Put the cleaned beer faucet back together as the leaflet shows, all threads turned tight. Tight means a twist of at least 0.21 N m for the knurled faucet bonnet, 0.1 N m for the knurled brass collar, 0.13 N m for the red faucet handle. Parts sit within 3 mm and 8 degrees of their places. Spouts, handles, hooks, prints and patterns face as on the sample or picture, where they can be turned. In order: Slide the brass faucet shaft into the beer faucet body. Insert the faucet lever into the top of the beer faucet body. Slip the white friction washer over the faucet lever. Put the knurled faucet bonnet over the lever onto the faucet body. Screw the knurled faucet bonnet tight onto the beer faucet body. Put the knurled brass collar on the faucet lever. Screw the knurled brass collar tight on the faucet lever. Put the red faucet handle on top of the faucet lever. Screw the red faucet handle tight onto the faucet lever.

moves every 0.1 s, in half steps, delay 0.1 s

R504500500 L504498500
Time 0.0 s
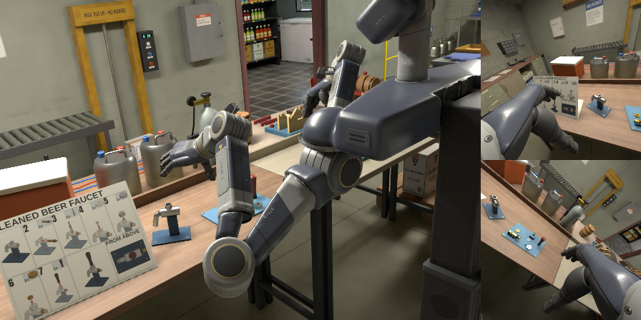C523 R555611591500600500436501577096t515488623i521606624m504606625r487607622l472604602e547613528 L458613505490588546594524475096t515512623i521394624m504394625r487393622l472396602e485622412

R504494500 L504494500
R504482500e500484500 L504482500e500484500
R502468498e500468498 L504466500e502468500
R504456498e500458498 L504454498e500456500
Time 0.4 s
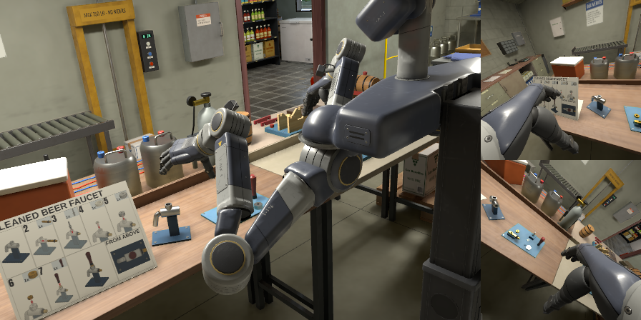C523 R555607591501600500436501577096t515488623i521606624m504606625r487607622l472604602e547609529 L458609506490588547594523475096t515512623i521394624m504394625r487393622l472396602e484618412

R504446498e498450504 L504446498e494450504
R504450500e498454504 L502448498e494454504
R504460500e500460500 L502458500e498460502
R504464500e500464498 L504462500e500464500
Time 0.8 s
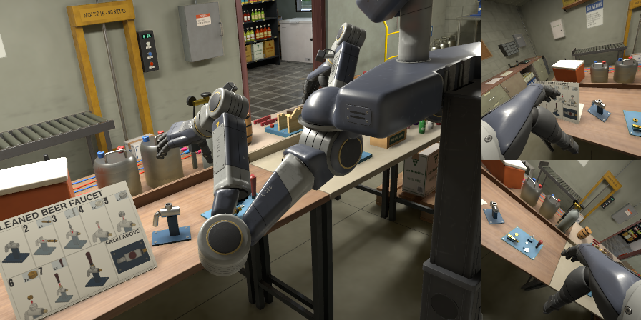C523 R555597591501600500436501577096t515488623i521606624m504606625r487607622l472604602e547599529 L458599505490588546594523475096t515512623i521394624m504394625r487393622l472396602e484608412

R504460500e500462500 L504460500e500462502
R504458500e500460500 L504458500e500460502
R504458498e500460500 L504458500e500460500
R504464498e500464498 L504462498e502464500
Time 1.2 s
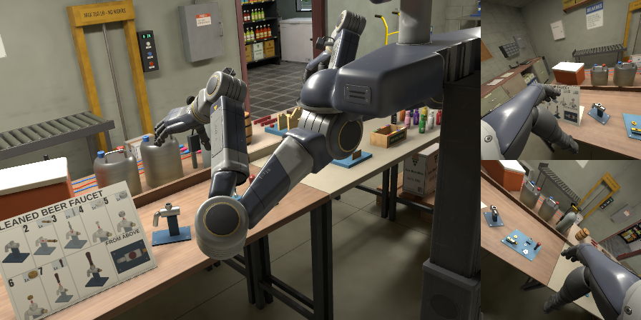C523 R555588591501600500436501577096t515488623i521606624m504606625r487607622l472604602e547591529 L458590505490588546594523475096t515512623i521394624m504394625r487393622l472396602e484599412

R504476500e502474494 L504474498e506474498
R502490500 L504488500e506488498
hold
hold
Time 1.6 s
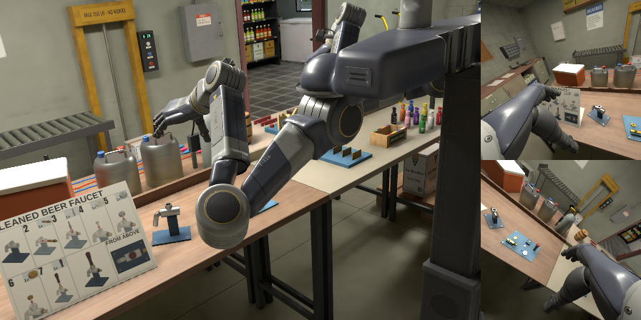C523 R555585591501600500436501577096t515488623i521606624m504606625r487607622l472604602e547587528 L458587505490588547594523475096t515512623i521394624m504394625r487393622l472396602e485596412

hold
hold
hold
B505504500
B513511500
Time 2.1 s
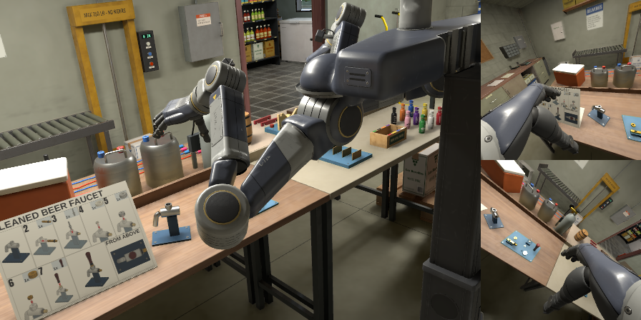C523 R555585591501600500436501577096t515488623i521606624m504606625r487607622l472604602e547587528 L458587505490588546594523475096t515512623i521394624m504394625r487393622l472396602e484595412

B521518500
B529524500
B536530499
B541535499
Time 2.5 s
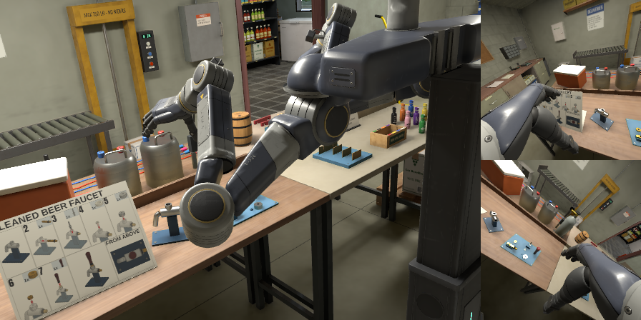C523 R543585594500600500436500577096t515488623i521606624m504606625r487607622l472604602e531587531 L446586508490588547594524475096t515512623i521394624m504394625r487393622l472396602e468595415

B545538499
B549541500
B551542500
B551542499
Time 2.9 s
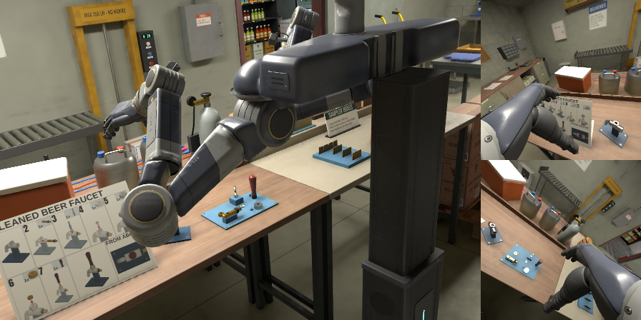C523 R519585598501600500436501577096t515488623i521606624m504606625r487607622l472604602e512587535 L422587512491588547594523475096t515512623i521394624m504394625r487393622l472396602e449595419

R504498500 B550542499
B547540499
B543537500
B538532500
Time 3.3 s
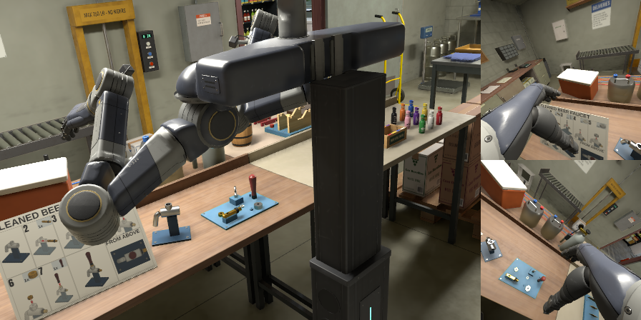C523 R488585604501600500436501577096t515488623i521606624m504606625r487607622l472604602e478587541 L390587518491588546594523475096t515512623i521394624m504394625r487393622l472396602e415595425

B533527500
B526521499
B518515500
B509508500
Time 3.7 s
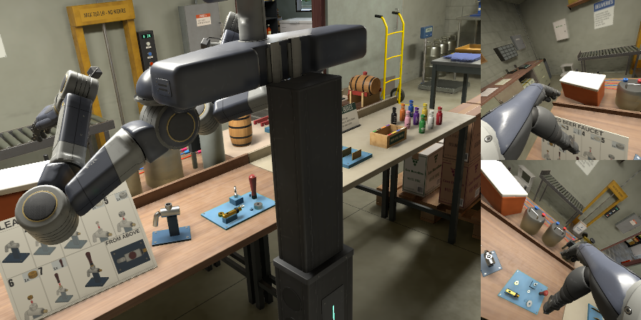C523 R472585607501600500436501577096t515488623i521606624m504606625r487607622l472604602e465587544 L375587521491588546594523475096t515512623i521394624m504394625r487393622l472396602e402595427

hold
hold
hold
hold
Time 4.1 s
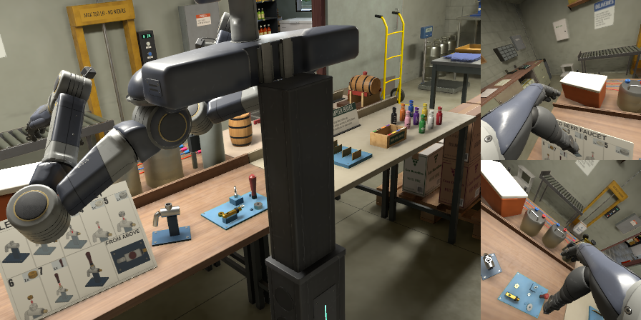C523 R470585607501600500436501577096t515488623i521606624m504606625r487607622l472604602e462587544 L373587522491588547594523474096t515512623i521394624m504394625r487393622l472396602e399595428

hold
hold
hold
hold
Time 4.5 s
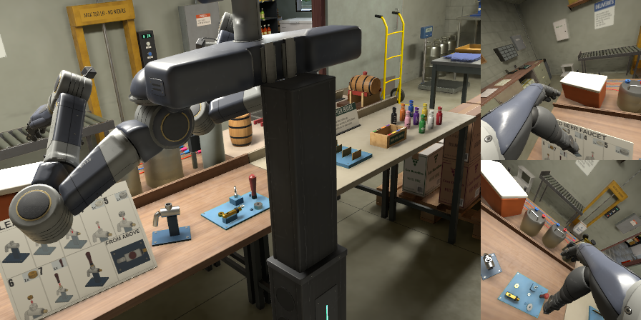C523 R470585607501600500436501577096t515488623i521606624m504606625r487607622l472604602e462587544 L372587522491588546594523475096t515512623i521394624m504394625r487393622l472396602e399595428

hold
hold
Rm500499500
Ri498500500m500485500r500492501l500499501
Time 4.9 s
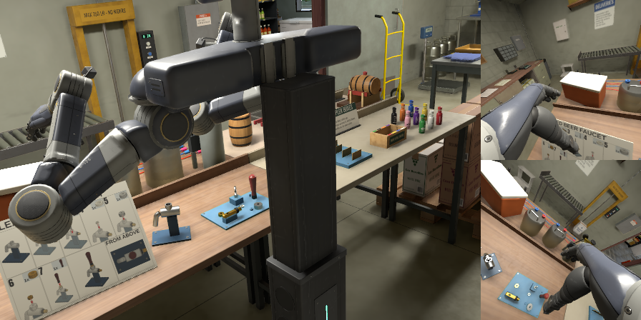C523 R470585607500600500436501577096t515488623i521606624m504606625r487607622l472604602e462587544 L373587522491588547594523475096t515512623i521394624m504394625r487393622l472396602e399595428

Ri496500500m500453485r500462496l502480507
Ri495500500m501446465r502438471l505448498
Rm502461454r503449450l507439471
Ri498500500m502484466r503477453l505462452
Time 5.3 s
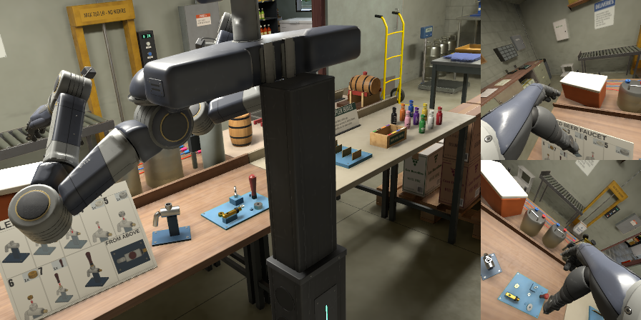C523 R470585607501600500436501577076t515488623i517605624m505552599r488551604l475562606e462587544 L372587522491588546594523475096t515512623i521394624m504394625r487393622l472396602e399595428

Rl502489465
Rr500500492l500501484
R502500500
Rt500508501i500492501r500500499l500500497
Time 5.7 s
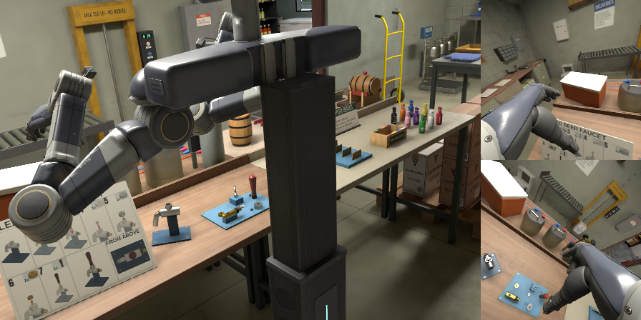C523 R470585607501600500437501577072t515488623i515605624m506543575r490540567l479539561e462587544 L372587522491588547594523475096t515512623i521394624m504394625r487393622l472396602e399595428

R504502498t500512502i500489502e499494492
Rt500513501i500487501e497492488
Rt500512500i500487500
R504500500t500510500i500489500
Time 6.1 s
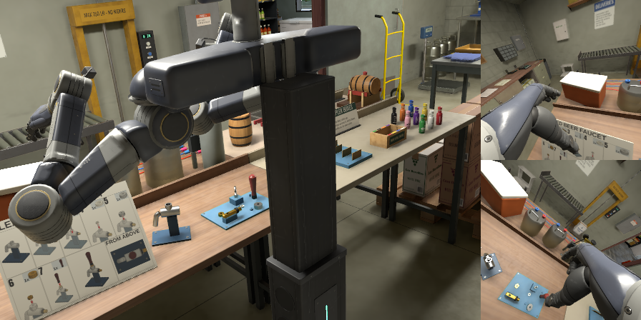C523 R470585607500600500436501577054t515499625i515594626m506543575r490540566l478539560e462586543 L372587522491588547594523475096t515512623i521394624m504394625r487393622l472396602e399595428

Rt500511500i500489500
Rt500511500i500488500
Rt500509500i500488500
Rt500509500i500493500
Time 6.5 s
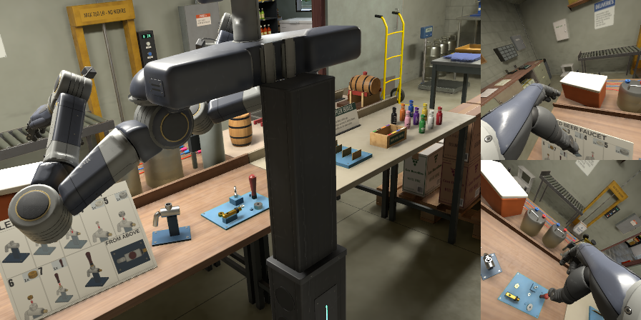C523 R470585607501600500436501577030t515515625i515576626m506543575r490540566l478539560e462586543 L372587522491588547594523475096t515512623i521394624m504394625r487393622l472396602e399595428

R508498499t500509500i500495500
Rt500503499i500493499m500500499r500500499
Rt501516496i502479495m500500497r500500497l501501498
Rt500504499i500496499m500501500r499500500l501500500
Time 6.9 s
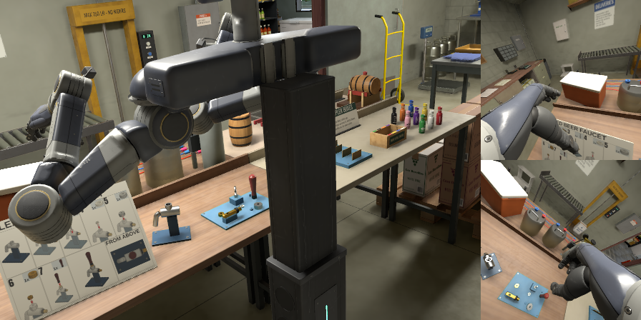C523 R470585607501600500436501577018t515523625i515569625m506543574r490540566l478539560e462586543 L372587522491588547594523475096t515512623i521394624m504394625r487393622l472396602e399595428

Rt501515497i501490497m500500499r500500499l500500499
Rt499494502i498511503m500500502r500500501l500500501
R502502500i499510502r500500501
R500504504
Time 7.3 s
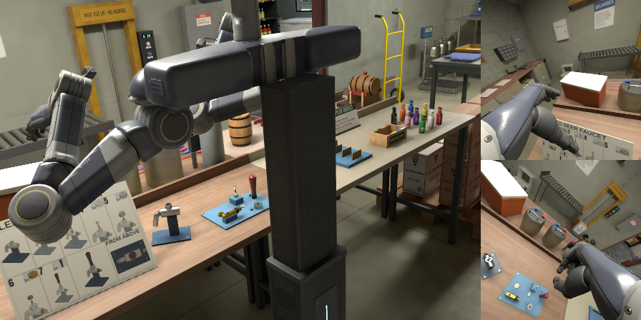C523 R470585607501600500436501577007t515531623i515562625m507543574r490540565l479539559e462586543 L372587522491588547594523475096t515512623i521394624m504394625r487393622l472396602e399595428

R495510508502502502500e506518504
R491516511e510532507
R487522515502502504500e513538511
R483528517502504506500e517546509
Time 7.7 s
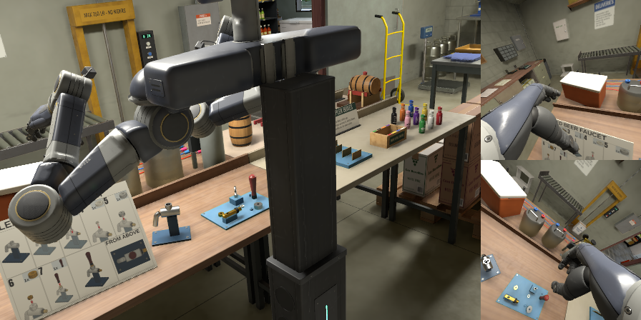C523 R468588609500600501437499578016t515525625i515568625m507543575r490540566l479539559e464592544 L372587522491588547594523475096t515512623i521394624m504394625r487393622l472396602e399595428

R479538519500504506500e521554509
R477544518497504508500e527560510
R477552516495504510500e533566510
R479560515495504512500e541570509
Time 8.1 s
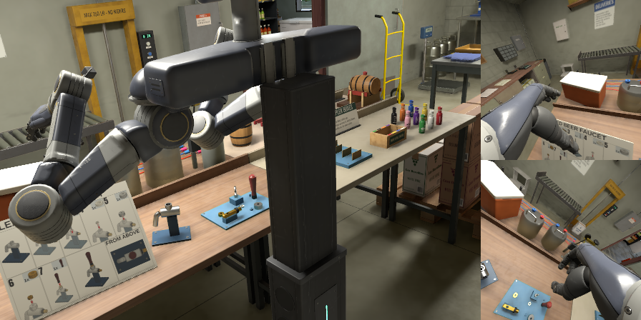C523 R463597613495600499440497580016t515525625i515568625m507543575r490540566l479539559e469604546 L372587522491588547594523475096t515512623i521394624m504394625r487393622l472396602e399595428

R479568513491506513500e550574507
R481574509487506515500e558574506
R488580503483506515500e564574504
R492586497483502515500e570572501
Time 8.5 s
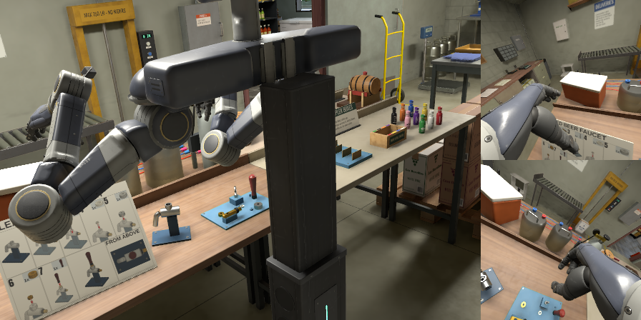C523 R458610615487599493443498582016t515525625i515568625m507543575r490540566l479539559e478616548 L372587522491588547594523475096t515512623i521394624m504394625r487393622l472396602e399595428

R496592498487494511500e577568495
R504600500496484506500e583562492
R514602501500480506500e587556488
R524604498497480508500e587548484
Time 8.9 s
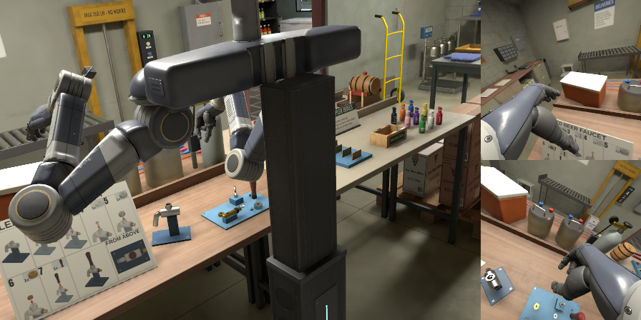C523 R456634615480597483438501578016t515525625i515568625m507543575r490540566l479539559e499634546 L372587522491588547594523475096t515512623i521394624m504394625r487393622l472396602e399595428

R532600494495484508500e588540480
R539596489493490510500e588532478
R543588485491494511500e584526474
R549580483491498511500e580518471
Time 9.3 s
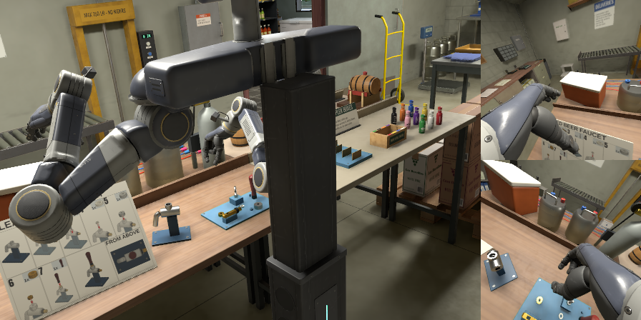C523 R463655613476594477430500572016t515525625i515568625m507543575r490540566l479539559e518642541 L372587522491588547594523475096t515512623i521394624m504394625r487393622l472396602e399595428

R551572483491500511500e574512471
R551564483491504509500
R551554483491506509500
R549546483491506507500
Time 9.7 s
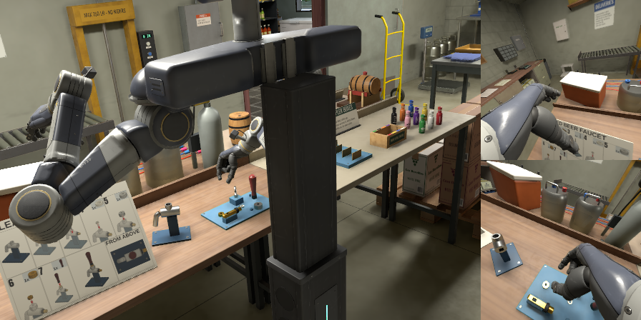C523 R472669609470591471431500572016t515525625i515568625m507543575r490540566l479539559e530643536 L372587522491588547594523475096t515512623i521394624m504394625r487393622l472396602e399595428

R545538487493508508500
R537530490496508506500
R531522492496506504500
R521514493498504504500
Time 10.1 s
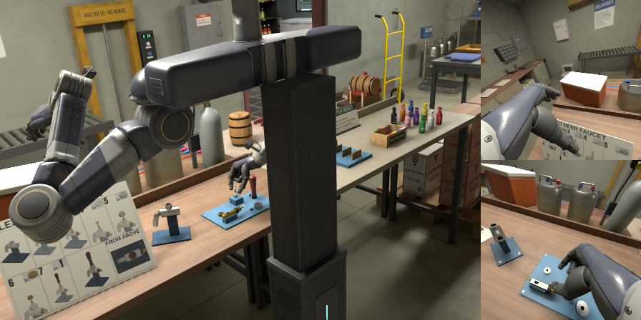C523 R482678606463587469435500576016t515525625i515568625m507543575r490540566l479539559e542643530 L373587522491588547594523475096t515512623i521394624m504394625r487393622l472396602e399595428

R512506495498502502500
hold
R502500500
hold
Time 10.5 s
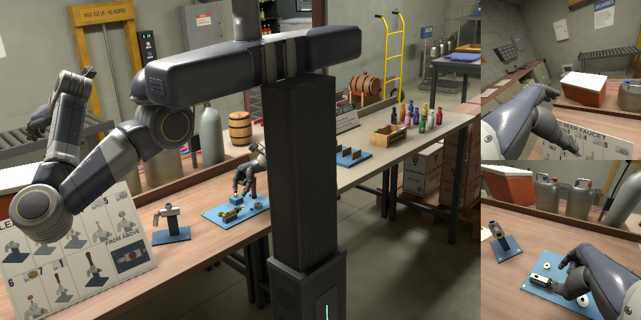C523 R484679605462586468436500577016t515525625i515568625m507543575r490540566l479539559e543642530 L372587522491588546594523475096t515512623i521394624m504394625r487393622l472396602e399595428

hold
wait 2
R500498498
hold
hold
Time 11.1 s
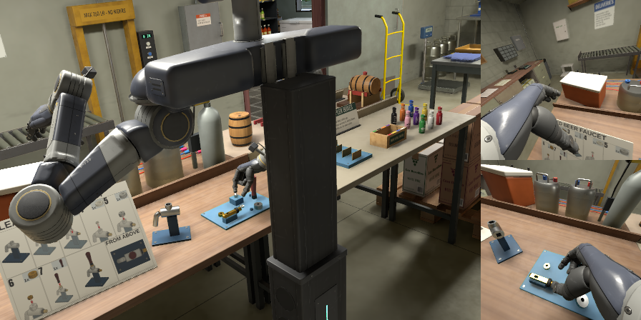C523 R484679606462587468436500577016t515525625i515568625m507543575r490540566l479539559e543642530 L372587522491588546594523475096t515512623i521394624m504394625r487393622l472396602e399595428

R500502498
R496514494
R491528489
R487534485
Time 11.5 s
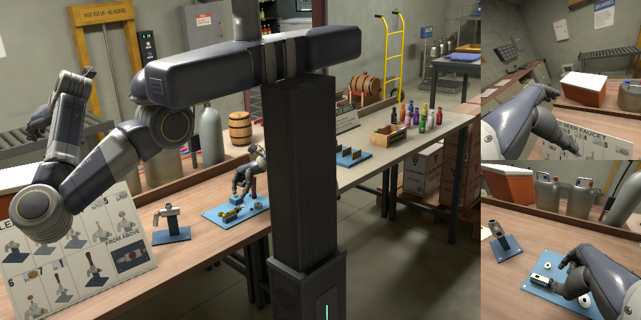C523 R483682605462587468436500577016t515525625i515568625m507543575r490540566l479539559e544642529 L372587522491588546594523475096t515512623i521394624m504394625r487393622l472396602e399595428

R485536485
R485538485
R485536485502502500500
R487534487
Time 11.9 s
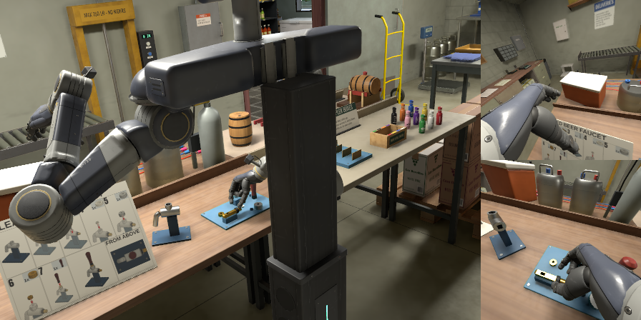C523 R478691601462587468436500577016t515525625i515568625m507543575r490540566l479539559e548642528 L372587522491588546594523475096t515512623i521394624m504394625r487393622l472396602e399595428

R491530489
R494516494
R500504496
R502500498
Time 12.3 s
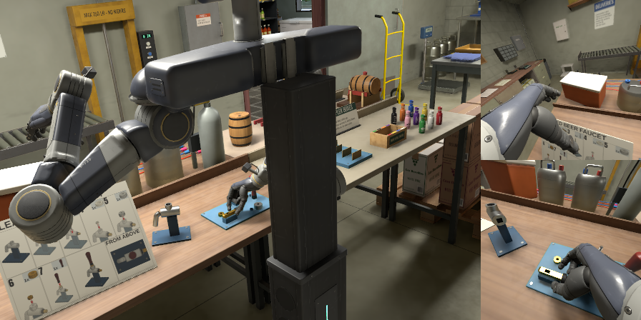C523 R477695600461587469437500577016t515525625i515568625m507543575r490540566l479539559e548642528 L372587522491588546594523475096t515512623i521394624m504394625r487393622l472396602e399595428

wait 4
Rt501507500i500496500
hold
Rt500506500i500496500
Rt500505500i500496500
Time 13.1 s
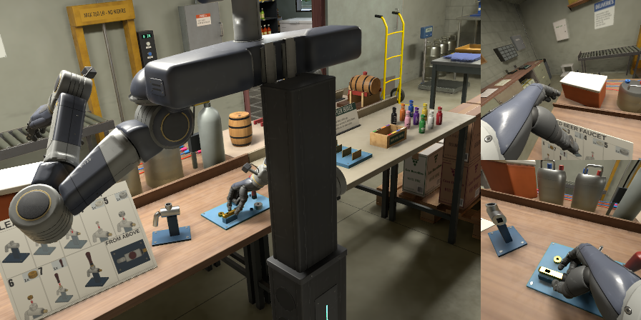C523 R477695600462587469437500577010t515530625i515566625m507543575r490540566l479539559e549641528 L372587522491588546594523475096t515512623i521394624m504394625r487393622l472396602e399595428

Rt500505500i500496500
Rt500505500i500496500
Rt499505499i500495500
Rt500501500i501495500
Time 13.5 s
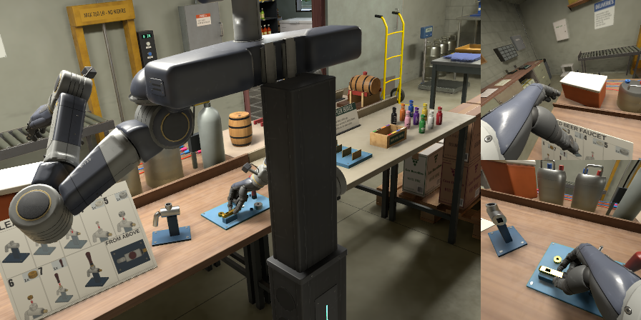C523 R477695600461587469437500577002t515535625i515561625m507543575r490540566l479539559e549641528 L372587522491588547594523475096t515512623i521394624m504394625r487393622l472396602e399595428

Rt500509497i501493498m500500499r500500499
Rt502517494i503486494m500500497r500500497l500500497
Rt503524490i504480491l501500497
Rm500500497r500500497
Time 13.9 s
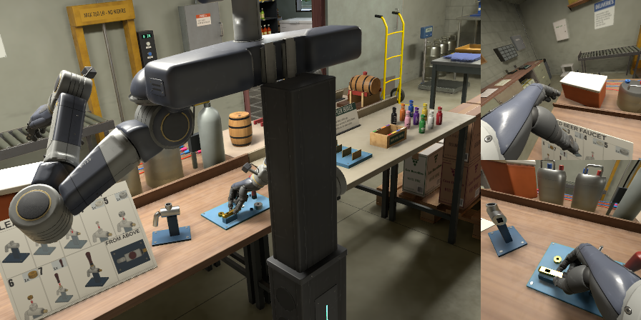C523 R477695600462587469437500577000t515536625i517558625m507544573r490540564l479539558e549641528 L372587522491588547594523475096t515512623i521394624m504394625r487393622l472396602e399595428

R502490502t503524490m500500497r500500497l501501498
R500474502i500481491m500500497l500500498
R498464500i499480491m500500497r500500497l500500498
R502464496t506522491m500500497l500500498
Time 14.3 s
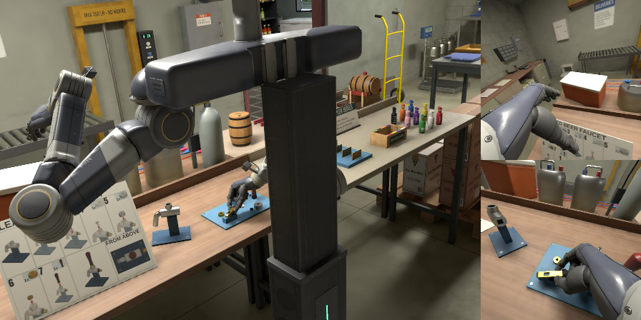C523 R477692600461587469437500577000t512539624i522558625m507544569r490540561l479540555e549641528 L372587522491588546594523475096t515512623i521394624m504394625r487393622l472396602e399595428

R504474498t509521492m500500497r500501497l500501498
R504488498
R502496500t508522491m500500497r500501498l500501498
hold
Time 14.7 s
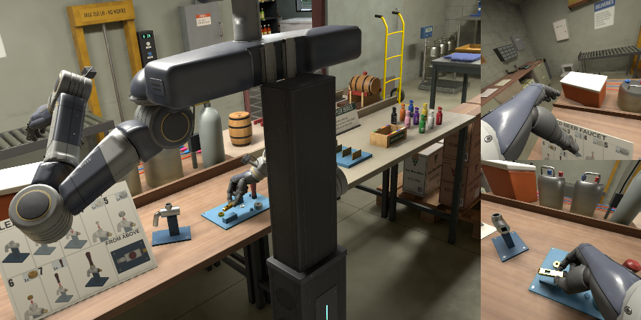C523 R477687600462587469437500577000t515538624i517558625m507544566r490541558l479540553e549641528 L372587522491588547594523475096t515512623i521394624m504394625r487393622l472396602e399595428

hold
Ri503480492m500501499r499501499l500501499
hold
hold
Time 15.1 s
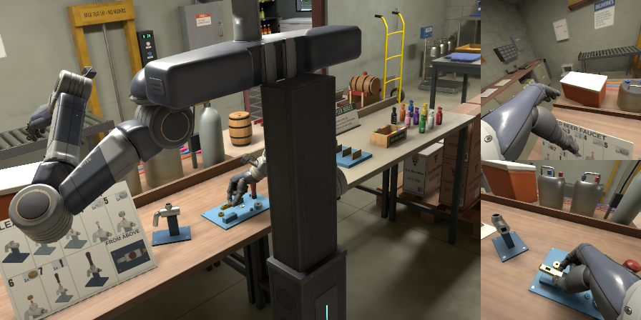C523 R477687600462587469437500577000t518537624i516558625m507544563r490541557l478541551e549641528 L372587522491588546594523475096t515512623i521394624m504394625r487393622l472396602e399595428

R492480493500506500500t502522490r500502499
R481464485500512500500
R462464469500522498500t501522491i504479491
R443472456502532498500
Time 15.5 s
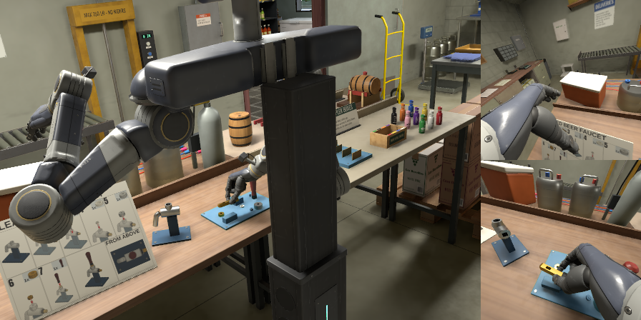C523 R474683598460587471442500581000t518539624i516559625m507545563r490543556l478542551e554640527 L372587522491588546594523475096t515512623i521394624m504394625r487393622l472396602e399595428

R431480449502536500500
R429488451500536502500t502521492i499477490
R427494457500536502500t505520492
R426498463500534504500
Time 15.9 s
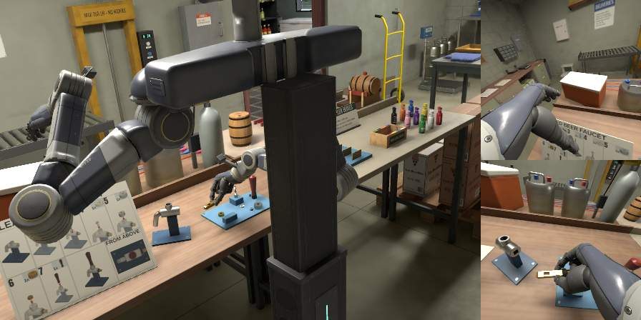C523 R458679588455588483465500594000t514539624i519559626m507545563r490543556l478542551e555640527 L373587522491588547594523475096t515512623i521394624m504394625r487393622l472396602e399595428

R440498472500524504500t508521491i501478490
R459498483500516502500
R480498493
R496498498i495477489
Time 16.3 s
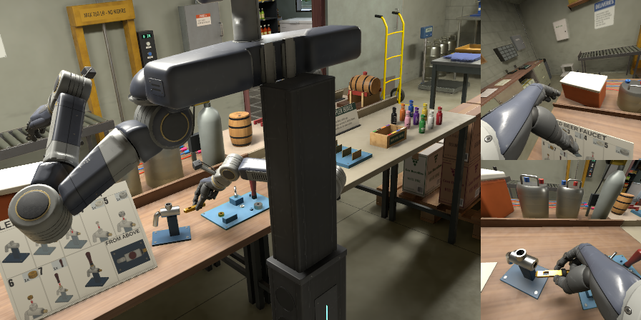C523 R447679583451587491480499598000t516539624i525558626m507545563r490543556l478542551e550642531 L372587522491588546594523475096t515512623i521394624m504394625r487393622l472396602e399595428

Rt508520491
hold
Rt510522491i500478490
hold
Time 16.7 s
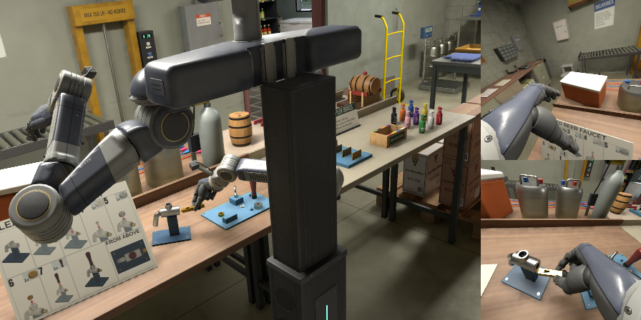C523 R446679583451587491480499598000t517538624i519559625m507545563r490543556l478542551e549642531 L373587522491588547594523475096t515512623i521394624m504394625r487393622l472396602e399595428

Rt503522491i503481492
Rt498521491i504481492
hold
Rt496520492i504480492
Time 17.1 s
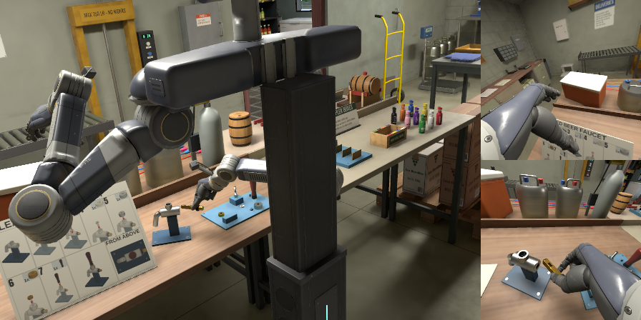C523 R446679583451587491480499598000t524539624i516559625m507545563r490543556l478542551e549642531 L372587522491588547594523475096t515512623i521394624m504394625r487393622l472396602e399595428

Rt496518493
Rt496516494i500481492
Rt499515495i499482493
Rt501514495i500484494
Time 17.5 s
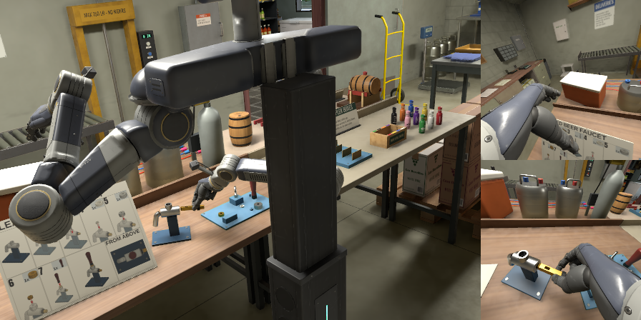C523 R446679583451587491480499598000t519538624i516560625m507545563r490543556l478542551e549642531 L372587522491588547594523475096t515512623i521394624m504394625r487393622l472396602e399595428

Rt501514495i502486495
Rt501513495
Ri502487495
Rt500512495
Rt500512496
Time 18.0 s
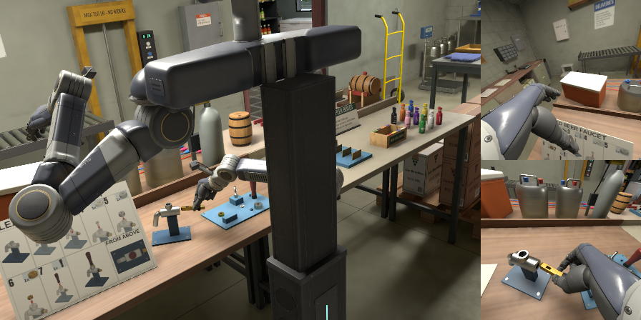C523 R446679583451587491480499598000t519538624i516560625m507545563r490543556l478542551e549642531 L372587522491588547594523475096t515512623i521394624m504394625r487393622l472396602e399595428

hold
hold
R502500500502498500500t500512496i502488496
R504500500504494500500
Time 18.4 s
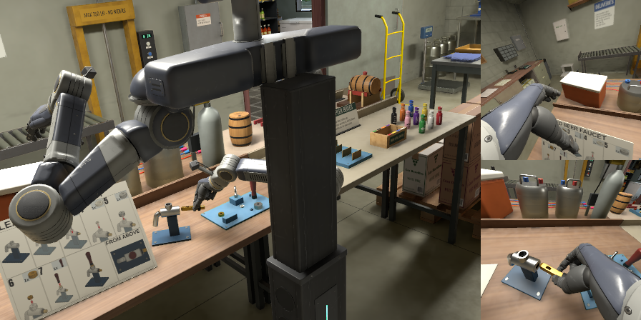C523 R446679583451587491480499598000t518537624i516559625m507545563r490543556l478542551e549642531 L372587522491588547594523475096t515512623i521394624m504394625r487393622l472396602e399595428

R506502500504492500500
R506500500504494500500
R504500500504496498500
R502498500502498500500t499512496
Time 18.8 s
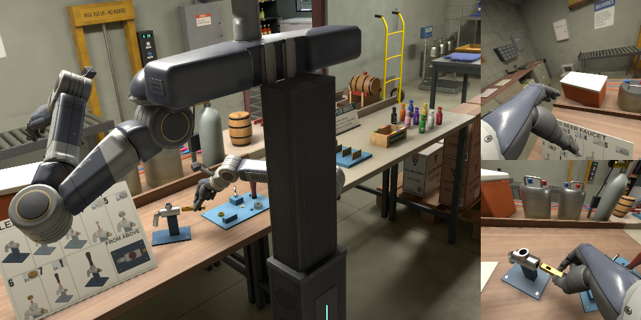C523 R446680583452587492476496597000t518537624i516559625m507545563r490543556l478542551e550641531 L372587522491588547594523475096t515512623i521394624m504394625r487393622l472396602e399595428

hold
hold
hold
hold
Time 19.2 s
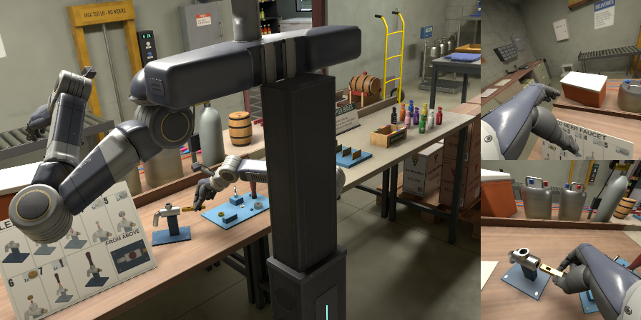C523 R446680583452587492475495597000t517538624i516559625m507545563r490543556l478542551e550641531 L372587522491588547594523475096t515512623i521394624m504394625r487393622l472396602e399595428

hold
R502498498
R498498498500498500500
R494498498
R492498497
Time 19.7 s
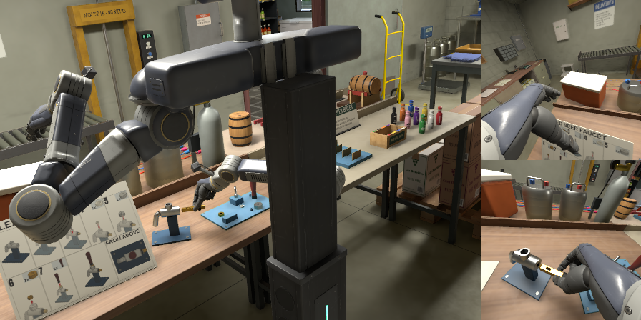C523 R445679583452587491474495597000t517538624i516559625m507545563r490543556l478542551e550642531 L372587522491588547594523475096t515512623i521394624m504394625r487393622l472396602e399595428

R492498497
R492498499
R492498499
R492498497t499512496i502487495
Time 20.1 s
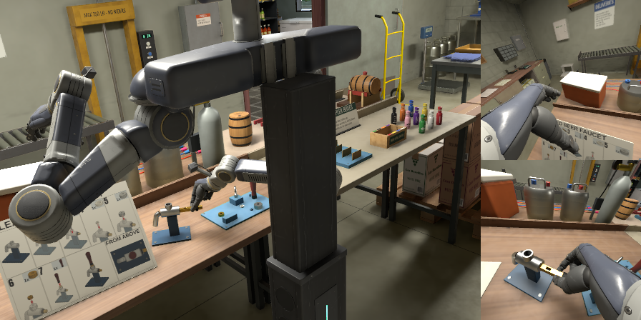C523 R443679583452587491474496597000t517538624i516559625m507545563r490543556l478542551e548642532 L372587522491588547594523475096t515512623i521394624m504394625r487393622l472396602e399595428

R492500497
R492500497
R492498497
R492498497
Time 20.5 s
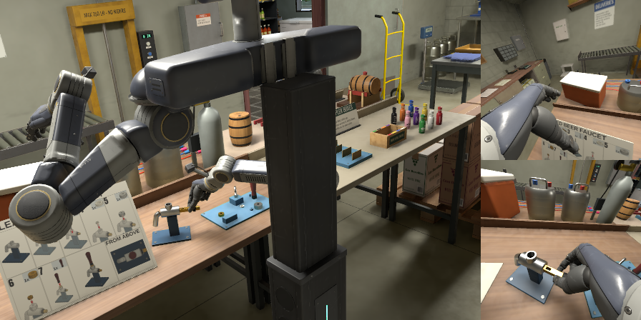C523 R441679582452587491474495597000t516537624i516559625m507545563r490543556l478542551e546642533 L372587522491588547594523475096t515512623i521394624m504394625r487393622l472396602e399595428

R492498497
R492498497
R492498497
R492500497
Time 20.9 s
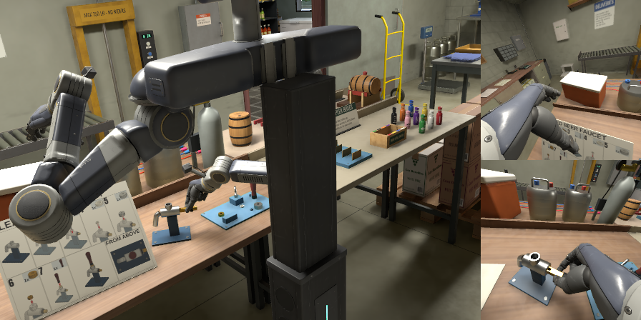C523 R438679582452587491474496597000t516537624i516559625m507545563r490543556l478542551e545643534 L372587522491588547594523475096t515512623i521394624m504394625r487393622l472396602e399595428

R494500498
R494500498
R492500497
R490500497
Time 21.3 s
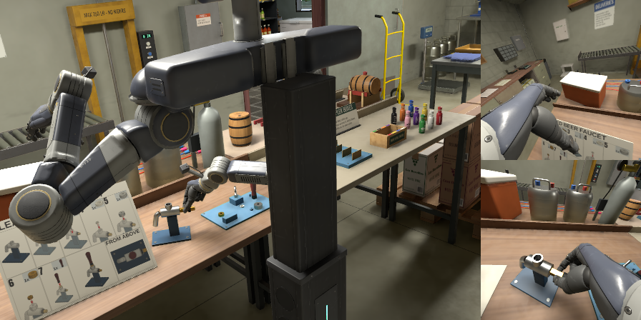C523 R437679582452587492474495597000t516537624i516559625m507545563r490543556l478542551e543643535 L373587522491588547594523475096t515512623i521394624m504394625r487393622l472396602e399595428

R492500497
hold
hold
hold
Rt499506498i501493498
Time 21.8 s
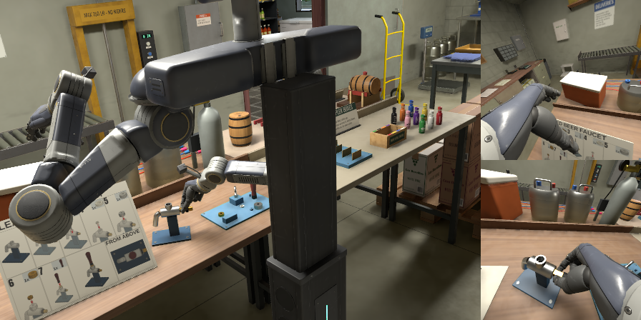C523 R435679582452587491474495597000t516537624i516560625m507545563r490543556l478542551e542643536 L372587522491588547594523475096t515512623i521394624m504394625r487393622l472396602e399595428

Rt500499500i500499500
Rt500498500i500501500
Rt500497500i500502500
Ri500503500
hold
Rt500497500i500501500m500500502r500499502l500499501
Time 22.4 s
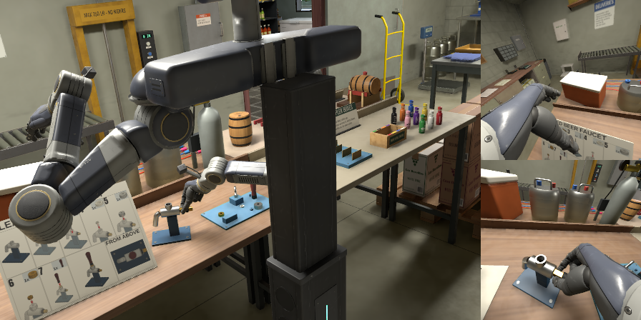C523 R435680581452587491474496597004t516534624i516562625m507545563r490543556l478542551e542643536 L372587522491588547594523475096t515512623i521394624m504394625r487393622l472396602e399595428

Rt499497500i500499500m500500504r500498504l500498504
R504494502m500499504r500497505l501497504
R508484505m500499507r500499506l501499505
R520482505i499500500
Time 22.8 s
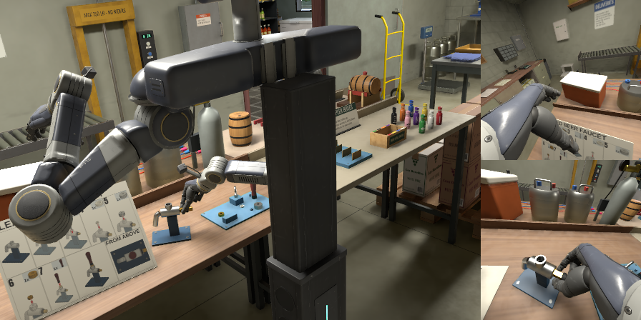C523 R435679582452587491474495597007t516531624i516563625m507544567r490540560l478539555e542643536 L372587522491588547594523475096t515512623i521394624m504394625r487393622l472396602e399595428

R534488506m499500505r500501503l500500503
R536500506r500500502
R526510504m500500502l500500502
R512514501r500499501l501500501
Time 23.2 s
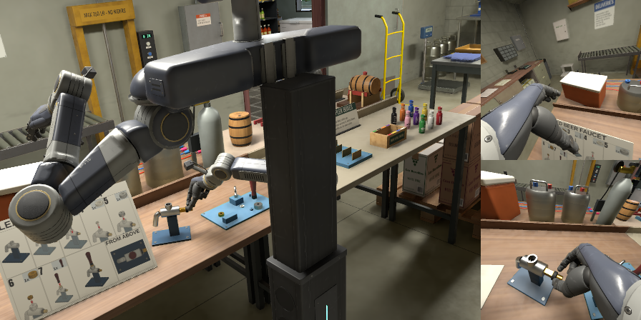C523 R441678583452587491474495597007t516531624i515563625m506543573r490541565l478539559e546642533 L373587522491588547594523475096t515512623i521394624m504394625r487393622l472396602e399595428

R498512500r500499501l501500501
R484508497
R474502494
R476500494
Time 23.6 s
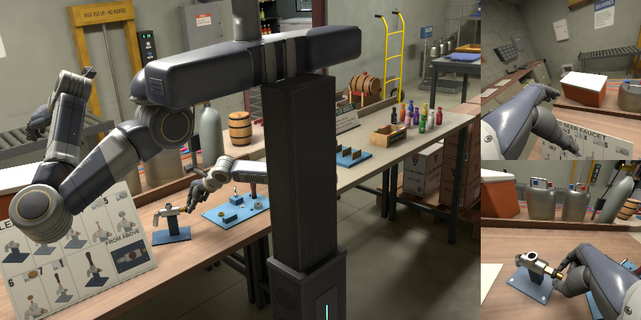C523 R439680583452587491474495597008t515531624i515563625m507543574r490540566l479539559e545643533 L372587522491588547594523475096t515512623i521394624m504394625r487393622l472396602e399595428

R484498497
R492498497
Ri500499500
hold
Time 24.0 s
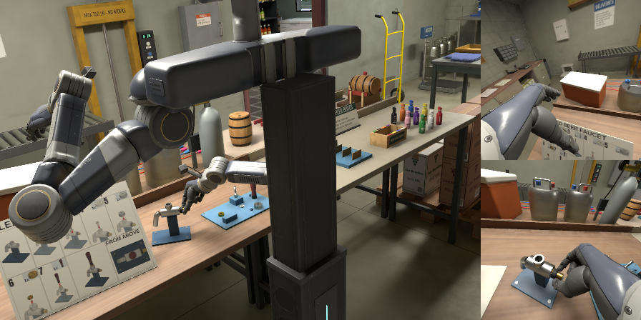C523 R436680582452587491474495597008t515531624i515564626m507543574r490540566l479539559e542643535 L372587522491588547594523475096t515512623i521394624m504394625r487393622l472396602e399595428

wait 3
Rt500499500i500502500m500500501
Rt500490502i500512502m499501512
Rt500475502i503526502m498512533
Rt500465499i507534499m497543546
Rt500468497i506526497m498557536
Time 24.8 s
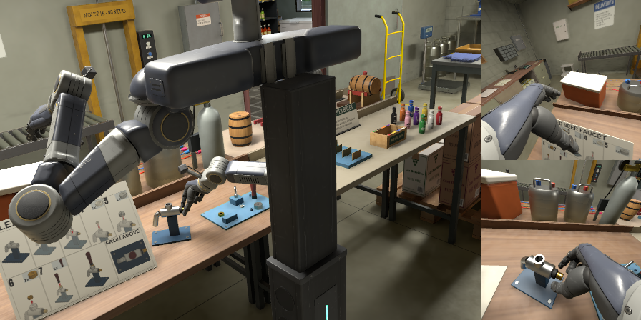C523 R436680582452587491474495597027t515519627i516578628m506545590r490540566l479539559e542643535 L372587522491588547594523475096t515512623i521394624m504394625r487393622l472396602e399595428

Ri506516497m502547515
Rm503524501
hold
hold
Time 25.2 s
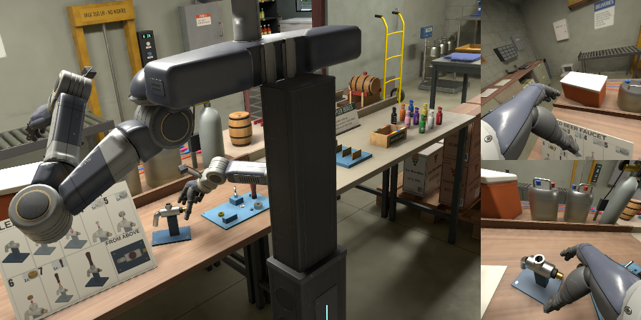C523 R436680582452587491474495597096t515488623i523604625m506603626r490540566l479539559e542643535 L372587522491588547594523475096t515512623i521394624m504394625r487393622l472396602e399595428

Rm500501500
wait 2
R513486511502496498500t500510501i500494500m500494500
R524472526506490494500t500512501i500488500m500488500
R541470543511482491500t500515501i500488500m500488500
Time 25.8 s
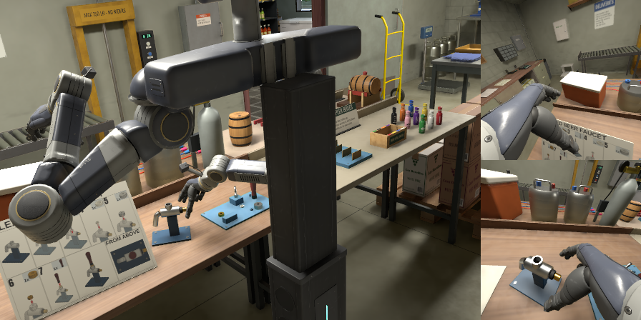C523 R438677585454589492471494595087t515496624i524597625m506600625r490540566l479539559e543643535 L372587522491588547594523475096t515512623i521394624m504394625r487393622l472396602e399595428

R552476556515474489500t500513500i500488500m500488500
R556484562517470487500t500513500i500487500m500488500
R554490558517470485500t500512500i500488500m500488500
R548494553515470485500t500512500i500488500m500488500
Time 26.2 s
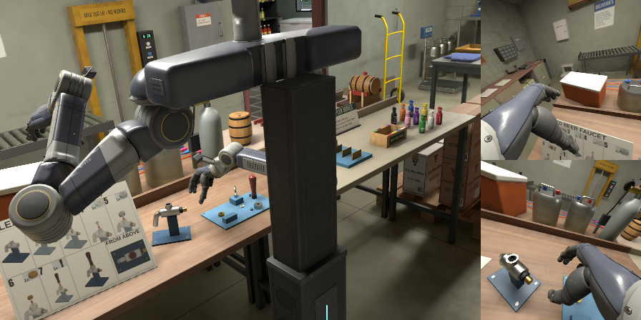C523 R449674597465593493451488586055t515512624i524580625m506584625r490540566l479539559e543643532 L373587522491588547594523475096t515512623i521394624m504394625r487393622l472396602e399595428

R547498551515468483500t500510500i500488500m500488500
R547500551515466483500t500509500i500493500m500488500
R547500549513466483500t500504500i500495500m500495500
R547502549511468483500t500503500i500497500m500495500
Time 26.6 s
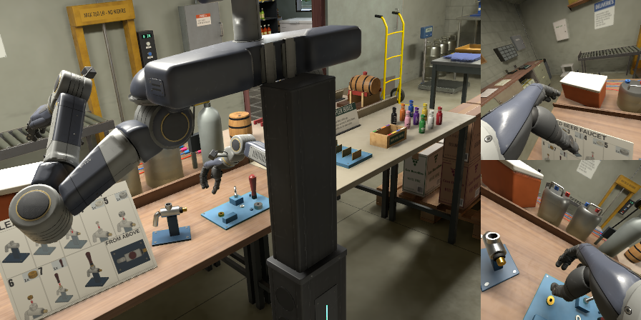C523 R458674607476597495433487573032t515523624i524570625m506570625r490540566l479539559e540643533 L372587522491588547594523475096t515512623i521394624m504394625r487393622l472396602e399595428

R547506551509468483500t500499500i500499500m500499500
R548508553509466483500t500505499i499498499m500496499r500500499l500500499
R550512556509466483500t500502500i500499500m500499500r500500501l500500501
R554518558507468484500t500504500i500498500m500498500r500501500l501500500
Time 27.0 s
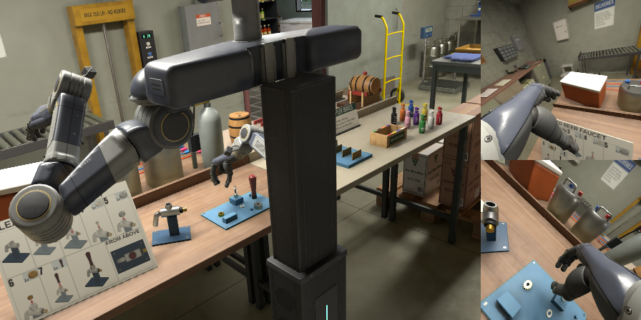C523 R470676620491600498414493550026t515526624i523567625m506567625r490540565l479539559e529643542 L372587522491588547594523475096t515512623i521394624m504394625r487393622l472396602e399595428

R554524558505472484500t501507498i500496499m500497499r500501498l500500498
R541528543503478488500t500499500i500501500m500501500r500500501l500500499
R526528526503486492500t500497501r500500501l500500501
R513516511m500502501
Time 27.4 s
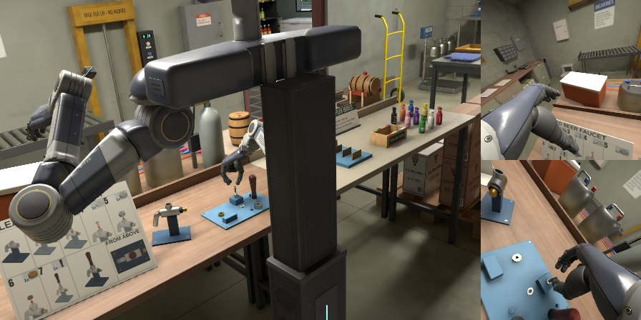C523 R478681629499600499407499536023t515529624i524566625m506566625r490540566l479539558e525642550 L372587522491588546594523475096t515512623i521394624m504394625r487393622l472396602e399595428

hold
R502500498500500500500
hold
hold
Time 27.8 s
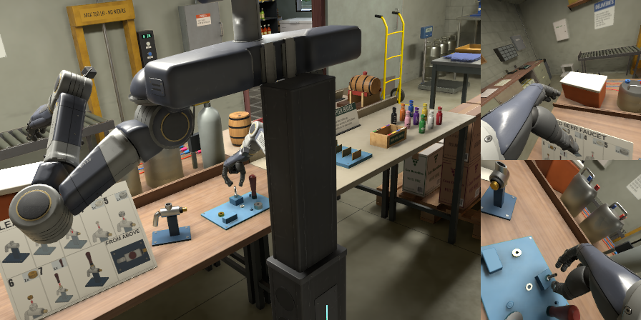C523 R479682630500600500406500535027t515526625i524567625m506568625r490541566l479539560e524642551 L373587522491588547594523475096t515512623i521394624m504394625r487393622l472396602e399595428

hold
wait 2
R500514498
R500530498
R500538498
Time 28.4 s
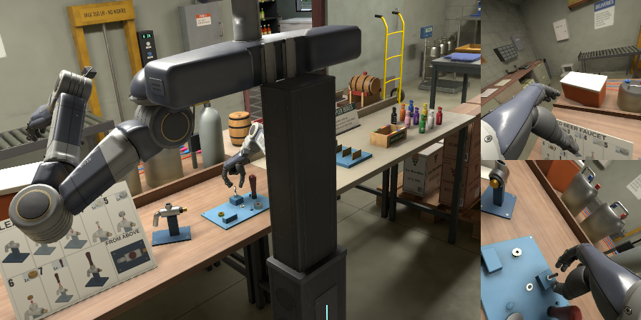C523 R479685630500600500406500535027t515526625i524567625m506568625r490541566l479539560e524642551 L372587522491588547594523475096t515512623i521394624m504394625r487393622l472396602e399595428

R502540498502500500500
R502538498
R502530500
R502516500
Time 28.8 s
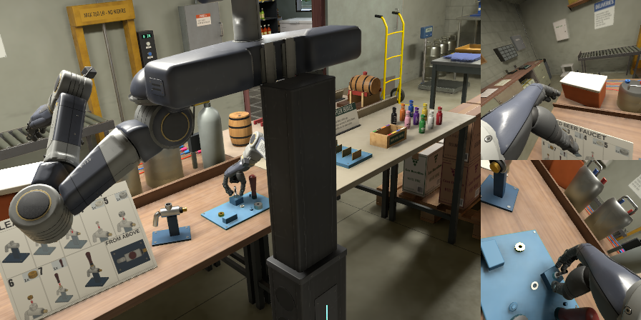C523 R479693630500600500406500535027t515526625i524567625m506568625r490541566l479539560e525642550 L372587522491588546594523475096t515512623i521394624m504394625r487393622l472396602e399595428

hold
hold
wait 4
Rt500507500i500496501m500495500
hold
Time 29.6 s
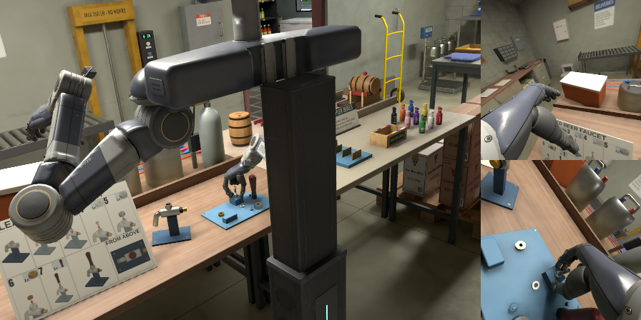C523 R479694630500600501406500535025t515527625i524567626m506566626r490541566l479539560e525642550 L372587522491588546594523475096t515512623i521394624m504394625r487393622l472396602e399595428

Rt500507500i500494500m500494500
Rt500506499i500492499m500494499
Rt500506499i500493499m500494499
Rt500505500i500494500m500495500
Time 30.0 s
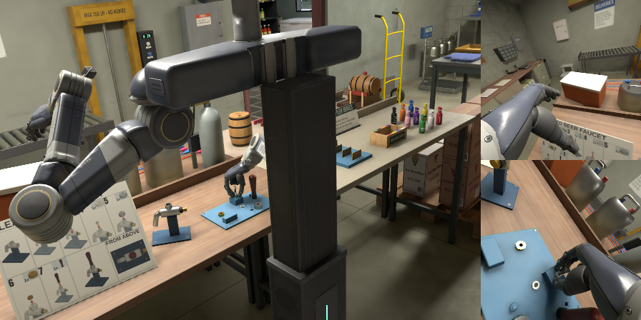C523 R479694630500600500406500535010t515534625i524559625m506559625r490541566l479539560e525642550 L373587522491588547594523475096t515512623i521394624m504394625r487393622l472396602e399595428

Rt500501500i500499500m500501500
Rt500507498i499497499m500498499r500500499l500500499
Rt501514495i498495497m500495497r500500497l500500497
Rt502517493i498492496m499492496l501500497
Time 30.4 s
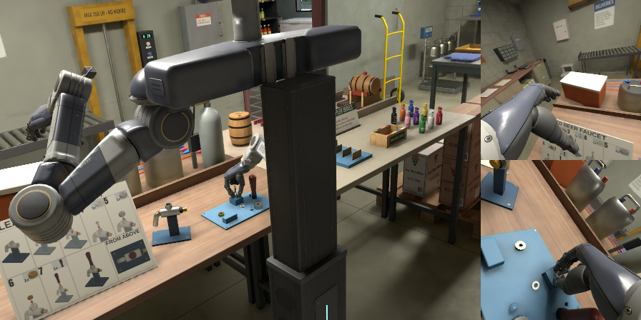C523 R479694630500600501406500535007t515536624i524558625m506558625r490541565l478539558e525642550 L372587522491588547594523475096t515512623i521394624m504394625r487393622l472396602e399595428

Rr500500497
Ri499490497m499491496r500500497l501501498
R502492500r500500497l501500498
R502480500t501515495r500500497l500500498
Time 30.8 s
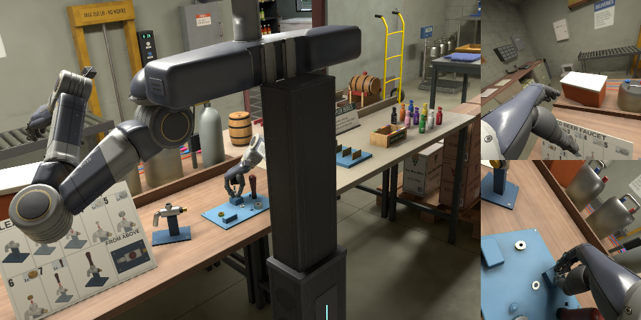C523 R479694630500600500406500535005t515537624i524557625m505558625r490541562l479540556e525642550 L372587522491588546594523475096t515512623i521394624m504394625r487393622l472396602e399595428

R502470500i498492497r500500497l500500498
R502464500
R502464500i497492497r500501497l500501498
R502470498
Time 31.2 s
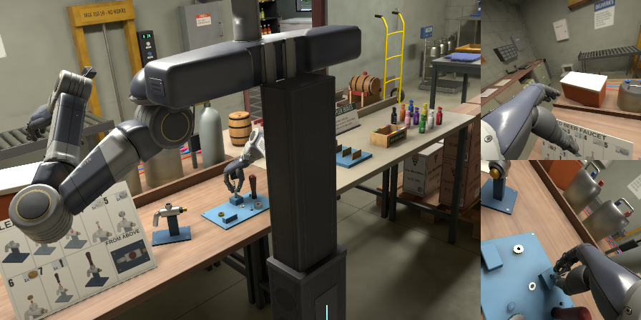C523 R479687630500600501406500535005t515537624i524556625m505557625r490541558l479540553e525642550 L372587522491588546594523475096t515512623i521394624m504394625r487393622l472396602e399595428

R502480498
Rr499501499l500501499
hold
hold
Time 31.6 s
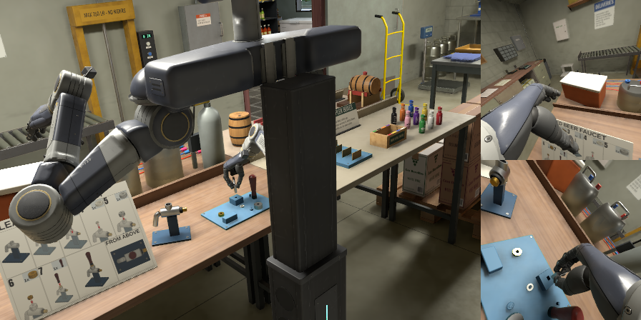C523 R479684630500600501406500535005t515537624i524557625m505557625r490542556l478541551e525642550 L372587522491588546594523475096t515512623i521394624m504394625r487393622l472396602e399595428

R502498500
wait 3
R495484492500502500500
R483470481500504500500
R466460466500508502500
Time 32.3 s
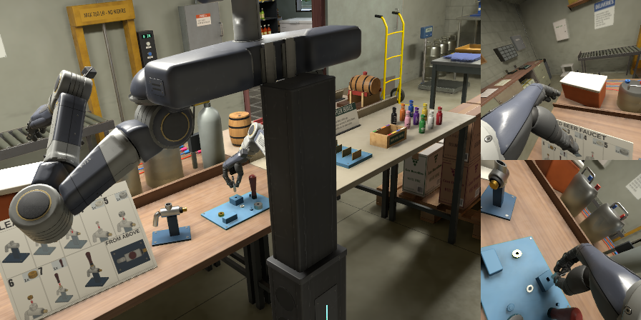C523 R478682629500600501407500536005t515537624i524557625m505557625r490542556l478542551e525642550 L373587522491588546594523475096t515512623i521394624m504394625r487393622l472396602e399595428

R451456453500512502500
R442458442502516502500
R436460437502518502500
R434464435502520502500
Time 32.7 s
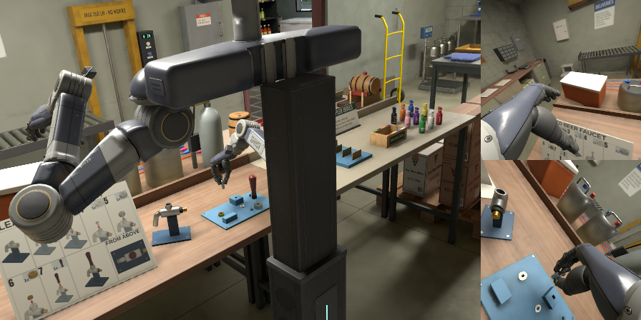C523 R466673618499600502411499545005t515537624i524557625m505557625r490542556l478542551e527643545 L372587522491588546594523475096t515512623i521394624m504394625r487393622l472396602e399595428

R432468435500522504500
R432470435500522504500
R432472435500522504500
R432474433500522504500
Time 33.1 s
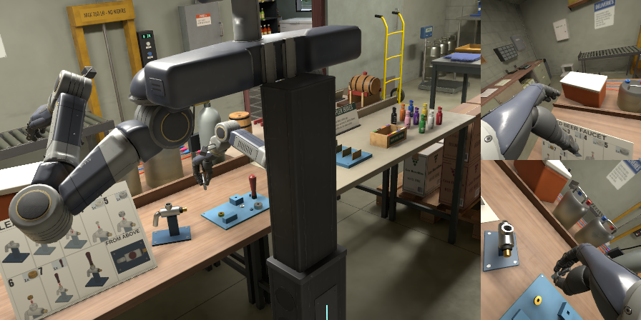C523 R451666604498600503419497558005t515537624i524557625m505557625r490542556l478542551e529643541 L372587522491588546594523475096t515512623i521394624m504394625r487393622l472396602e399595428

R432478433500522504500
R432480433500520502500
R432484433500518502500e456494501
R436490437500516502500
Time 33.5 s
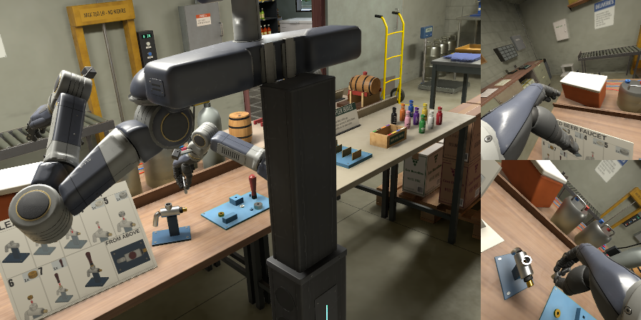C523 R436662590497600504429495570005t515537624i524557625m505557625r490542556l478542551e525643543 L372587522491588546594523475096t515512623i521394624m504394625r487393622l472396602e399595428

R442498444500514502500
R459508461500510502500
R478516474500506502500
R493512489
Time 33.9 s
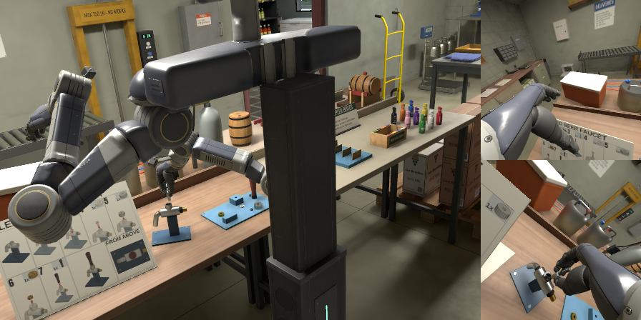C523 R424663580496600504436494576005t515537624i524557625m505557625r490542556l478542551e516641542 L372587522491588547594523475096t515512623i521394624m504394625r487393622l472396602e399595428

hold
hold
hold
hold
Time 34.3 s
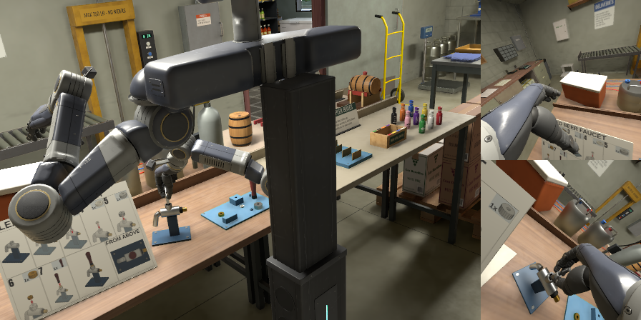C523 R423664579496600504436494577005t515537624i524557625m505557625r490542556l478542551e516641542 L372587522491588546594523475096t515512623i521394624m504394625r487393622l472396602e399595428

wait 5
R502500500500500498500
R500502502500500496500
R500506502500500496500
R504510502
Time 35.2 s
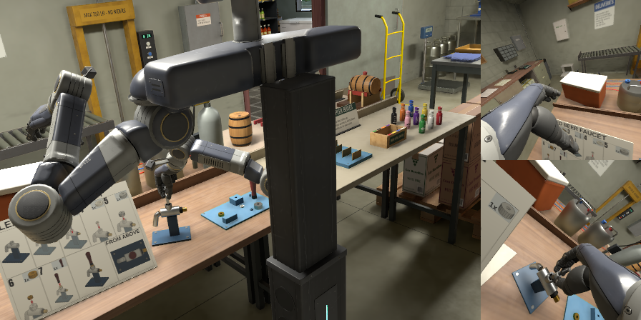C523 R423664579497600505436495577005t515537624i524557625m505557625r490542556l478542551e515641542 L372587522491588547594523475096t515512623i521394624m504394625r487393622l472396602e399595428

R504510500
R504510500i498490496m501491496r500501499
R504510498
R504510498
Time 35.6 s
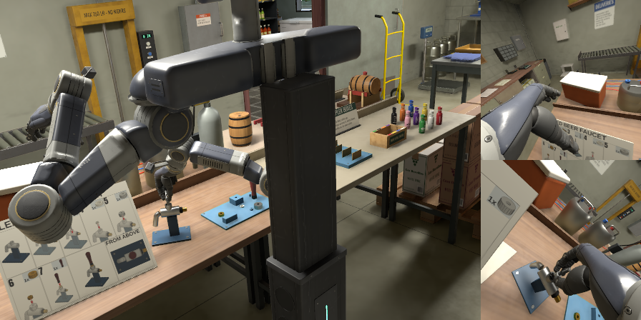C523 R423667579498600504436495577005t515537624i524556625m506558625r490542556l478542551e515641542 L372587522491588547594523475096t515512623i521394624m504394625r487393622l472396602e399595428

R502510500
R502510500
R504510500
R504514500
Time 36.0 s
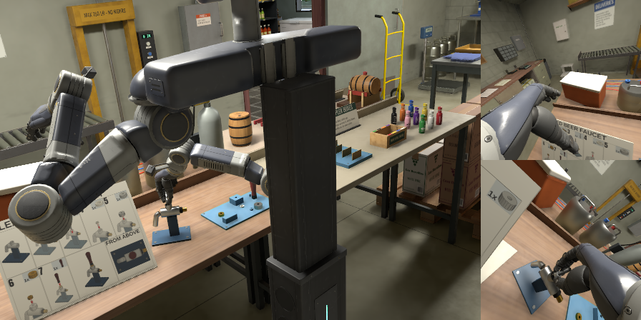C523 R423668579498600505436495577005t515537624i524556625m507558625r490543556l478542551e516641542 L372587522491588547594523475096t515512623i521394624m504394625r487393622l472396602e399595428

R504498500
hold
hold
hold
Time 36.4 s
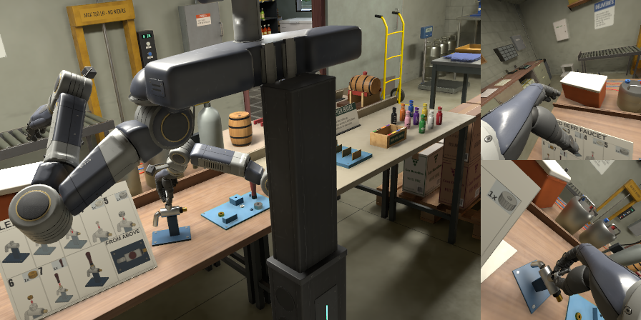C523 R423668579498600505436495577005t515537624i524556625m507558625r490543556l478542551e516641542 L372587522491588547594523475096t515512623i521394624m504394625r487393622l472396602e399595428

hold
hold
R502498500
R502498504t503515495i498492497
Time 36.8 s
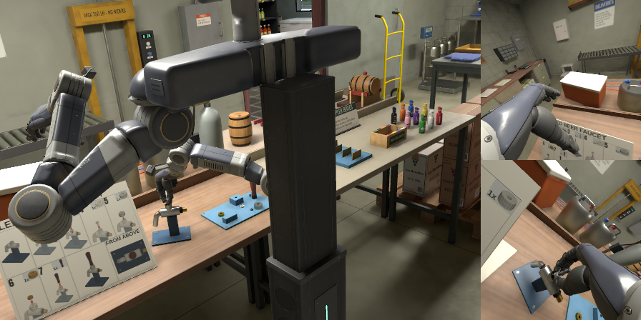C523 R423668579498600505436495577005t515536624i524556625m507558625r490543556l478542551e516641542 L372587522491588547594523475096t515512623i521394624m504394625r487393622l472396602e399595428

R502498504500498500500
R502498502500494500500
R504498498500498502500
R504500494500506502500
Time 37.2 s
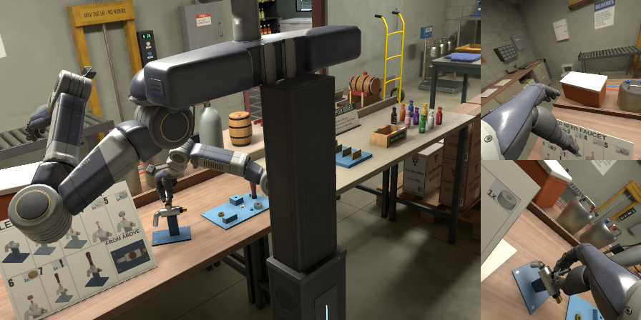C523 R423668580498600504434496575006t515536624i524556625m507557625r490543556l478542551e516641543 L372587522491588547594523475096t515512623i521394624m504394625r487393622l472396602e399595428

R505500492500510500500
R503498492500508500500
R502498496500500500500
R502500502500494500500
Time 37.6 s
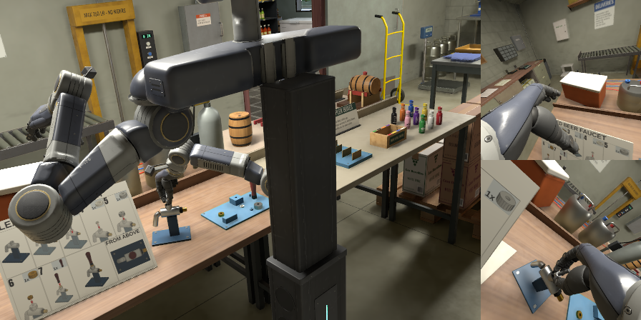C523 R423668579498600505439495579006t515536624i524556625m507558625r490543556l478542551e516641542 L372587522491588546594523475096t515512623i521394624m504394625r487393622l472396602e399595428

hold
hold
hold
hold
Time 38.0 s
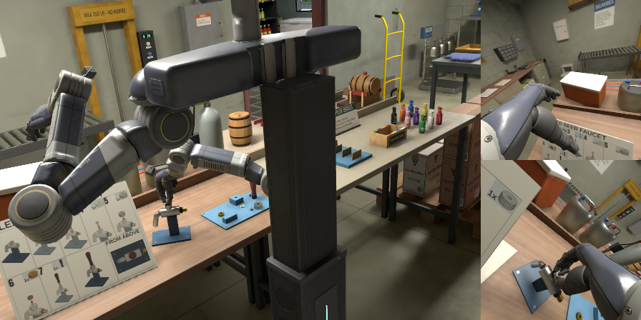C523 R423669579498600505436495577006t516536624i524556625m507557625r490543556l478542551e516641542 L372587522491588547594523475096t515512623i521394624m504394625r487393622l472396602e399595428

hold
R504504500
R504506500
R504508500
hold
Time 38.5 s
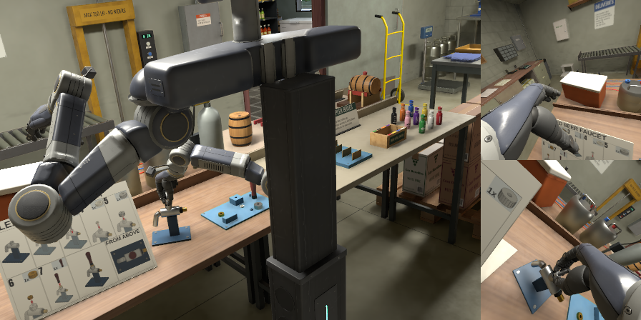C523 R423670579498600504436495577006t516536624i524556625m507557625r490543556l478542551e516641542 L372587522491588547594523475096t515512623i521394624m504394625r487393622l472396602e399595428

hold
hold
R502500498t501508498i499496499m499495498
Rt500499500i500499500m500499500
Rt500499500i500502500m500502500
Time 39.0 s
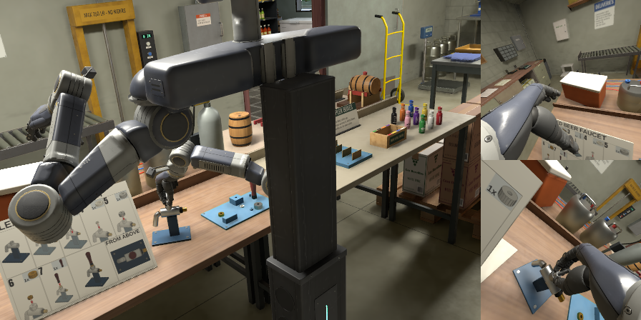C523 R423670579498600505437495577006t515535624i524556625m506557625r490543556l478542551e516641542 L372587522491588547594523475096t515512623i521394624m504394625r487393622l472396602e399595428

Rt500498500i500503500m501503500
Rt500497500i500504500m500504500
Rt500496500i500504500m500504500
Rt500498500m500504500
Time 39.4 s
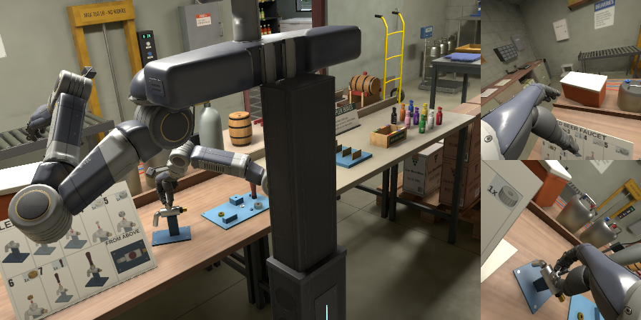C523 R423670579498600504436495577013t515532625i524560625m507561625r490543556l478542551e516641542 L372587522491588547594523475096t515512623i521394624m504394625r487393622l472396602e399595428

Rt500499500
hold
hold
Ri500501500r500498503l500499503
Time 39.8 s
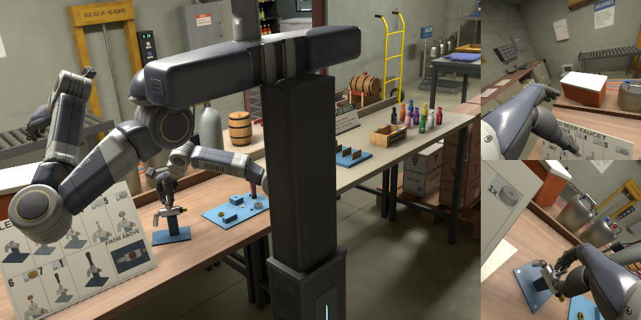C523 R423670579498600504436495577017t515531624i524562625m507564625r490543556l478542551e516641542 L372587522491588547594523475096t515512623i521394624m504394625r487393622l472396602e399595428

Rm500499500r500498506
R504486500r500499504l501497504
R504464500r500500502l501499504
R502452500i499501500r500500502l501499504
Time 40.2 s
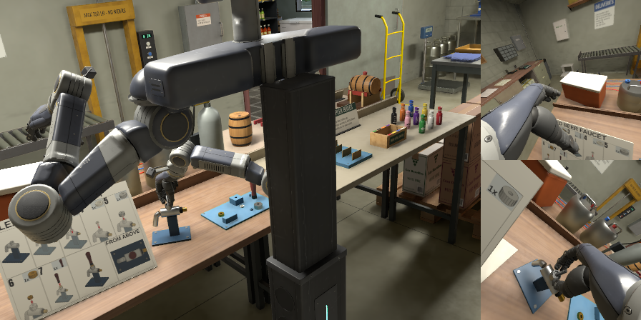C523 R423669579498600504436495577017t515531624i524563625m507563625r490541561l478540555e516641542 L372587522491588547594523475096t515512623i521394624m504394625r487393622l472396602e399595428

R502452500m499500500l500501503
R502464500r500500502l500500502
Rr500500502
R504496500r500500502
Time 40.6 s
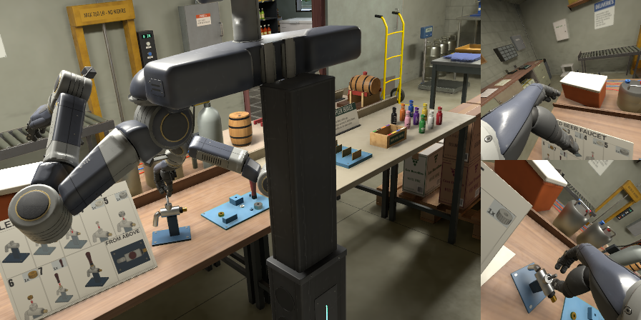C523 R423660579498600504437495577018t515531624i523563625m506563625r490541563l478539559e513640543 L372587522491588547594523475096t515512623i521394624m504394625r487393622l472396602e399595428

Rr500500502
hold
Rr500500501
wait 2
Rt500498500i501502501
Rt499490502i499512503m500492494
Rt499475502i497527502m499482477
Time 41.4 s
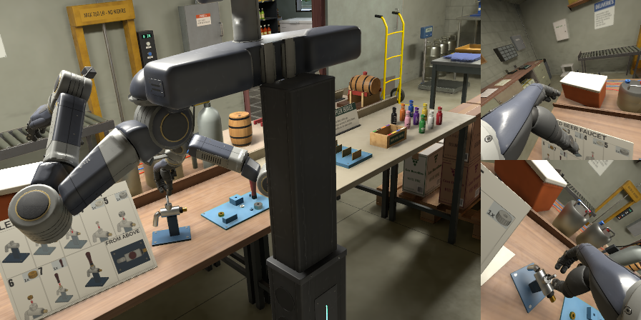C523 R423660579498600504437495577019t515530625i524564625m506563625r490541566l478539559e513640543 L372587522491588547594523475096t515512623i521394624m504394625r487393622l472396602e399595428

Rt500465499i494534498m500483462
Rt501469497i495528496m500492462
Ri495515496m501497478
Rm501498491
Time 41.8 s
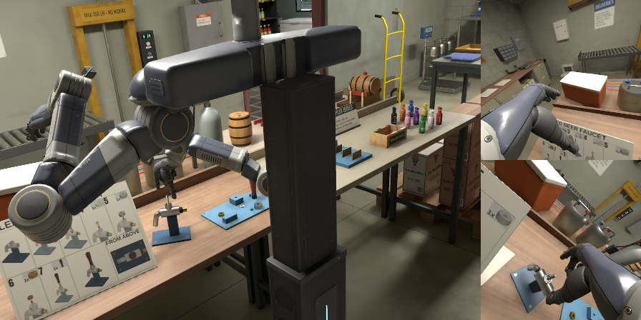C523 R423660579498600504437495577062t515496625i518600626m506544586r490541566l478539559e513640543 L372587522491588547594523475096t515512623i521394624m504394625r487393622l472396602e399595428

Rt500497499m500500495
hold
Rm500501498
hold
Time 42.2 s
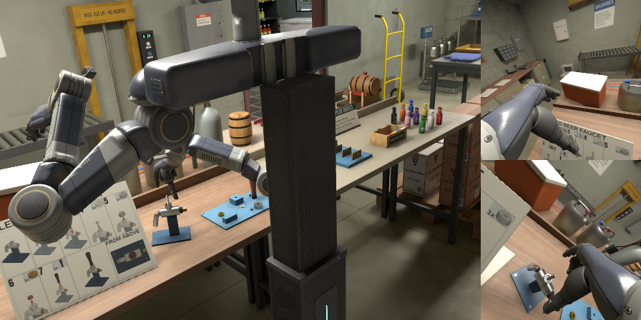C523 R423660579498600504437495577072t515487623i516606624m506544574r490541566l478539559e513640543 L372587522491588547594523475096t515512623i521394624m504394625r487393622l472396602e399595428

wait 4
R504498500t500503501i500498501
R517492509500506500500t500514501i499484501
R533490520498514500500t500516500i499482498
R554502534498526502500t500512498i500487495
R573520545498538502500t500509493i501489484
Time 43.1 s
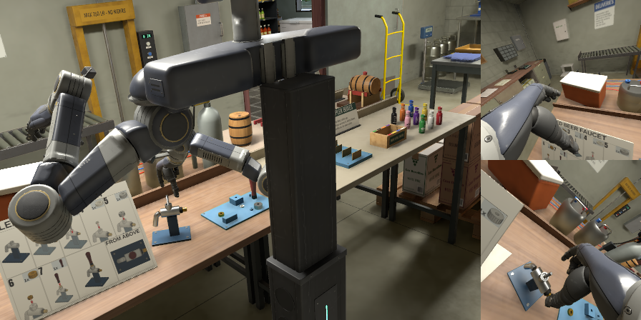C523 R428659582498600504442496582049t515502624i515588623m506544574r490541566l478539559e516641543 L372587522491588547594523475096t515512623i521394624m504394625r487393622l472396602e399595428

R581532552498548500500t500511486i501489486
R583536554498554500500t500510485i501490490
R581542554498560500500t501511490i501490497
R579544552498564502500t501511495i501494499
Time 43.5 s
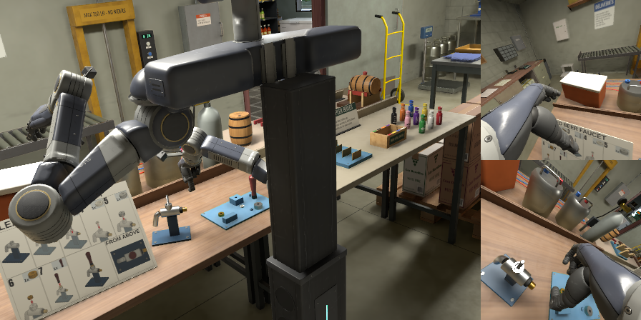C523 R445666594499600503476497597029t516515609i516574608m506544574r490541566l478539559e523642541 L373587522491588547594523475096t515512623i521394624m504394625r487393622l472396602e399595428

R577544551498564502500t501509499i500495500
R577546549498564500500t500500499i500499499
R575550549498564500500t500497500i500498500
R575552549498564500500t500499500
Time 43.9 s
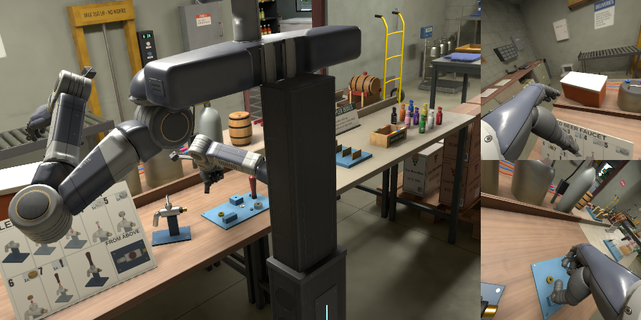C523 R461676605499600502524499597018t517523606i517569607m506544574r490541566l478539559e523643541 L372587522491588547594523475096t515512623i521394624m504394625r487393622l472396602e399595428

R575554549498562500500t501503500
R573554547498556500500
R567556543498548500500t500503499i501496499m500500499
R560556538498540500500t500502500i500499500m500501500
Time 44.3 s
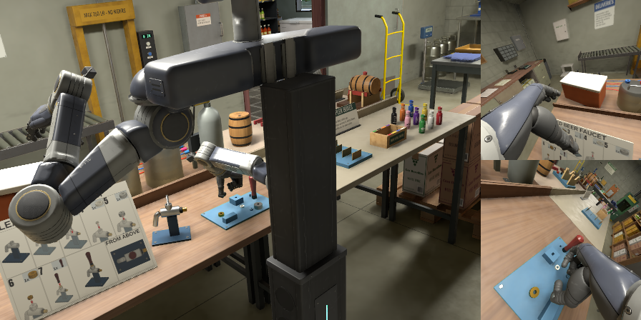C523 R477688615500600500564500577016t517525606i517567608m506543574r490541566l478539559e520642543 L372587522491588547594523475096t515512623i521394624m504394625r487393622l472396602e399595428

R542548527500526500500t500502499i500498499m500500499
R525536514500516500500t500500501i499502500m500500501
R512518505
hold
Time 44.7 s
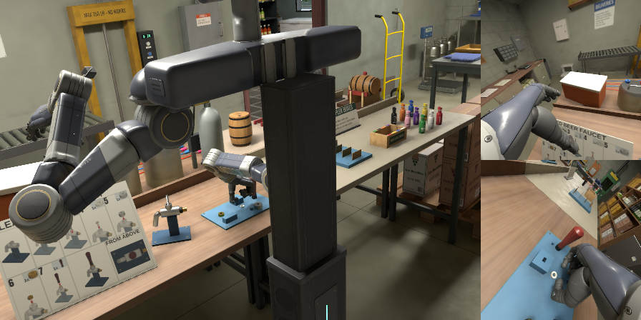C523 R484698620500600500577501564014t517527606i517567607m506544574r490541566l478539559e518641545 L372587522491588546594523475096t515512623i521394624m504394625r487393622l472396602e399595428

hold
hold
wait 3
R502502500
R502506500
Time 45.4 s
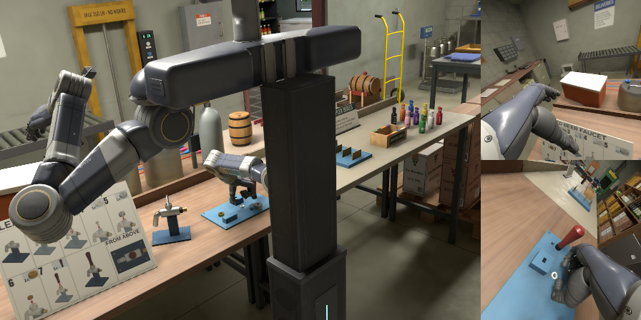C523 R484698620500600500577500564014t517526607i517568607m506544575r490541566l478539559e518641545 L372587522491588547594523475096t515512623i521394624m504394625r487393622l472396602e399595428

R502510500
R502512500
R504510500
R504510500500500498500
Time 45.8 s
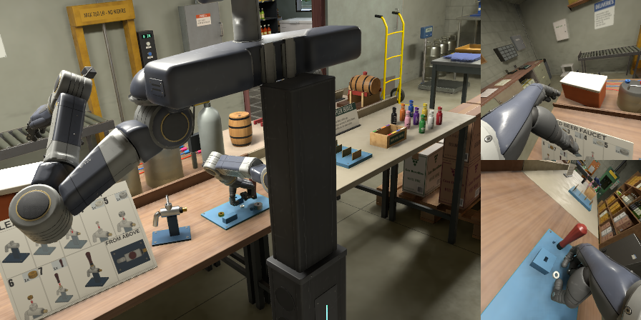C523 R484700620500600500577500564014t517526607i517568607m506544575r490541566l478539559e518641545 L372587522491588547594523475096t515512623i521394624m504394625r487393622l472396602e399595428

R504512498
R502510500
R502510500
R502510498
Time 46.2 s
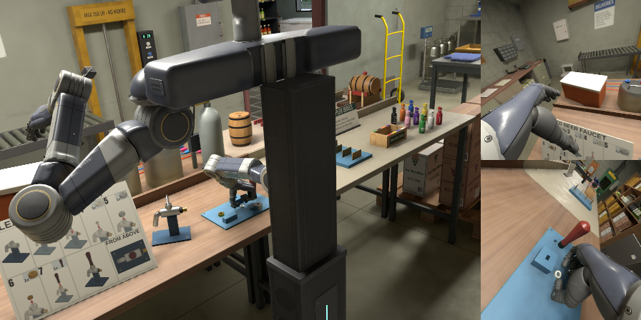C523 R485703620501600500577500564014t517526607i517568607m506544575r490541566l478539559e518641546 L372587522491588547594523475096t515512623i521394624m504394625r487393622l472396602e399595428

R502512498
R502512500
R502510500
R502508500
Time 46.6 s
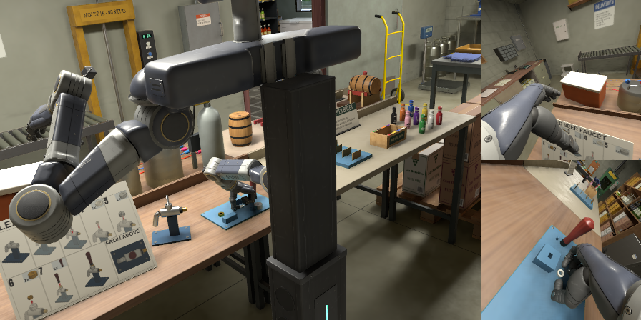C523 R484705620501600500577500564014t517526606i517567607m506544575r490541566l478539559e517641546 L372587522491588547594523475096t515512623i521394624m504394625r487393622l472396602e399595428

R502500500i500500501
hold
R504500500
hold
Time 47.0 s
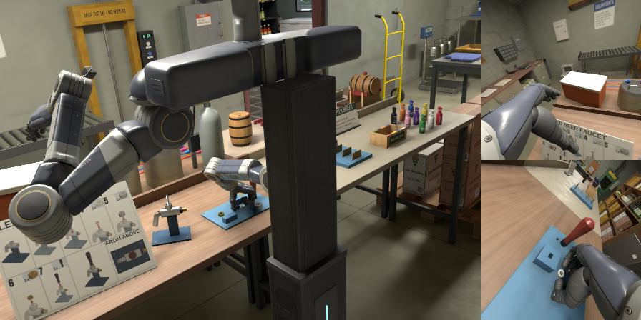C523 R484705620501600500577500564014t517526607i517567607m506544575r490541566l478539559e517641546 L372587522491588547594523475096t515512623i521394624m504394625r487393622l472396602e399595428

hold
R502500498
Rt500505500i500495501
Ri500495500
R502502500i500495500
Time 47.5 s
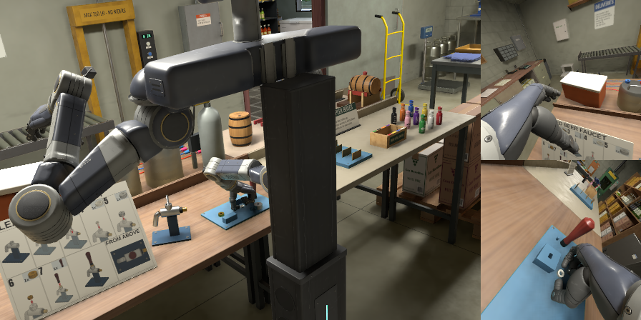C523 R485705620501600500577499564013t517527607i517566608m506544575r490541566l478539559e517641546 L372587522491588547594523475096t515512623i521394624m504394625r487393622l472396602e399595428

Rt501502500i501495500
hold
Rt500502500i500495501
Rt500500499i499500500
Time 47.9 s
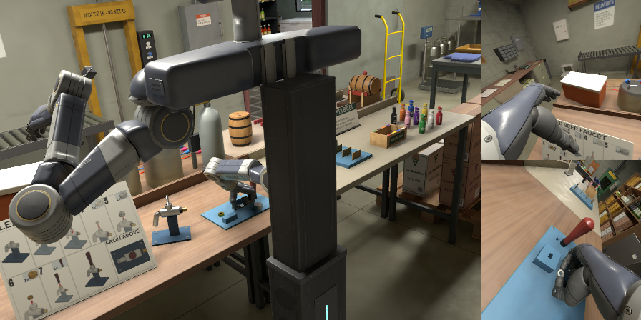C523 R485705620501600500577499564005t518532607i518560608m506544575r490541566l478539559e517641546 L372587522491588547594523475096t515512623i521394624m504394625r487393622l472396602e399595428

R502504498t500501499i500498499m500500499r500500499
R502504498t501502498i501497498m500500497r500500497l501500497
hold
Rt500503499i500496499m500500497r500500497
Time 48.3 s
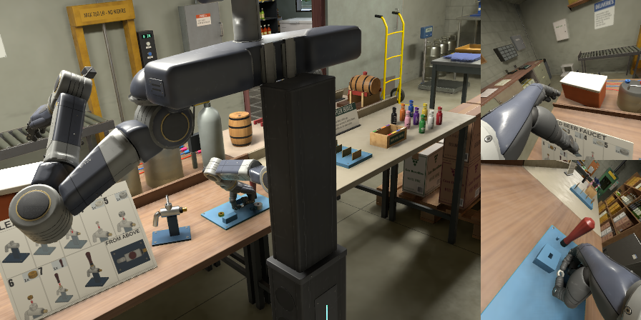C523 R485705620501600500577499564004t518532606i519559607m506544573r490541564l479539557e517641546 L372587522491588547594523475096t515512623i521394624m504394625r487393622l472396602e399595428

Ri500496499m500500497r500500497l500500498
Rm500500497l500500498
R502498500m500500497r500500497l500501498
R502494500
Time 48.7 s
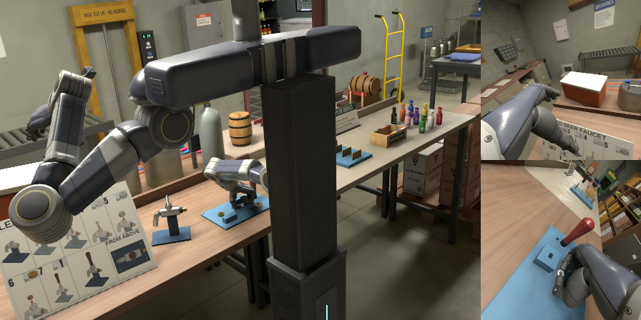C523 R484705620501600500577499564004t518533606i518559608m506544569r490540560l479539555e517641546 L372587522491588547594523475096t515512623i521394624m504394625r487393622l472396602e399595428

R504490500m500500497r500501498l500501498
R504486498
R502482498
R502480500m500501499r500501499l500501499
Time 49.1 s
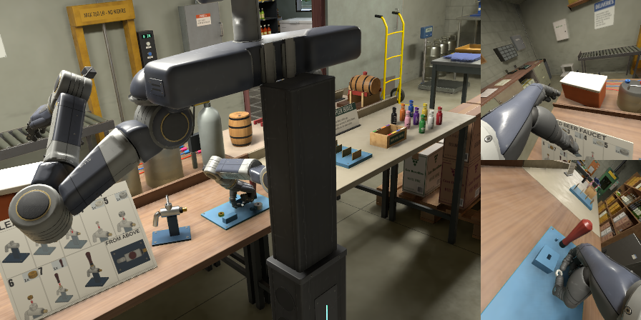C523 R485702620501600500577500564003t518533606i518558608m506544566r490541558l478540553e518641546 L372587522491588546594523475096t515512623i521394624m504394625r487393622l472396602e399595428

R502480500
R502480500t499500499i500498499r500501500l500500501
R502484500m500500502r500500501
Rm500499502r500500502l501499502
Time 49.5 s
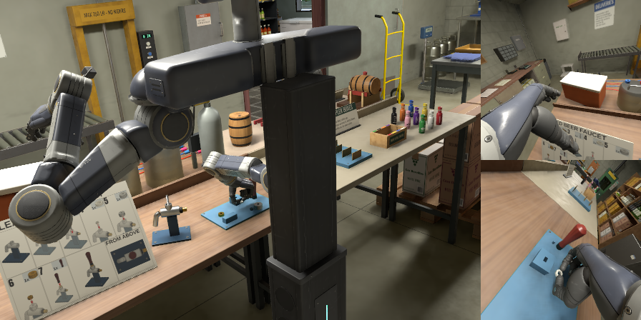C523 R484699620501600500577500564004t518533606i518558608m506545565r490542558l478541552e518641546 L372587522491588547594523475096t515512623i521394624m504394625r487393622l472396602e399595428

Rt500502500i500497499m500499502
R504498498
hold
hold
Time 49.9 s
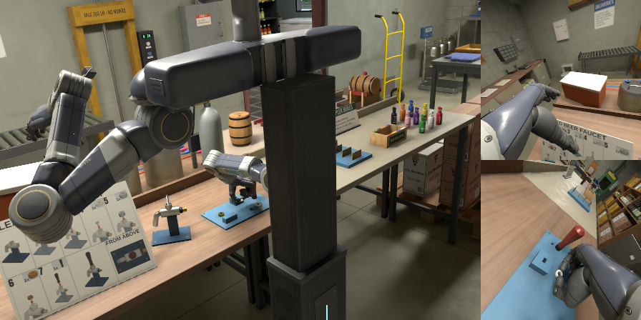C523 R485698620501600500577500564003t517533607i518558608m506544567r490542560l479540554e518641545 L372587522491588547594523475096t515512623i521394624m504394625r487393622l472396602e399595428

R502500500
hold
hold
R492482493500492500500
R481462485500480500500
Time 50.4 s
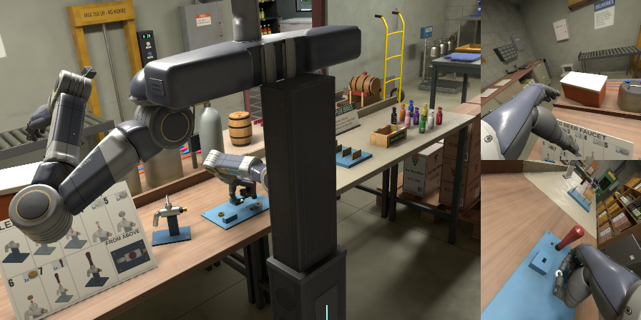C523 R484696620501600500575500566003t517533607i518558608m506544567r490542560l479540554e518641545 L372587522491588546594523475096t515512623i521394624m504394625r487393622l472396602e399595428

R462450473500462502500
R444446464500448502500
R439446458500440500500
R439452458500436500500
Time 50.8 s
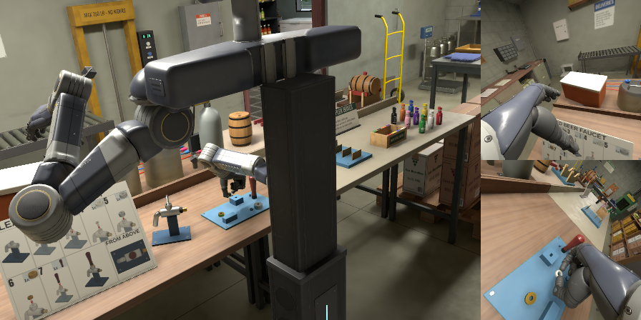C523 R474686614500600500553500585003t517533607i518558608m506544567r490542560l479540554e522642543 L372587522491588547594523475096t515512623i521394624m504394625r487393622l472396602e399595428

R440458462498432500500
R444462464498432500500
R444464464500434502500
R446466462500434502500
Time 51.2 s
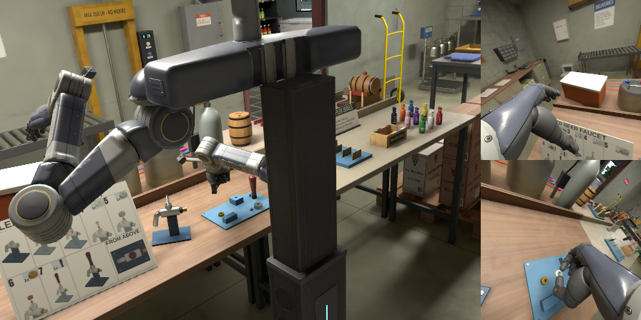C523 R459677604501600499499501600003t517533607i518558608m506544567r490542560l479540554e527643540 L372587522491588547594523475096t515512623i521394624m504394625r487393622l472396602e399595428

R446466462500434502500
R446468464500432502500
R444468464500432502500t501503498i501496498
R442468462498434502500
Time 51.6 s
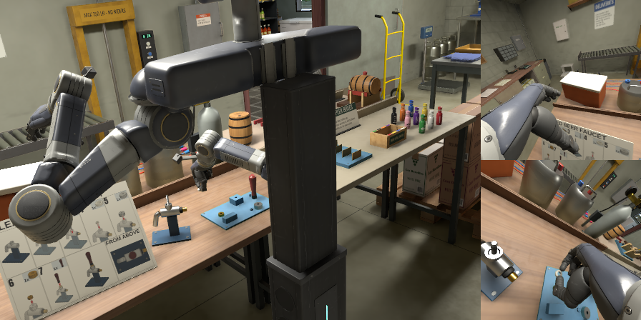C523 R448671597500600499456501590003t517533607i518558608m506544567r490542560l479540554e528643540 L372587522491588547594523475096t515512623i521394624m504394625r487393622l472396602e399595428

R437468458498434502500
R433470455500434502500m500501499
R431474455500438502500t500504498i501495498r499500499l500501499
R431480455500446502500m500500499
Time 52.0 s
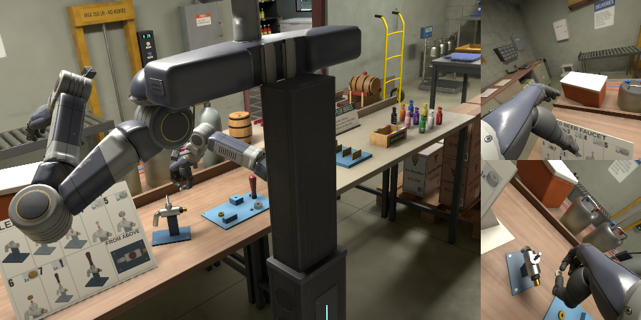C523 R434664588500600498419501558004t518533607i519558608m506544567r490542560l479540554e522642543 L372587522491588547594523475096t515512623i521394624m504394625r487393622l472396602e399595428

R446494464500462500500m500500499r500500498
R468506476500476500500l500500499
R489508489m500500499
R500502498500498502500
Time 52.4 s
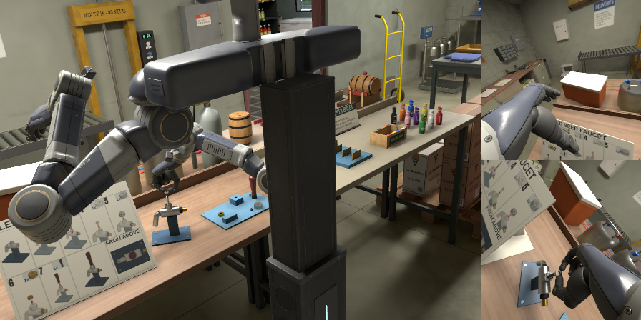C523 R423664581501600498406501535004t518533607i519558608m506544565r490542558l478541552e514640547 L372587522491588547594523475096t515512623i521394624m504394625r487393622l472396602e399595428

R504500500
hold
hold
hold
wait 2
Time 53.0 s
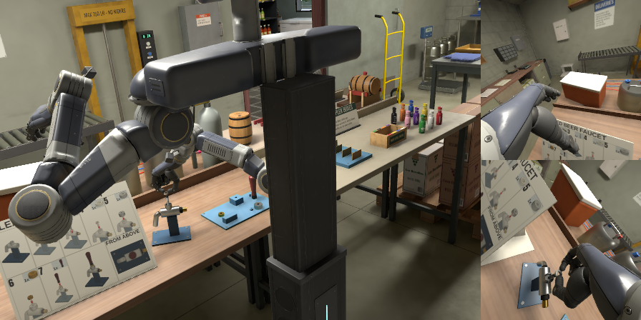C523 R423664581500600498406501535004t518533607i519558608m506544565r490542558l478541552e515640547 L372587522491588547594523475096t515512623i521394624m504394625r487393622l472396602e399595428

hold
R504500498
R504504498
R502508498
R502510500
R502510500
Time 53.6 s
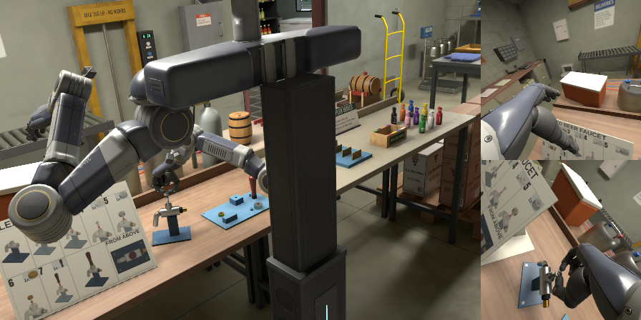C523 R423665581500600498406501535004t518533607i519558608m506544565r490542558l478541552e515640546 L372587522491588547594523475096t515512623i521394624m504394625r487393622l472396602e399595428

R504510500
R504510500
R504510500
R502510500
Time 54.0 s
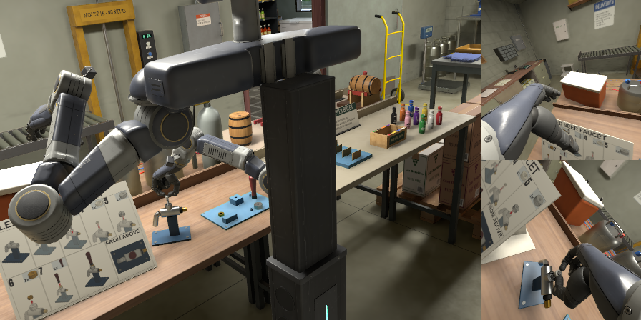C523 R423668581500600498406501535004t518533607i519558608m506544565r490542558l478541552e516641546 L372587522491588547594523475096t515512623i521394624m504394625r487393622l472396602e399595428

R502510500
R502510498
R504510498
R504510500
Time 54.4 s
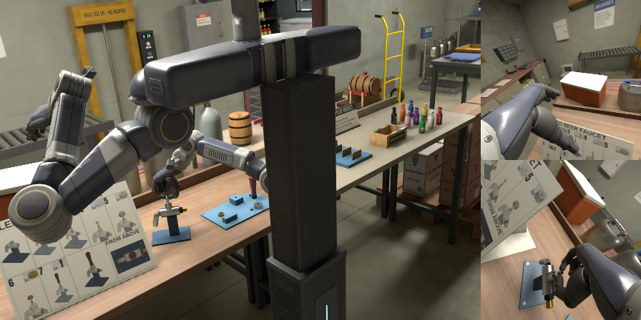C523 R423670581500600498406501535004t518533607i519558608m506544565r490542558l478541552e517641546 L372587522491588547594523475096t515512623i521394624m504394625r487393622l472396602e399595428

R502510500
R502510500
R502510500
R502510500
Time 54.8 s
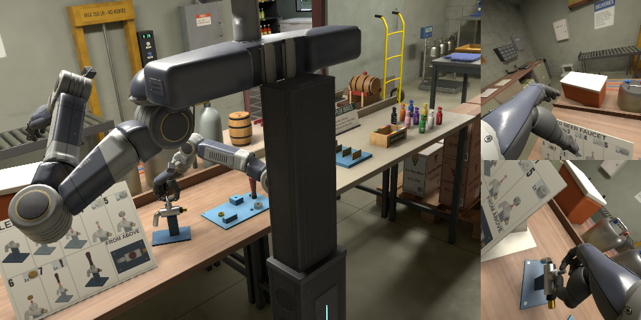C523 R423673581500600498406501535004t518533607i519558608m506544565r490542558l478541552e517641546 L372587522491588547594523475096t515512623i521394624m504394625r487393622l472396602e399595428

R502506500
R504502498
hold
hold
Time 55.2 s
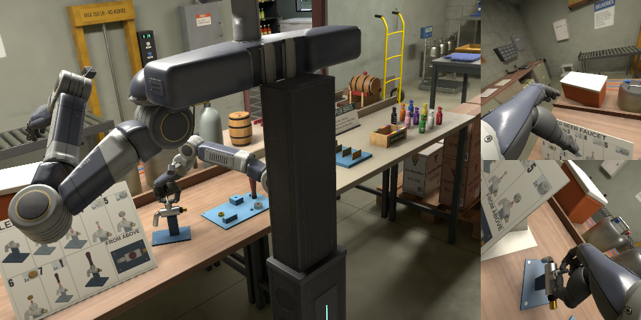C523 R423674581500600498406501535004t518533607i519558608m506544565r490542558l478541552e518641546 L372587522491588547594523475096t515512623i521394624m504394625r487393622l472396602e399595428

R502498500
Rt500502499i500497498
Rt501500500i500499500
Rt500498500i500502500
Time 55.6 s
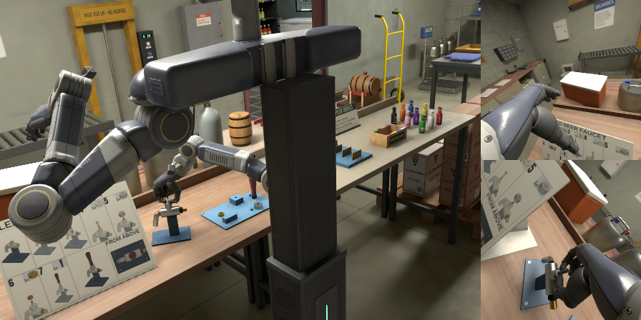C523 R423674581500600498406501535004t518533607i519558608m506544565r490542558l478541552e518641546 L372587522491588547594523475096t515512623i521394624m504394625r487393622l472396602e399595428

Rt500497500i500503500
Rt499494500i499508500m500500501r500500501l500500501
Rt499496500i499507500m500499505r500498503l500500503
Rm500500506r500497504
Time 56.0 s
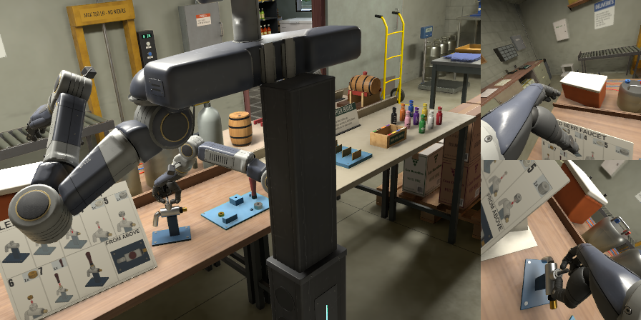C523 R423674581500600498406501535011t518528607i518564608m506544566r490542558l478541553e518641546 L372587522491588547594523475096t515512623i521394624m504394625r487393622l472396602e399595428

Rm500500506r500499505l500500503
Ri500501499m500500504l501498503
Rm500500503r500501503l501498503
R504490500r500500502l501499503
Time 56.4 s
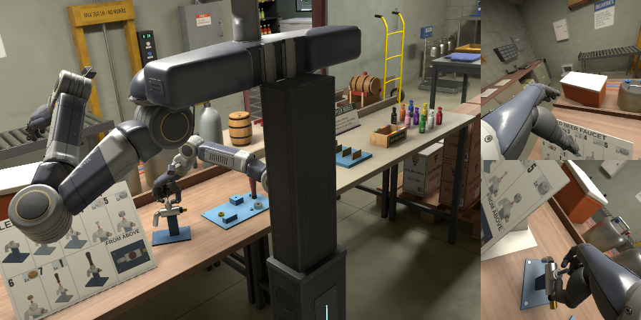C523 R423674581500600498406501535013t517527607i518567608m506544573r490540564l478540557e517641546 L372587522491588547594523475096t515512623i521394624m504394625r487393622l472396602e399595428

R504474500r500500502
R502460500t500500499
R502450500
R502450500
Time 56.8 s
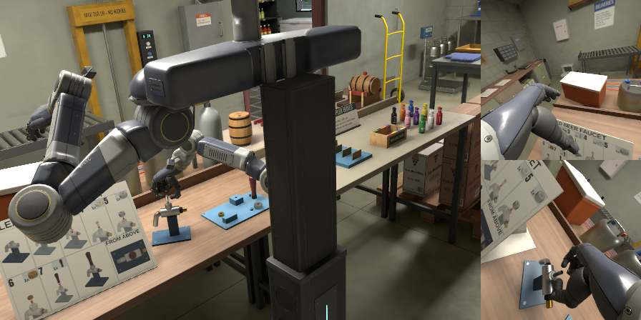C523 R423668581500600498406501535014t517527606i518567607m506544574r490540566l479539560e516641546 L372587522491588547594523475096t515512623i521394624m504394625r487393622l472396602e399595428

R504460498
R504474498
R502488500
hold
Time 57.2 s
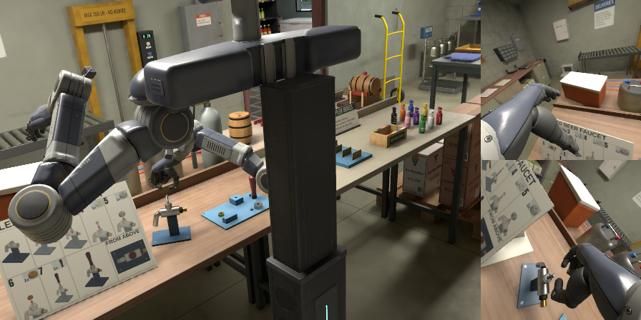C523 R423660581500600498406501535014t517527606i518567607m506544574r490540566l479539560e514640547 L372587522491588547594523475096t515512623i521394624m504394625r487393622l472396602e399595428

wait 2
Rt500500502i499501503m500500501
Rt501494509i499509511m499501512
Rt500480517i501523517m498514535
Rt499469515i503532512m499537546
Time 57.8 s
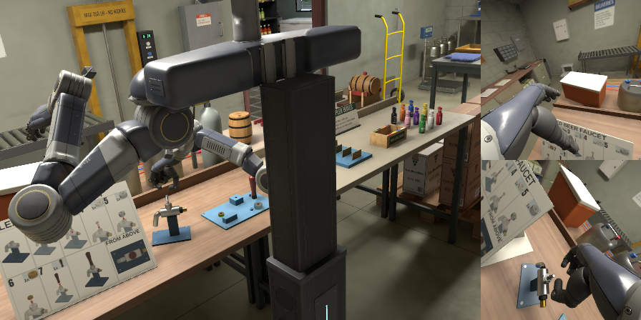C523 R423661581500600498406501535017t518525610i517570613m506543578r490540566l479539560e514640547 L372587522491588547594523475096t515512623i521394624m504394625r487393622l472396602e399595428

Rt500469507i506526504m501557535
Rt498481500i506513500m502545515
Rt498492498i504504499m501526501
hold
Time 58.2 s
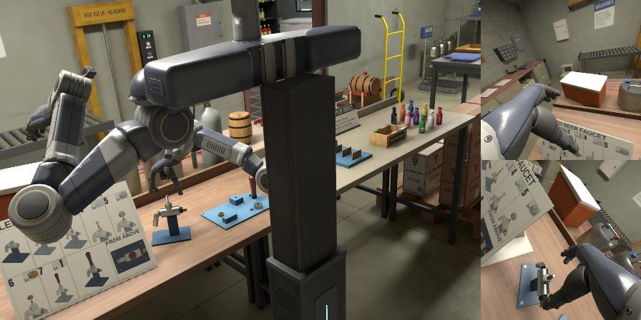C523 R423661581500600498406501535096t517490624i522605625m506597627r490540566l479539560e514640547 L372587522491588547594523475096t515512623i521394624m504394625r487393622l472396602e399595428

Rm500504499
hold
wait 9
R520490507t500504501i500497501m500498500
R541484517t500515501i500486501m500490500
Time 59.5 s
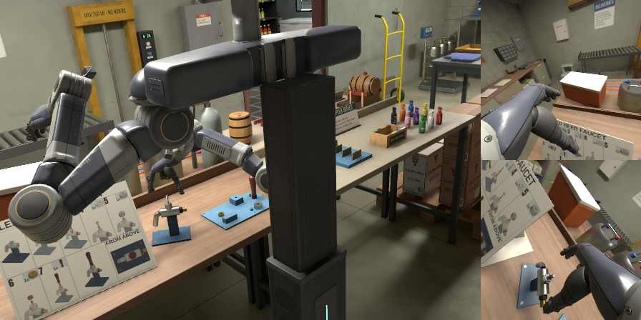C523 R423660581500600498406501535096t515488623i524606624m506606625r490540566l479539560e514640547 L372587522491588547594523475096t515512623i521394624m504394625r487393622l472396602e399595428

R568494529500502500500t500517501i500485501m500488500
R588506538500504500500t500514500i500488500m500488500
R597516543500506500500t500513500i500488500m500488500
R599524543500506500500t500513500i500488500m500488500
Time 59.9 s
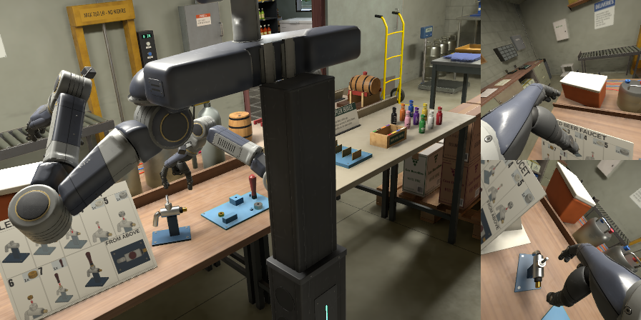C523 R438660588500600498407500537069t515506624i524589625m506592625r490540566l479539560e524643544 L372587522491588547594523475096t515512623i521394624m504394625r487393622l472396602e399595428

R599528543500506500500t500507500i500489500m500488500
R597530545500506500500t500504500i500495500m500490500
R597534545500508500500t500503500i500497500m500495500
R597536543502508498500t500501500m501500500
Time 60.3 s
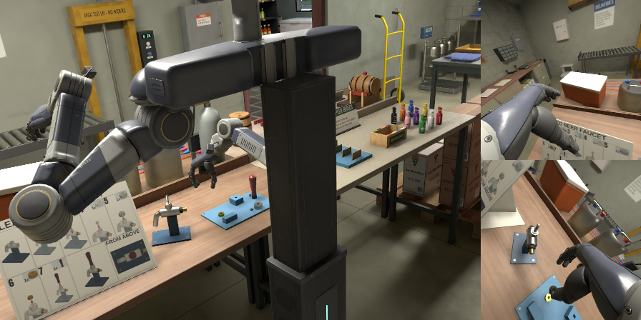C523 R457665596499600498409500541047t515516624i524577625m506579625r490540566l479539560e532643539 L372587522491588547594523475096t515512623i521394624m504394625r487393622l472396602e399595428

R595536543502506498500t500505499i500496499m500498499r500500498l500500498
R595538543500506500500t499500500i500499500m500499500r499500500l500499500
R595544543500508500500t500504500i500498500m500496500r500500499l500500499
R593546541502506500500t500499501i500501501m500499501r500500501l500500501
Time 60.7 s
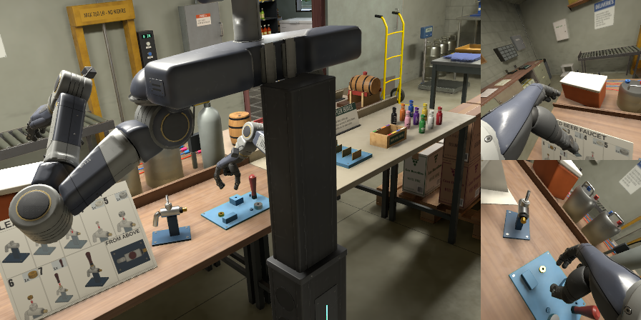C523 R480675607500600499411500546041t515519624i524574625m506576625r490540565l479539559e538643532 L372587522491588547594523475096t515512623i521394624m504394625r487393622l472396602e399595428

R588548538502504498500i500501500
R578548533500504498500t500498500m500501500
R554542524500504500500
R533534514
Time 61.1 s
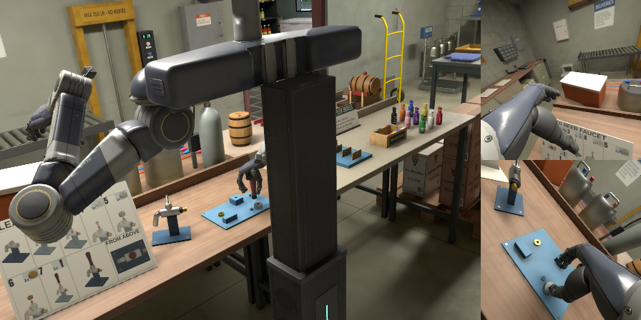C523 R496684614500600499413500549042t515519625i524575625m506575626r490540566l479539560e538643531 L373587522491588547594523475096t515512623i521394624m504394625r487393622l472396602e399595428

R516520505
R506506500
hold
hold
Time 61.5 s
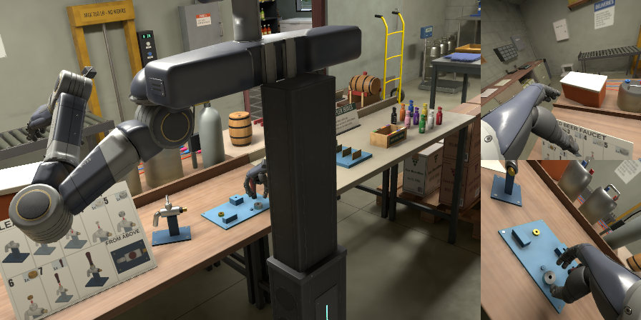C523 R500689616500600499413500550042t515518624i524575625m506575625r490540566l479539560e537643531 L372587522491588546594523475096t515512623i521394624m504394625r487393622l472396602e399595428

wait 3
R502512500
R500526500502502500500
R500534500
R502536498
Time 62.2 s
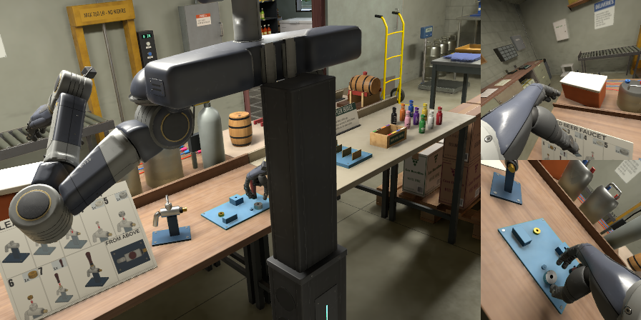C523 R500693616500600500414500551042t515518624i524575625m506575625r490540566l479539560e537643530 L372587522491588546594523475096t515512623i521394624m504394625r487393622l472396602e399595428

R502532500
R502526500
R502514500
hold
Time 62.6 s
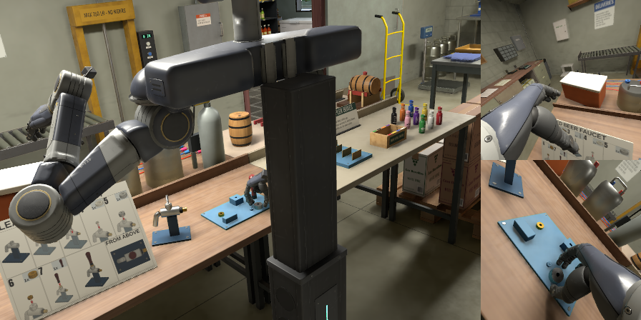C523 R500699616500600500414500551042t515518624i524575625m506575625r490540566l479539560e537643531 L372587522491588546594523475096t515512623i521394624m504394625r487393622l472396602e399595428

hold
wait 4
Rt500505500i500495500m500495500
hold
Rt500505500i500495500m500495500
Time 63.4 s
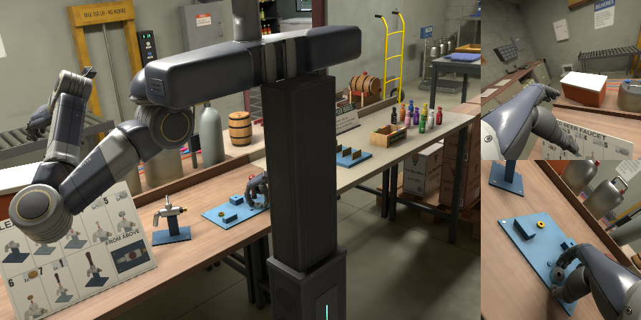C523 R500699616500600500414500551040t515519624i524574625m506574625r490540566l479539560e537643530 L372587522491588546594523475096t515512623i521394624m504394625r487393622l472396602e399595428

Rt500504500i500495500m500495500
Rt500504500i500495500m500495500
Rt500504500i500495500m500495500
Rt500499500i499500500m500495500
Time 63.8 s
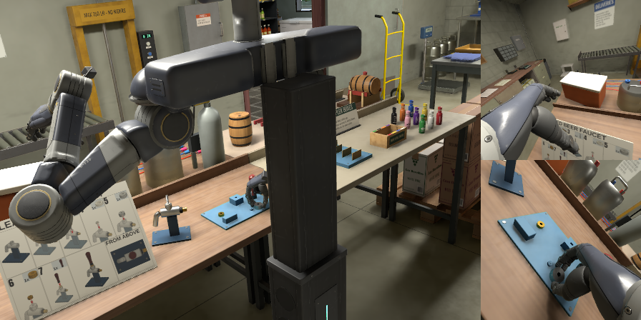C523 R500699616500600500414500551027t515525624i524567626m506567626r490540566l479539560e537643530 L372587522491588546594523475096t515512623i521394624m504394625r487393622l472396602e399595428

Rt500504499i499498499m500498499
Rt501510498i499496499m500497498r500501498l500500498
Rt501514497i500494499m500496498r500500497l501500497
R502492500r500500497
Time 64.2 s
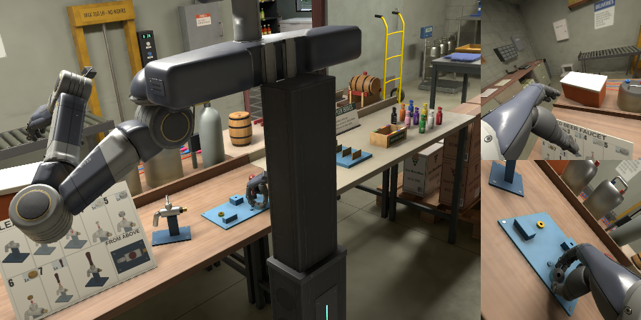C523 R500699616500600500414500551026t515525624i523566625m506566625r490540565l479539558e537643530 L372587522491588546594523475096t515512623i521394624m504394625r487393622l472396602e399595428

R502476500t501513497i499493498m500494498r500500497l501501497
R502466498r500500497
R502466498t501513497i499493498r500500497l500500498
R502474498t501514497r500500497l500500498
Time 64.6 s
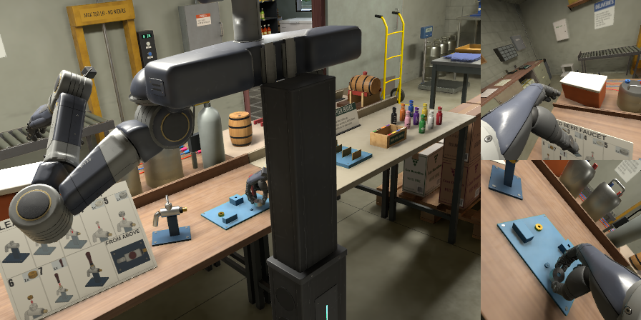C523 R500695616500600500414500551025t515526624i524566625m507566625r490540561l479540555e538643530 L372587522491588546594523475096t515512623i521394624m504394625r487393622l472396602e399595428

Ri499493498l500500498
R502496500r500501497l500501498
Rm499493498l500501498
hold
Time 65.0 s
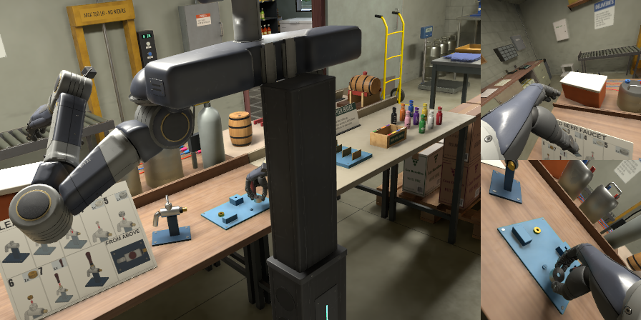C523 R500692616500600500414500551025t515526624i524565625m507566625r490541558l479540552e537643530 L372587522491588546594523475096t515512623i521394624m504394625r487393622l472396602e399595428

Rt502515496r499501499l500501499
hold
hold
R490482493500492500500i499492498r500502499
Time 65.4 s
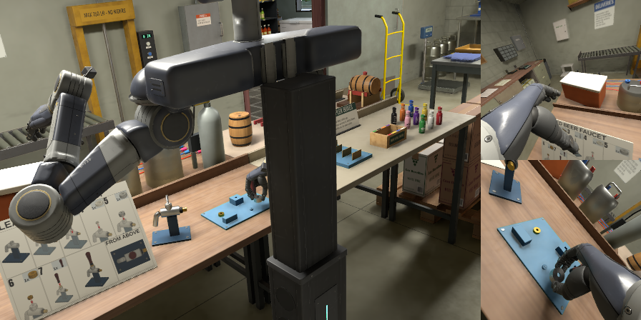C523 R500692616500600500414500551024t515526624i524566625m506565625r490542556l478541551e537643530 L372587522491588546594523475096t515512623i521394624m504394625r487393622l472396602e399595428

R475466486500482500500
R453454477500468500500
R434448467500456500500
R422446463500444500500
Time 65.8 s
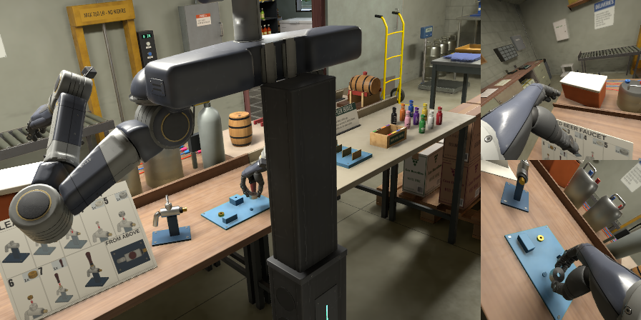C523 R492684612500600500406500535024t515526624i524566625m506565625r490543556l478542551e535643534 L373587522491588546594523475096t515512623i521394624m504394625r487393622l472396602e399595428

R421452458500438500500
R421456460500434500500
R422460463498432500500
R426462463498432500500e440488554
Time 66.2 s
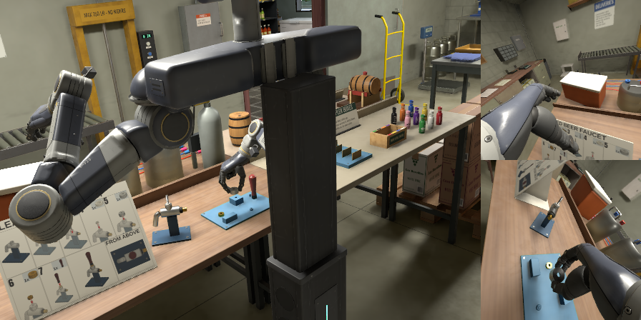C523 R476675605500600501400500495024t515526624i524566625m506565625r490543556l478542551e530643542 L372587522491588546594523475096t515512623i521394624m504394625r487393622l472396602e399595428

R428464463500434500500
R426466463500434500500
R426468463498434500500
R424468463498434500500
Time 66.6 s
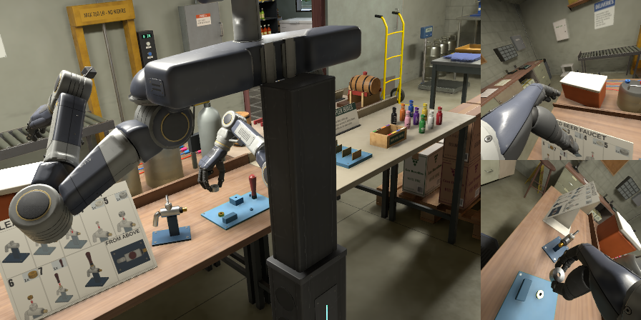C523 R460667597501600501416501446024t515526624i524566625m506565625r490543556l478542551e517640553 L372587522491588546594523475096t515512623i521394624m504394625r487393622l472396602e399595428

R423468461500434502500
R417468458500434502500
R415472456500436500500
R415476456500444500500
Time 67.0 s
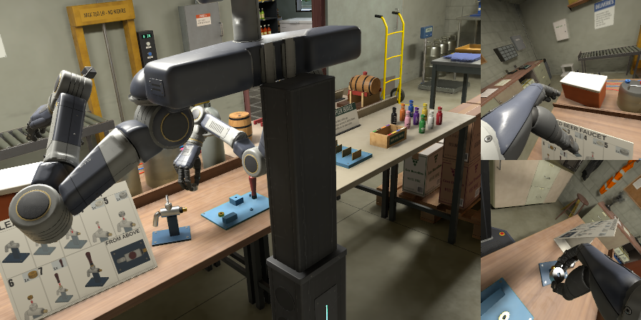C523 R442661589500600500452500412024t515526624i524566625m506565625r490543556l478542551e503631564 L372587522491588546594523475096t515512623i521394624m504394625r487393622l472396602e399595428

R421484460500454502500
R442498470500468502500
R465508482498482500500
R487508491
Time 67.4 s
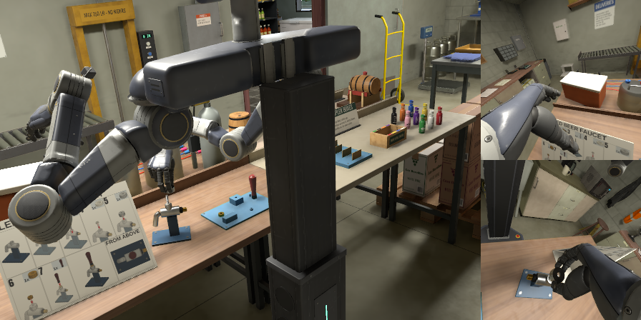C523 R425658581501600500486501401024t515526624i524566625m506565625r490543556l478542551e488619568 L372587522491588547594523475096t515512623i521394624m504394625r487393622l472396602e399595428

R500502498500498502500
hold
hold
hold
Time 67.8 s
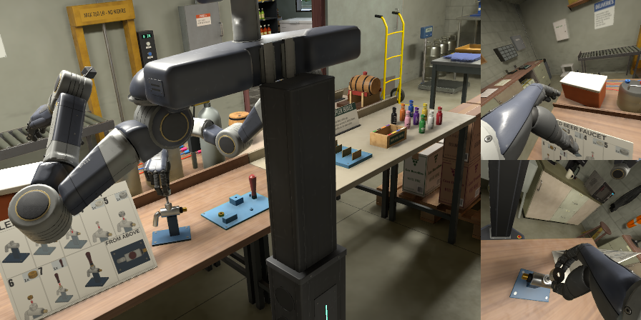C523 R423659580501600500490500401024t515526624i524566625m506565625r490543556l478542551e486616569 L373587522491588546594523475096t515512623i521394624m504394625r487393622l472396602e399595428

hold
hold
hold
hold
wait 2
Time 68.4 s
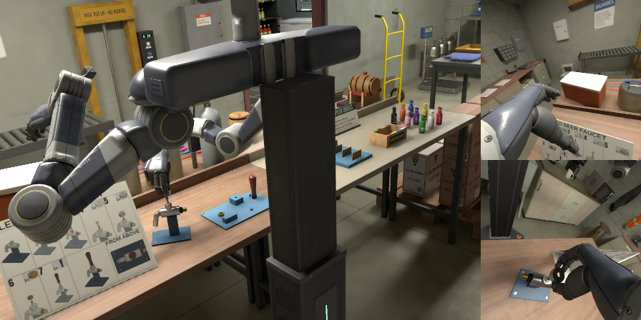C523 R423659580501600500489500401024t515526624i524566625m506565625r490543556l478542551e486617569 L372587522491588547594523475096t515512623i521394624m504394625r487393622l472396602e399595428

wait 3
R504500500
R506502500
R506506500t500514496m501494497
R504508500
R502510500
R502510500
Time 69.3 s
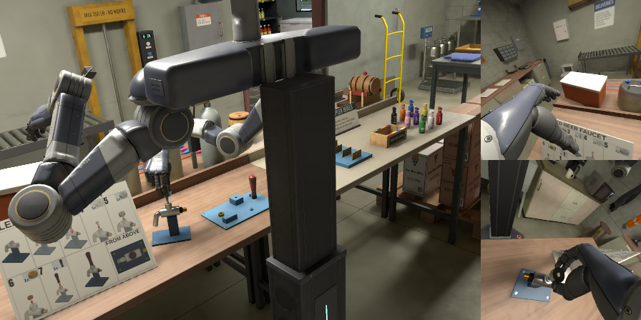C523 R423661580501600500489500401024t514526624i524565625m507566625r490543556l478542551e486617569 L372587522491588547594523475096t515512623i521394624m504394625r487393622l472396602e399595428

R504510500
R504508498
R504508498t503514497i498492498
R502510498
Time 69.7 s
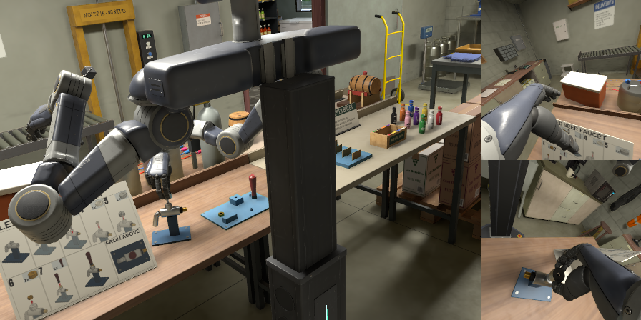C523 R423663580501600500489500401024t514526624i524565625m507566625r490543556l478542551e486617569 L372587522491588547594523475096t515512623i521394624m504394625r487393622l472396602e399595428

R504510500
R504508500
R504510500
R502510500
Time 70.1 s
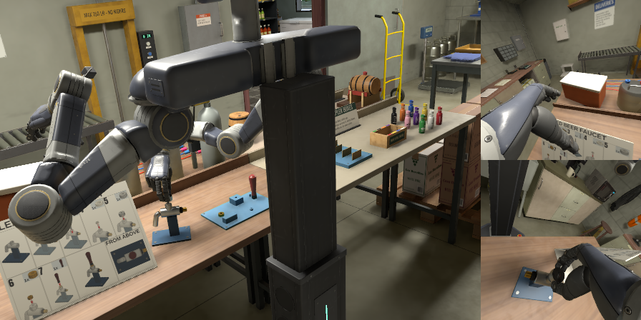C523 R423665580501600500489500401025t516526624i524565625m507565625r490543556l478542551e487617569 L372587522491588547594523475096t515512623i521394624m504394625r487393622l472396602e399595428

R502508498
R504508498
R504510498
R504510500
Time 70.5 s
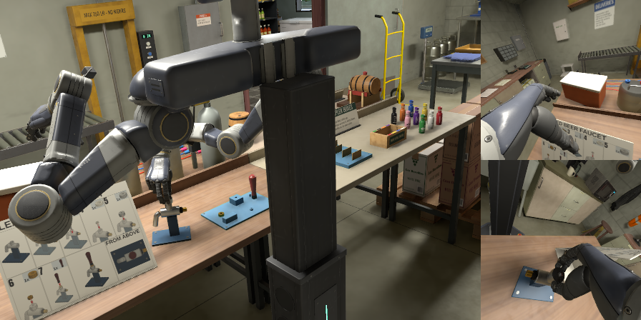C523 R423668580501600500489500401025t516526624i524565625m507565625r490543556l478542551e487617569 L372587522491588547594523475096t515512623i521394624m504394625r487393622l472396602e399595428

R502508500
R502508500
R504510500
R504508500
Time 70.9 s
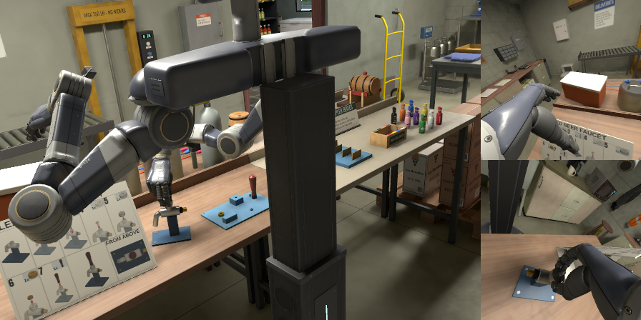C523 R423670580501600500489500401025t516526624i524566625m507566625r490543556l478542551e487617569 L372587522491588547594523475096t515512623i521394624m504394625r487393622l472396602e399595428

R504498500
hold
hold
hold
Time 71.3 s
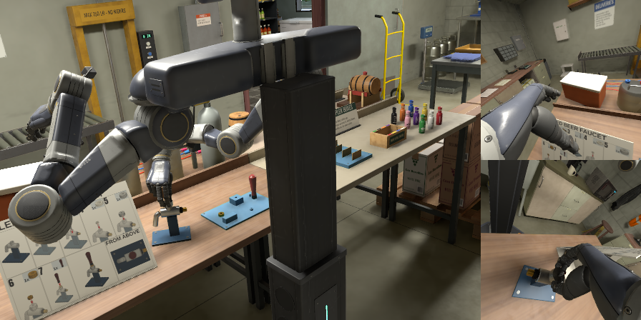C523 R423670580500600500489500401025t516526624i524566625m507566625r490543556l478542551e486617569 L372587522491588547594523475096t515512623i521394624m504394625r487393622l472396602e399595428

hold
hold
R504500500500522500500
R504500500500548500500
R506500500500576502500
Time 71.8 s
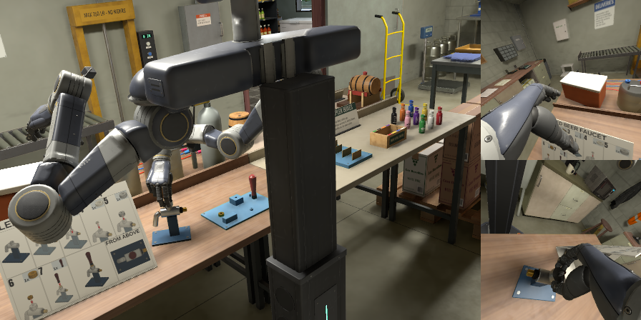C523 R423670580501600500478500402025t516526624i524566625m507566625r490543556l478542551e490622567 L372587522491588547594523475096t515512623i521394624m504394625r487393622l472396602e399595428

R506500500500598502500
R504500500500606500500
R504500500500608500500
R506500500500610500500
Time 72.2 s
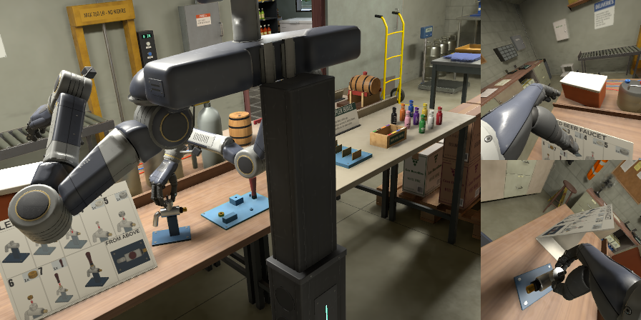C523 R423670580500600500420500440025t515526624i524566625m507566625r490543556l478542551e505635554 L372587522491588547594523475096t515512623i521394624m504394625r487393622l472396602e399595428

R506500500500610502500
R504500498500606502500
R504500498500604502500e528512444
R504500498500602500500e504504442
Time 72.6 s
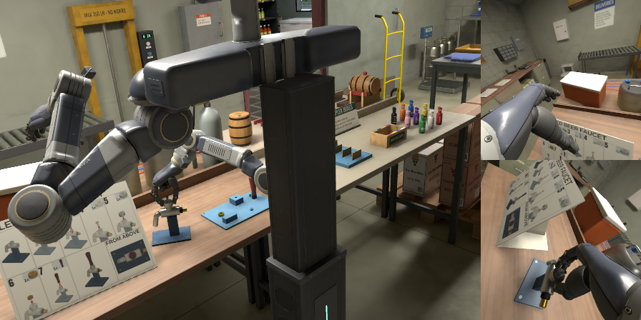C523 R423670580500600500400500507025t515527624i524566626m507566625r490543556l478542551e514640545 L372587522491588547594523475096t515512623i521394624m504394625r487393622l472396602e399595428

R504500498500600500500
R504500498500602500500
R504500498500604500500
R504500498500608500500
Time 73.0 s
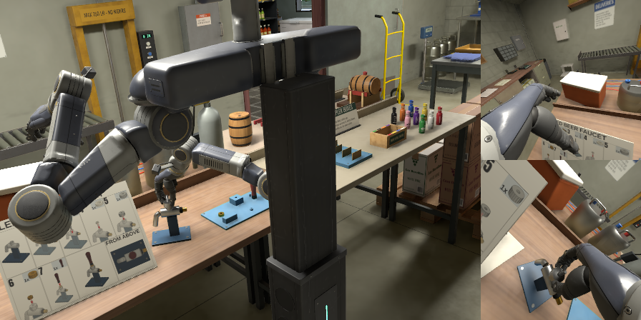C523 R423670580499600500440500580025t515527624i524566626m507566625r490543556l478542551e511640535 L372587522491588547594523475096t515512623i521394624m504394625r487393622l472396602e399595428

R504502498498608500500e418462472
R504500498500576500500
R504498498500532500500t502514496i498491497m499494499
R504500498500508500500
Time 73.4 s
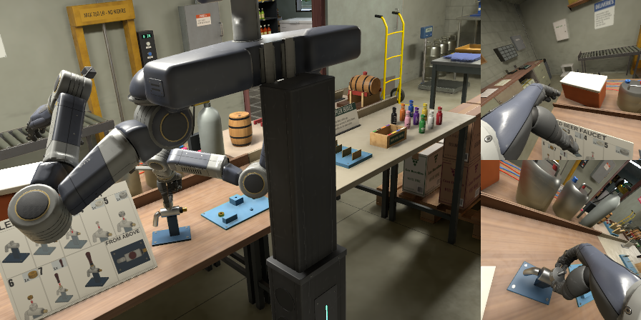C523 R423670580499600501500499600025t516527624i524566626m507566625r490543556l478542551e499634531 L372587522491588547594523475096t515512623i521394624m504394625r487393622l472396602e399595428

hold
hold
R504500500500496500500t501512497i499491498
R502500500500492500500t500505499i500496499m500497499
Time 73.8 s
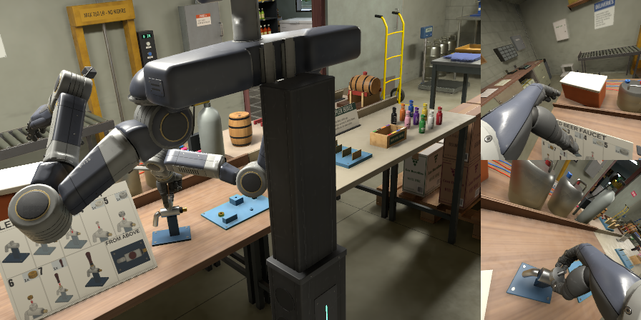C523 R423670580499600501501499600024t517527624i523566625m506566625r490543556l478542551e499634531 L372587522491588546594523475096t515512623i521394624m504394625r487393622l472396602e399595428

R504500500500486500500t499500500i500501500m500501500
R504500498500474500500t500498500i500502500m500502500
R502500500500444500500t499497500i500503500m500503500
R502500500498416500500t500496500i500503500m500504500
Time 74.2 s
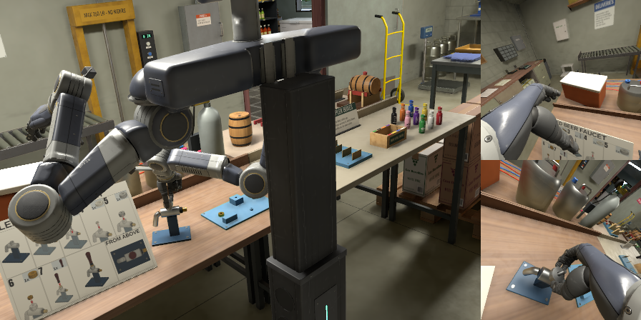C523 R423670580499600501490499599028t517525624i524568626m506567626r490543556l478542551e502635532 L372587522491588547594523475096t515512623i521394624m504394625r487393622l472396602e399595428

R502498500500404500500t499495500i500505500m500507500r500499502l500499501
R504498500502402500500r500498506l501498505
R504498500502400502500m500503500r500499504l500499504
R502498500500400502500t499499500r500497504l500499503
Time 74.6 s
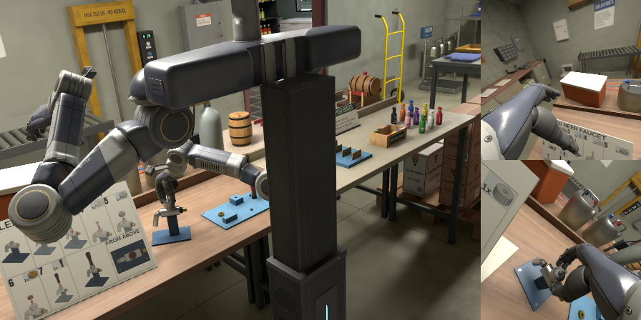C523 R423671580501600500430500571039t516520624i524573626m506574626r490542558l478540553e514640536 L373587522491588547594523475096t515512623i521394624m504394625r487393622l472396602e399595428

R502498500500402500500r500498504l500500502
R502498500500402500500
R500498502500402502500l501500502e450482535
R502498502500400502500r500500502
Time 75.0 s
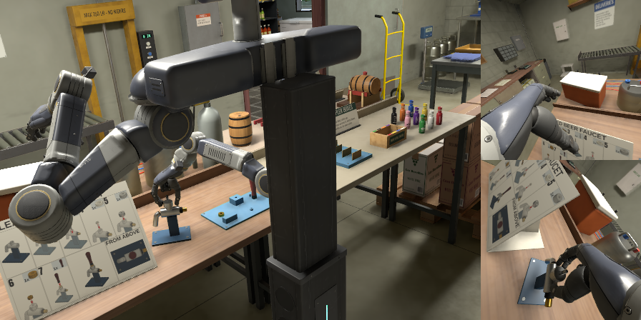C523 R423671580501600500400501496040t515519624i524574626m506575626r490539564l478540557e509639543 L372587522491588547594523475096t515512623i521394624m504394625r487393622l472396602e399595428

R502498500500400500500l500500502
R502498502502402500500r500501501l500500502
R502498502502402500500r500501501
R504498500500408500500
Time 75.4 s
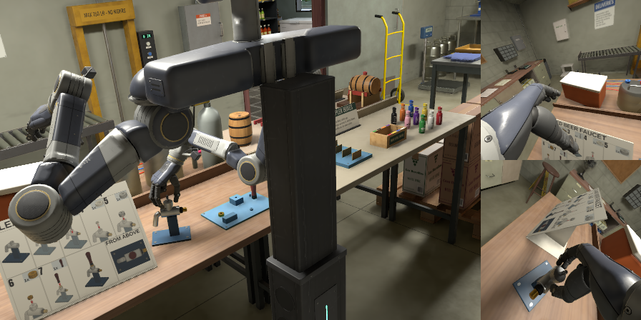C523 R423671580500600500423500437040t515519624i524574626m506575626r490540566l478539559e499633552 L372587522491588547594523475096t515512623i521394624m504394625r487393622l472396602e399595428

R504498500500442500500
hold
R504500498500498502500
hold
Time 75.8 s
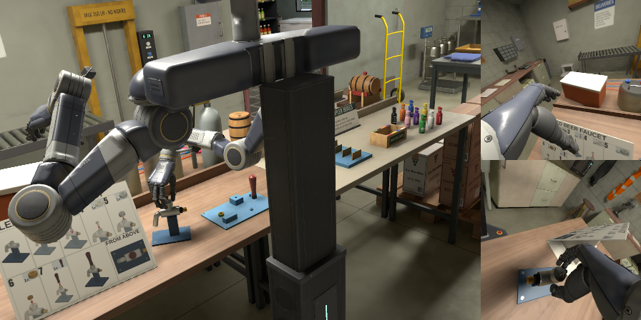C523 R423671580500600500457500410040t515519624i524574626m506575626r490540566l478539560e492626561 L372587522491588546594523475096t515512623i521394624m504394625r487393622l472396602e399595428

hold
hold
hold
R500498500
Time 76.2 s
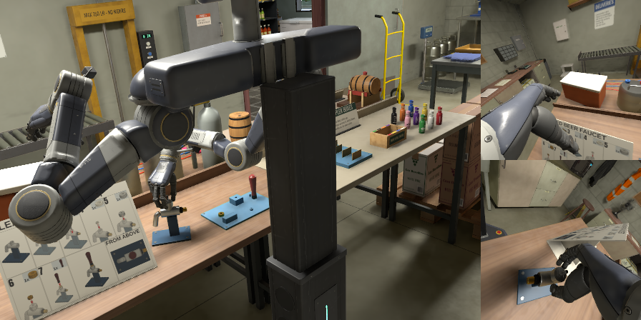C523 R423671580500600500457500410040t515519624i524574626m506575626r490540566l478539560e492626561 L372587522491588547594523475096t515512623i521394624m504394625r487393622l472396602e399595428

hold
R502500498
hold
hold
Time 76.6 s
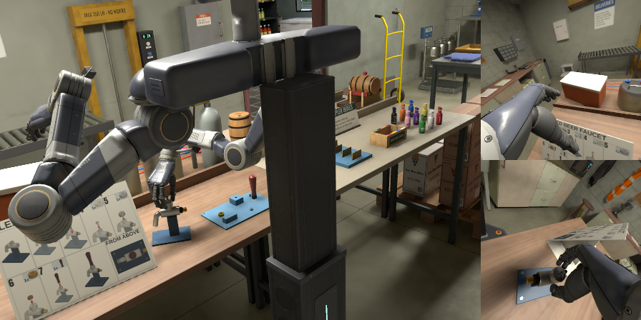C523 R423671580500600500457500410040t515519624i524574626m506575626r490540566l478539560e492626561 L372587522491588547594523475096t515512623i521394624m504394625r487393622l472396602e399595428

hold
Rt500505500i500494500m500494500
R502498500500502500500
R504498500500506500500t500505500i500494500m500494500
R504498500500510500500t500504500i500494500m500494500
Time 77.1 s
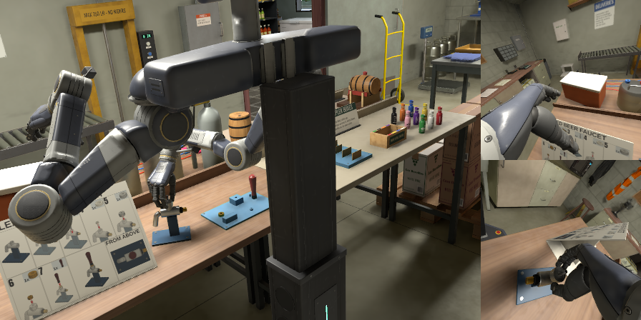C523 R423671580500600500456500410031t515523624i524569626m506569626r490540566l478539560e492626561 L372587522491588547594523475096t515512623i521394624m504394625r487393622l472396602e399595428

R504498500500518500500t500504500i500497500m500494500
R504498500500532500500t500501500i500500499m500500499
R504500500500560500500t500505499i499496499m500497498r500500499
R504500500500584500500t501510497i499493498m500494497r500500497l501500498
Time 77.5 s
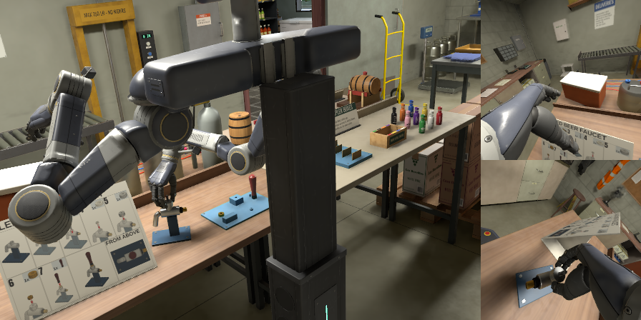C523 R423671580500600500439500421027t515525625i524568625m506567626r490540566l478539560e494628558 L372587522491588547594523475096t515512623i521394624m504394625r487393622l472396602e399595428

R504498498500594500500t502512497i499492498m500493498e555544436
R504498498500596500500t502512497i499492498r500500497l501500497
R504498498500596500500t502513497i498491498m500493498r500500497
R504498498500596502500t503513497r500500497l500500498
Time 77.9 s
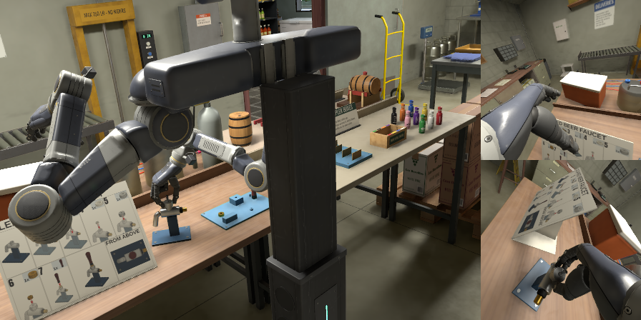C523 R423671580501600500401501488025t514527624i524566625m506566625r490540562l479540556e509639543 L372587522491588546594523475096t515512623i521394624m504394625r487393622l472396602e399595428

R504498498500596502500r500500497l500500498
R504498498500596500500r500500497l500500498
R504498496500596500500
R502500496500596500500r500501498l500501498
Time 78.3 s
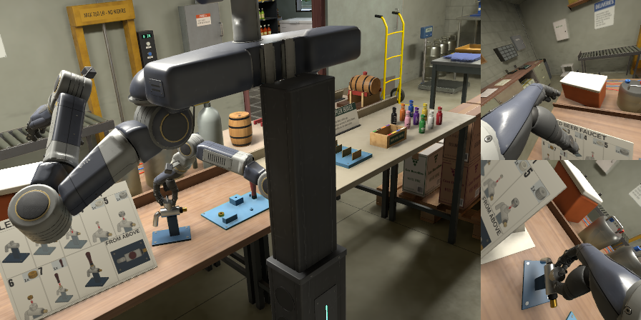C523 R423671580500600500417500556025t515527624i524567626m507566625r490540559l479540554e515641537 L372587522491588546594523475096t515512623i521394624m504394625r487393622l472396602e399595428

R502500496500598500500
R502498496498598498500e442476474
R500498498498596498500r499501499l500501498
R500498496500590498500
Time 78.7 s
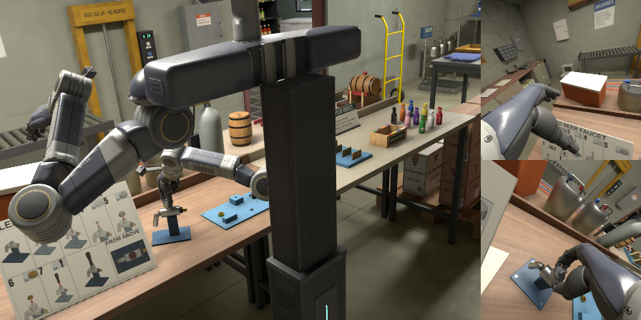C523 R423671580499600500467500594025t515527624i524567626m507566625r490541558l478541552e509639534 L372587522491588546594523475096t515512623i521394624m504394625r487393622l472396602e399595428

R502498496502558498500
Rr500501499
R502498498
R502498498498500500500
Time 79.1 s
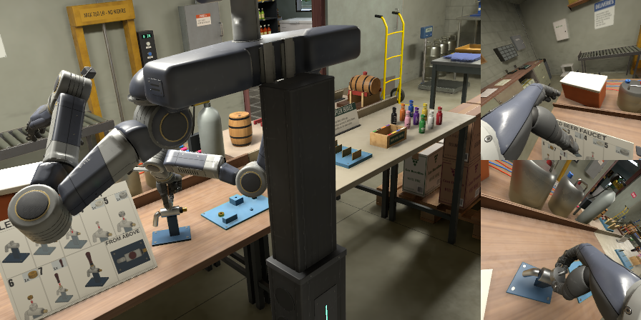C523 R423671580500600501500499600025t515527624i524566626m507566625r490542556l478541551e499634531 L372587522491588546594523475096t515512623i521394624m504394625r487393622l472396602e399595428

hold
Rt502510497i499493498m500495498
R502498498500498500500t501503499i500498499m500498499
R502498498500494500500t500499500i500501500m500501500
R502498498500486500500t500498500i500502500m500502500
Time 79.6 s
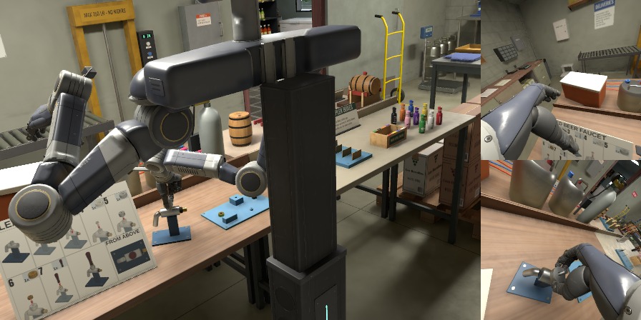C523 R423671580500600500500500600025t515526624i524567626m507566625r490542556l478541551e499634531 L372587522491588546594523475096t515512623i521394624m504394625r487393622l472396602e399595428

R502498498500472500500t500497500i500503500m500503500
R504500500500444500500t500496500i500504500m500504500
R504500500500416500500t500495500i500506500m500507500r500500503l500499504
R506498500500404500500r500499504l500499503
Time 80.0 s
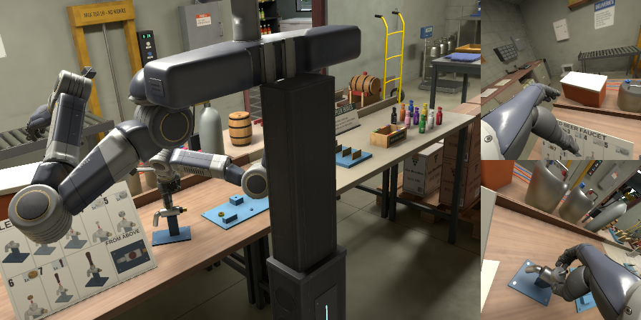C523 R423671579500600500476500597033t515523624i524571626m506570626r490542556l478541551e504637532 L372587522491588547594523475096t515512623i521394624m504394625r487393622l472396602e399595428

R506498500500402500500m500502499r500498507l501498506
R504498502500402502500i499500500l500500503
R502498502500402502500i500499500m500499500r500499505l500500503
R502498502502402500500r500500502
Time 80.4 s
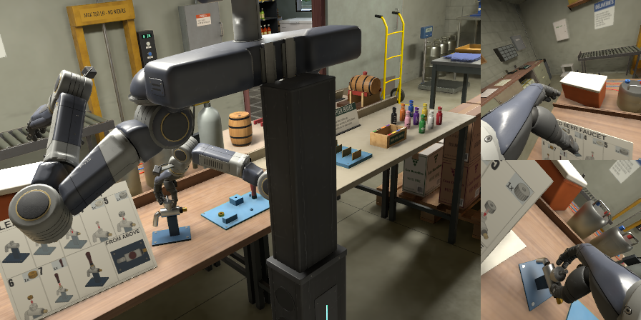C523 R423671580500600500413500549040t515520624i524575626m506575625r490540564l478540557e515641538 L373587522491588547594523475096t515512623i521394624m504394625r487393622l472396602e399595428

R502500500500402500500r500500502l500500502
R502500502500402500500l501500501e452482535
R502498502500400502500
R502498500500400502500l501499501
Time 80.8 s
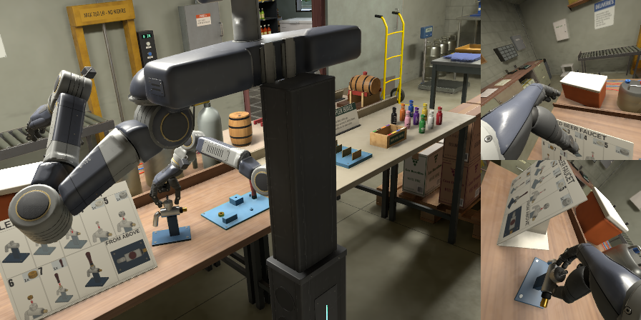C523 R423671580501600501402501478040t515519624i524574626m506574625r490540566l478540559e506637546 L372587522491588547594523475096t515512623i521394624m504394625r487393622l472396602e399595428

R504498500500402500500
R504498500500402500500
R502498502500408500500
R502498502500442500500
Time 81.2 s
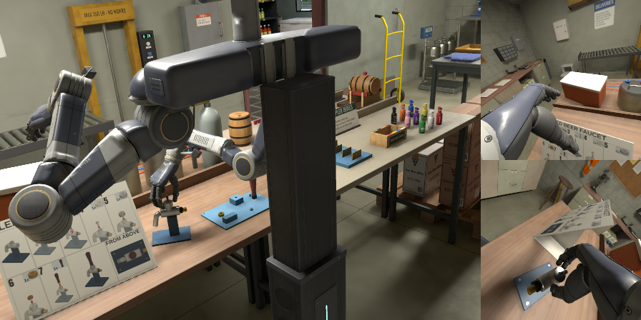C523 R423671580500600500443500418040t515519624i524574626m506574625r490540566l479539559e493627560 L372587522491588547594523475096t515512623i521394624m504394625r487393622l472396602e399595428

R504498500
hold
hold
hold
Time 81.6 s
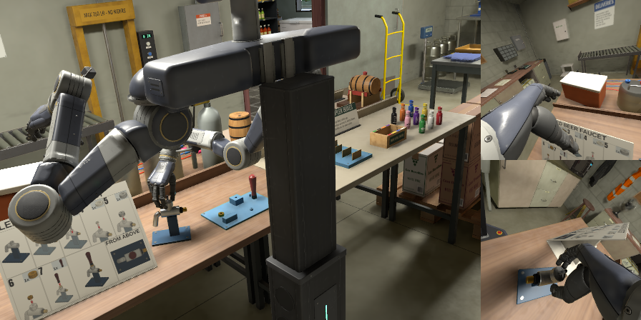C523 R423671580500600500457500410040t515519624i524574626m506574625r490540566l479539559e492625561 L372587522491588547594523475096t515512623i521394624m504394625r487393622l472396602e399595428

Rt500504500i500495500m500496500
Ri500494500m500495500
R502498498500504500500t500504500i500494500m500495500
R502498498500510502500t500504500i500494500m500495500
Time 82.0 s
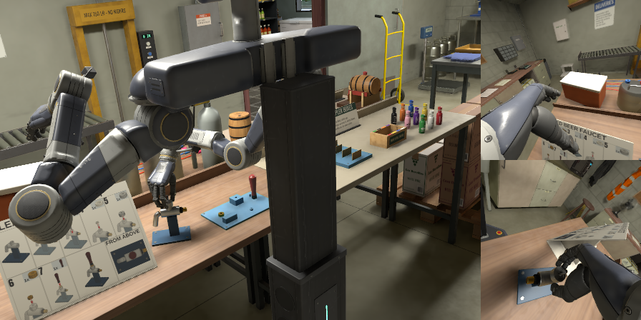C523 R423671580500600500457500410033t515522624i524570626m506571625r490540566l479539559e492625561 L372587522491588547594523475096t515512623i521394624m504394625r487393622l472396602e399595428

R504498500500520502500i500493500m500495500
R504500500500534500500t500504500i499499499m500495500
R504500500500560500500t500501500i499496499m500499499e531534456
R504500500500584500500t501506499i499494499m500497499r500500499l500500499
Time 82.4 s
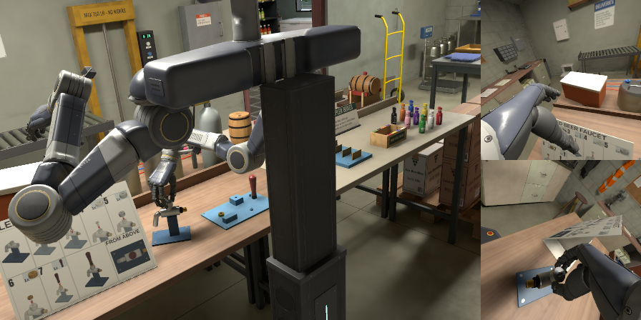C523 R423671580500600500444500417027t514525624i525566626m506567626r490540566l479539559e494628558 L372587521491588547594523475096t515512623i521394624m504394625r487393622l472396602e399595428

R504500500500594500500t502511497i499491498m500495497r500500497l500500497
R504500500500596500500t502513497m499493498
R504500500500596500500t502513496i498491497m499493497r500500497l501501497
R504498498500596500500t502513497r500500497
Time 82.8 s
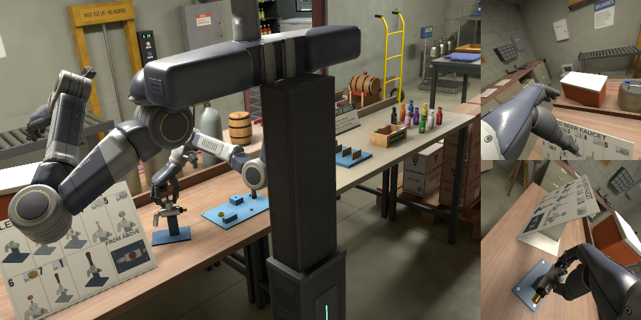C523 R423671580500600500405500470025t514526624i525565626m506566625r490540564l479539557e506637546 L372587522491588547594523475096t515512623i521394624m504394625r487393622l472396602e399595428

R504498498500596502500r500500497l501501498
R504500498500596502500t502512497r500500497l500500498
R504500498498596500500
R504500498498598500500m500494498r500501497l500500498
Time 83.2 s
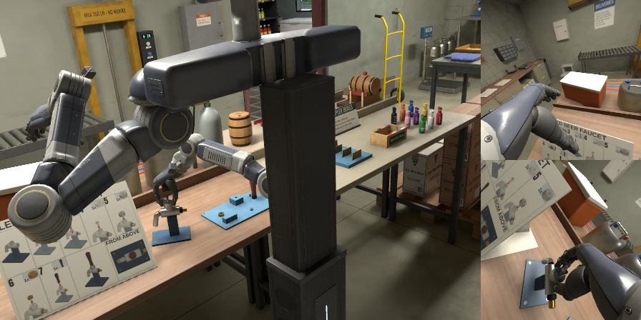C523 R423671580500600500412500548024t515527624i524566626m506566625r490540560l479540554e515641537 L372587522491588546594523475096t515512623i521394624m504394625r487393622l472396602e399595428

R502500498500598500500
R502500498500598500500e442480474
R502500498498598500500r500501498l500501499
R502500498498590500500t502510498i499492498m500495499
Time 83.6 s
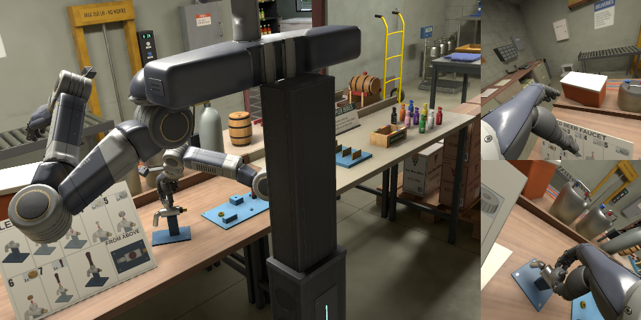C523 R423671580499600500467500594024t515527624i524566626m506566625r490541558l479540552e505637532 L372587522491588546594523475096t515512623i521394624m504394625r487393622l472396602e399595428

R502498498500556498500t502512497i498491498m500494498r499501499l500501499
R502498498500520498500r499502499
hold
hold
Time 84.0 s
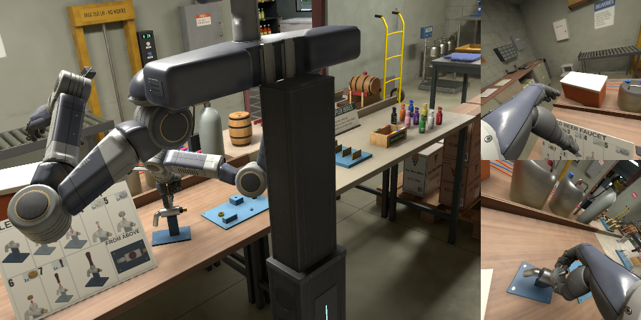C523 R423671580500600501500499600025t514526624i524566626m506566625r490542556l478542551e498634531 L372587522491588546594523475096t515512623i521394624m504394625r487393622l472396602e399595428

R504500498500498500500t501506499i499495499m500497499
R504500498500494500500t499500500i500499500m500500501r500499500
R504498498500486500500t500498500i500501500m500502500
R504500498500474500500t500497500i500502500m500503500
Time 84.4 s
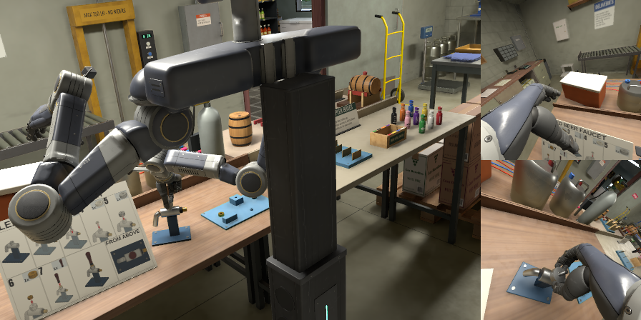C523 R423671580500600501497499600027t514526624i524567626m506567626r490542556l478542551e500635531 L372587522491588546594523475096t515512623i521394624m504394625r487393622l472396602e399595428

R504500498500444500500t500496500i500503500m500504500
R504500500498416500500t500494500i500508499m500506500r500499502l500499501
R504498500500404500500t500496500m500505499r500499506l501497503
R504498502500402502500t501498500i500504499l501498505
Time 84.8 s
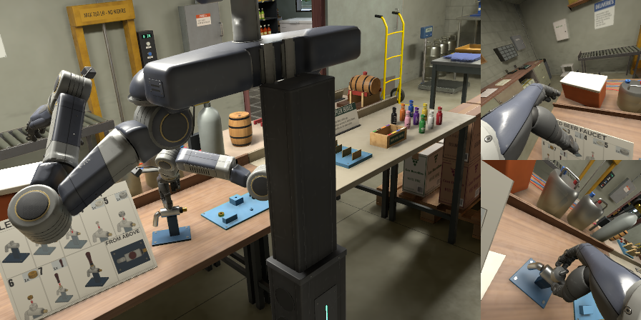C523 R423671579501600500459500591035t514521624i524571626m506572626r490541557l478541551e508638533 L372587522491588547594523475096t515512623i521394624m504394625r487393622l472396602e399595428

R504498502500404502500m500501500l500499503
R502498502502406502500i500499500r500500502l500500502
R502498502502404500500r500500502l500500502
R502498500500402500500r500500502
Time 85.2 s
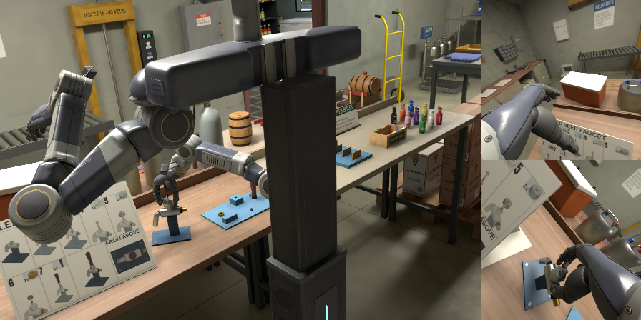C523 R423671580500600500409500542041t515519624i524575625m506575625r490541562l478539556e515641538 L372587522491588547594523475096t515512623i521394624m504394625r487393622l472396602e399595428

R502498500500402500500r500500502l501500502e452482533
R502498502500402500500r500500502
R502498502500400502500l501500502
R502498502500400502500r500499501
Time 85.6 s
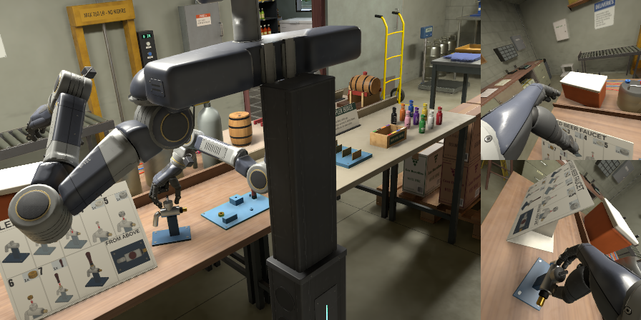C523 R423671580500600500408501462041t515519624i524575625m506575625r490541565l479539558e503636549 L372587522491588547594523475096t515512623i521394624m504394625r487393622l472396602e399595428

R502498500500402500500l500500501
R502498500502406500500
R504498500500438500500
hold
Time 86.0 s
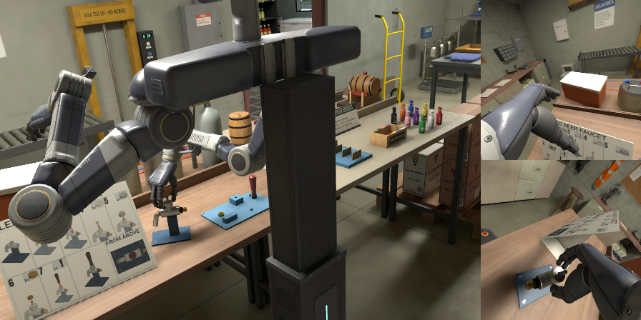C523 R423671580500600500449500414041t515519624i524575625m506575625r490540566l479539560e493627559 L372587522491588546594523475096t515512623i521394624m504394625r487393622l472396602e399595428

hold
hold
hold
Rt500503500i500497500m500497500
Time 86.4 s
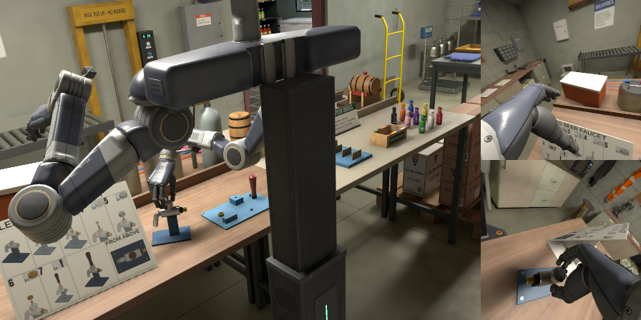C523 R423671580500600500457500410041t515519624i524575625m506575625r490540566l479539560e491625561 L373587522491588547594523475096t515512623i521394624m504394625r487393622l472396602e399595428

R502500500500502500500t500504500i500495500m500495500
R502498500502506500500t500504500i500495500m500495500
R502498500502510502500t500504500i500495500m500495500
R504498498500518502500t500503500i500495500m500495500
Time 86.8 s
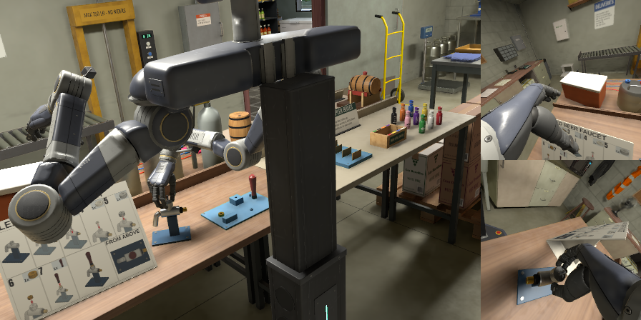C523 R423671580500600500455500410033t515523624i524570625m506570625r490540566l479539560e492626561 L372587522491588546594523475096t515512623i521394624m504394625r487393622l472396602e399595428

R504500498498532500500t500503500i499500500m500495500
R504500500500560500500t500503500m501498500
R504500500500584500500i499497499m500499499e548544441
R506500498500594500500t502507498i500494499m500496498r500501498l500501498
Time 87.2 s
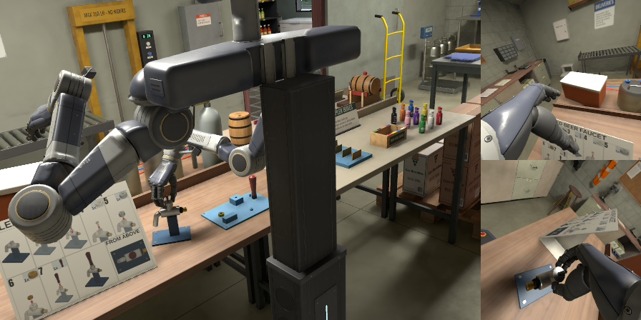C523 R423671580500600500427500431028t514525624i523569625m506567626r490540566l479539560e500633552 L372587522491588546594523475096t515512623i521394624m504394625r487393622l472396602e399595428

R506498498500596500500t502512497i500492498m500493497r500500497l501500497
R504498498500596502500t503513497r500500497l501500497
R504498498500596502500i499492498m500492497r500500497l501501497
R504498498500596500500r500500497l501500498
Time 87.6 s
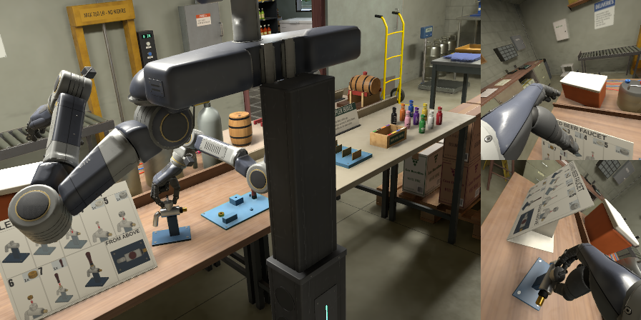C523 R423671580500600500401500487025t514527624i524567625m507566625r490540563l479539557e509639543 L372587522491588547594523475096t515512623i521394624m504394625r487393622l472396602e399595428

R502498496500596500500r500500497l500500498
R502498496500596500500r500500497l500500498
R502498496500596502500
R500500496500598500500r500501497l500501498e462486473
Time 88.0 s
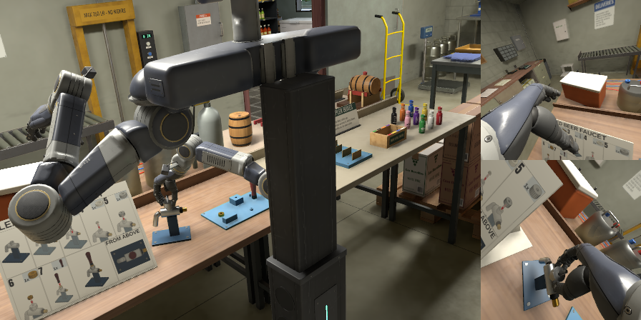C523 R423671580500600500417500556025t515527624i524567625m507566625r490540560l479540554e515641537 L372587522491588546594523475096t515512623i521394624m504394625r487393622l472396602e399595428

R500500496500598500500
R500498498500598500500
R500498498500590498500t503513497r500501499l500501499
R500498498500556498500
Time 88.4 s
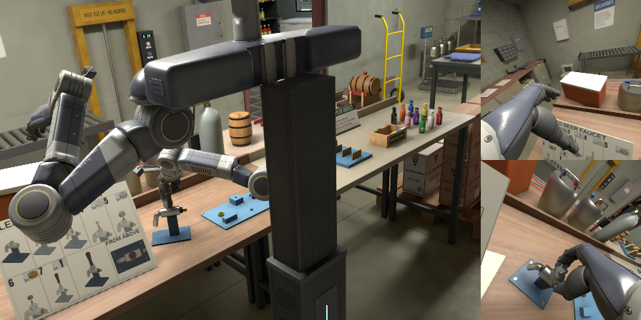C523 R423671580499600500475499597024t515527624i524566625m507566625r490541557l479540552e505637532 L373587522491588547594523475096t515512623i521394624m504394625r487393622l472396602e399595428

R500498498500522498500
Rt504513497m499493498r499502499
hold
R502498498500498500500t503510498i499495499m500495499r500501500
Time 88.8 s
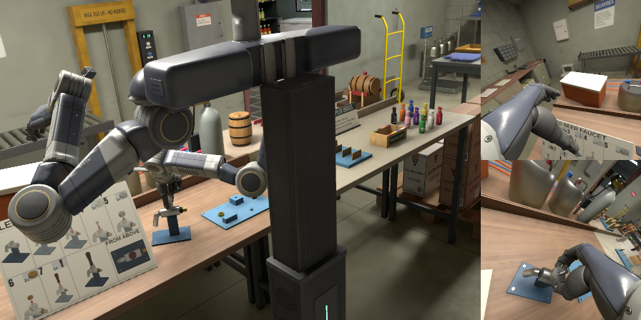C523 R423671580500600501501499600024t515527624i524566625m506566625r490543556l478541551e498634531 L372587522491588546594523475096t515512623i521394624m504394625r487393622l472396602e399595428

R500498498500496500500t501503499i500498499m500498499r500499500
R500498498500494500500t499499500i500501500m501501500
R502498498500486500500t499498500i500502500m500502500r500499500
R502500498500472500500t500497500i500503500m500503500
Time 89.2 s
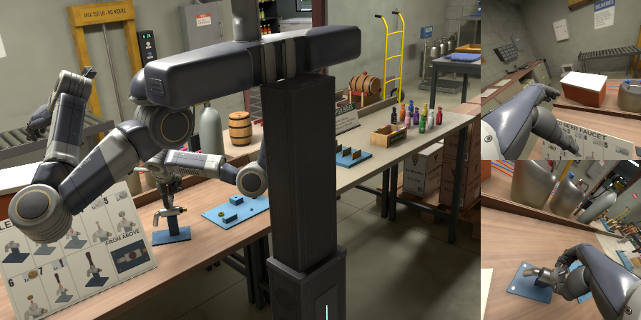C523 R423671580500600501497499600027t514525624i525567625m506567625r490542556l478541551e500634531 L372587522491588547594523475096t515512623i521394624m504394625r487393622l472396602e399595428

R502500498498444500500t500496500i500504500m500504500
R504500500498418500500t500495500i500505500m500506499r500499504l500499504
R506498502500404500500l500499503
R506498500502402500500t501498500i499502500m500503500r500499507l501498506
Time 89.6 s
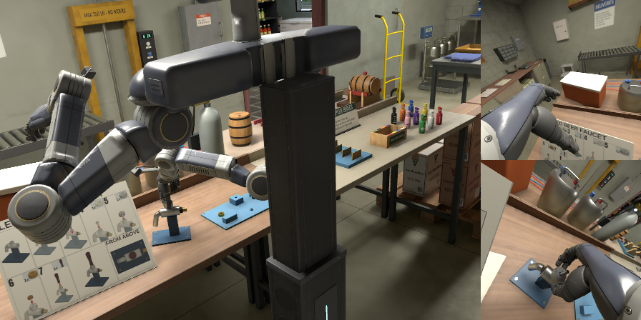C523 R423672579500600500452500588037t514521624i525573625m506573625r490541559l478541553e511639535 L372587522491588547594523475096t515512623i521394624m504394625r487393622l472396602e399595428

R504498500502404500500
R504500502500406500500r500500504l501499504
R502500502500404502500r500500502
R502498502500402502500m500499500r500500502e468490526
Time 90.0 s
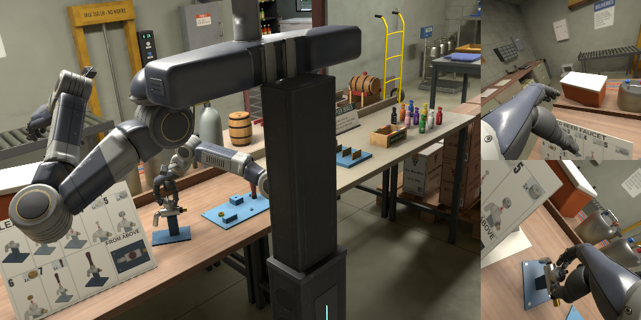C523 R423672580501600500409501542040t515520624i524574625m506575625r490540564l479539558e515641538 L373587522491588547594523475096t515512623i521394624m504394625r487393622l472396602e399595428

R502498502500402500500
R502498500500400500500
R504498500500400500500
R502498500500400500500
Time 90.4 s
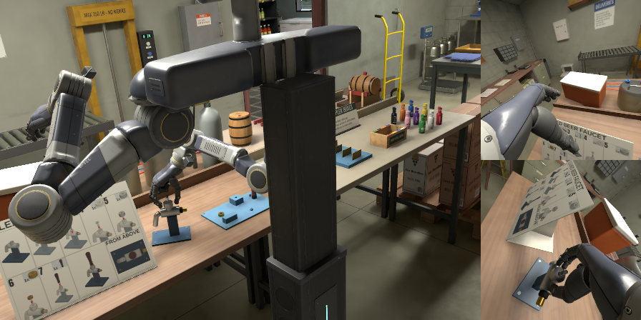C523 R423671580500600500408500462040t515519624i524574625m506574625r490540566l479539559e503636549 L372587522491588547594523475096t515512623i521394624m504394625r487393622l472396602e399595428

R502500500500402500500
R502498500502406502500
R504498500500438502500
R504498500
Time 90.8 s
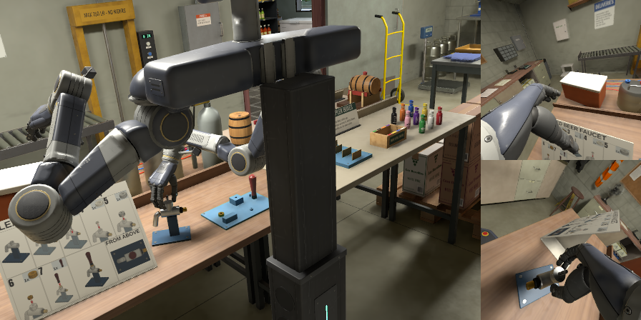C523 R423671580500600500449500414040t515519624i524574625m506574625r490540566l479539559e493627559 L372587522491588546594523475096t515512623i521394624m504394625r487393622l472396602e399595428

hold
hold
hold
hold
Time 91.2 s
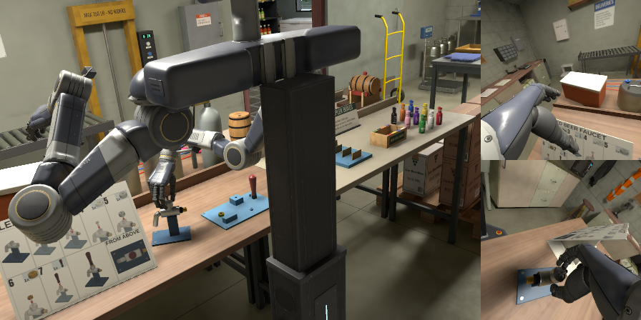C523 R423671580500600500457500410040t515519624i524574625m506574625r490540566l479539559e491625561 L373587522491588547594523475096t515512623i521394624m504394625r487393622l472396602e399595428

Rt500505500i500496500m500495500
R502498500500502500500
R502498500502504500500i500496500m500495500
R504500500502508500500t500504500i500496500m500495500
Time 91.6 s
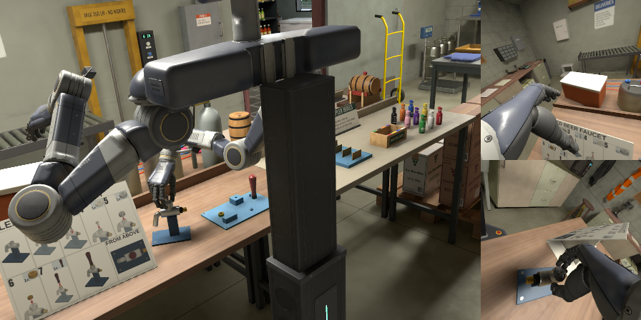C523 R423671580500600500457500410033t515523624i524571625m506570625r490540566l479539559e491625561 L372587522491588546594523475096t515512623i521394624m504394625r487393622l472396602e399595428

R504500498500520500500i500496500m500495500
R504498498498534500500t500504500i500501500m500498500
R504500500500560500500t500502500i500499500
R504500500500584500500t501507498i499497499m500497498r500500498l500500499e548544441
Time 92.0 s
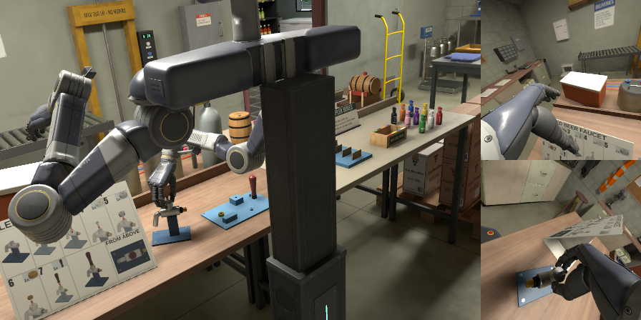C523 R423671580500600500439500421027t514526624i524569625m506567626r490540566l479539559e497631556 L372587522491588547594523475096t515512623i521394624m504394625r487393622l472396602e399595428

R506500498500594502500t502512497i499493499m500494498r500500497l500500497
R506498496500596502500t503513496i499493498m500493497r500500497l501500497
R504498496500596500500t504513497m500492498r500500497l501501497
R504498496500596500500i499493498r500500497
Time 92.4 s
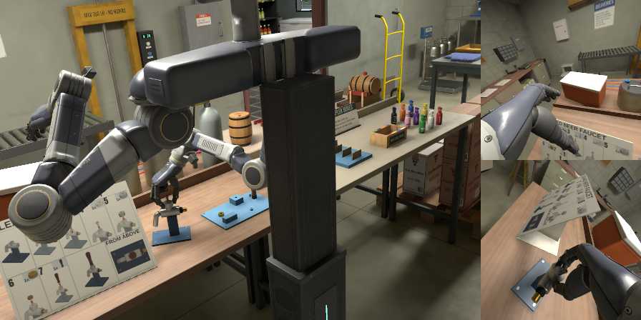C523 R423672580500600500402500479025t513528624i524568625m506567625r490540563l479539556e509639543 L372587522491588546594523475096t515512623i521394624m504394625r487393622l472396602e399595428

R502498496500596502500r500500497l500500498
R502498494500596502500r500500497l500500498
R502498494500596500500
R500498494500596500500r500501497l500501498
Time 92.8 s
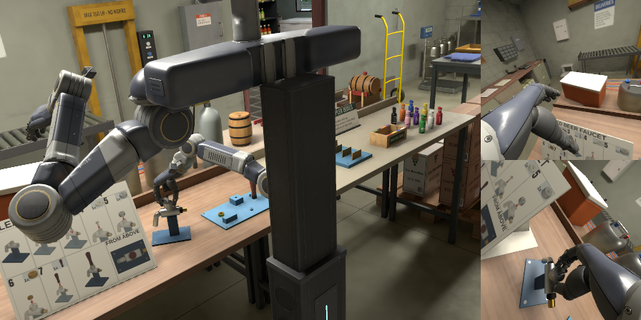C523 R423672580500600500409500540025t514528624i524568625m506566626r490540560l479539554e515641538 L372587522491588546594523475096t515512623i521394624m504394625r487393622l472396602e399595428

R498498494500596500500e460486473
R498498496500596500500
R498500496500598500500r499501499l500501499
R498498498500592500500
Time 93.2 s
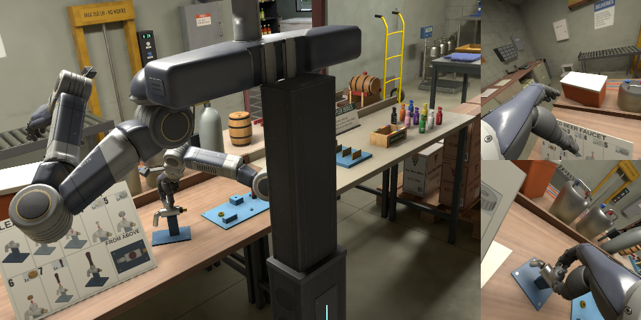C523 R423672580500600500466500594025t514527624i523567625m506565625r490541557l479540552e505637532 L373587522491588547594523475096t515512623i521394624m504394625r487393622l472396602e399595428

R498498498500556500500
R498498498500520498500r500502499
hold
R498498498500500500500t505514497
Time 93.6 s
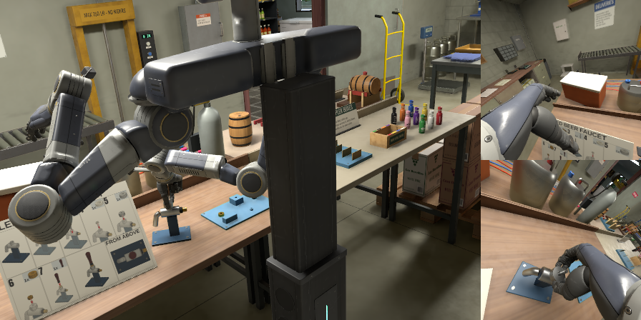C523 R423672580500600500501500600025t514527624i523567625m506565625r490543556l478541551e499634531 L372587522491588547594523475096t515512623i521394624m504394625r487393622l472396602e399595428

hold
R498498498
R502500500500500500500
hold
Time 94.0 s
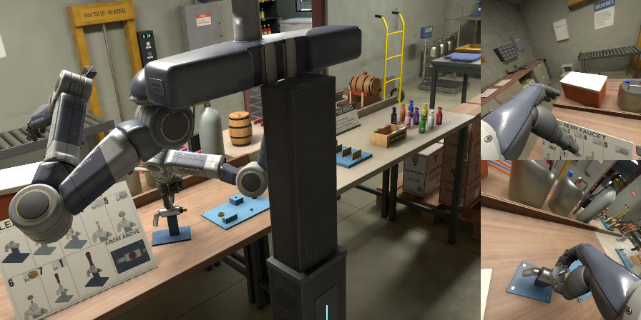C523 R423672580500600500501500600025t514527624i523567625m506565625r490543556l478541551e499634531 L373587522491588547594523475096t515512623i521394624m504394625r487393622l472396602e399595428

hold
hold
R498498498500496500500t503512497i500494499m499495498
R496498498500492500500t501505499i500498500m500498499
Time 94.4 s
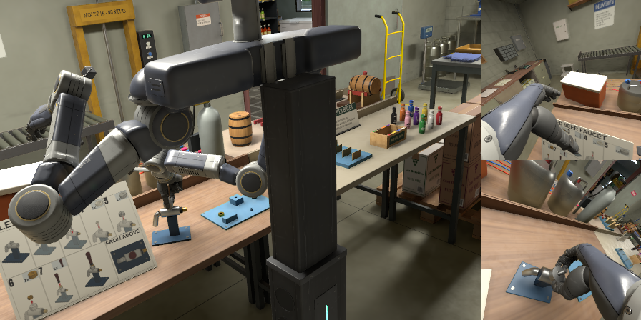C523 R424672580500600500501500600025t515527624i523567625m506565625r490543556l478541551e499634531 L372587522491588547594523475096t515512623i521394624m504394625r487393622l472396602e399595428

R496498498500484500500t500499500i500501500m500501500
R498498498500470500500t500498500i500502500m501502500
R500500498500442498500t500497500i500503500m500503500
R502500498500416498500t501496500i500504500m500503500
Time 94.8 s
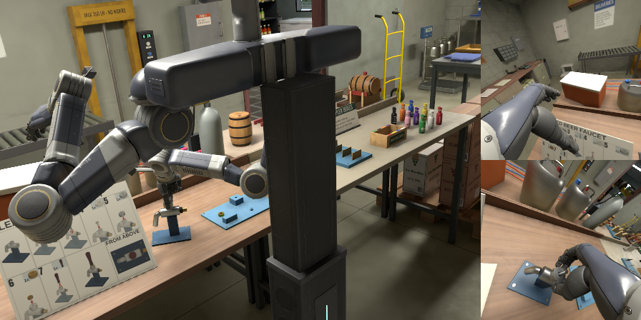C523 R423672580500600500484500599029t514525624i524569625m506568626r490543556l478541551e501635531 L372587522491588546594523475096t515512623i521394624m504394625r487393622l472396602e399595428

R504498500500404500500t500495500i500505500m500507500r500498503l500500502
R506498500500402502500t500496500i500503500r500497504l500499503
R506498500500404502500m500503500r500498507l501498506
R504498502502406500500
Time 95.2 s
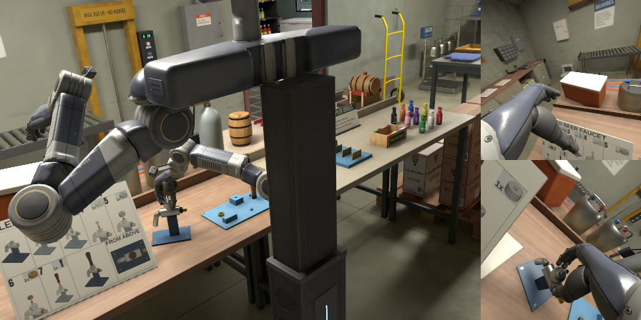C523 R423672580500600500423500564040t515520624i524574625m506575626r490541559l478541554e513640536 L373587522491588547594523475096t515512623i521394624m504394625r487393622l472396602e399595428

R502498502502404500500r500500504l500500503
R500500500500402500500r500500502l500500502
R502500500500400500500r500500502
R502498502500400500500e441474542
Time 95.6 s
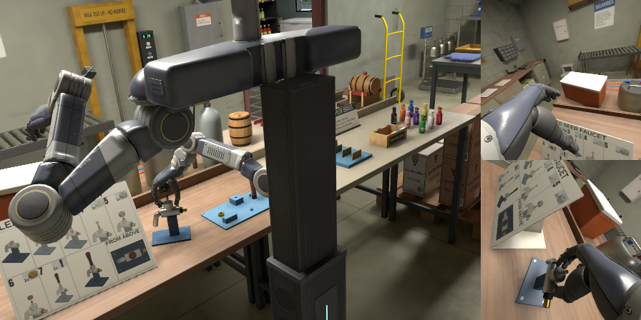C523 R423672580501600501401501489040t515519624i524574625m506574626r490540565l478539559e510639544 L372587522491588547594523475096t515512623i521394624m504394625r487393622l472396602e399595428

R502498502500402500500r500500501l500500501
R502498500500402500500
R502498500500400500500
R502498500500406500500
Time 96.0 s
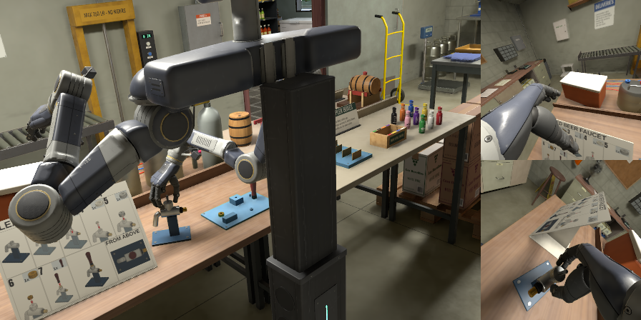C523 R423672580500600501428501431040t515519624i524574625m506574626r490540566l478539559e500633552 L372587522491588547594523475096t515512623i521394624m504394625r487393622l472396602e399595428

R504498500500440502500
R504498500500476502500
R504500498500496500500
R504498498
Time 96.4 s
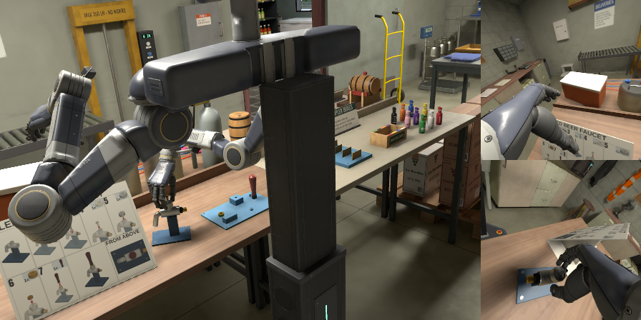C523 R423672580500600500458500409040t515519624i524574625m506574626r490540566l478539559e491625561 L372587522491588547594523475096t515512623i521394624m504394625r487393622l472396602e399595428

Rt500504500i500497500m500496500
Rt500505500i500495500m500494500
R500500500500502500500t500505500i500495500m500494500
R502500500500506500500t500505500i500495500m500494500
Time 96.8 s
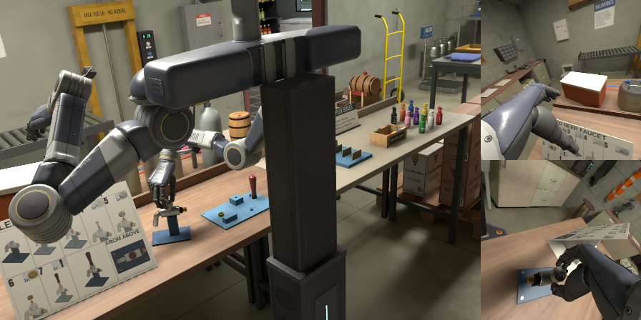C523 R423672580500600500457500410031t515524624i524570625m506569626r490540566l478539559e491625561 L372587522491588547594523475096t515512623i521394624m504394625r487393622l472396602e399595428

R504498500500508500500t500504500i500495500m500494500
R504498500500518500500t500504500i499500500m500499499
R504498500500532500500t501503499i499498499m500497498
R504500500500556502500t501508498i499495499m500495498r500500498l501500498
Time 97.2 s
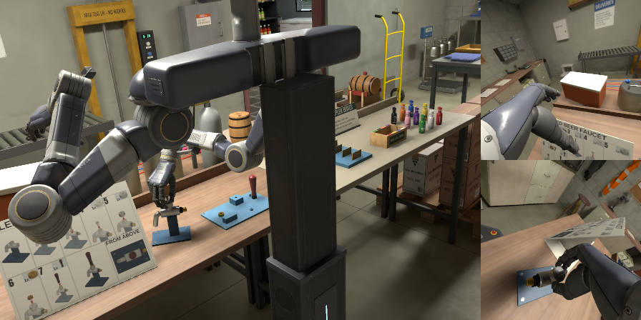C523 R423672580500600500445500417027t514526625i523568626m506567626r490540566l478539559e494628558 L372587522491588547594523475096t515512623i521394624m504394625r487393622l472396602e399595428

R504500498500582502500t502513496i499492498m500492497r500500497
R506498498500594500500t502514496m500492497r500500497l501500497e555544436
R506498498500596500500i499492498m500492497r500500497
R504498496500596500500r500500497l501500498
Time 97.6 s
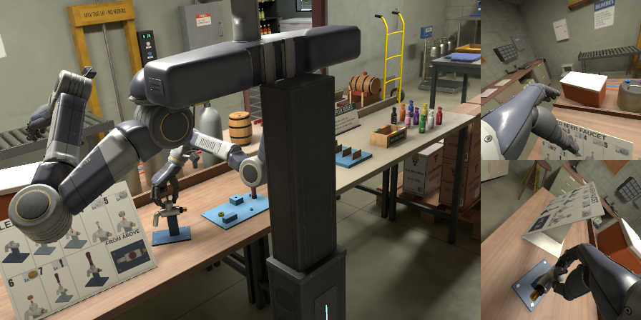C523 R423672580500600500405500468025t514527624i523567625m507566625r490540562l479539556e506637546 L372587522491588546594523475096t515512623i521394624m504394625r487393622l472396602e399595428

R504498496500596500500t503513497r500500497l500500498
R504498496500596500500r500500497l500500498
R502498496500596502500
R502498496500596502500r500501497l500501498
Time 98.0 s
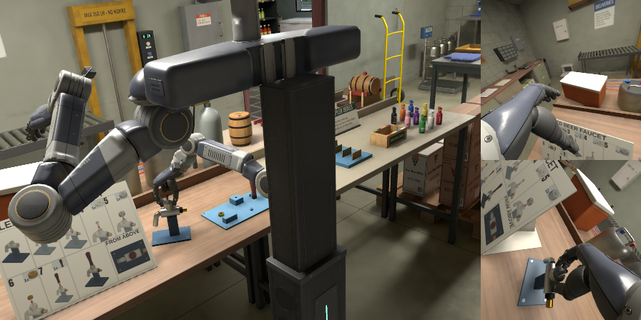C523 R423672580501600500405500530025t514527624i524567625m507566625r490540559l479539554e514640540 L372587522491588546594523475096t515512623i521394624m504394625r487393622l472396602e399595428

R502498496500596500500
R500500496500598500500
R498500496500598500500r500501499l500501499
R498498496500598498500e426470473
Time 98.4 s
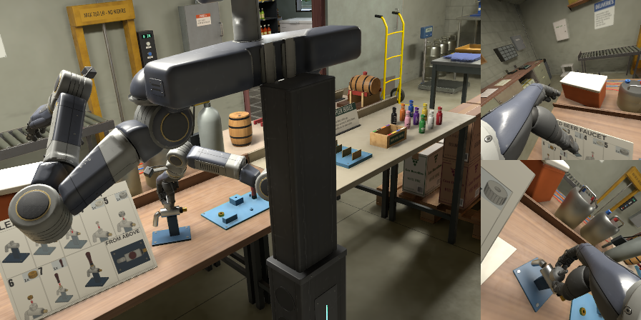C523 R423672580499600500457500590025t514527624i524567625m507566625r490541557l478541552e509639534 L372587522491588546594523475096t515512623i521394624m504394625r487393622l472396602e399595428

R498498498500592498500
R498498496500560500500t503514496m499493498r499501499l500501499
R500498498500524500500
hold
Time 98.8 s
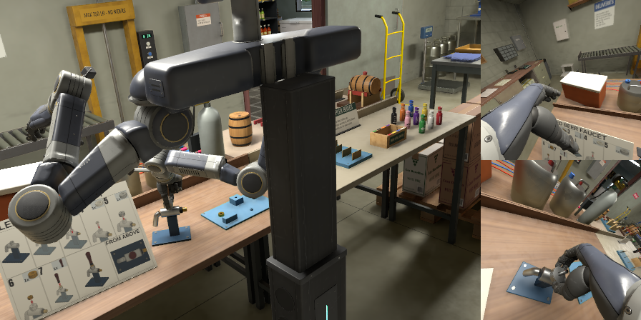C523 R423672580499600501501499600025t513527624i523566625m506566625r490542556l478542551e499634531 L372587522491588547594523475096t515512623i521394624m504394625r487393622l472396602e399595428

hold
R500498498500496498500t504512497i500495498m500494498
R500498498500494498500t501504499i500498499m500498499
R500498498500486500500t499499500i500501500m500501500
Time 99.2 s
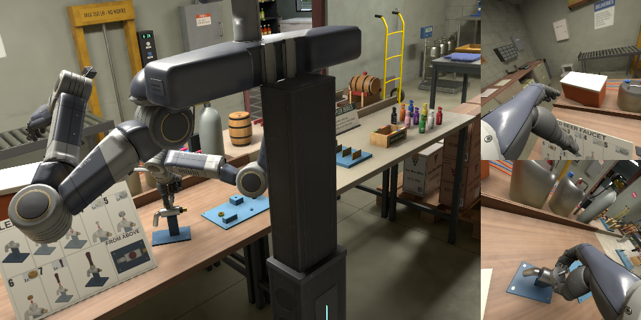C523 R423672580500600501500499600025t514526624i524567625m506566625r490542556l478542551e499634531 L373587522491588546594523475096t515512623i521394624m504394625r487393622l472396602e399595428

R500498498500472500500t499498500i500502500m500502500
R502500498498442500500t500497500i500503500m500503500
R504500498498416500500t500496500i500504500m500504500
R506498500500404500500t501495500i500505500m500507499r500498503l500500502
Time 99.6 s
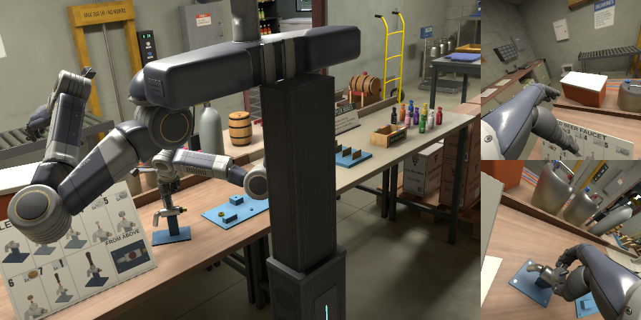C523 R423672580500600500468500595031t513523624i524570625m506569626r490542556l478542551e504637532 L372587522491588547594523475096t515512623i521394624m504394625r487393622l472396602e399595428

R506498500502402500500r500498506l501498505
R504498502502404500500t501498500m500502500r500499505l501497506
R502500502500406500500t501499500l500499503
R502500500500404500500r500500502l500500502
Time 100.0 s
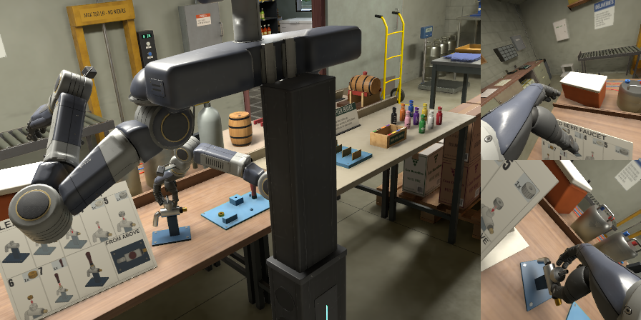C523 R423672580501600500413500550040t514520624i524574625m506575625r490541561l478540556e515641537 L373587522491588547594523475096t515512623i521394624m504394625r487393622l472396602e399595428

R502498500500402502500r500500502l500500502
R504498502500402500500r500500502e454482533
R504500502500402500500r500500502
R502500500500400500500r500500502l501500501
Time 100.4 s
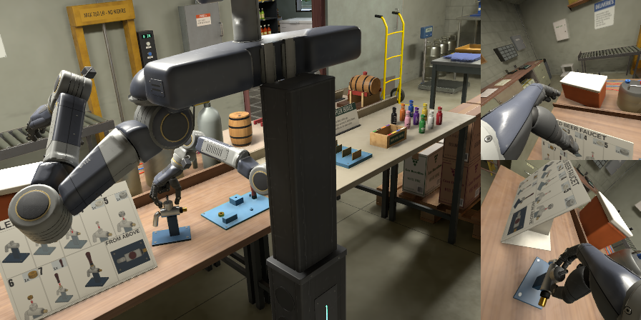C523 R423672580501600501404501471040t515519624i524574625m506574625r490541564l478540558e506638545 L372587522491588547594523475096t515512623i521394624m504394625r487393622l472396602e399595428

R502498500500400500500r500500502
R502498500500402500500
R502498500500406500500l500499501
R504498500500438500500
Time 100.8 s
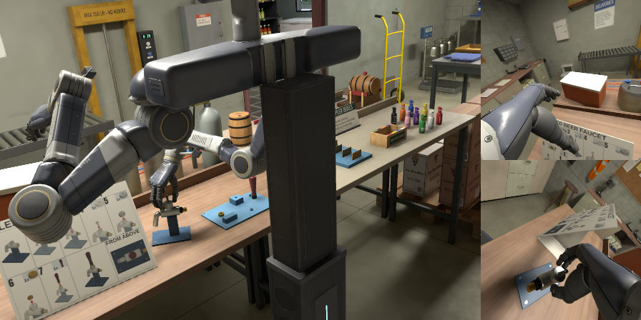C523 R423672580500600500448500414040t515519624i524574625m506574625r490540566l479539559e493627559 L372587522491588547594523475096t515512623i521394624m504394625r487393622l472396602e399595428

R504498500
R504500498500496500500
hold
hold
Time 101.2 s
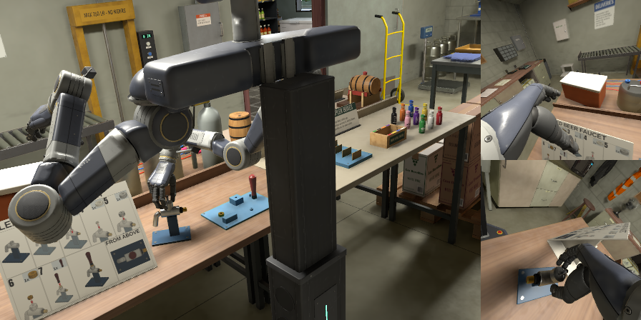C523 R423672580500600500458500409040t515519624i524574625m506574625r490540566l478539560e491625561 L373587522491588547594523475096t515512623i521394624m504394625r487393622l472396602e399595428

R502498500500502500500t500503500i500497500m500497500
R502498500500504500500t500504500i500496500m500495500
R502500500500506502500t500504500i500496500
R504500500500508502500t500504500i500496500m500495500
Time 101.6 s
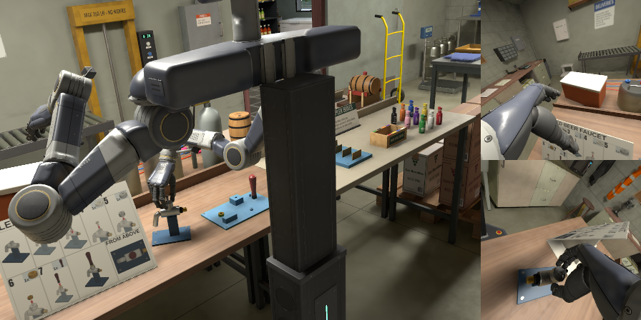C523 R423672580500600500455500411033t515523624i524570625m506570625r490540566l478539560e492626561 L372587522491588546594523475096t515512623i521394624m504394625r487393622l472396602e399595428

R504498498500518500500i500496500m501495500
R504498498500534500500t500503500i500501500m501495500
R504500500500560500500t500503500m500501500
R504500500500584500500i499498500m499497499l501500499e548542441
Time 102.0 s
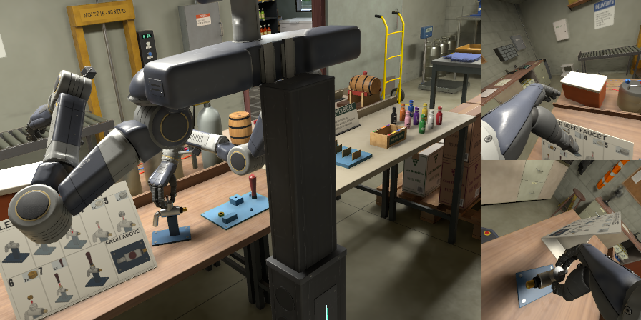C523 R423672580500600500439500421028t514525624i524569625m507567626r490540566l478539560e494628558 L372587522491588547594523475096t515512623i521394624m504394625r487393622l472396602e399595428

R506498498500594500500t501508498i499494499m499495498r500500497l501501498
R506498498500596502500t502512497i499492499m500493498l501500497
R504498498500596502500t502512497r500500497l501500497
R504498498500596500500t502512497i499492498m500491497r500500497
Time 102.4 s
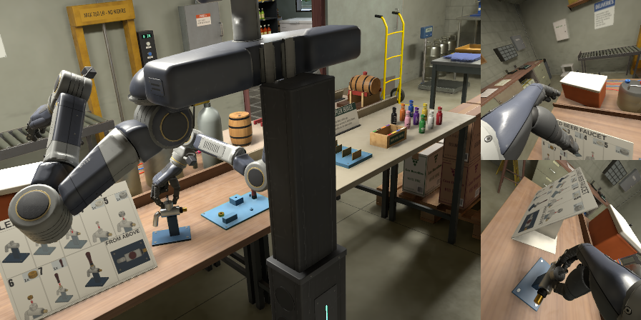C523 R423672580500600500402500479025t514527624i524568625m506567626r490540563l479539557e506637546 L372587522491588547594523475096t515512623i521394624m504394625r487393622l472396602e399595428

R502498496500596500500r500500497l501500497
R502498496500596500500t503512497r500500497
R502498496500596500500r500501497l500500498
R502500496500596500500
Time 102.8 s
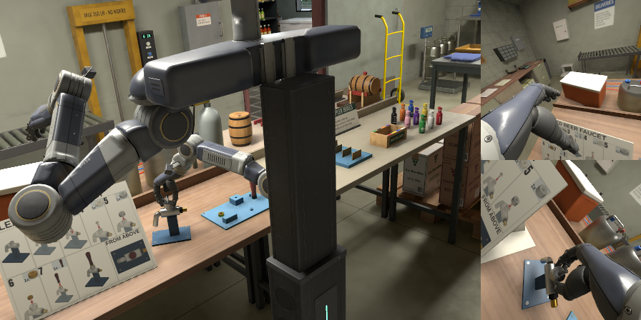C523 R423672580500600500417500556025t514527624i523567625m506566626r490540559l479539554e515641537 L372587522491588546594523475096t515512623i521394624m504394625r487393622l472396602e399595428

R500500496500598500500r500501498l500501498e460488473
R500500496500598500500
R500500496500598500500
R498498498500590498500t502513497m500493498r500501498l500501499
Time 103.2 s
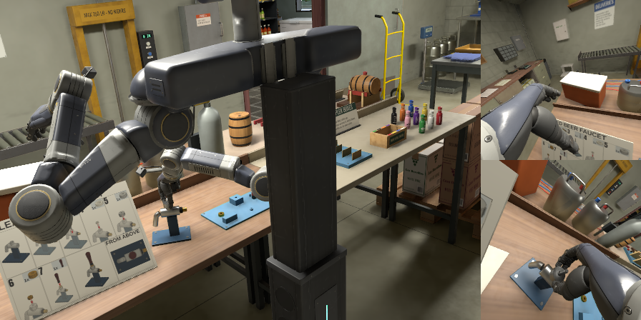C523 R423672580499600500467500594025t514527624i523567625m506566625r490541558l479540552e509639533 L373587522491588547594523475096t515512623i521394624m504394625r487393622l472396602e399595428

R500498498500556498500
R500498498
R500498498500504500500
hold
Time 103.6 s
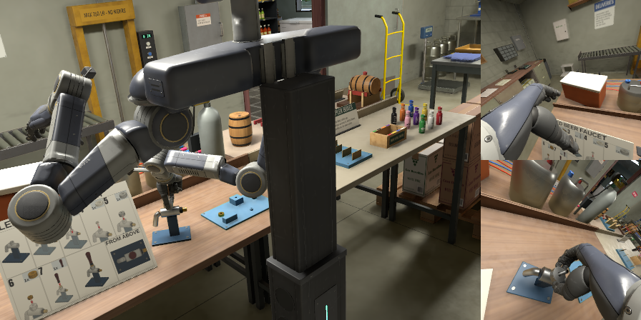C523 R423672580499600500501500600025t513527624i523567625m506566626r490542556l478541551e499634531 L372587522491588547594523475096t515512623i521394624m504394625r487393622l472396602e399595428

hold
R500498498500496498500t503510498i500496499m500494498r500501500l500501500
R500498498500494498500t501503499i500498499m500498499
R500498498500486500500t500499500i500501500m500501500r500499500l500499500
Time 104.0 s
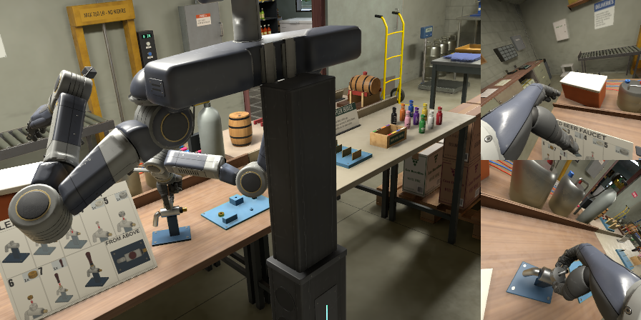C523 R423672580500600501499499600026t513526624i524567625m507566626r490543556l478542551e499634531 L372587522491588546594523475096t515512623i521394624m504394625r487393622l472396602e399595428

R500498498500472500500t500498500i500502500m500502500r500499500l500499500
R502500498500442500500t500497500i500503500m500503500
R504500500500416500500t500496500i500504500m500504500
R506498500500404500500t501495500i500504500m500507499r500500503l500500503
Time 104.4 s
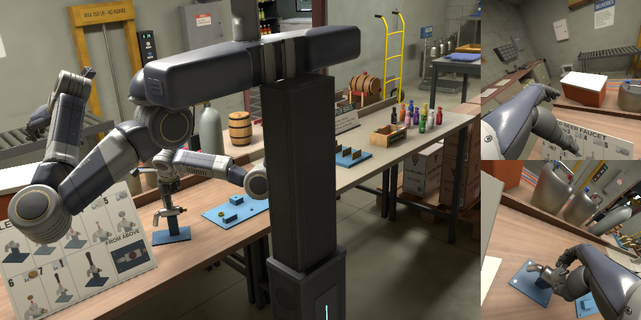C523 R423672580500600500460500592033t513523624i524571625m506570626r490542556l478541551e508638533 L372587522491588547594523475096t515512623i521394624m504394625r487393622l472396602e399595428

R506498500500402500500i500503500r500499504l501499503
R504500500500404500500i500502500m500503499r500499507l501499506
R502500502500406500500t501499500
R502498502500404500500m500499500r500500504l500499504
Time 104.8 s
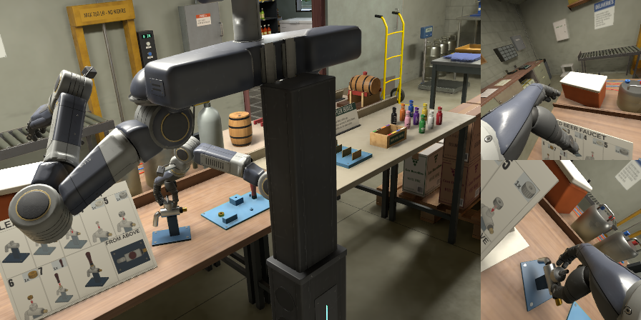C523 R423672580501600500409501542040t514519624i524574625m506575625r491540563l479539557e515641538 L373587522491588547594523475096t515512623i521394624m504394625r487393622l472396602e399595428

R502498502500402502500l500500502
R504500500500402502500r500500502e454482533
R502498500500402500500
R502498500500400500500
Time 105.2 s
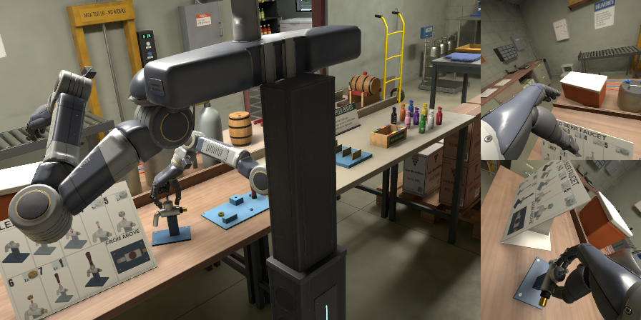C523 R423672580500600500402500480040t515519624i524574625m506574625r491540565l479539559e510639543 L372587522491588547594523475096t515512623i521394624m504394625r487393622l472396602e399595428

R502498502500400500500
R502498500500400500500
R502498500500406500500
R504498500500440502500
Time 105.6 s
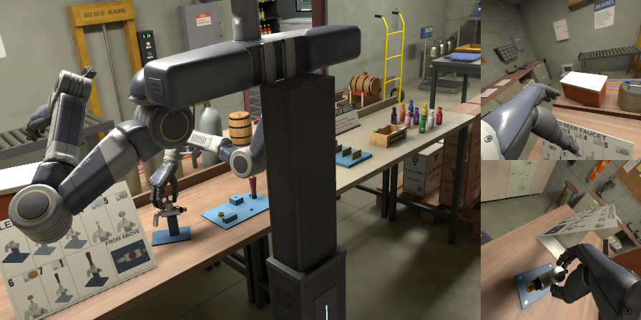C523 R423672580500600500442500419040t515519624i524574625m506574625r491540566l479539559e496630556 L372587522491588547594523475096t515512623i521394624m504394625r487393622l472396602e399595428

R504498500500478502500
hold
hold
R504500500
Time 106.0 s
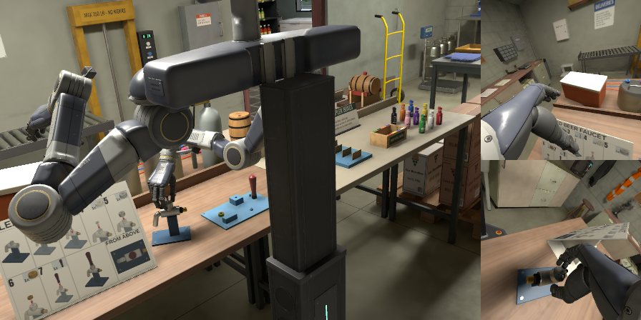C523 R423672580500600500457500410040t515519624i524574625m506574625r491540566l479539559e491625561 L373587522491588547594523475096t515512623i521394624m504394625r487393622l472396602e399595428

hold
hold
R504500500
hold
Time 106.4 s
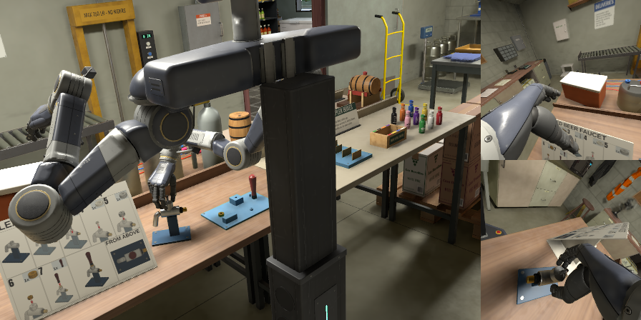C523 R423672580500600500457500410040t515519624i524574625m506574625r491540566l479539559e492625561 L372587522491588546594523475096t515512623i521394624m504394625r487393622l472396602e399595428

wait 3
Rt500504500i500496500m500496500
R502498500500502500500
R502498500500504500500t500504500i500496500m500496500
R504498498500508500500t500503500i500496500m500496500
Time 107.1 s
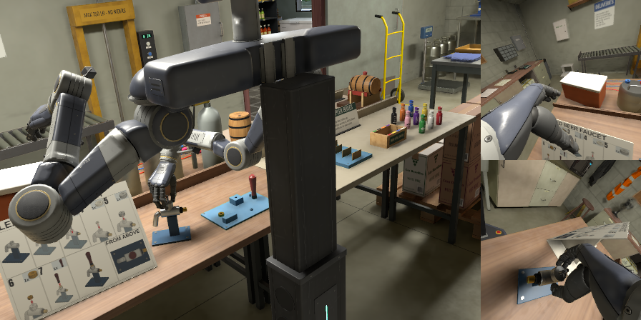C523 R423672580500600500456500410034t515522624i524571625m506571625r491540566l479539559e492625561 L372587522491588547594523475096t515512623i521394624m504394625r487393622l472396602e399595428

R504498498500520500500t500503500i500501500m500496500
R504500500500534500500t500503500m500496500
R504500500500560500500t500503500m500501500
R504500498500582500500t500503500
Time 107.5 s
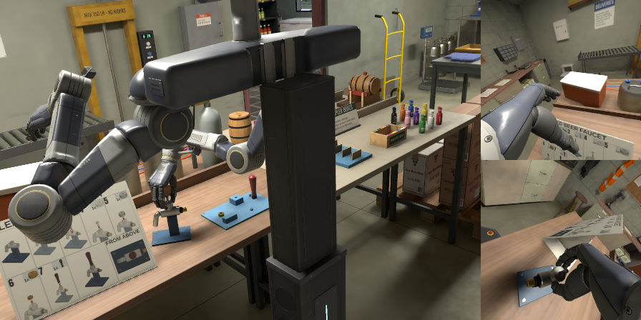C523 R423672580500600500439500421029t515526624i524571625m507569625r491540566l479539559e497631556 L372587522491588547594523475096t515512623i521394624m504394625r487393622l472396602e399595428

R506500498500594500500t501500500m500499500e557544434
R504498498500596502500t501505499i500497500m500496499r500500499
R504498496500596500500t501510497i499495499m500493498r500500497l500500497
R502498496500596500500t501513497i499494499m499492498l501500497
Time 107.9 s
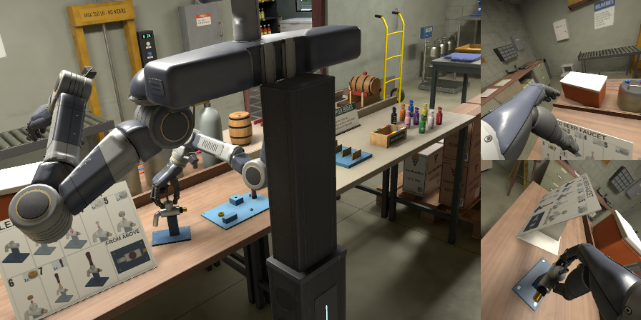C523 R423672580500600500405500470028t515527624i524571625m507569625r491540566l479539559e506637545 L373587522491588546594523475096t515512623i521394624m504394625r487393622l472396602e399595428

R502498498500596500500m499492498r499500497
R502498498500596502500i499494499r499500497l501501498
R500500498500596502500t502512497m500492498r500500497l500500498
R500498498500598500500r500500497l500500498
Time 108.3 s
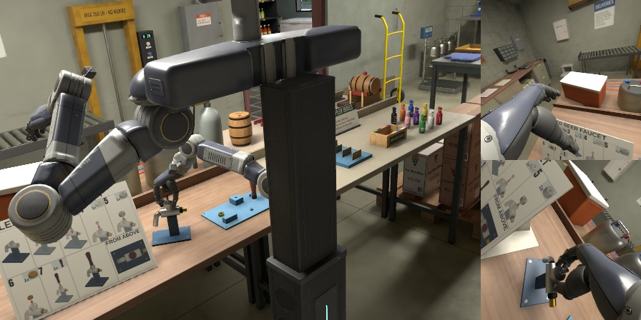C523 R423672580500600500412500548025t515529624i523569625m506567625r490540561l479540555e515641537 L372587522491588547594523475096t515512623i521394624m504394625r487393622l472396602e399595428

R500498500498598500500r500501497l500500498
R500500500500598500500
R500500500500598500500t502513496m500493497r500501498l500501498e428470473
R502500500500592500500
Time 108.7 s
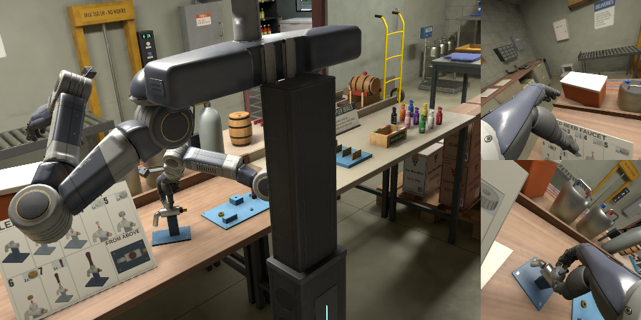C523 R423672580500600500458500591025t515528624i523568625m506567626r490541558l479540553e509639534 L372587522491588546594523475096t515512623i521394624m504394625r487393622l472396602e399595428

R502498500500558500500
Rr500501499l500501499
hold
hold
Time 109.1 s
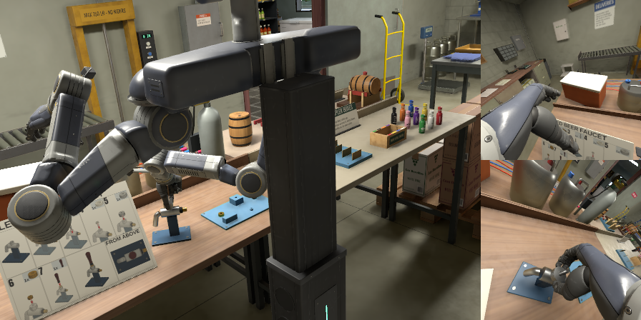C523 R423672580499600501500499600025t513528624i523568625m506567625r490542557l478541551e499634530 L372587522491588547594523475096t515512623i521394624m504394625r487393622l472396602e399595428

Rt503511497i500497499m500495498
R502498500498498498500t501504500i500499500m500498500
R502498500498496500500t500499500i500501500m500501500
R504498500500492500500t500498500i500502500m500502500
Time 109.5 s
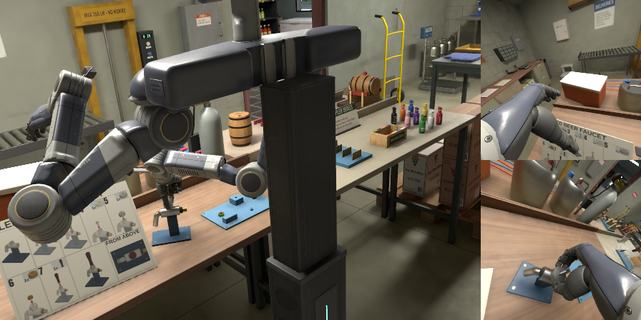C523 R423672580500600500499500600026t513527624i524568625m506567626r490542556l478542551e499634531 L372587522491588547594523475096t515512623i521394624m504394625r487393622l472396602e399595428

R504500500500482500500t500497500i500504500m500503500
R504500500500466500500t500497500i500505500m500504500
R504500500500442500500t501495500m500505500r500500503l501498504
R504500498500420500500r500499504l500499503
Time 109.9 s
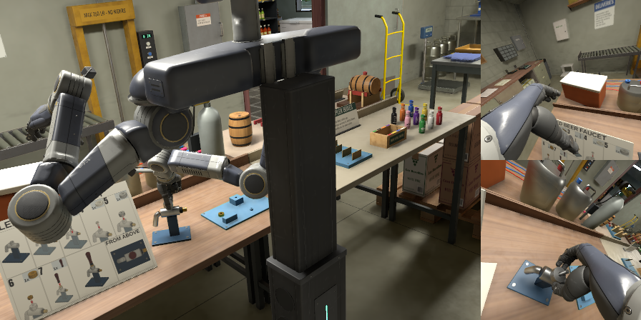C523 R423672580500600500479500598034t513523624i524573625m506571626r490542557l478542551e505637532 L372587522491588547594523475096t515512623i521394624m504394625r487393622l472396602e399595428

R504498500500408500500t501497500r500497505l500498505
R504498500500406500500t501499500r500497504l500500503
R504498500500406502500r500498503l500500503
R502498500500414502500r500500502l501500502
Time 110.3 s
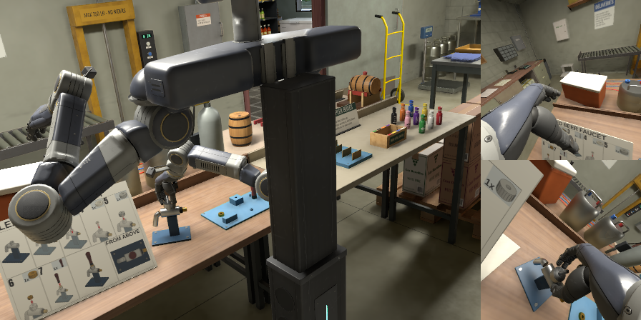C523 R423672580501600500423501563039t514520624i524574625m506574626r490539563l478540557e515641537 L373587522491588547594523475096t515512623i521394624m504394625r487393622l472396602e399595428

R502498502502446502500
Rr500501502l500500501
R504498498500496500500l500500501
R504498498
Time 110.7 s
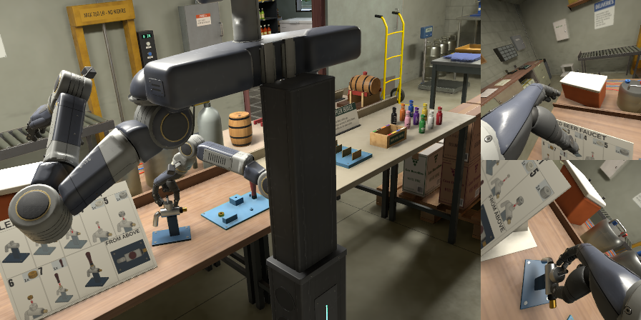C523 R423672580500600501406500535039t515520624i524574625m506574626r490539564l479540558e515641538 L372587522491588546594523475096t515512623i521394624m504394625r487393622l472396602e399595428

hold
Rt500504500i500497500m500495499
R502500500500502500500i500496500
R502500500500504500500t500504500i500496500m500495500
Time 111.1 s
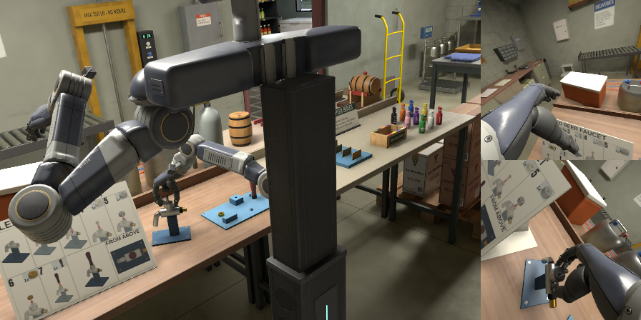C523 R423672580500600500406500535033t515523624i524571625m506570625r490540565l479540559e515641538 L372587522491588547594523475096t515512623i521394624m504394625r487393622l472396602e399595428

R502498498500504500500t500504500i500496500m500496500
R504498498500508500500i500496500m500496500
R504498500500516500500t500503500i500496500m500498500
R504500500500528500500t500501500i500501500m500501500
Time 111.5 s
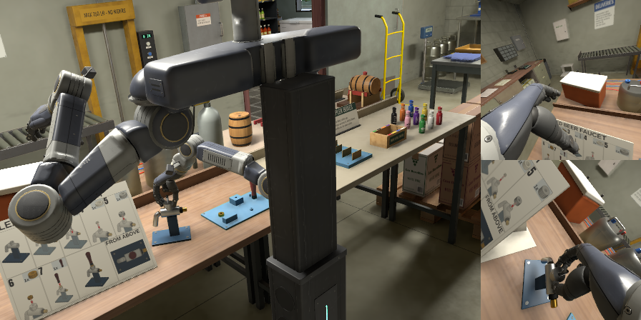C523 R423672580500600500409500541027t515525624i524568625m506567625r490540565l479540559e515641538 L372587522491588547594523475096t515512623i521394624m504394625r487393622l472396602e399595428

R504500498500554500500t501504499i500498499m500497499
R502500498498580500500t502509498i499496499m500495498r500500498l500500498
R502500498498594500500t501507498r500500497e460486473
R502498498500598500500t502508498i499495499l501500497
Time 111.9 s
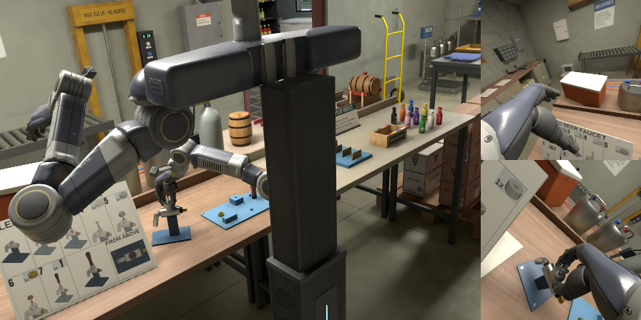C523 R423672580501600499443501582026t513527624i524568625m506566625r490540564l478540558e511640534 L373587522491588546594523475096t515512623i521394624m504394625r487393622l472396602e399595428

R500498498500598500500t504509498r500500497
R500498500500590500500t505511498i499494499m500495499r500500497l501501498
R502498500502556500500m500494498r500500497l500500498
R504498500502522500500t506512498i499494499m499493498r500500497l500500498
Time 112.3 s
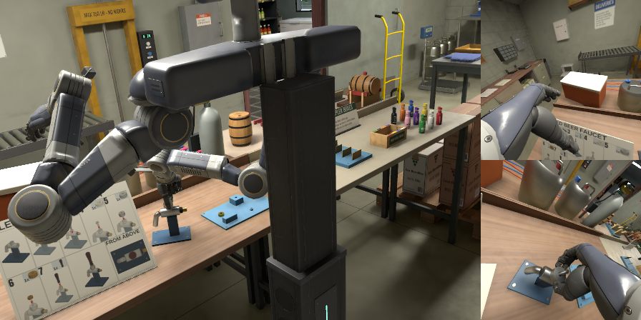C523 R423672580500600500499500600025t511527624i524567625m507567625r491540560l479540555e499634531 L372587521491588547594523475096t515512623i521394624m504394625r487393622l472396602e399595428

Rt507512497l500500498
Rt508512497r500501498l500501498
Rl500501498
hold
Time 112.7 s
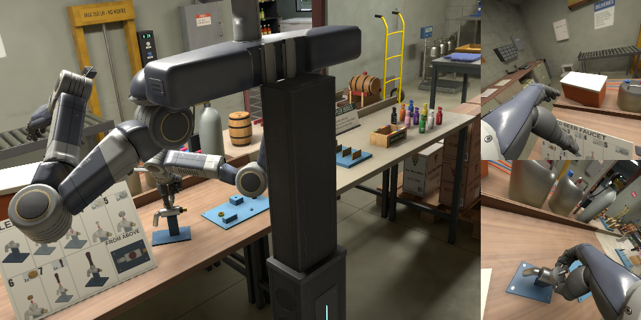C523 R423672580500600501501499600024t513527624i524567625m506565625r491540558l479541552e498634530 L373587522491588546594523475096t515512623i521394624m504394625r487393622l472396602e399595428

Rt503506499i499497499m500498499
R500498500500498502500t499500500i500499500m501500500r500499501l500499501
R500498500500496502500t500498500i500501500m500502500
R500500498500494500500t501498500i500503500m500503500l500500501
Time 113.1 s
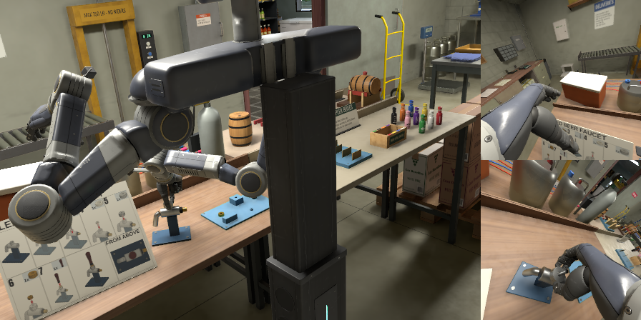C523 R423672580500600500499499600027t511525624i524567626m506567625r491540558l478540552e499634531 L372587522491588547594523475096t515512623i521394624m504394625r487393622l472396602e399595428

R502500498500486500500t501497500i500504500m500504500
R504498498500476500500t501495500i500506500m500506500r500500502l500500502
R504500500500456500500t502496500r500500503l501499504
R504500500500428500500t502497500
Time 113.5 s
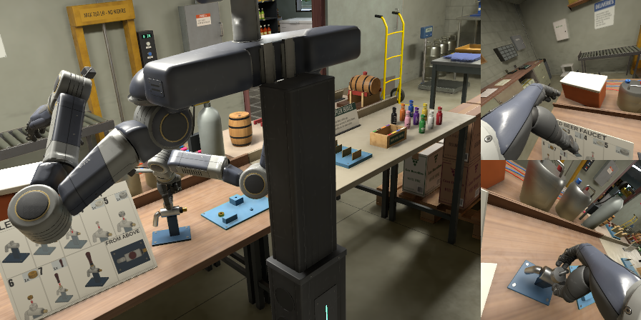C523 R423672580500600500480500598038t513521624i524573625m506573625r491539560l478540555e503636532 L372587522491588547594523475096t515512623i521394624m504394625r487393622l472396602e399595428

R506498500500412500500r500500502l500499504
R506498502500408500500r500500502l500499502
R504498502500406502500l500500502
R502498500500406502500r499500502
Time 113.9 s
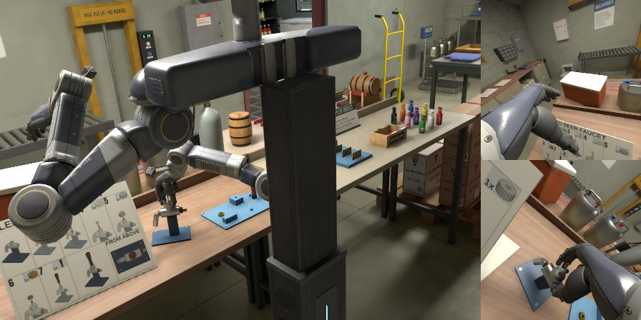C523 R423672580500600500423500563040t514520624i524574625m506574625r491539563l479539558e514641536 L373587522491588547594523475096t515512623i521394624m504394625r487393622l472396602e399595428

R502498500500428502500t501500500l500500501
R502498502500466502500r500500502
R502498500500490500500
Rr500501501
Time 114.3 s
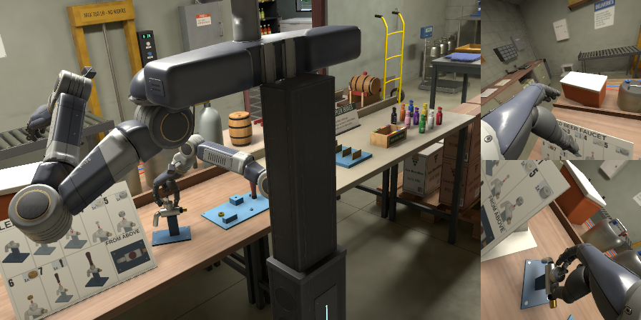C523 R423672580500600500406500535040t515520624i524574625m506574625r490539565l478539559e515641538 L372587522491588546594523475096t515512623i521394624m504394625r487393622l472396602e399595428

Rr500501501
R504500500500502500500t500504500i499494500m501495500
hold
R504500500500504500500t500504500i500494500m500495500
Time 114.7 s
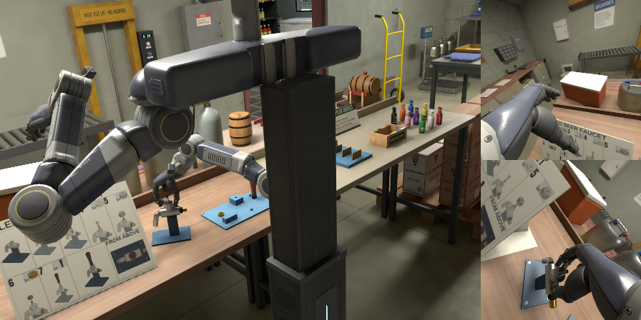C523 R423672580500600500406500535033t515522624i523570626m507570625r490540566l478539559e515641538 L372587522491588547594523475096t515512623i521394624m504394625r487393622l472396602e399595428

R502498498500506500500t500503500i500495500m500495500
R502498498500512500500t500503500i500499500m500495500
R504498498500520500500t500503500m500498500
R504500498500540500500t500500501i500497499
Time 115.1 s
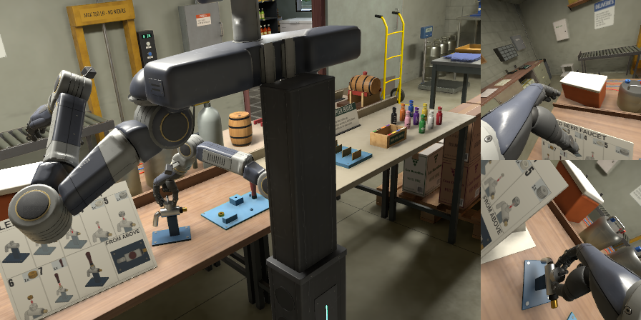C523 R423672580500600500409500542028t515525624i524568626m507567626r490540566l478539559e515641538 L372587522491588546594523475096t515512623i521394624m504394625r487393622l472396602e399595428

R504500498500570500500t501505499i500494499m500496499r500500499
R504500498500590500500t502510497i499492498m499493497r500500497l501500497e472490474
R504500498500596500500t501513496i499492498m499492497
R502500498500596500500i498492498r500500497
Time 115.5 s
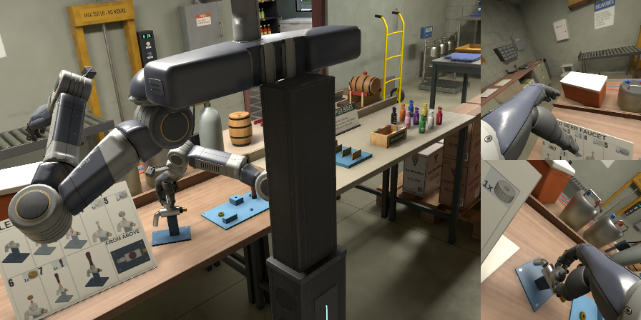C523 R423672580500600500443500582025t514527624i524566625m506567626r490540564l479539558e512640535 L372587522491588546594523475096t515512623i521394624m504394625r487393622l472396602e399595428

R504498500500598500500t504511498m500492497r500500497l501501497
R506498500500576500500t507511498m500491497
R508498501500538498500t509511498r500500497l500500498
Rr499500497l500500498
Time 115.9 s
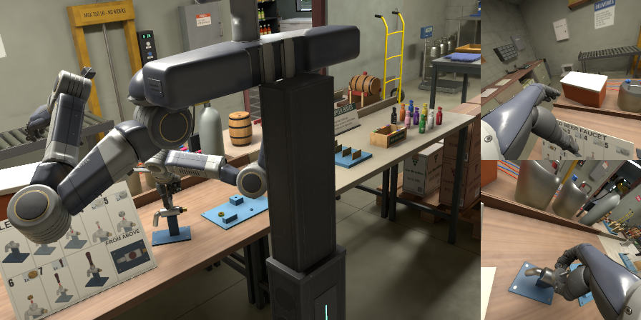C523 R422672580499600501498499600025t513527624i524565625m507568626r491540561l479540554e500634530 L372587522491588546594523475096t515512623i521394624m504394625r487393622l472396602e399595428

hold
hold
R502498498500500500500t503511497r500501498l500501499
hold
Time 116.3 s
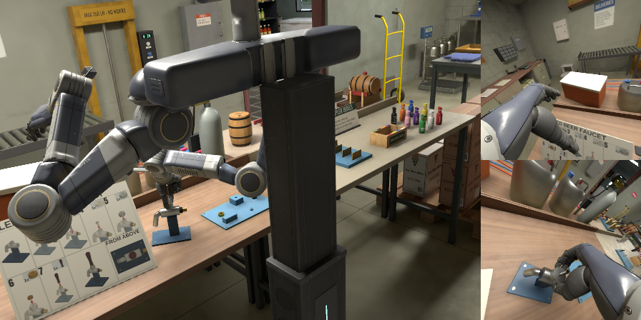C523 R423672580500600501500499600024t514527624i524565625m506567625r490540558l479540552e498633530 L372587522491588546594523475096t515512623i521394624m504394625r487393622l472396602e399595428

hold
Rt504511497r500502499l500501499
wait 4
R504498498t503508499i499495499m500494498
R506500498498498500500t501502500i500499500m500498500
R506500498498496500500t500499500i500501500m500501500
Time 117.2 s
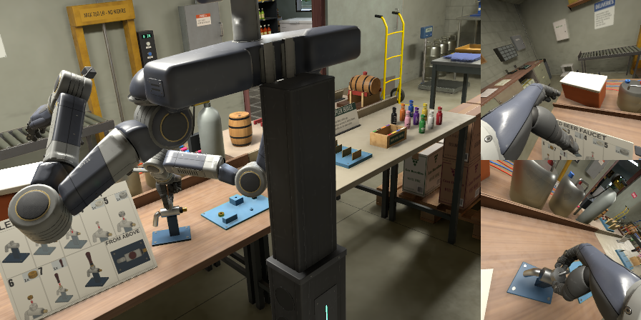C523 R423672580500600501500499600025t514526624i524565626m506567626r490542556l478542551e498633530 L372587522491588546594523475096t515512623i521394624m504394625r487393622l472396602e399595428

R506500498500492500500t500498500i500502500m500502500
R504500498500482500500t500497500i499503500m500503500
R504500500500468500500t500495500i499505500m500505500
R504498500500450500500i499507499m500506499r500498503l501498503
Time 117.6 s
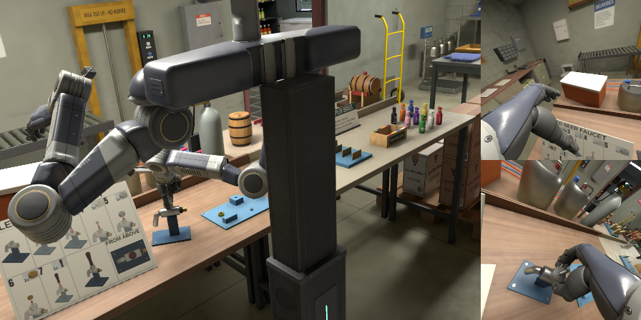C523 R423672580500600500485500599033t514523624i524570626m506571626r490542556l478542551e502636531 L372587522491588547594523475096t515512623i521394624m504394625r487393622l472396602e399595428

R504498500500434500500t501497500m500504499r500498506l501498505
R504498500500426502500i500502500m500501500l500499504
R504498502500426502500l500500502
R504498502500426500500r500500502l500500502
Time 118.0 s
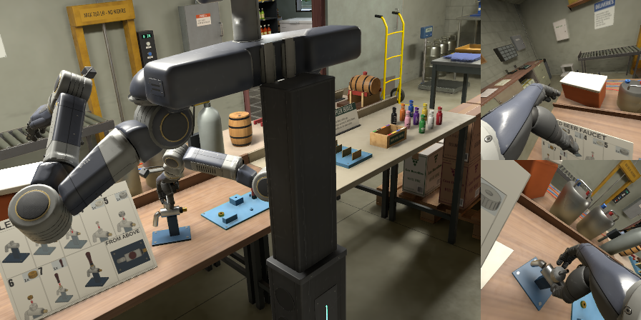C523 R423672579500600500443500582040t515520624i524575625m506575625r490540562l478540556e510639534 L372587522491588547594523475096t515512623i521394624m504394625r487393622l472396602e399595428

R502498500500430500500r500500502
R502498500502456502500r500500502l500500502
R502498500502484502500r500500502l500500502
Rr500500502
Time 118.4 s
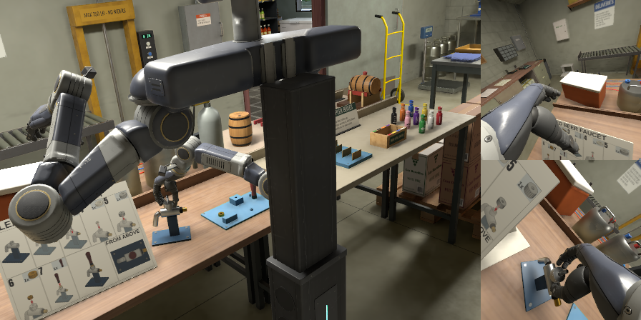C523 R423672580500600501416500554040t515520624i524574625m506574626r490540564l478540558e515641537 L372587522491588546594523475096t515512623i521394624m504394625r487393622l472396602e399595428

hold
Rl501500501
R504500500
hold
R504500498
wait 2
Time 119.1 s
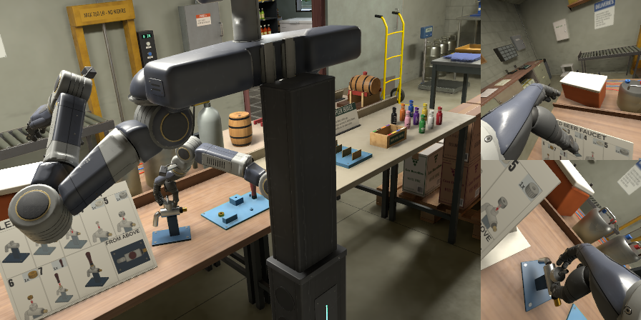C523 R423672580500600501416499554040t515520624i524574625m506574626r490540566l479539560e516641537 L372587522491588547594523475096t515512623i521394624m504394625r487393622l472396602e399595428

R504498500
hold
Rt500504501i500495500m500494500
hold
R502500500498502500500t500504500i500495500m500494500
Rt500505500i500495500m500494500
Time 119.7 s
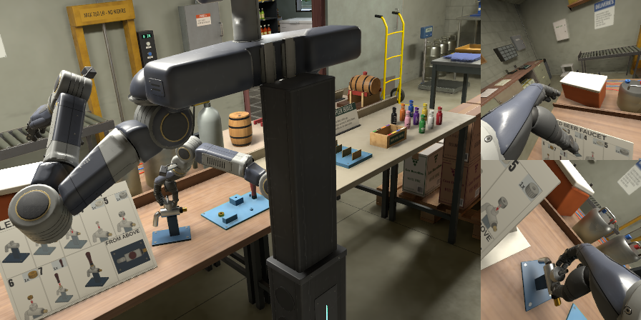C523 R423672580500600500416500554032t515523625i524570626m506569626r490540566l479539560e515641537 L372587522491588547594523475096t515512623i521394624m504394625r487393622l472396602e399595428

R504498498500502500500t500505500i500494500m500499500
R504498498500504500500t500505500i500499500
R504500498500508500500t501508498i499495499m500494498
R504500498500512500500t502522492i498487496m499485494r500500498l500500498
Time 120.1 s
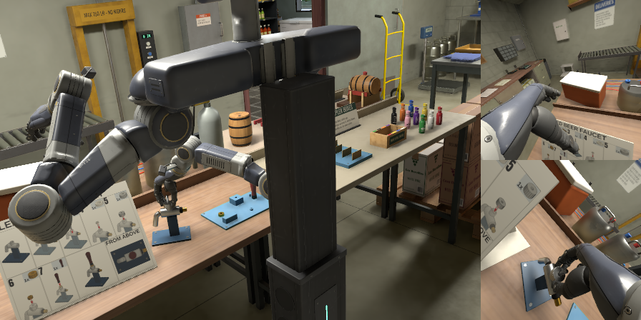C523 R423672580500600500417500556027t515527625i524568626m506568626r490540566l479539560e515641537 L372587522491588546594523475096t515512623i521394624m504394625r487393622l472396602e399595428

R504498498500518500500t503529488i498483494m499482492r500500497
R504498500500528500500t504530488i497482494m499482492l501500497
R504498500500534500500t506534485i497481493m499480491r500500497
R504498500500536500500t508537483i497479493m499478490r500500497l501500498
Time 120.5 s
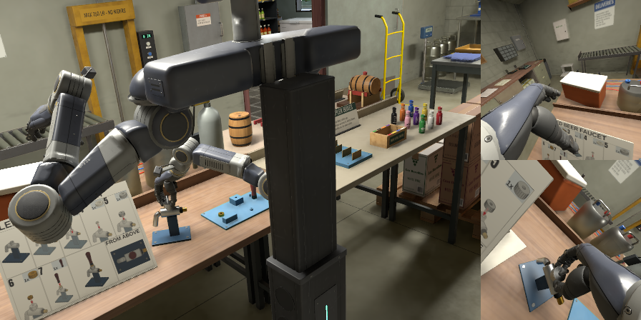C523 R423672579500600500427500569023t511529624i524566625m506567625r490540563l479540557e514640535 L372587522491588547594523475096t515512623i521394624m504394625r487393622l472396602e399595428

R506498500500536500500t511539481i497479492m500477489r500500497l500500498
R506498502500536500500r500500497l500500498
R506498502500538498500t514538481m498476489l500500498
R506498498500538498500t515539481r500501497l500501498
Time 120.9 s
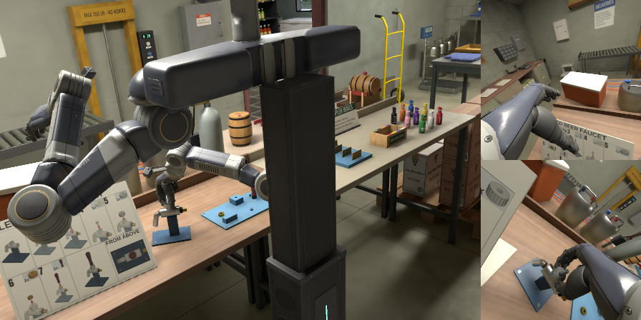C523 R423672580499600500444500583022t508529623i526564625m510567625r491540560l479540554e512640534 L372587522491588546594523475096t515512623i521394624m504394625r487393622l472396602e399595428

R506498500500536500500e471488484
R504498500500536500500t517538481i494479492m500479490l500501498
R502498498500536500500t518538481r499501499
R502498500500538500500
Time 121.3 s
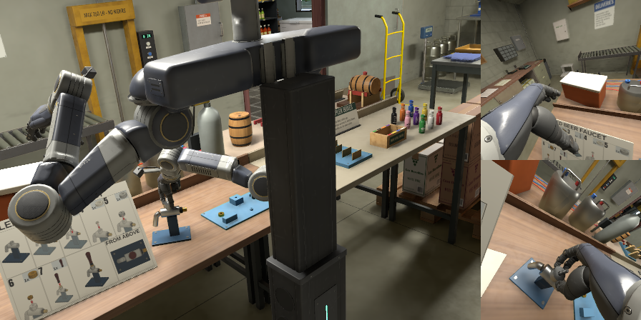C523 R423672580500600500468500595019t508531623i526565625m503564625r491541557l479541552e507638532 L372587522491588546594523475096t515512623i521394624m504394625r487393622l472396602e399595428

R502498498498538500500t519538481i495477491m502482491r499502499l500501499
R502498498498536500500
R500496498500528500500i494476490m502485492
R494496498t519537480i494475489m502488494
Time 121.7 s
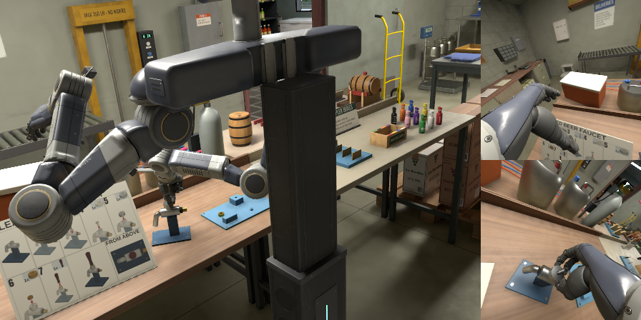C523 R424672580500600500495500600016t509531623i526566625m504559623r490543556l478542551e501635530 L373587522491588547594523475096t515512623i521394624m504394625r487393622l472396602e399595428

Rm501491496
hold
hold
R500500500500500500500t518536481i494473489
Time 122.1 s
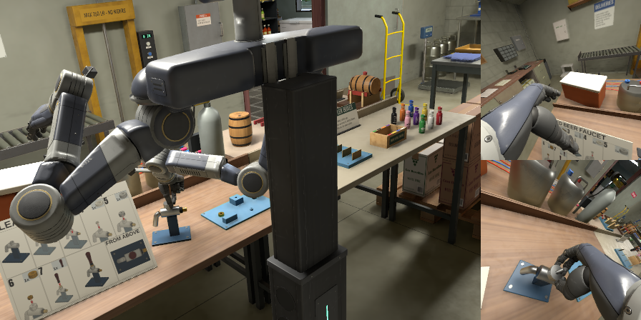C523 R425672580501600500500500600015t510532622i526567625m505557623r490543556l478542551e499634530 L373587522491588547594523475096t515512623i521394624m504394625r487393622l472396602e399595428

hold
Rt519536481i494472488m501493497
Rm501500501
Ri500473489m500503501
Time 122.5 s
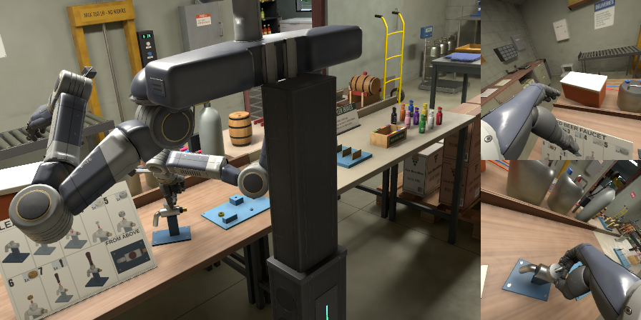C523 R426673579502600500501500600008t514535622i517566624m505550619r490543556l478542551e500634530 L373587521491588547594523475096t515512623i521394624m504394625r487393622l472396602e399595428

Rt504531484i504481494m500498498
hold
Rt505528487i501478493m500494498
R478494498t505509497i500493498m500496499
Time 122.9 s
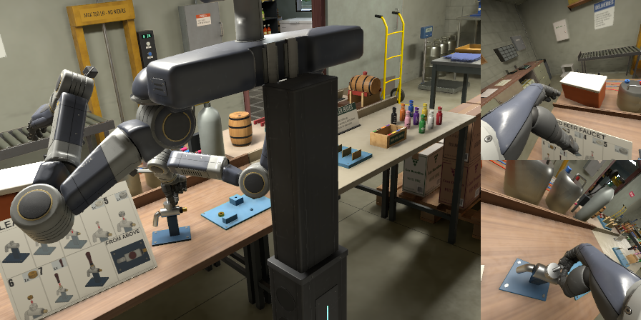C523 R427673581502600501502499600000t512544619i520560624m506551620r490543556l478542551e500634530 L373586522490588546594524475096t515512623i521394624m504394625r487393622l472396602e399595428

R472492492498494506500t503493502i498505501m499500500
R472492492500492506500t504493501i499507501m499502500
R476494492500490504500t506492500i499506500m500504500
R482496493500480502500t509494501i499504500m500504500
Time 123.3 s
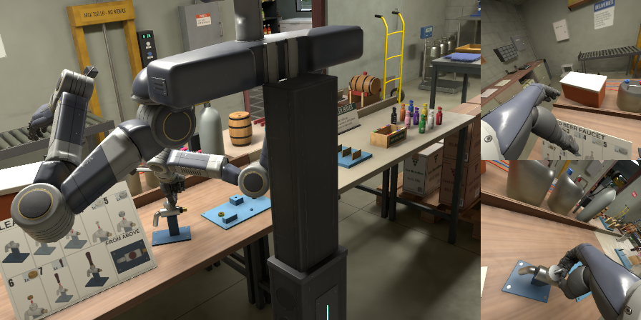C523 R425672580501600500499500600011t507534621i519567625m505553620r490543556l478542551e499634530 L373587522490588546594524475096t515512623i521394624m504394625r487393622l472396602e399595428

R488496495500470502500t510487502i501511500m501516503r500499502l500499501
R488494497500446504500t508486502i502514500m501522505r500498506l501498505
R488496499500420504500t506486502i504510500m501524505r500499505l500499504
R498500500500408500500t500496501i504501500m502515502l501498504
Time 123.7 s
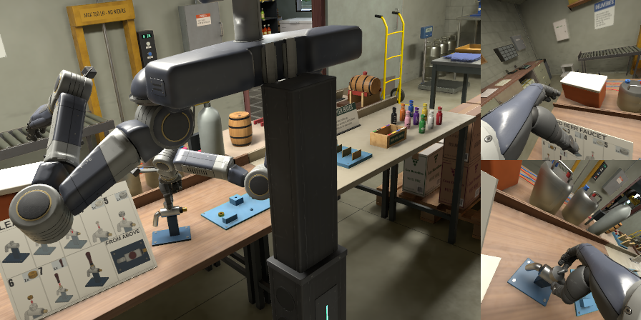C523 R423672579500600500462500592045t518518623i521581625m506575624r490541561l478540555e507638533 L372587521491588547594523475096t515512623i521394624m504394625r487393622l472396602e399595428

R504498500500406500500t498501501i503495500m501501501r500500502l501498503
R508494501502434502500i501494500m500495500r500500502l501499503
R506496500502472504500r500500502
R504498498500492502500t499501500r500500502
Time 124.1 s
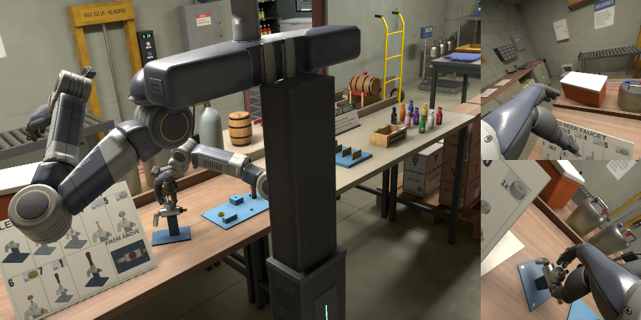C523 R423672580500600500424500565041t516519624i523575625m506575625r490541563l479539558e514641536 L373587522491588546594523475096t515512623i521394624m504394625r487393622l472396602e399595428

Rt499500500m500499500r500500502l500500501
Rl500500501
Rt500501500m500499500r500499502l500500501
Rt500504500i500496500m500496500
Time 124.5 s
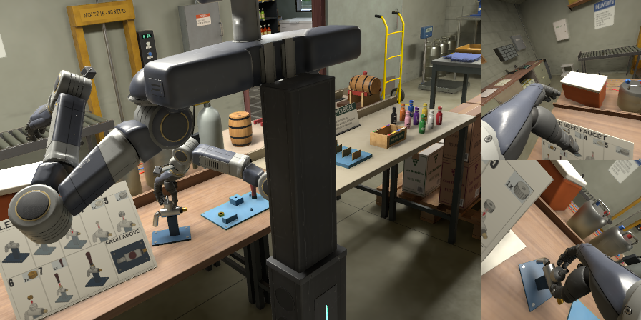C523 R423672580500600500424500564040t515519624i523575625m506574625r490541565l479539559e515641536 L372587522491588547594523475096t515512623i521394624m504394625r487393622l472396602e399595428

R504500500500502500500m500496500
Rt500504500i500496500m500496500
R502498498500502500500t500504500i500496500m500496500
R502498498500504500500t500504500m500496500
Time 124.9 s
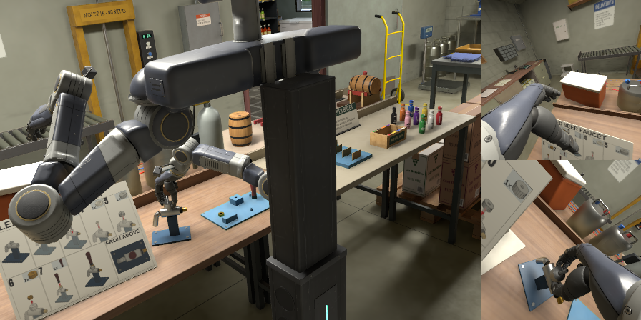C523 R423672580500600500424500565031t515524624i523570625m506569625r490540566l478539559e514641536 L372587522491588546594523475096t515512623i521394624m504394625r487393622l472396602e399595428

R502498500500504500500t500504500i500501500m500496500
R502500500500508500500t500504500m500501500
R504500498500514500500t500502500i500499500m500499500
R504498498500520500500t502519494i499490498m500491496r500500498l500501499
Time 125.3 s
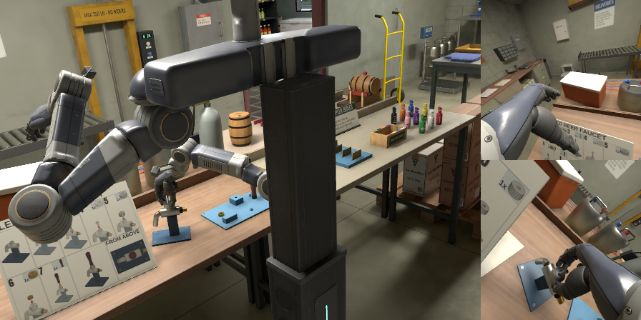C523 R423672580500600500428500569028t515527625i523571625m506568625r490540566l478539559e514640535 L372587522491588547594523475096t515512623i521394624m504394625r487393622l472396602e399595428

R502500500500528500500t504533486i498482495m499483493r500500497l501500497
R502500500500534500500t504533486i498482495m499482493r500500497l501501497
R502498500500536500500t505530488i498484496m500484494r500500497
R502498502500534500500t508533485i498483494m500482492r500500497l501501498
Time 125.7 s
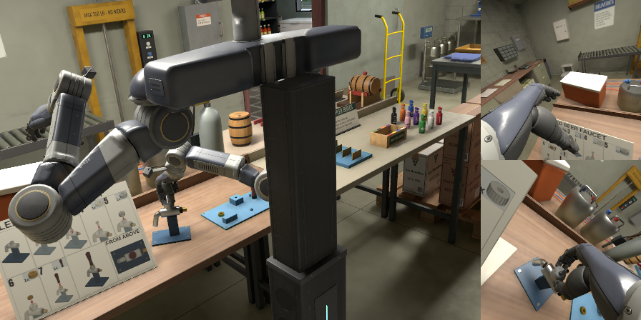C523 R423672579500600500447500585023t511529624i524567625m506568625r490540563l479540556e511639534 L372587522491588547594523475096t515512623i521394624m504394625r487393622l472396602e399595428

R504498500500534500500t511538482i497482494m499479491r500500497l500500498
R504498500500536500500t513538481m498479490r500500497l500500498
R504498500500536500500r500501497l500500498
R504498500500536500500t515537482i497482494m500480491r500501497l500501498e469486486
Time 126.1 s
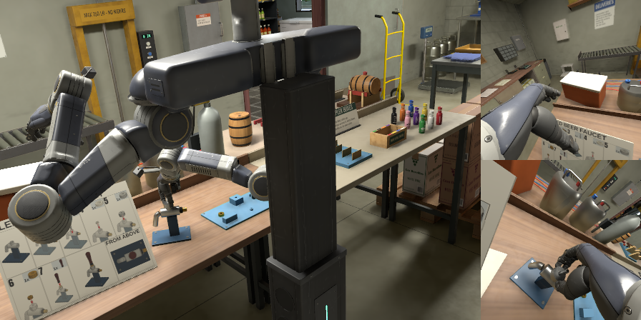C523 R423672579500600500467500594021t508531623i524566625m505566624r490540560l479540554e507638533 L372587522491588546594523475096t515512623i521394624m504394625r487393622l472396602e399595428

R504498500500536500500t516537482i497481493m501481492l500501498
R502498500500536500500
R502498500498536500500t519537482m499481491r500501499l500501499
R502498500498526500500
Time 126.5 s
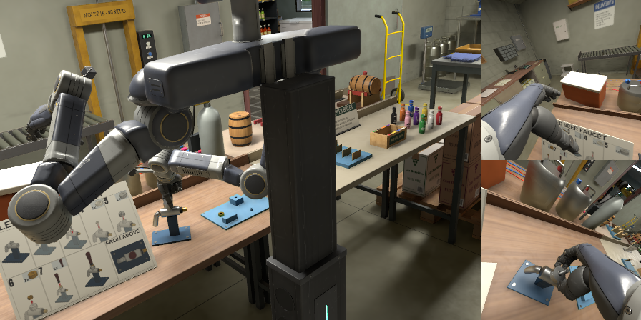C523 R423672580500600500492500600020t505532622i526565625m507566625r490541557l478541552e501635531 L372587522491588546594523475096t515512623i521394624m504394625r487393622l472396602e399595428

Rt523537481m499480490r500501499
hold
Rt524538480i495482493m499480491r499501499
Rt520536484i496482494m498482492
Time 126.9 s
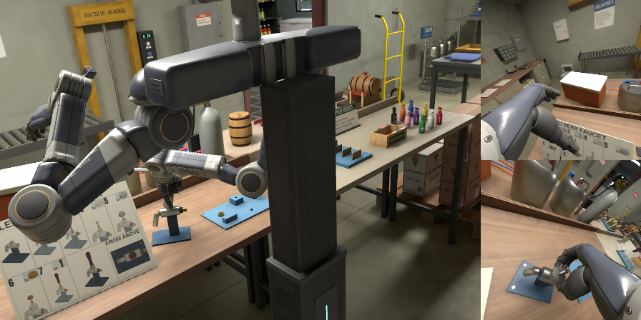C523 R424672580500600500499500600020t506531623i525566625m507565624r490542556l478542551e499634530 L373587522491588547594523475096t515512623i521394624m504394625r487393622l472396602e399595428

Rt510517495i498492498m499492497r500501500
Rt496500500i501499500m501504501r501499500
Rt496498500i500500499m501505501
Rt498497500i500502500m501506501
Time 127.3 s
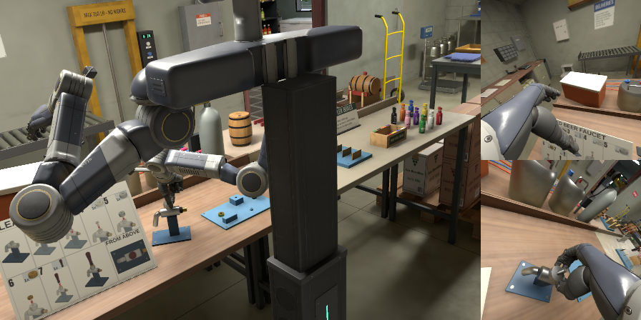C523 R424672580500600500500500600022t506530623i526567625m507565624r490542556l478542551e499634530 L373587522491588547594523475096t515512623i521394624m504394625r487393622l472396602e399595428

Rt500497499i500503500m501505500
R502498498500500500500t505490500i500508500m500509500r500500503l500499501
Rt509490501i499505500m499506500r500499504l500500503
Rt508494501i498503500m499502500r499501505l500499504
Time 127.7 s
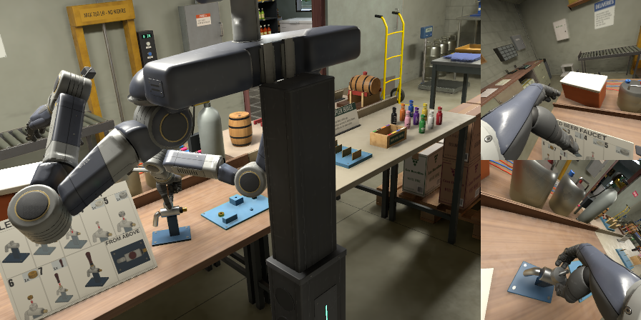C523 R423672580500600500501500600037t507522623i526573625m507574625r491541558l478541552e498633530 L372587522491588547594523475096t515512623i521394624m504394625r487393622l472396602e399595428

Rt505499501r499499505l501497504
Rr500499505l501498505
hold
Rt501500500r500500502
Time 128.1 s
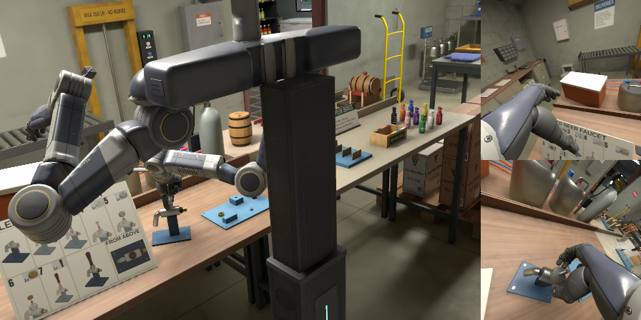C523 R423672580500600500501500600041t514519624i524574625m507574625r490540564l479539558e498633530 L372587522491588546594523475096t515512623i521394624m504394625r487393622l472396602e399595428

Rr500500501l500500501
R504498498
R514490505500494500500
R527480516500482500500
R548486531500466500500
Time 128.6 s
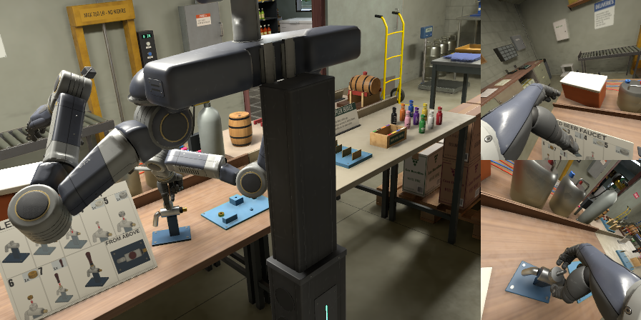C523 R424670580500600500497500600041t515519624i524574625m507574625r490540566l479539559e499634530 L372587522491588547594523475096t515512623i521394624m504394625r487393622l472396602e399595428

R569502543500448502500
R579514548500438502500
R575518547500434500500
R567524543502432500500
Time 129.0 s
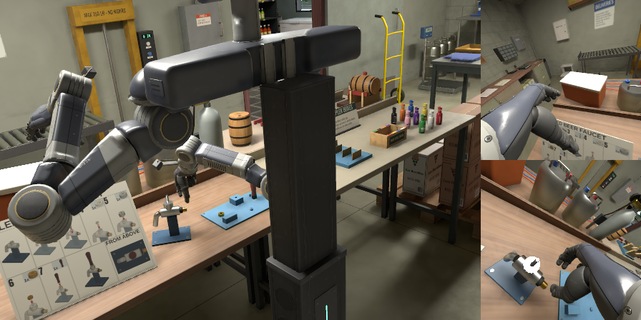C523 R440672591500600499453501588041t515519624i524574625m507574625r490540566l479539559e521642535 L373587522491588547594523475096t515512623i521394624m504394625r487393622l472396602e399595428

R563528540502430500500
R563530540500430500500
R565534541500432500500
R565542541500434500500
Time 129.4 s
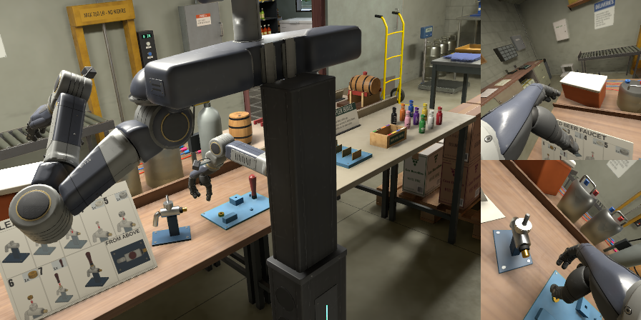C523 R454679600501600499416501554041t515519624i524574625m507574625r490540566l479539559e532643536 L372587522491588547594523475096t515512623i521394624m504394625r487393622l472396602e399595428

R565550541500438500500
R550546532502452502500
R531540518502468502500
R516526507502482500500
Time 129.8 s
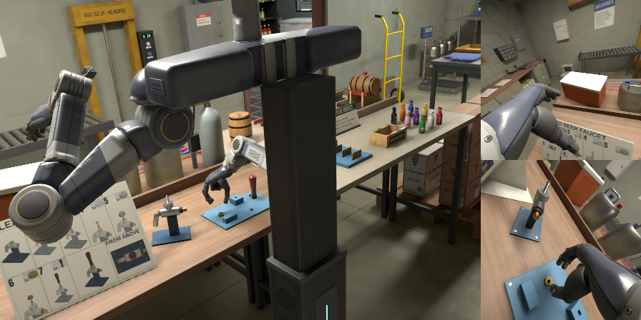C523 R464688606500600500403500523041t515519624i524574625m507574625r490540566l479539559e529643537 L372587522491588546594523475096t515512623i521394624m504394625r487393622l472396602e399595428

R506510500500494500500
hold
hold
hold
hold
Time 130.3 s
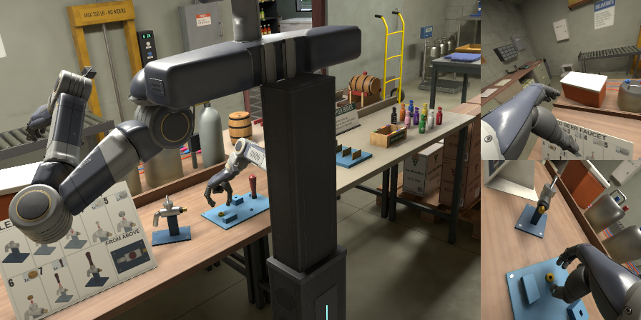C523 R465690607500600500402500518041t515519624i524574625m507574625r490540566l479539559e527643538 L372587522491588546594523475096t515512623i521394624m504394625r487393622l472396602e399595428

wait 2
R502512500t500501500
R502524500t501504500m500499500
R502530500t502517497i499493499m499493498r500500498l500500499
R502532500t500502500i499500500m500499500r500500501l501500500
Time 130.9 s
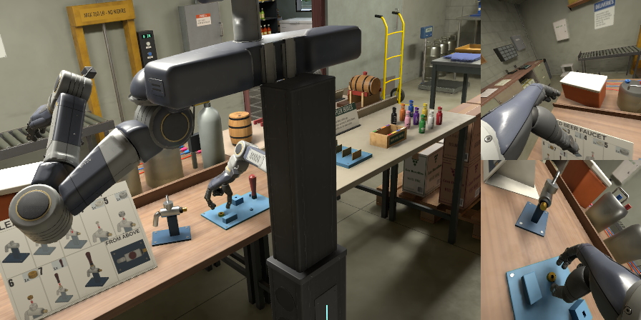C523 R465694607500600500402500518037t515522624i524574625m507574625r490540566l478539559e527643538 L372587522491588547594523475096t515512623i521394624m504394625r487393622l472396602e399595428

R502530498t501514497i499492499m500493499r500500499l501500499
R502524498t499493502i500500501m500501502r500500501l500500501
R504514500t499493501
Ri501503501m500503501
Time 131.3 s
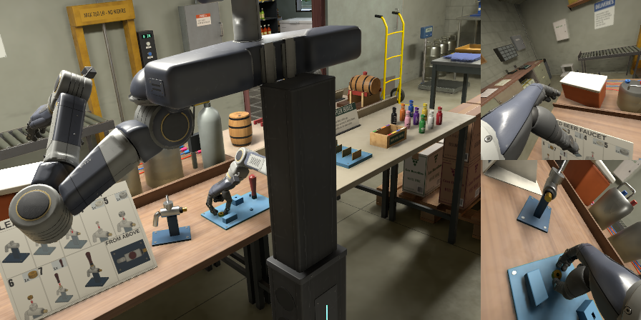C523 R465700607500600500402500518026t515528624i523569625m506569625r490540565l479539559e527643538 L372587522491588546594523475096t515512623i521394624m504394625r487393622l472396602e399595428

hold
hold
hold
hold
R502500498
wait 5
R502498500
hold
hold
R502498500
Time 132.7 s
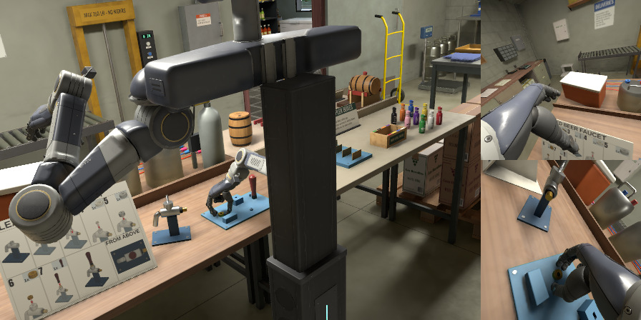C523 R465700607500600500402500518034t515522624i524571625m506571625r490540566l478539560e527643538 L372587522491588547594523475096t515512623i521394624m504394625r487393622l472396602e399595428

hold
Rt500504500i500496500m500496500
Ri500495500m500495500
Rt500504500i500495500m500495500
Rt500504500i500495500m500495500
Ri500495500m500495500
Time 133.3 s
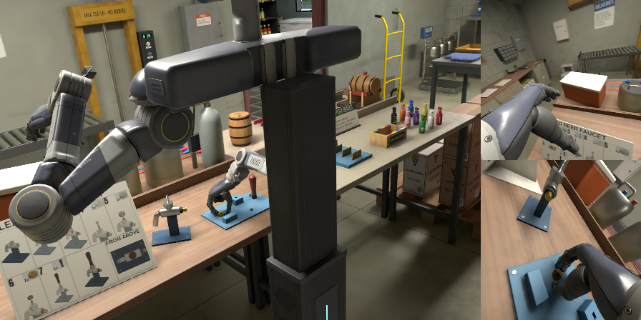C523 R465700607500600500402500518023t515527624i524565626m506565625r490540566l478539560e527643538 L372587522491588547594523475096t515512623i521394624m504394625r487393622l472396602e399595428

Rt500503500i500494500m500495500
R502500500t500503500i500494500m500495500
Rt500504500i500494500m500495500
Rt500501500i499498500m500499500
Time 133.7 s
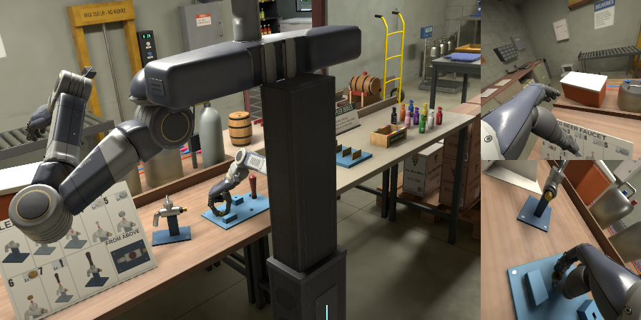C523 R464700607500600500402500518016t515528625i524559626m506560626r490540566l478539560e527643538 L372587522491588547594523475096t515512623i521394624m504394625r487393622l472396602e399595428

Rt501507498i499497498m500498498r500500499l501500499
Rt501513496i499495497m500496497r500500497l501500497
Rt502515495i499493497m500494497
R502496500t501513496r500500497l501500497
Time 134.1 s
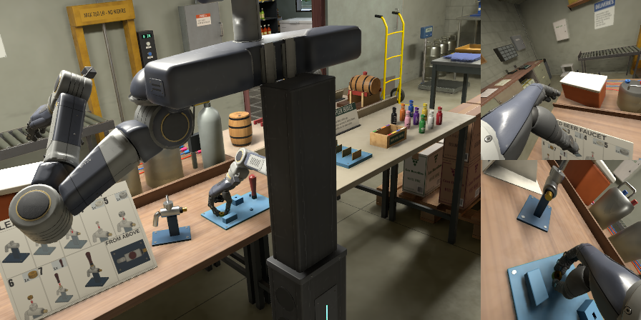C523 R465700607500600500402500518015t515530624i524559625m507560625r490540564l479539558e527643538 L372587522491588547594523475096t515512623i521394624m504394625r487393622l472396602e399595428

R502482498t501513497i498492498m499493498r500500497l501500497
R502470498r500500497
R502466498500498500500r500500497l500500498
R502468500
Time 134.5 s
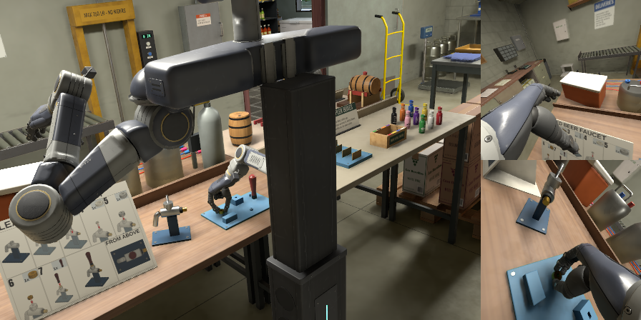C523 R465695607500600500402500518014t515530624i524559626m506559625r491540560l479539554e528643538 L372587522491588547594523475096t515512623i521394624m504394625r487393622l472396602e399595428

R502480500t501514496m500494497r500501497l500501498
hold
hold
Rr499501499l500501499
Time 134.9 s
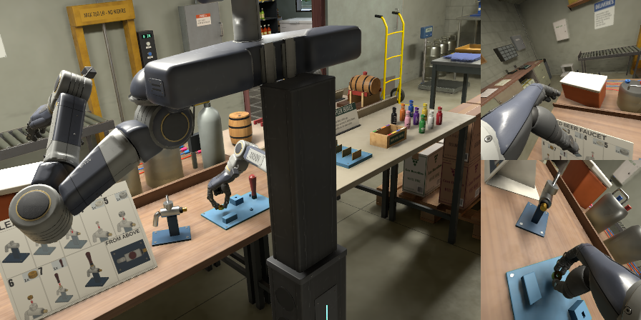C523 R465693607500600500402500517014t515530624i524559626m506559625r491541557l479540552e527643538 L372587522491588547594523475096t515512623i521394624m504394625r487393622l472396602e399595428

R502498500
hold
Rr500501499l500501499
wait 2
R496480496500490500500
R485460487500478500500e471496508
R469444478500460500500
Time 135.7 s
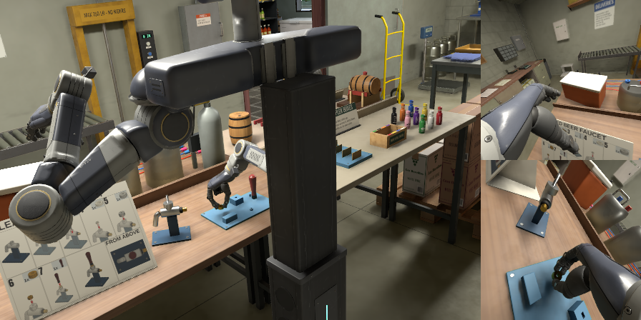C523 R464691606500600500401500515014t515530624i524559626m506559625r490542556l478542551e526643539 L372587522491588547594523475096t515512623i521394624m504394625r487393622l472396602e399595428

R454438469500444500500
R450440467500438500500
R450446465500434500500
R452450467500432500500
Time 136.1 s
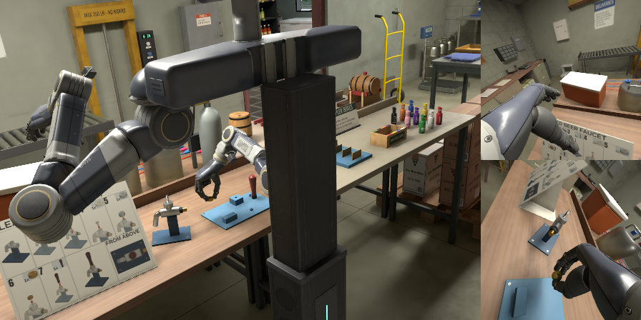C523 R453677600500600500404500472014t515530624i524559626m506559625r490542556l478542551e512639546 L372587522491588547594523475096t515512623i521394624m504394625r487393622l472396602e399595428

R452454467500432500500
R452458467500432500500
R452458467500434500500
R448458462500434500500
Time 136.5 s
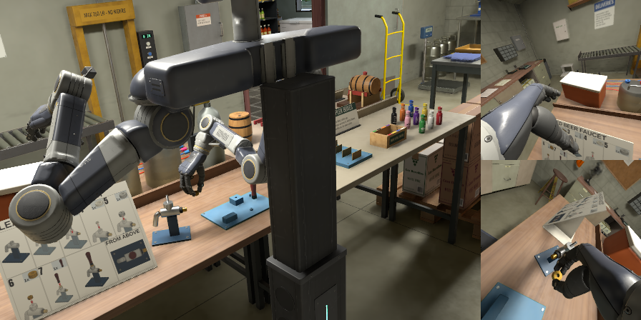C523 R442668592500600501431500428014t515530624i524559626m506559625r490542556l478542551e499632556 L372587522491588547594523475096t515512623i521394624m504394625r487393622l472396602e399595428

R445458460500434500500e434446532
R439462458500438500500
R437468456498444500500
R452488465498458500500
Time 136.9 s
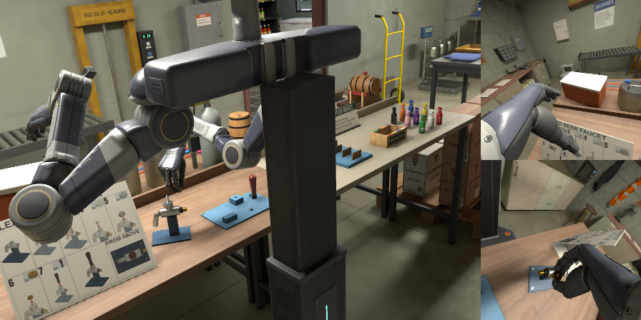C523 R429659584500600501472501404014t515530624i524559626m506559625r490542556l478542551e486620561 L372587522491588547594523475096t515512623i521394624m504394625r487393622l472396602e399595428

R469504478500474500500
R489508489t500514496m500495498r500501500
R500500498500498502500
hold
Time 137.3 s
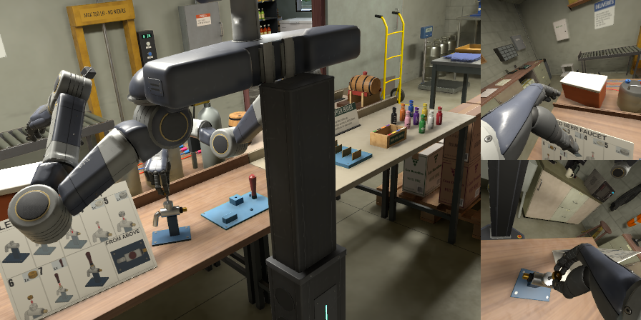C523 R423659580501600500489501401014t515530624i524559626m506559625r490542556l478542551e482616563 L372587522491588547594523475096t515512623i521394624m504394625r487393622l472396602e399595428

hold
hold
R502500498
hold
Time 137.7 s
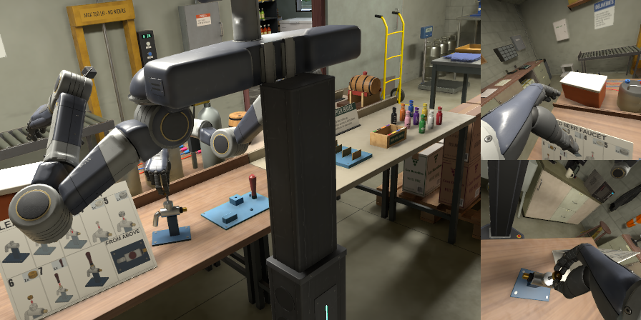C523 R423659580500600500489500401014t514530624i524559626m506560625r490543556l478542551e482616563 L372587522491588546594523475096t515512623i521394624m504394625r487393622l472396602e399595428

hold
hold
R504500500
R504502500
R504504498
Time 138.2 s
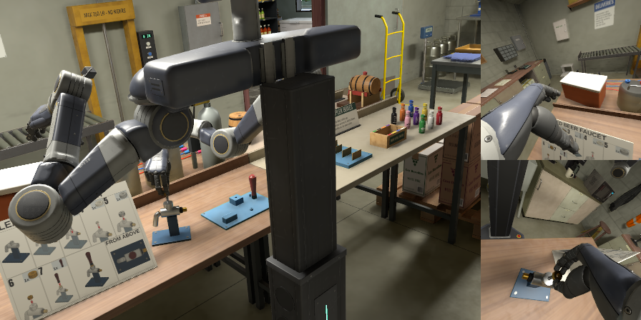C523 R423660580500600500489500401014t514530624i524559626m506560625r490543556l478542551e482616563 L372587522491588547594523475096t515512623i521394624m504394625r487393622l472396602e399595428

R504508498
R504508500
R504508500
R504510500
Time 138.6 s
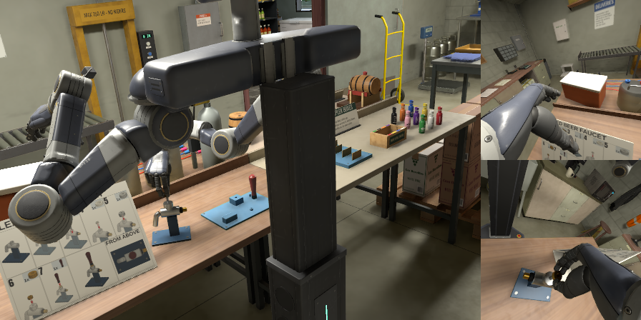C523 R423662580500600500489500401014t514530624i524559626m506560625r490543556l478542551e483616563 L372587522491588547594523475096t515512623i521394624m504394625r487393622l472396602e399595428

R504510500
R504510500
R502510498
R502508498
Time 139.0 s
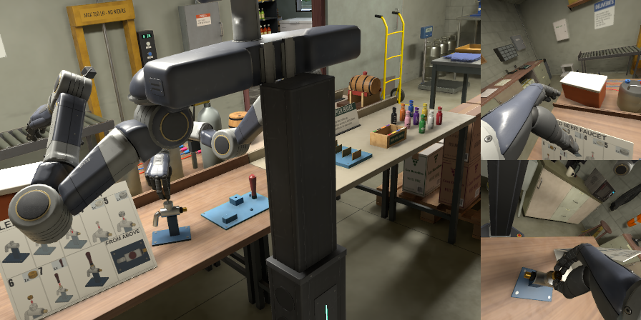C523 R423664580500600500489500401014t514530624i524559626m506560625r490543556l478542551e483617563 L372587522491588547594523475096t515512623i521394624m504394625r487393622l472396602e399595428

R504508500
R504510500t502514496
R502510500
R502506500
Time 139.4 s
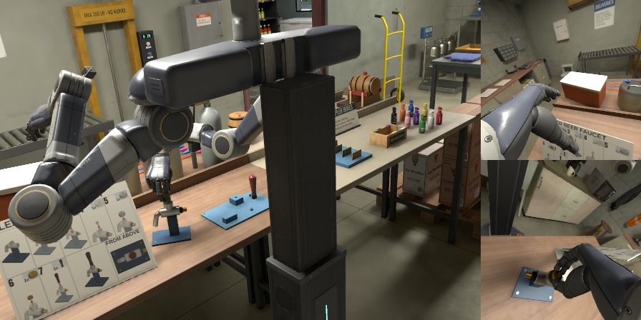C523 R423666580500600500489500401014t514530624i524559626m506560625r490543556l478542551e483617563 L372587522491588547594523475096t515512623i521394624m504394625r487393622l472396602e399595428

R502498500
R504498500
hold
hold
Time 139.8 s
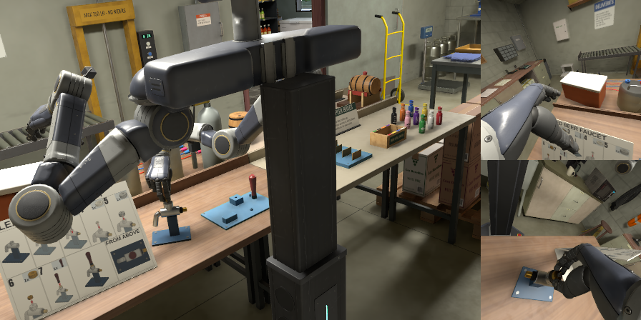C523 R423666580500600500489500401014t514531624i524559626m506560625r490543556l478542551e483617563 L372587522491588547594523475096t515512623i521394624m504394625r487393622l472396602e399595428

hold
hold
R504502500500522500500
R504502500500548500500
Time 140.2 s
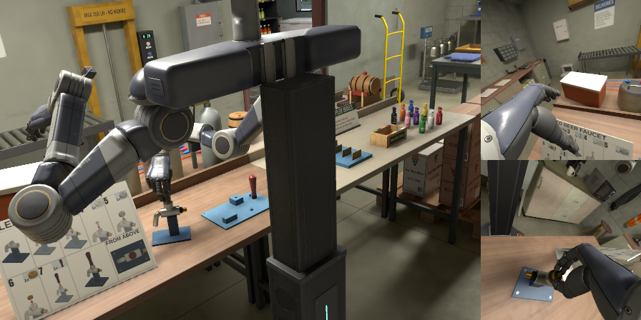C523 R423666580500600500483500401014t514531624i524559626m506560625r490543556l478542551e484618562 L372587522491588547594523475096t515512623i521394624m504394625r487393622l472396602e399595428

R504502500500576500500
R502502500500596500500
R504502500500604500500
R504502500500608500500
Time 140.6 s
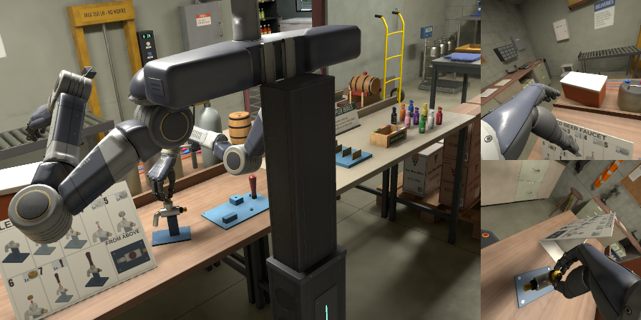C523 R423666580501600500434501425014t514531624i524559626m506560625r490543556l478542551e491627554 L372587522491588547594523475096t515512623i521394624m504394625r487393622l472396602e399595428

R504502500500608500500e563544430
R504502500500606502500
R504502500500606502500
R504500500500604500500
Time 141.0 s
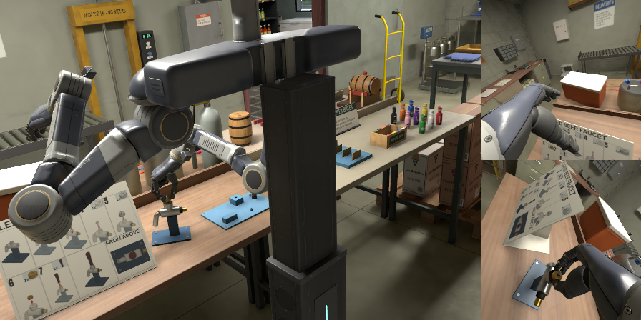C523 R423666580500600500400500495014t514531624i524559626m506560625r490543556l478542551e505637540 L372587522491588547594523475096t515512623i521394624m504394625r487393622l472396602e399595428

R504502500500602500500
R504502500500602500500t503513496m499493497
R504502498500604500500
R504502498500606500500e460482465
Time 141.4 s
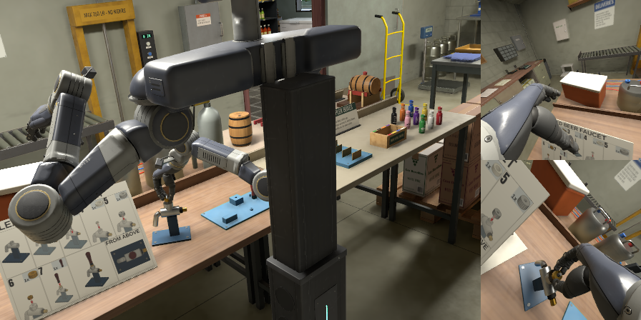C523 R423666580500600500424501565014t515531624i524559626m506560625r490543556l478542551e511639533 L372587522491588547594523475096t515512623i521394624m504394625r487393622l472396602e399595428

R504502500500606500500
R504502498500606500500
R504502498500608500500
R504502498500604498500
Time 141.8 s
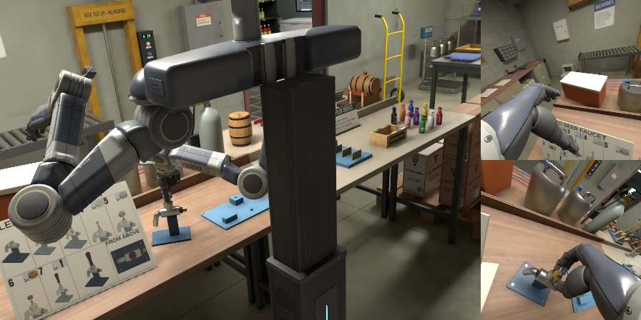C523 R423666580499600500504500600014t515531624i524559626m505559625r490543556l478542551e496631526 L372587522491588547594523475096t515512623i521394624m504394625r487393622l472396602e399595428

R504500500500570498500
R502500500500530498500t501514496m500495498
hold
hold
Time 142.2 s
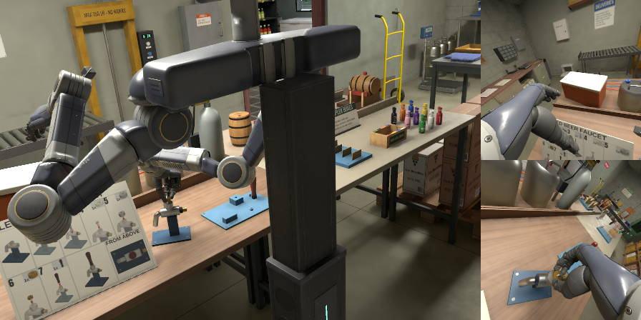C523 R423666580500600501535499594014t515530624i524559626m505559625r490543556l478542551e487625526 L372587522491588547594523475096t515512623i521394624m504394625r487393622l472396602e399595428

R504502498498496500500t501512497i499494498
R504502498498494500500t500505499i500497499m500498499
R502500498500486500500t500499500i500501500m500501500
R502500498500472500500t500498500i500502500m500502500
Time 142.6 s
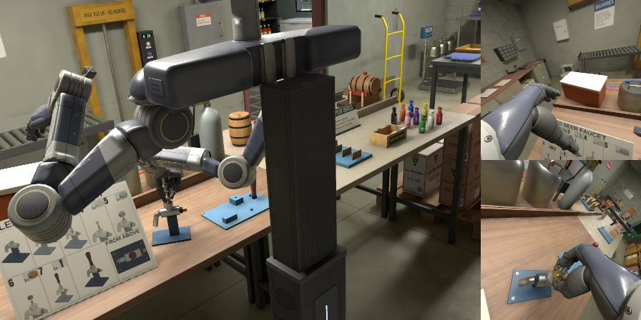C523 R423666580500600500532500595015t515530624i524560626m505560625r490543556l478542551e488625526 L372587522491588546594523475096t515512623i521394624m504394625r487393622l472396602e399595428

R504502498500440500500t500497500i499503500m500503500
R504500498500410502500t500496500i500504500m500504500
R504498498500396502500t500497500i500503500
R504496500500394500500t500501500i500502500m500503500e571536519
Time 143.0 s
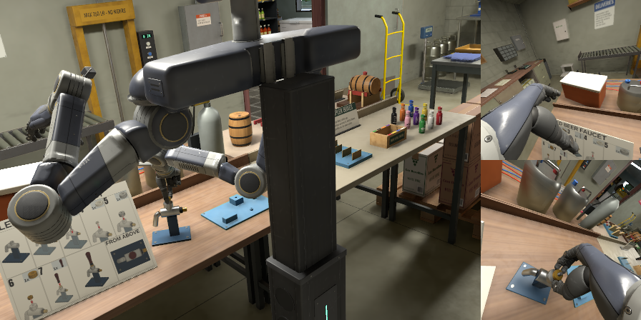C523 R423667580500600500472500596024t515526624i524564626m505564625r490543556l478542551e503635528 L372587522491588547594523475096t515512623i521394624m504394625r487393622l472396602e399595428

R504498500500394500500t500501500i500503500m500502500r500500503l500499501
R502498500500396500500r500499504l500498505
R502498502502398502500m501501500r500498507l500499504
R502498502500400502500l501499506e509504549
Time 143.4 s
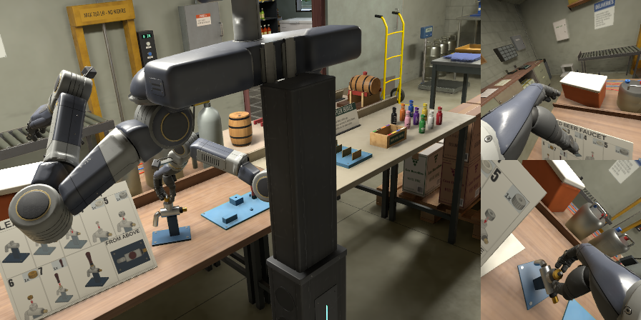C523 R423666580501600500413500548025t515527624i524567626m506566625r490542561l478540555e511639534 L372587522491588547594523475096t515512623i521394624m504394625r487393622l472396602e399595428

R504500500500398500500r500500503
R506502502500394500500r500500502l501499503
R502500502500392500500l500500502
R502498502500394500500r500499501
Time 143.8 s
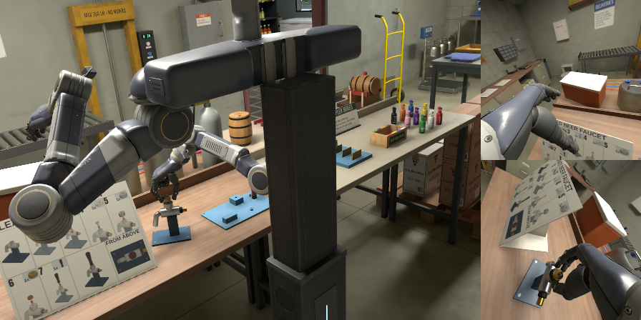C523 R423667580501600501402501483026t515526624i524567626m506567625r490541564l479539559e508638542 L372587522491588547594523475096t515512623i521394624m504394625r487393622l472396602e399595428

R502498502498394500500r500499501
R502498502498392500500
R502498502500392500500
R504498500500396502500
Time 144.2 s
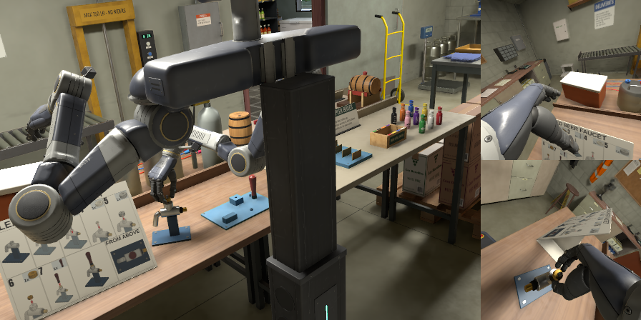C523 R423667580501600500453501412026t515526624i524567626m506567625r490540566l479539560e491625560 L372587522491588547594523475096t515512623i521394624m504394625r487393622l472396602e399595428

R504498500500430502500
R504498500500472500500
hold
hold
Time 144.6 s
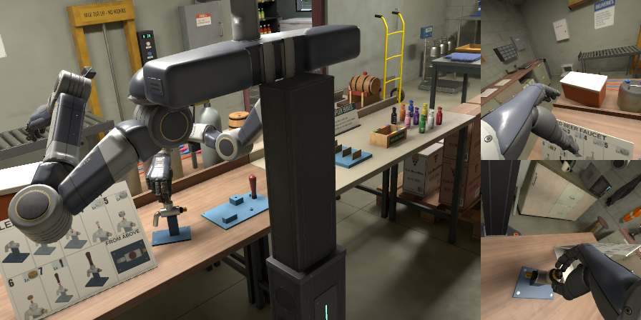C523 R423666580500600500483500401026t515526624i524567626m506567625r490540566l479539560e486619565 L372587522491588547594523475096t515512623i521394624m504394625r487393622l472396602e399595428

hold
hold
hold
R500500498
hold
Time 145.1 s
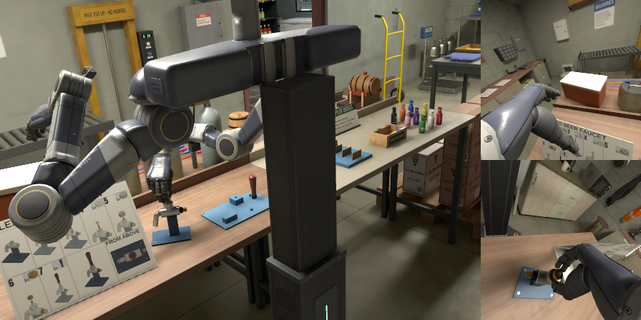C523 R423666580500600500483500402026t515526624i524567626m506567625r490540566l479539560e486618565 L372587522491588547594523475096t515512623i521394624m504394625r487393622l472396602e399595428

hold
hold
R504498498500502500500t500505500i500493499m500495500
hold
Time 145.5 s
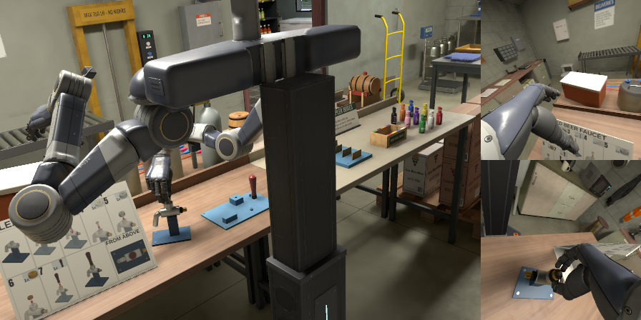C523 R423667580500600500482500402025t515527624i524567626m506566625r490540566l479539560e486618565 L372587522491588547594523475096t515512623i521394624m504394625r487393622l472396602e399595428

R504498500500504500500t500505500i500494500m500495500
R504498500500510500500t500499500i499500500m500495500
R504498500500520502500t500501500i499499500m500499500
R504500500500534502500t501506498i499496498m500498498l500500499
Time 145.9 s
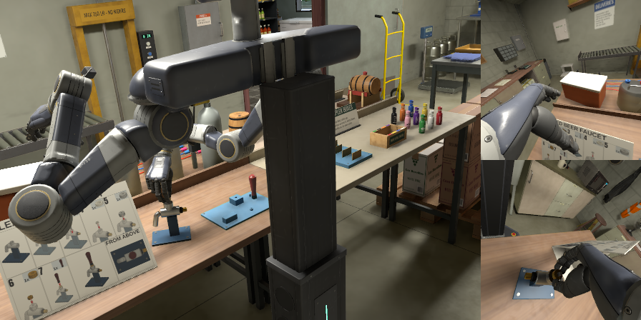C523 R423666580500600500477500403018t515530625i524562626m507561626r490540566l479539560e487619564 L372587522491588547594523475096t515512623i521394624m504394625r487393622l472396602e399595428

R504500500500562500500t501511497i499494498m499496497r500500497l500500497e531544458
R504498498500590500500l501500497
R504498498500602500500i499494499m500495499r500500497
R504498498500604500500t501511497i499494498r500500497l501501498
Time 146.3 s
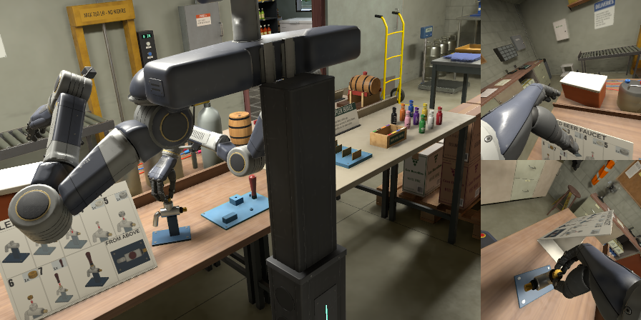C523 R423667580500600500424500435015t514532624i524561625m506561625r490540563l479539557e497632552 L372587522491588546594523475096t515512623i521394624m504394625r487393622l472396602e399595428

R504498498500604500500t502512497i499493498m500494498l500500498
R504498498500604502500t502513496r500500497l500500498
R504498498500604502500r500500497l500500498
R504498496500602500500l500501498
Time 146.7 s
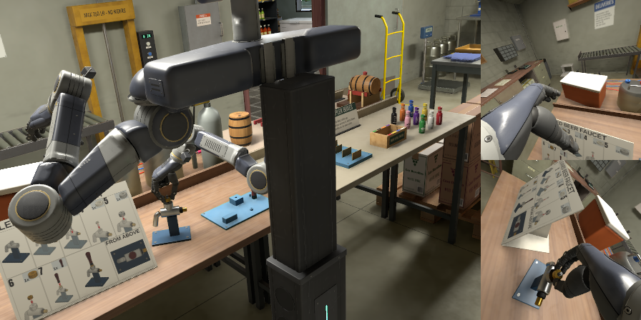C523 R423667580500600500400500507014t514532624i524561625m506561625r491540559l479540554e511639541 L372587522491588547594523475096t515512623i521394624m504394625r487393622l472396602e399595428

R502498496500600500500
R502498496500600500500i498492498m500493497r499501498l500501498e498498470
R502498496500600500500
R500500496500602500500
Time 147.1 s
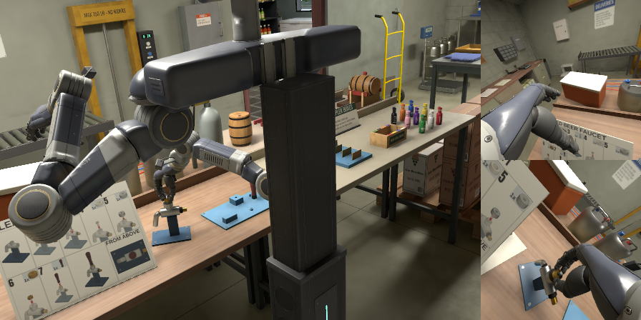C523 R423667580500600500432500573014t514533624i523562626m506561625r490541557l478541552e512640534 L372587522491588546594523475096t515512623i521394624m504394625r487393622l472396602e399595428

R500498496500606500500i499491497r500502499l500501499
R500498498498606498500
R500500498498606498500
R500498496500604498500
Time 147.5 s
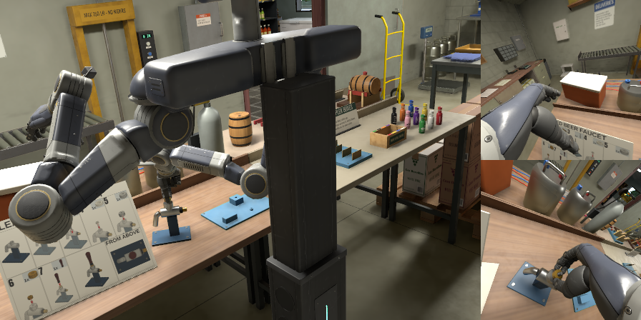C523 R423667580499600500494500600014t514532624i524561625m507561625r490542556l478542551e502635531 L372587522491588547594523475096t515512623i521394624m504394625r487393622l472396602e399595428

R500496496500570498500
R502496498500528498500
Rt504512496i498493497r500501500
hold
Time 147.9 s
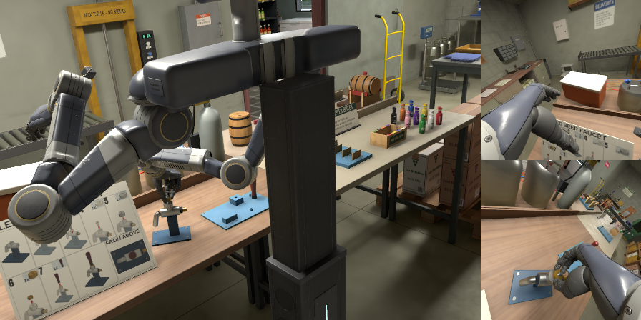C523 R423667580499600501535499594014t514532624i524560625m507561625r490542556l478542551e489627530 L372587522491588546594523475096t515512623i521394624m504394625r487393622l472396602e399595428

hold
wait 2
R500496498
hold
hold
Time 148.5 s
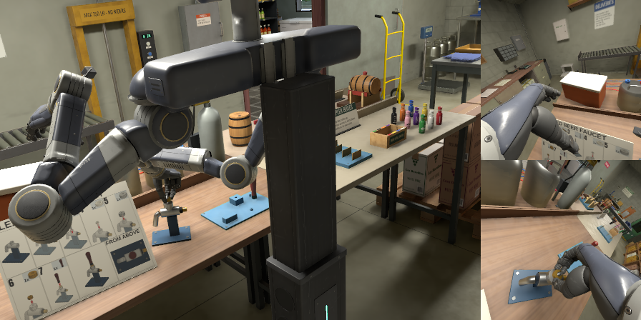C523 R423667580500600501535499594014t515532624i523561625m507561625r490543556l478542551e489627530 L372587522491588546594523475096t515512623i521394624m504394625r487393622l472396602e399595428

R502496498500498500500t501507499i499495499m500496499
R502496498500494500500t500501500i500499500m500499500
R502496496500486500500t500499500i500501500m500501500
R502496498500472500500t500498500i500502500m500502500
R502498498500440500500t500497499i500502499m500503499
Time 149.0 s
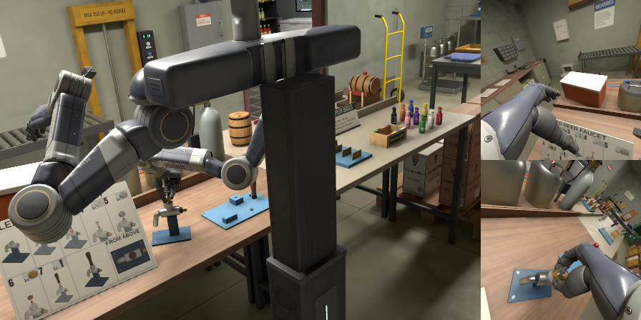C523 R423666579500600501527499596018t515531624i524564626m507563626r490543556l478542551e491629530 L372587522491588547594523475096t515512623i521394624m504394625r487393622l472396602e399595428

R504498498500410500500m500502499
R506498498500396500500t500499500i500501500e581544512
R506498500500394500500
R504500502500396500500
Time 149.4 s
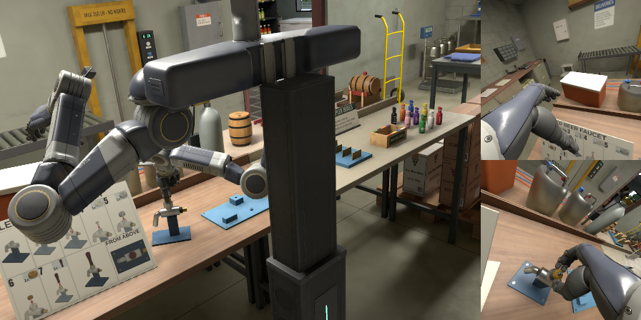C523 R423666579500600500462500593022t515528623i524565625m507566625r490543556l478542551e508638532 L372587522491588547594523475096t515512623i521394624m504394625r487393622l472396602e399595428

R504500502500398500500
R502498500502398502500
R502498500502398502500t500499500i500501500m500501500r500500503l500499501e509504545
R504500500500396500500r500498506l501498505
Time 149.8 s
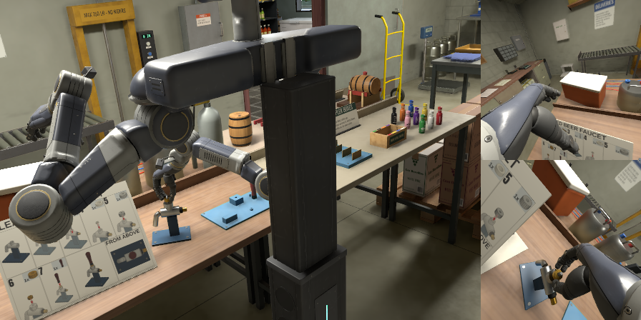C523 R423666579500600501408500540022t515529624i524565625m507565625r490543556l478542551e513640539 L372587522491588547594523475096t515512623i521394624m504394625r487393622l472396602e399595428

R506502502500394498500r500499504l500498504
R504500502500394500500r500498505l501499506
R502500502500394500500t500499501r500499504
R502498500500392500500r500498503l501499504
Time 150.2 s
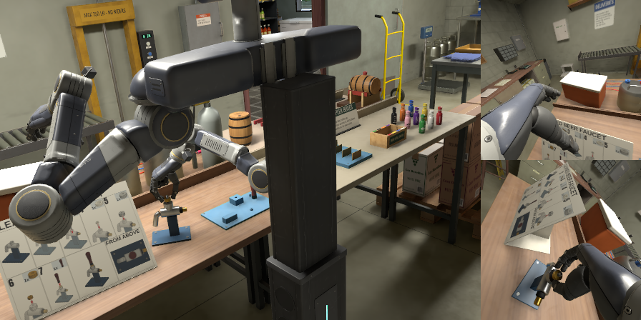C523 R423666580500600501407500464024t515528624i524566625m507566625r490541563l479540557e504636550 L372587522491588547594523475096t515512623i521394624m504394625r487393622l472396602e399595428

R502498500500392500500r500500502
R502498500500392500500l500500501
R502498502500396500500r500500501
R504498502500430500500
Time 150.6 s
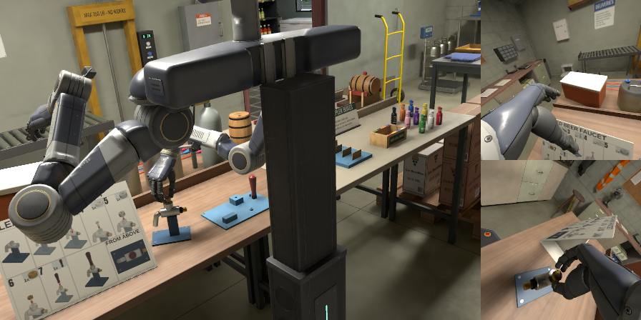C523 R423666580500600500453500412025t515527625i524566625m507566625r490540566l479539560e493626562 L372587522491588547594523475096t515512623i521394624m504394625r487393622l472396602e399595428

R506498500500472500500
hold
hold
hold
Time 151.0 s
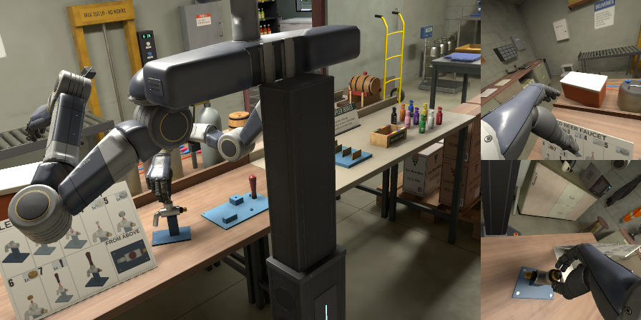C523 R423666580500600500483500401025t515527625i524566625m507566625r490540566l479539560e488619567 L372587522491588547594523475096t515512623i521394624m504394625r487393622l472396602e399595428

hold
hold
R502502498
R502502498
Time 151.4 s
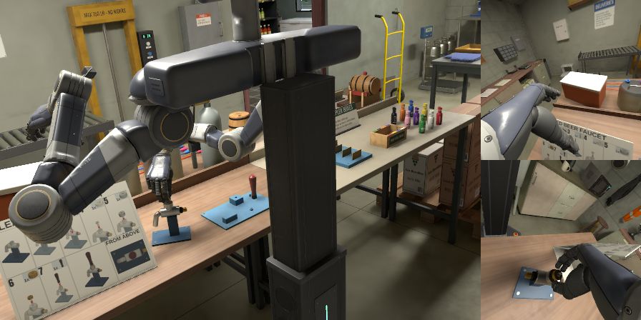C523 R423666580500600500483500402025t515527625i524566625m507566625r490540566l479539560e488619567 L372587522491588546594523475096t515512623i521394624m504394625r487393622l472396602e399595428

hold
hold
Rt500506500i500495500m500496500
R502498500500502500500
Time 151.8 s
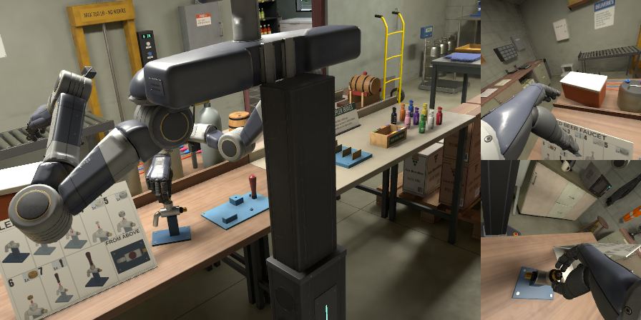C523 R423667580500600500483500402024t515527625i524566625m507566625r490540566l479539560e488619567 L372587522491588547594523475096t515512623i521394624m504394625r487393622l472396602e399595428

R502498500500506500500t500506500i500495500m500496501
R504498500500510500500t500501499i500497500m500496500
R504498498500520500500i500499500m500495500
R504500498500534500500t501506499i500497499m500498499
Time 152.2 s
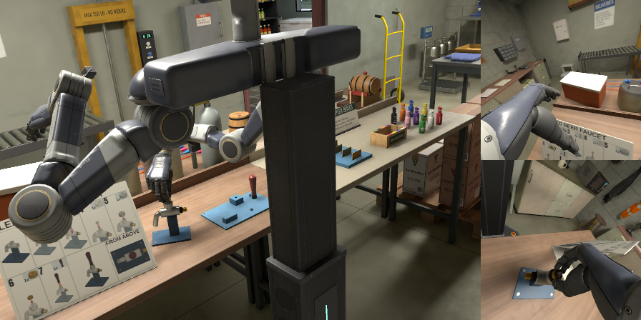C523 R423666580500600500477500403017t515530625i524562626m507562626r490540566l479539560e488620566 L372587522491588547594523475096t515512623i521394624m504394625r487393622l472396602e399595428

R504500500500562500500t501512497i499495498m499497498r500500498l500500498
R504500500500590502500t502514497i499494499m499496498r500500497
R506498498500602502500i499494498r500500497l501500497
R504498498500604500500t502514496i499493498m500495498r500500497e559548432
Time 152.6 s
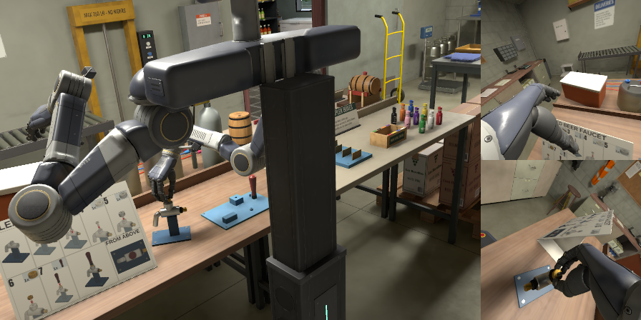C523 R423667580500600500431500428014t515532625i524562626m506561625r490540564l479539558e497629559 L372587522491588546594523475096t515512623i521394624m504394625r487393622l472396602e399595428

R504500496498604500500t502515495i498492497m500493497r500500497l501501497
R504500496500604500500r500500497
R502498496500602500500r500500497l500500498
R502498496500600500500r500500497l500500498
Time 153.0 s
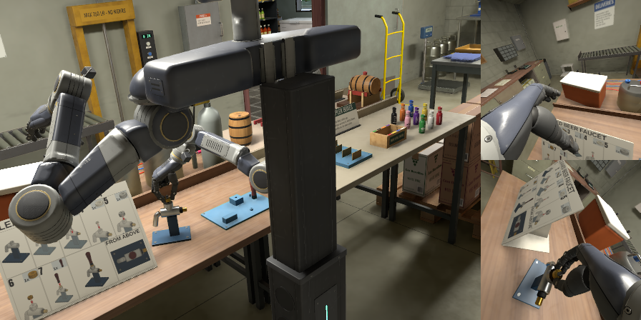C523 R423667580501600500400501497014t514533624i524562626m506562625r491540560l479540555e510639546 L372587522491588547594523475096t515512623i521394624m504394625r487393622l472396602e399595428

R502500496500600500500l500500498
R502500496500600500500
R500500496500602500500r499501499l500501498
R500500496500604500500
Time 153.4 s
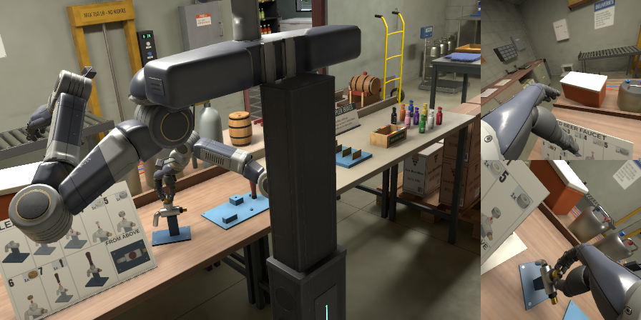C523 R423667580500600499432500573014t514533624i524562626m506562625r490540557l479540552e513640538 L372587522491588546594523475096t515512623i521394624m504394625r487393622l472396602e399595428

R500500498500606498500
R500500498500606498500i499491497r500502499l500501499e417464476
R500500498500606498500
R500500498500602498500
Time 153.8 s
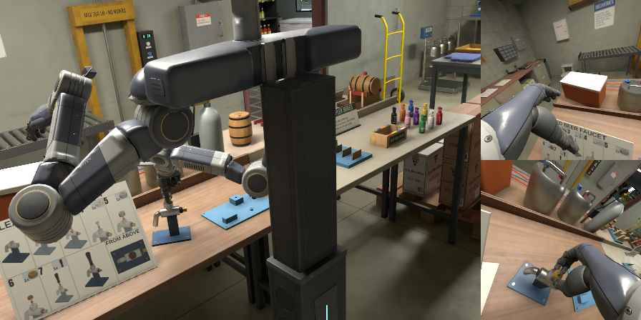C523 R423667580499600500504500600014t514533624i524561625m506561625r490542556l478542551e498633534 L372587522491588547594523475096t515512623i521394624m504394625r487393622l472396602e399595428

R500498498500570498500
R502498498500528498500
R502498498
hold
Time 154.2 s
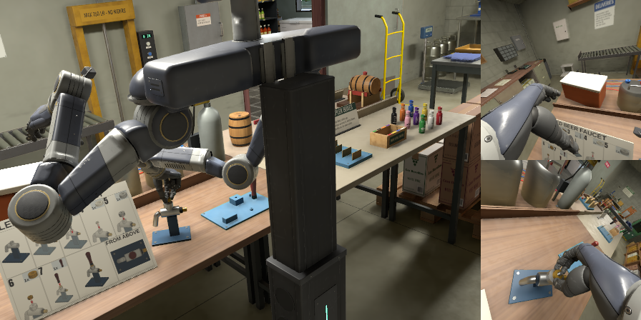C523 R423667580499600501535500594014t514533624i524561625m506561625r490542556l478542551e490628533 L372587522491588546594523475096t515512623i521394624m504394625r487393622l472396602e399595428

Rt503511497i498494498m500495498
Rt501504499i499498499m500498499
R502498498500496500500t500499500i500501500m500501500
R502498498500488500500t500498500i501501500m500502500
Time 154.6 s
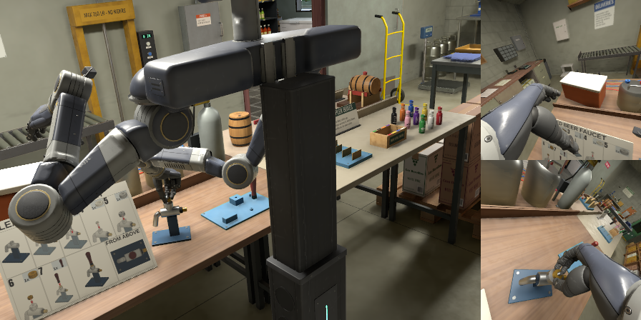C523 R423667580500600500534500594015t514532624i524562625m506562625r490542556l478542551e489628533 L372587522491588546594523475096t515512623i521394624m504394625r487393622l472396602e399595428

R502498498500476500500t500497500i500502500m500503500
R504500500500448500500t500496500i500503500m500504500
R504500500500416500500i500503500
R506498500500398500500
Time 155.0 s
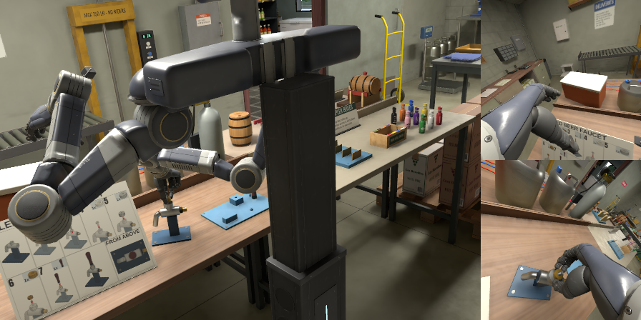C523 R423667579500600500505500600023t514528624i524566625m506566625r490542556l478542551e495632534 L372587522491588547594523475096t515512623i521394624m504394625r487393622l472396602e399595428

R506498500500394500500r500499502l500498504
R506498500500394500500t501499500i499500500r500498506l500499503
R504498500500396500500r500500505l501498505
R502498502502398502500r500499503
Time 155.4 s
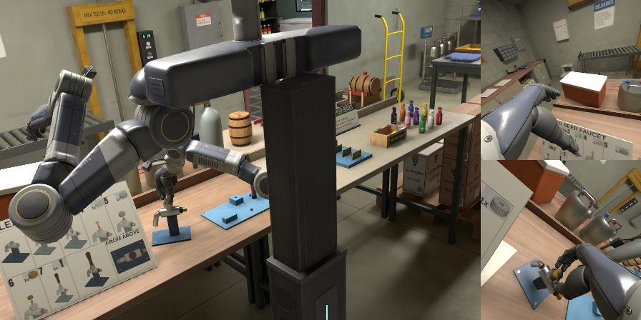C523 R423667579501600500432501574025t514527624i524567626m506567625r490541560l478540554e511639538 L373587522491588547594523475096t515512623i521394624m504394625r487393622l472396602e399595428

R502500502502400502500r500500502l500500502e513502537
R504500502500398500500r500500502l500500502
R504500502498394500500r500500502
R502500502500392500500r500500502l500500502
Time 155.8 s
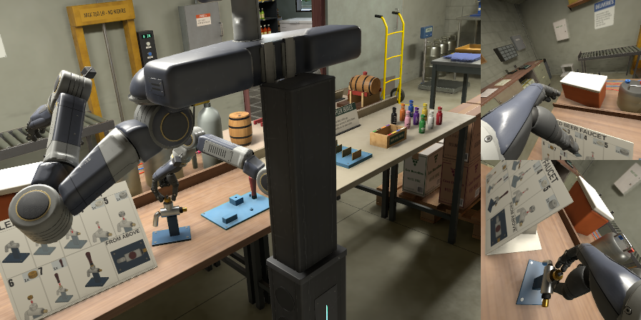C523 R423667580501600501400500507025t515527624i524567625m506567625r490541563l478539557e514640544 L372587522491588547594523475096t515512623i521394624m504394625r487393622l472396602e399595428

R502500502500394500500r500500502l500500502
R502498502500394500500
R502498500500392500500r500499501
R502498500500392500500
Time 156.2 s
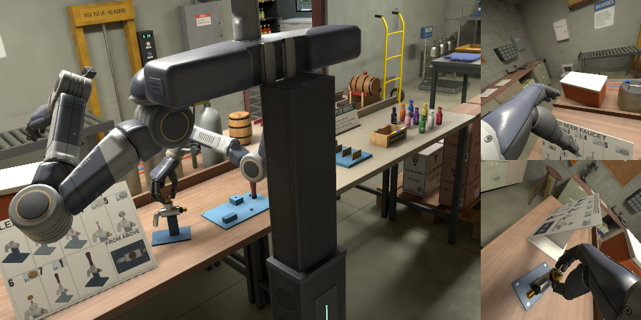C523 R423667580500600501433501426026t515527624i524567625m506567625r490541566l478539559e499631560 L372587522491588547594523475096t515512623i521394624m504394625r487393622l472396602e399595428

R502498502500394500500
R504498502500422500500
R506498500500464500500
hold
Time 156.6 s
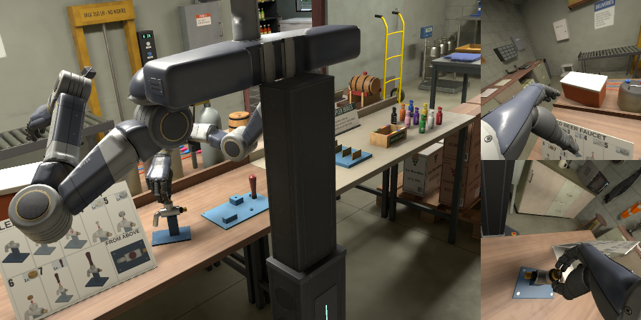C523 R423667580500600500482500402026t515527624i524567625m506567625r490540566l478539559e490620569 L372587522491588546594523475096t515512623i521394624m504394625r487393622l472396602e399595428

R504498498
Rt500501500i500499500m500499500
R502500500500502500500t500505500i500495500m500495500
Ri500495500m500495500
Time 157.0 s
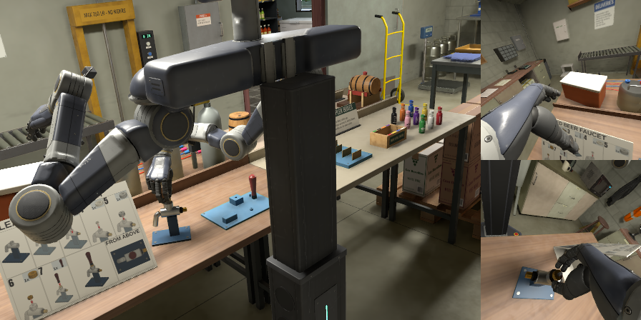C523 R423667580500600500483500402022t515528624i524565626m506566626r490540566l478539559e489619569 L373587522491588547594523475096t515512623i521394624m504394625r487393622l472396602e399595428

R502498500500504500500t500505500i500494500m500495500
R504498498500508500500t500499500i500499500m500495500
R504498498500516502500t500499500m500494500
R504498500500526502500t500504499i500496499m500499499
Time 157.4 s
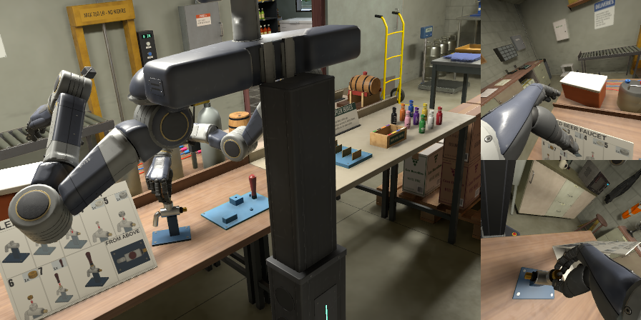C523 R423667580500600500476500403017t515529625i524562626m506560626r490540566l478539559e490621568 L372587522491588547594523475096t515512623i521394624m504394625r487393622l472396602e399595428

R504500500500550500500t501511498i499494499m500498498r500501498l501500499
R504500500500580500500t501512497m500497497r500500497l501500497
R504500498500600500500t502512497i499494498m500495498r500500497
R504500498500604500500t502512497i499493498r500500497l501500497
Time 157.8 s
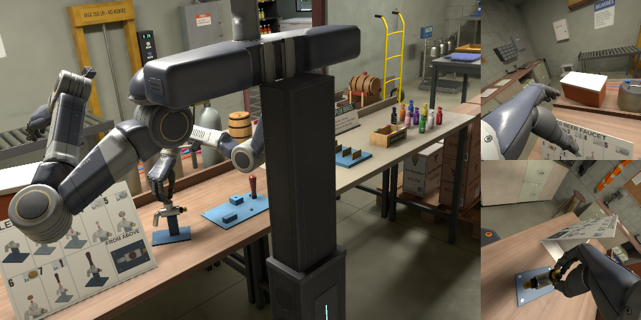C523 R423667580500600500437501422015t514532624i524561626m506561625r490540564l479539557e497628563 L372587522491588546594523475096t515512623i521394624m504394625r487393622l472396602e399595428

R504498498498604500500t502513496i499492497m500494497r500500497
R504498498498604502500t503515495m500493497r500500497l500500498
R504500496500604502500i498492497r500500497l500500498
R504498496500602500500l500500498
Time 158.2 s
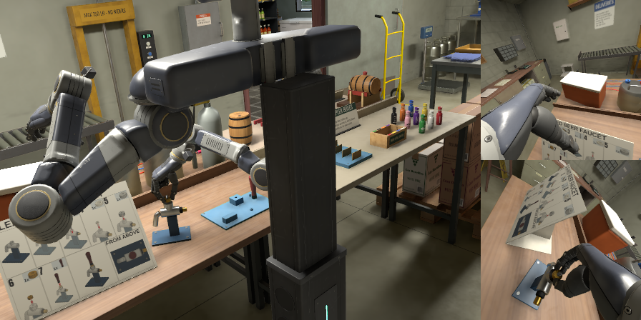C523 R423667580500600500400500500014t514532624i524561626m506561625r490540560l479539554e513640547 L372587522491588546594523475096t515512623i521394624m504394625r487393622l472396602e399595428

R502498496500600500500t503514496r500501498l500501498
R502500496500600500500
R500500496500600500500
R500500496500602498500t503513496i498490497r499501498l500501499
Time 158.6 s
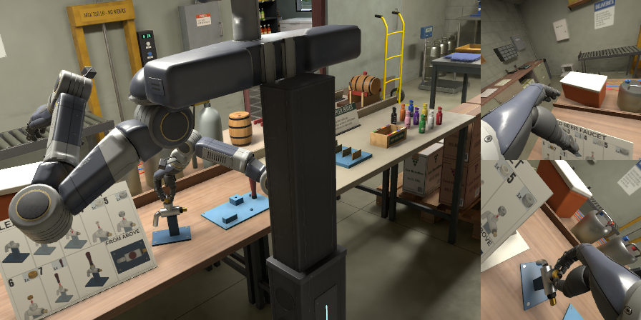C523 R423667580499600499427500568014t515533624i524561626m507561625r491541558l479540552e515640542 L372587522491588546594523475096t515512623i521394624m504394625r487393622l472396602e399595428

R500500496500604498500e435480480
R500500496500606498500
R500500496500606498500i499491497r500502499l500501499
R500500496498606498500
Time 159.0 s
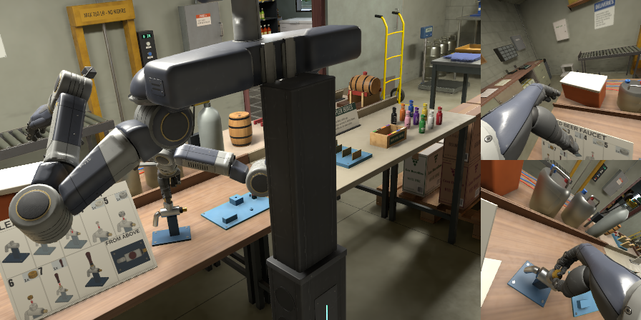C523 R423667580499600500496500600014t515532624i524561626m506561625r490542556l478542551e500635538 L372587522491588547594523475096t515512623i521394624m504394625r487393622l472396602e399595428

R500498496500586498500
R500498496500544498500
hold
hold
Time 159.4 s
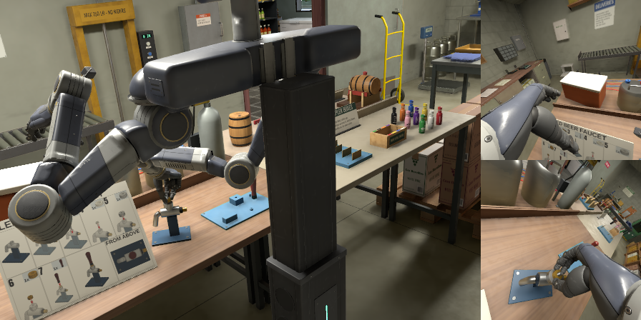C523 R423667580499600501535500594014t515532624i524560625m506561625r490543556l478542551e490629537 L372587522491588546594523475096t515512623i521394624m504394625r487393622l472396602e399595428

hold
Rt502508498i499495499m500496499
R500498498500494500500t500501500i500499500m500499500
R500498498500484500500t500499500i500501500m500501500
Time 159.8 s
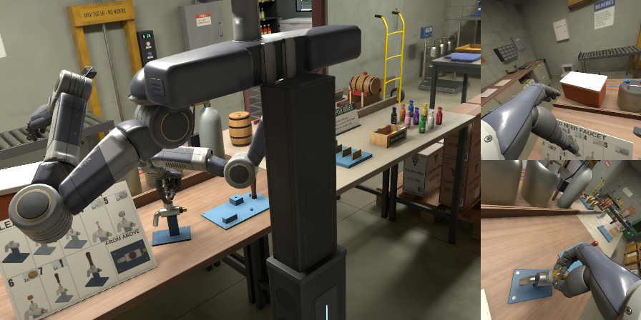C523 R423667580500600500534500594015t515532624i525561626m507561626r490543556l478542551e490629537 L373587522491588546594523475096t515512623i521394624m504394625r487393622l472396602e399595428

R500500498500472500500t500497500i500502500m500502500
R502500498500440500500t500496499i500503499m500503499
R504500498500410500500t500496500i500503500m500503500
R504498498500396500500t500498500i500503500m500503499
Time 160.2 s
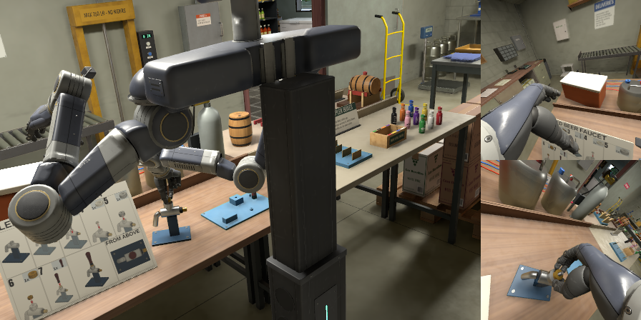C523 R423667579500600500491500600023t514528624i525565625m507565625r490543556l478542551e501635538 L372587522491588547594523475096t515512623i521394624m504394625r487393622l472396602e399595428

R506498500500394500500
R506498500502396500500m500501500r500499502l500499501
R504498500502398500500i499501500r500498504l500498504
R502498502502398500500r500497505l501497504
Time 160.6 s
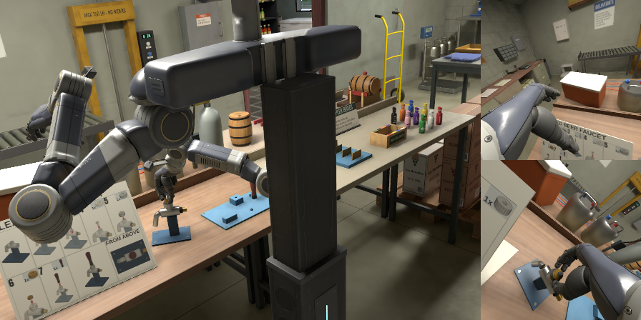C523 R423667579500600500430500572025t514527624i525566626m507567625r490542557l478541551e513640541 L373587522491588547594523475096t515512623i521394624m504394625r487393622l472396602e399595428

R502500502500398500500r500499506l501499505e511500541
R504500502500396500500
R506500504500394500500r500500504l500500503
R504500502500394500500
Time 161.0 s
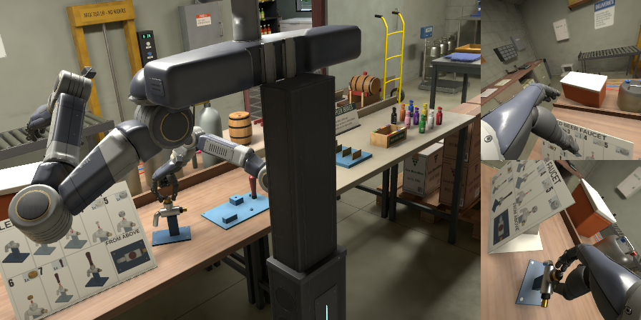C523 R423667580500600501400500493025t514527624i524567626m507567625r490541564l478540557e514639550 L372587522491588547594523475096t515512623i521394624m504394625r487393622l472396602e399595428

R502500502500394500500r500500502l500500502
R502500500498392500500r500500501
R502498500500392500500l501500501
R502498502500392500500
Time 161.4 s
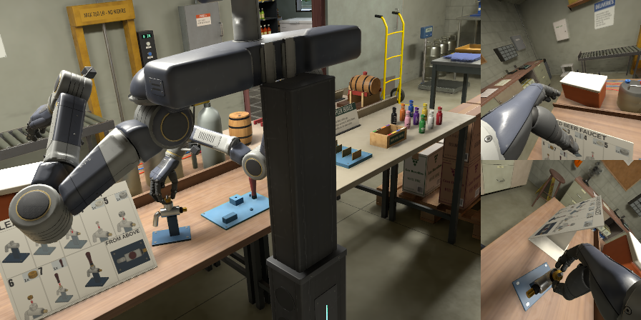C523 R423667580500600500429500430025t514527624i524567626m507567625r490540566l478540559e505633560 L372587522491588547594523475096t515512623i521394624m504394625r487393622l472396602e399595428

R502498500500396500500
R504496500500430500500
R504498498500472500500
hold
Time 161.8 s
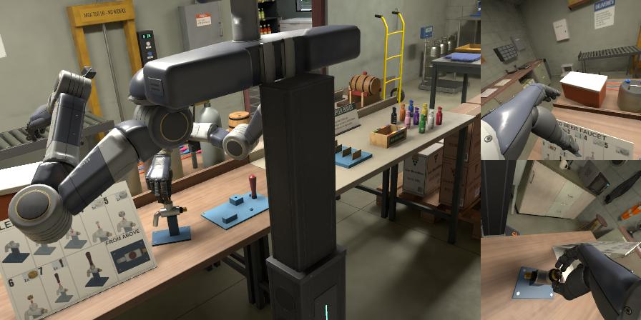C523 R423667580500600500483500402025t514527624i524567626m507567625r490540566l479539560e490619572 L372587522491588546594523475096t515512623i521394624m504394625r487393622l472396602e399595428

hold
R504498500
hold
Rt501505500i500494500m500495500
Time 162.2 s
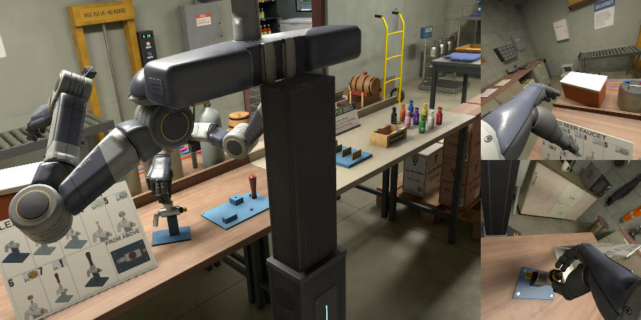C523 R423667580500600500482500402025t514527624i524567626m507567625r490540566l479539560e490619572 L373587522491588547594523475096t515512623i521394624m504394625r487393622l472396602e399595428

hold
R502500500500504502500i500494500m500495500
R504498500500506502500t500499500i500496500m500495500
R504498498500512500500i500499499m500495500
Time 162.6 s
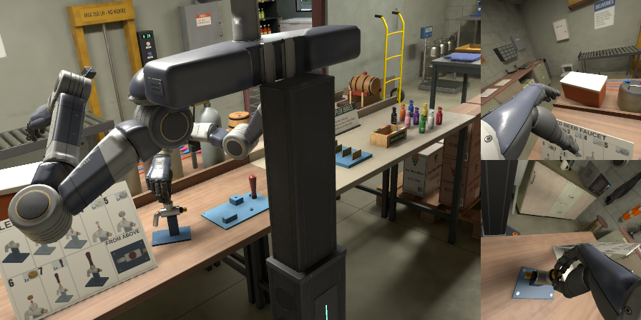C523 R423667580500600500481500402017t515530624i524562626m507562625r490540566l479539560e491619572 L372587522491588547594523475096t515512623i521394624m504394625r487393622l472396602e399595428

R504500500500522500500t500503499i499496499m500499499
R504500500500542500500t501510498i499495498m499498498r500500498l500500499
R504500500500572500500t501512497i499494498m499497497r500500497l500500497
R504498500500594500500m500496498r500500497
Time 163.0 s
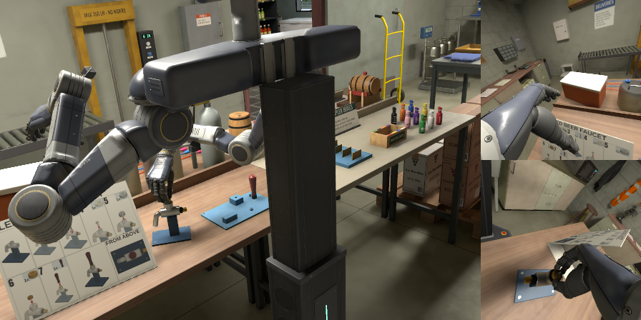C523 R423667580500600500457500410015t515531624i524561626m506561625r490540565l479539559e495624569 L372587522491588547594523475096t515512623i521394624m504394625r487393622l472396602e399595428

R504498498500604502500t502511497i499494498r500500497l501500497
R504498498498606502500t502512497i498492498m500495498r500500497
R504498498498604500500t502513496m500494498r500500497l501501498
R504498496500604500500r500500497l500500498
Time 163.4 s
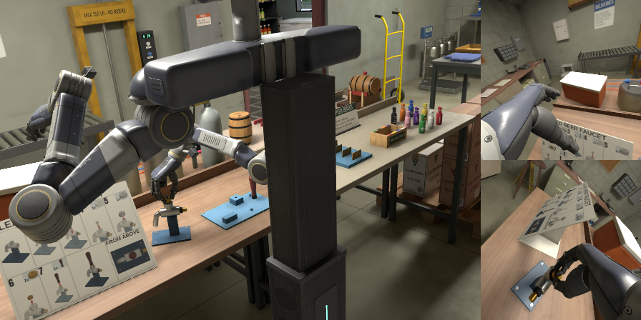C523 R423667580500600500403500475014t514532624i524561626m506561625r490540561l479540555e512638554 L372587522491588547594523475096t515512623i521394624m504394625r487393622l472396602e399595428

R502498496500602500500i498491497l500500498
R502498496500600500500m499493497r500501497l500500498
R502500496500600500500
R502500496500600500500
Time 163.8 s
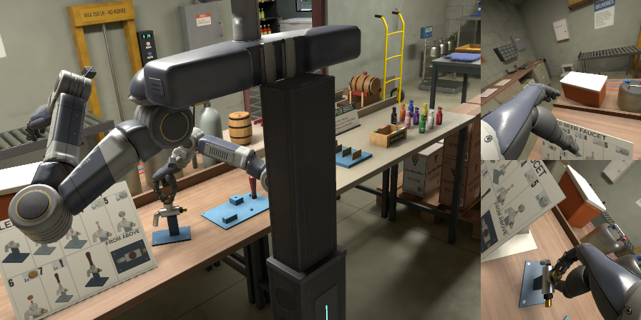C523 R423667580500600500412500548014t514532624i524561626m506561625r491541557l479540552e517641546 L372587522491588546594523475096t515512623i521394624m504394625r487393622l472396602e399595428

R500500496500602500500t503512496r499501499l500501499
R500500496500604498500
R500500496500604498500
R500500496498606498500i499491497r500502499l500501499
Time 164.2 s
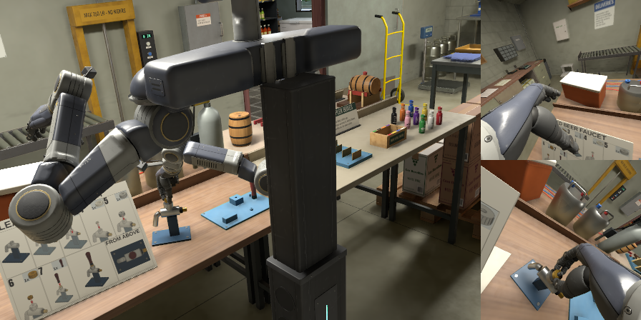C523 R423667580499600500471500596014t515532624i524561626m506560625r490542556l478541552e507638544 L372587522491588546594523475096t515512623i521394624m504394625r487393622l472396602e399595428

R500500496498606498500
R500498496500596498500
R500498496500556498500
R500498496500518498500
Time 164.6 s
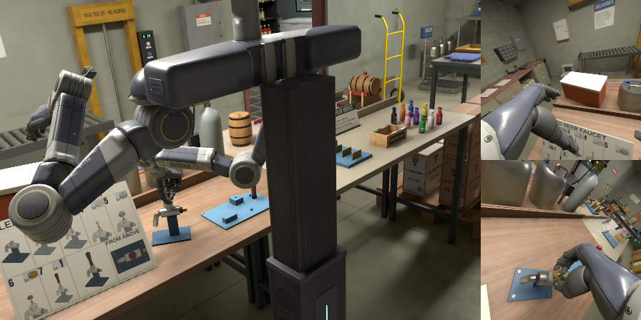C523 R423667580499600501534500594014t514532624i524560625m506561625r490543556l478542551e491629542 L372587522491588547594523475096t515512623i521394624m504394625r487393622l472396602e399595428

hold
hold
Rt502509498i499494499m500496499
R500498496498494500500t501503500i500498500m500499500
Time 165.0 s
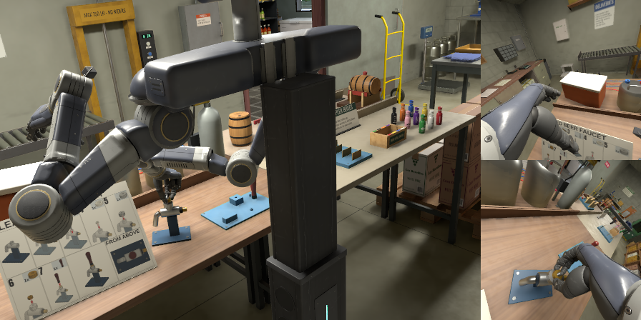C523 R423667580499600501535500594014t514532624i524560626m506560625r490543556l478542551e491629542 L373587522491588546594523475096t515512623i521394624m504394625r487393622l472396602e399595428

R500498496498484500500t500499500i500501500m500501500
R500500498500472498500t500497499i500502499m500502499
R502500498500440498500t500496499i499503499m500503499
R504500498500408500500t500497500
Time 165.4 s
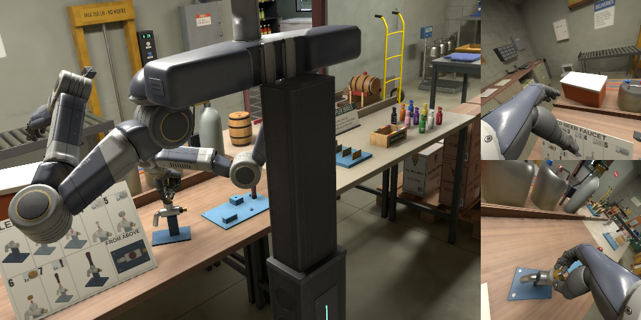C523 R423667580500600500519500598018t514530623i525563626m506563625r490543556l478542551e493631542 L372587522491588547594523475096t515512623i521394624m504394625r487393622l472396602e399595428

R506498498500396500500t500499500i500502500
R506498498500394500500
R504498500500396500500i500502500m500501500r500499502l500499501
R504498500502398502500i500502500
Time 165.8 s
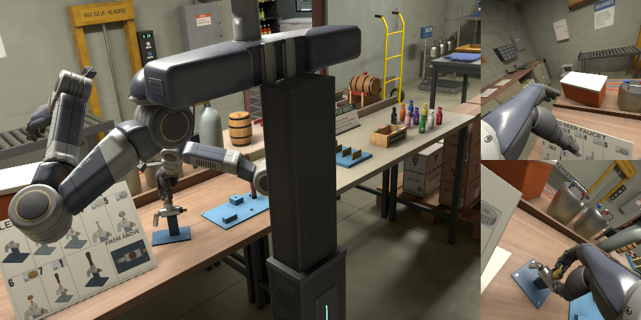C523 R423667579500600499437501578023t514528623i524565625m506565624r490543556l478542551e513640545 L373587522491588547594523475096t515512623i521394624m504394625r487393622l472396602e399595428

R502498500502398502500t500500501l500500502
R502498502502398500500t501499501m500501501r500500503l500499503e514498535
R502498502500396500500r500499504
R504500504500394500500r500499504l501498504
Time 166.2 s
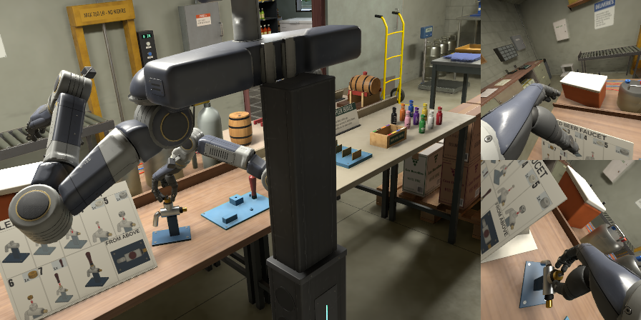C523 R423667579500600500402500522025t515527624i524567625m506567625r490542559l478540554e518641548 L372587522491588547594523475096t515512623i521394624m504394625r487393622l472396602e399595428

R504500502500394500500i499500500r500500503
R504500500500394500500m501500500r500500502l501499503
R502500500500392500500r500500502
R502498500500392500500r500500502l500500502
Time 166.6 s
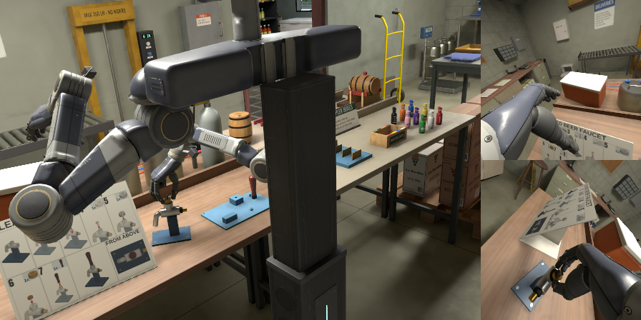C523 R423667580500600500422500438025t515527624i523567625m506567625r490541563l479539558e507633564 L372587522491588547594523475096t515512623i521394624m504394625r487393622l472396602e399595428

R502498500500392500500r500500502
R502498500500396500500r500499501
R504496500500430500500r500499501
R504496500500472500500
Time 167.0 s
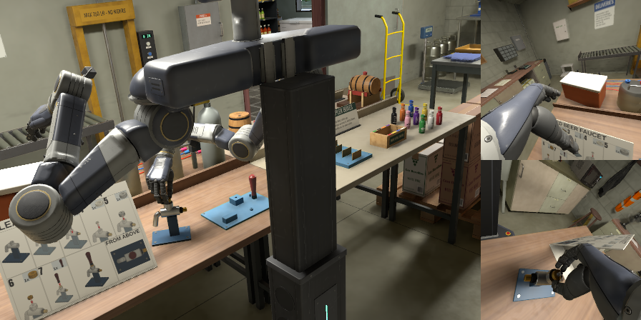C523 R423667580500600500480500402025t515527624i523567625m507567625r490541565l478539559e492619574 L372587522491588546594523475096t515512623i521394624m504394625r487393622l472396602e399595428

hold
hold
hold
hold
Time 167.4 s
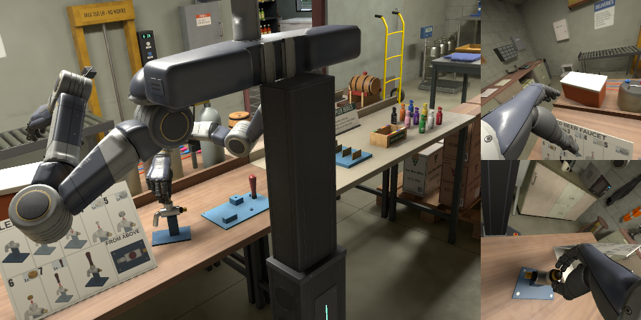C523 R423667580500600500482500402025t515527624i523567625m507567625r490541566l478539559e492618574 L373587522491588547594523475096t515512623i521394624m504394625r487393622l472396602e399595428

Rt500504500i500495500m500495500
R502500498500502500500
R502500498500504500500t500504500i500495500m500495500
R504500498500510500500t500499500i500495500m500494500
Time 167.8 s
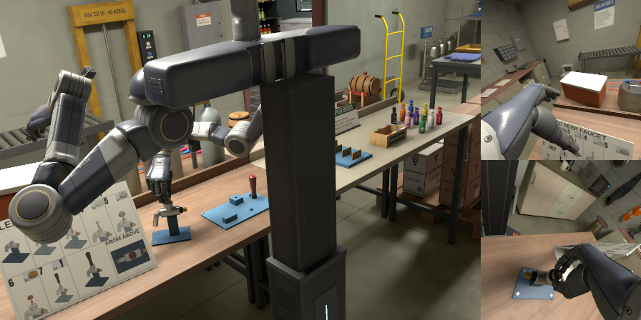C523 R423667580500600500481500402018t515530624i523563626m507562625r490541566l478539559e492618574 L372587522491588547594523475096t515512623i521394624m504394625r487393622l472396602e399595428

R504498500500520502500i501500500
R504498500500534500500t500502499i500499499m500499499
R506500500500562500500t501511497i499495498m499497497r500500499
R506500500500590500500t502517496i498491498m499492496r500500497l501501497
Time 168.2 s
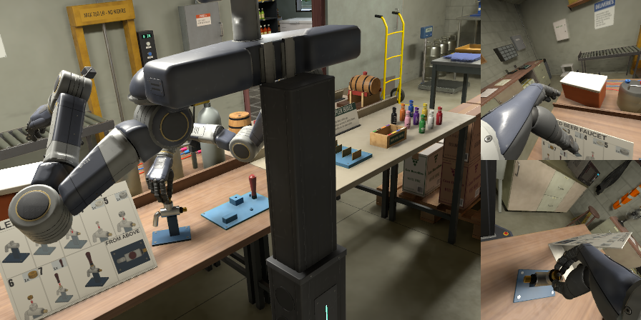C523 R423667580500600500454500411016t515530624i524561625m507560625r490541566l478539559e499625571 L372587522491588547594523475096t515512623i521394624m504394625r487393622l472396602e399595428

R506498500500602500500t502516496i499492498
R504498498500604500500t502517495i499491497m500491496r500500497
R504500496500604502500t502518494i498489496m499489495r500500497l501500498
R504498496500604502500t503520493i498488496m499488495l500500498
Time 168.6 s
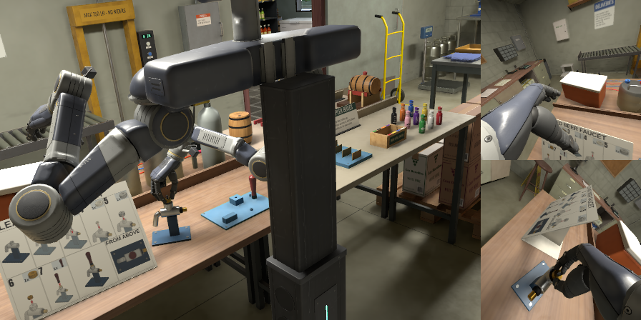C523 R423667580500600500405500469013t514532624i524560625m506560625r490541562l479540556e513637558 L372587522491588546594523475096t515512623i521394624m504394625r487393622l472396602e399595428

R504498496500602500500r500500497l500500498
R502500496498602500500l500500498
R502500494498600500500r500501497l500501498
R502500494500600500500
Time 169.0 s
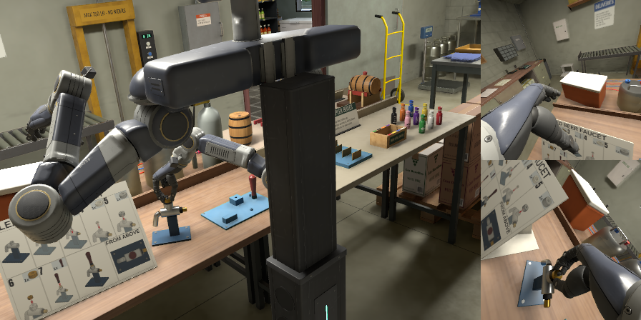C523 R423667580500600499410500543013t514532624i525560625m506560625r490541558l479540553e518641549 L372587522491588546594523475096t515512623i521394624m504394625r487393622l472396602e399595428

R500500494500600498500
R500500494500602498500r499501498l500501499
R500500494500604498500
R498500496500606498500
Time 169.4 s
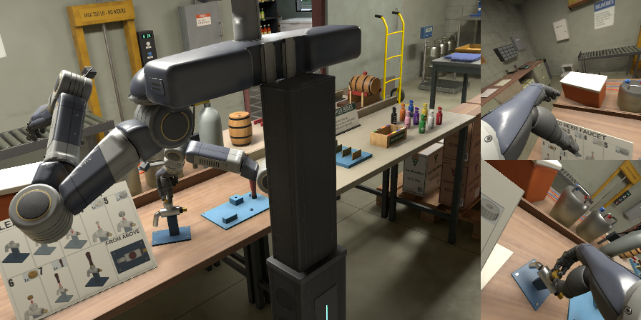C523 R423667580499600500456500590013t514533624i525560625m506560625r490542557l478541552e513639547 L372587522491588546594523475096t515512623i521394624m504394625r487393622l472396602e399595428

R498500496500606498500
R498500496500602498500
R500498496498570498500t507520493i497489496r500501500
R500498496498530498500
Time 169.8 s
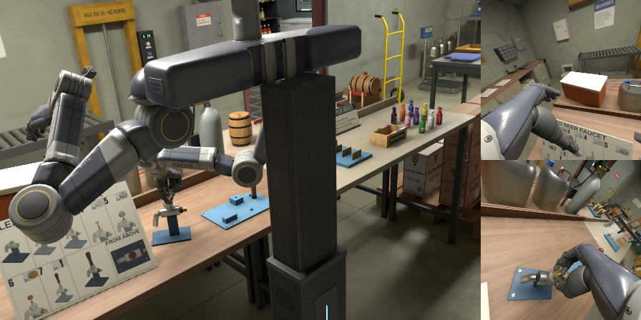C523 R423667580499600501529500596012t510533623i525559625m506560626r490542556l478541551e495631545 L372587522491588547594523475096t515512623i521394624m504394625r487393622l472396602e399595428

hold
Rt510520493
Rt509517494i497491496m500490495
R500498496500498500500t503507498i499496498m500496498
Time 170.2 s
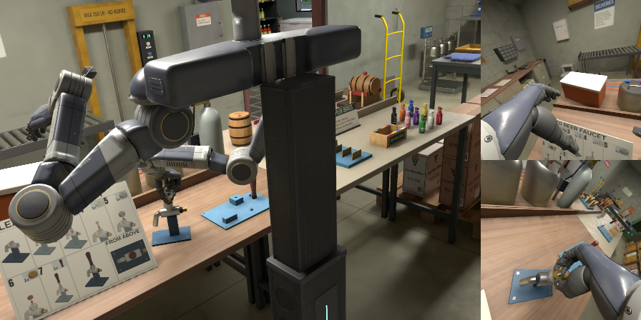C523 R423667580500600500535500594012t511533623i525559625m506560626r490543556l478542551e491629545 L373587522491588546594523475096t515512623i521394624m504394625r487393622l472396602e399595428

Rt499499500i501500500m500501500
R502498496500496500500t499498500i500501500m500501500
R502500496498492500500t500497500i500503500m500502500
R502500498498482500500t500496500i499503500m500503500
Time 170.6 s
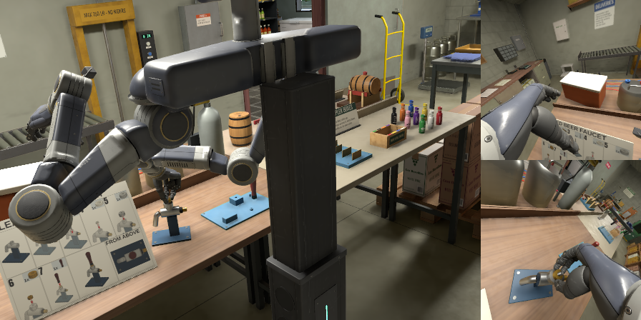C523 R423667580499600501533500594016t510531623i526562625m506563626r490543556l478542551e491629545 L372587522491588547594523475096t515512623i521394624m504394625r487393622l472396602e399595428

R502498498500470500500t502497501i499505500m500504500r500499502l500499501
R504498500500452500500t503498501i499505500m500504499r500498506l501497503
R504500500500436500500t504499501i499502500m500502499r500500505l501498505
R504500500502428500500m501500500r500499503
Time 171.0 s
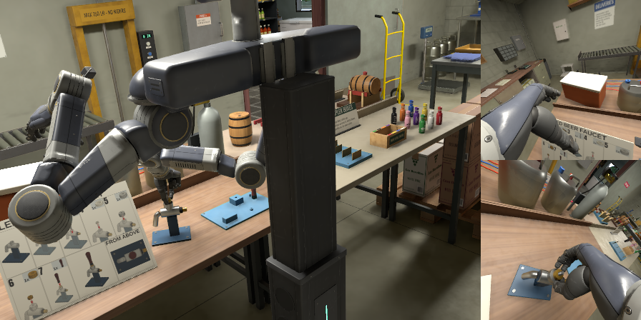C523 R423667579500600500505500600025t512527624i524567625m506568625r490541560l478539554e497633546 L372587522491588547594523475096t515512623i521394624m504394625r487393622l472396602e399595428

R504498498502426500500r500500502l500499503
R506498500500426500500t501500500m500499500r500500502l500500502
R504498500500428500500r500500502
R504498500502450502500r500500502l501500502
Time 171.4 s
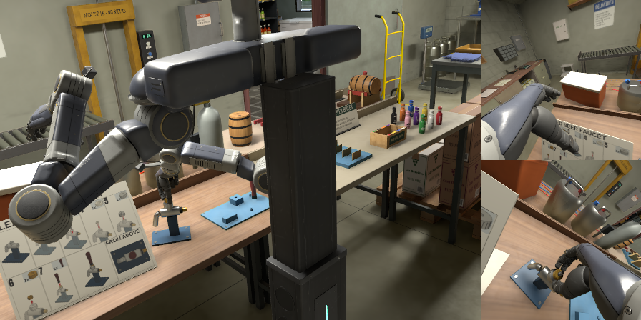C523 R423667579500600500446500584025t515527625i524567625m506567625r490541564l478539558e512639547 L372587522491588547594523475096t515512623i521394624m504394625r487393622l472396602e399595428

hold
Rr500499501l500500501
Rr500499501
hold
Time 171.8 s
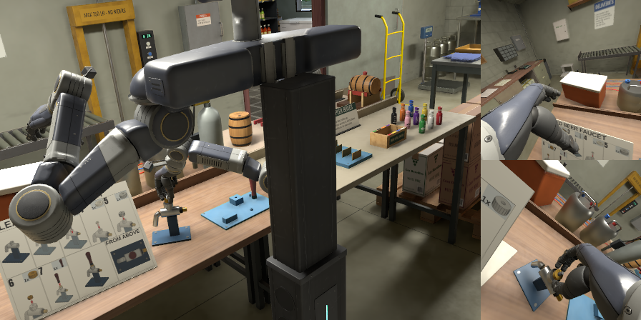C523 R423667579499600500439499579025t515527625i524567625m506567625r490540565l478539559e514640547 L372587522491588547594523475096t515512623i521394624m504394625r487393622l472396602e399595428

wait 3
R504498500
hold
hold
Rt500503500i500498500m500497500
R504500500500502500500t500506500i500495500m500495500
R504500500500504500500i500495500m500495500
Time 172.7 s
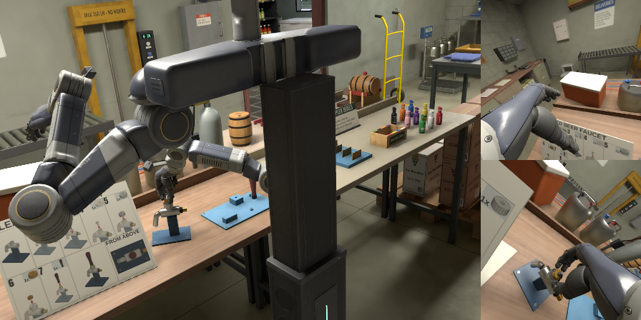C523 R423667580499600500439499579024t515528625i524566625m506566625r490540566l478539559e515640547 L372587522491588547594523475096t515512623i521394624m504394625r487393622l472396602e399595428

R502498500500508500500t500505500i500495500m500495500
R502498498500516500500t501504499i499498499m500498499
R502500498498526500500t501514495i499494498m500495497r500500498l501501499
R502500498498548500500t503522491i498490496m500491495r500500497l501501497
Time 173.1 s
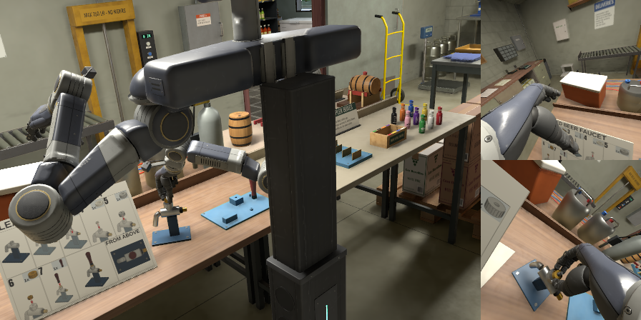C523 R423667580500600500445499583016t515531625i524562626m506562626r490540566l478539559e513640547 L372587522491588546594523475096t515512623i521394624m504394625r487393622l472396602e399595428

R502498500500566500500t504523491i498488496m499488495r500500497
R502498500500576498500r500500497l501500497
R502498500500578500500t507522492m499487495r500500497
R504498500500578500500t509522492r500500497l500500498
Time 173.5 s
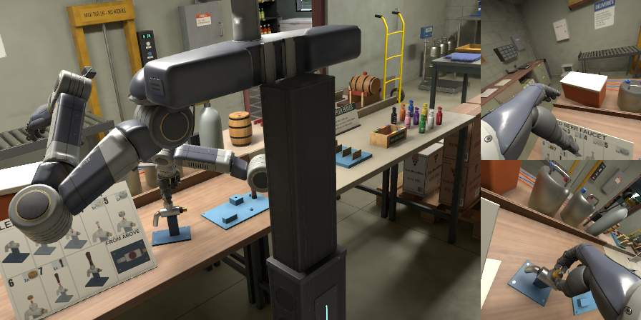C523 R423667579500600500493500600012t509535623i524560625m505562625r490540562l479539556e500634546 L372587522491588547594523475096t515512623i521394624m504394625r487393622l472396602e399595428

R504498500498572500500t512522492r500500497l500500498
R502498498500546500500
Rt515522492i497489496m500491496r500501498l500501498
hold
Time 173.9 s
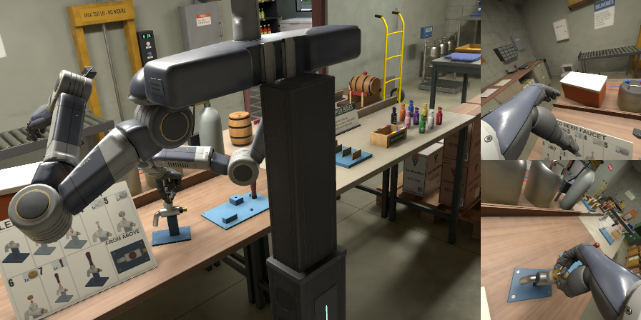C523 R423667580500600500533499594011t507535623i525561625m506560625r490540559l479540553e491629545 L372587522491588546594523475096t515512623i521394624m504394625r487393622l472396602e399595428

hold
Rt507512497i498494498m500495498
R502498500t498500500i500499500m500499500r500499501l500499501
Rt498499500i500501500m500501500
Rt499498500i500502500m500502500
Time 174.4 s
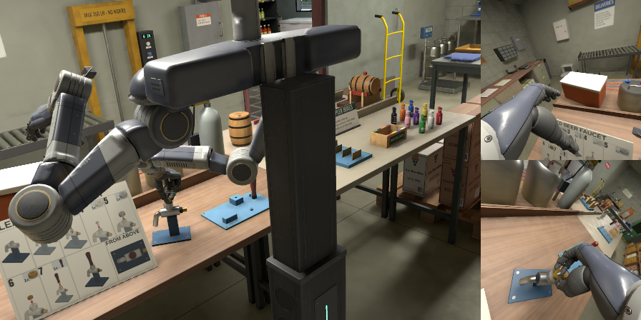C523 R423667580500600501534499594014t507533624i525563625m506562626r490540558l478540553e491629545 L372587522491588547594523475096t515512623i521394624m504394625r487393622l472396602e399595428

Rt500497499i500504499m500503499
Rt503491500i500508500m500508500r500500502l500500501
Rt505487501i499512500m500513500l500500503
Rt505489501i499508500m500510500r500501504
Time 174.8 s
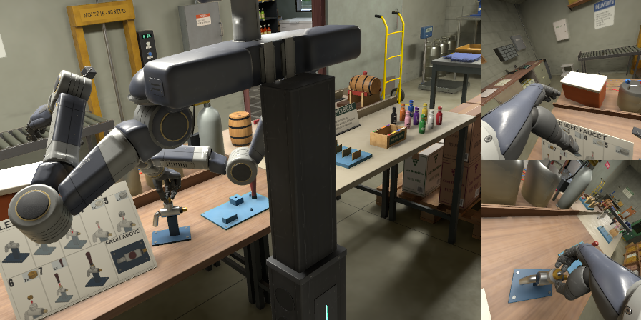C523 R423667579500600500534499594027t509527623i525569625m506568625r490540560l478540554e491629545 L372587522491588547594523475096t515512623i521394624m504394625r487393622l472396602e399595428

Rt504494500i499504500m500505500r500501504l500500503
Rl500500503
Rt502499500r500500502l501500502
Rr500500502l501500502
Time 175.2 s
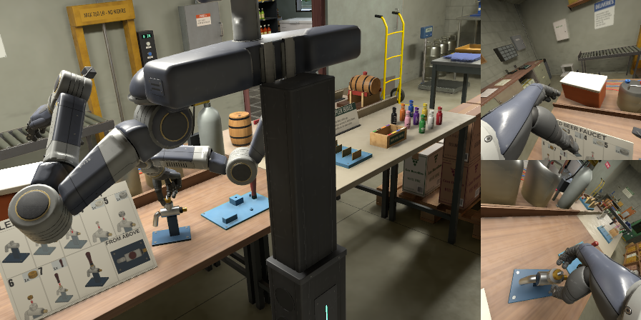C523 R423667580500600500534499594042t514519624i524575625m506576625r490541564l478539558e491629545 L372587522491588547594523475096t515512623i521394624m504394625r487393622l472396602e399595428

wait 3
R504498500
R506486502500498500500
R510466505500492500500
R525452518500482502500
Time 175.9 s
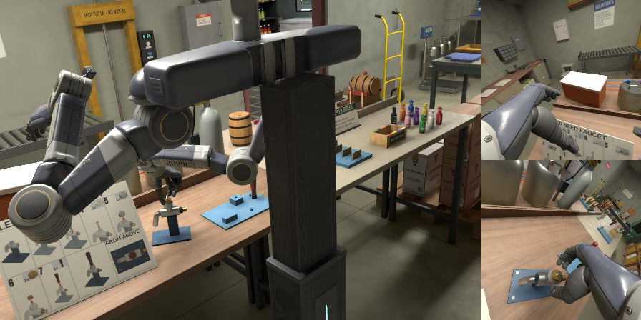C523 R423664580500600500532500595043t515518624i524575625m506576625r490541566l479539559e492629545 L372587522491588547594523475096t515512623i521394624m504394625r487393622l472396602e399595428

R550446535500472500500
R571452551500464500500
R582466562500458500500
R588482566500452500500
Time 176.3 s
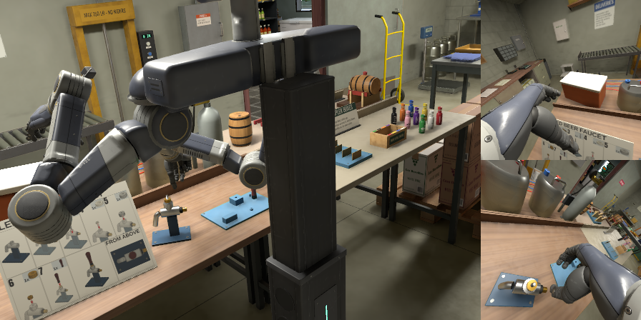C523 R434655588500600500511500599043t515518624i524575625m506576625r490541566l479539559e500634548 L372587522491588547594523475096t515512623i521394624m504394625r487393622l472396602e399595428

R588492566500446500500
R588498566500444500500
R588502566502442500500
R590508566502442500500
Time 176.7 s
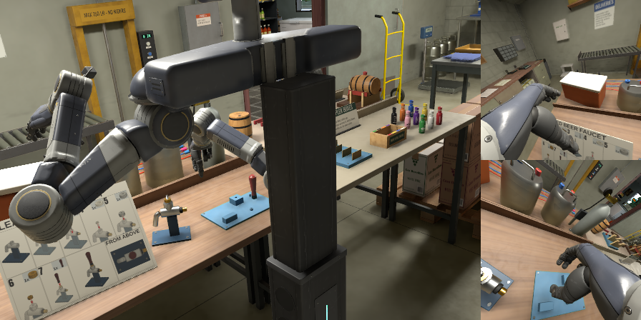C523 R455654605500600499466501594043t515518624i524575625m506576625r490541566l479539559e523642546 L372587522491588547594523475096t515512623i521394624m504394625r487393622l472396602e399595428

R590512566502440500500
R588516566502442498500
R588520566502444498500
R586524566502446500500
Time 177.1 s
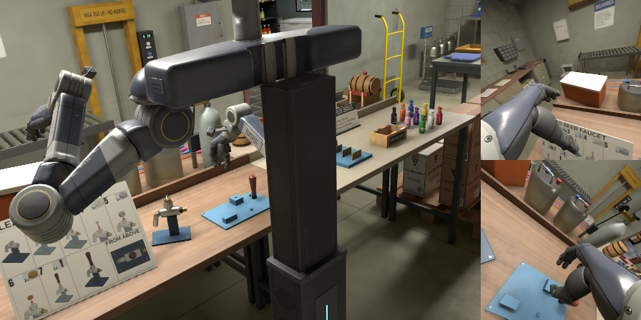C523 R474657619501600500430501571043t515518624i524575625m506576625r490541566l479539559e529643545 L372587522491588547594523475096t515512623i521394624m504394625r487393622l472396602e399595428

R586526564502448500500
R582532562500454500500
R576536557500460500500
R561536546502470500500
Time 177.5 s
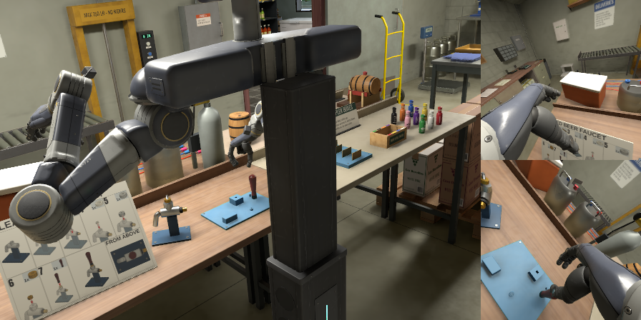C523 R489663631500600499411500547043t515518624i524575625m506576625r490541566l479539559e527642552 L372587522491588547594523475096t515512623i521394624m504394625r487393622l472396602e399595428

R542534529502482500500
R523524514500490498500
hold
hold
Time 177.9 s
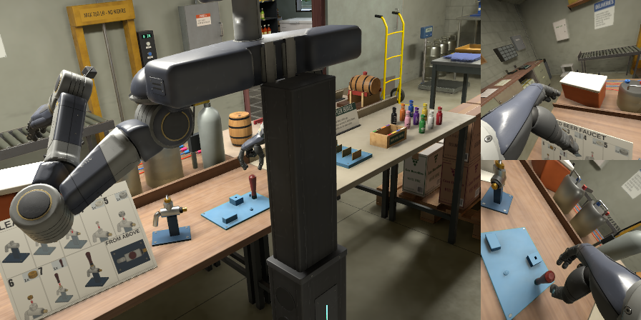C523 R497670637500600499406500535043t515518624i524575625m506576625r490541566l479539559e527640559 L373587522491588546594523475096t515512623i521394624m504394625r487393622l472396602e399595428

R500500498
hold
hold
hold
hold
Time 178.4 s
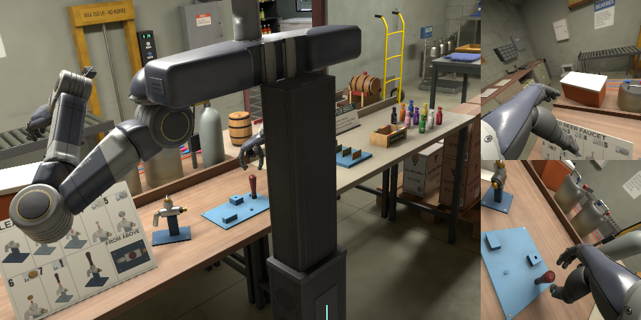C523 R497670637501600500406501535043t515518624i524575625m506576625r490541566l479539559e527640559 L373587522491588546594523475096t515512623i521394624m504394625r487393622l472396602e399595428

hold
hold
R500498498
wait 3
R502514498
R500530498500500502500
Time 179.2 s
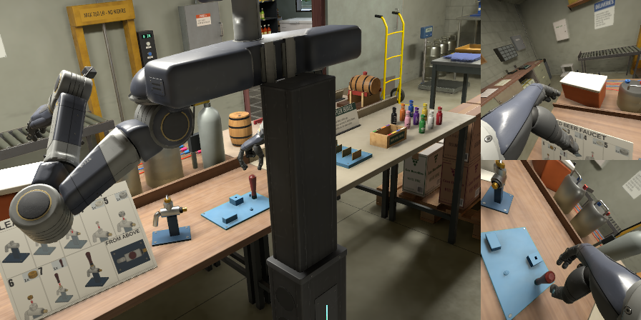C523 R497670637501600500406501535043t515518624i524575625m506576625r490541566l479539559e527640558 L373587522491588546594523475096t515512623i521394624m504394625r487393622l472396602e399595428

R500538498
R500538500
R502536500
R502530498
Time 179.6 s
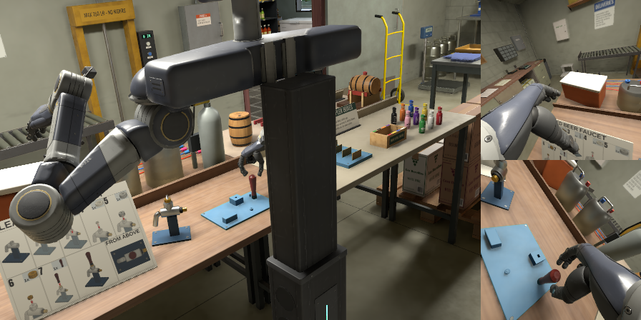C523 R496678637500600499406500535043t515518624i524575625m506576625r490541566l479539559e527641557 L373587522491588546594523475096t515512623i521394624m504394625r487393622l472396602e399595428

R502516498
hold
hold
hold
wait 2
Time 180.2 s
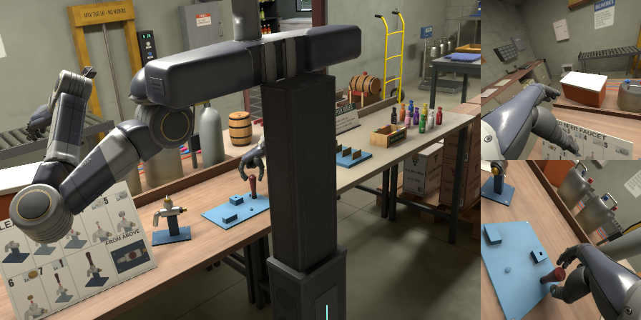C523 R496681637500600500406500535043t515518624i524575625m506576625r490541566l479539559e527641556 L373587522491588546594523475096t515512623i521394624m504394625r487393622l472396602e399595428

hold
Rt500505500i500496500m501495500
hold
Ri500496500m500495500
Rt500503500i500496500m500495500
Rt500503500i500496500m500495500
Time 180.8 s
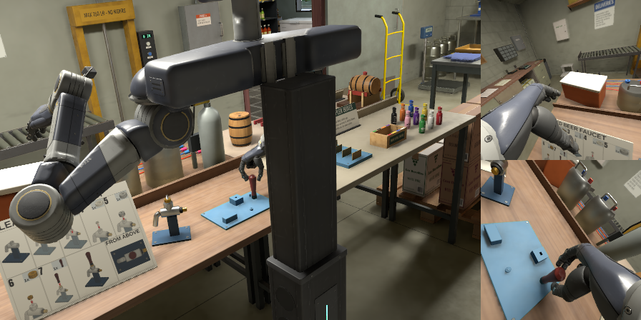C523 R496681637500600500406500535032t515523624i524570625m506569625r490541566l479539559e527641556 L373587522491588546594523475096t515512623i521394624m504394625r487393622l472396602e399595428

Rt500503500i500496500m500495500
Rt500503500i500496500m500495500
Rt500499500i500496500m500499500
Ri500495500m500501500
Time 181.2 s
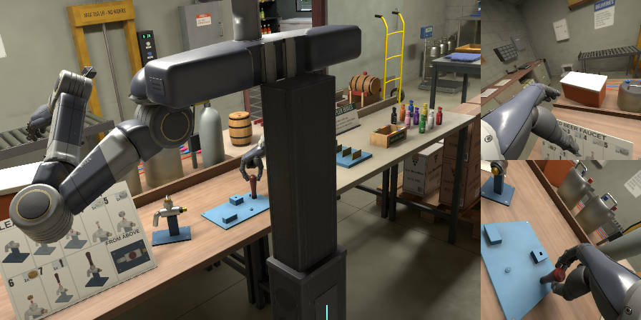C523 R496681637500600500406500535026t515524624i524565625m506565626r490541566l479539559e527641556 L373587522491588546594523475096t515512623i521394624m504394625r487393622l472396602e399595428

Rt500502500i499500500m500498500
Rt501510498i500499499m500495498r500500499l500500499
Rt501515497i499496499m500493498r500500497l500500497
R502492500t501513497i500495498
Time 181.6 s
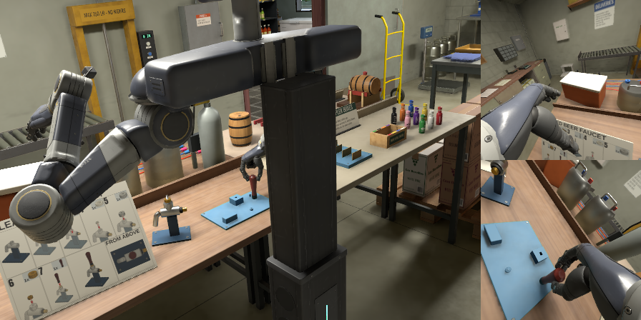C523 R496681637500600500406500535024t515526624i524565625m507564625r490541565l479539559e527641556 L373587522491588546594523475096t515512623i521394624m504394625r487393622l472396602e399595428

R502476498i499494498m499493497r500500497l501500497
R502466498t501512497r500500497
R502464500t501513497i499494499l501501498
R502472500m500493498r499500497l500500498
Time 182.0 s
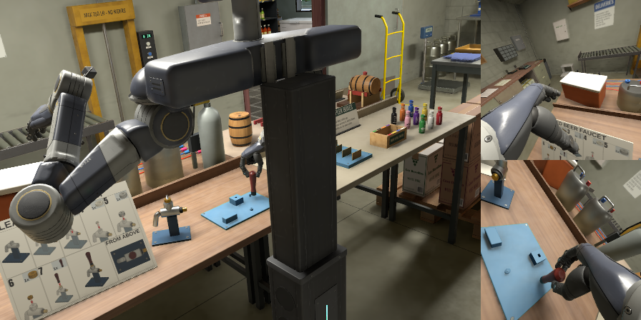C523 R496676637500600500406500535023t515526624i523565625m506564625r491541561l479540555e527641557 L373587522491588546594523475096t515512623i521394624m504394625r487393622l472396602e399595428

Rt500514497l500500498
Rr500501497l500500498
Rt501515496i499493498l500501498
Rm500492497r500501498
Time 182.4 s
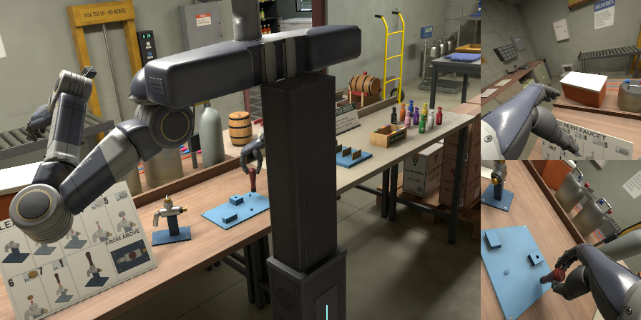C523 R496674637500600500406500535023t515526624i524565625m506564626r490541557l478541552e527640557 L373587522491588546594523475096t515512623i521394624m504394625r487393622l472396602e399595428

Rr499501499l500501499
Rt501515496l500501499
hold
Rt501516496r500501499
Ri499492498
Rt501517495
R496490494502496500500m499491496
R487474485502490500500
R468460472500480500500
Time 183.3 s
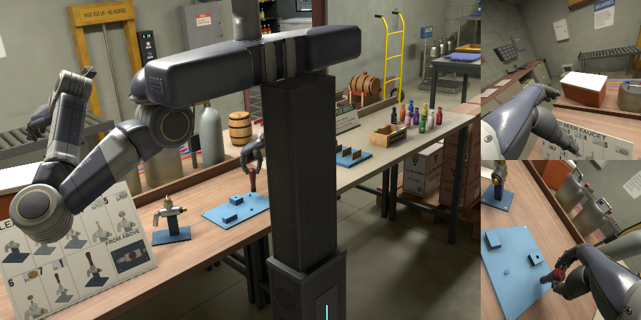C523 R496673637500600500406500534023t515527624i524564625m506564625r490543556l478542551e527640557 L373587522491588546594523475096t515512623i521394624m504394625r487393622l472396602e399595428

R449450458500468500500
R435450447500458500500
R428450441500450500500
R424452437500442500500
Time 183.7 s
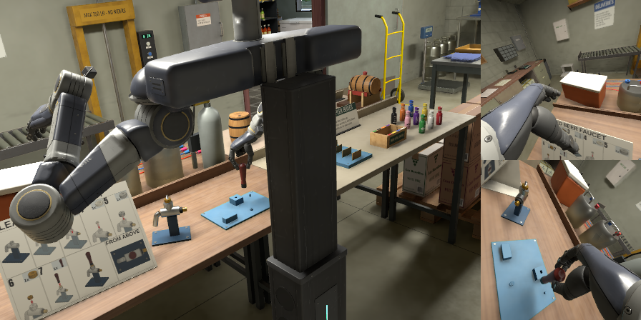C523 R484662627500600501400500507023t515527624i524564625m506564625r490543556l478542551e524639560 L373587522491588546594523475096t515512623i521394624m504394625r487393622l472396602e399595428

R424456437500438500500
R426460437500436500500
R424462437500434500500
R424462437500432500500
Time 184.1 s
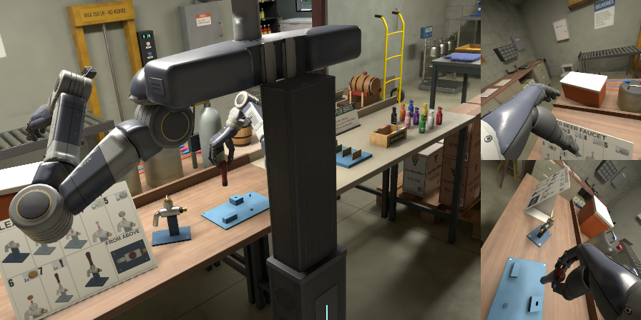C523 R467653613500600501408501461023t515527624i524564625m506564625r490543556l478542551e518635567 L372587522491588546594523475096t515512623i521394624m504394625r487393622l472396602e399595428

R424462437500432500500
R422464437502434500500
R420466436502436500500e449458539
R422468435500440498500e451452541
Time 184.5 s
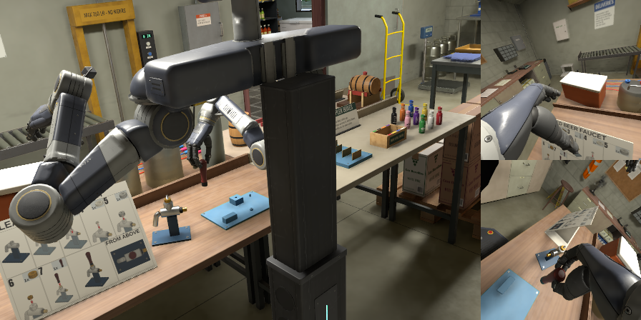C523 R449645599500600503439502421023t515527624i524564625m506564625r490543556l478542551e507628575 L372587522491588546594523475096t515512623i521394624m504394625r487393622l472396602e399595428

R424472435500444498500e444446532
R424476437500450500500e440442524
R426482439500456500500t500517495i499492497m500492497e441442516
R439492448500468500500e448452504
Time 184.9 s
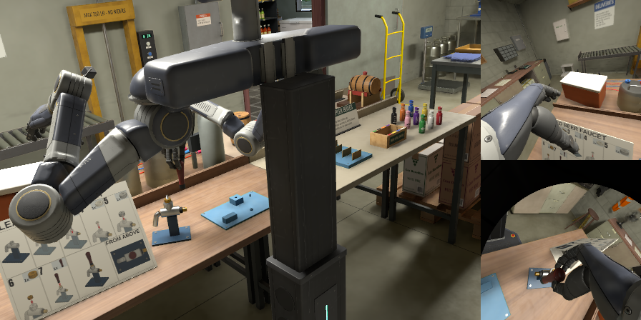C523 R434640587501600503472503404023t515527624i524564625m506564625r490543556l478542551e498619580 L372587522491588546594523475096t515512623i521394624m504394625r487393622l472396602e399595428

R458504463500480502500
R479510481500490502500
R494506494500496502500
hold
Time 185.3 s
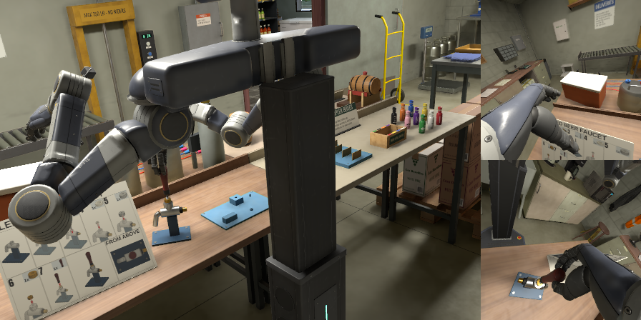C523 R423640579501600503489503401023t514527624i524564625m506564625r490543556l478542551e489612579 L372587522491588547594523475096t515512623i521394624m504394625r487393622l472396602e399595428

hold
hold
hold
hold
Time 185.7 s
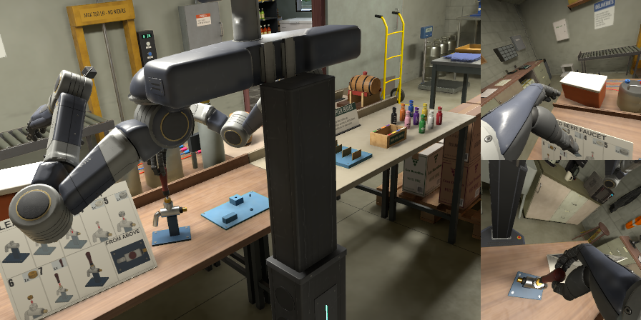C523 R423641579500600503490503401023t514527624i524564625m506564625r490543556l478542551e489611579 L373587522491588546594523475096t515512623i521394624m504394625r487393622l472396602e399595428

hold
hold
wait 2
R506498500
hold
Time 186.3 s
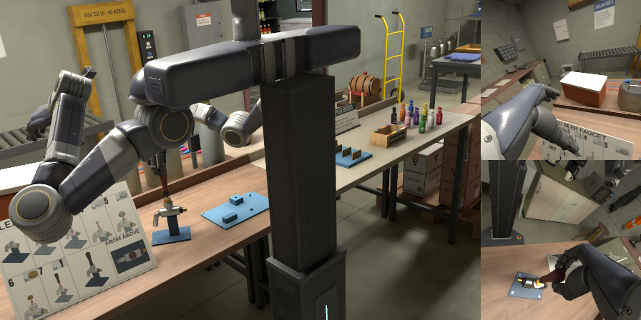C523 R423641579500600503490503401023t514527624i524564625m506564625r490543556l478542551e489612579 L372587522491588547594523475096t515512623i521394624m504394625r487393622l472396602e399595428

hold
Rt502517495
hold
hold
R504500500498500502500
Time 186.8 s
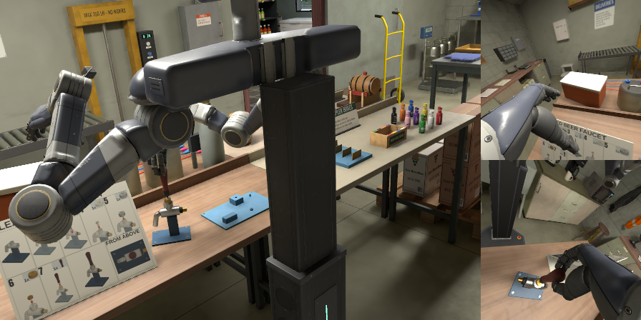C523 R423641579500600503490503401023t515527624i524564625m506564625r490543556l478542551e490612579 L372587522491588547594523475096t515512623i521394624m504394625r487393622l472396602e399595428

R504502504496500504500
R504506506496500506500
R504508502
R504510498
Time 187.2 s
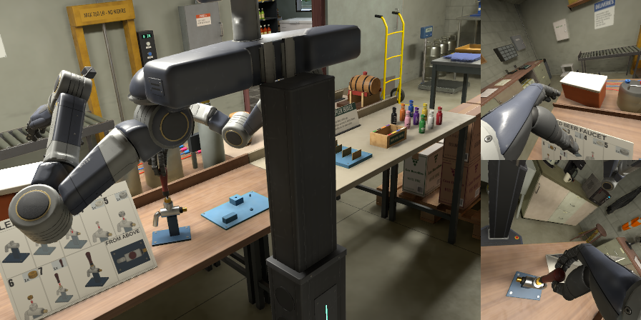C523 R423642580497600501489500401023t515527624i524564625m506564625r490543556l478542551e490612580 L372587522491588547594523475096t515512623i521394624m504394625r487393622l472396602e399595428

R504510498
R504498498
hold
hold
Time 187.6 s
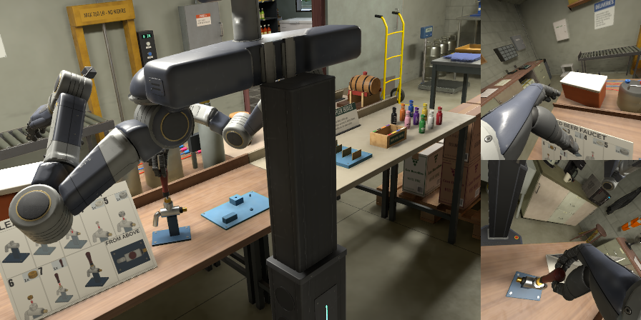C523 R423642580497600501490500401022t515527624i524564625m506564625r490543556l478542551e491613580 L372587521491588547594523475096t515512623i521394624m504394625r487393622l472396602e399595428

hold
hold
hold
R504494500
R504490500
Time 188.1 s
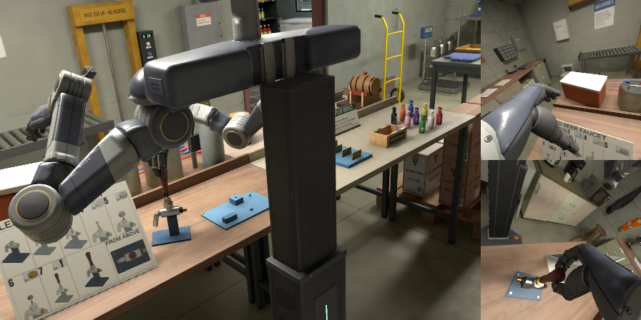C523 R423642580497600501490500401022t515527624i524564625m506564625r490543556l478542551e491613580 L372587522491588547594523475096t515512623i521394624m504394625r487393622l472396602e399595428

hold
hold
hold
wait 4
R502498498502500498500
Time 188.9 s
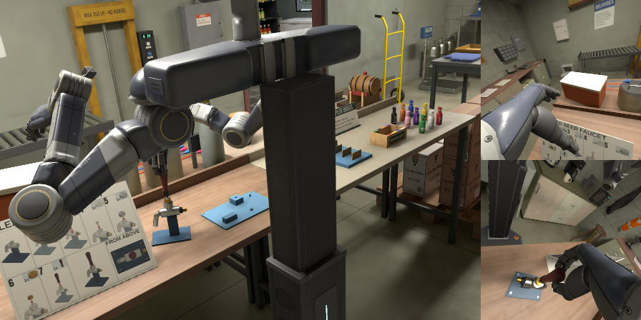C523 R423641580497600501490500401022t515527624i524564625m506564625r490543556l478542551e491612580 L372587522491588547594523475096t515512623i521394624m504394625r487393622l472396602e399595428

R500498498504500496500
R500502498504500496500
R502506500
R504508500
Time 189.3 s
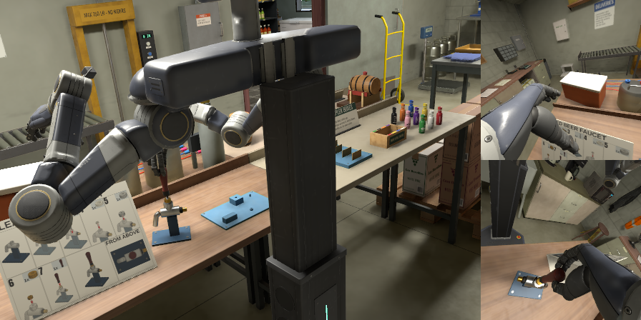C523 R423642580499600503490503401022t515527624i524564625m506564625r490543556l478542551e490612580 L372587522491588547594523475096t515512623i521394624m504394625r487393622l472396602e399595428

R504510500
R504510500
R504510498
R504510498
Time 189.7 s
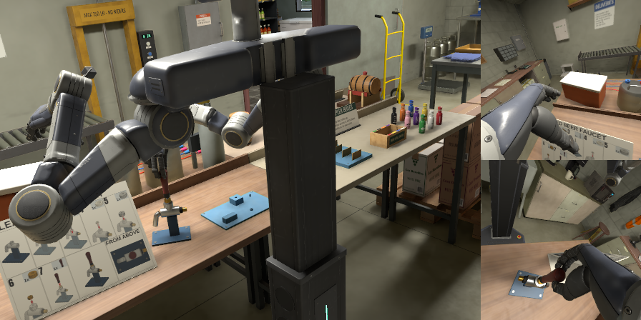C523 R423644580499600503490503401022t515527624i524564625m506564625r490543556l478542551e490613579 L372587522491588546594523475096t515512623i521394624m504394625r487393622l472396602e399595428

R502508498
R504506498
R504498500
hold
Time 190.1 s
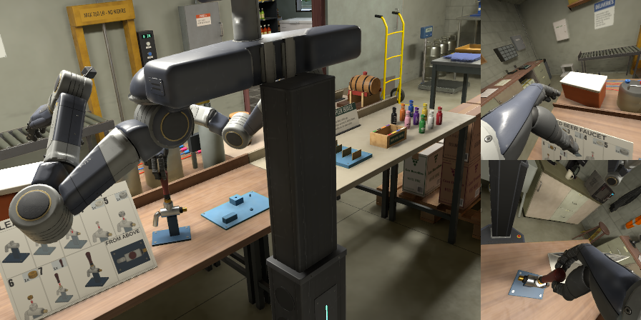C523 R423645580499600503490503401023t515526624i524564625m506564625r490543556l478542551e490613579 L373587522491588547594523475096t515512623i521394624m504394625r487393622l472396602e399595428

hold
hold
hold
hold
R504500498500522500500
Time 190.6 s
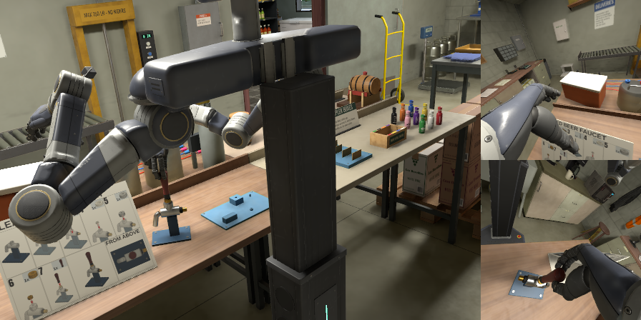C523 R423645580499600503490503401023t515527624i524564625m506564625r490543556l478542551e490613579 L372587522491588547594523475096t515512623i521394624m504394625r487393622l472396602e399595428

R502500498500548500500
R504500500500574500500
R504500498500594500500
R502500500500606500500
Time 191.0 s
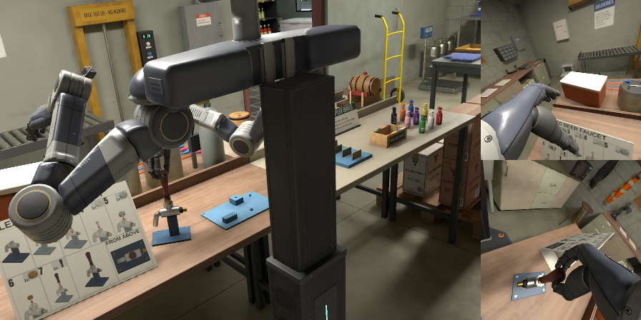C523 R423645580501600503442504419022t514527624i524564625m506564625r490543556l478542551e499623575 L372587522491588546594523475096t515512623i521394624m504394625r487393622l472396602e399595428

R502500500500608500500
R504500500500606500500
R504500500500606500500
R504500500500606500500t504517495i498492498
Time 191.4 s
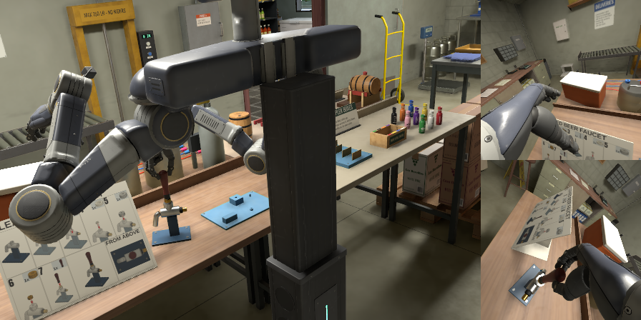C523 R423645580504600502403504475022t514527624i524564625m506564625r490543556l478542551e506631567 L372587522491588547594523475096t515512623i521394624m504394625r487393622l472396602e399595428

R504500498500606500500
R504500498500606500500
R502500498500606500500
R502500498500606500500
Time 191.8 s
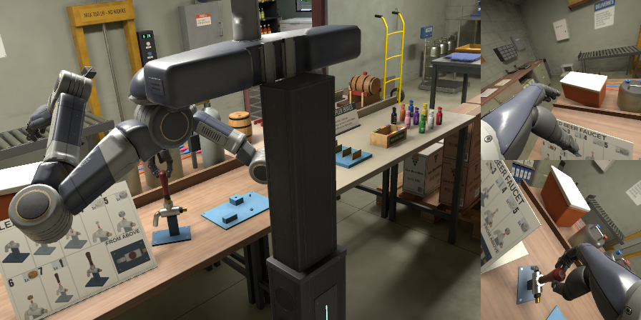C523 R423645580503600498415504552023t516527624i523565625m506564625r490543556l478542551e508636558 L372587522491588546594523475096t515512623i521394624m504394625r487393622l472396602e399595428

R502500498500606498500
R502502498500608498500
R502502498500604498500t501516495i498490497
R502500498500586498500
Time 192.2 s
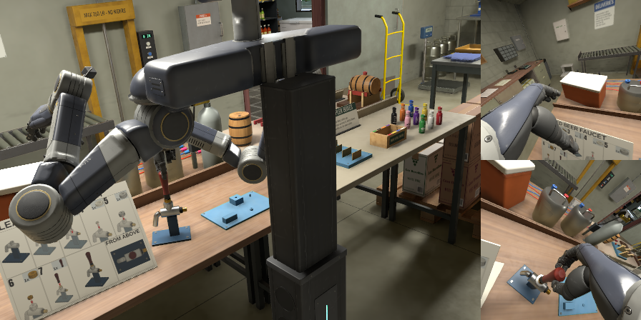C523 R423645580501600496477504597023t516527624i523565625m506564625r490543556l478542551e499632554 L372587522491588546594523475096t515512623i521394624m504394625r487393622l472396602e399595428

R504500498500566498500
R504500500500558498500e457472479
R504500500500550498500e459474459
R502500498498528500500t502518496i499492498m501493498
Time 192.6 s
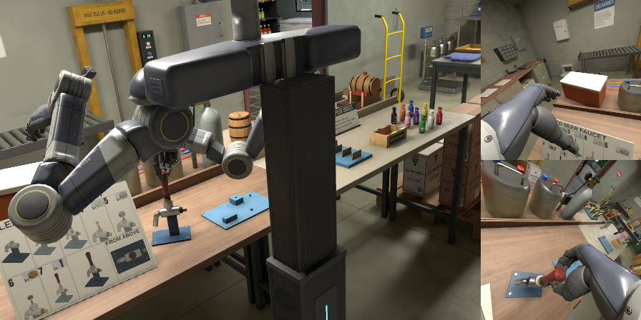C523 R423645580500600497527503596023t515526624i523564625m506563625r490543556l478542551e488626550 L372587522491588546594523475096t515512623i521394624m504394625r487393622l472396602e399595428

hold
R502500498500500500500
hold
Rt501511497i499494498m500495498
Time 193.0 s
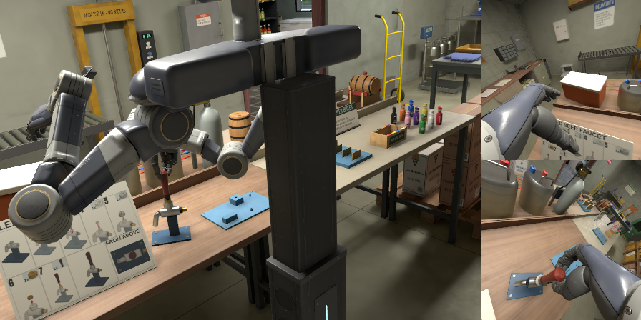C523 R423645580499600497535503594023t515527624i523565625m507564626r490543556l478542551e485624546 L373587522491588547594523475096t515512623i521394624m504394625r487393622l472396602e399595428

R502502498500496500500t500503500i500499500m500499500
R502502498500490500500t500499500i500501500m500501500
R502500498500482500500t500498500i500502500m500502500
R502500500500464500500t500497500i500503500m500503500
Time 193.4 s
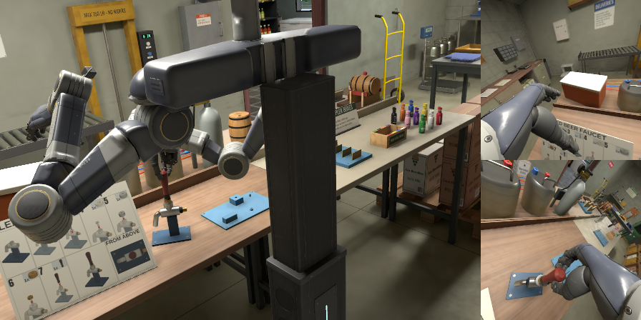C523 R423645580500600497531503595026t515525625i523566625m507566626r490543556l478542551e486624546 L372587522491588547594523475096t515512623i521394624m504394625r487393622l472396602e399595428

R502500500500432500500t500495500i500505500m500506500r500500501l500500501
R504498498500404500500t500496500i500505500m500507499r500500503l500499504
R506498498502392502500m500504499r500499504l500499503
R504498498502392502500r500498506l501498505
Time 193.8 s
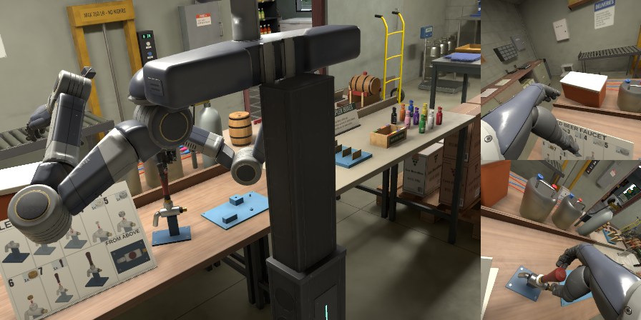C523 R423645580502600497476504597036t515521624i523572625m507573625r490542558l478541553e495631548 L372587522491588547594523475096t515512623i521394624m504394625r487393622l472396602e399595428

R504498498502392502500r500499504l500499503
R504498498502392502500r500501503l500500503
R502498500502392502500r500500502l501500502
R502498500500392502500r500500502l501500502
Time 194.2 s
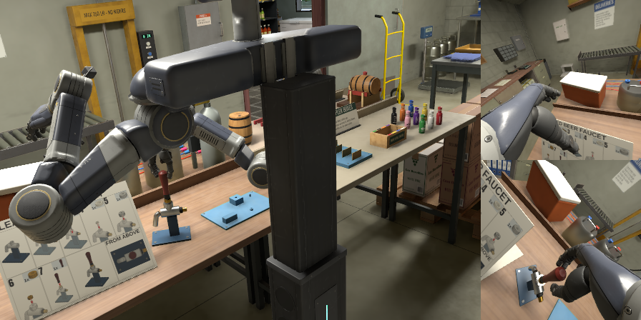C523 R423645580502600500409502540038t515520624i523572625m507573625r490542563l478540558e508637553 L372587522491588547594523475096t515512623i521394624m504394625r487393622l472396602e399595428

R504500502500390502500m499500500
R504500502500390502500r500499501
R504498502500392500500r500499501l500499501
R504498502498392500500r500499501
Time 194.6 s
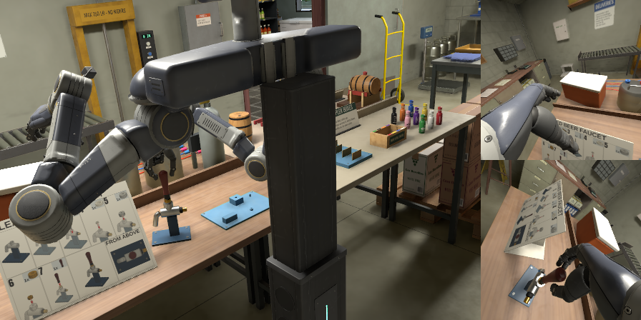C523 R423645580501600501404501470038t515520624i523572625m506573625r490541565l479540559e506634560 L372587522491588547594523475096t515512623i521394624m504394625r487393622l472396602e399595428

R504498500498390500500
R502498500498390502500
R502498500498390502500
R502498500500406502500
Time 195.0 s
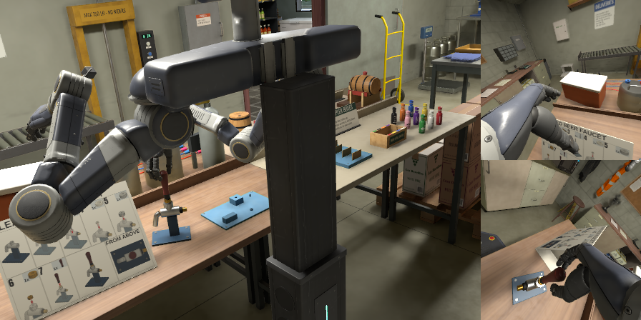C523 R423645580500600500457500410038t515520624i523572625m506573625r490540566l478539560e496622573 L372587522491588547594523475096t515512623i521394624m504394625r487393622l472396602e399595428

R504498500500446500500
hold
hold
hold
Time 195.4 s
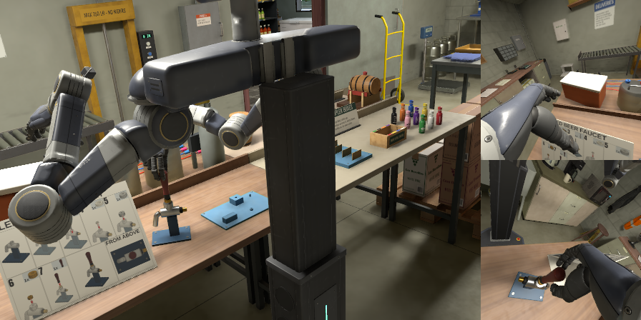C523 R423645580501600500490500401038t515520624i523572625m506573625r490540566l478539560e488612577 L372587522491588547594523475096t515512623i521394624m504394625r487393622l472396602e399595428

Rt500505500i500495500m500496500
R502500498500502500500
R502500498500506500500t500505500i500495500m500496500
R502498498500510502500t500505500i500495500m500496500
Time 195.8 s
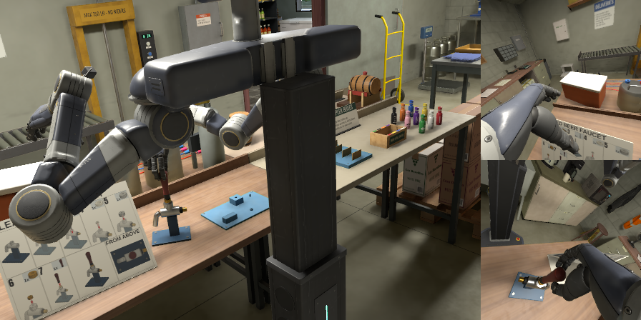C523 R423645580501600500487500401028t515525624i523568625m506569625r490540566l478539560e489613577 L372587522491588546594523475096t515512623i521394624m504394625r487393622l472396602e399595428

R504498500500520502500i500495500m500496500
R504498500500534500500t500499500i501500500m500496500
R504500500500564500500m500498500e532548472
R504500500500592500500t501507498i499496499
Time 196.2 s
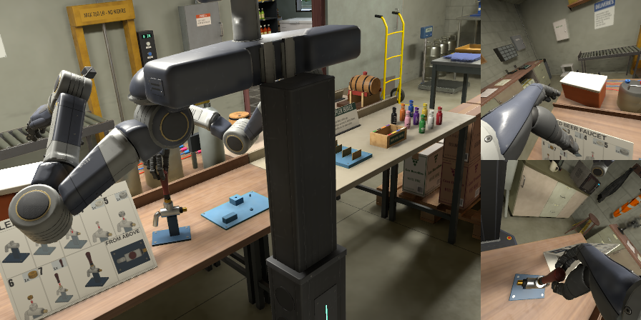C523 R423645580500600500468500405026t514525625i524566626m506566625r490540566l478539560e491616576 L372587522491588547594523475096t515512623i521394624m504394625r487393622l472396602e399595428

R506498498500604500500t501513497i499493498m500496498r500500497l501501498
R506498498500606500500t502517496i499491498m500494497
R504498498500606500500t502515496m500493497r500500497l501501497
R504496498500606500500r500500497
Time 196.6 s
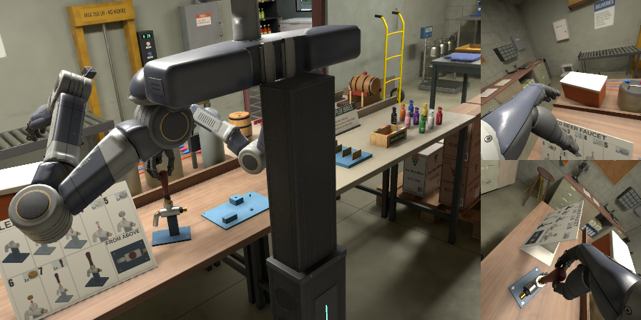C523 R423645580500600500411500455023t514528624i524566626m506566625r490540563l479540558e502630565 L372587522491588546594523475096t515512623i521394624m504394625r487393622l472396602e399595428

R502498498500606500500t502513497r500500497l500500498
R502498496500608500500r500500497l500500498
R502498496500608500500
R502498498500606500500r500501497l500501498
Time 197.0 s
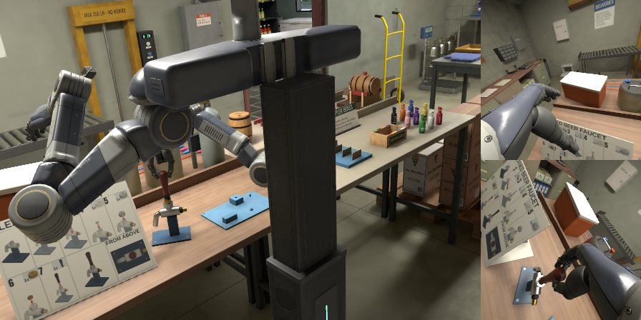C523 R423645580501600500406501533023t514528624i525566626m506566625r490540560l479540555e509637554 L372587522491588547594523475096t515512623i521394624m504394625r487393622l472396602e399595428

R502498498500606500500
R502498498500608500500t503513496l500501498
R502498498500608500500
R502498498500608500500r500501499l500501498
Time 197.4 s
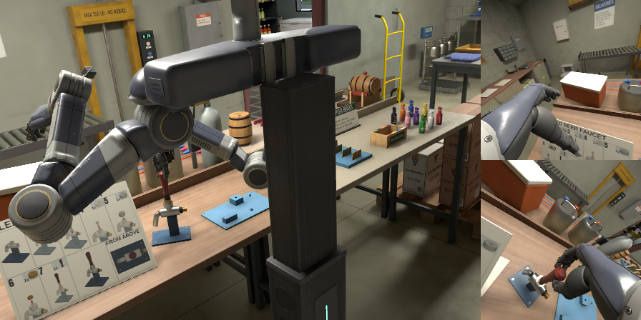C523 R423645580500600499467500595023t515528624i525565626m506566625r490541557l478541552e500634548 L372587522491588546594523475096t515512623i521394624m504394625r487393622l472396602e399595428

R500498500500608498500
R500498500500600498500
R502498498500562500500r499501499
R504498498500522500500
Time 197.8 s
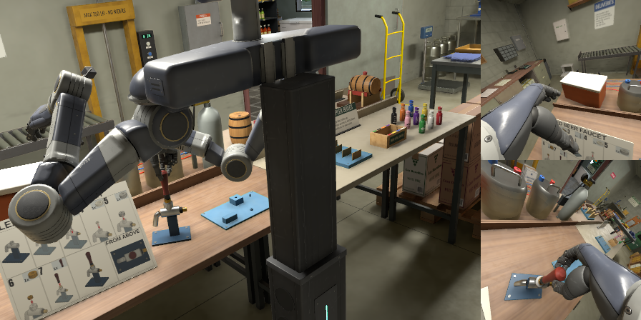C523 R423645580500600501533499594023t515528624i525565626m506566625r490542556l478542551e486625545 L372587522491588546594523475096t515512623i521394624m504394625r487393622l472396602e399595428

hold
hold
Rt501510497i498493498m500495498
R502498500500494500500t500503499i499498499m500498499
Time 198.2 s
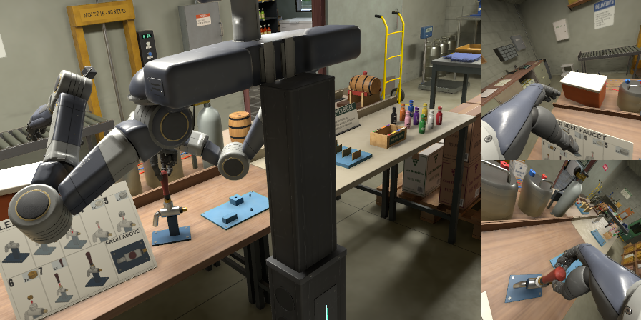C523 R423645580500600500535500594023t515528624i524565626m506566625r490542556l478542551e486624545 L372587522491588546594523475096t515512623i521394624m504394625r487393622l472396602e399595428

R502498498500484500500t500499500i500501500m500501500
R502498498498472502500t500498500i501502500m500502500
R504498500498440502500t500497500i500503500m500503500
R504498500500408500500t500496500i500504500m500504500
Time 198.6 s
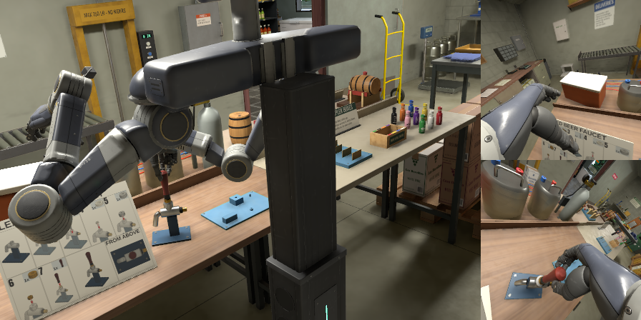C523 R423645580500600499510501600028t515525624i525568626m506569625r490542556l478542551e491628546 L372587522491588547594523475096t515512623i521394624m504394625r487393622l472396602e399595428

R506498500502394500500t500496500i499505500m500505500r500500503l501498502
R506498500502392500500t500497500m500503500r500499504l500499503
R504500500500392500500r500500505l501498506
R504500500500392502500r500500504l500499504
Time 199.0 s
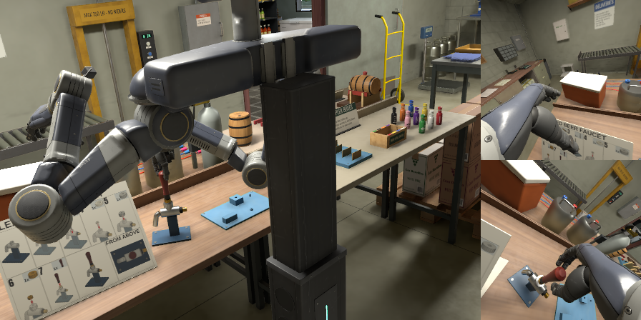C523 R423645580501600500435501576036t515522624i524573626m506573625r490542560l478540555e505636550 L373587522491588547594523475096t515512623i521394624m504394625r487393622l472396602e399595428

R504498502500392502500r500500503l500500502
R504498502502390500500r500500502l500500502
R502498502500390500500r500500502
R502500502500392500500
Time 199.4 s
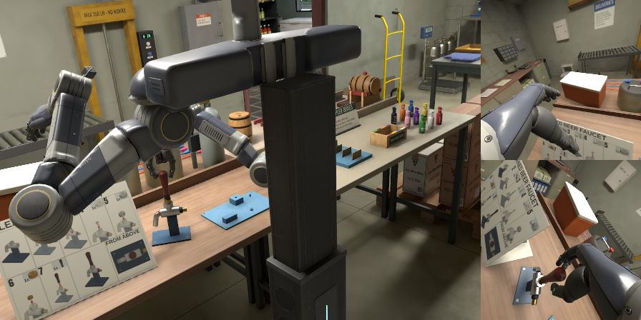C523 R423645580501600501401501515037t515521624i524573626m506573625r490542563l478540558e509637554 L372587522491588547594523475096t515512623i521394624m504394625r487393622l472396602e399595428

R504500502500392500500l501500501
R504500500500390500500r500499501l501500501
R502498500498390500500
R502498500498390500500r500499501
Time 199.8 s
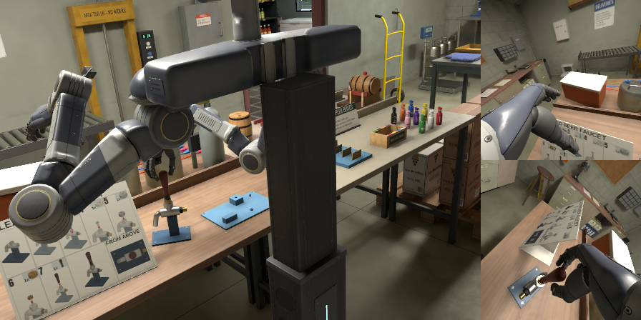C523 R423645580500600500428500430037t515521624i524573626m506573625r490541565l479539559e500627569 L372587522491588547594523475096t515512623i521394624m504394625r487393622l472396602e399595428

R502498500500392500500r500499501
R504498500500400502500
R504498500500436502500
hold
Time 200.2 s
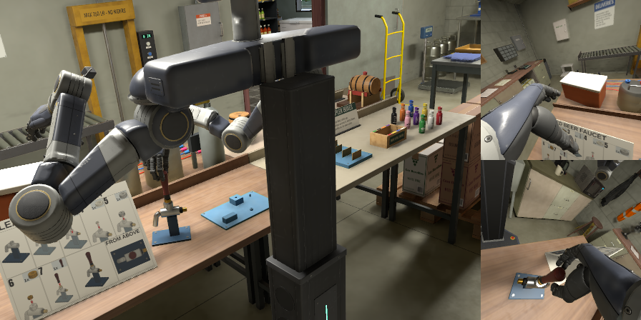C523 R423645580500600500485500401037t515521624i524573626m506573625r490540566l479539559e490615576 L372587522491588546594523475096t515512623i521394624m504394625r487393622l472396602e399595428

hold
hold
Rt500503500i500495499m500496500
R502500498500502500500t500504500i500494499m500495500
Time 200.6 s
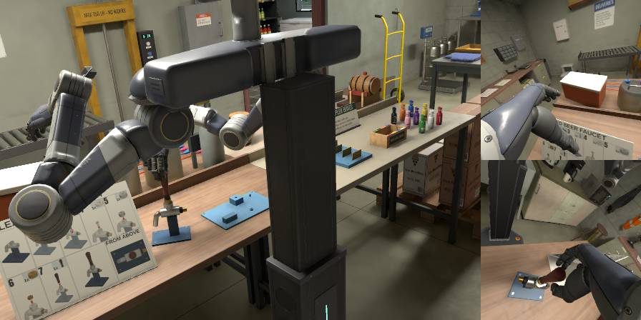C523 R423645580500600500489500401035t515522624i524572625m506572625r490540566l479539559e489613577 L373587522491588547594523475096t515512623i521394624m504394625r487393622l472396602e399595428

R502498498500506500500i500495500m500495500
R502498498500510500500t500503500i500496500m500495500
R504498500500518500500t500503500i500496500m500495500
R506498500500534500500t500498500i500498500m500495500
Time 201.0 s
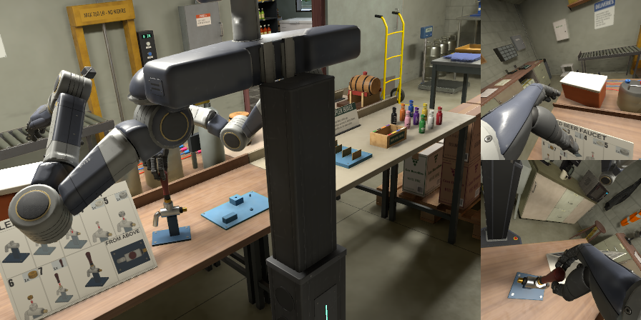C523 R423645580500600500483500401026t515525624i524566625m506566625r490540566l479539559e489614577 L372587522491588547594523475096t515512623i521394624m504394625r487393622l472396602e399595428

R506500500500564500500t501501500m500499500
R504500500500592500500t501507498i499497499m500497498r500500499l500500499
R504500500500604500500t501513497i499495498m500494497r500500497l500500497
R506498500500606500500t501513497i499494498m500493497
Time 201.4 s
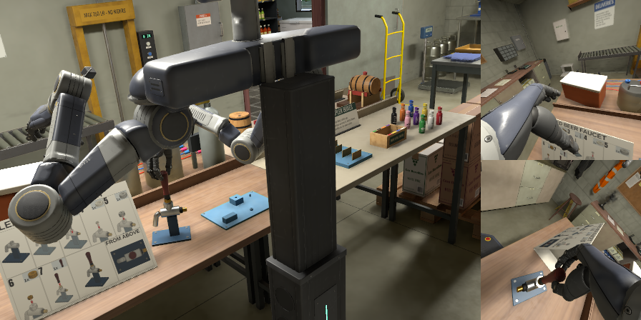C523 R423645580500600500435500424024t515526624i524565625m506565625r490540565l479539559e497623572 L372587522491588547594523475096t515512623i521394624m504394625r487393622l472396602e399595428

R504498498500608500500i499493498r500500497l501501497e544550437
R504498498500608500500m500492497r500500497
R504498498500606502500l501501498
R504498498500606500500r500500497l500500498
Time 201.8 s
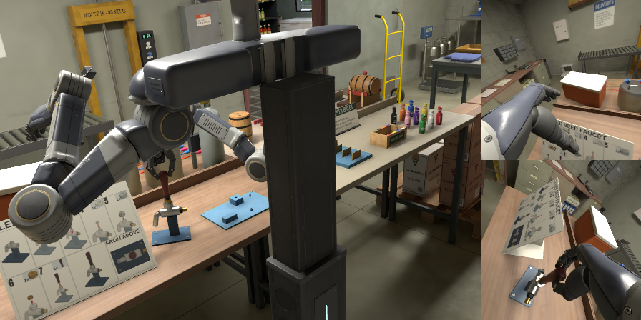C523 R423645580501600500400501494023t515528624i524566625m506566625r490540561l479540555e507635559 L372587522491588546594523475096t515512623i521394624m504394625r487393622l472396602e399595428

R504498498500606500500
R502498498500608500500r500501497l500500498
R502498496500608500500
R502498498500606500500
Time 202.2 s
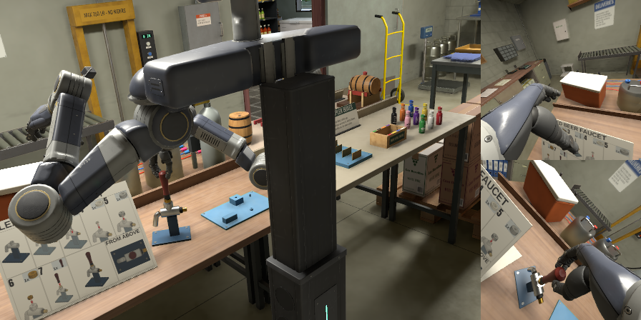C523 R423645580500600500426500567023t515528624i524566625m507566625r490541558l478541553e508637551 L372587522491588546594523475096t515512623i521394624m504394625r487393622l472396602e399595428

R502498498500606500500r500501499l500501499
R502498498500608498500
R502498498500608500500
R502498498500600500500r500501499
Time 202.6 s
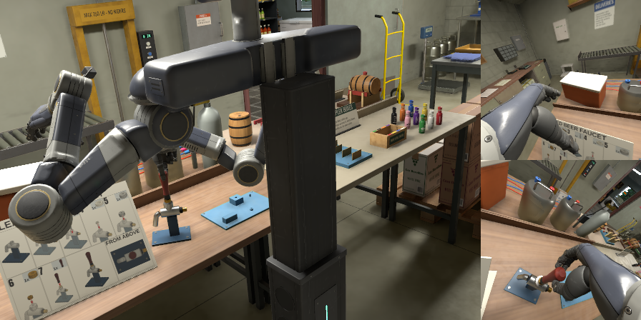C523 R423645580500600500497500600023t515527624i524565625m507565625r490542557l478541552e496632548 L372587522491588546594523475096t515512623i521394624m504394625r487393622l472396602e399595428

R502498498500562500500
R502498498500522500500
hold
R504498498
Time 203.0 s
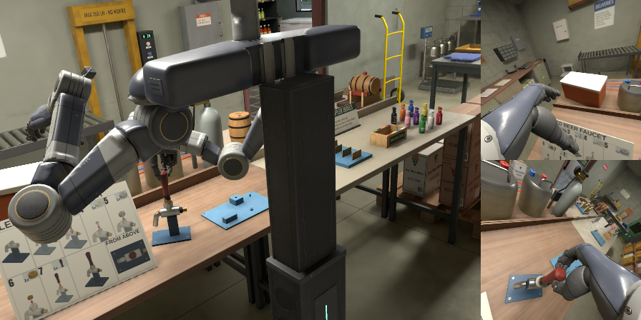C523 R423645580500600500535499594023t515528624i524565625m507565625r490542556l478542551e486624545 L372587522491588546594523475096t515512623i521394624m504394625r487393622l472396602e399595428

Rt501509498i499495499m499494498
R502498498500498500500t500503500i500498500m500498500
R502498498500494500500t500499500i500501500m500501500
R504498498500486500500t500498500i500502500m500502500
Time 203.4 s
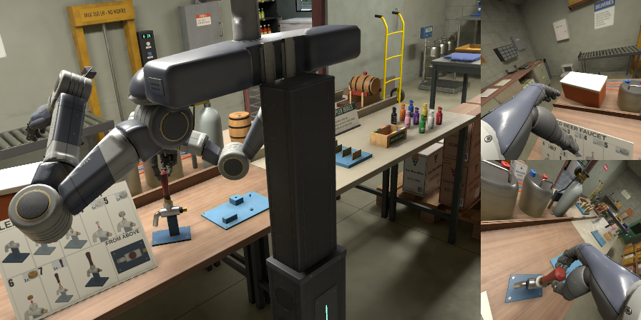C523 R423645580500600500534500594025t515527624i524566625m506566626r490542556l478542551e486624545 L372587522491588546594523475096t515512623i521394624m504394625r487393622l472396602e399595428

R504498500500472500500t500497500i500503500m500503500
R504498500500440502500t500496500i500503500m500504500
R504500500500408502500t500497500
R506500500500394500500i500502500m500503500r500499502l500499501
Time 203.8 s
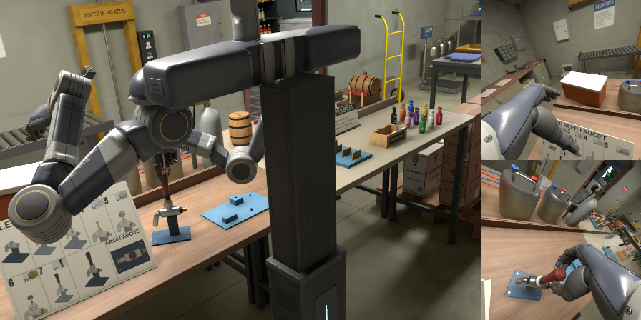C523 R423645579500600500490500600033t515523624i524570625m506571626r490542556l478542551e495631547 L372587521491588547594523475096t515512623i521394624m504394625r487393622l472396602e399595428

R506498500500392500500t500498500r500497503l500499504
R504498500500392500500i499502500r500499506l500499503
R504498500502392500500r500499504l501498503
R504498502502392502500l501498503
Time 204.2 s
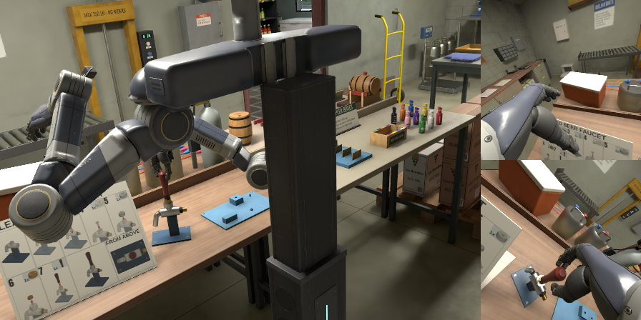C523 R423645580501600500428501569036t515522624i524572625m506573626r490540561l478540555e505636550 L373587522491588547594523475096t515512623i521394624m504394625r487393622l472396602e399595428

R502498502500392502500m500500499r500500502l501499503
R504500502500390500500r500500502
R504500502500390500500r500500502l500500502
R502500502500392500500r500500502
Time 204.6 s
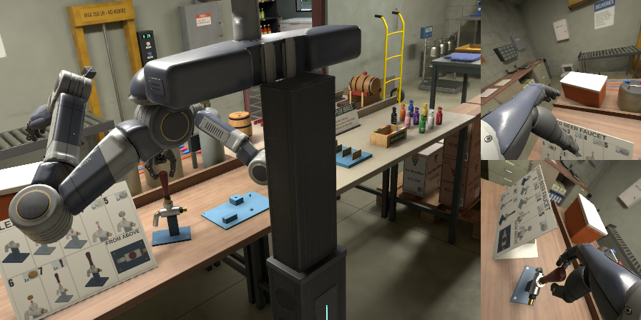C523 R423645580500600500400500495037t515521624i523573625m506573625r490540564l479539558e508636556 L372587522491588547594523475096t515512623i521394624m504394625r487393622l472396602e399595428

R502500500500392500500
R502498500500390500500
R502498500500390500500
R502498500500390500500
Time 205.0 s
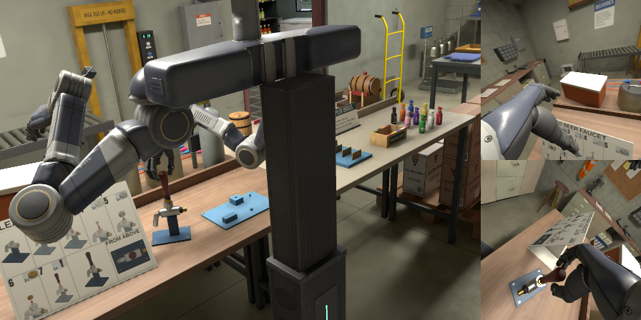C523 R423645580500600501444501417037t515521624i523573625m506573625r490540565l479538559e497623572 L372587522491588547594523475096t515512623i521394624m504394625r487393622l472396602e399595428

R504498500500398500500
R504496500498438500500
R504498498500478500500
hold
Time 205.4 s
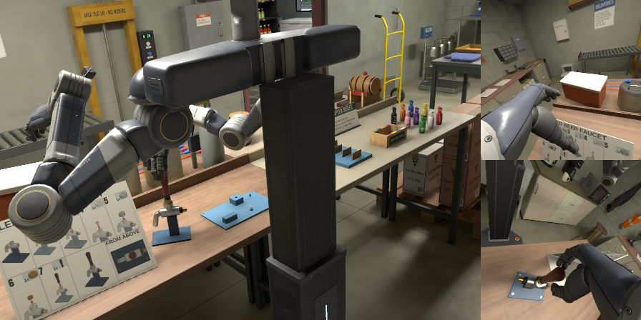C523 R423645580500600500489500401037t515521624i523573625m506573625r490540565l479538559e489613577 L372587522491588547594523475096t515512623i521394624m504394625r487393622l472396602e399595428

hold
R504500500500502500500t500503500i500496500m500497500
R502500500500504500500t500504500i500495500m500496500
R502500500500506500500i500495500m500496500
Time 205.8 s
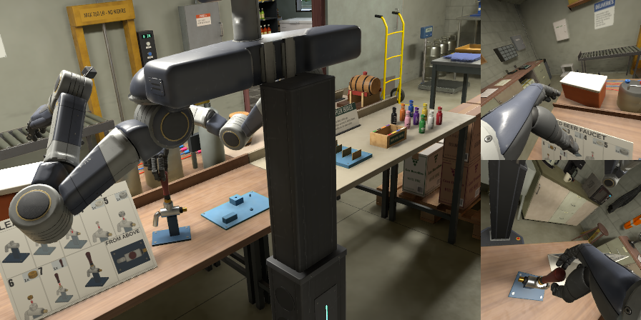C523 R423645580500600500488500401031t515524624i523570625m506570625r490540565l479538559e488613577 L372587522491588547594523475096t515512623i521394624m504394625r487393622l472396602e399595428

R504498500500508500500t500503500i500495500m500496500
R504498500500518502500t500503500i500495500m500496500
R504498500500534502500i500499500m500496501
R504500500500566500500t500498500m500496500
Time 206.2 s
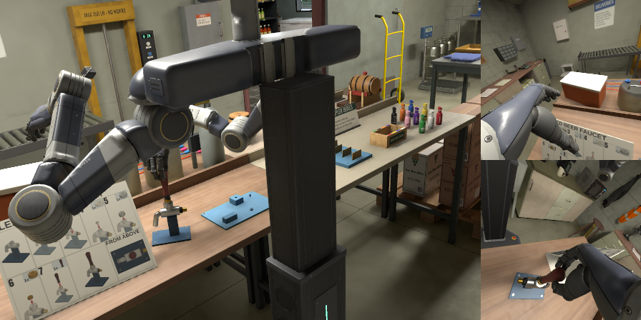C523 R423645580500600500478500402026t515526624i524566626m506566625r490540565l479538559e490615576 L372587522491588547594523475096t515512623i521394624m504394625r487393622l472396602e399595428

R504500500500592500500t501503500i500496499m500499499l500501500
R506500500500604500500t501509498i499493498m500497498r500501498l500501499
R506498500498608500500t501514497i499491498m500494497r500500497l501500497
R504498498498608500500l501501497
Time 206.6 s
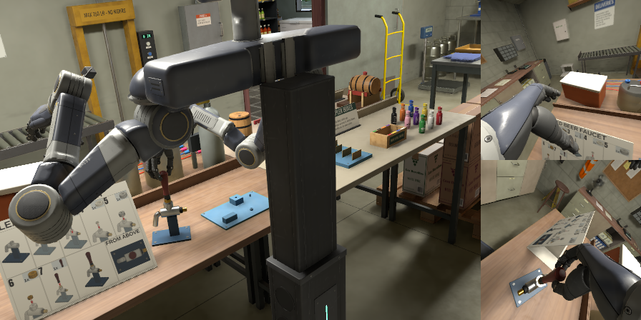C523 R423645580501600500421501438024t514527624i524566625m506566625r490541564l478539558e500627569 L372587522491588547594523475096t515512623i521394624m504394625r487393622l472396602e399595428

R504498498500606500500t502511497r500500497
R504498498500606500500r500500497l500500498
R504498498500606500500l500500498
R504498498500606500500r500500497l500500498
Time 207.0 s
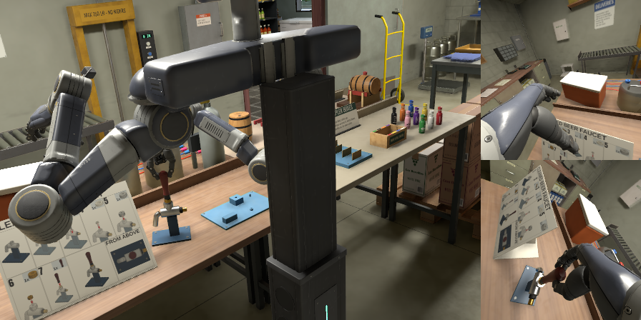C523 R423646580501600499403501523023t514528624i524565626m507566625r491540560l479540555e510637555 L372587522491588547594523475096t515512623i521394624m504394625r487393622l472396602e399595428

R502498498500608500500
R502498496500608500500i498491497r499501498l500501498
R502498498500608500500
R502498498500608498500
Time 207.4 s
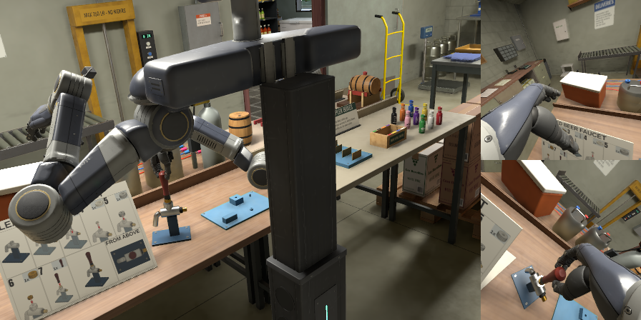C523 R423646580499600499450500586023t514527624i524565625m507566625r490541558l479541552e504635550 L372587522491588546594523475096t515512623i521394624m504394625r487393622l472396602e399595428

R502498498500608498500i499492498r500501499l500501499
R502498498500606498500
R502498498500600500500
R502498498500562500500t503512497r500501499l500500499
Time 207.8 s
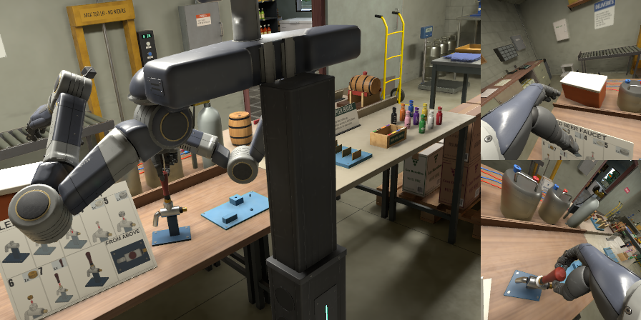C523 R423646580500600500526500597023t514527624i524565625m507565625r490542557l478542552e488626547 L372587522491588546594523475096t515512623i521394624m504394625r487393622l472396602e399595428

R502498498500522500500
hold
hold
R502498498500496500500t502509498i499494498m499496499
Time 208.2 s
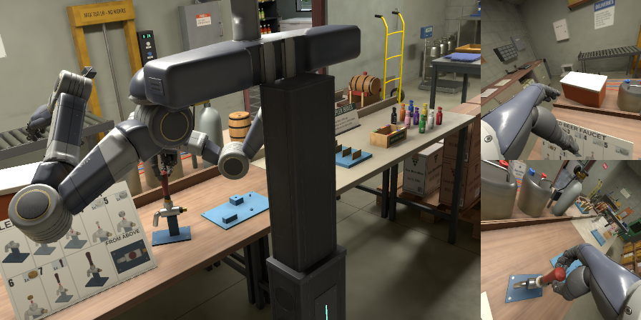C523 R423645580500600500535500594023t515527624i524565626m507565625r490542556l478542551e486624546 L373587522491588546594523475096t515512623i521394624m504394625r487393622l472396602e399595428

R502498500500494500500t500503500i500498500m500499500
R502498500500486502500t500499500i500501500m500501500
R504498498500472502500t500498500i500502500m501502500
R504498498500440500500t500497500i500503500m500503500
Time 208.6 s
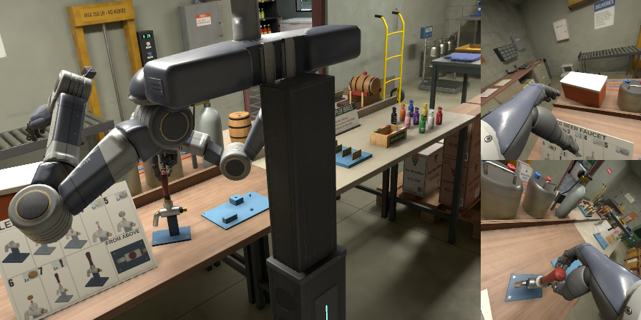C523 R423645580500600500527500596026t515526624i524567626m506567625r490542556l478542551e487625546 L372587522491588547594523475096t515512623i521394624m504394625r487393622l472396602e399595428

R504500500500408500500t500496500i500504500m500504500
R506500500500394500500i500505499m500505499r500500503l501499504
R506498500500392500500t500497500m500503500r500499504l500499503
R504498500502390500500i499502500r500500505l501498506
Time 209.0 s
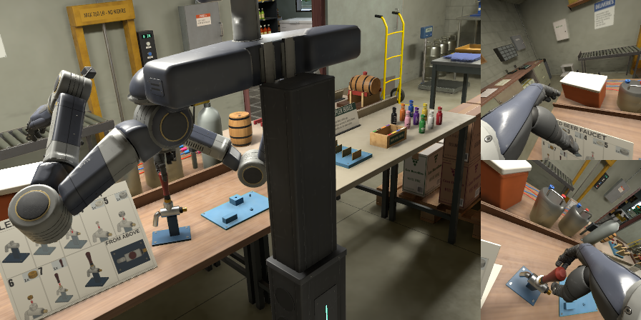C523 R423645580501600499452501588036t515522624i524572625m507573625r490542559l478541554e503635550 L373587522491588547594523475096t515512623i521394624m504394625r487393622l472396602e399595428

R504498500502390502500r500500504l500500503
R504498502500392502500r500500503l500500503
R504498502500392500500r500500502l500500502
R502500502500392500500r500500502
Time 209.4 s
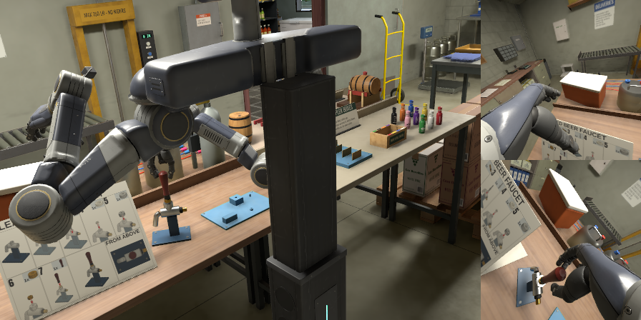C523 R423645580500600500403500525037t514521624i523573625m507573625r490542563l478540558e510637555 L372587522491588547594523475096t515512623i521394624m504394625r487393622l472396602e399595428

R502500502500392500500
R504500502500390500500r500499501l501500501
R504500502500390500500r500499501e452456555
R502498500500392500500l500499501
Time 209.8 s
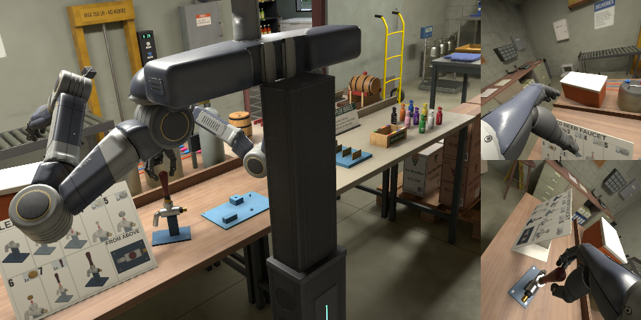C523 R423646580500600501415501447037t514521624i523573625m507573625r490541565l479540559e503630566 L372587522491588547594523475096t515512623i521394624m504394625r487393622l472396602e399595428

R502498498500392500500r500499501
R502498500500390500500
R502498500500398500500
R504498500498436500500
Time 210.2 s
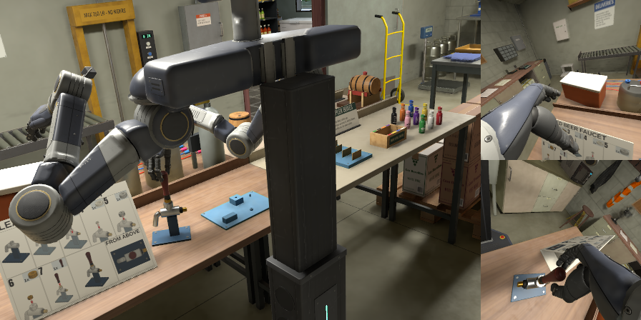C523 R423645580500600500471500404037t514521624i523573625m507573625r490540566l478539560e493619574 L372587522491588547594523475096t515512623i521394624m504394625r487393622l472396602e399595428

hold
hold
hold
Rt501504500i500495500m500495500
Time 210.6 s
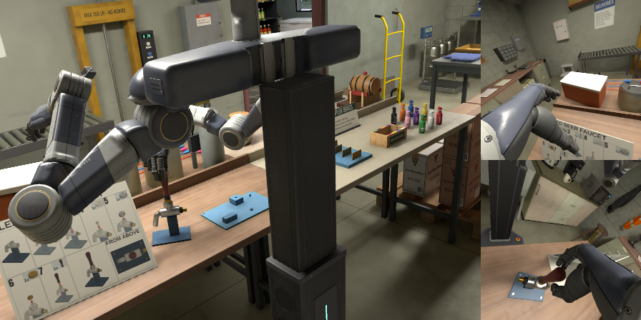C523 R423645580500600499489500401037t514521624i523573625m507573625r490540566l478539560e488613577 L372587522491588547594523475096t515512623i521394624m504394625r487393622l472396602e399595428

R502500500502502502500
R502498500500506502500t500504500i500495500m500495500
R502498498500510500500t500503500i500495500m500495500
R504498498500520500500t500503501i500494500m500495500
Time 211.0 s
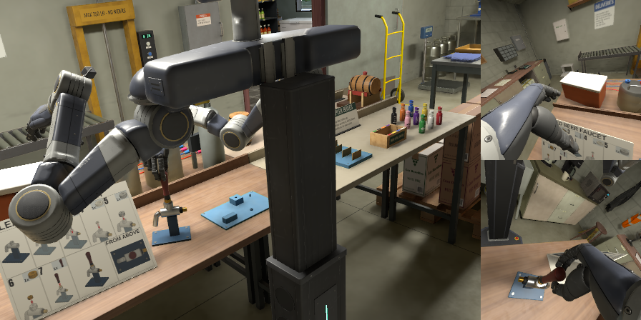C523 R423645580500600500486500401028t515525624i524568626m506568625r490540566l478539560e489613577 L372587522491588547594523475096t515512623i521394624m504394625r487393622l472396602e399595428

R504498500500534500500t500500501i500499500m500499500
R504500502500564500500t501504499i500498499m500498499
R504500500500592500500t501510497i499495498m499495498r500500497l501501498
R506500500500604500500t501513496i499492498m499493497
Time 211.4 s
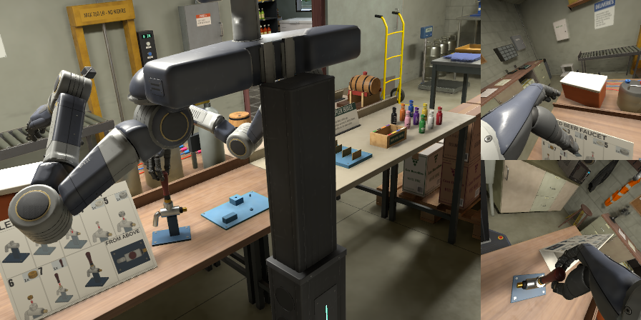C523 R423646580500600500451500413025t515526624i524566626m507566626r490540566l478539560e494620574 L372587522491588547594523475096t515512623i521394624m504394625r487393622l472396602e399595428

R506498498500606502500r500500497l501501497
R504498498500606502500t501512497i499491498m500492497r500500497
R504498498498608500500r500500497l500500498
R504498498498608500500r500500497l500500498
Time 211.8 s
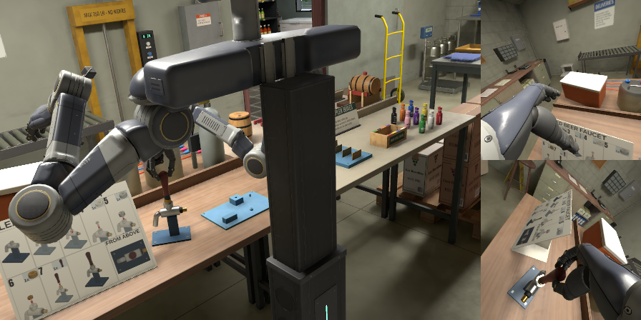C523 R423646580500600500403500474023t514528624i524565626m506565625r490540562l479540556e506633563 L372587522491588547594523475096t515512623i521394624m504394625r487393622l472396602e399595428

R504498498500606500500t502512497r500500497l500500498
R504498496500606500500
R502498496500606500500r500501498l500501498
R502498496500606498500
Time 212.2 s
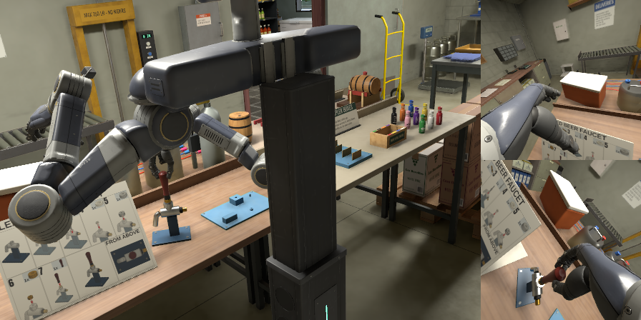C523 R423646580499600500420500560023t515528624i524565626m506565625r490540558l479540553e509637552 L372587522491588546594523475096t515512623i521394624m504394625r487393622l472396602e399595428

R502498496500608498500
R502498498500608498500r499501499l500501498
R502498498500608500500
R502498498500608500500
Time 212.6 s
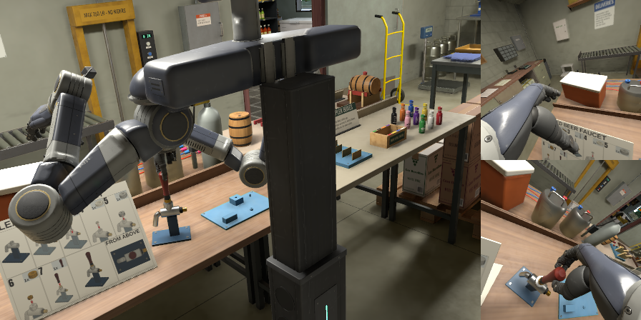C523 R423646580500600500477500597023t515527624i524565626m506565625r490541557l478542552e500634549 L372587522491588546594523475096t515512623i521394624m504394625r487393622l472396602e399595428

R500498498498600500500m500493498r500501499
R502498498498562500500
R502498498500522500500
hold
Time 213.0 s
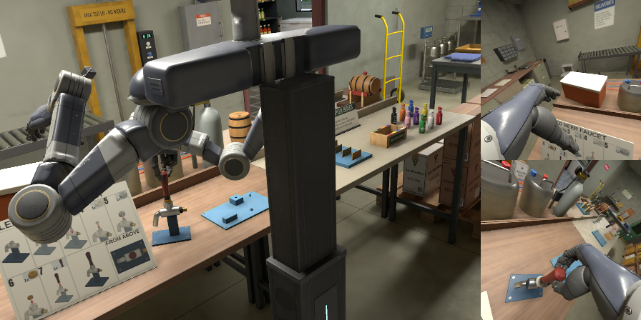C523 R423646580500600500535500594023t514527624i524565626m506565625r490542556l478542551e486625546 L372587522491588546594523475096t515512623i521394624m504394625r487393622l472396602e399595428

Rt502508498i498494498m500495498r500501499
hold
hold
R502498498500498500500t501504499i500497499m500497499
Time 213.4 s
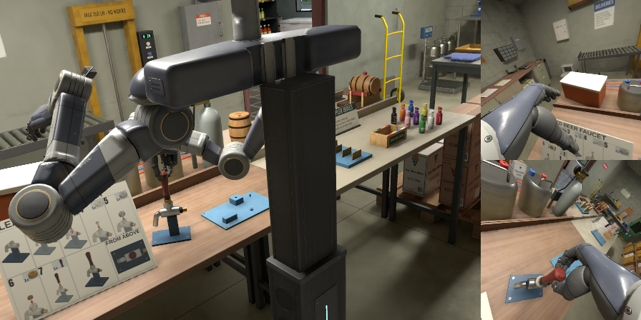C523 R423646580500600500535500594023t515527624i524565625m506565625r490543556l478542551e486624546 L373587522491588546594523475096t515512623i521394624m504394625r487393622l472396602e399595428

R502498498500494500500t500501500i501500500m500500501
R502498498500484500500t500499500i500501500m500501500
R502498498500472500500t500497500i500502500m500503500
R504498500500440502500t500496500i500503500m500504499
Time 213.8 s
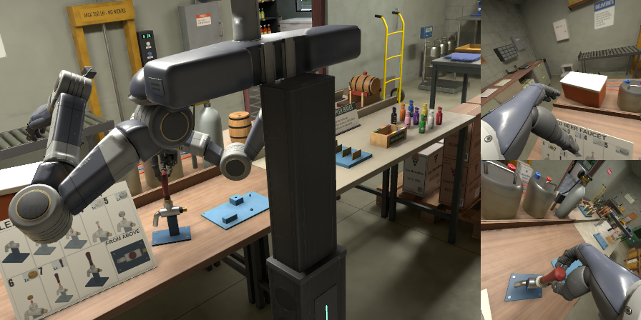C523 R423645580500600500524500597027t515525624i524568626m506567626r490543556l478542551e488626546 L372587522491588547594523475096t515512623i521394624m504394625r487393622l472396602e399595428

R504500500500408502500t500495500i500506500m500507499r500498502l500499501
R506500500500394500500t500497500r500497504l501497503
R506498500500392500500i499503500m500503500r500498506l500499504
R506498500502392500500l500499503
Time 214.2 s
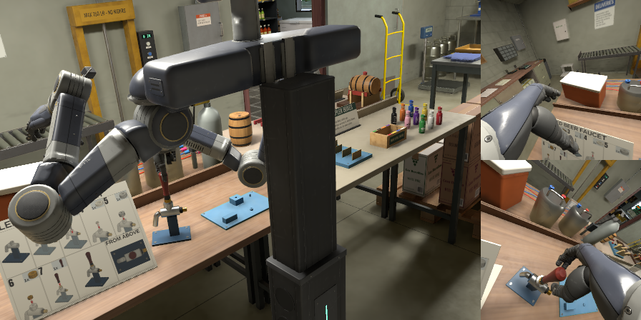C523 R423646580500600499452501588037t515521624i524573626m506574625r490540560l478540554e503635550 L373587522491588547594523475096t515512623i521394624m504394625r487393622l472396602e399595428

R504498500502392500500m500499500r500500502l500501504
R502500500500392500500r500500502l501499504
R502500502500392500500r500500502l501499504
R504500502500390500500r500500502
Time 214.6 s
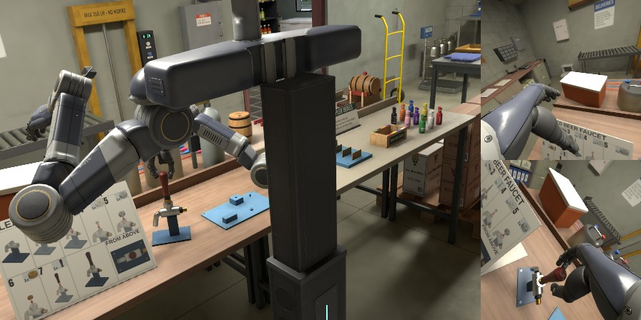C523 R423646580501600500403501526037t515521624i523573626m506573625r490540563l479539558e510637555 L372587522491588547594523475096t515512623i521394624m504394625r487393622l472396602e399595428

R504498502500390502500r500500502
R504498502500392502500r500500502
R504500502500392500500
R502500502500390498500r500500501
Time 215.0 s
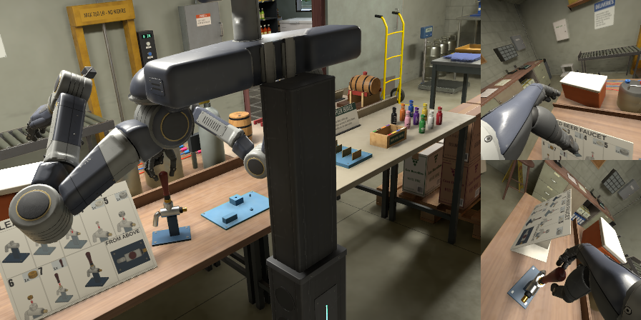C523 R423646580500600501410500456037t515521624i523573626m506573625r490540565l479539560e506633563 L372587522491588547594523475096t515512623i521394624m504394625r487393622l472396602e399595428

R502498500500390500500
R502498500500390500500
R502498500500398500500
R504496500500438502500
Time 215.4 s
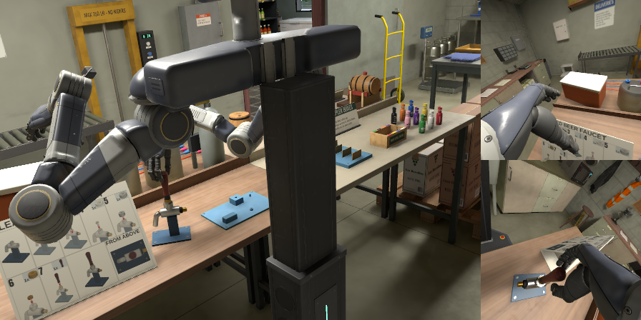C523 R423646580500600500471501404037t515521624i523573626m506573625r490540566l479539560e494619575 L372587522491588546594523475096t515512623i521394624m504394625r487393622l472396602e399595428

R504498498500478502500
hold
hold
R504500500500502500500t500503500i500495500m500496500
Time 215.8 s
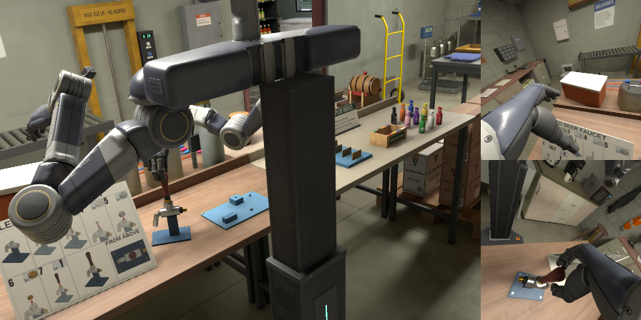C523 R423645580499600500489500401037t515521624i523573626m506573625r490540566l479539560e489613577 L373587522491588547594523475096t515512623i521394624m504394625r487393622l472396602e399595428

R502500500500504500500t500504500i500494500m500495500
R502500500500506500500t500504500i500494499m500495500
R504498500500510500500t500503500i500494499m500495500
R504498500500520500500t500503500i500499500m500495500
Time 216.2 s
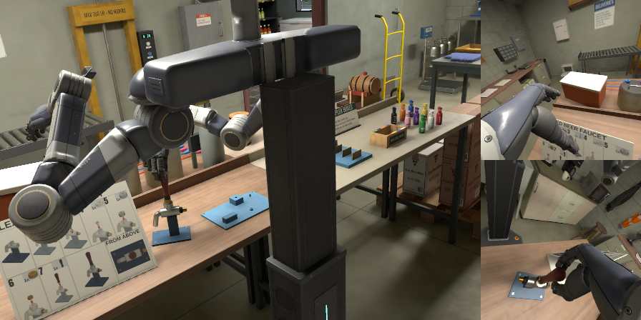C523 R423646580500600500485500401027t515525624i524567625m506567625r490540566l479539560e490614577 L372587522491588547594523475096t515512623i521394624m504394625r487393622l472396602e399595428

R504498500500534500500t500503500i500501500m501500500
R504498500500562500500t500499500i500499500m500499500
R506500500500592500500t501508498i499494499m500494498r500500499l500500499
R506500498500604502500t502518495i499489497m499490496r500500497l500500497
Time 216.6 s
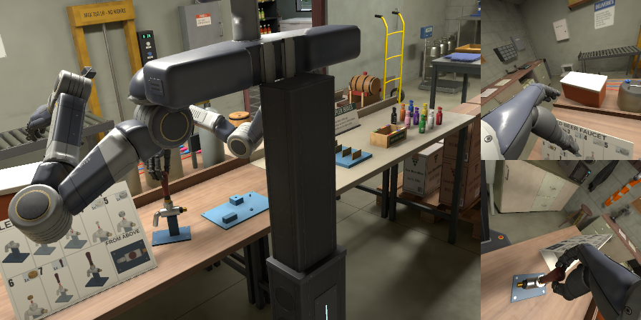C523 R423646580500600500452500412026t514526624i524567625m507567626r490540566l479539560e494620575 L372587522491588547594523475096t515512623i521394624m504394625r487393622l472396602e399595428

R506498498500606502500t503524492i498487496m499487494l501500497
R504498498498608500500r500500497l501501497
R504498498498608500500i498487496m500487495r500500497l501501497
R504498498500606500500r500500497
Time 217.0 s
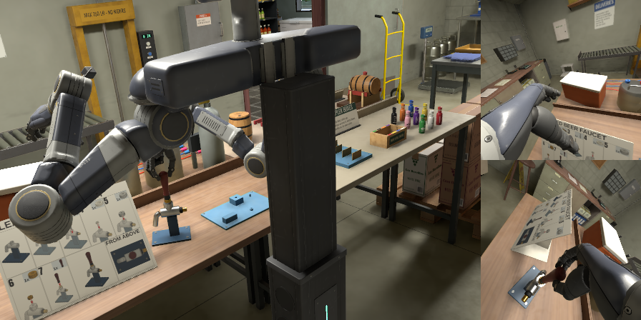C523 R423646580500600500401500484022t514529624i523566625m506565625r490540561l479540555e508635560 L372587522491588547594523475096t515512623i521394624m504394625r487393622l472396602e399595428

R502498498500606500500r500500497l500500498
R502498496500606500500r500501497l500500498
R502498496500608500500
R502498498500608500500
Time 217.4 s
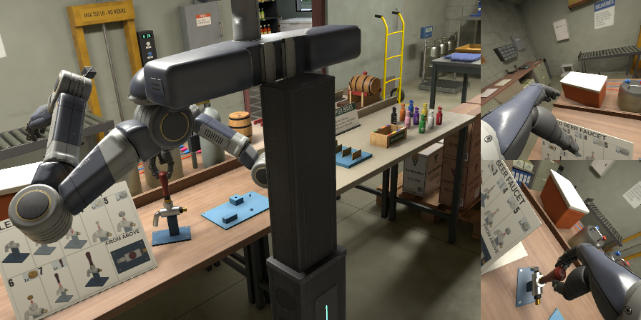C523 R423646580500600500414500551022t514529624i524566625m507565625r490541558l479540553e510637554 L372587522491588546594523475096t515512623i521394624m504394625r487393622l472396602e399595428

R502498498500608500500r499501498l500501499
R500498498500608498500
R500498500500608498500
R502498500500606500500r500502499l500501499
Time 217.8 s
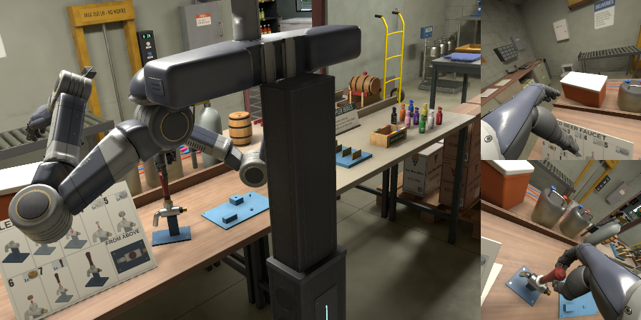C523 R423646580500600500488500599022t514528624i524565625m507565625r490542556l478541552e496631549 L372587522491588547594523475096t515512623i521394624m504394625r487393622l472396602e399595428

R502498500500600500500
R502498498500564500500
hold
hold
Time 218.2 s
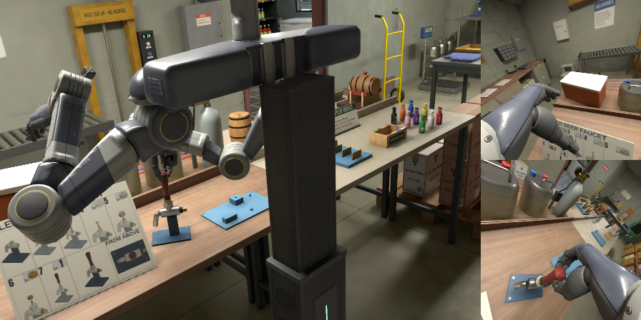C523 R423646580500600501535499594022t513528624i524565625m507565625r490543556l478542551e486625547 L372587522491588546594523475096t515512623i521394624m504394625r487393622l472396602e399595428

hold
Rt503518495i499491498m499490497
R502498500500498500500t501506499i500497499m500497499
R502498500500494500500t500499500i500501500m500501500
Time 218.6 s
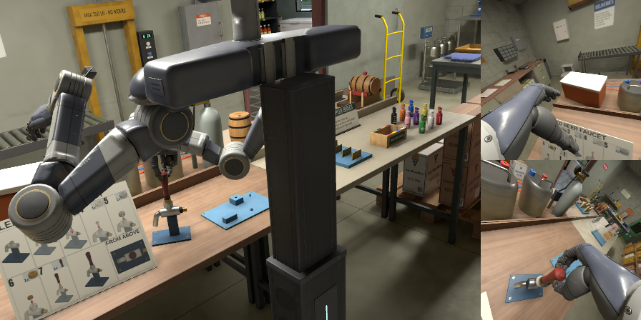C523 R423646580500600501534499594023t513528624i524565625m506565626r490543556l478542551e486625547 L372587522491588547594523475096t515512623i521394624m504394625r487393622l472396602e399595428

R502498500500490500500t500498500i499502500m500502500
R504498500500482500500t500497500i499503500m500503500
R504498500500468500500t500496500i500504500m500504500
R504500500500442500500t501495500i500505500m500505500r500498504l500499504
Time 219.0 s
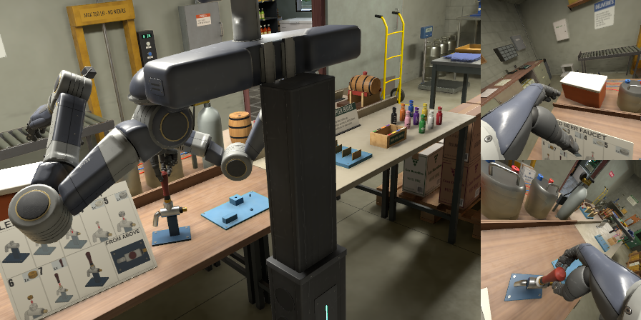C523 R423646580500600500524500597029t513525624i523569625m507568626r490543556l478542551e488626547 L372587522491588547594523475096t515512623i521394624m504394625r487393622l472396602e399595428

R504500500500420500500i500503500r500499503l500499503
R506498498500408500500r500498506l501498506
R506498498500406500500r500499504l500499503
R504500500500408502500r500500504l500500503
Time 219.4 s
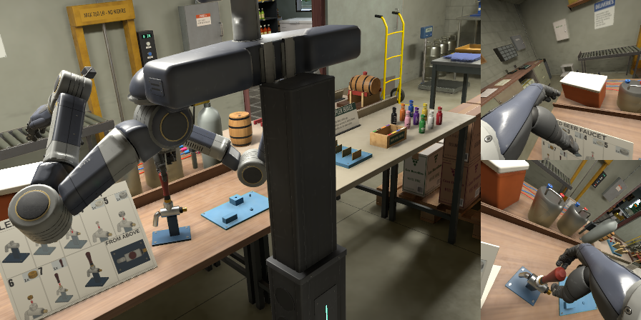C523 R423646580501600500465500593037t514521624i524572625m507573626r490541561l478540556e499633550 L372587522491588547594523475096t515512623i521394624m504394625r487393622l472396602e399595428

R502498500500414502500r500500502l500500502
R504498500502446500500r500500502l501499502
R504498500502480500500r500500502l501500501
Rr500500502l501500501
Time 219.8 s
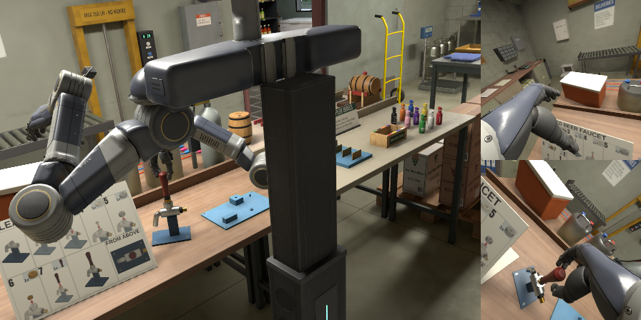C523 R423646580500600501424500565037t514521624i523572625m507573626r490541564l478539559e508637552 L372587522491588546594523475096t515512623i521394624m504394625r487393622l472396602e399595428

Rr500499501
R504500500t501503501i500496500m500495500
R504500500498502500500t501504501i500495500m500494500
R504500500498504500500t501504500i500495500m500494499
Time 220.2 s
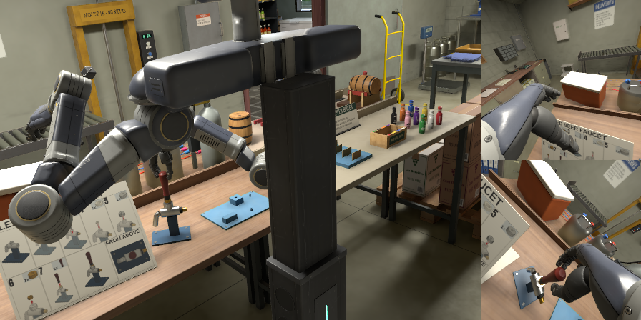C523 R423646580500600500424500565031t515523625i524569625m507569626r490540566l479539559e508637552 L372587522491588547594523475096t515512623i521394624m504394625r487393622l472396602e399595428

R502500500500506500500t500506500i500495500m500494500
R502500500500508500500t500505500i500497500m500499500
R504498498500514500500t500502500i500501500
R504498498500528500500t501509498i499495499m500495498r500500499l500500499
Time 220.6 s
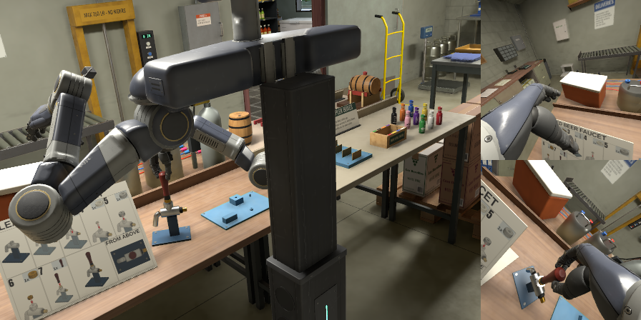C523 R423646580500600500427500569026t515526625i524566626m507567626r490540566l479539559e508637552 L372587522491588546594523475096t515512623i521394624m504394625r487393622l472396602e399595428

R502500498500556500500t502517495i499490497m499489496r500500497l500500497
R502500500500582500500t502517495i499489497
R502498500500592500500t503517495i499489497m499488496r500500497l501500497
R502498500500596500500t505519494i498489497r500500497
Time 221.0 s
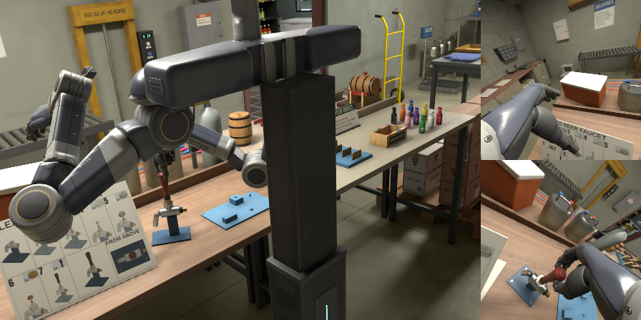C523 R423646580500600500466500594022t512528624i525565625m506565625r490540563l479539557e502635550 L372587522491588546594523475096t515512623i521394624m504394625r487393622l472396602e399595428

R502498500500598500500t507521493i497489497m500487495r500500497l501501498
R504498500500590500500t509524492i497488496m500486494r500500497l500500498
R504496498500556500500t512524492i497487496l500500498
Rt514524492r500501497l500500498
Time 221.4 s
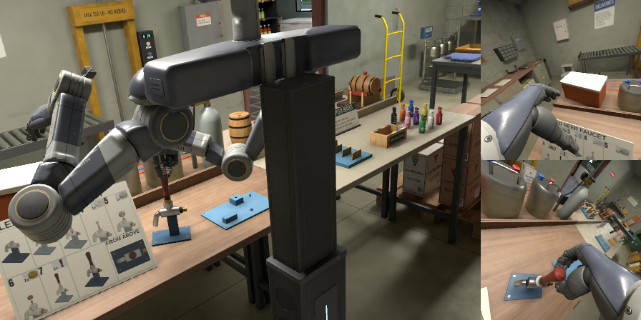C523 R423646580501600500531500595019t508530623i524564625m507563625r490540559l479540554e488626547 L372587522491588546594523475096t515512623i521394624m504394625r487393622l472396602e399595428

R498496500500504502500t515524492i497486495l500501498
R498496500
hold
R502500500500500500500t516524491i497485495r499501499l500501499
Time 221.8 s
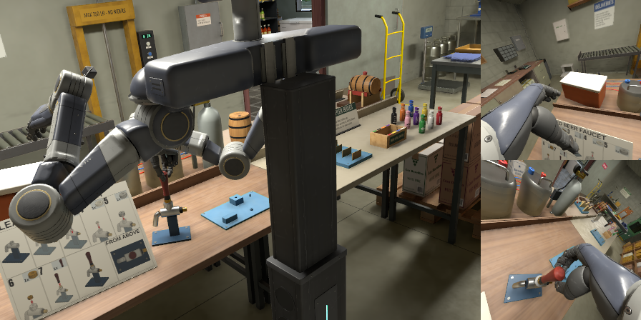C523 R424646580501600500536500593019t509530623i525565625m507563625r490541557l479540552e486624546 L373587522491588547594523475096t515512623i521394624m504394625r487393622l472396602e399595428

hold
R500498500
Rt516524492i496484495m499490496r500502499
Rt513520493i497486495m499491496r500501500
R498498502500498502500t506509498i499494498m500496499
R494496502500496504500t499500500i501500500m501501500r500499500
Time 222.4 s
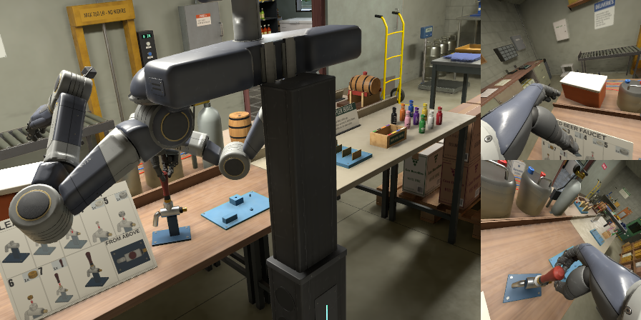C523 R424646580501600500536499593019t510530623i525566626m506561624r490542556l478541551e486625546 L373587522491588547594523475096t515512623i521394624m504394625r487393622l472396602e399595428

R494496502500494504500t500498500i500502500m501503500r500499500
R496496502500490502500t501497500i500503500m500503500
R498498500500482500500t501497500i500504500m500503500
R500500500500470502500t503493500i499506500m500507500r500499504l500499503
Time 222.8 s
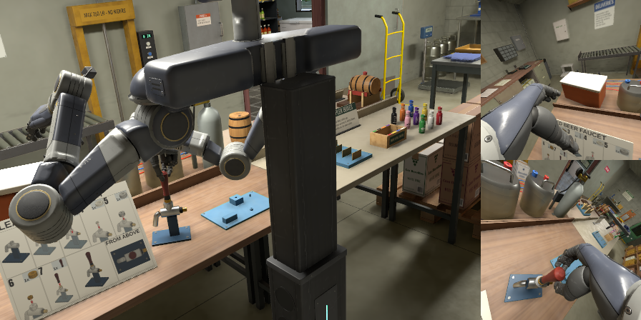C523 R423646580501600500529499596027t510526624i525569626m507567625r490541556l478541551e487625547 L372587522491588546594523475096t515512623i521394624m504394625r487393622l472396602e399595428

R502500500498452502500t504494501i499504500m500507500
R506498500500436500500t504496501r500499507l501498506
R506498500500426500500i499500500m500501500l500500503
R506498498500424502500r500500504l500500503
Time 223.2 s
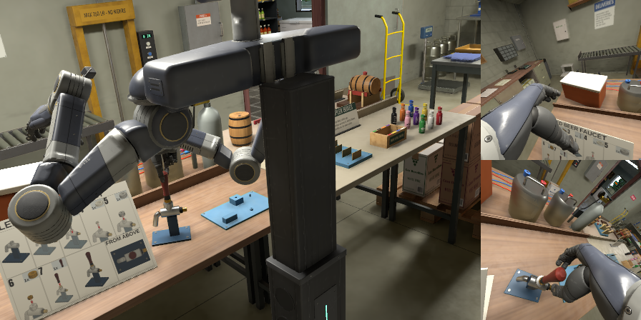C523 R423646580501600500485500599038t514520625i524573626m507574625r490540563l478540556e496632549 L372587522491588547594523475096t515512623i521394624m504394625r487393622l472396602e399595428

R504498498500426502500
R504500500502428500500r500500502l500500502
R502500500502452500500
R502498500500480500500l501500501
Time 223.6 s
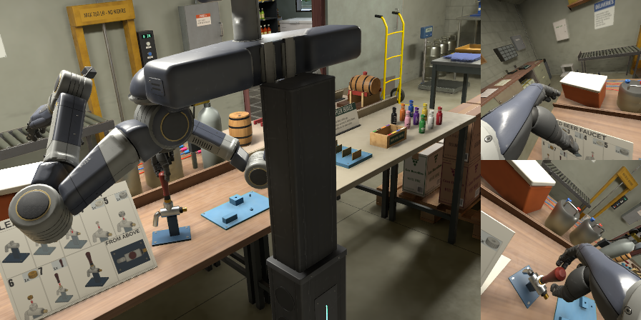C523 R423646580500600500442500582038t514520625i524573626m507573625r490540566l478540558e504636550 L372587522491588547594523475096t515512623i521394624m504394625r487393622l472396602e399595428

Rl501499501
hold
Rt501503500i500496500m500497500
R504500500500502502500t501506500i500494500m500495500
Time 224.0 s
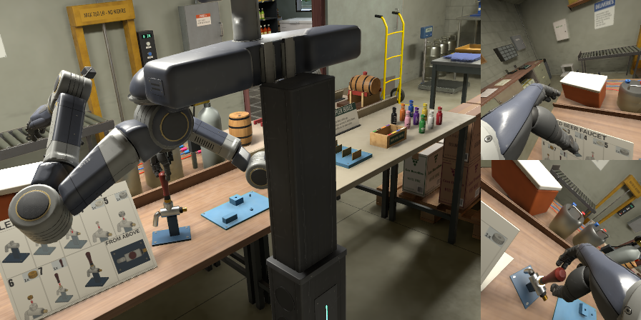C523 R423646580500600500439500579038t514520625i524573626m507573625r490540566l479539559e505636551 L372587522491588547594523475096t515512623i521394624m504394625r487393622l472396602e399595428

Ri500494500m500495500
R504500500500504500500t500505500i500494500m500495500
R504498498500508500500t500505500i500494500m500495500
R504498498500516500500t500500499i500499500m500495500
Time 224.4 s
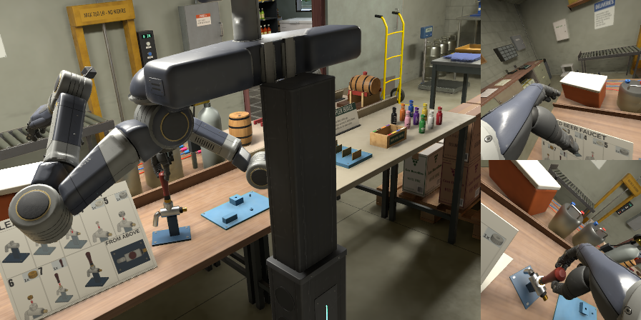C523 R423646580500600500441500580026t515526625i524566626m507567626r490540566l479539559e505636551 L372587522491588547594523475096t515512623i521394624m504394625r487393622l472396602e399595428

R504500498500524500500t501508498i499494498m499496498r500500499
R504500498500542500500t502519494i498490496m499492496r500500497l500500498
R502498498498562500500t503528490i498485495m499488494l501500497
R502498498500574500500t505524492i498487496m500489495r500500497
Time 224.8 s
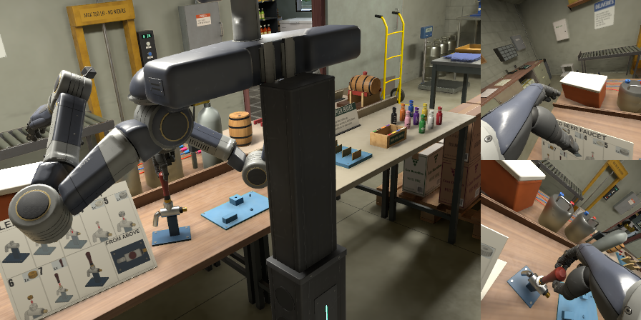C523 R423646580500600500463500593022t512528624i524565625m506566625r490540564l479539558e502635550 L372587522491588546594523475096t515512623i521394624m504394625r487393622l472396602e399595428

R504498500500578500500t508525492i497486496m500487495r500500497l501501497
R506496500500580500500t511525492i497488496m499486494r500500497
R506496500498578500500t513524492r500500497l500500498
R504496498500552500500t515524491i497487495r500500497l500500498
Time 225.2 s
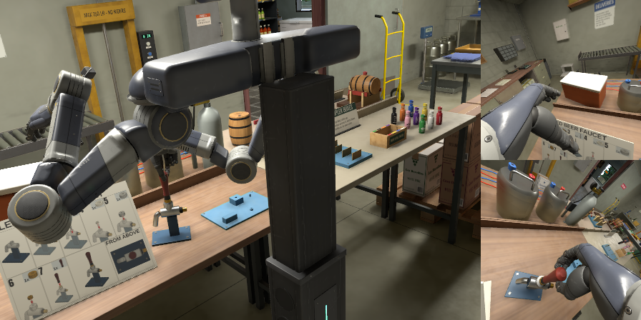C523 R423646580500600500526500597019t507530623i525564625m506565624r490540560l479540555e488626546 L372587522491588546594523475096t515512623i521394624m504394625r487393622l472396602e399595428

R502496498500522500500
Rt516524492i496484495m500491497r500501498l500501498
hold
R502500500500500500500t516523492i496482494m500492497
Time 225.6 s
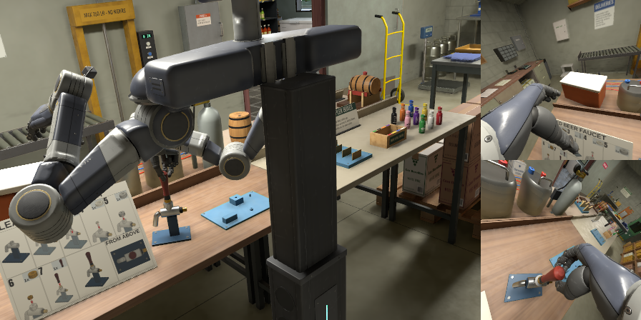C523 R424646579501600500536500593018t509531623i524566626m506562624r491540558l479541552e486625546 L373587522491588547594523475096t515512623i521394624m504394625r487393622l472396602e399595428

Rt517523492r499501499l500501499
hold
Rt515523491m500495498r500501499
hold
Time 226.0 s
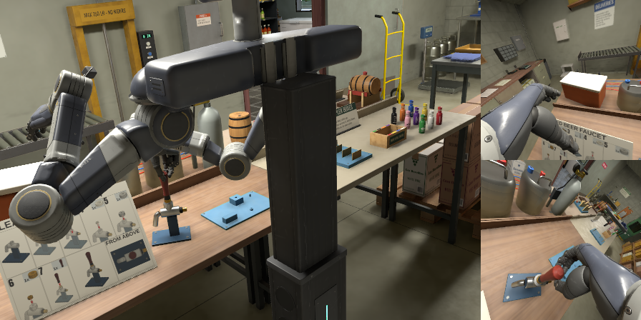C523 R425646579501600500536500593017t512531623i523566626m506559623r490541556l478542551e486625546 L373587522491588547594523475096t515512623i521394624m504394625r487393622l472396602e399595428

hold
R494498502t508513496i499489497m500498499
R492496503500498502500t501501500i500499500m500499500
R492496503t500499500i500501500m500501500
R492496503t501497500i499502500m500502500
Rt502497500i500503500m500504500
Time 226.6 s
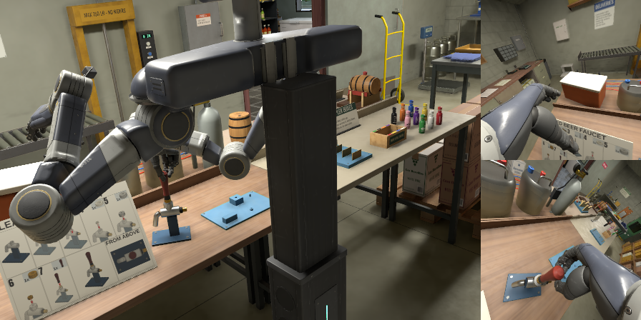C523 R424646579501600500536500593021t510529623i524568626m506561624r490542556l478542551e486624546 L373587522491588547594523475096t515512623i521394624m504394625r487393622l472396602e399595428

Rt503494500i500506499m500507500r500499502l500499501
Rt504484500i500513499m500517500r500499504l500499503
R502498500500498502500t503482500i500514499m501523500l500499503
Rt502488501i500509500m501515501r500500506l501499506
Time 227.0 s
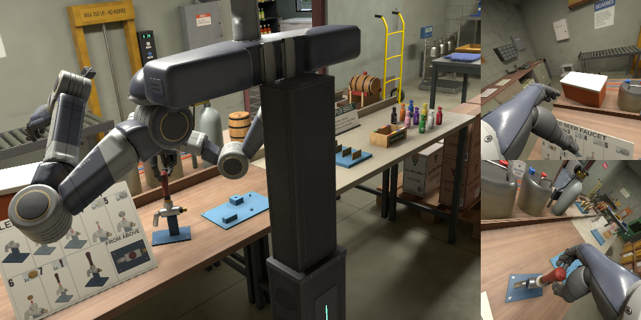C523 R423646580501600500536500593038t513521624i524575626m506572624r490541558l478541553e485624546 L372587522491588546594523475096t515512623i521394624m504394625r487393622l472396602e399595428

Rm500504501
Rr500500504l500499504
hold
Rm500499500l500500501
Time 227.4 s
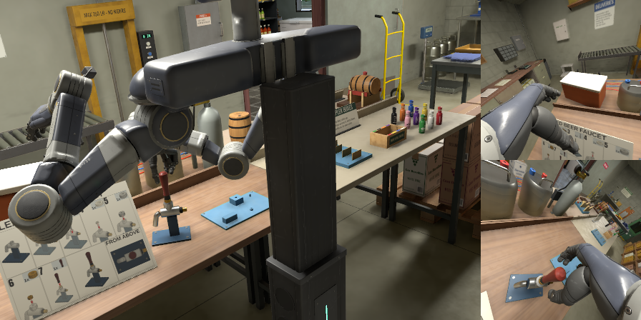C523 R423646580500600500535500594061t515509625i524584626m506585625r491540565l479539559e486624546 L372587522491588547594523475096t515512623i521394624m504394625r487393622l472396602e399595428

Rr500500501
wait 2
R504490498500498500500
R504476498502494502500e497498488
R508466501504488504500e501504484
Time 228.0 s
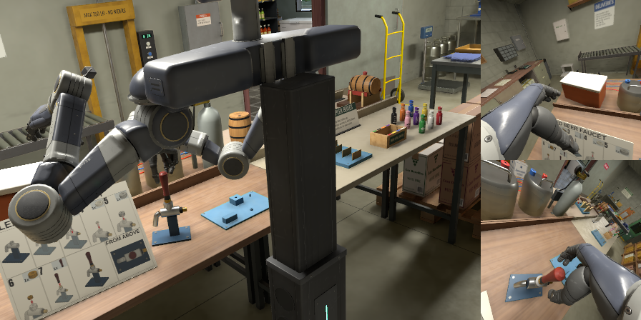C523 R423643580500600500533500594061t515509625i524584626m506584625r491540566l479539560e485624545 L372587522491588546594523475096t515512623i521394624m504394625r487393622l472396602e399595428

R514466499504478504500e515514493
R520468497506472504500
R526472500508468507500
R528480498508466507500
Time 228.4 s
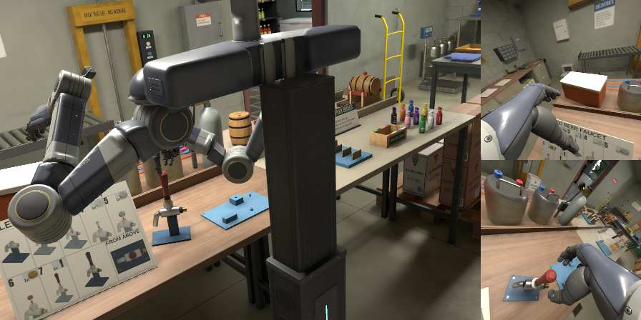C523 R425637580496600503517498598061t515509625i524584626m506584625r491540566l479539560e489627544 L372587522491588547594523475096t515512623i521394624m504394625r487393622l472396602e399595428

R528484498510466507500
R526484498510466505500
R526486498510466505500
R528488498510466505500
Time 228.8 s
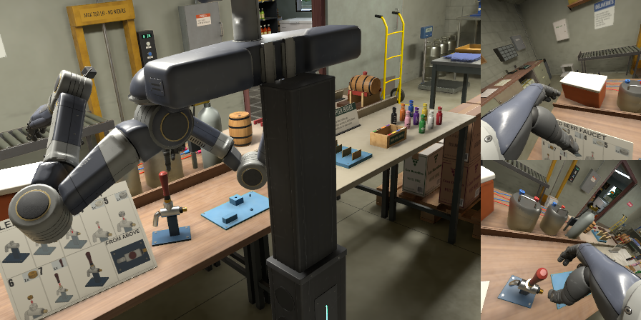C523 R431633579490599509488490599061t515509625i524584626m506584625r491540566l479539560e501635545 L372587522491588547594523475096t515512623i521394624m504394625r487393622l472396602e399595428

R528490498510466505500
R528490498512468505500
R528492498512468503500
R530492498512466503500
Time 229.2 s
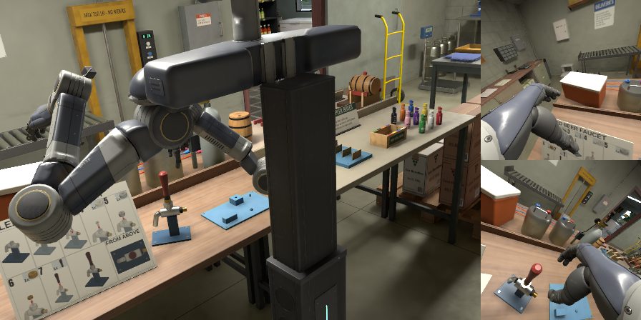C523 R436632579485598513467483593061t515509625i524584626m506584625r491540566l479539560e509638545 L372587522491588547594523475096t515512623i521394624m504394625r487393622l472396602e399595428

R530492498512466503500
R530492498514468503500
R532492498514468503500
R534494498514468501500
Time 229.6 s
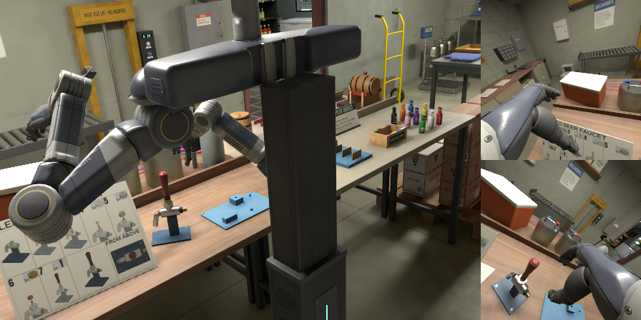C523 R442630579478596518443473578061t515509625i524584626m506584625r491540566l479539560e525642543 L372587522491588547594523475096t515512623i521394624m504394625r487393622l472396602e399595428

R536494498512470501500
R534494498510476501500
R528494498508482501500
R520496499506488500500
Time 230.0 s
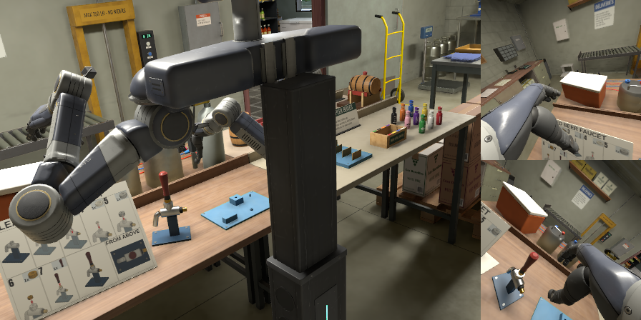C523 R448629579475594521431467564061t515509625i524584626m506584625r491540566l479539560e533643540 L372587522491588547594523475096t515512623i521394624m504394625r487393622l472396602e399595428

hold
hold
R504498500
hold
hold
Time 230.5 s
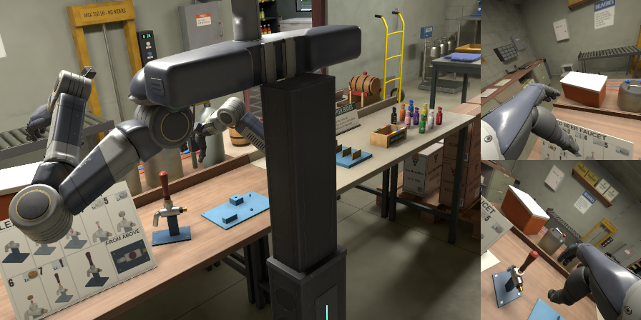C523 R450628579474594522428466561061t515509625i524584626m506584625r491540566l479539560e537643538 L372587522491588547594523475096t515512623i521394624m504394625r487393622l472396602e399595428

hold
R502500498
hold
hold
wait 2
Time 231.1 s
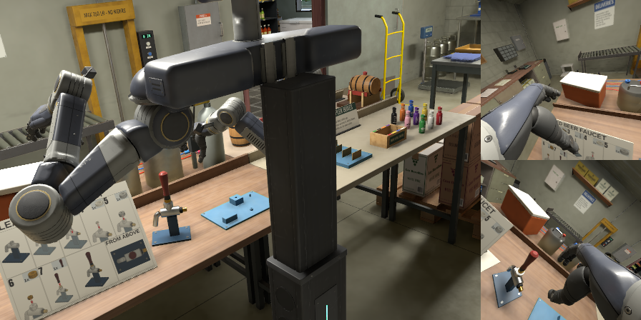C523 R450628579474594522428466561061t515509625i524584626m506584625r491540566l479539560e537643538 L372587522491588547594523475096t515512623i521394624m504394625r487393622l472396602e399595428

hold
hold
hold
hold
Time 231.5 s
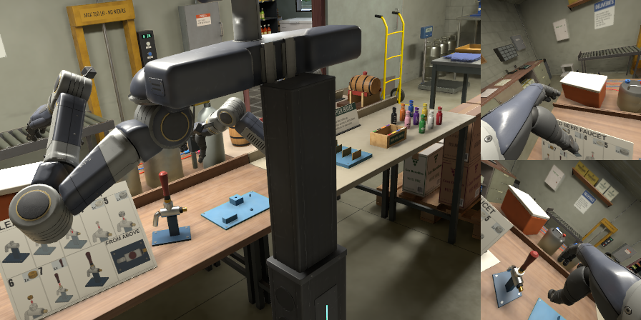C523 R450628579474594522428466561061t515509625i524584626m506584625r491540566l479539560e537643538 L372587522491588547594523475096t515512623i521394624m504394625r487393622l472396602e399595428

hold
hold
hold
hold
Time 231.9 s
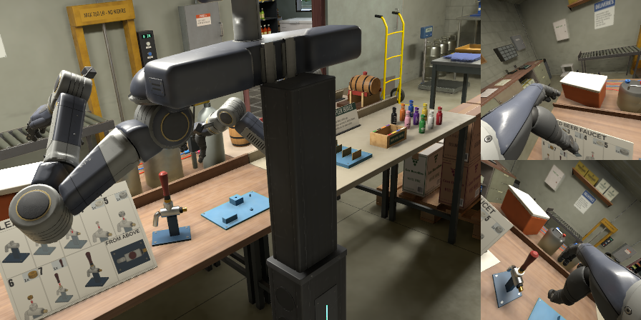C523 R450628579474594522428466561061t515509625i524584626m506584625r491540566l479539560e537643538 L372587522491588547594523475096t515512623i521394624m504394625r487393622l472396602e399595428

done
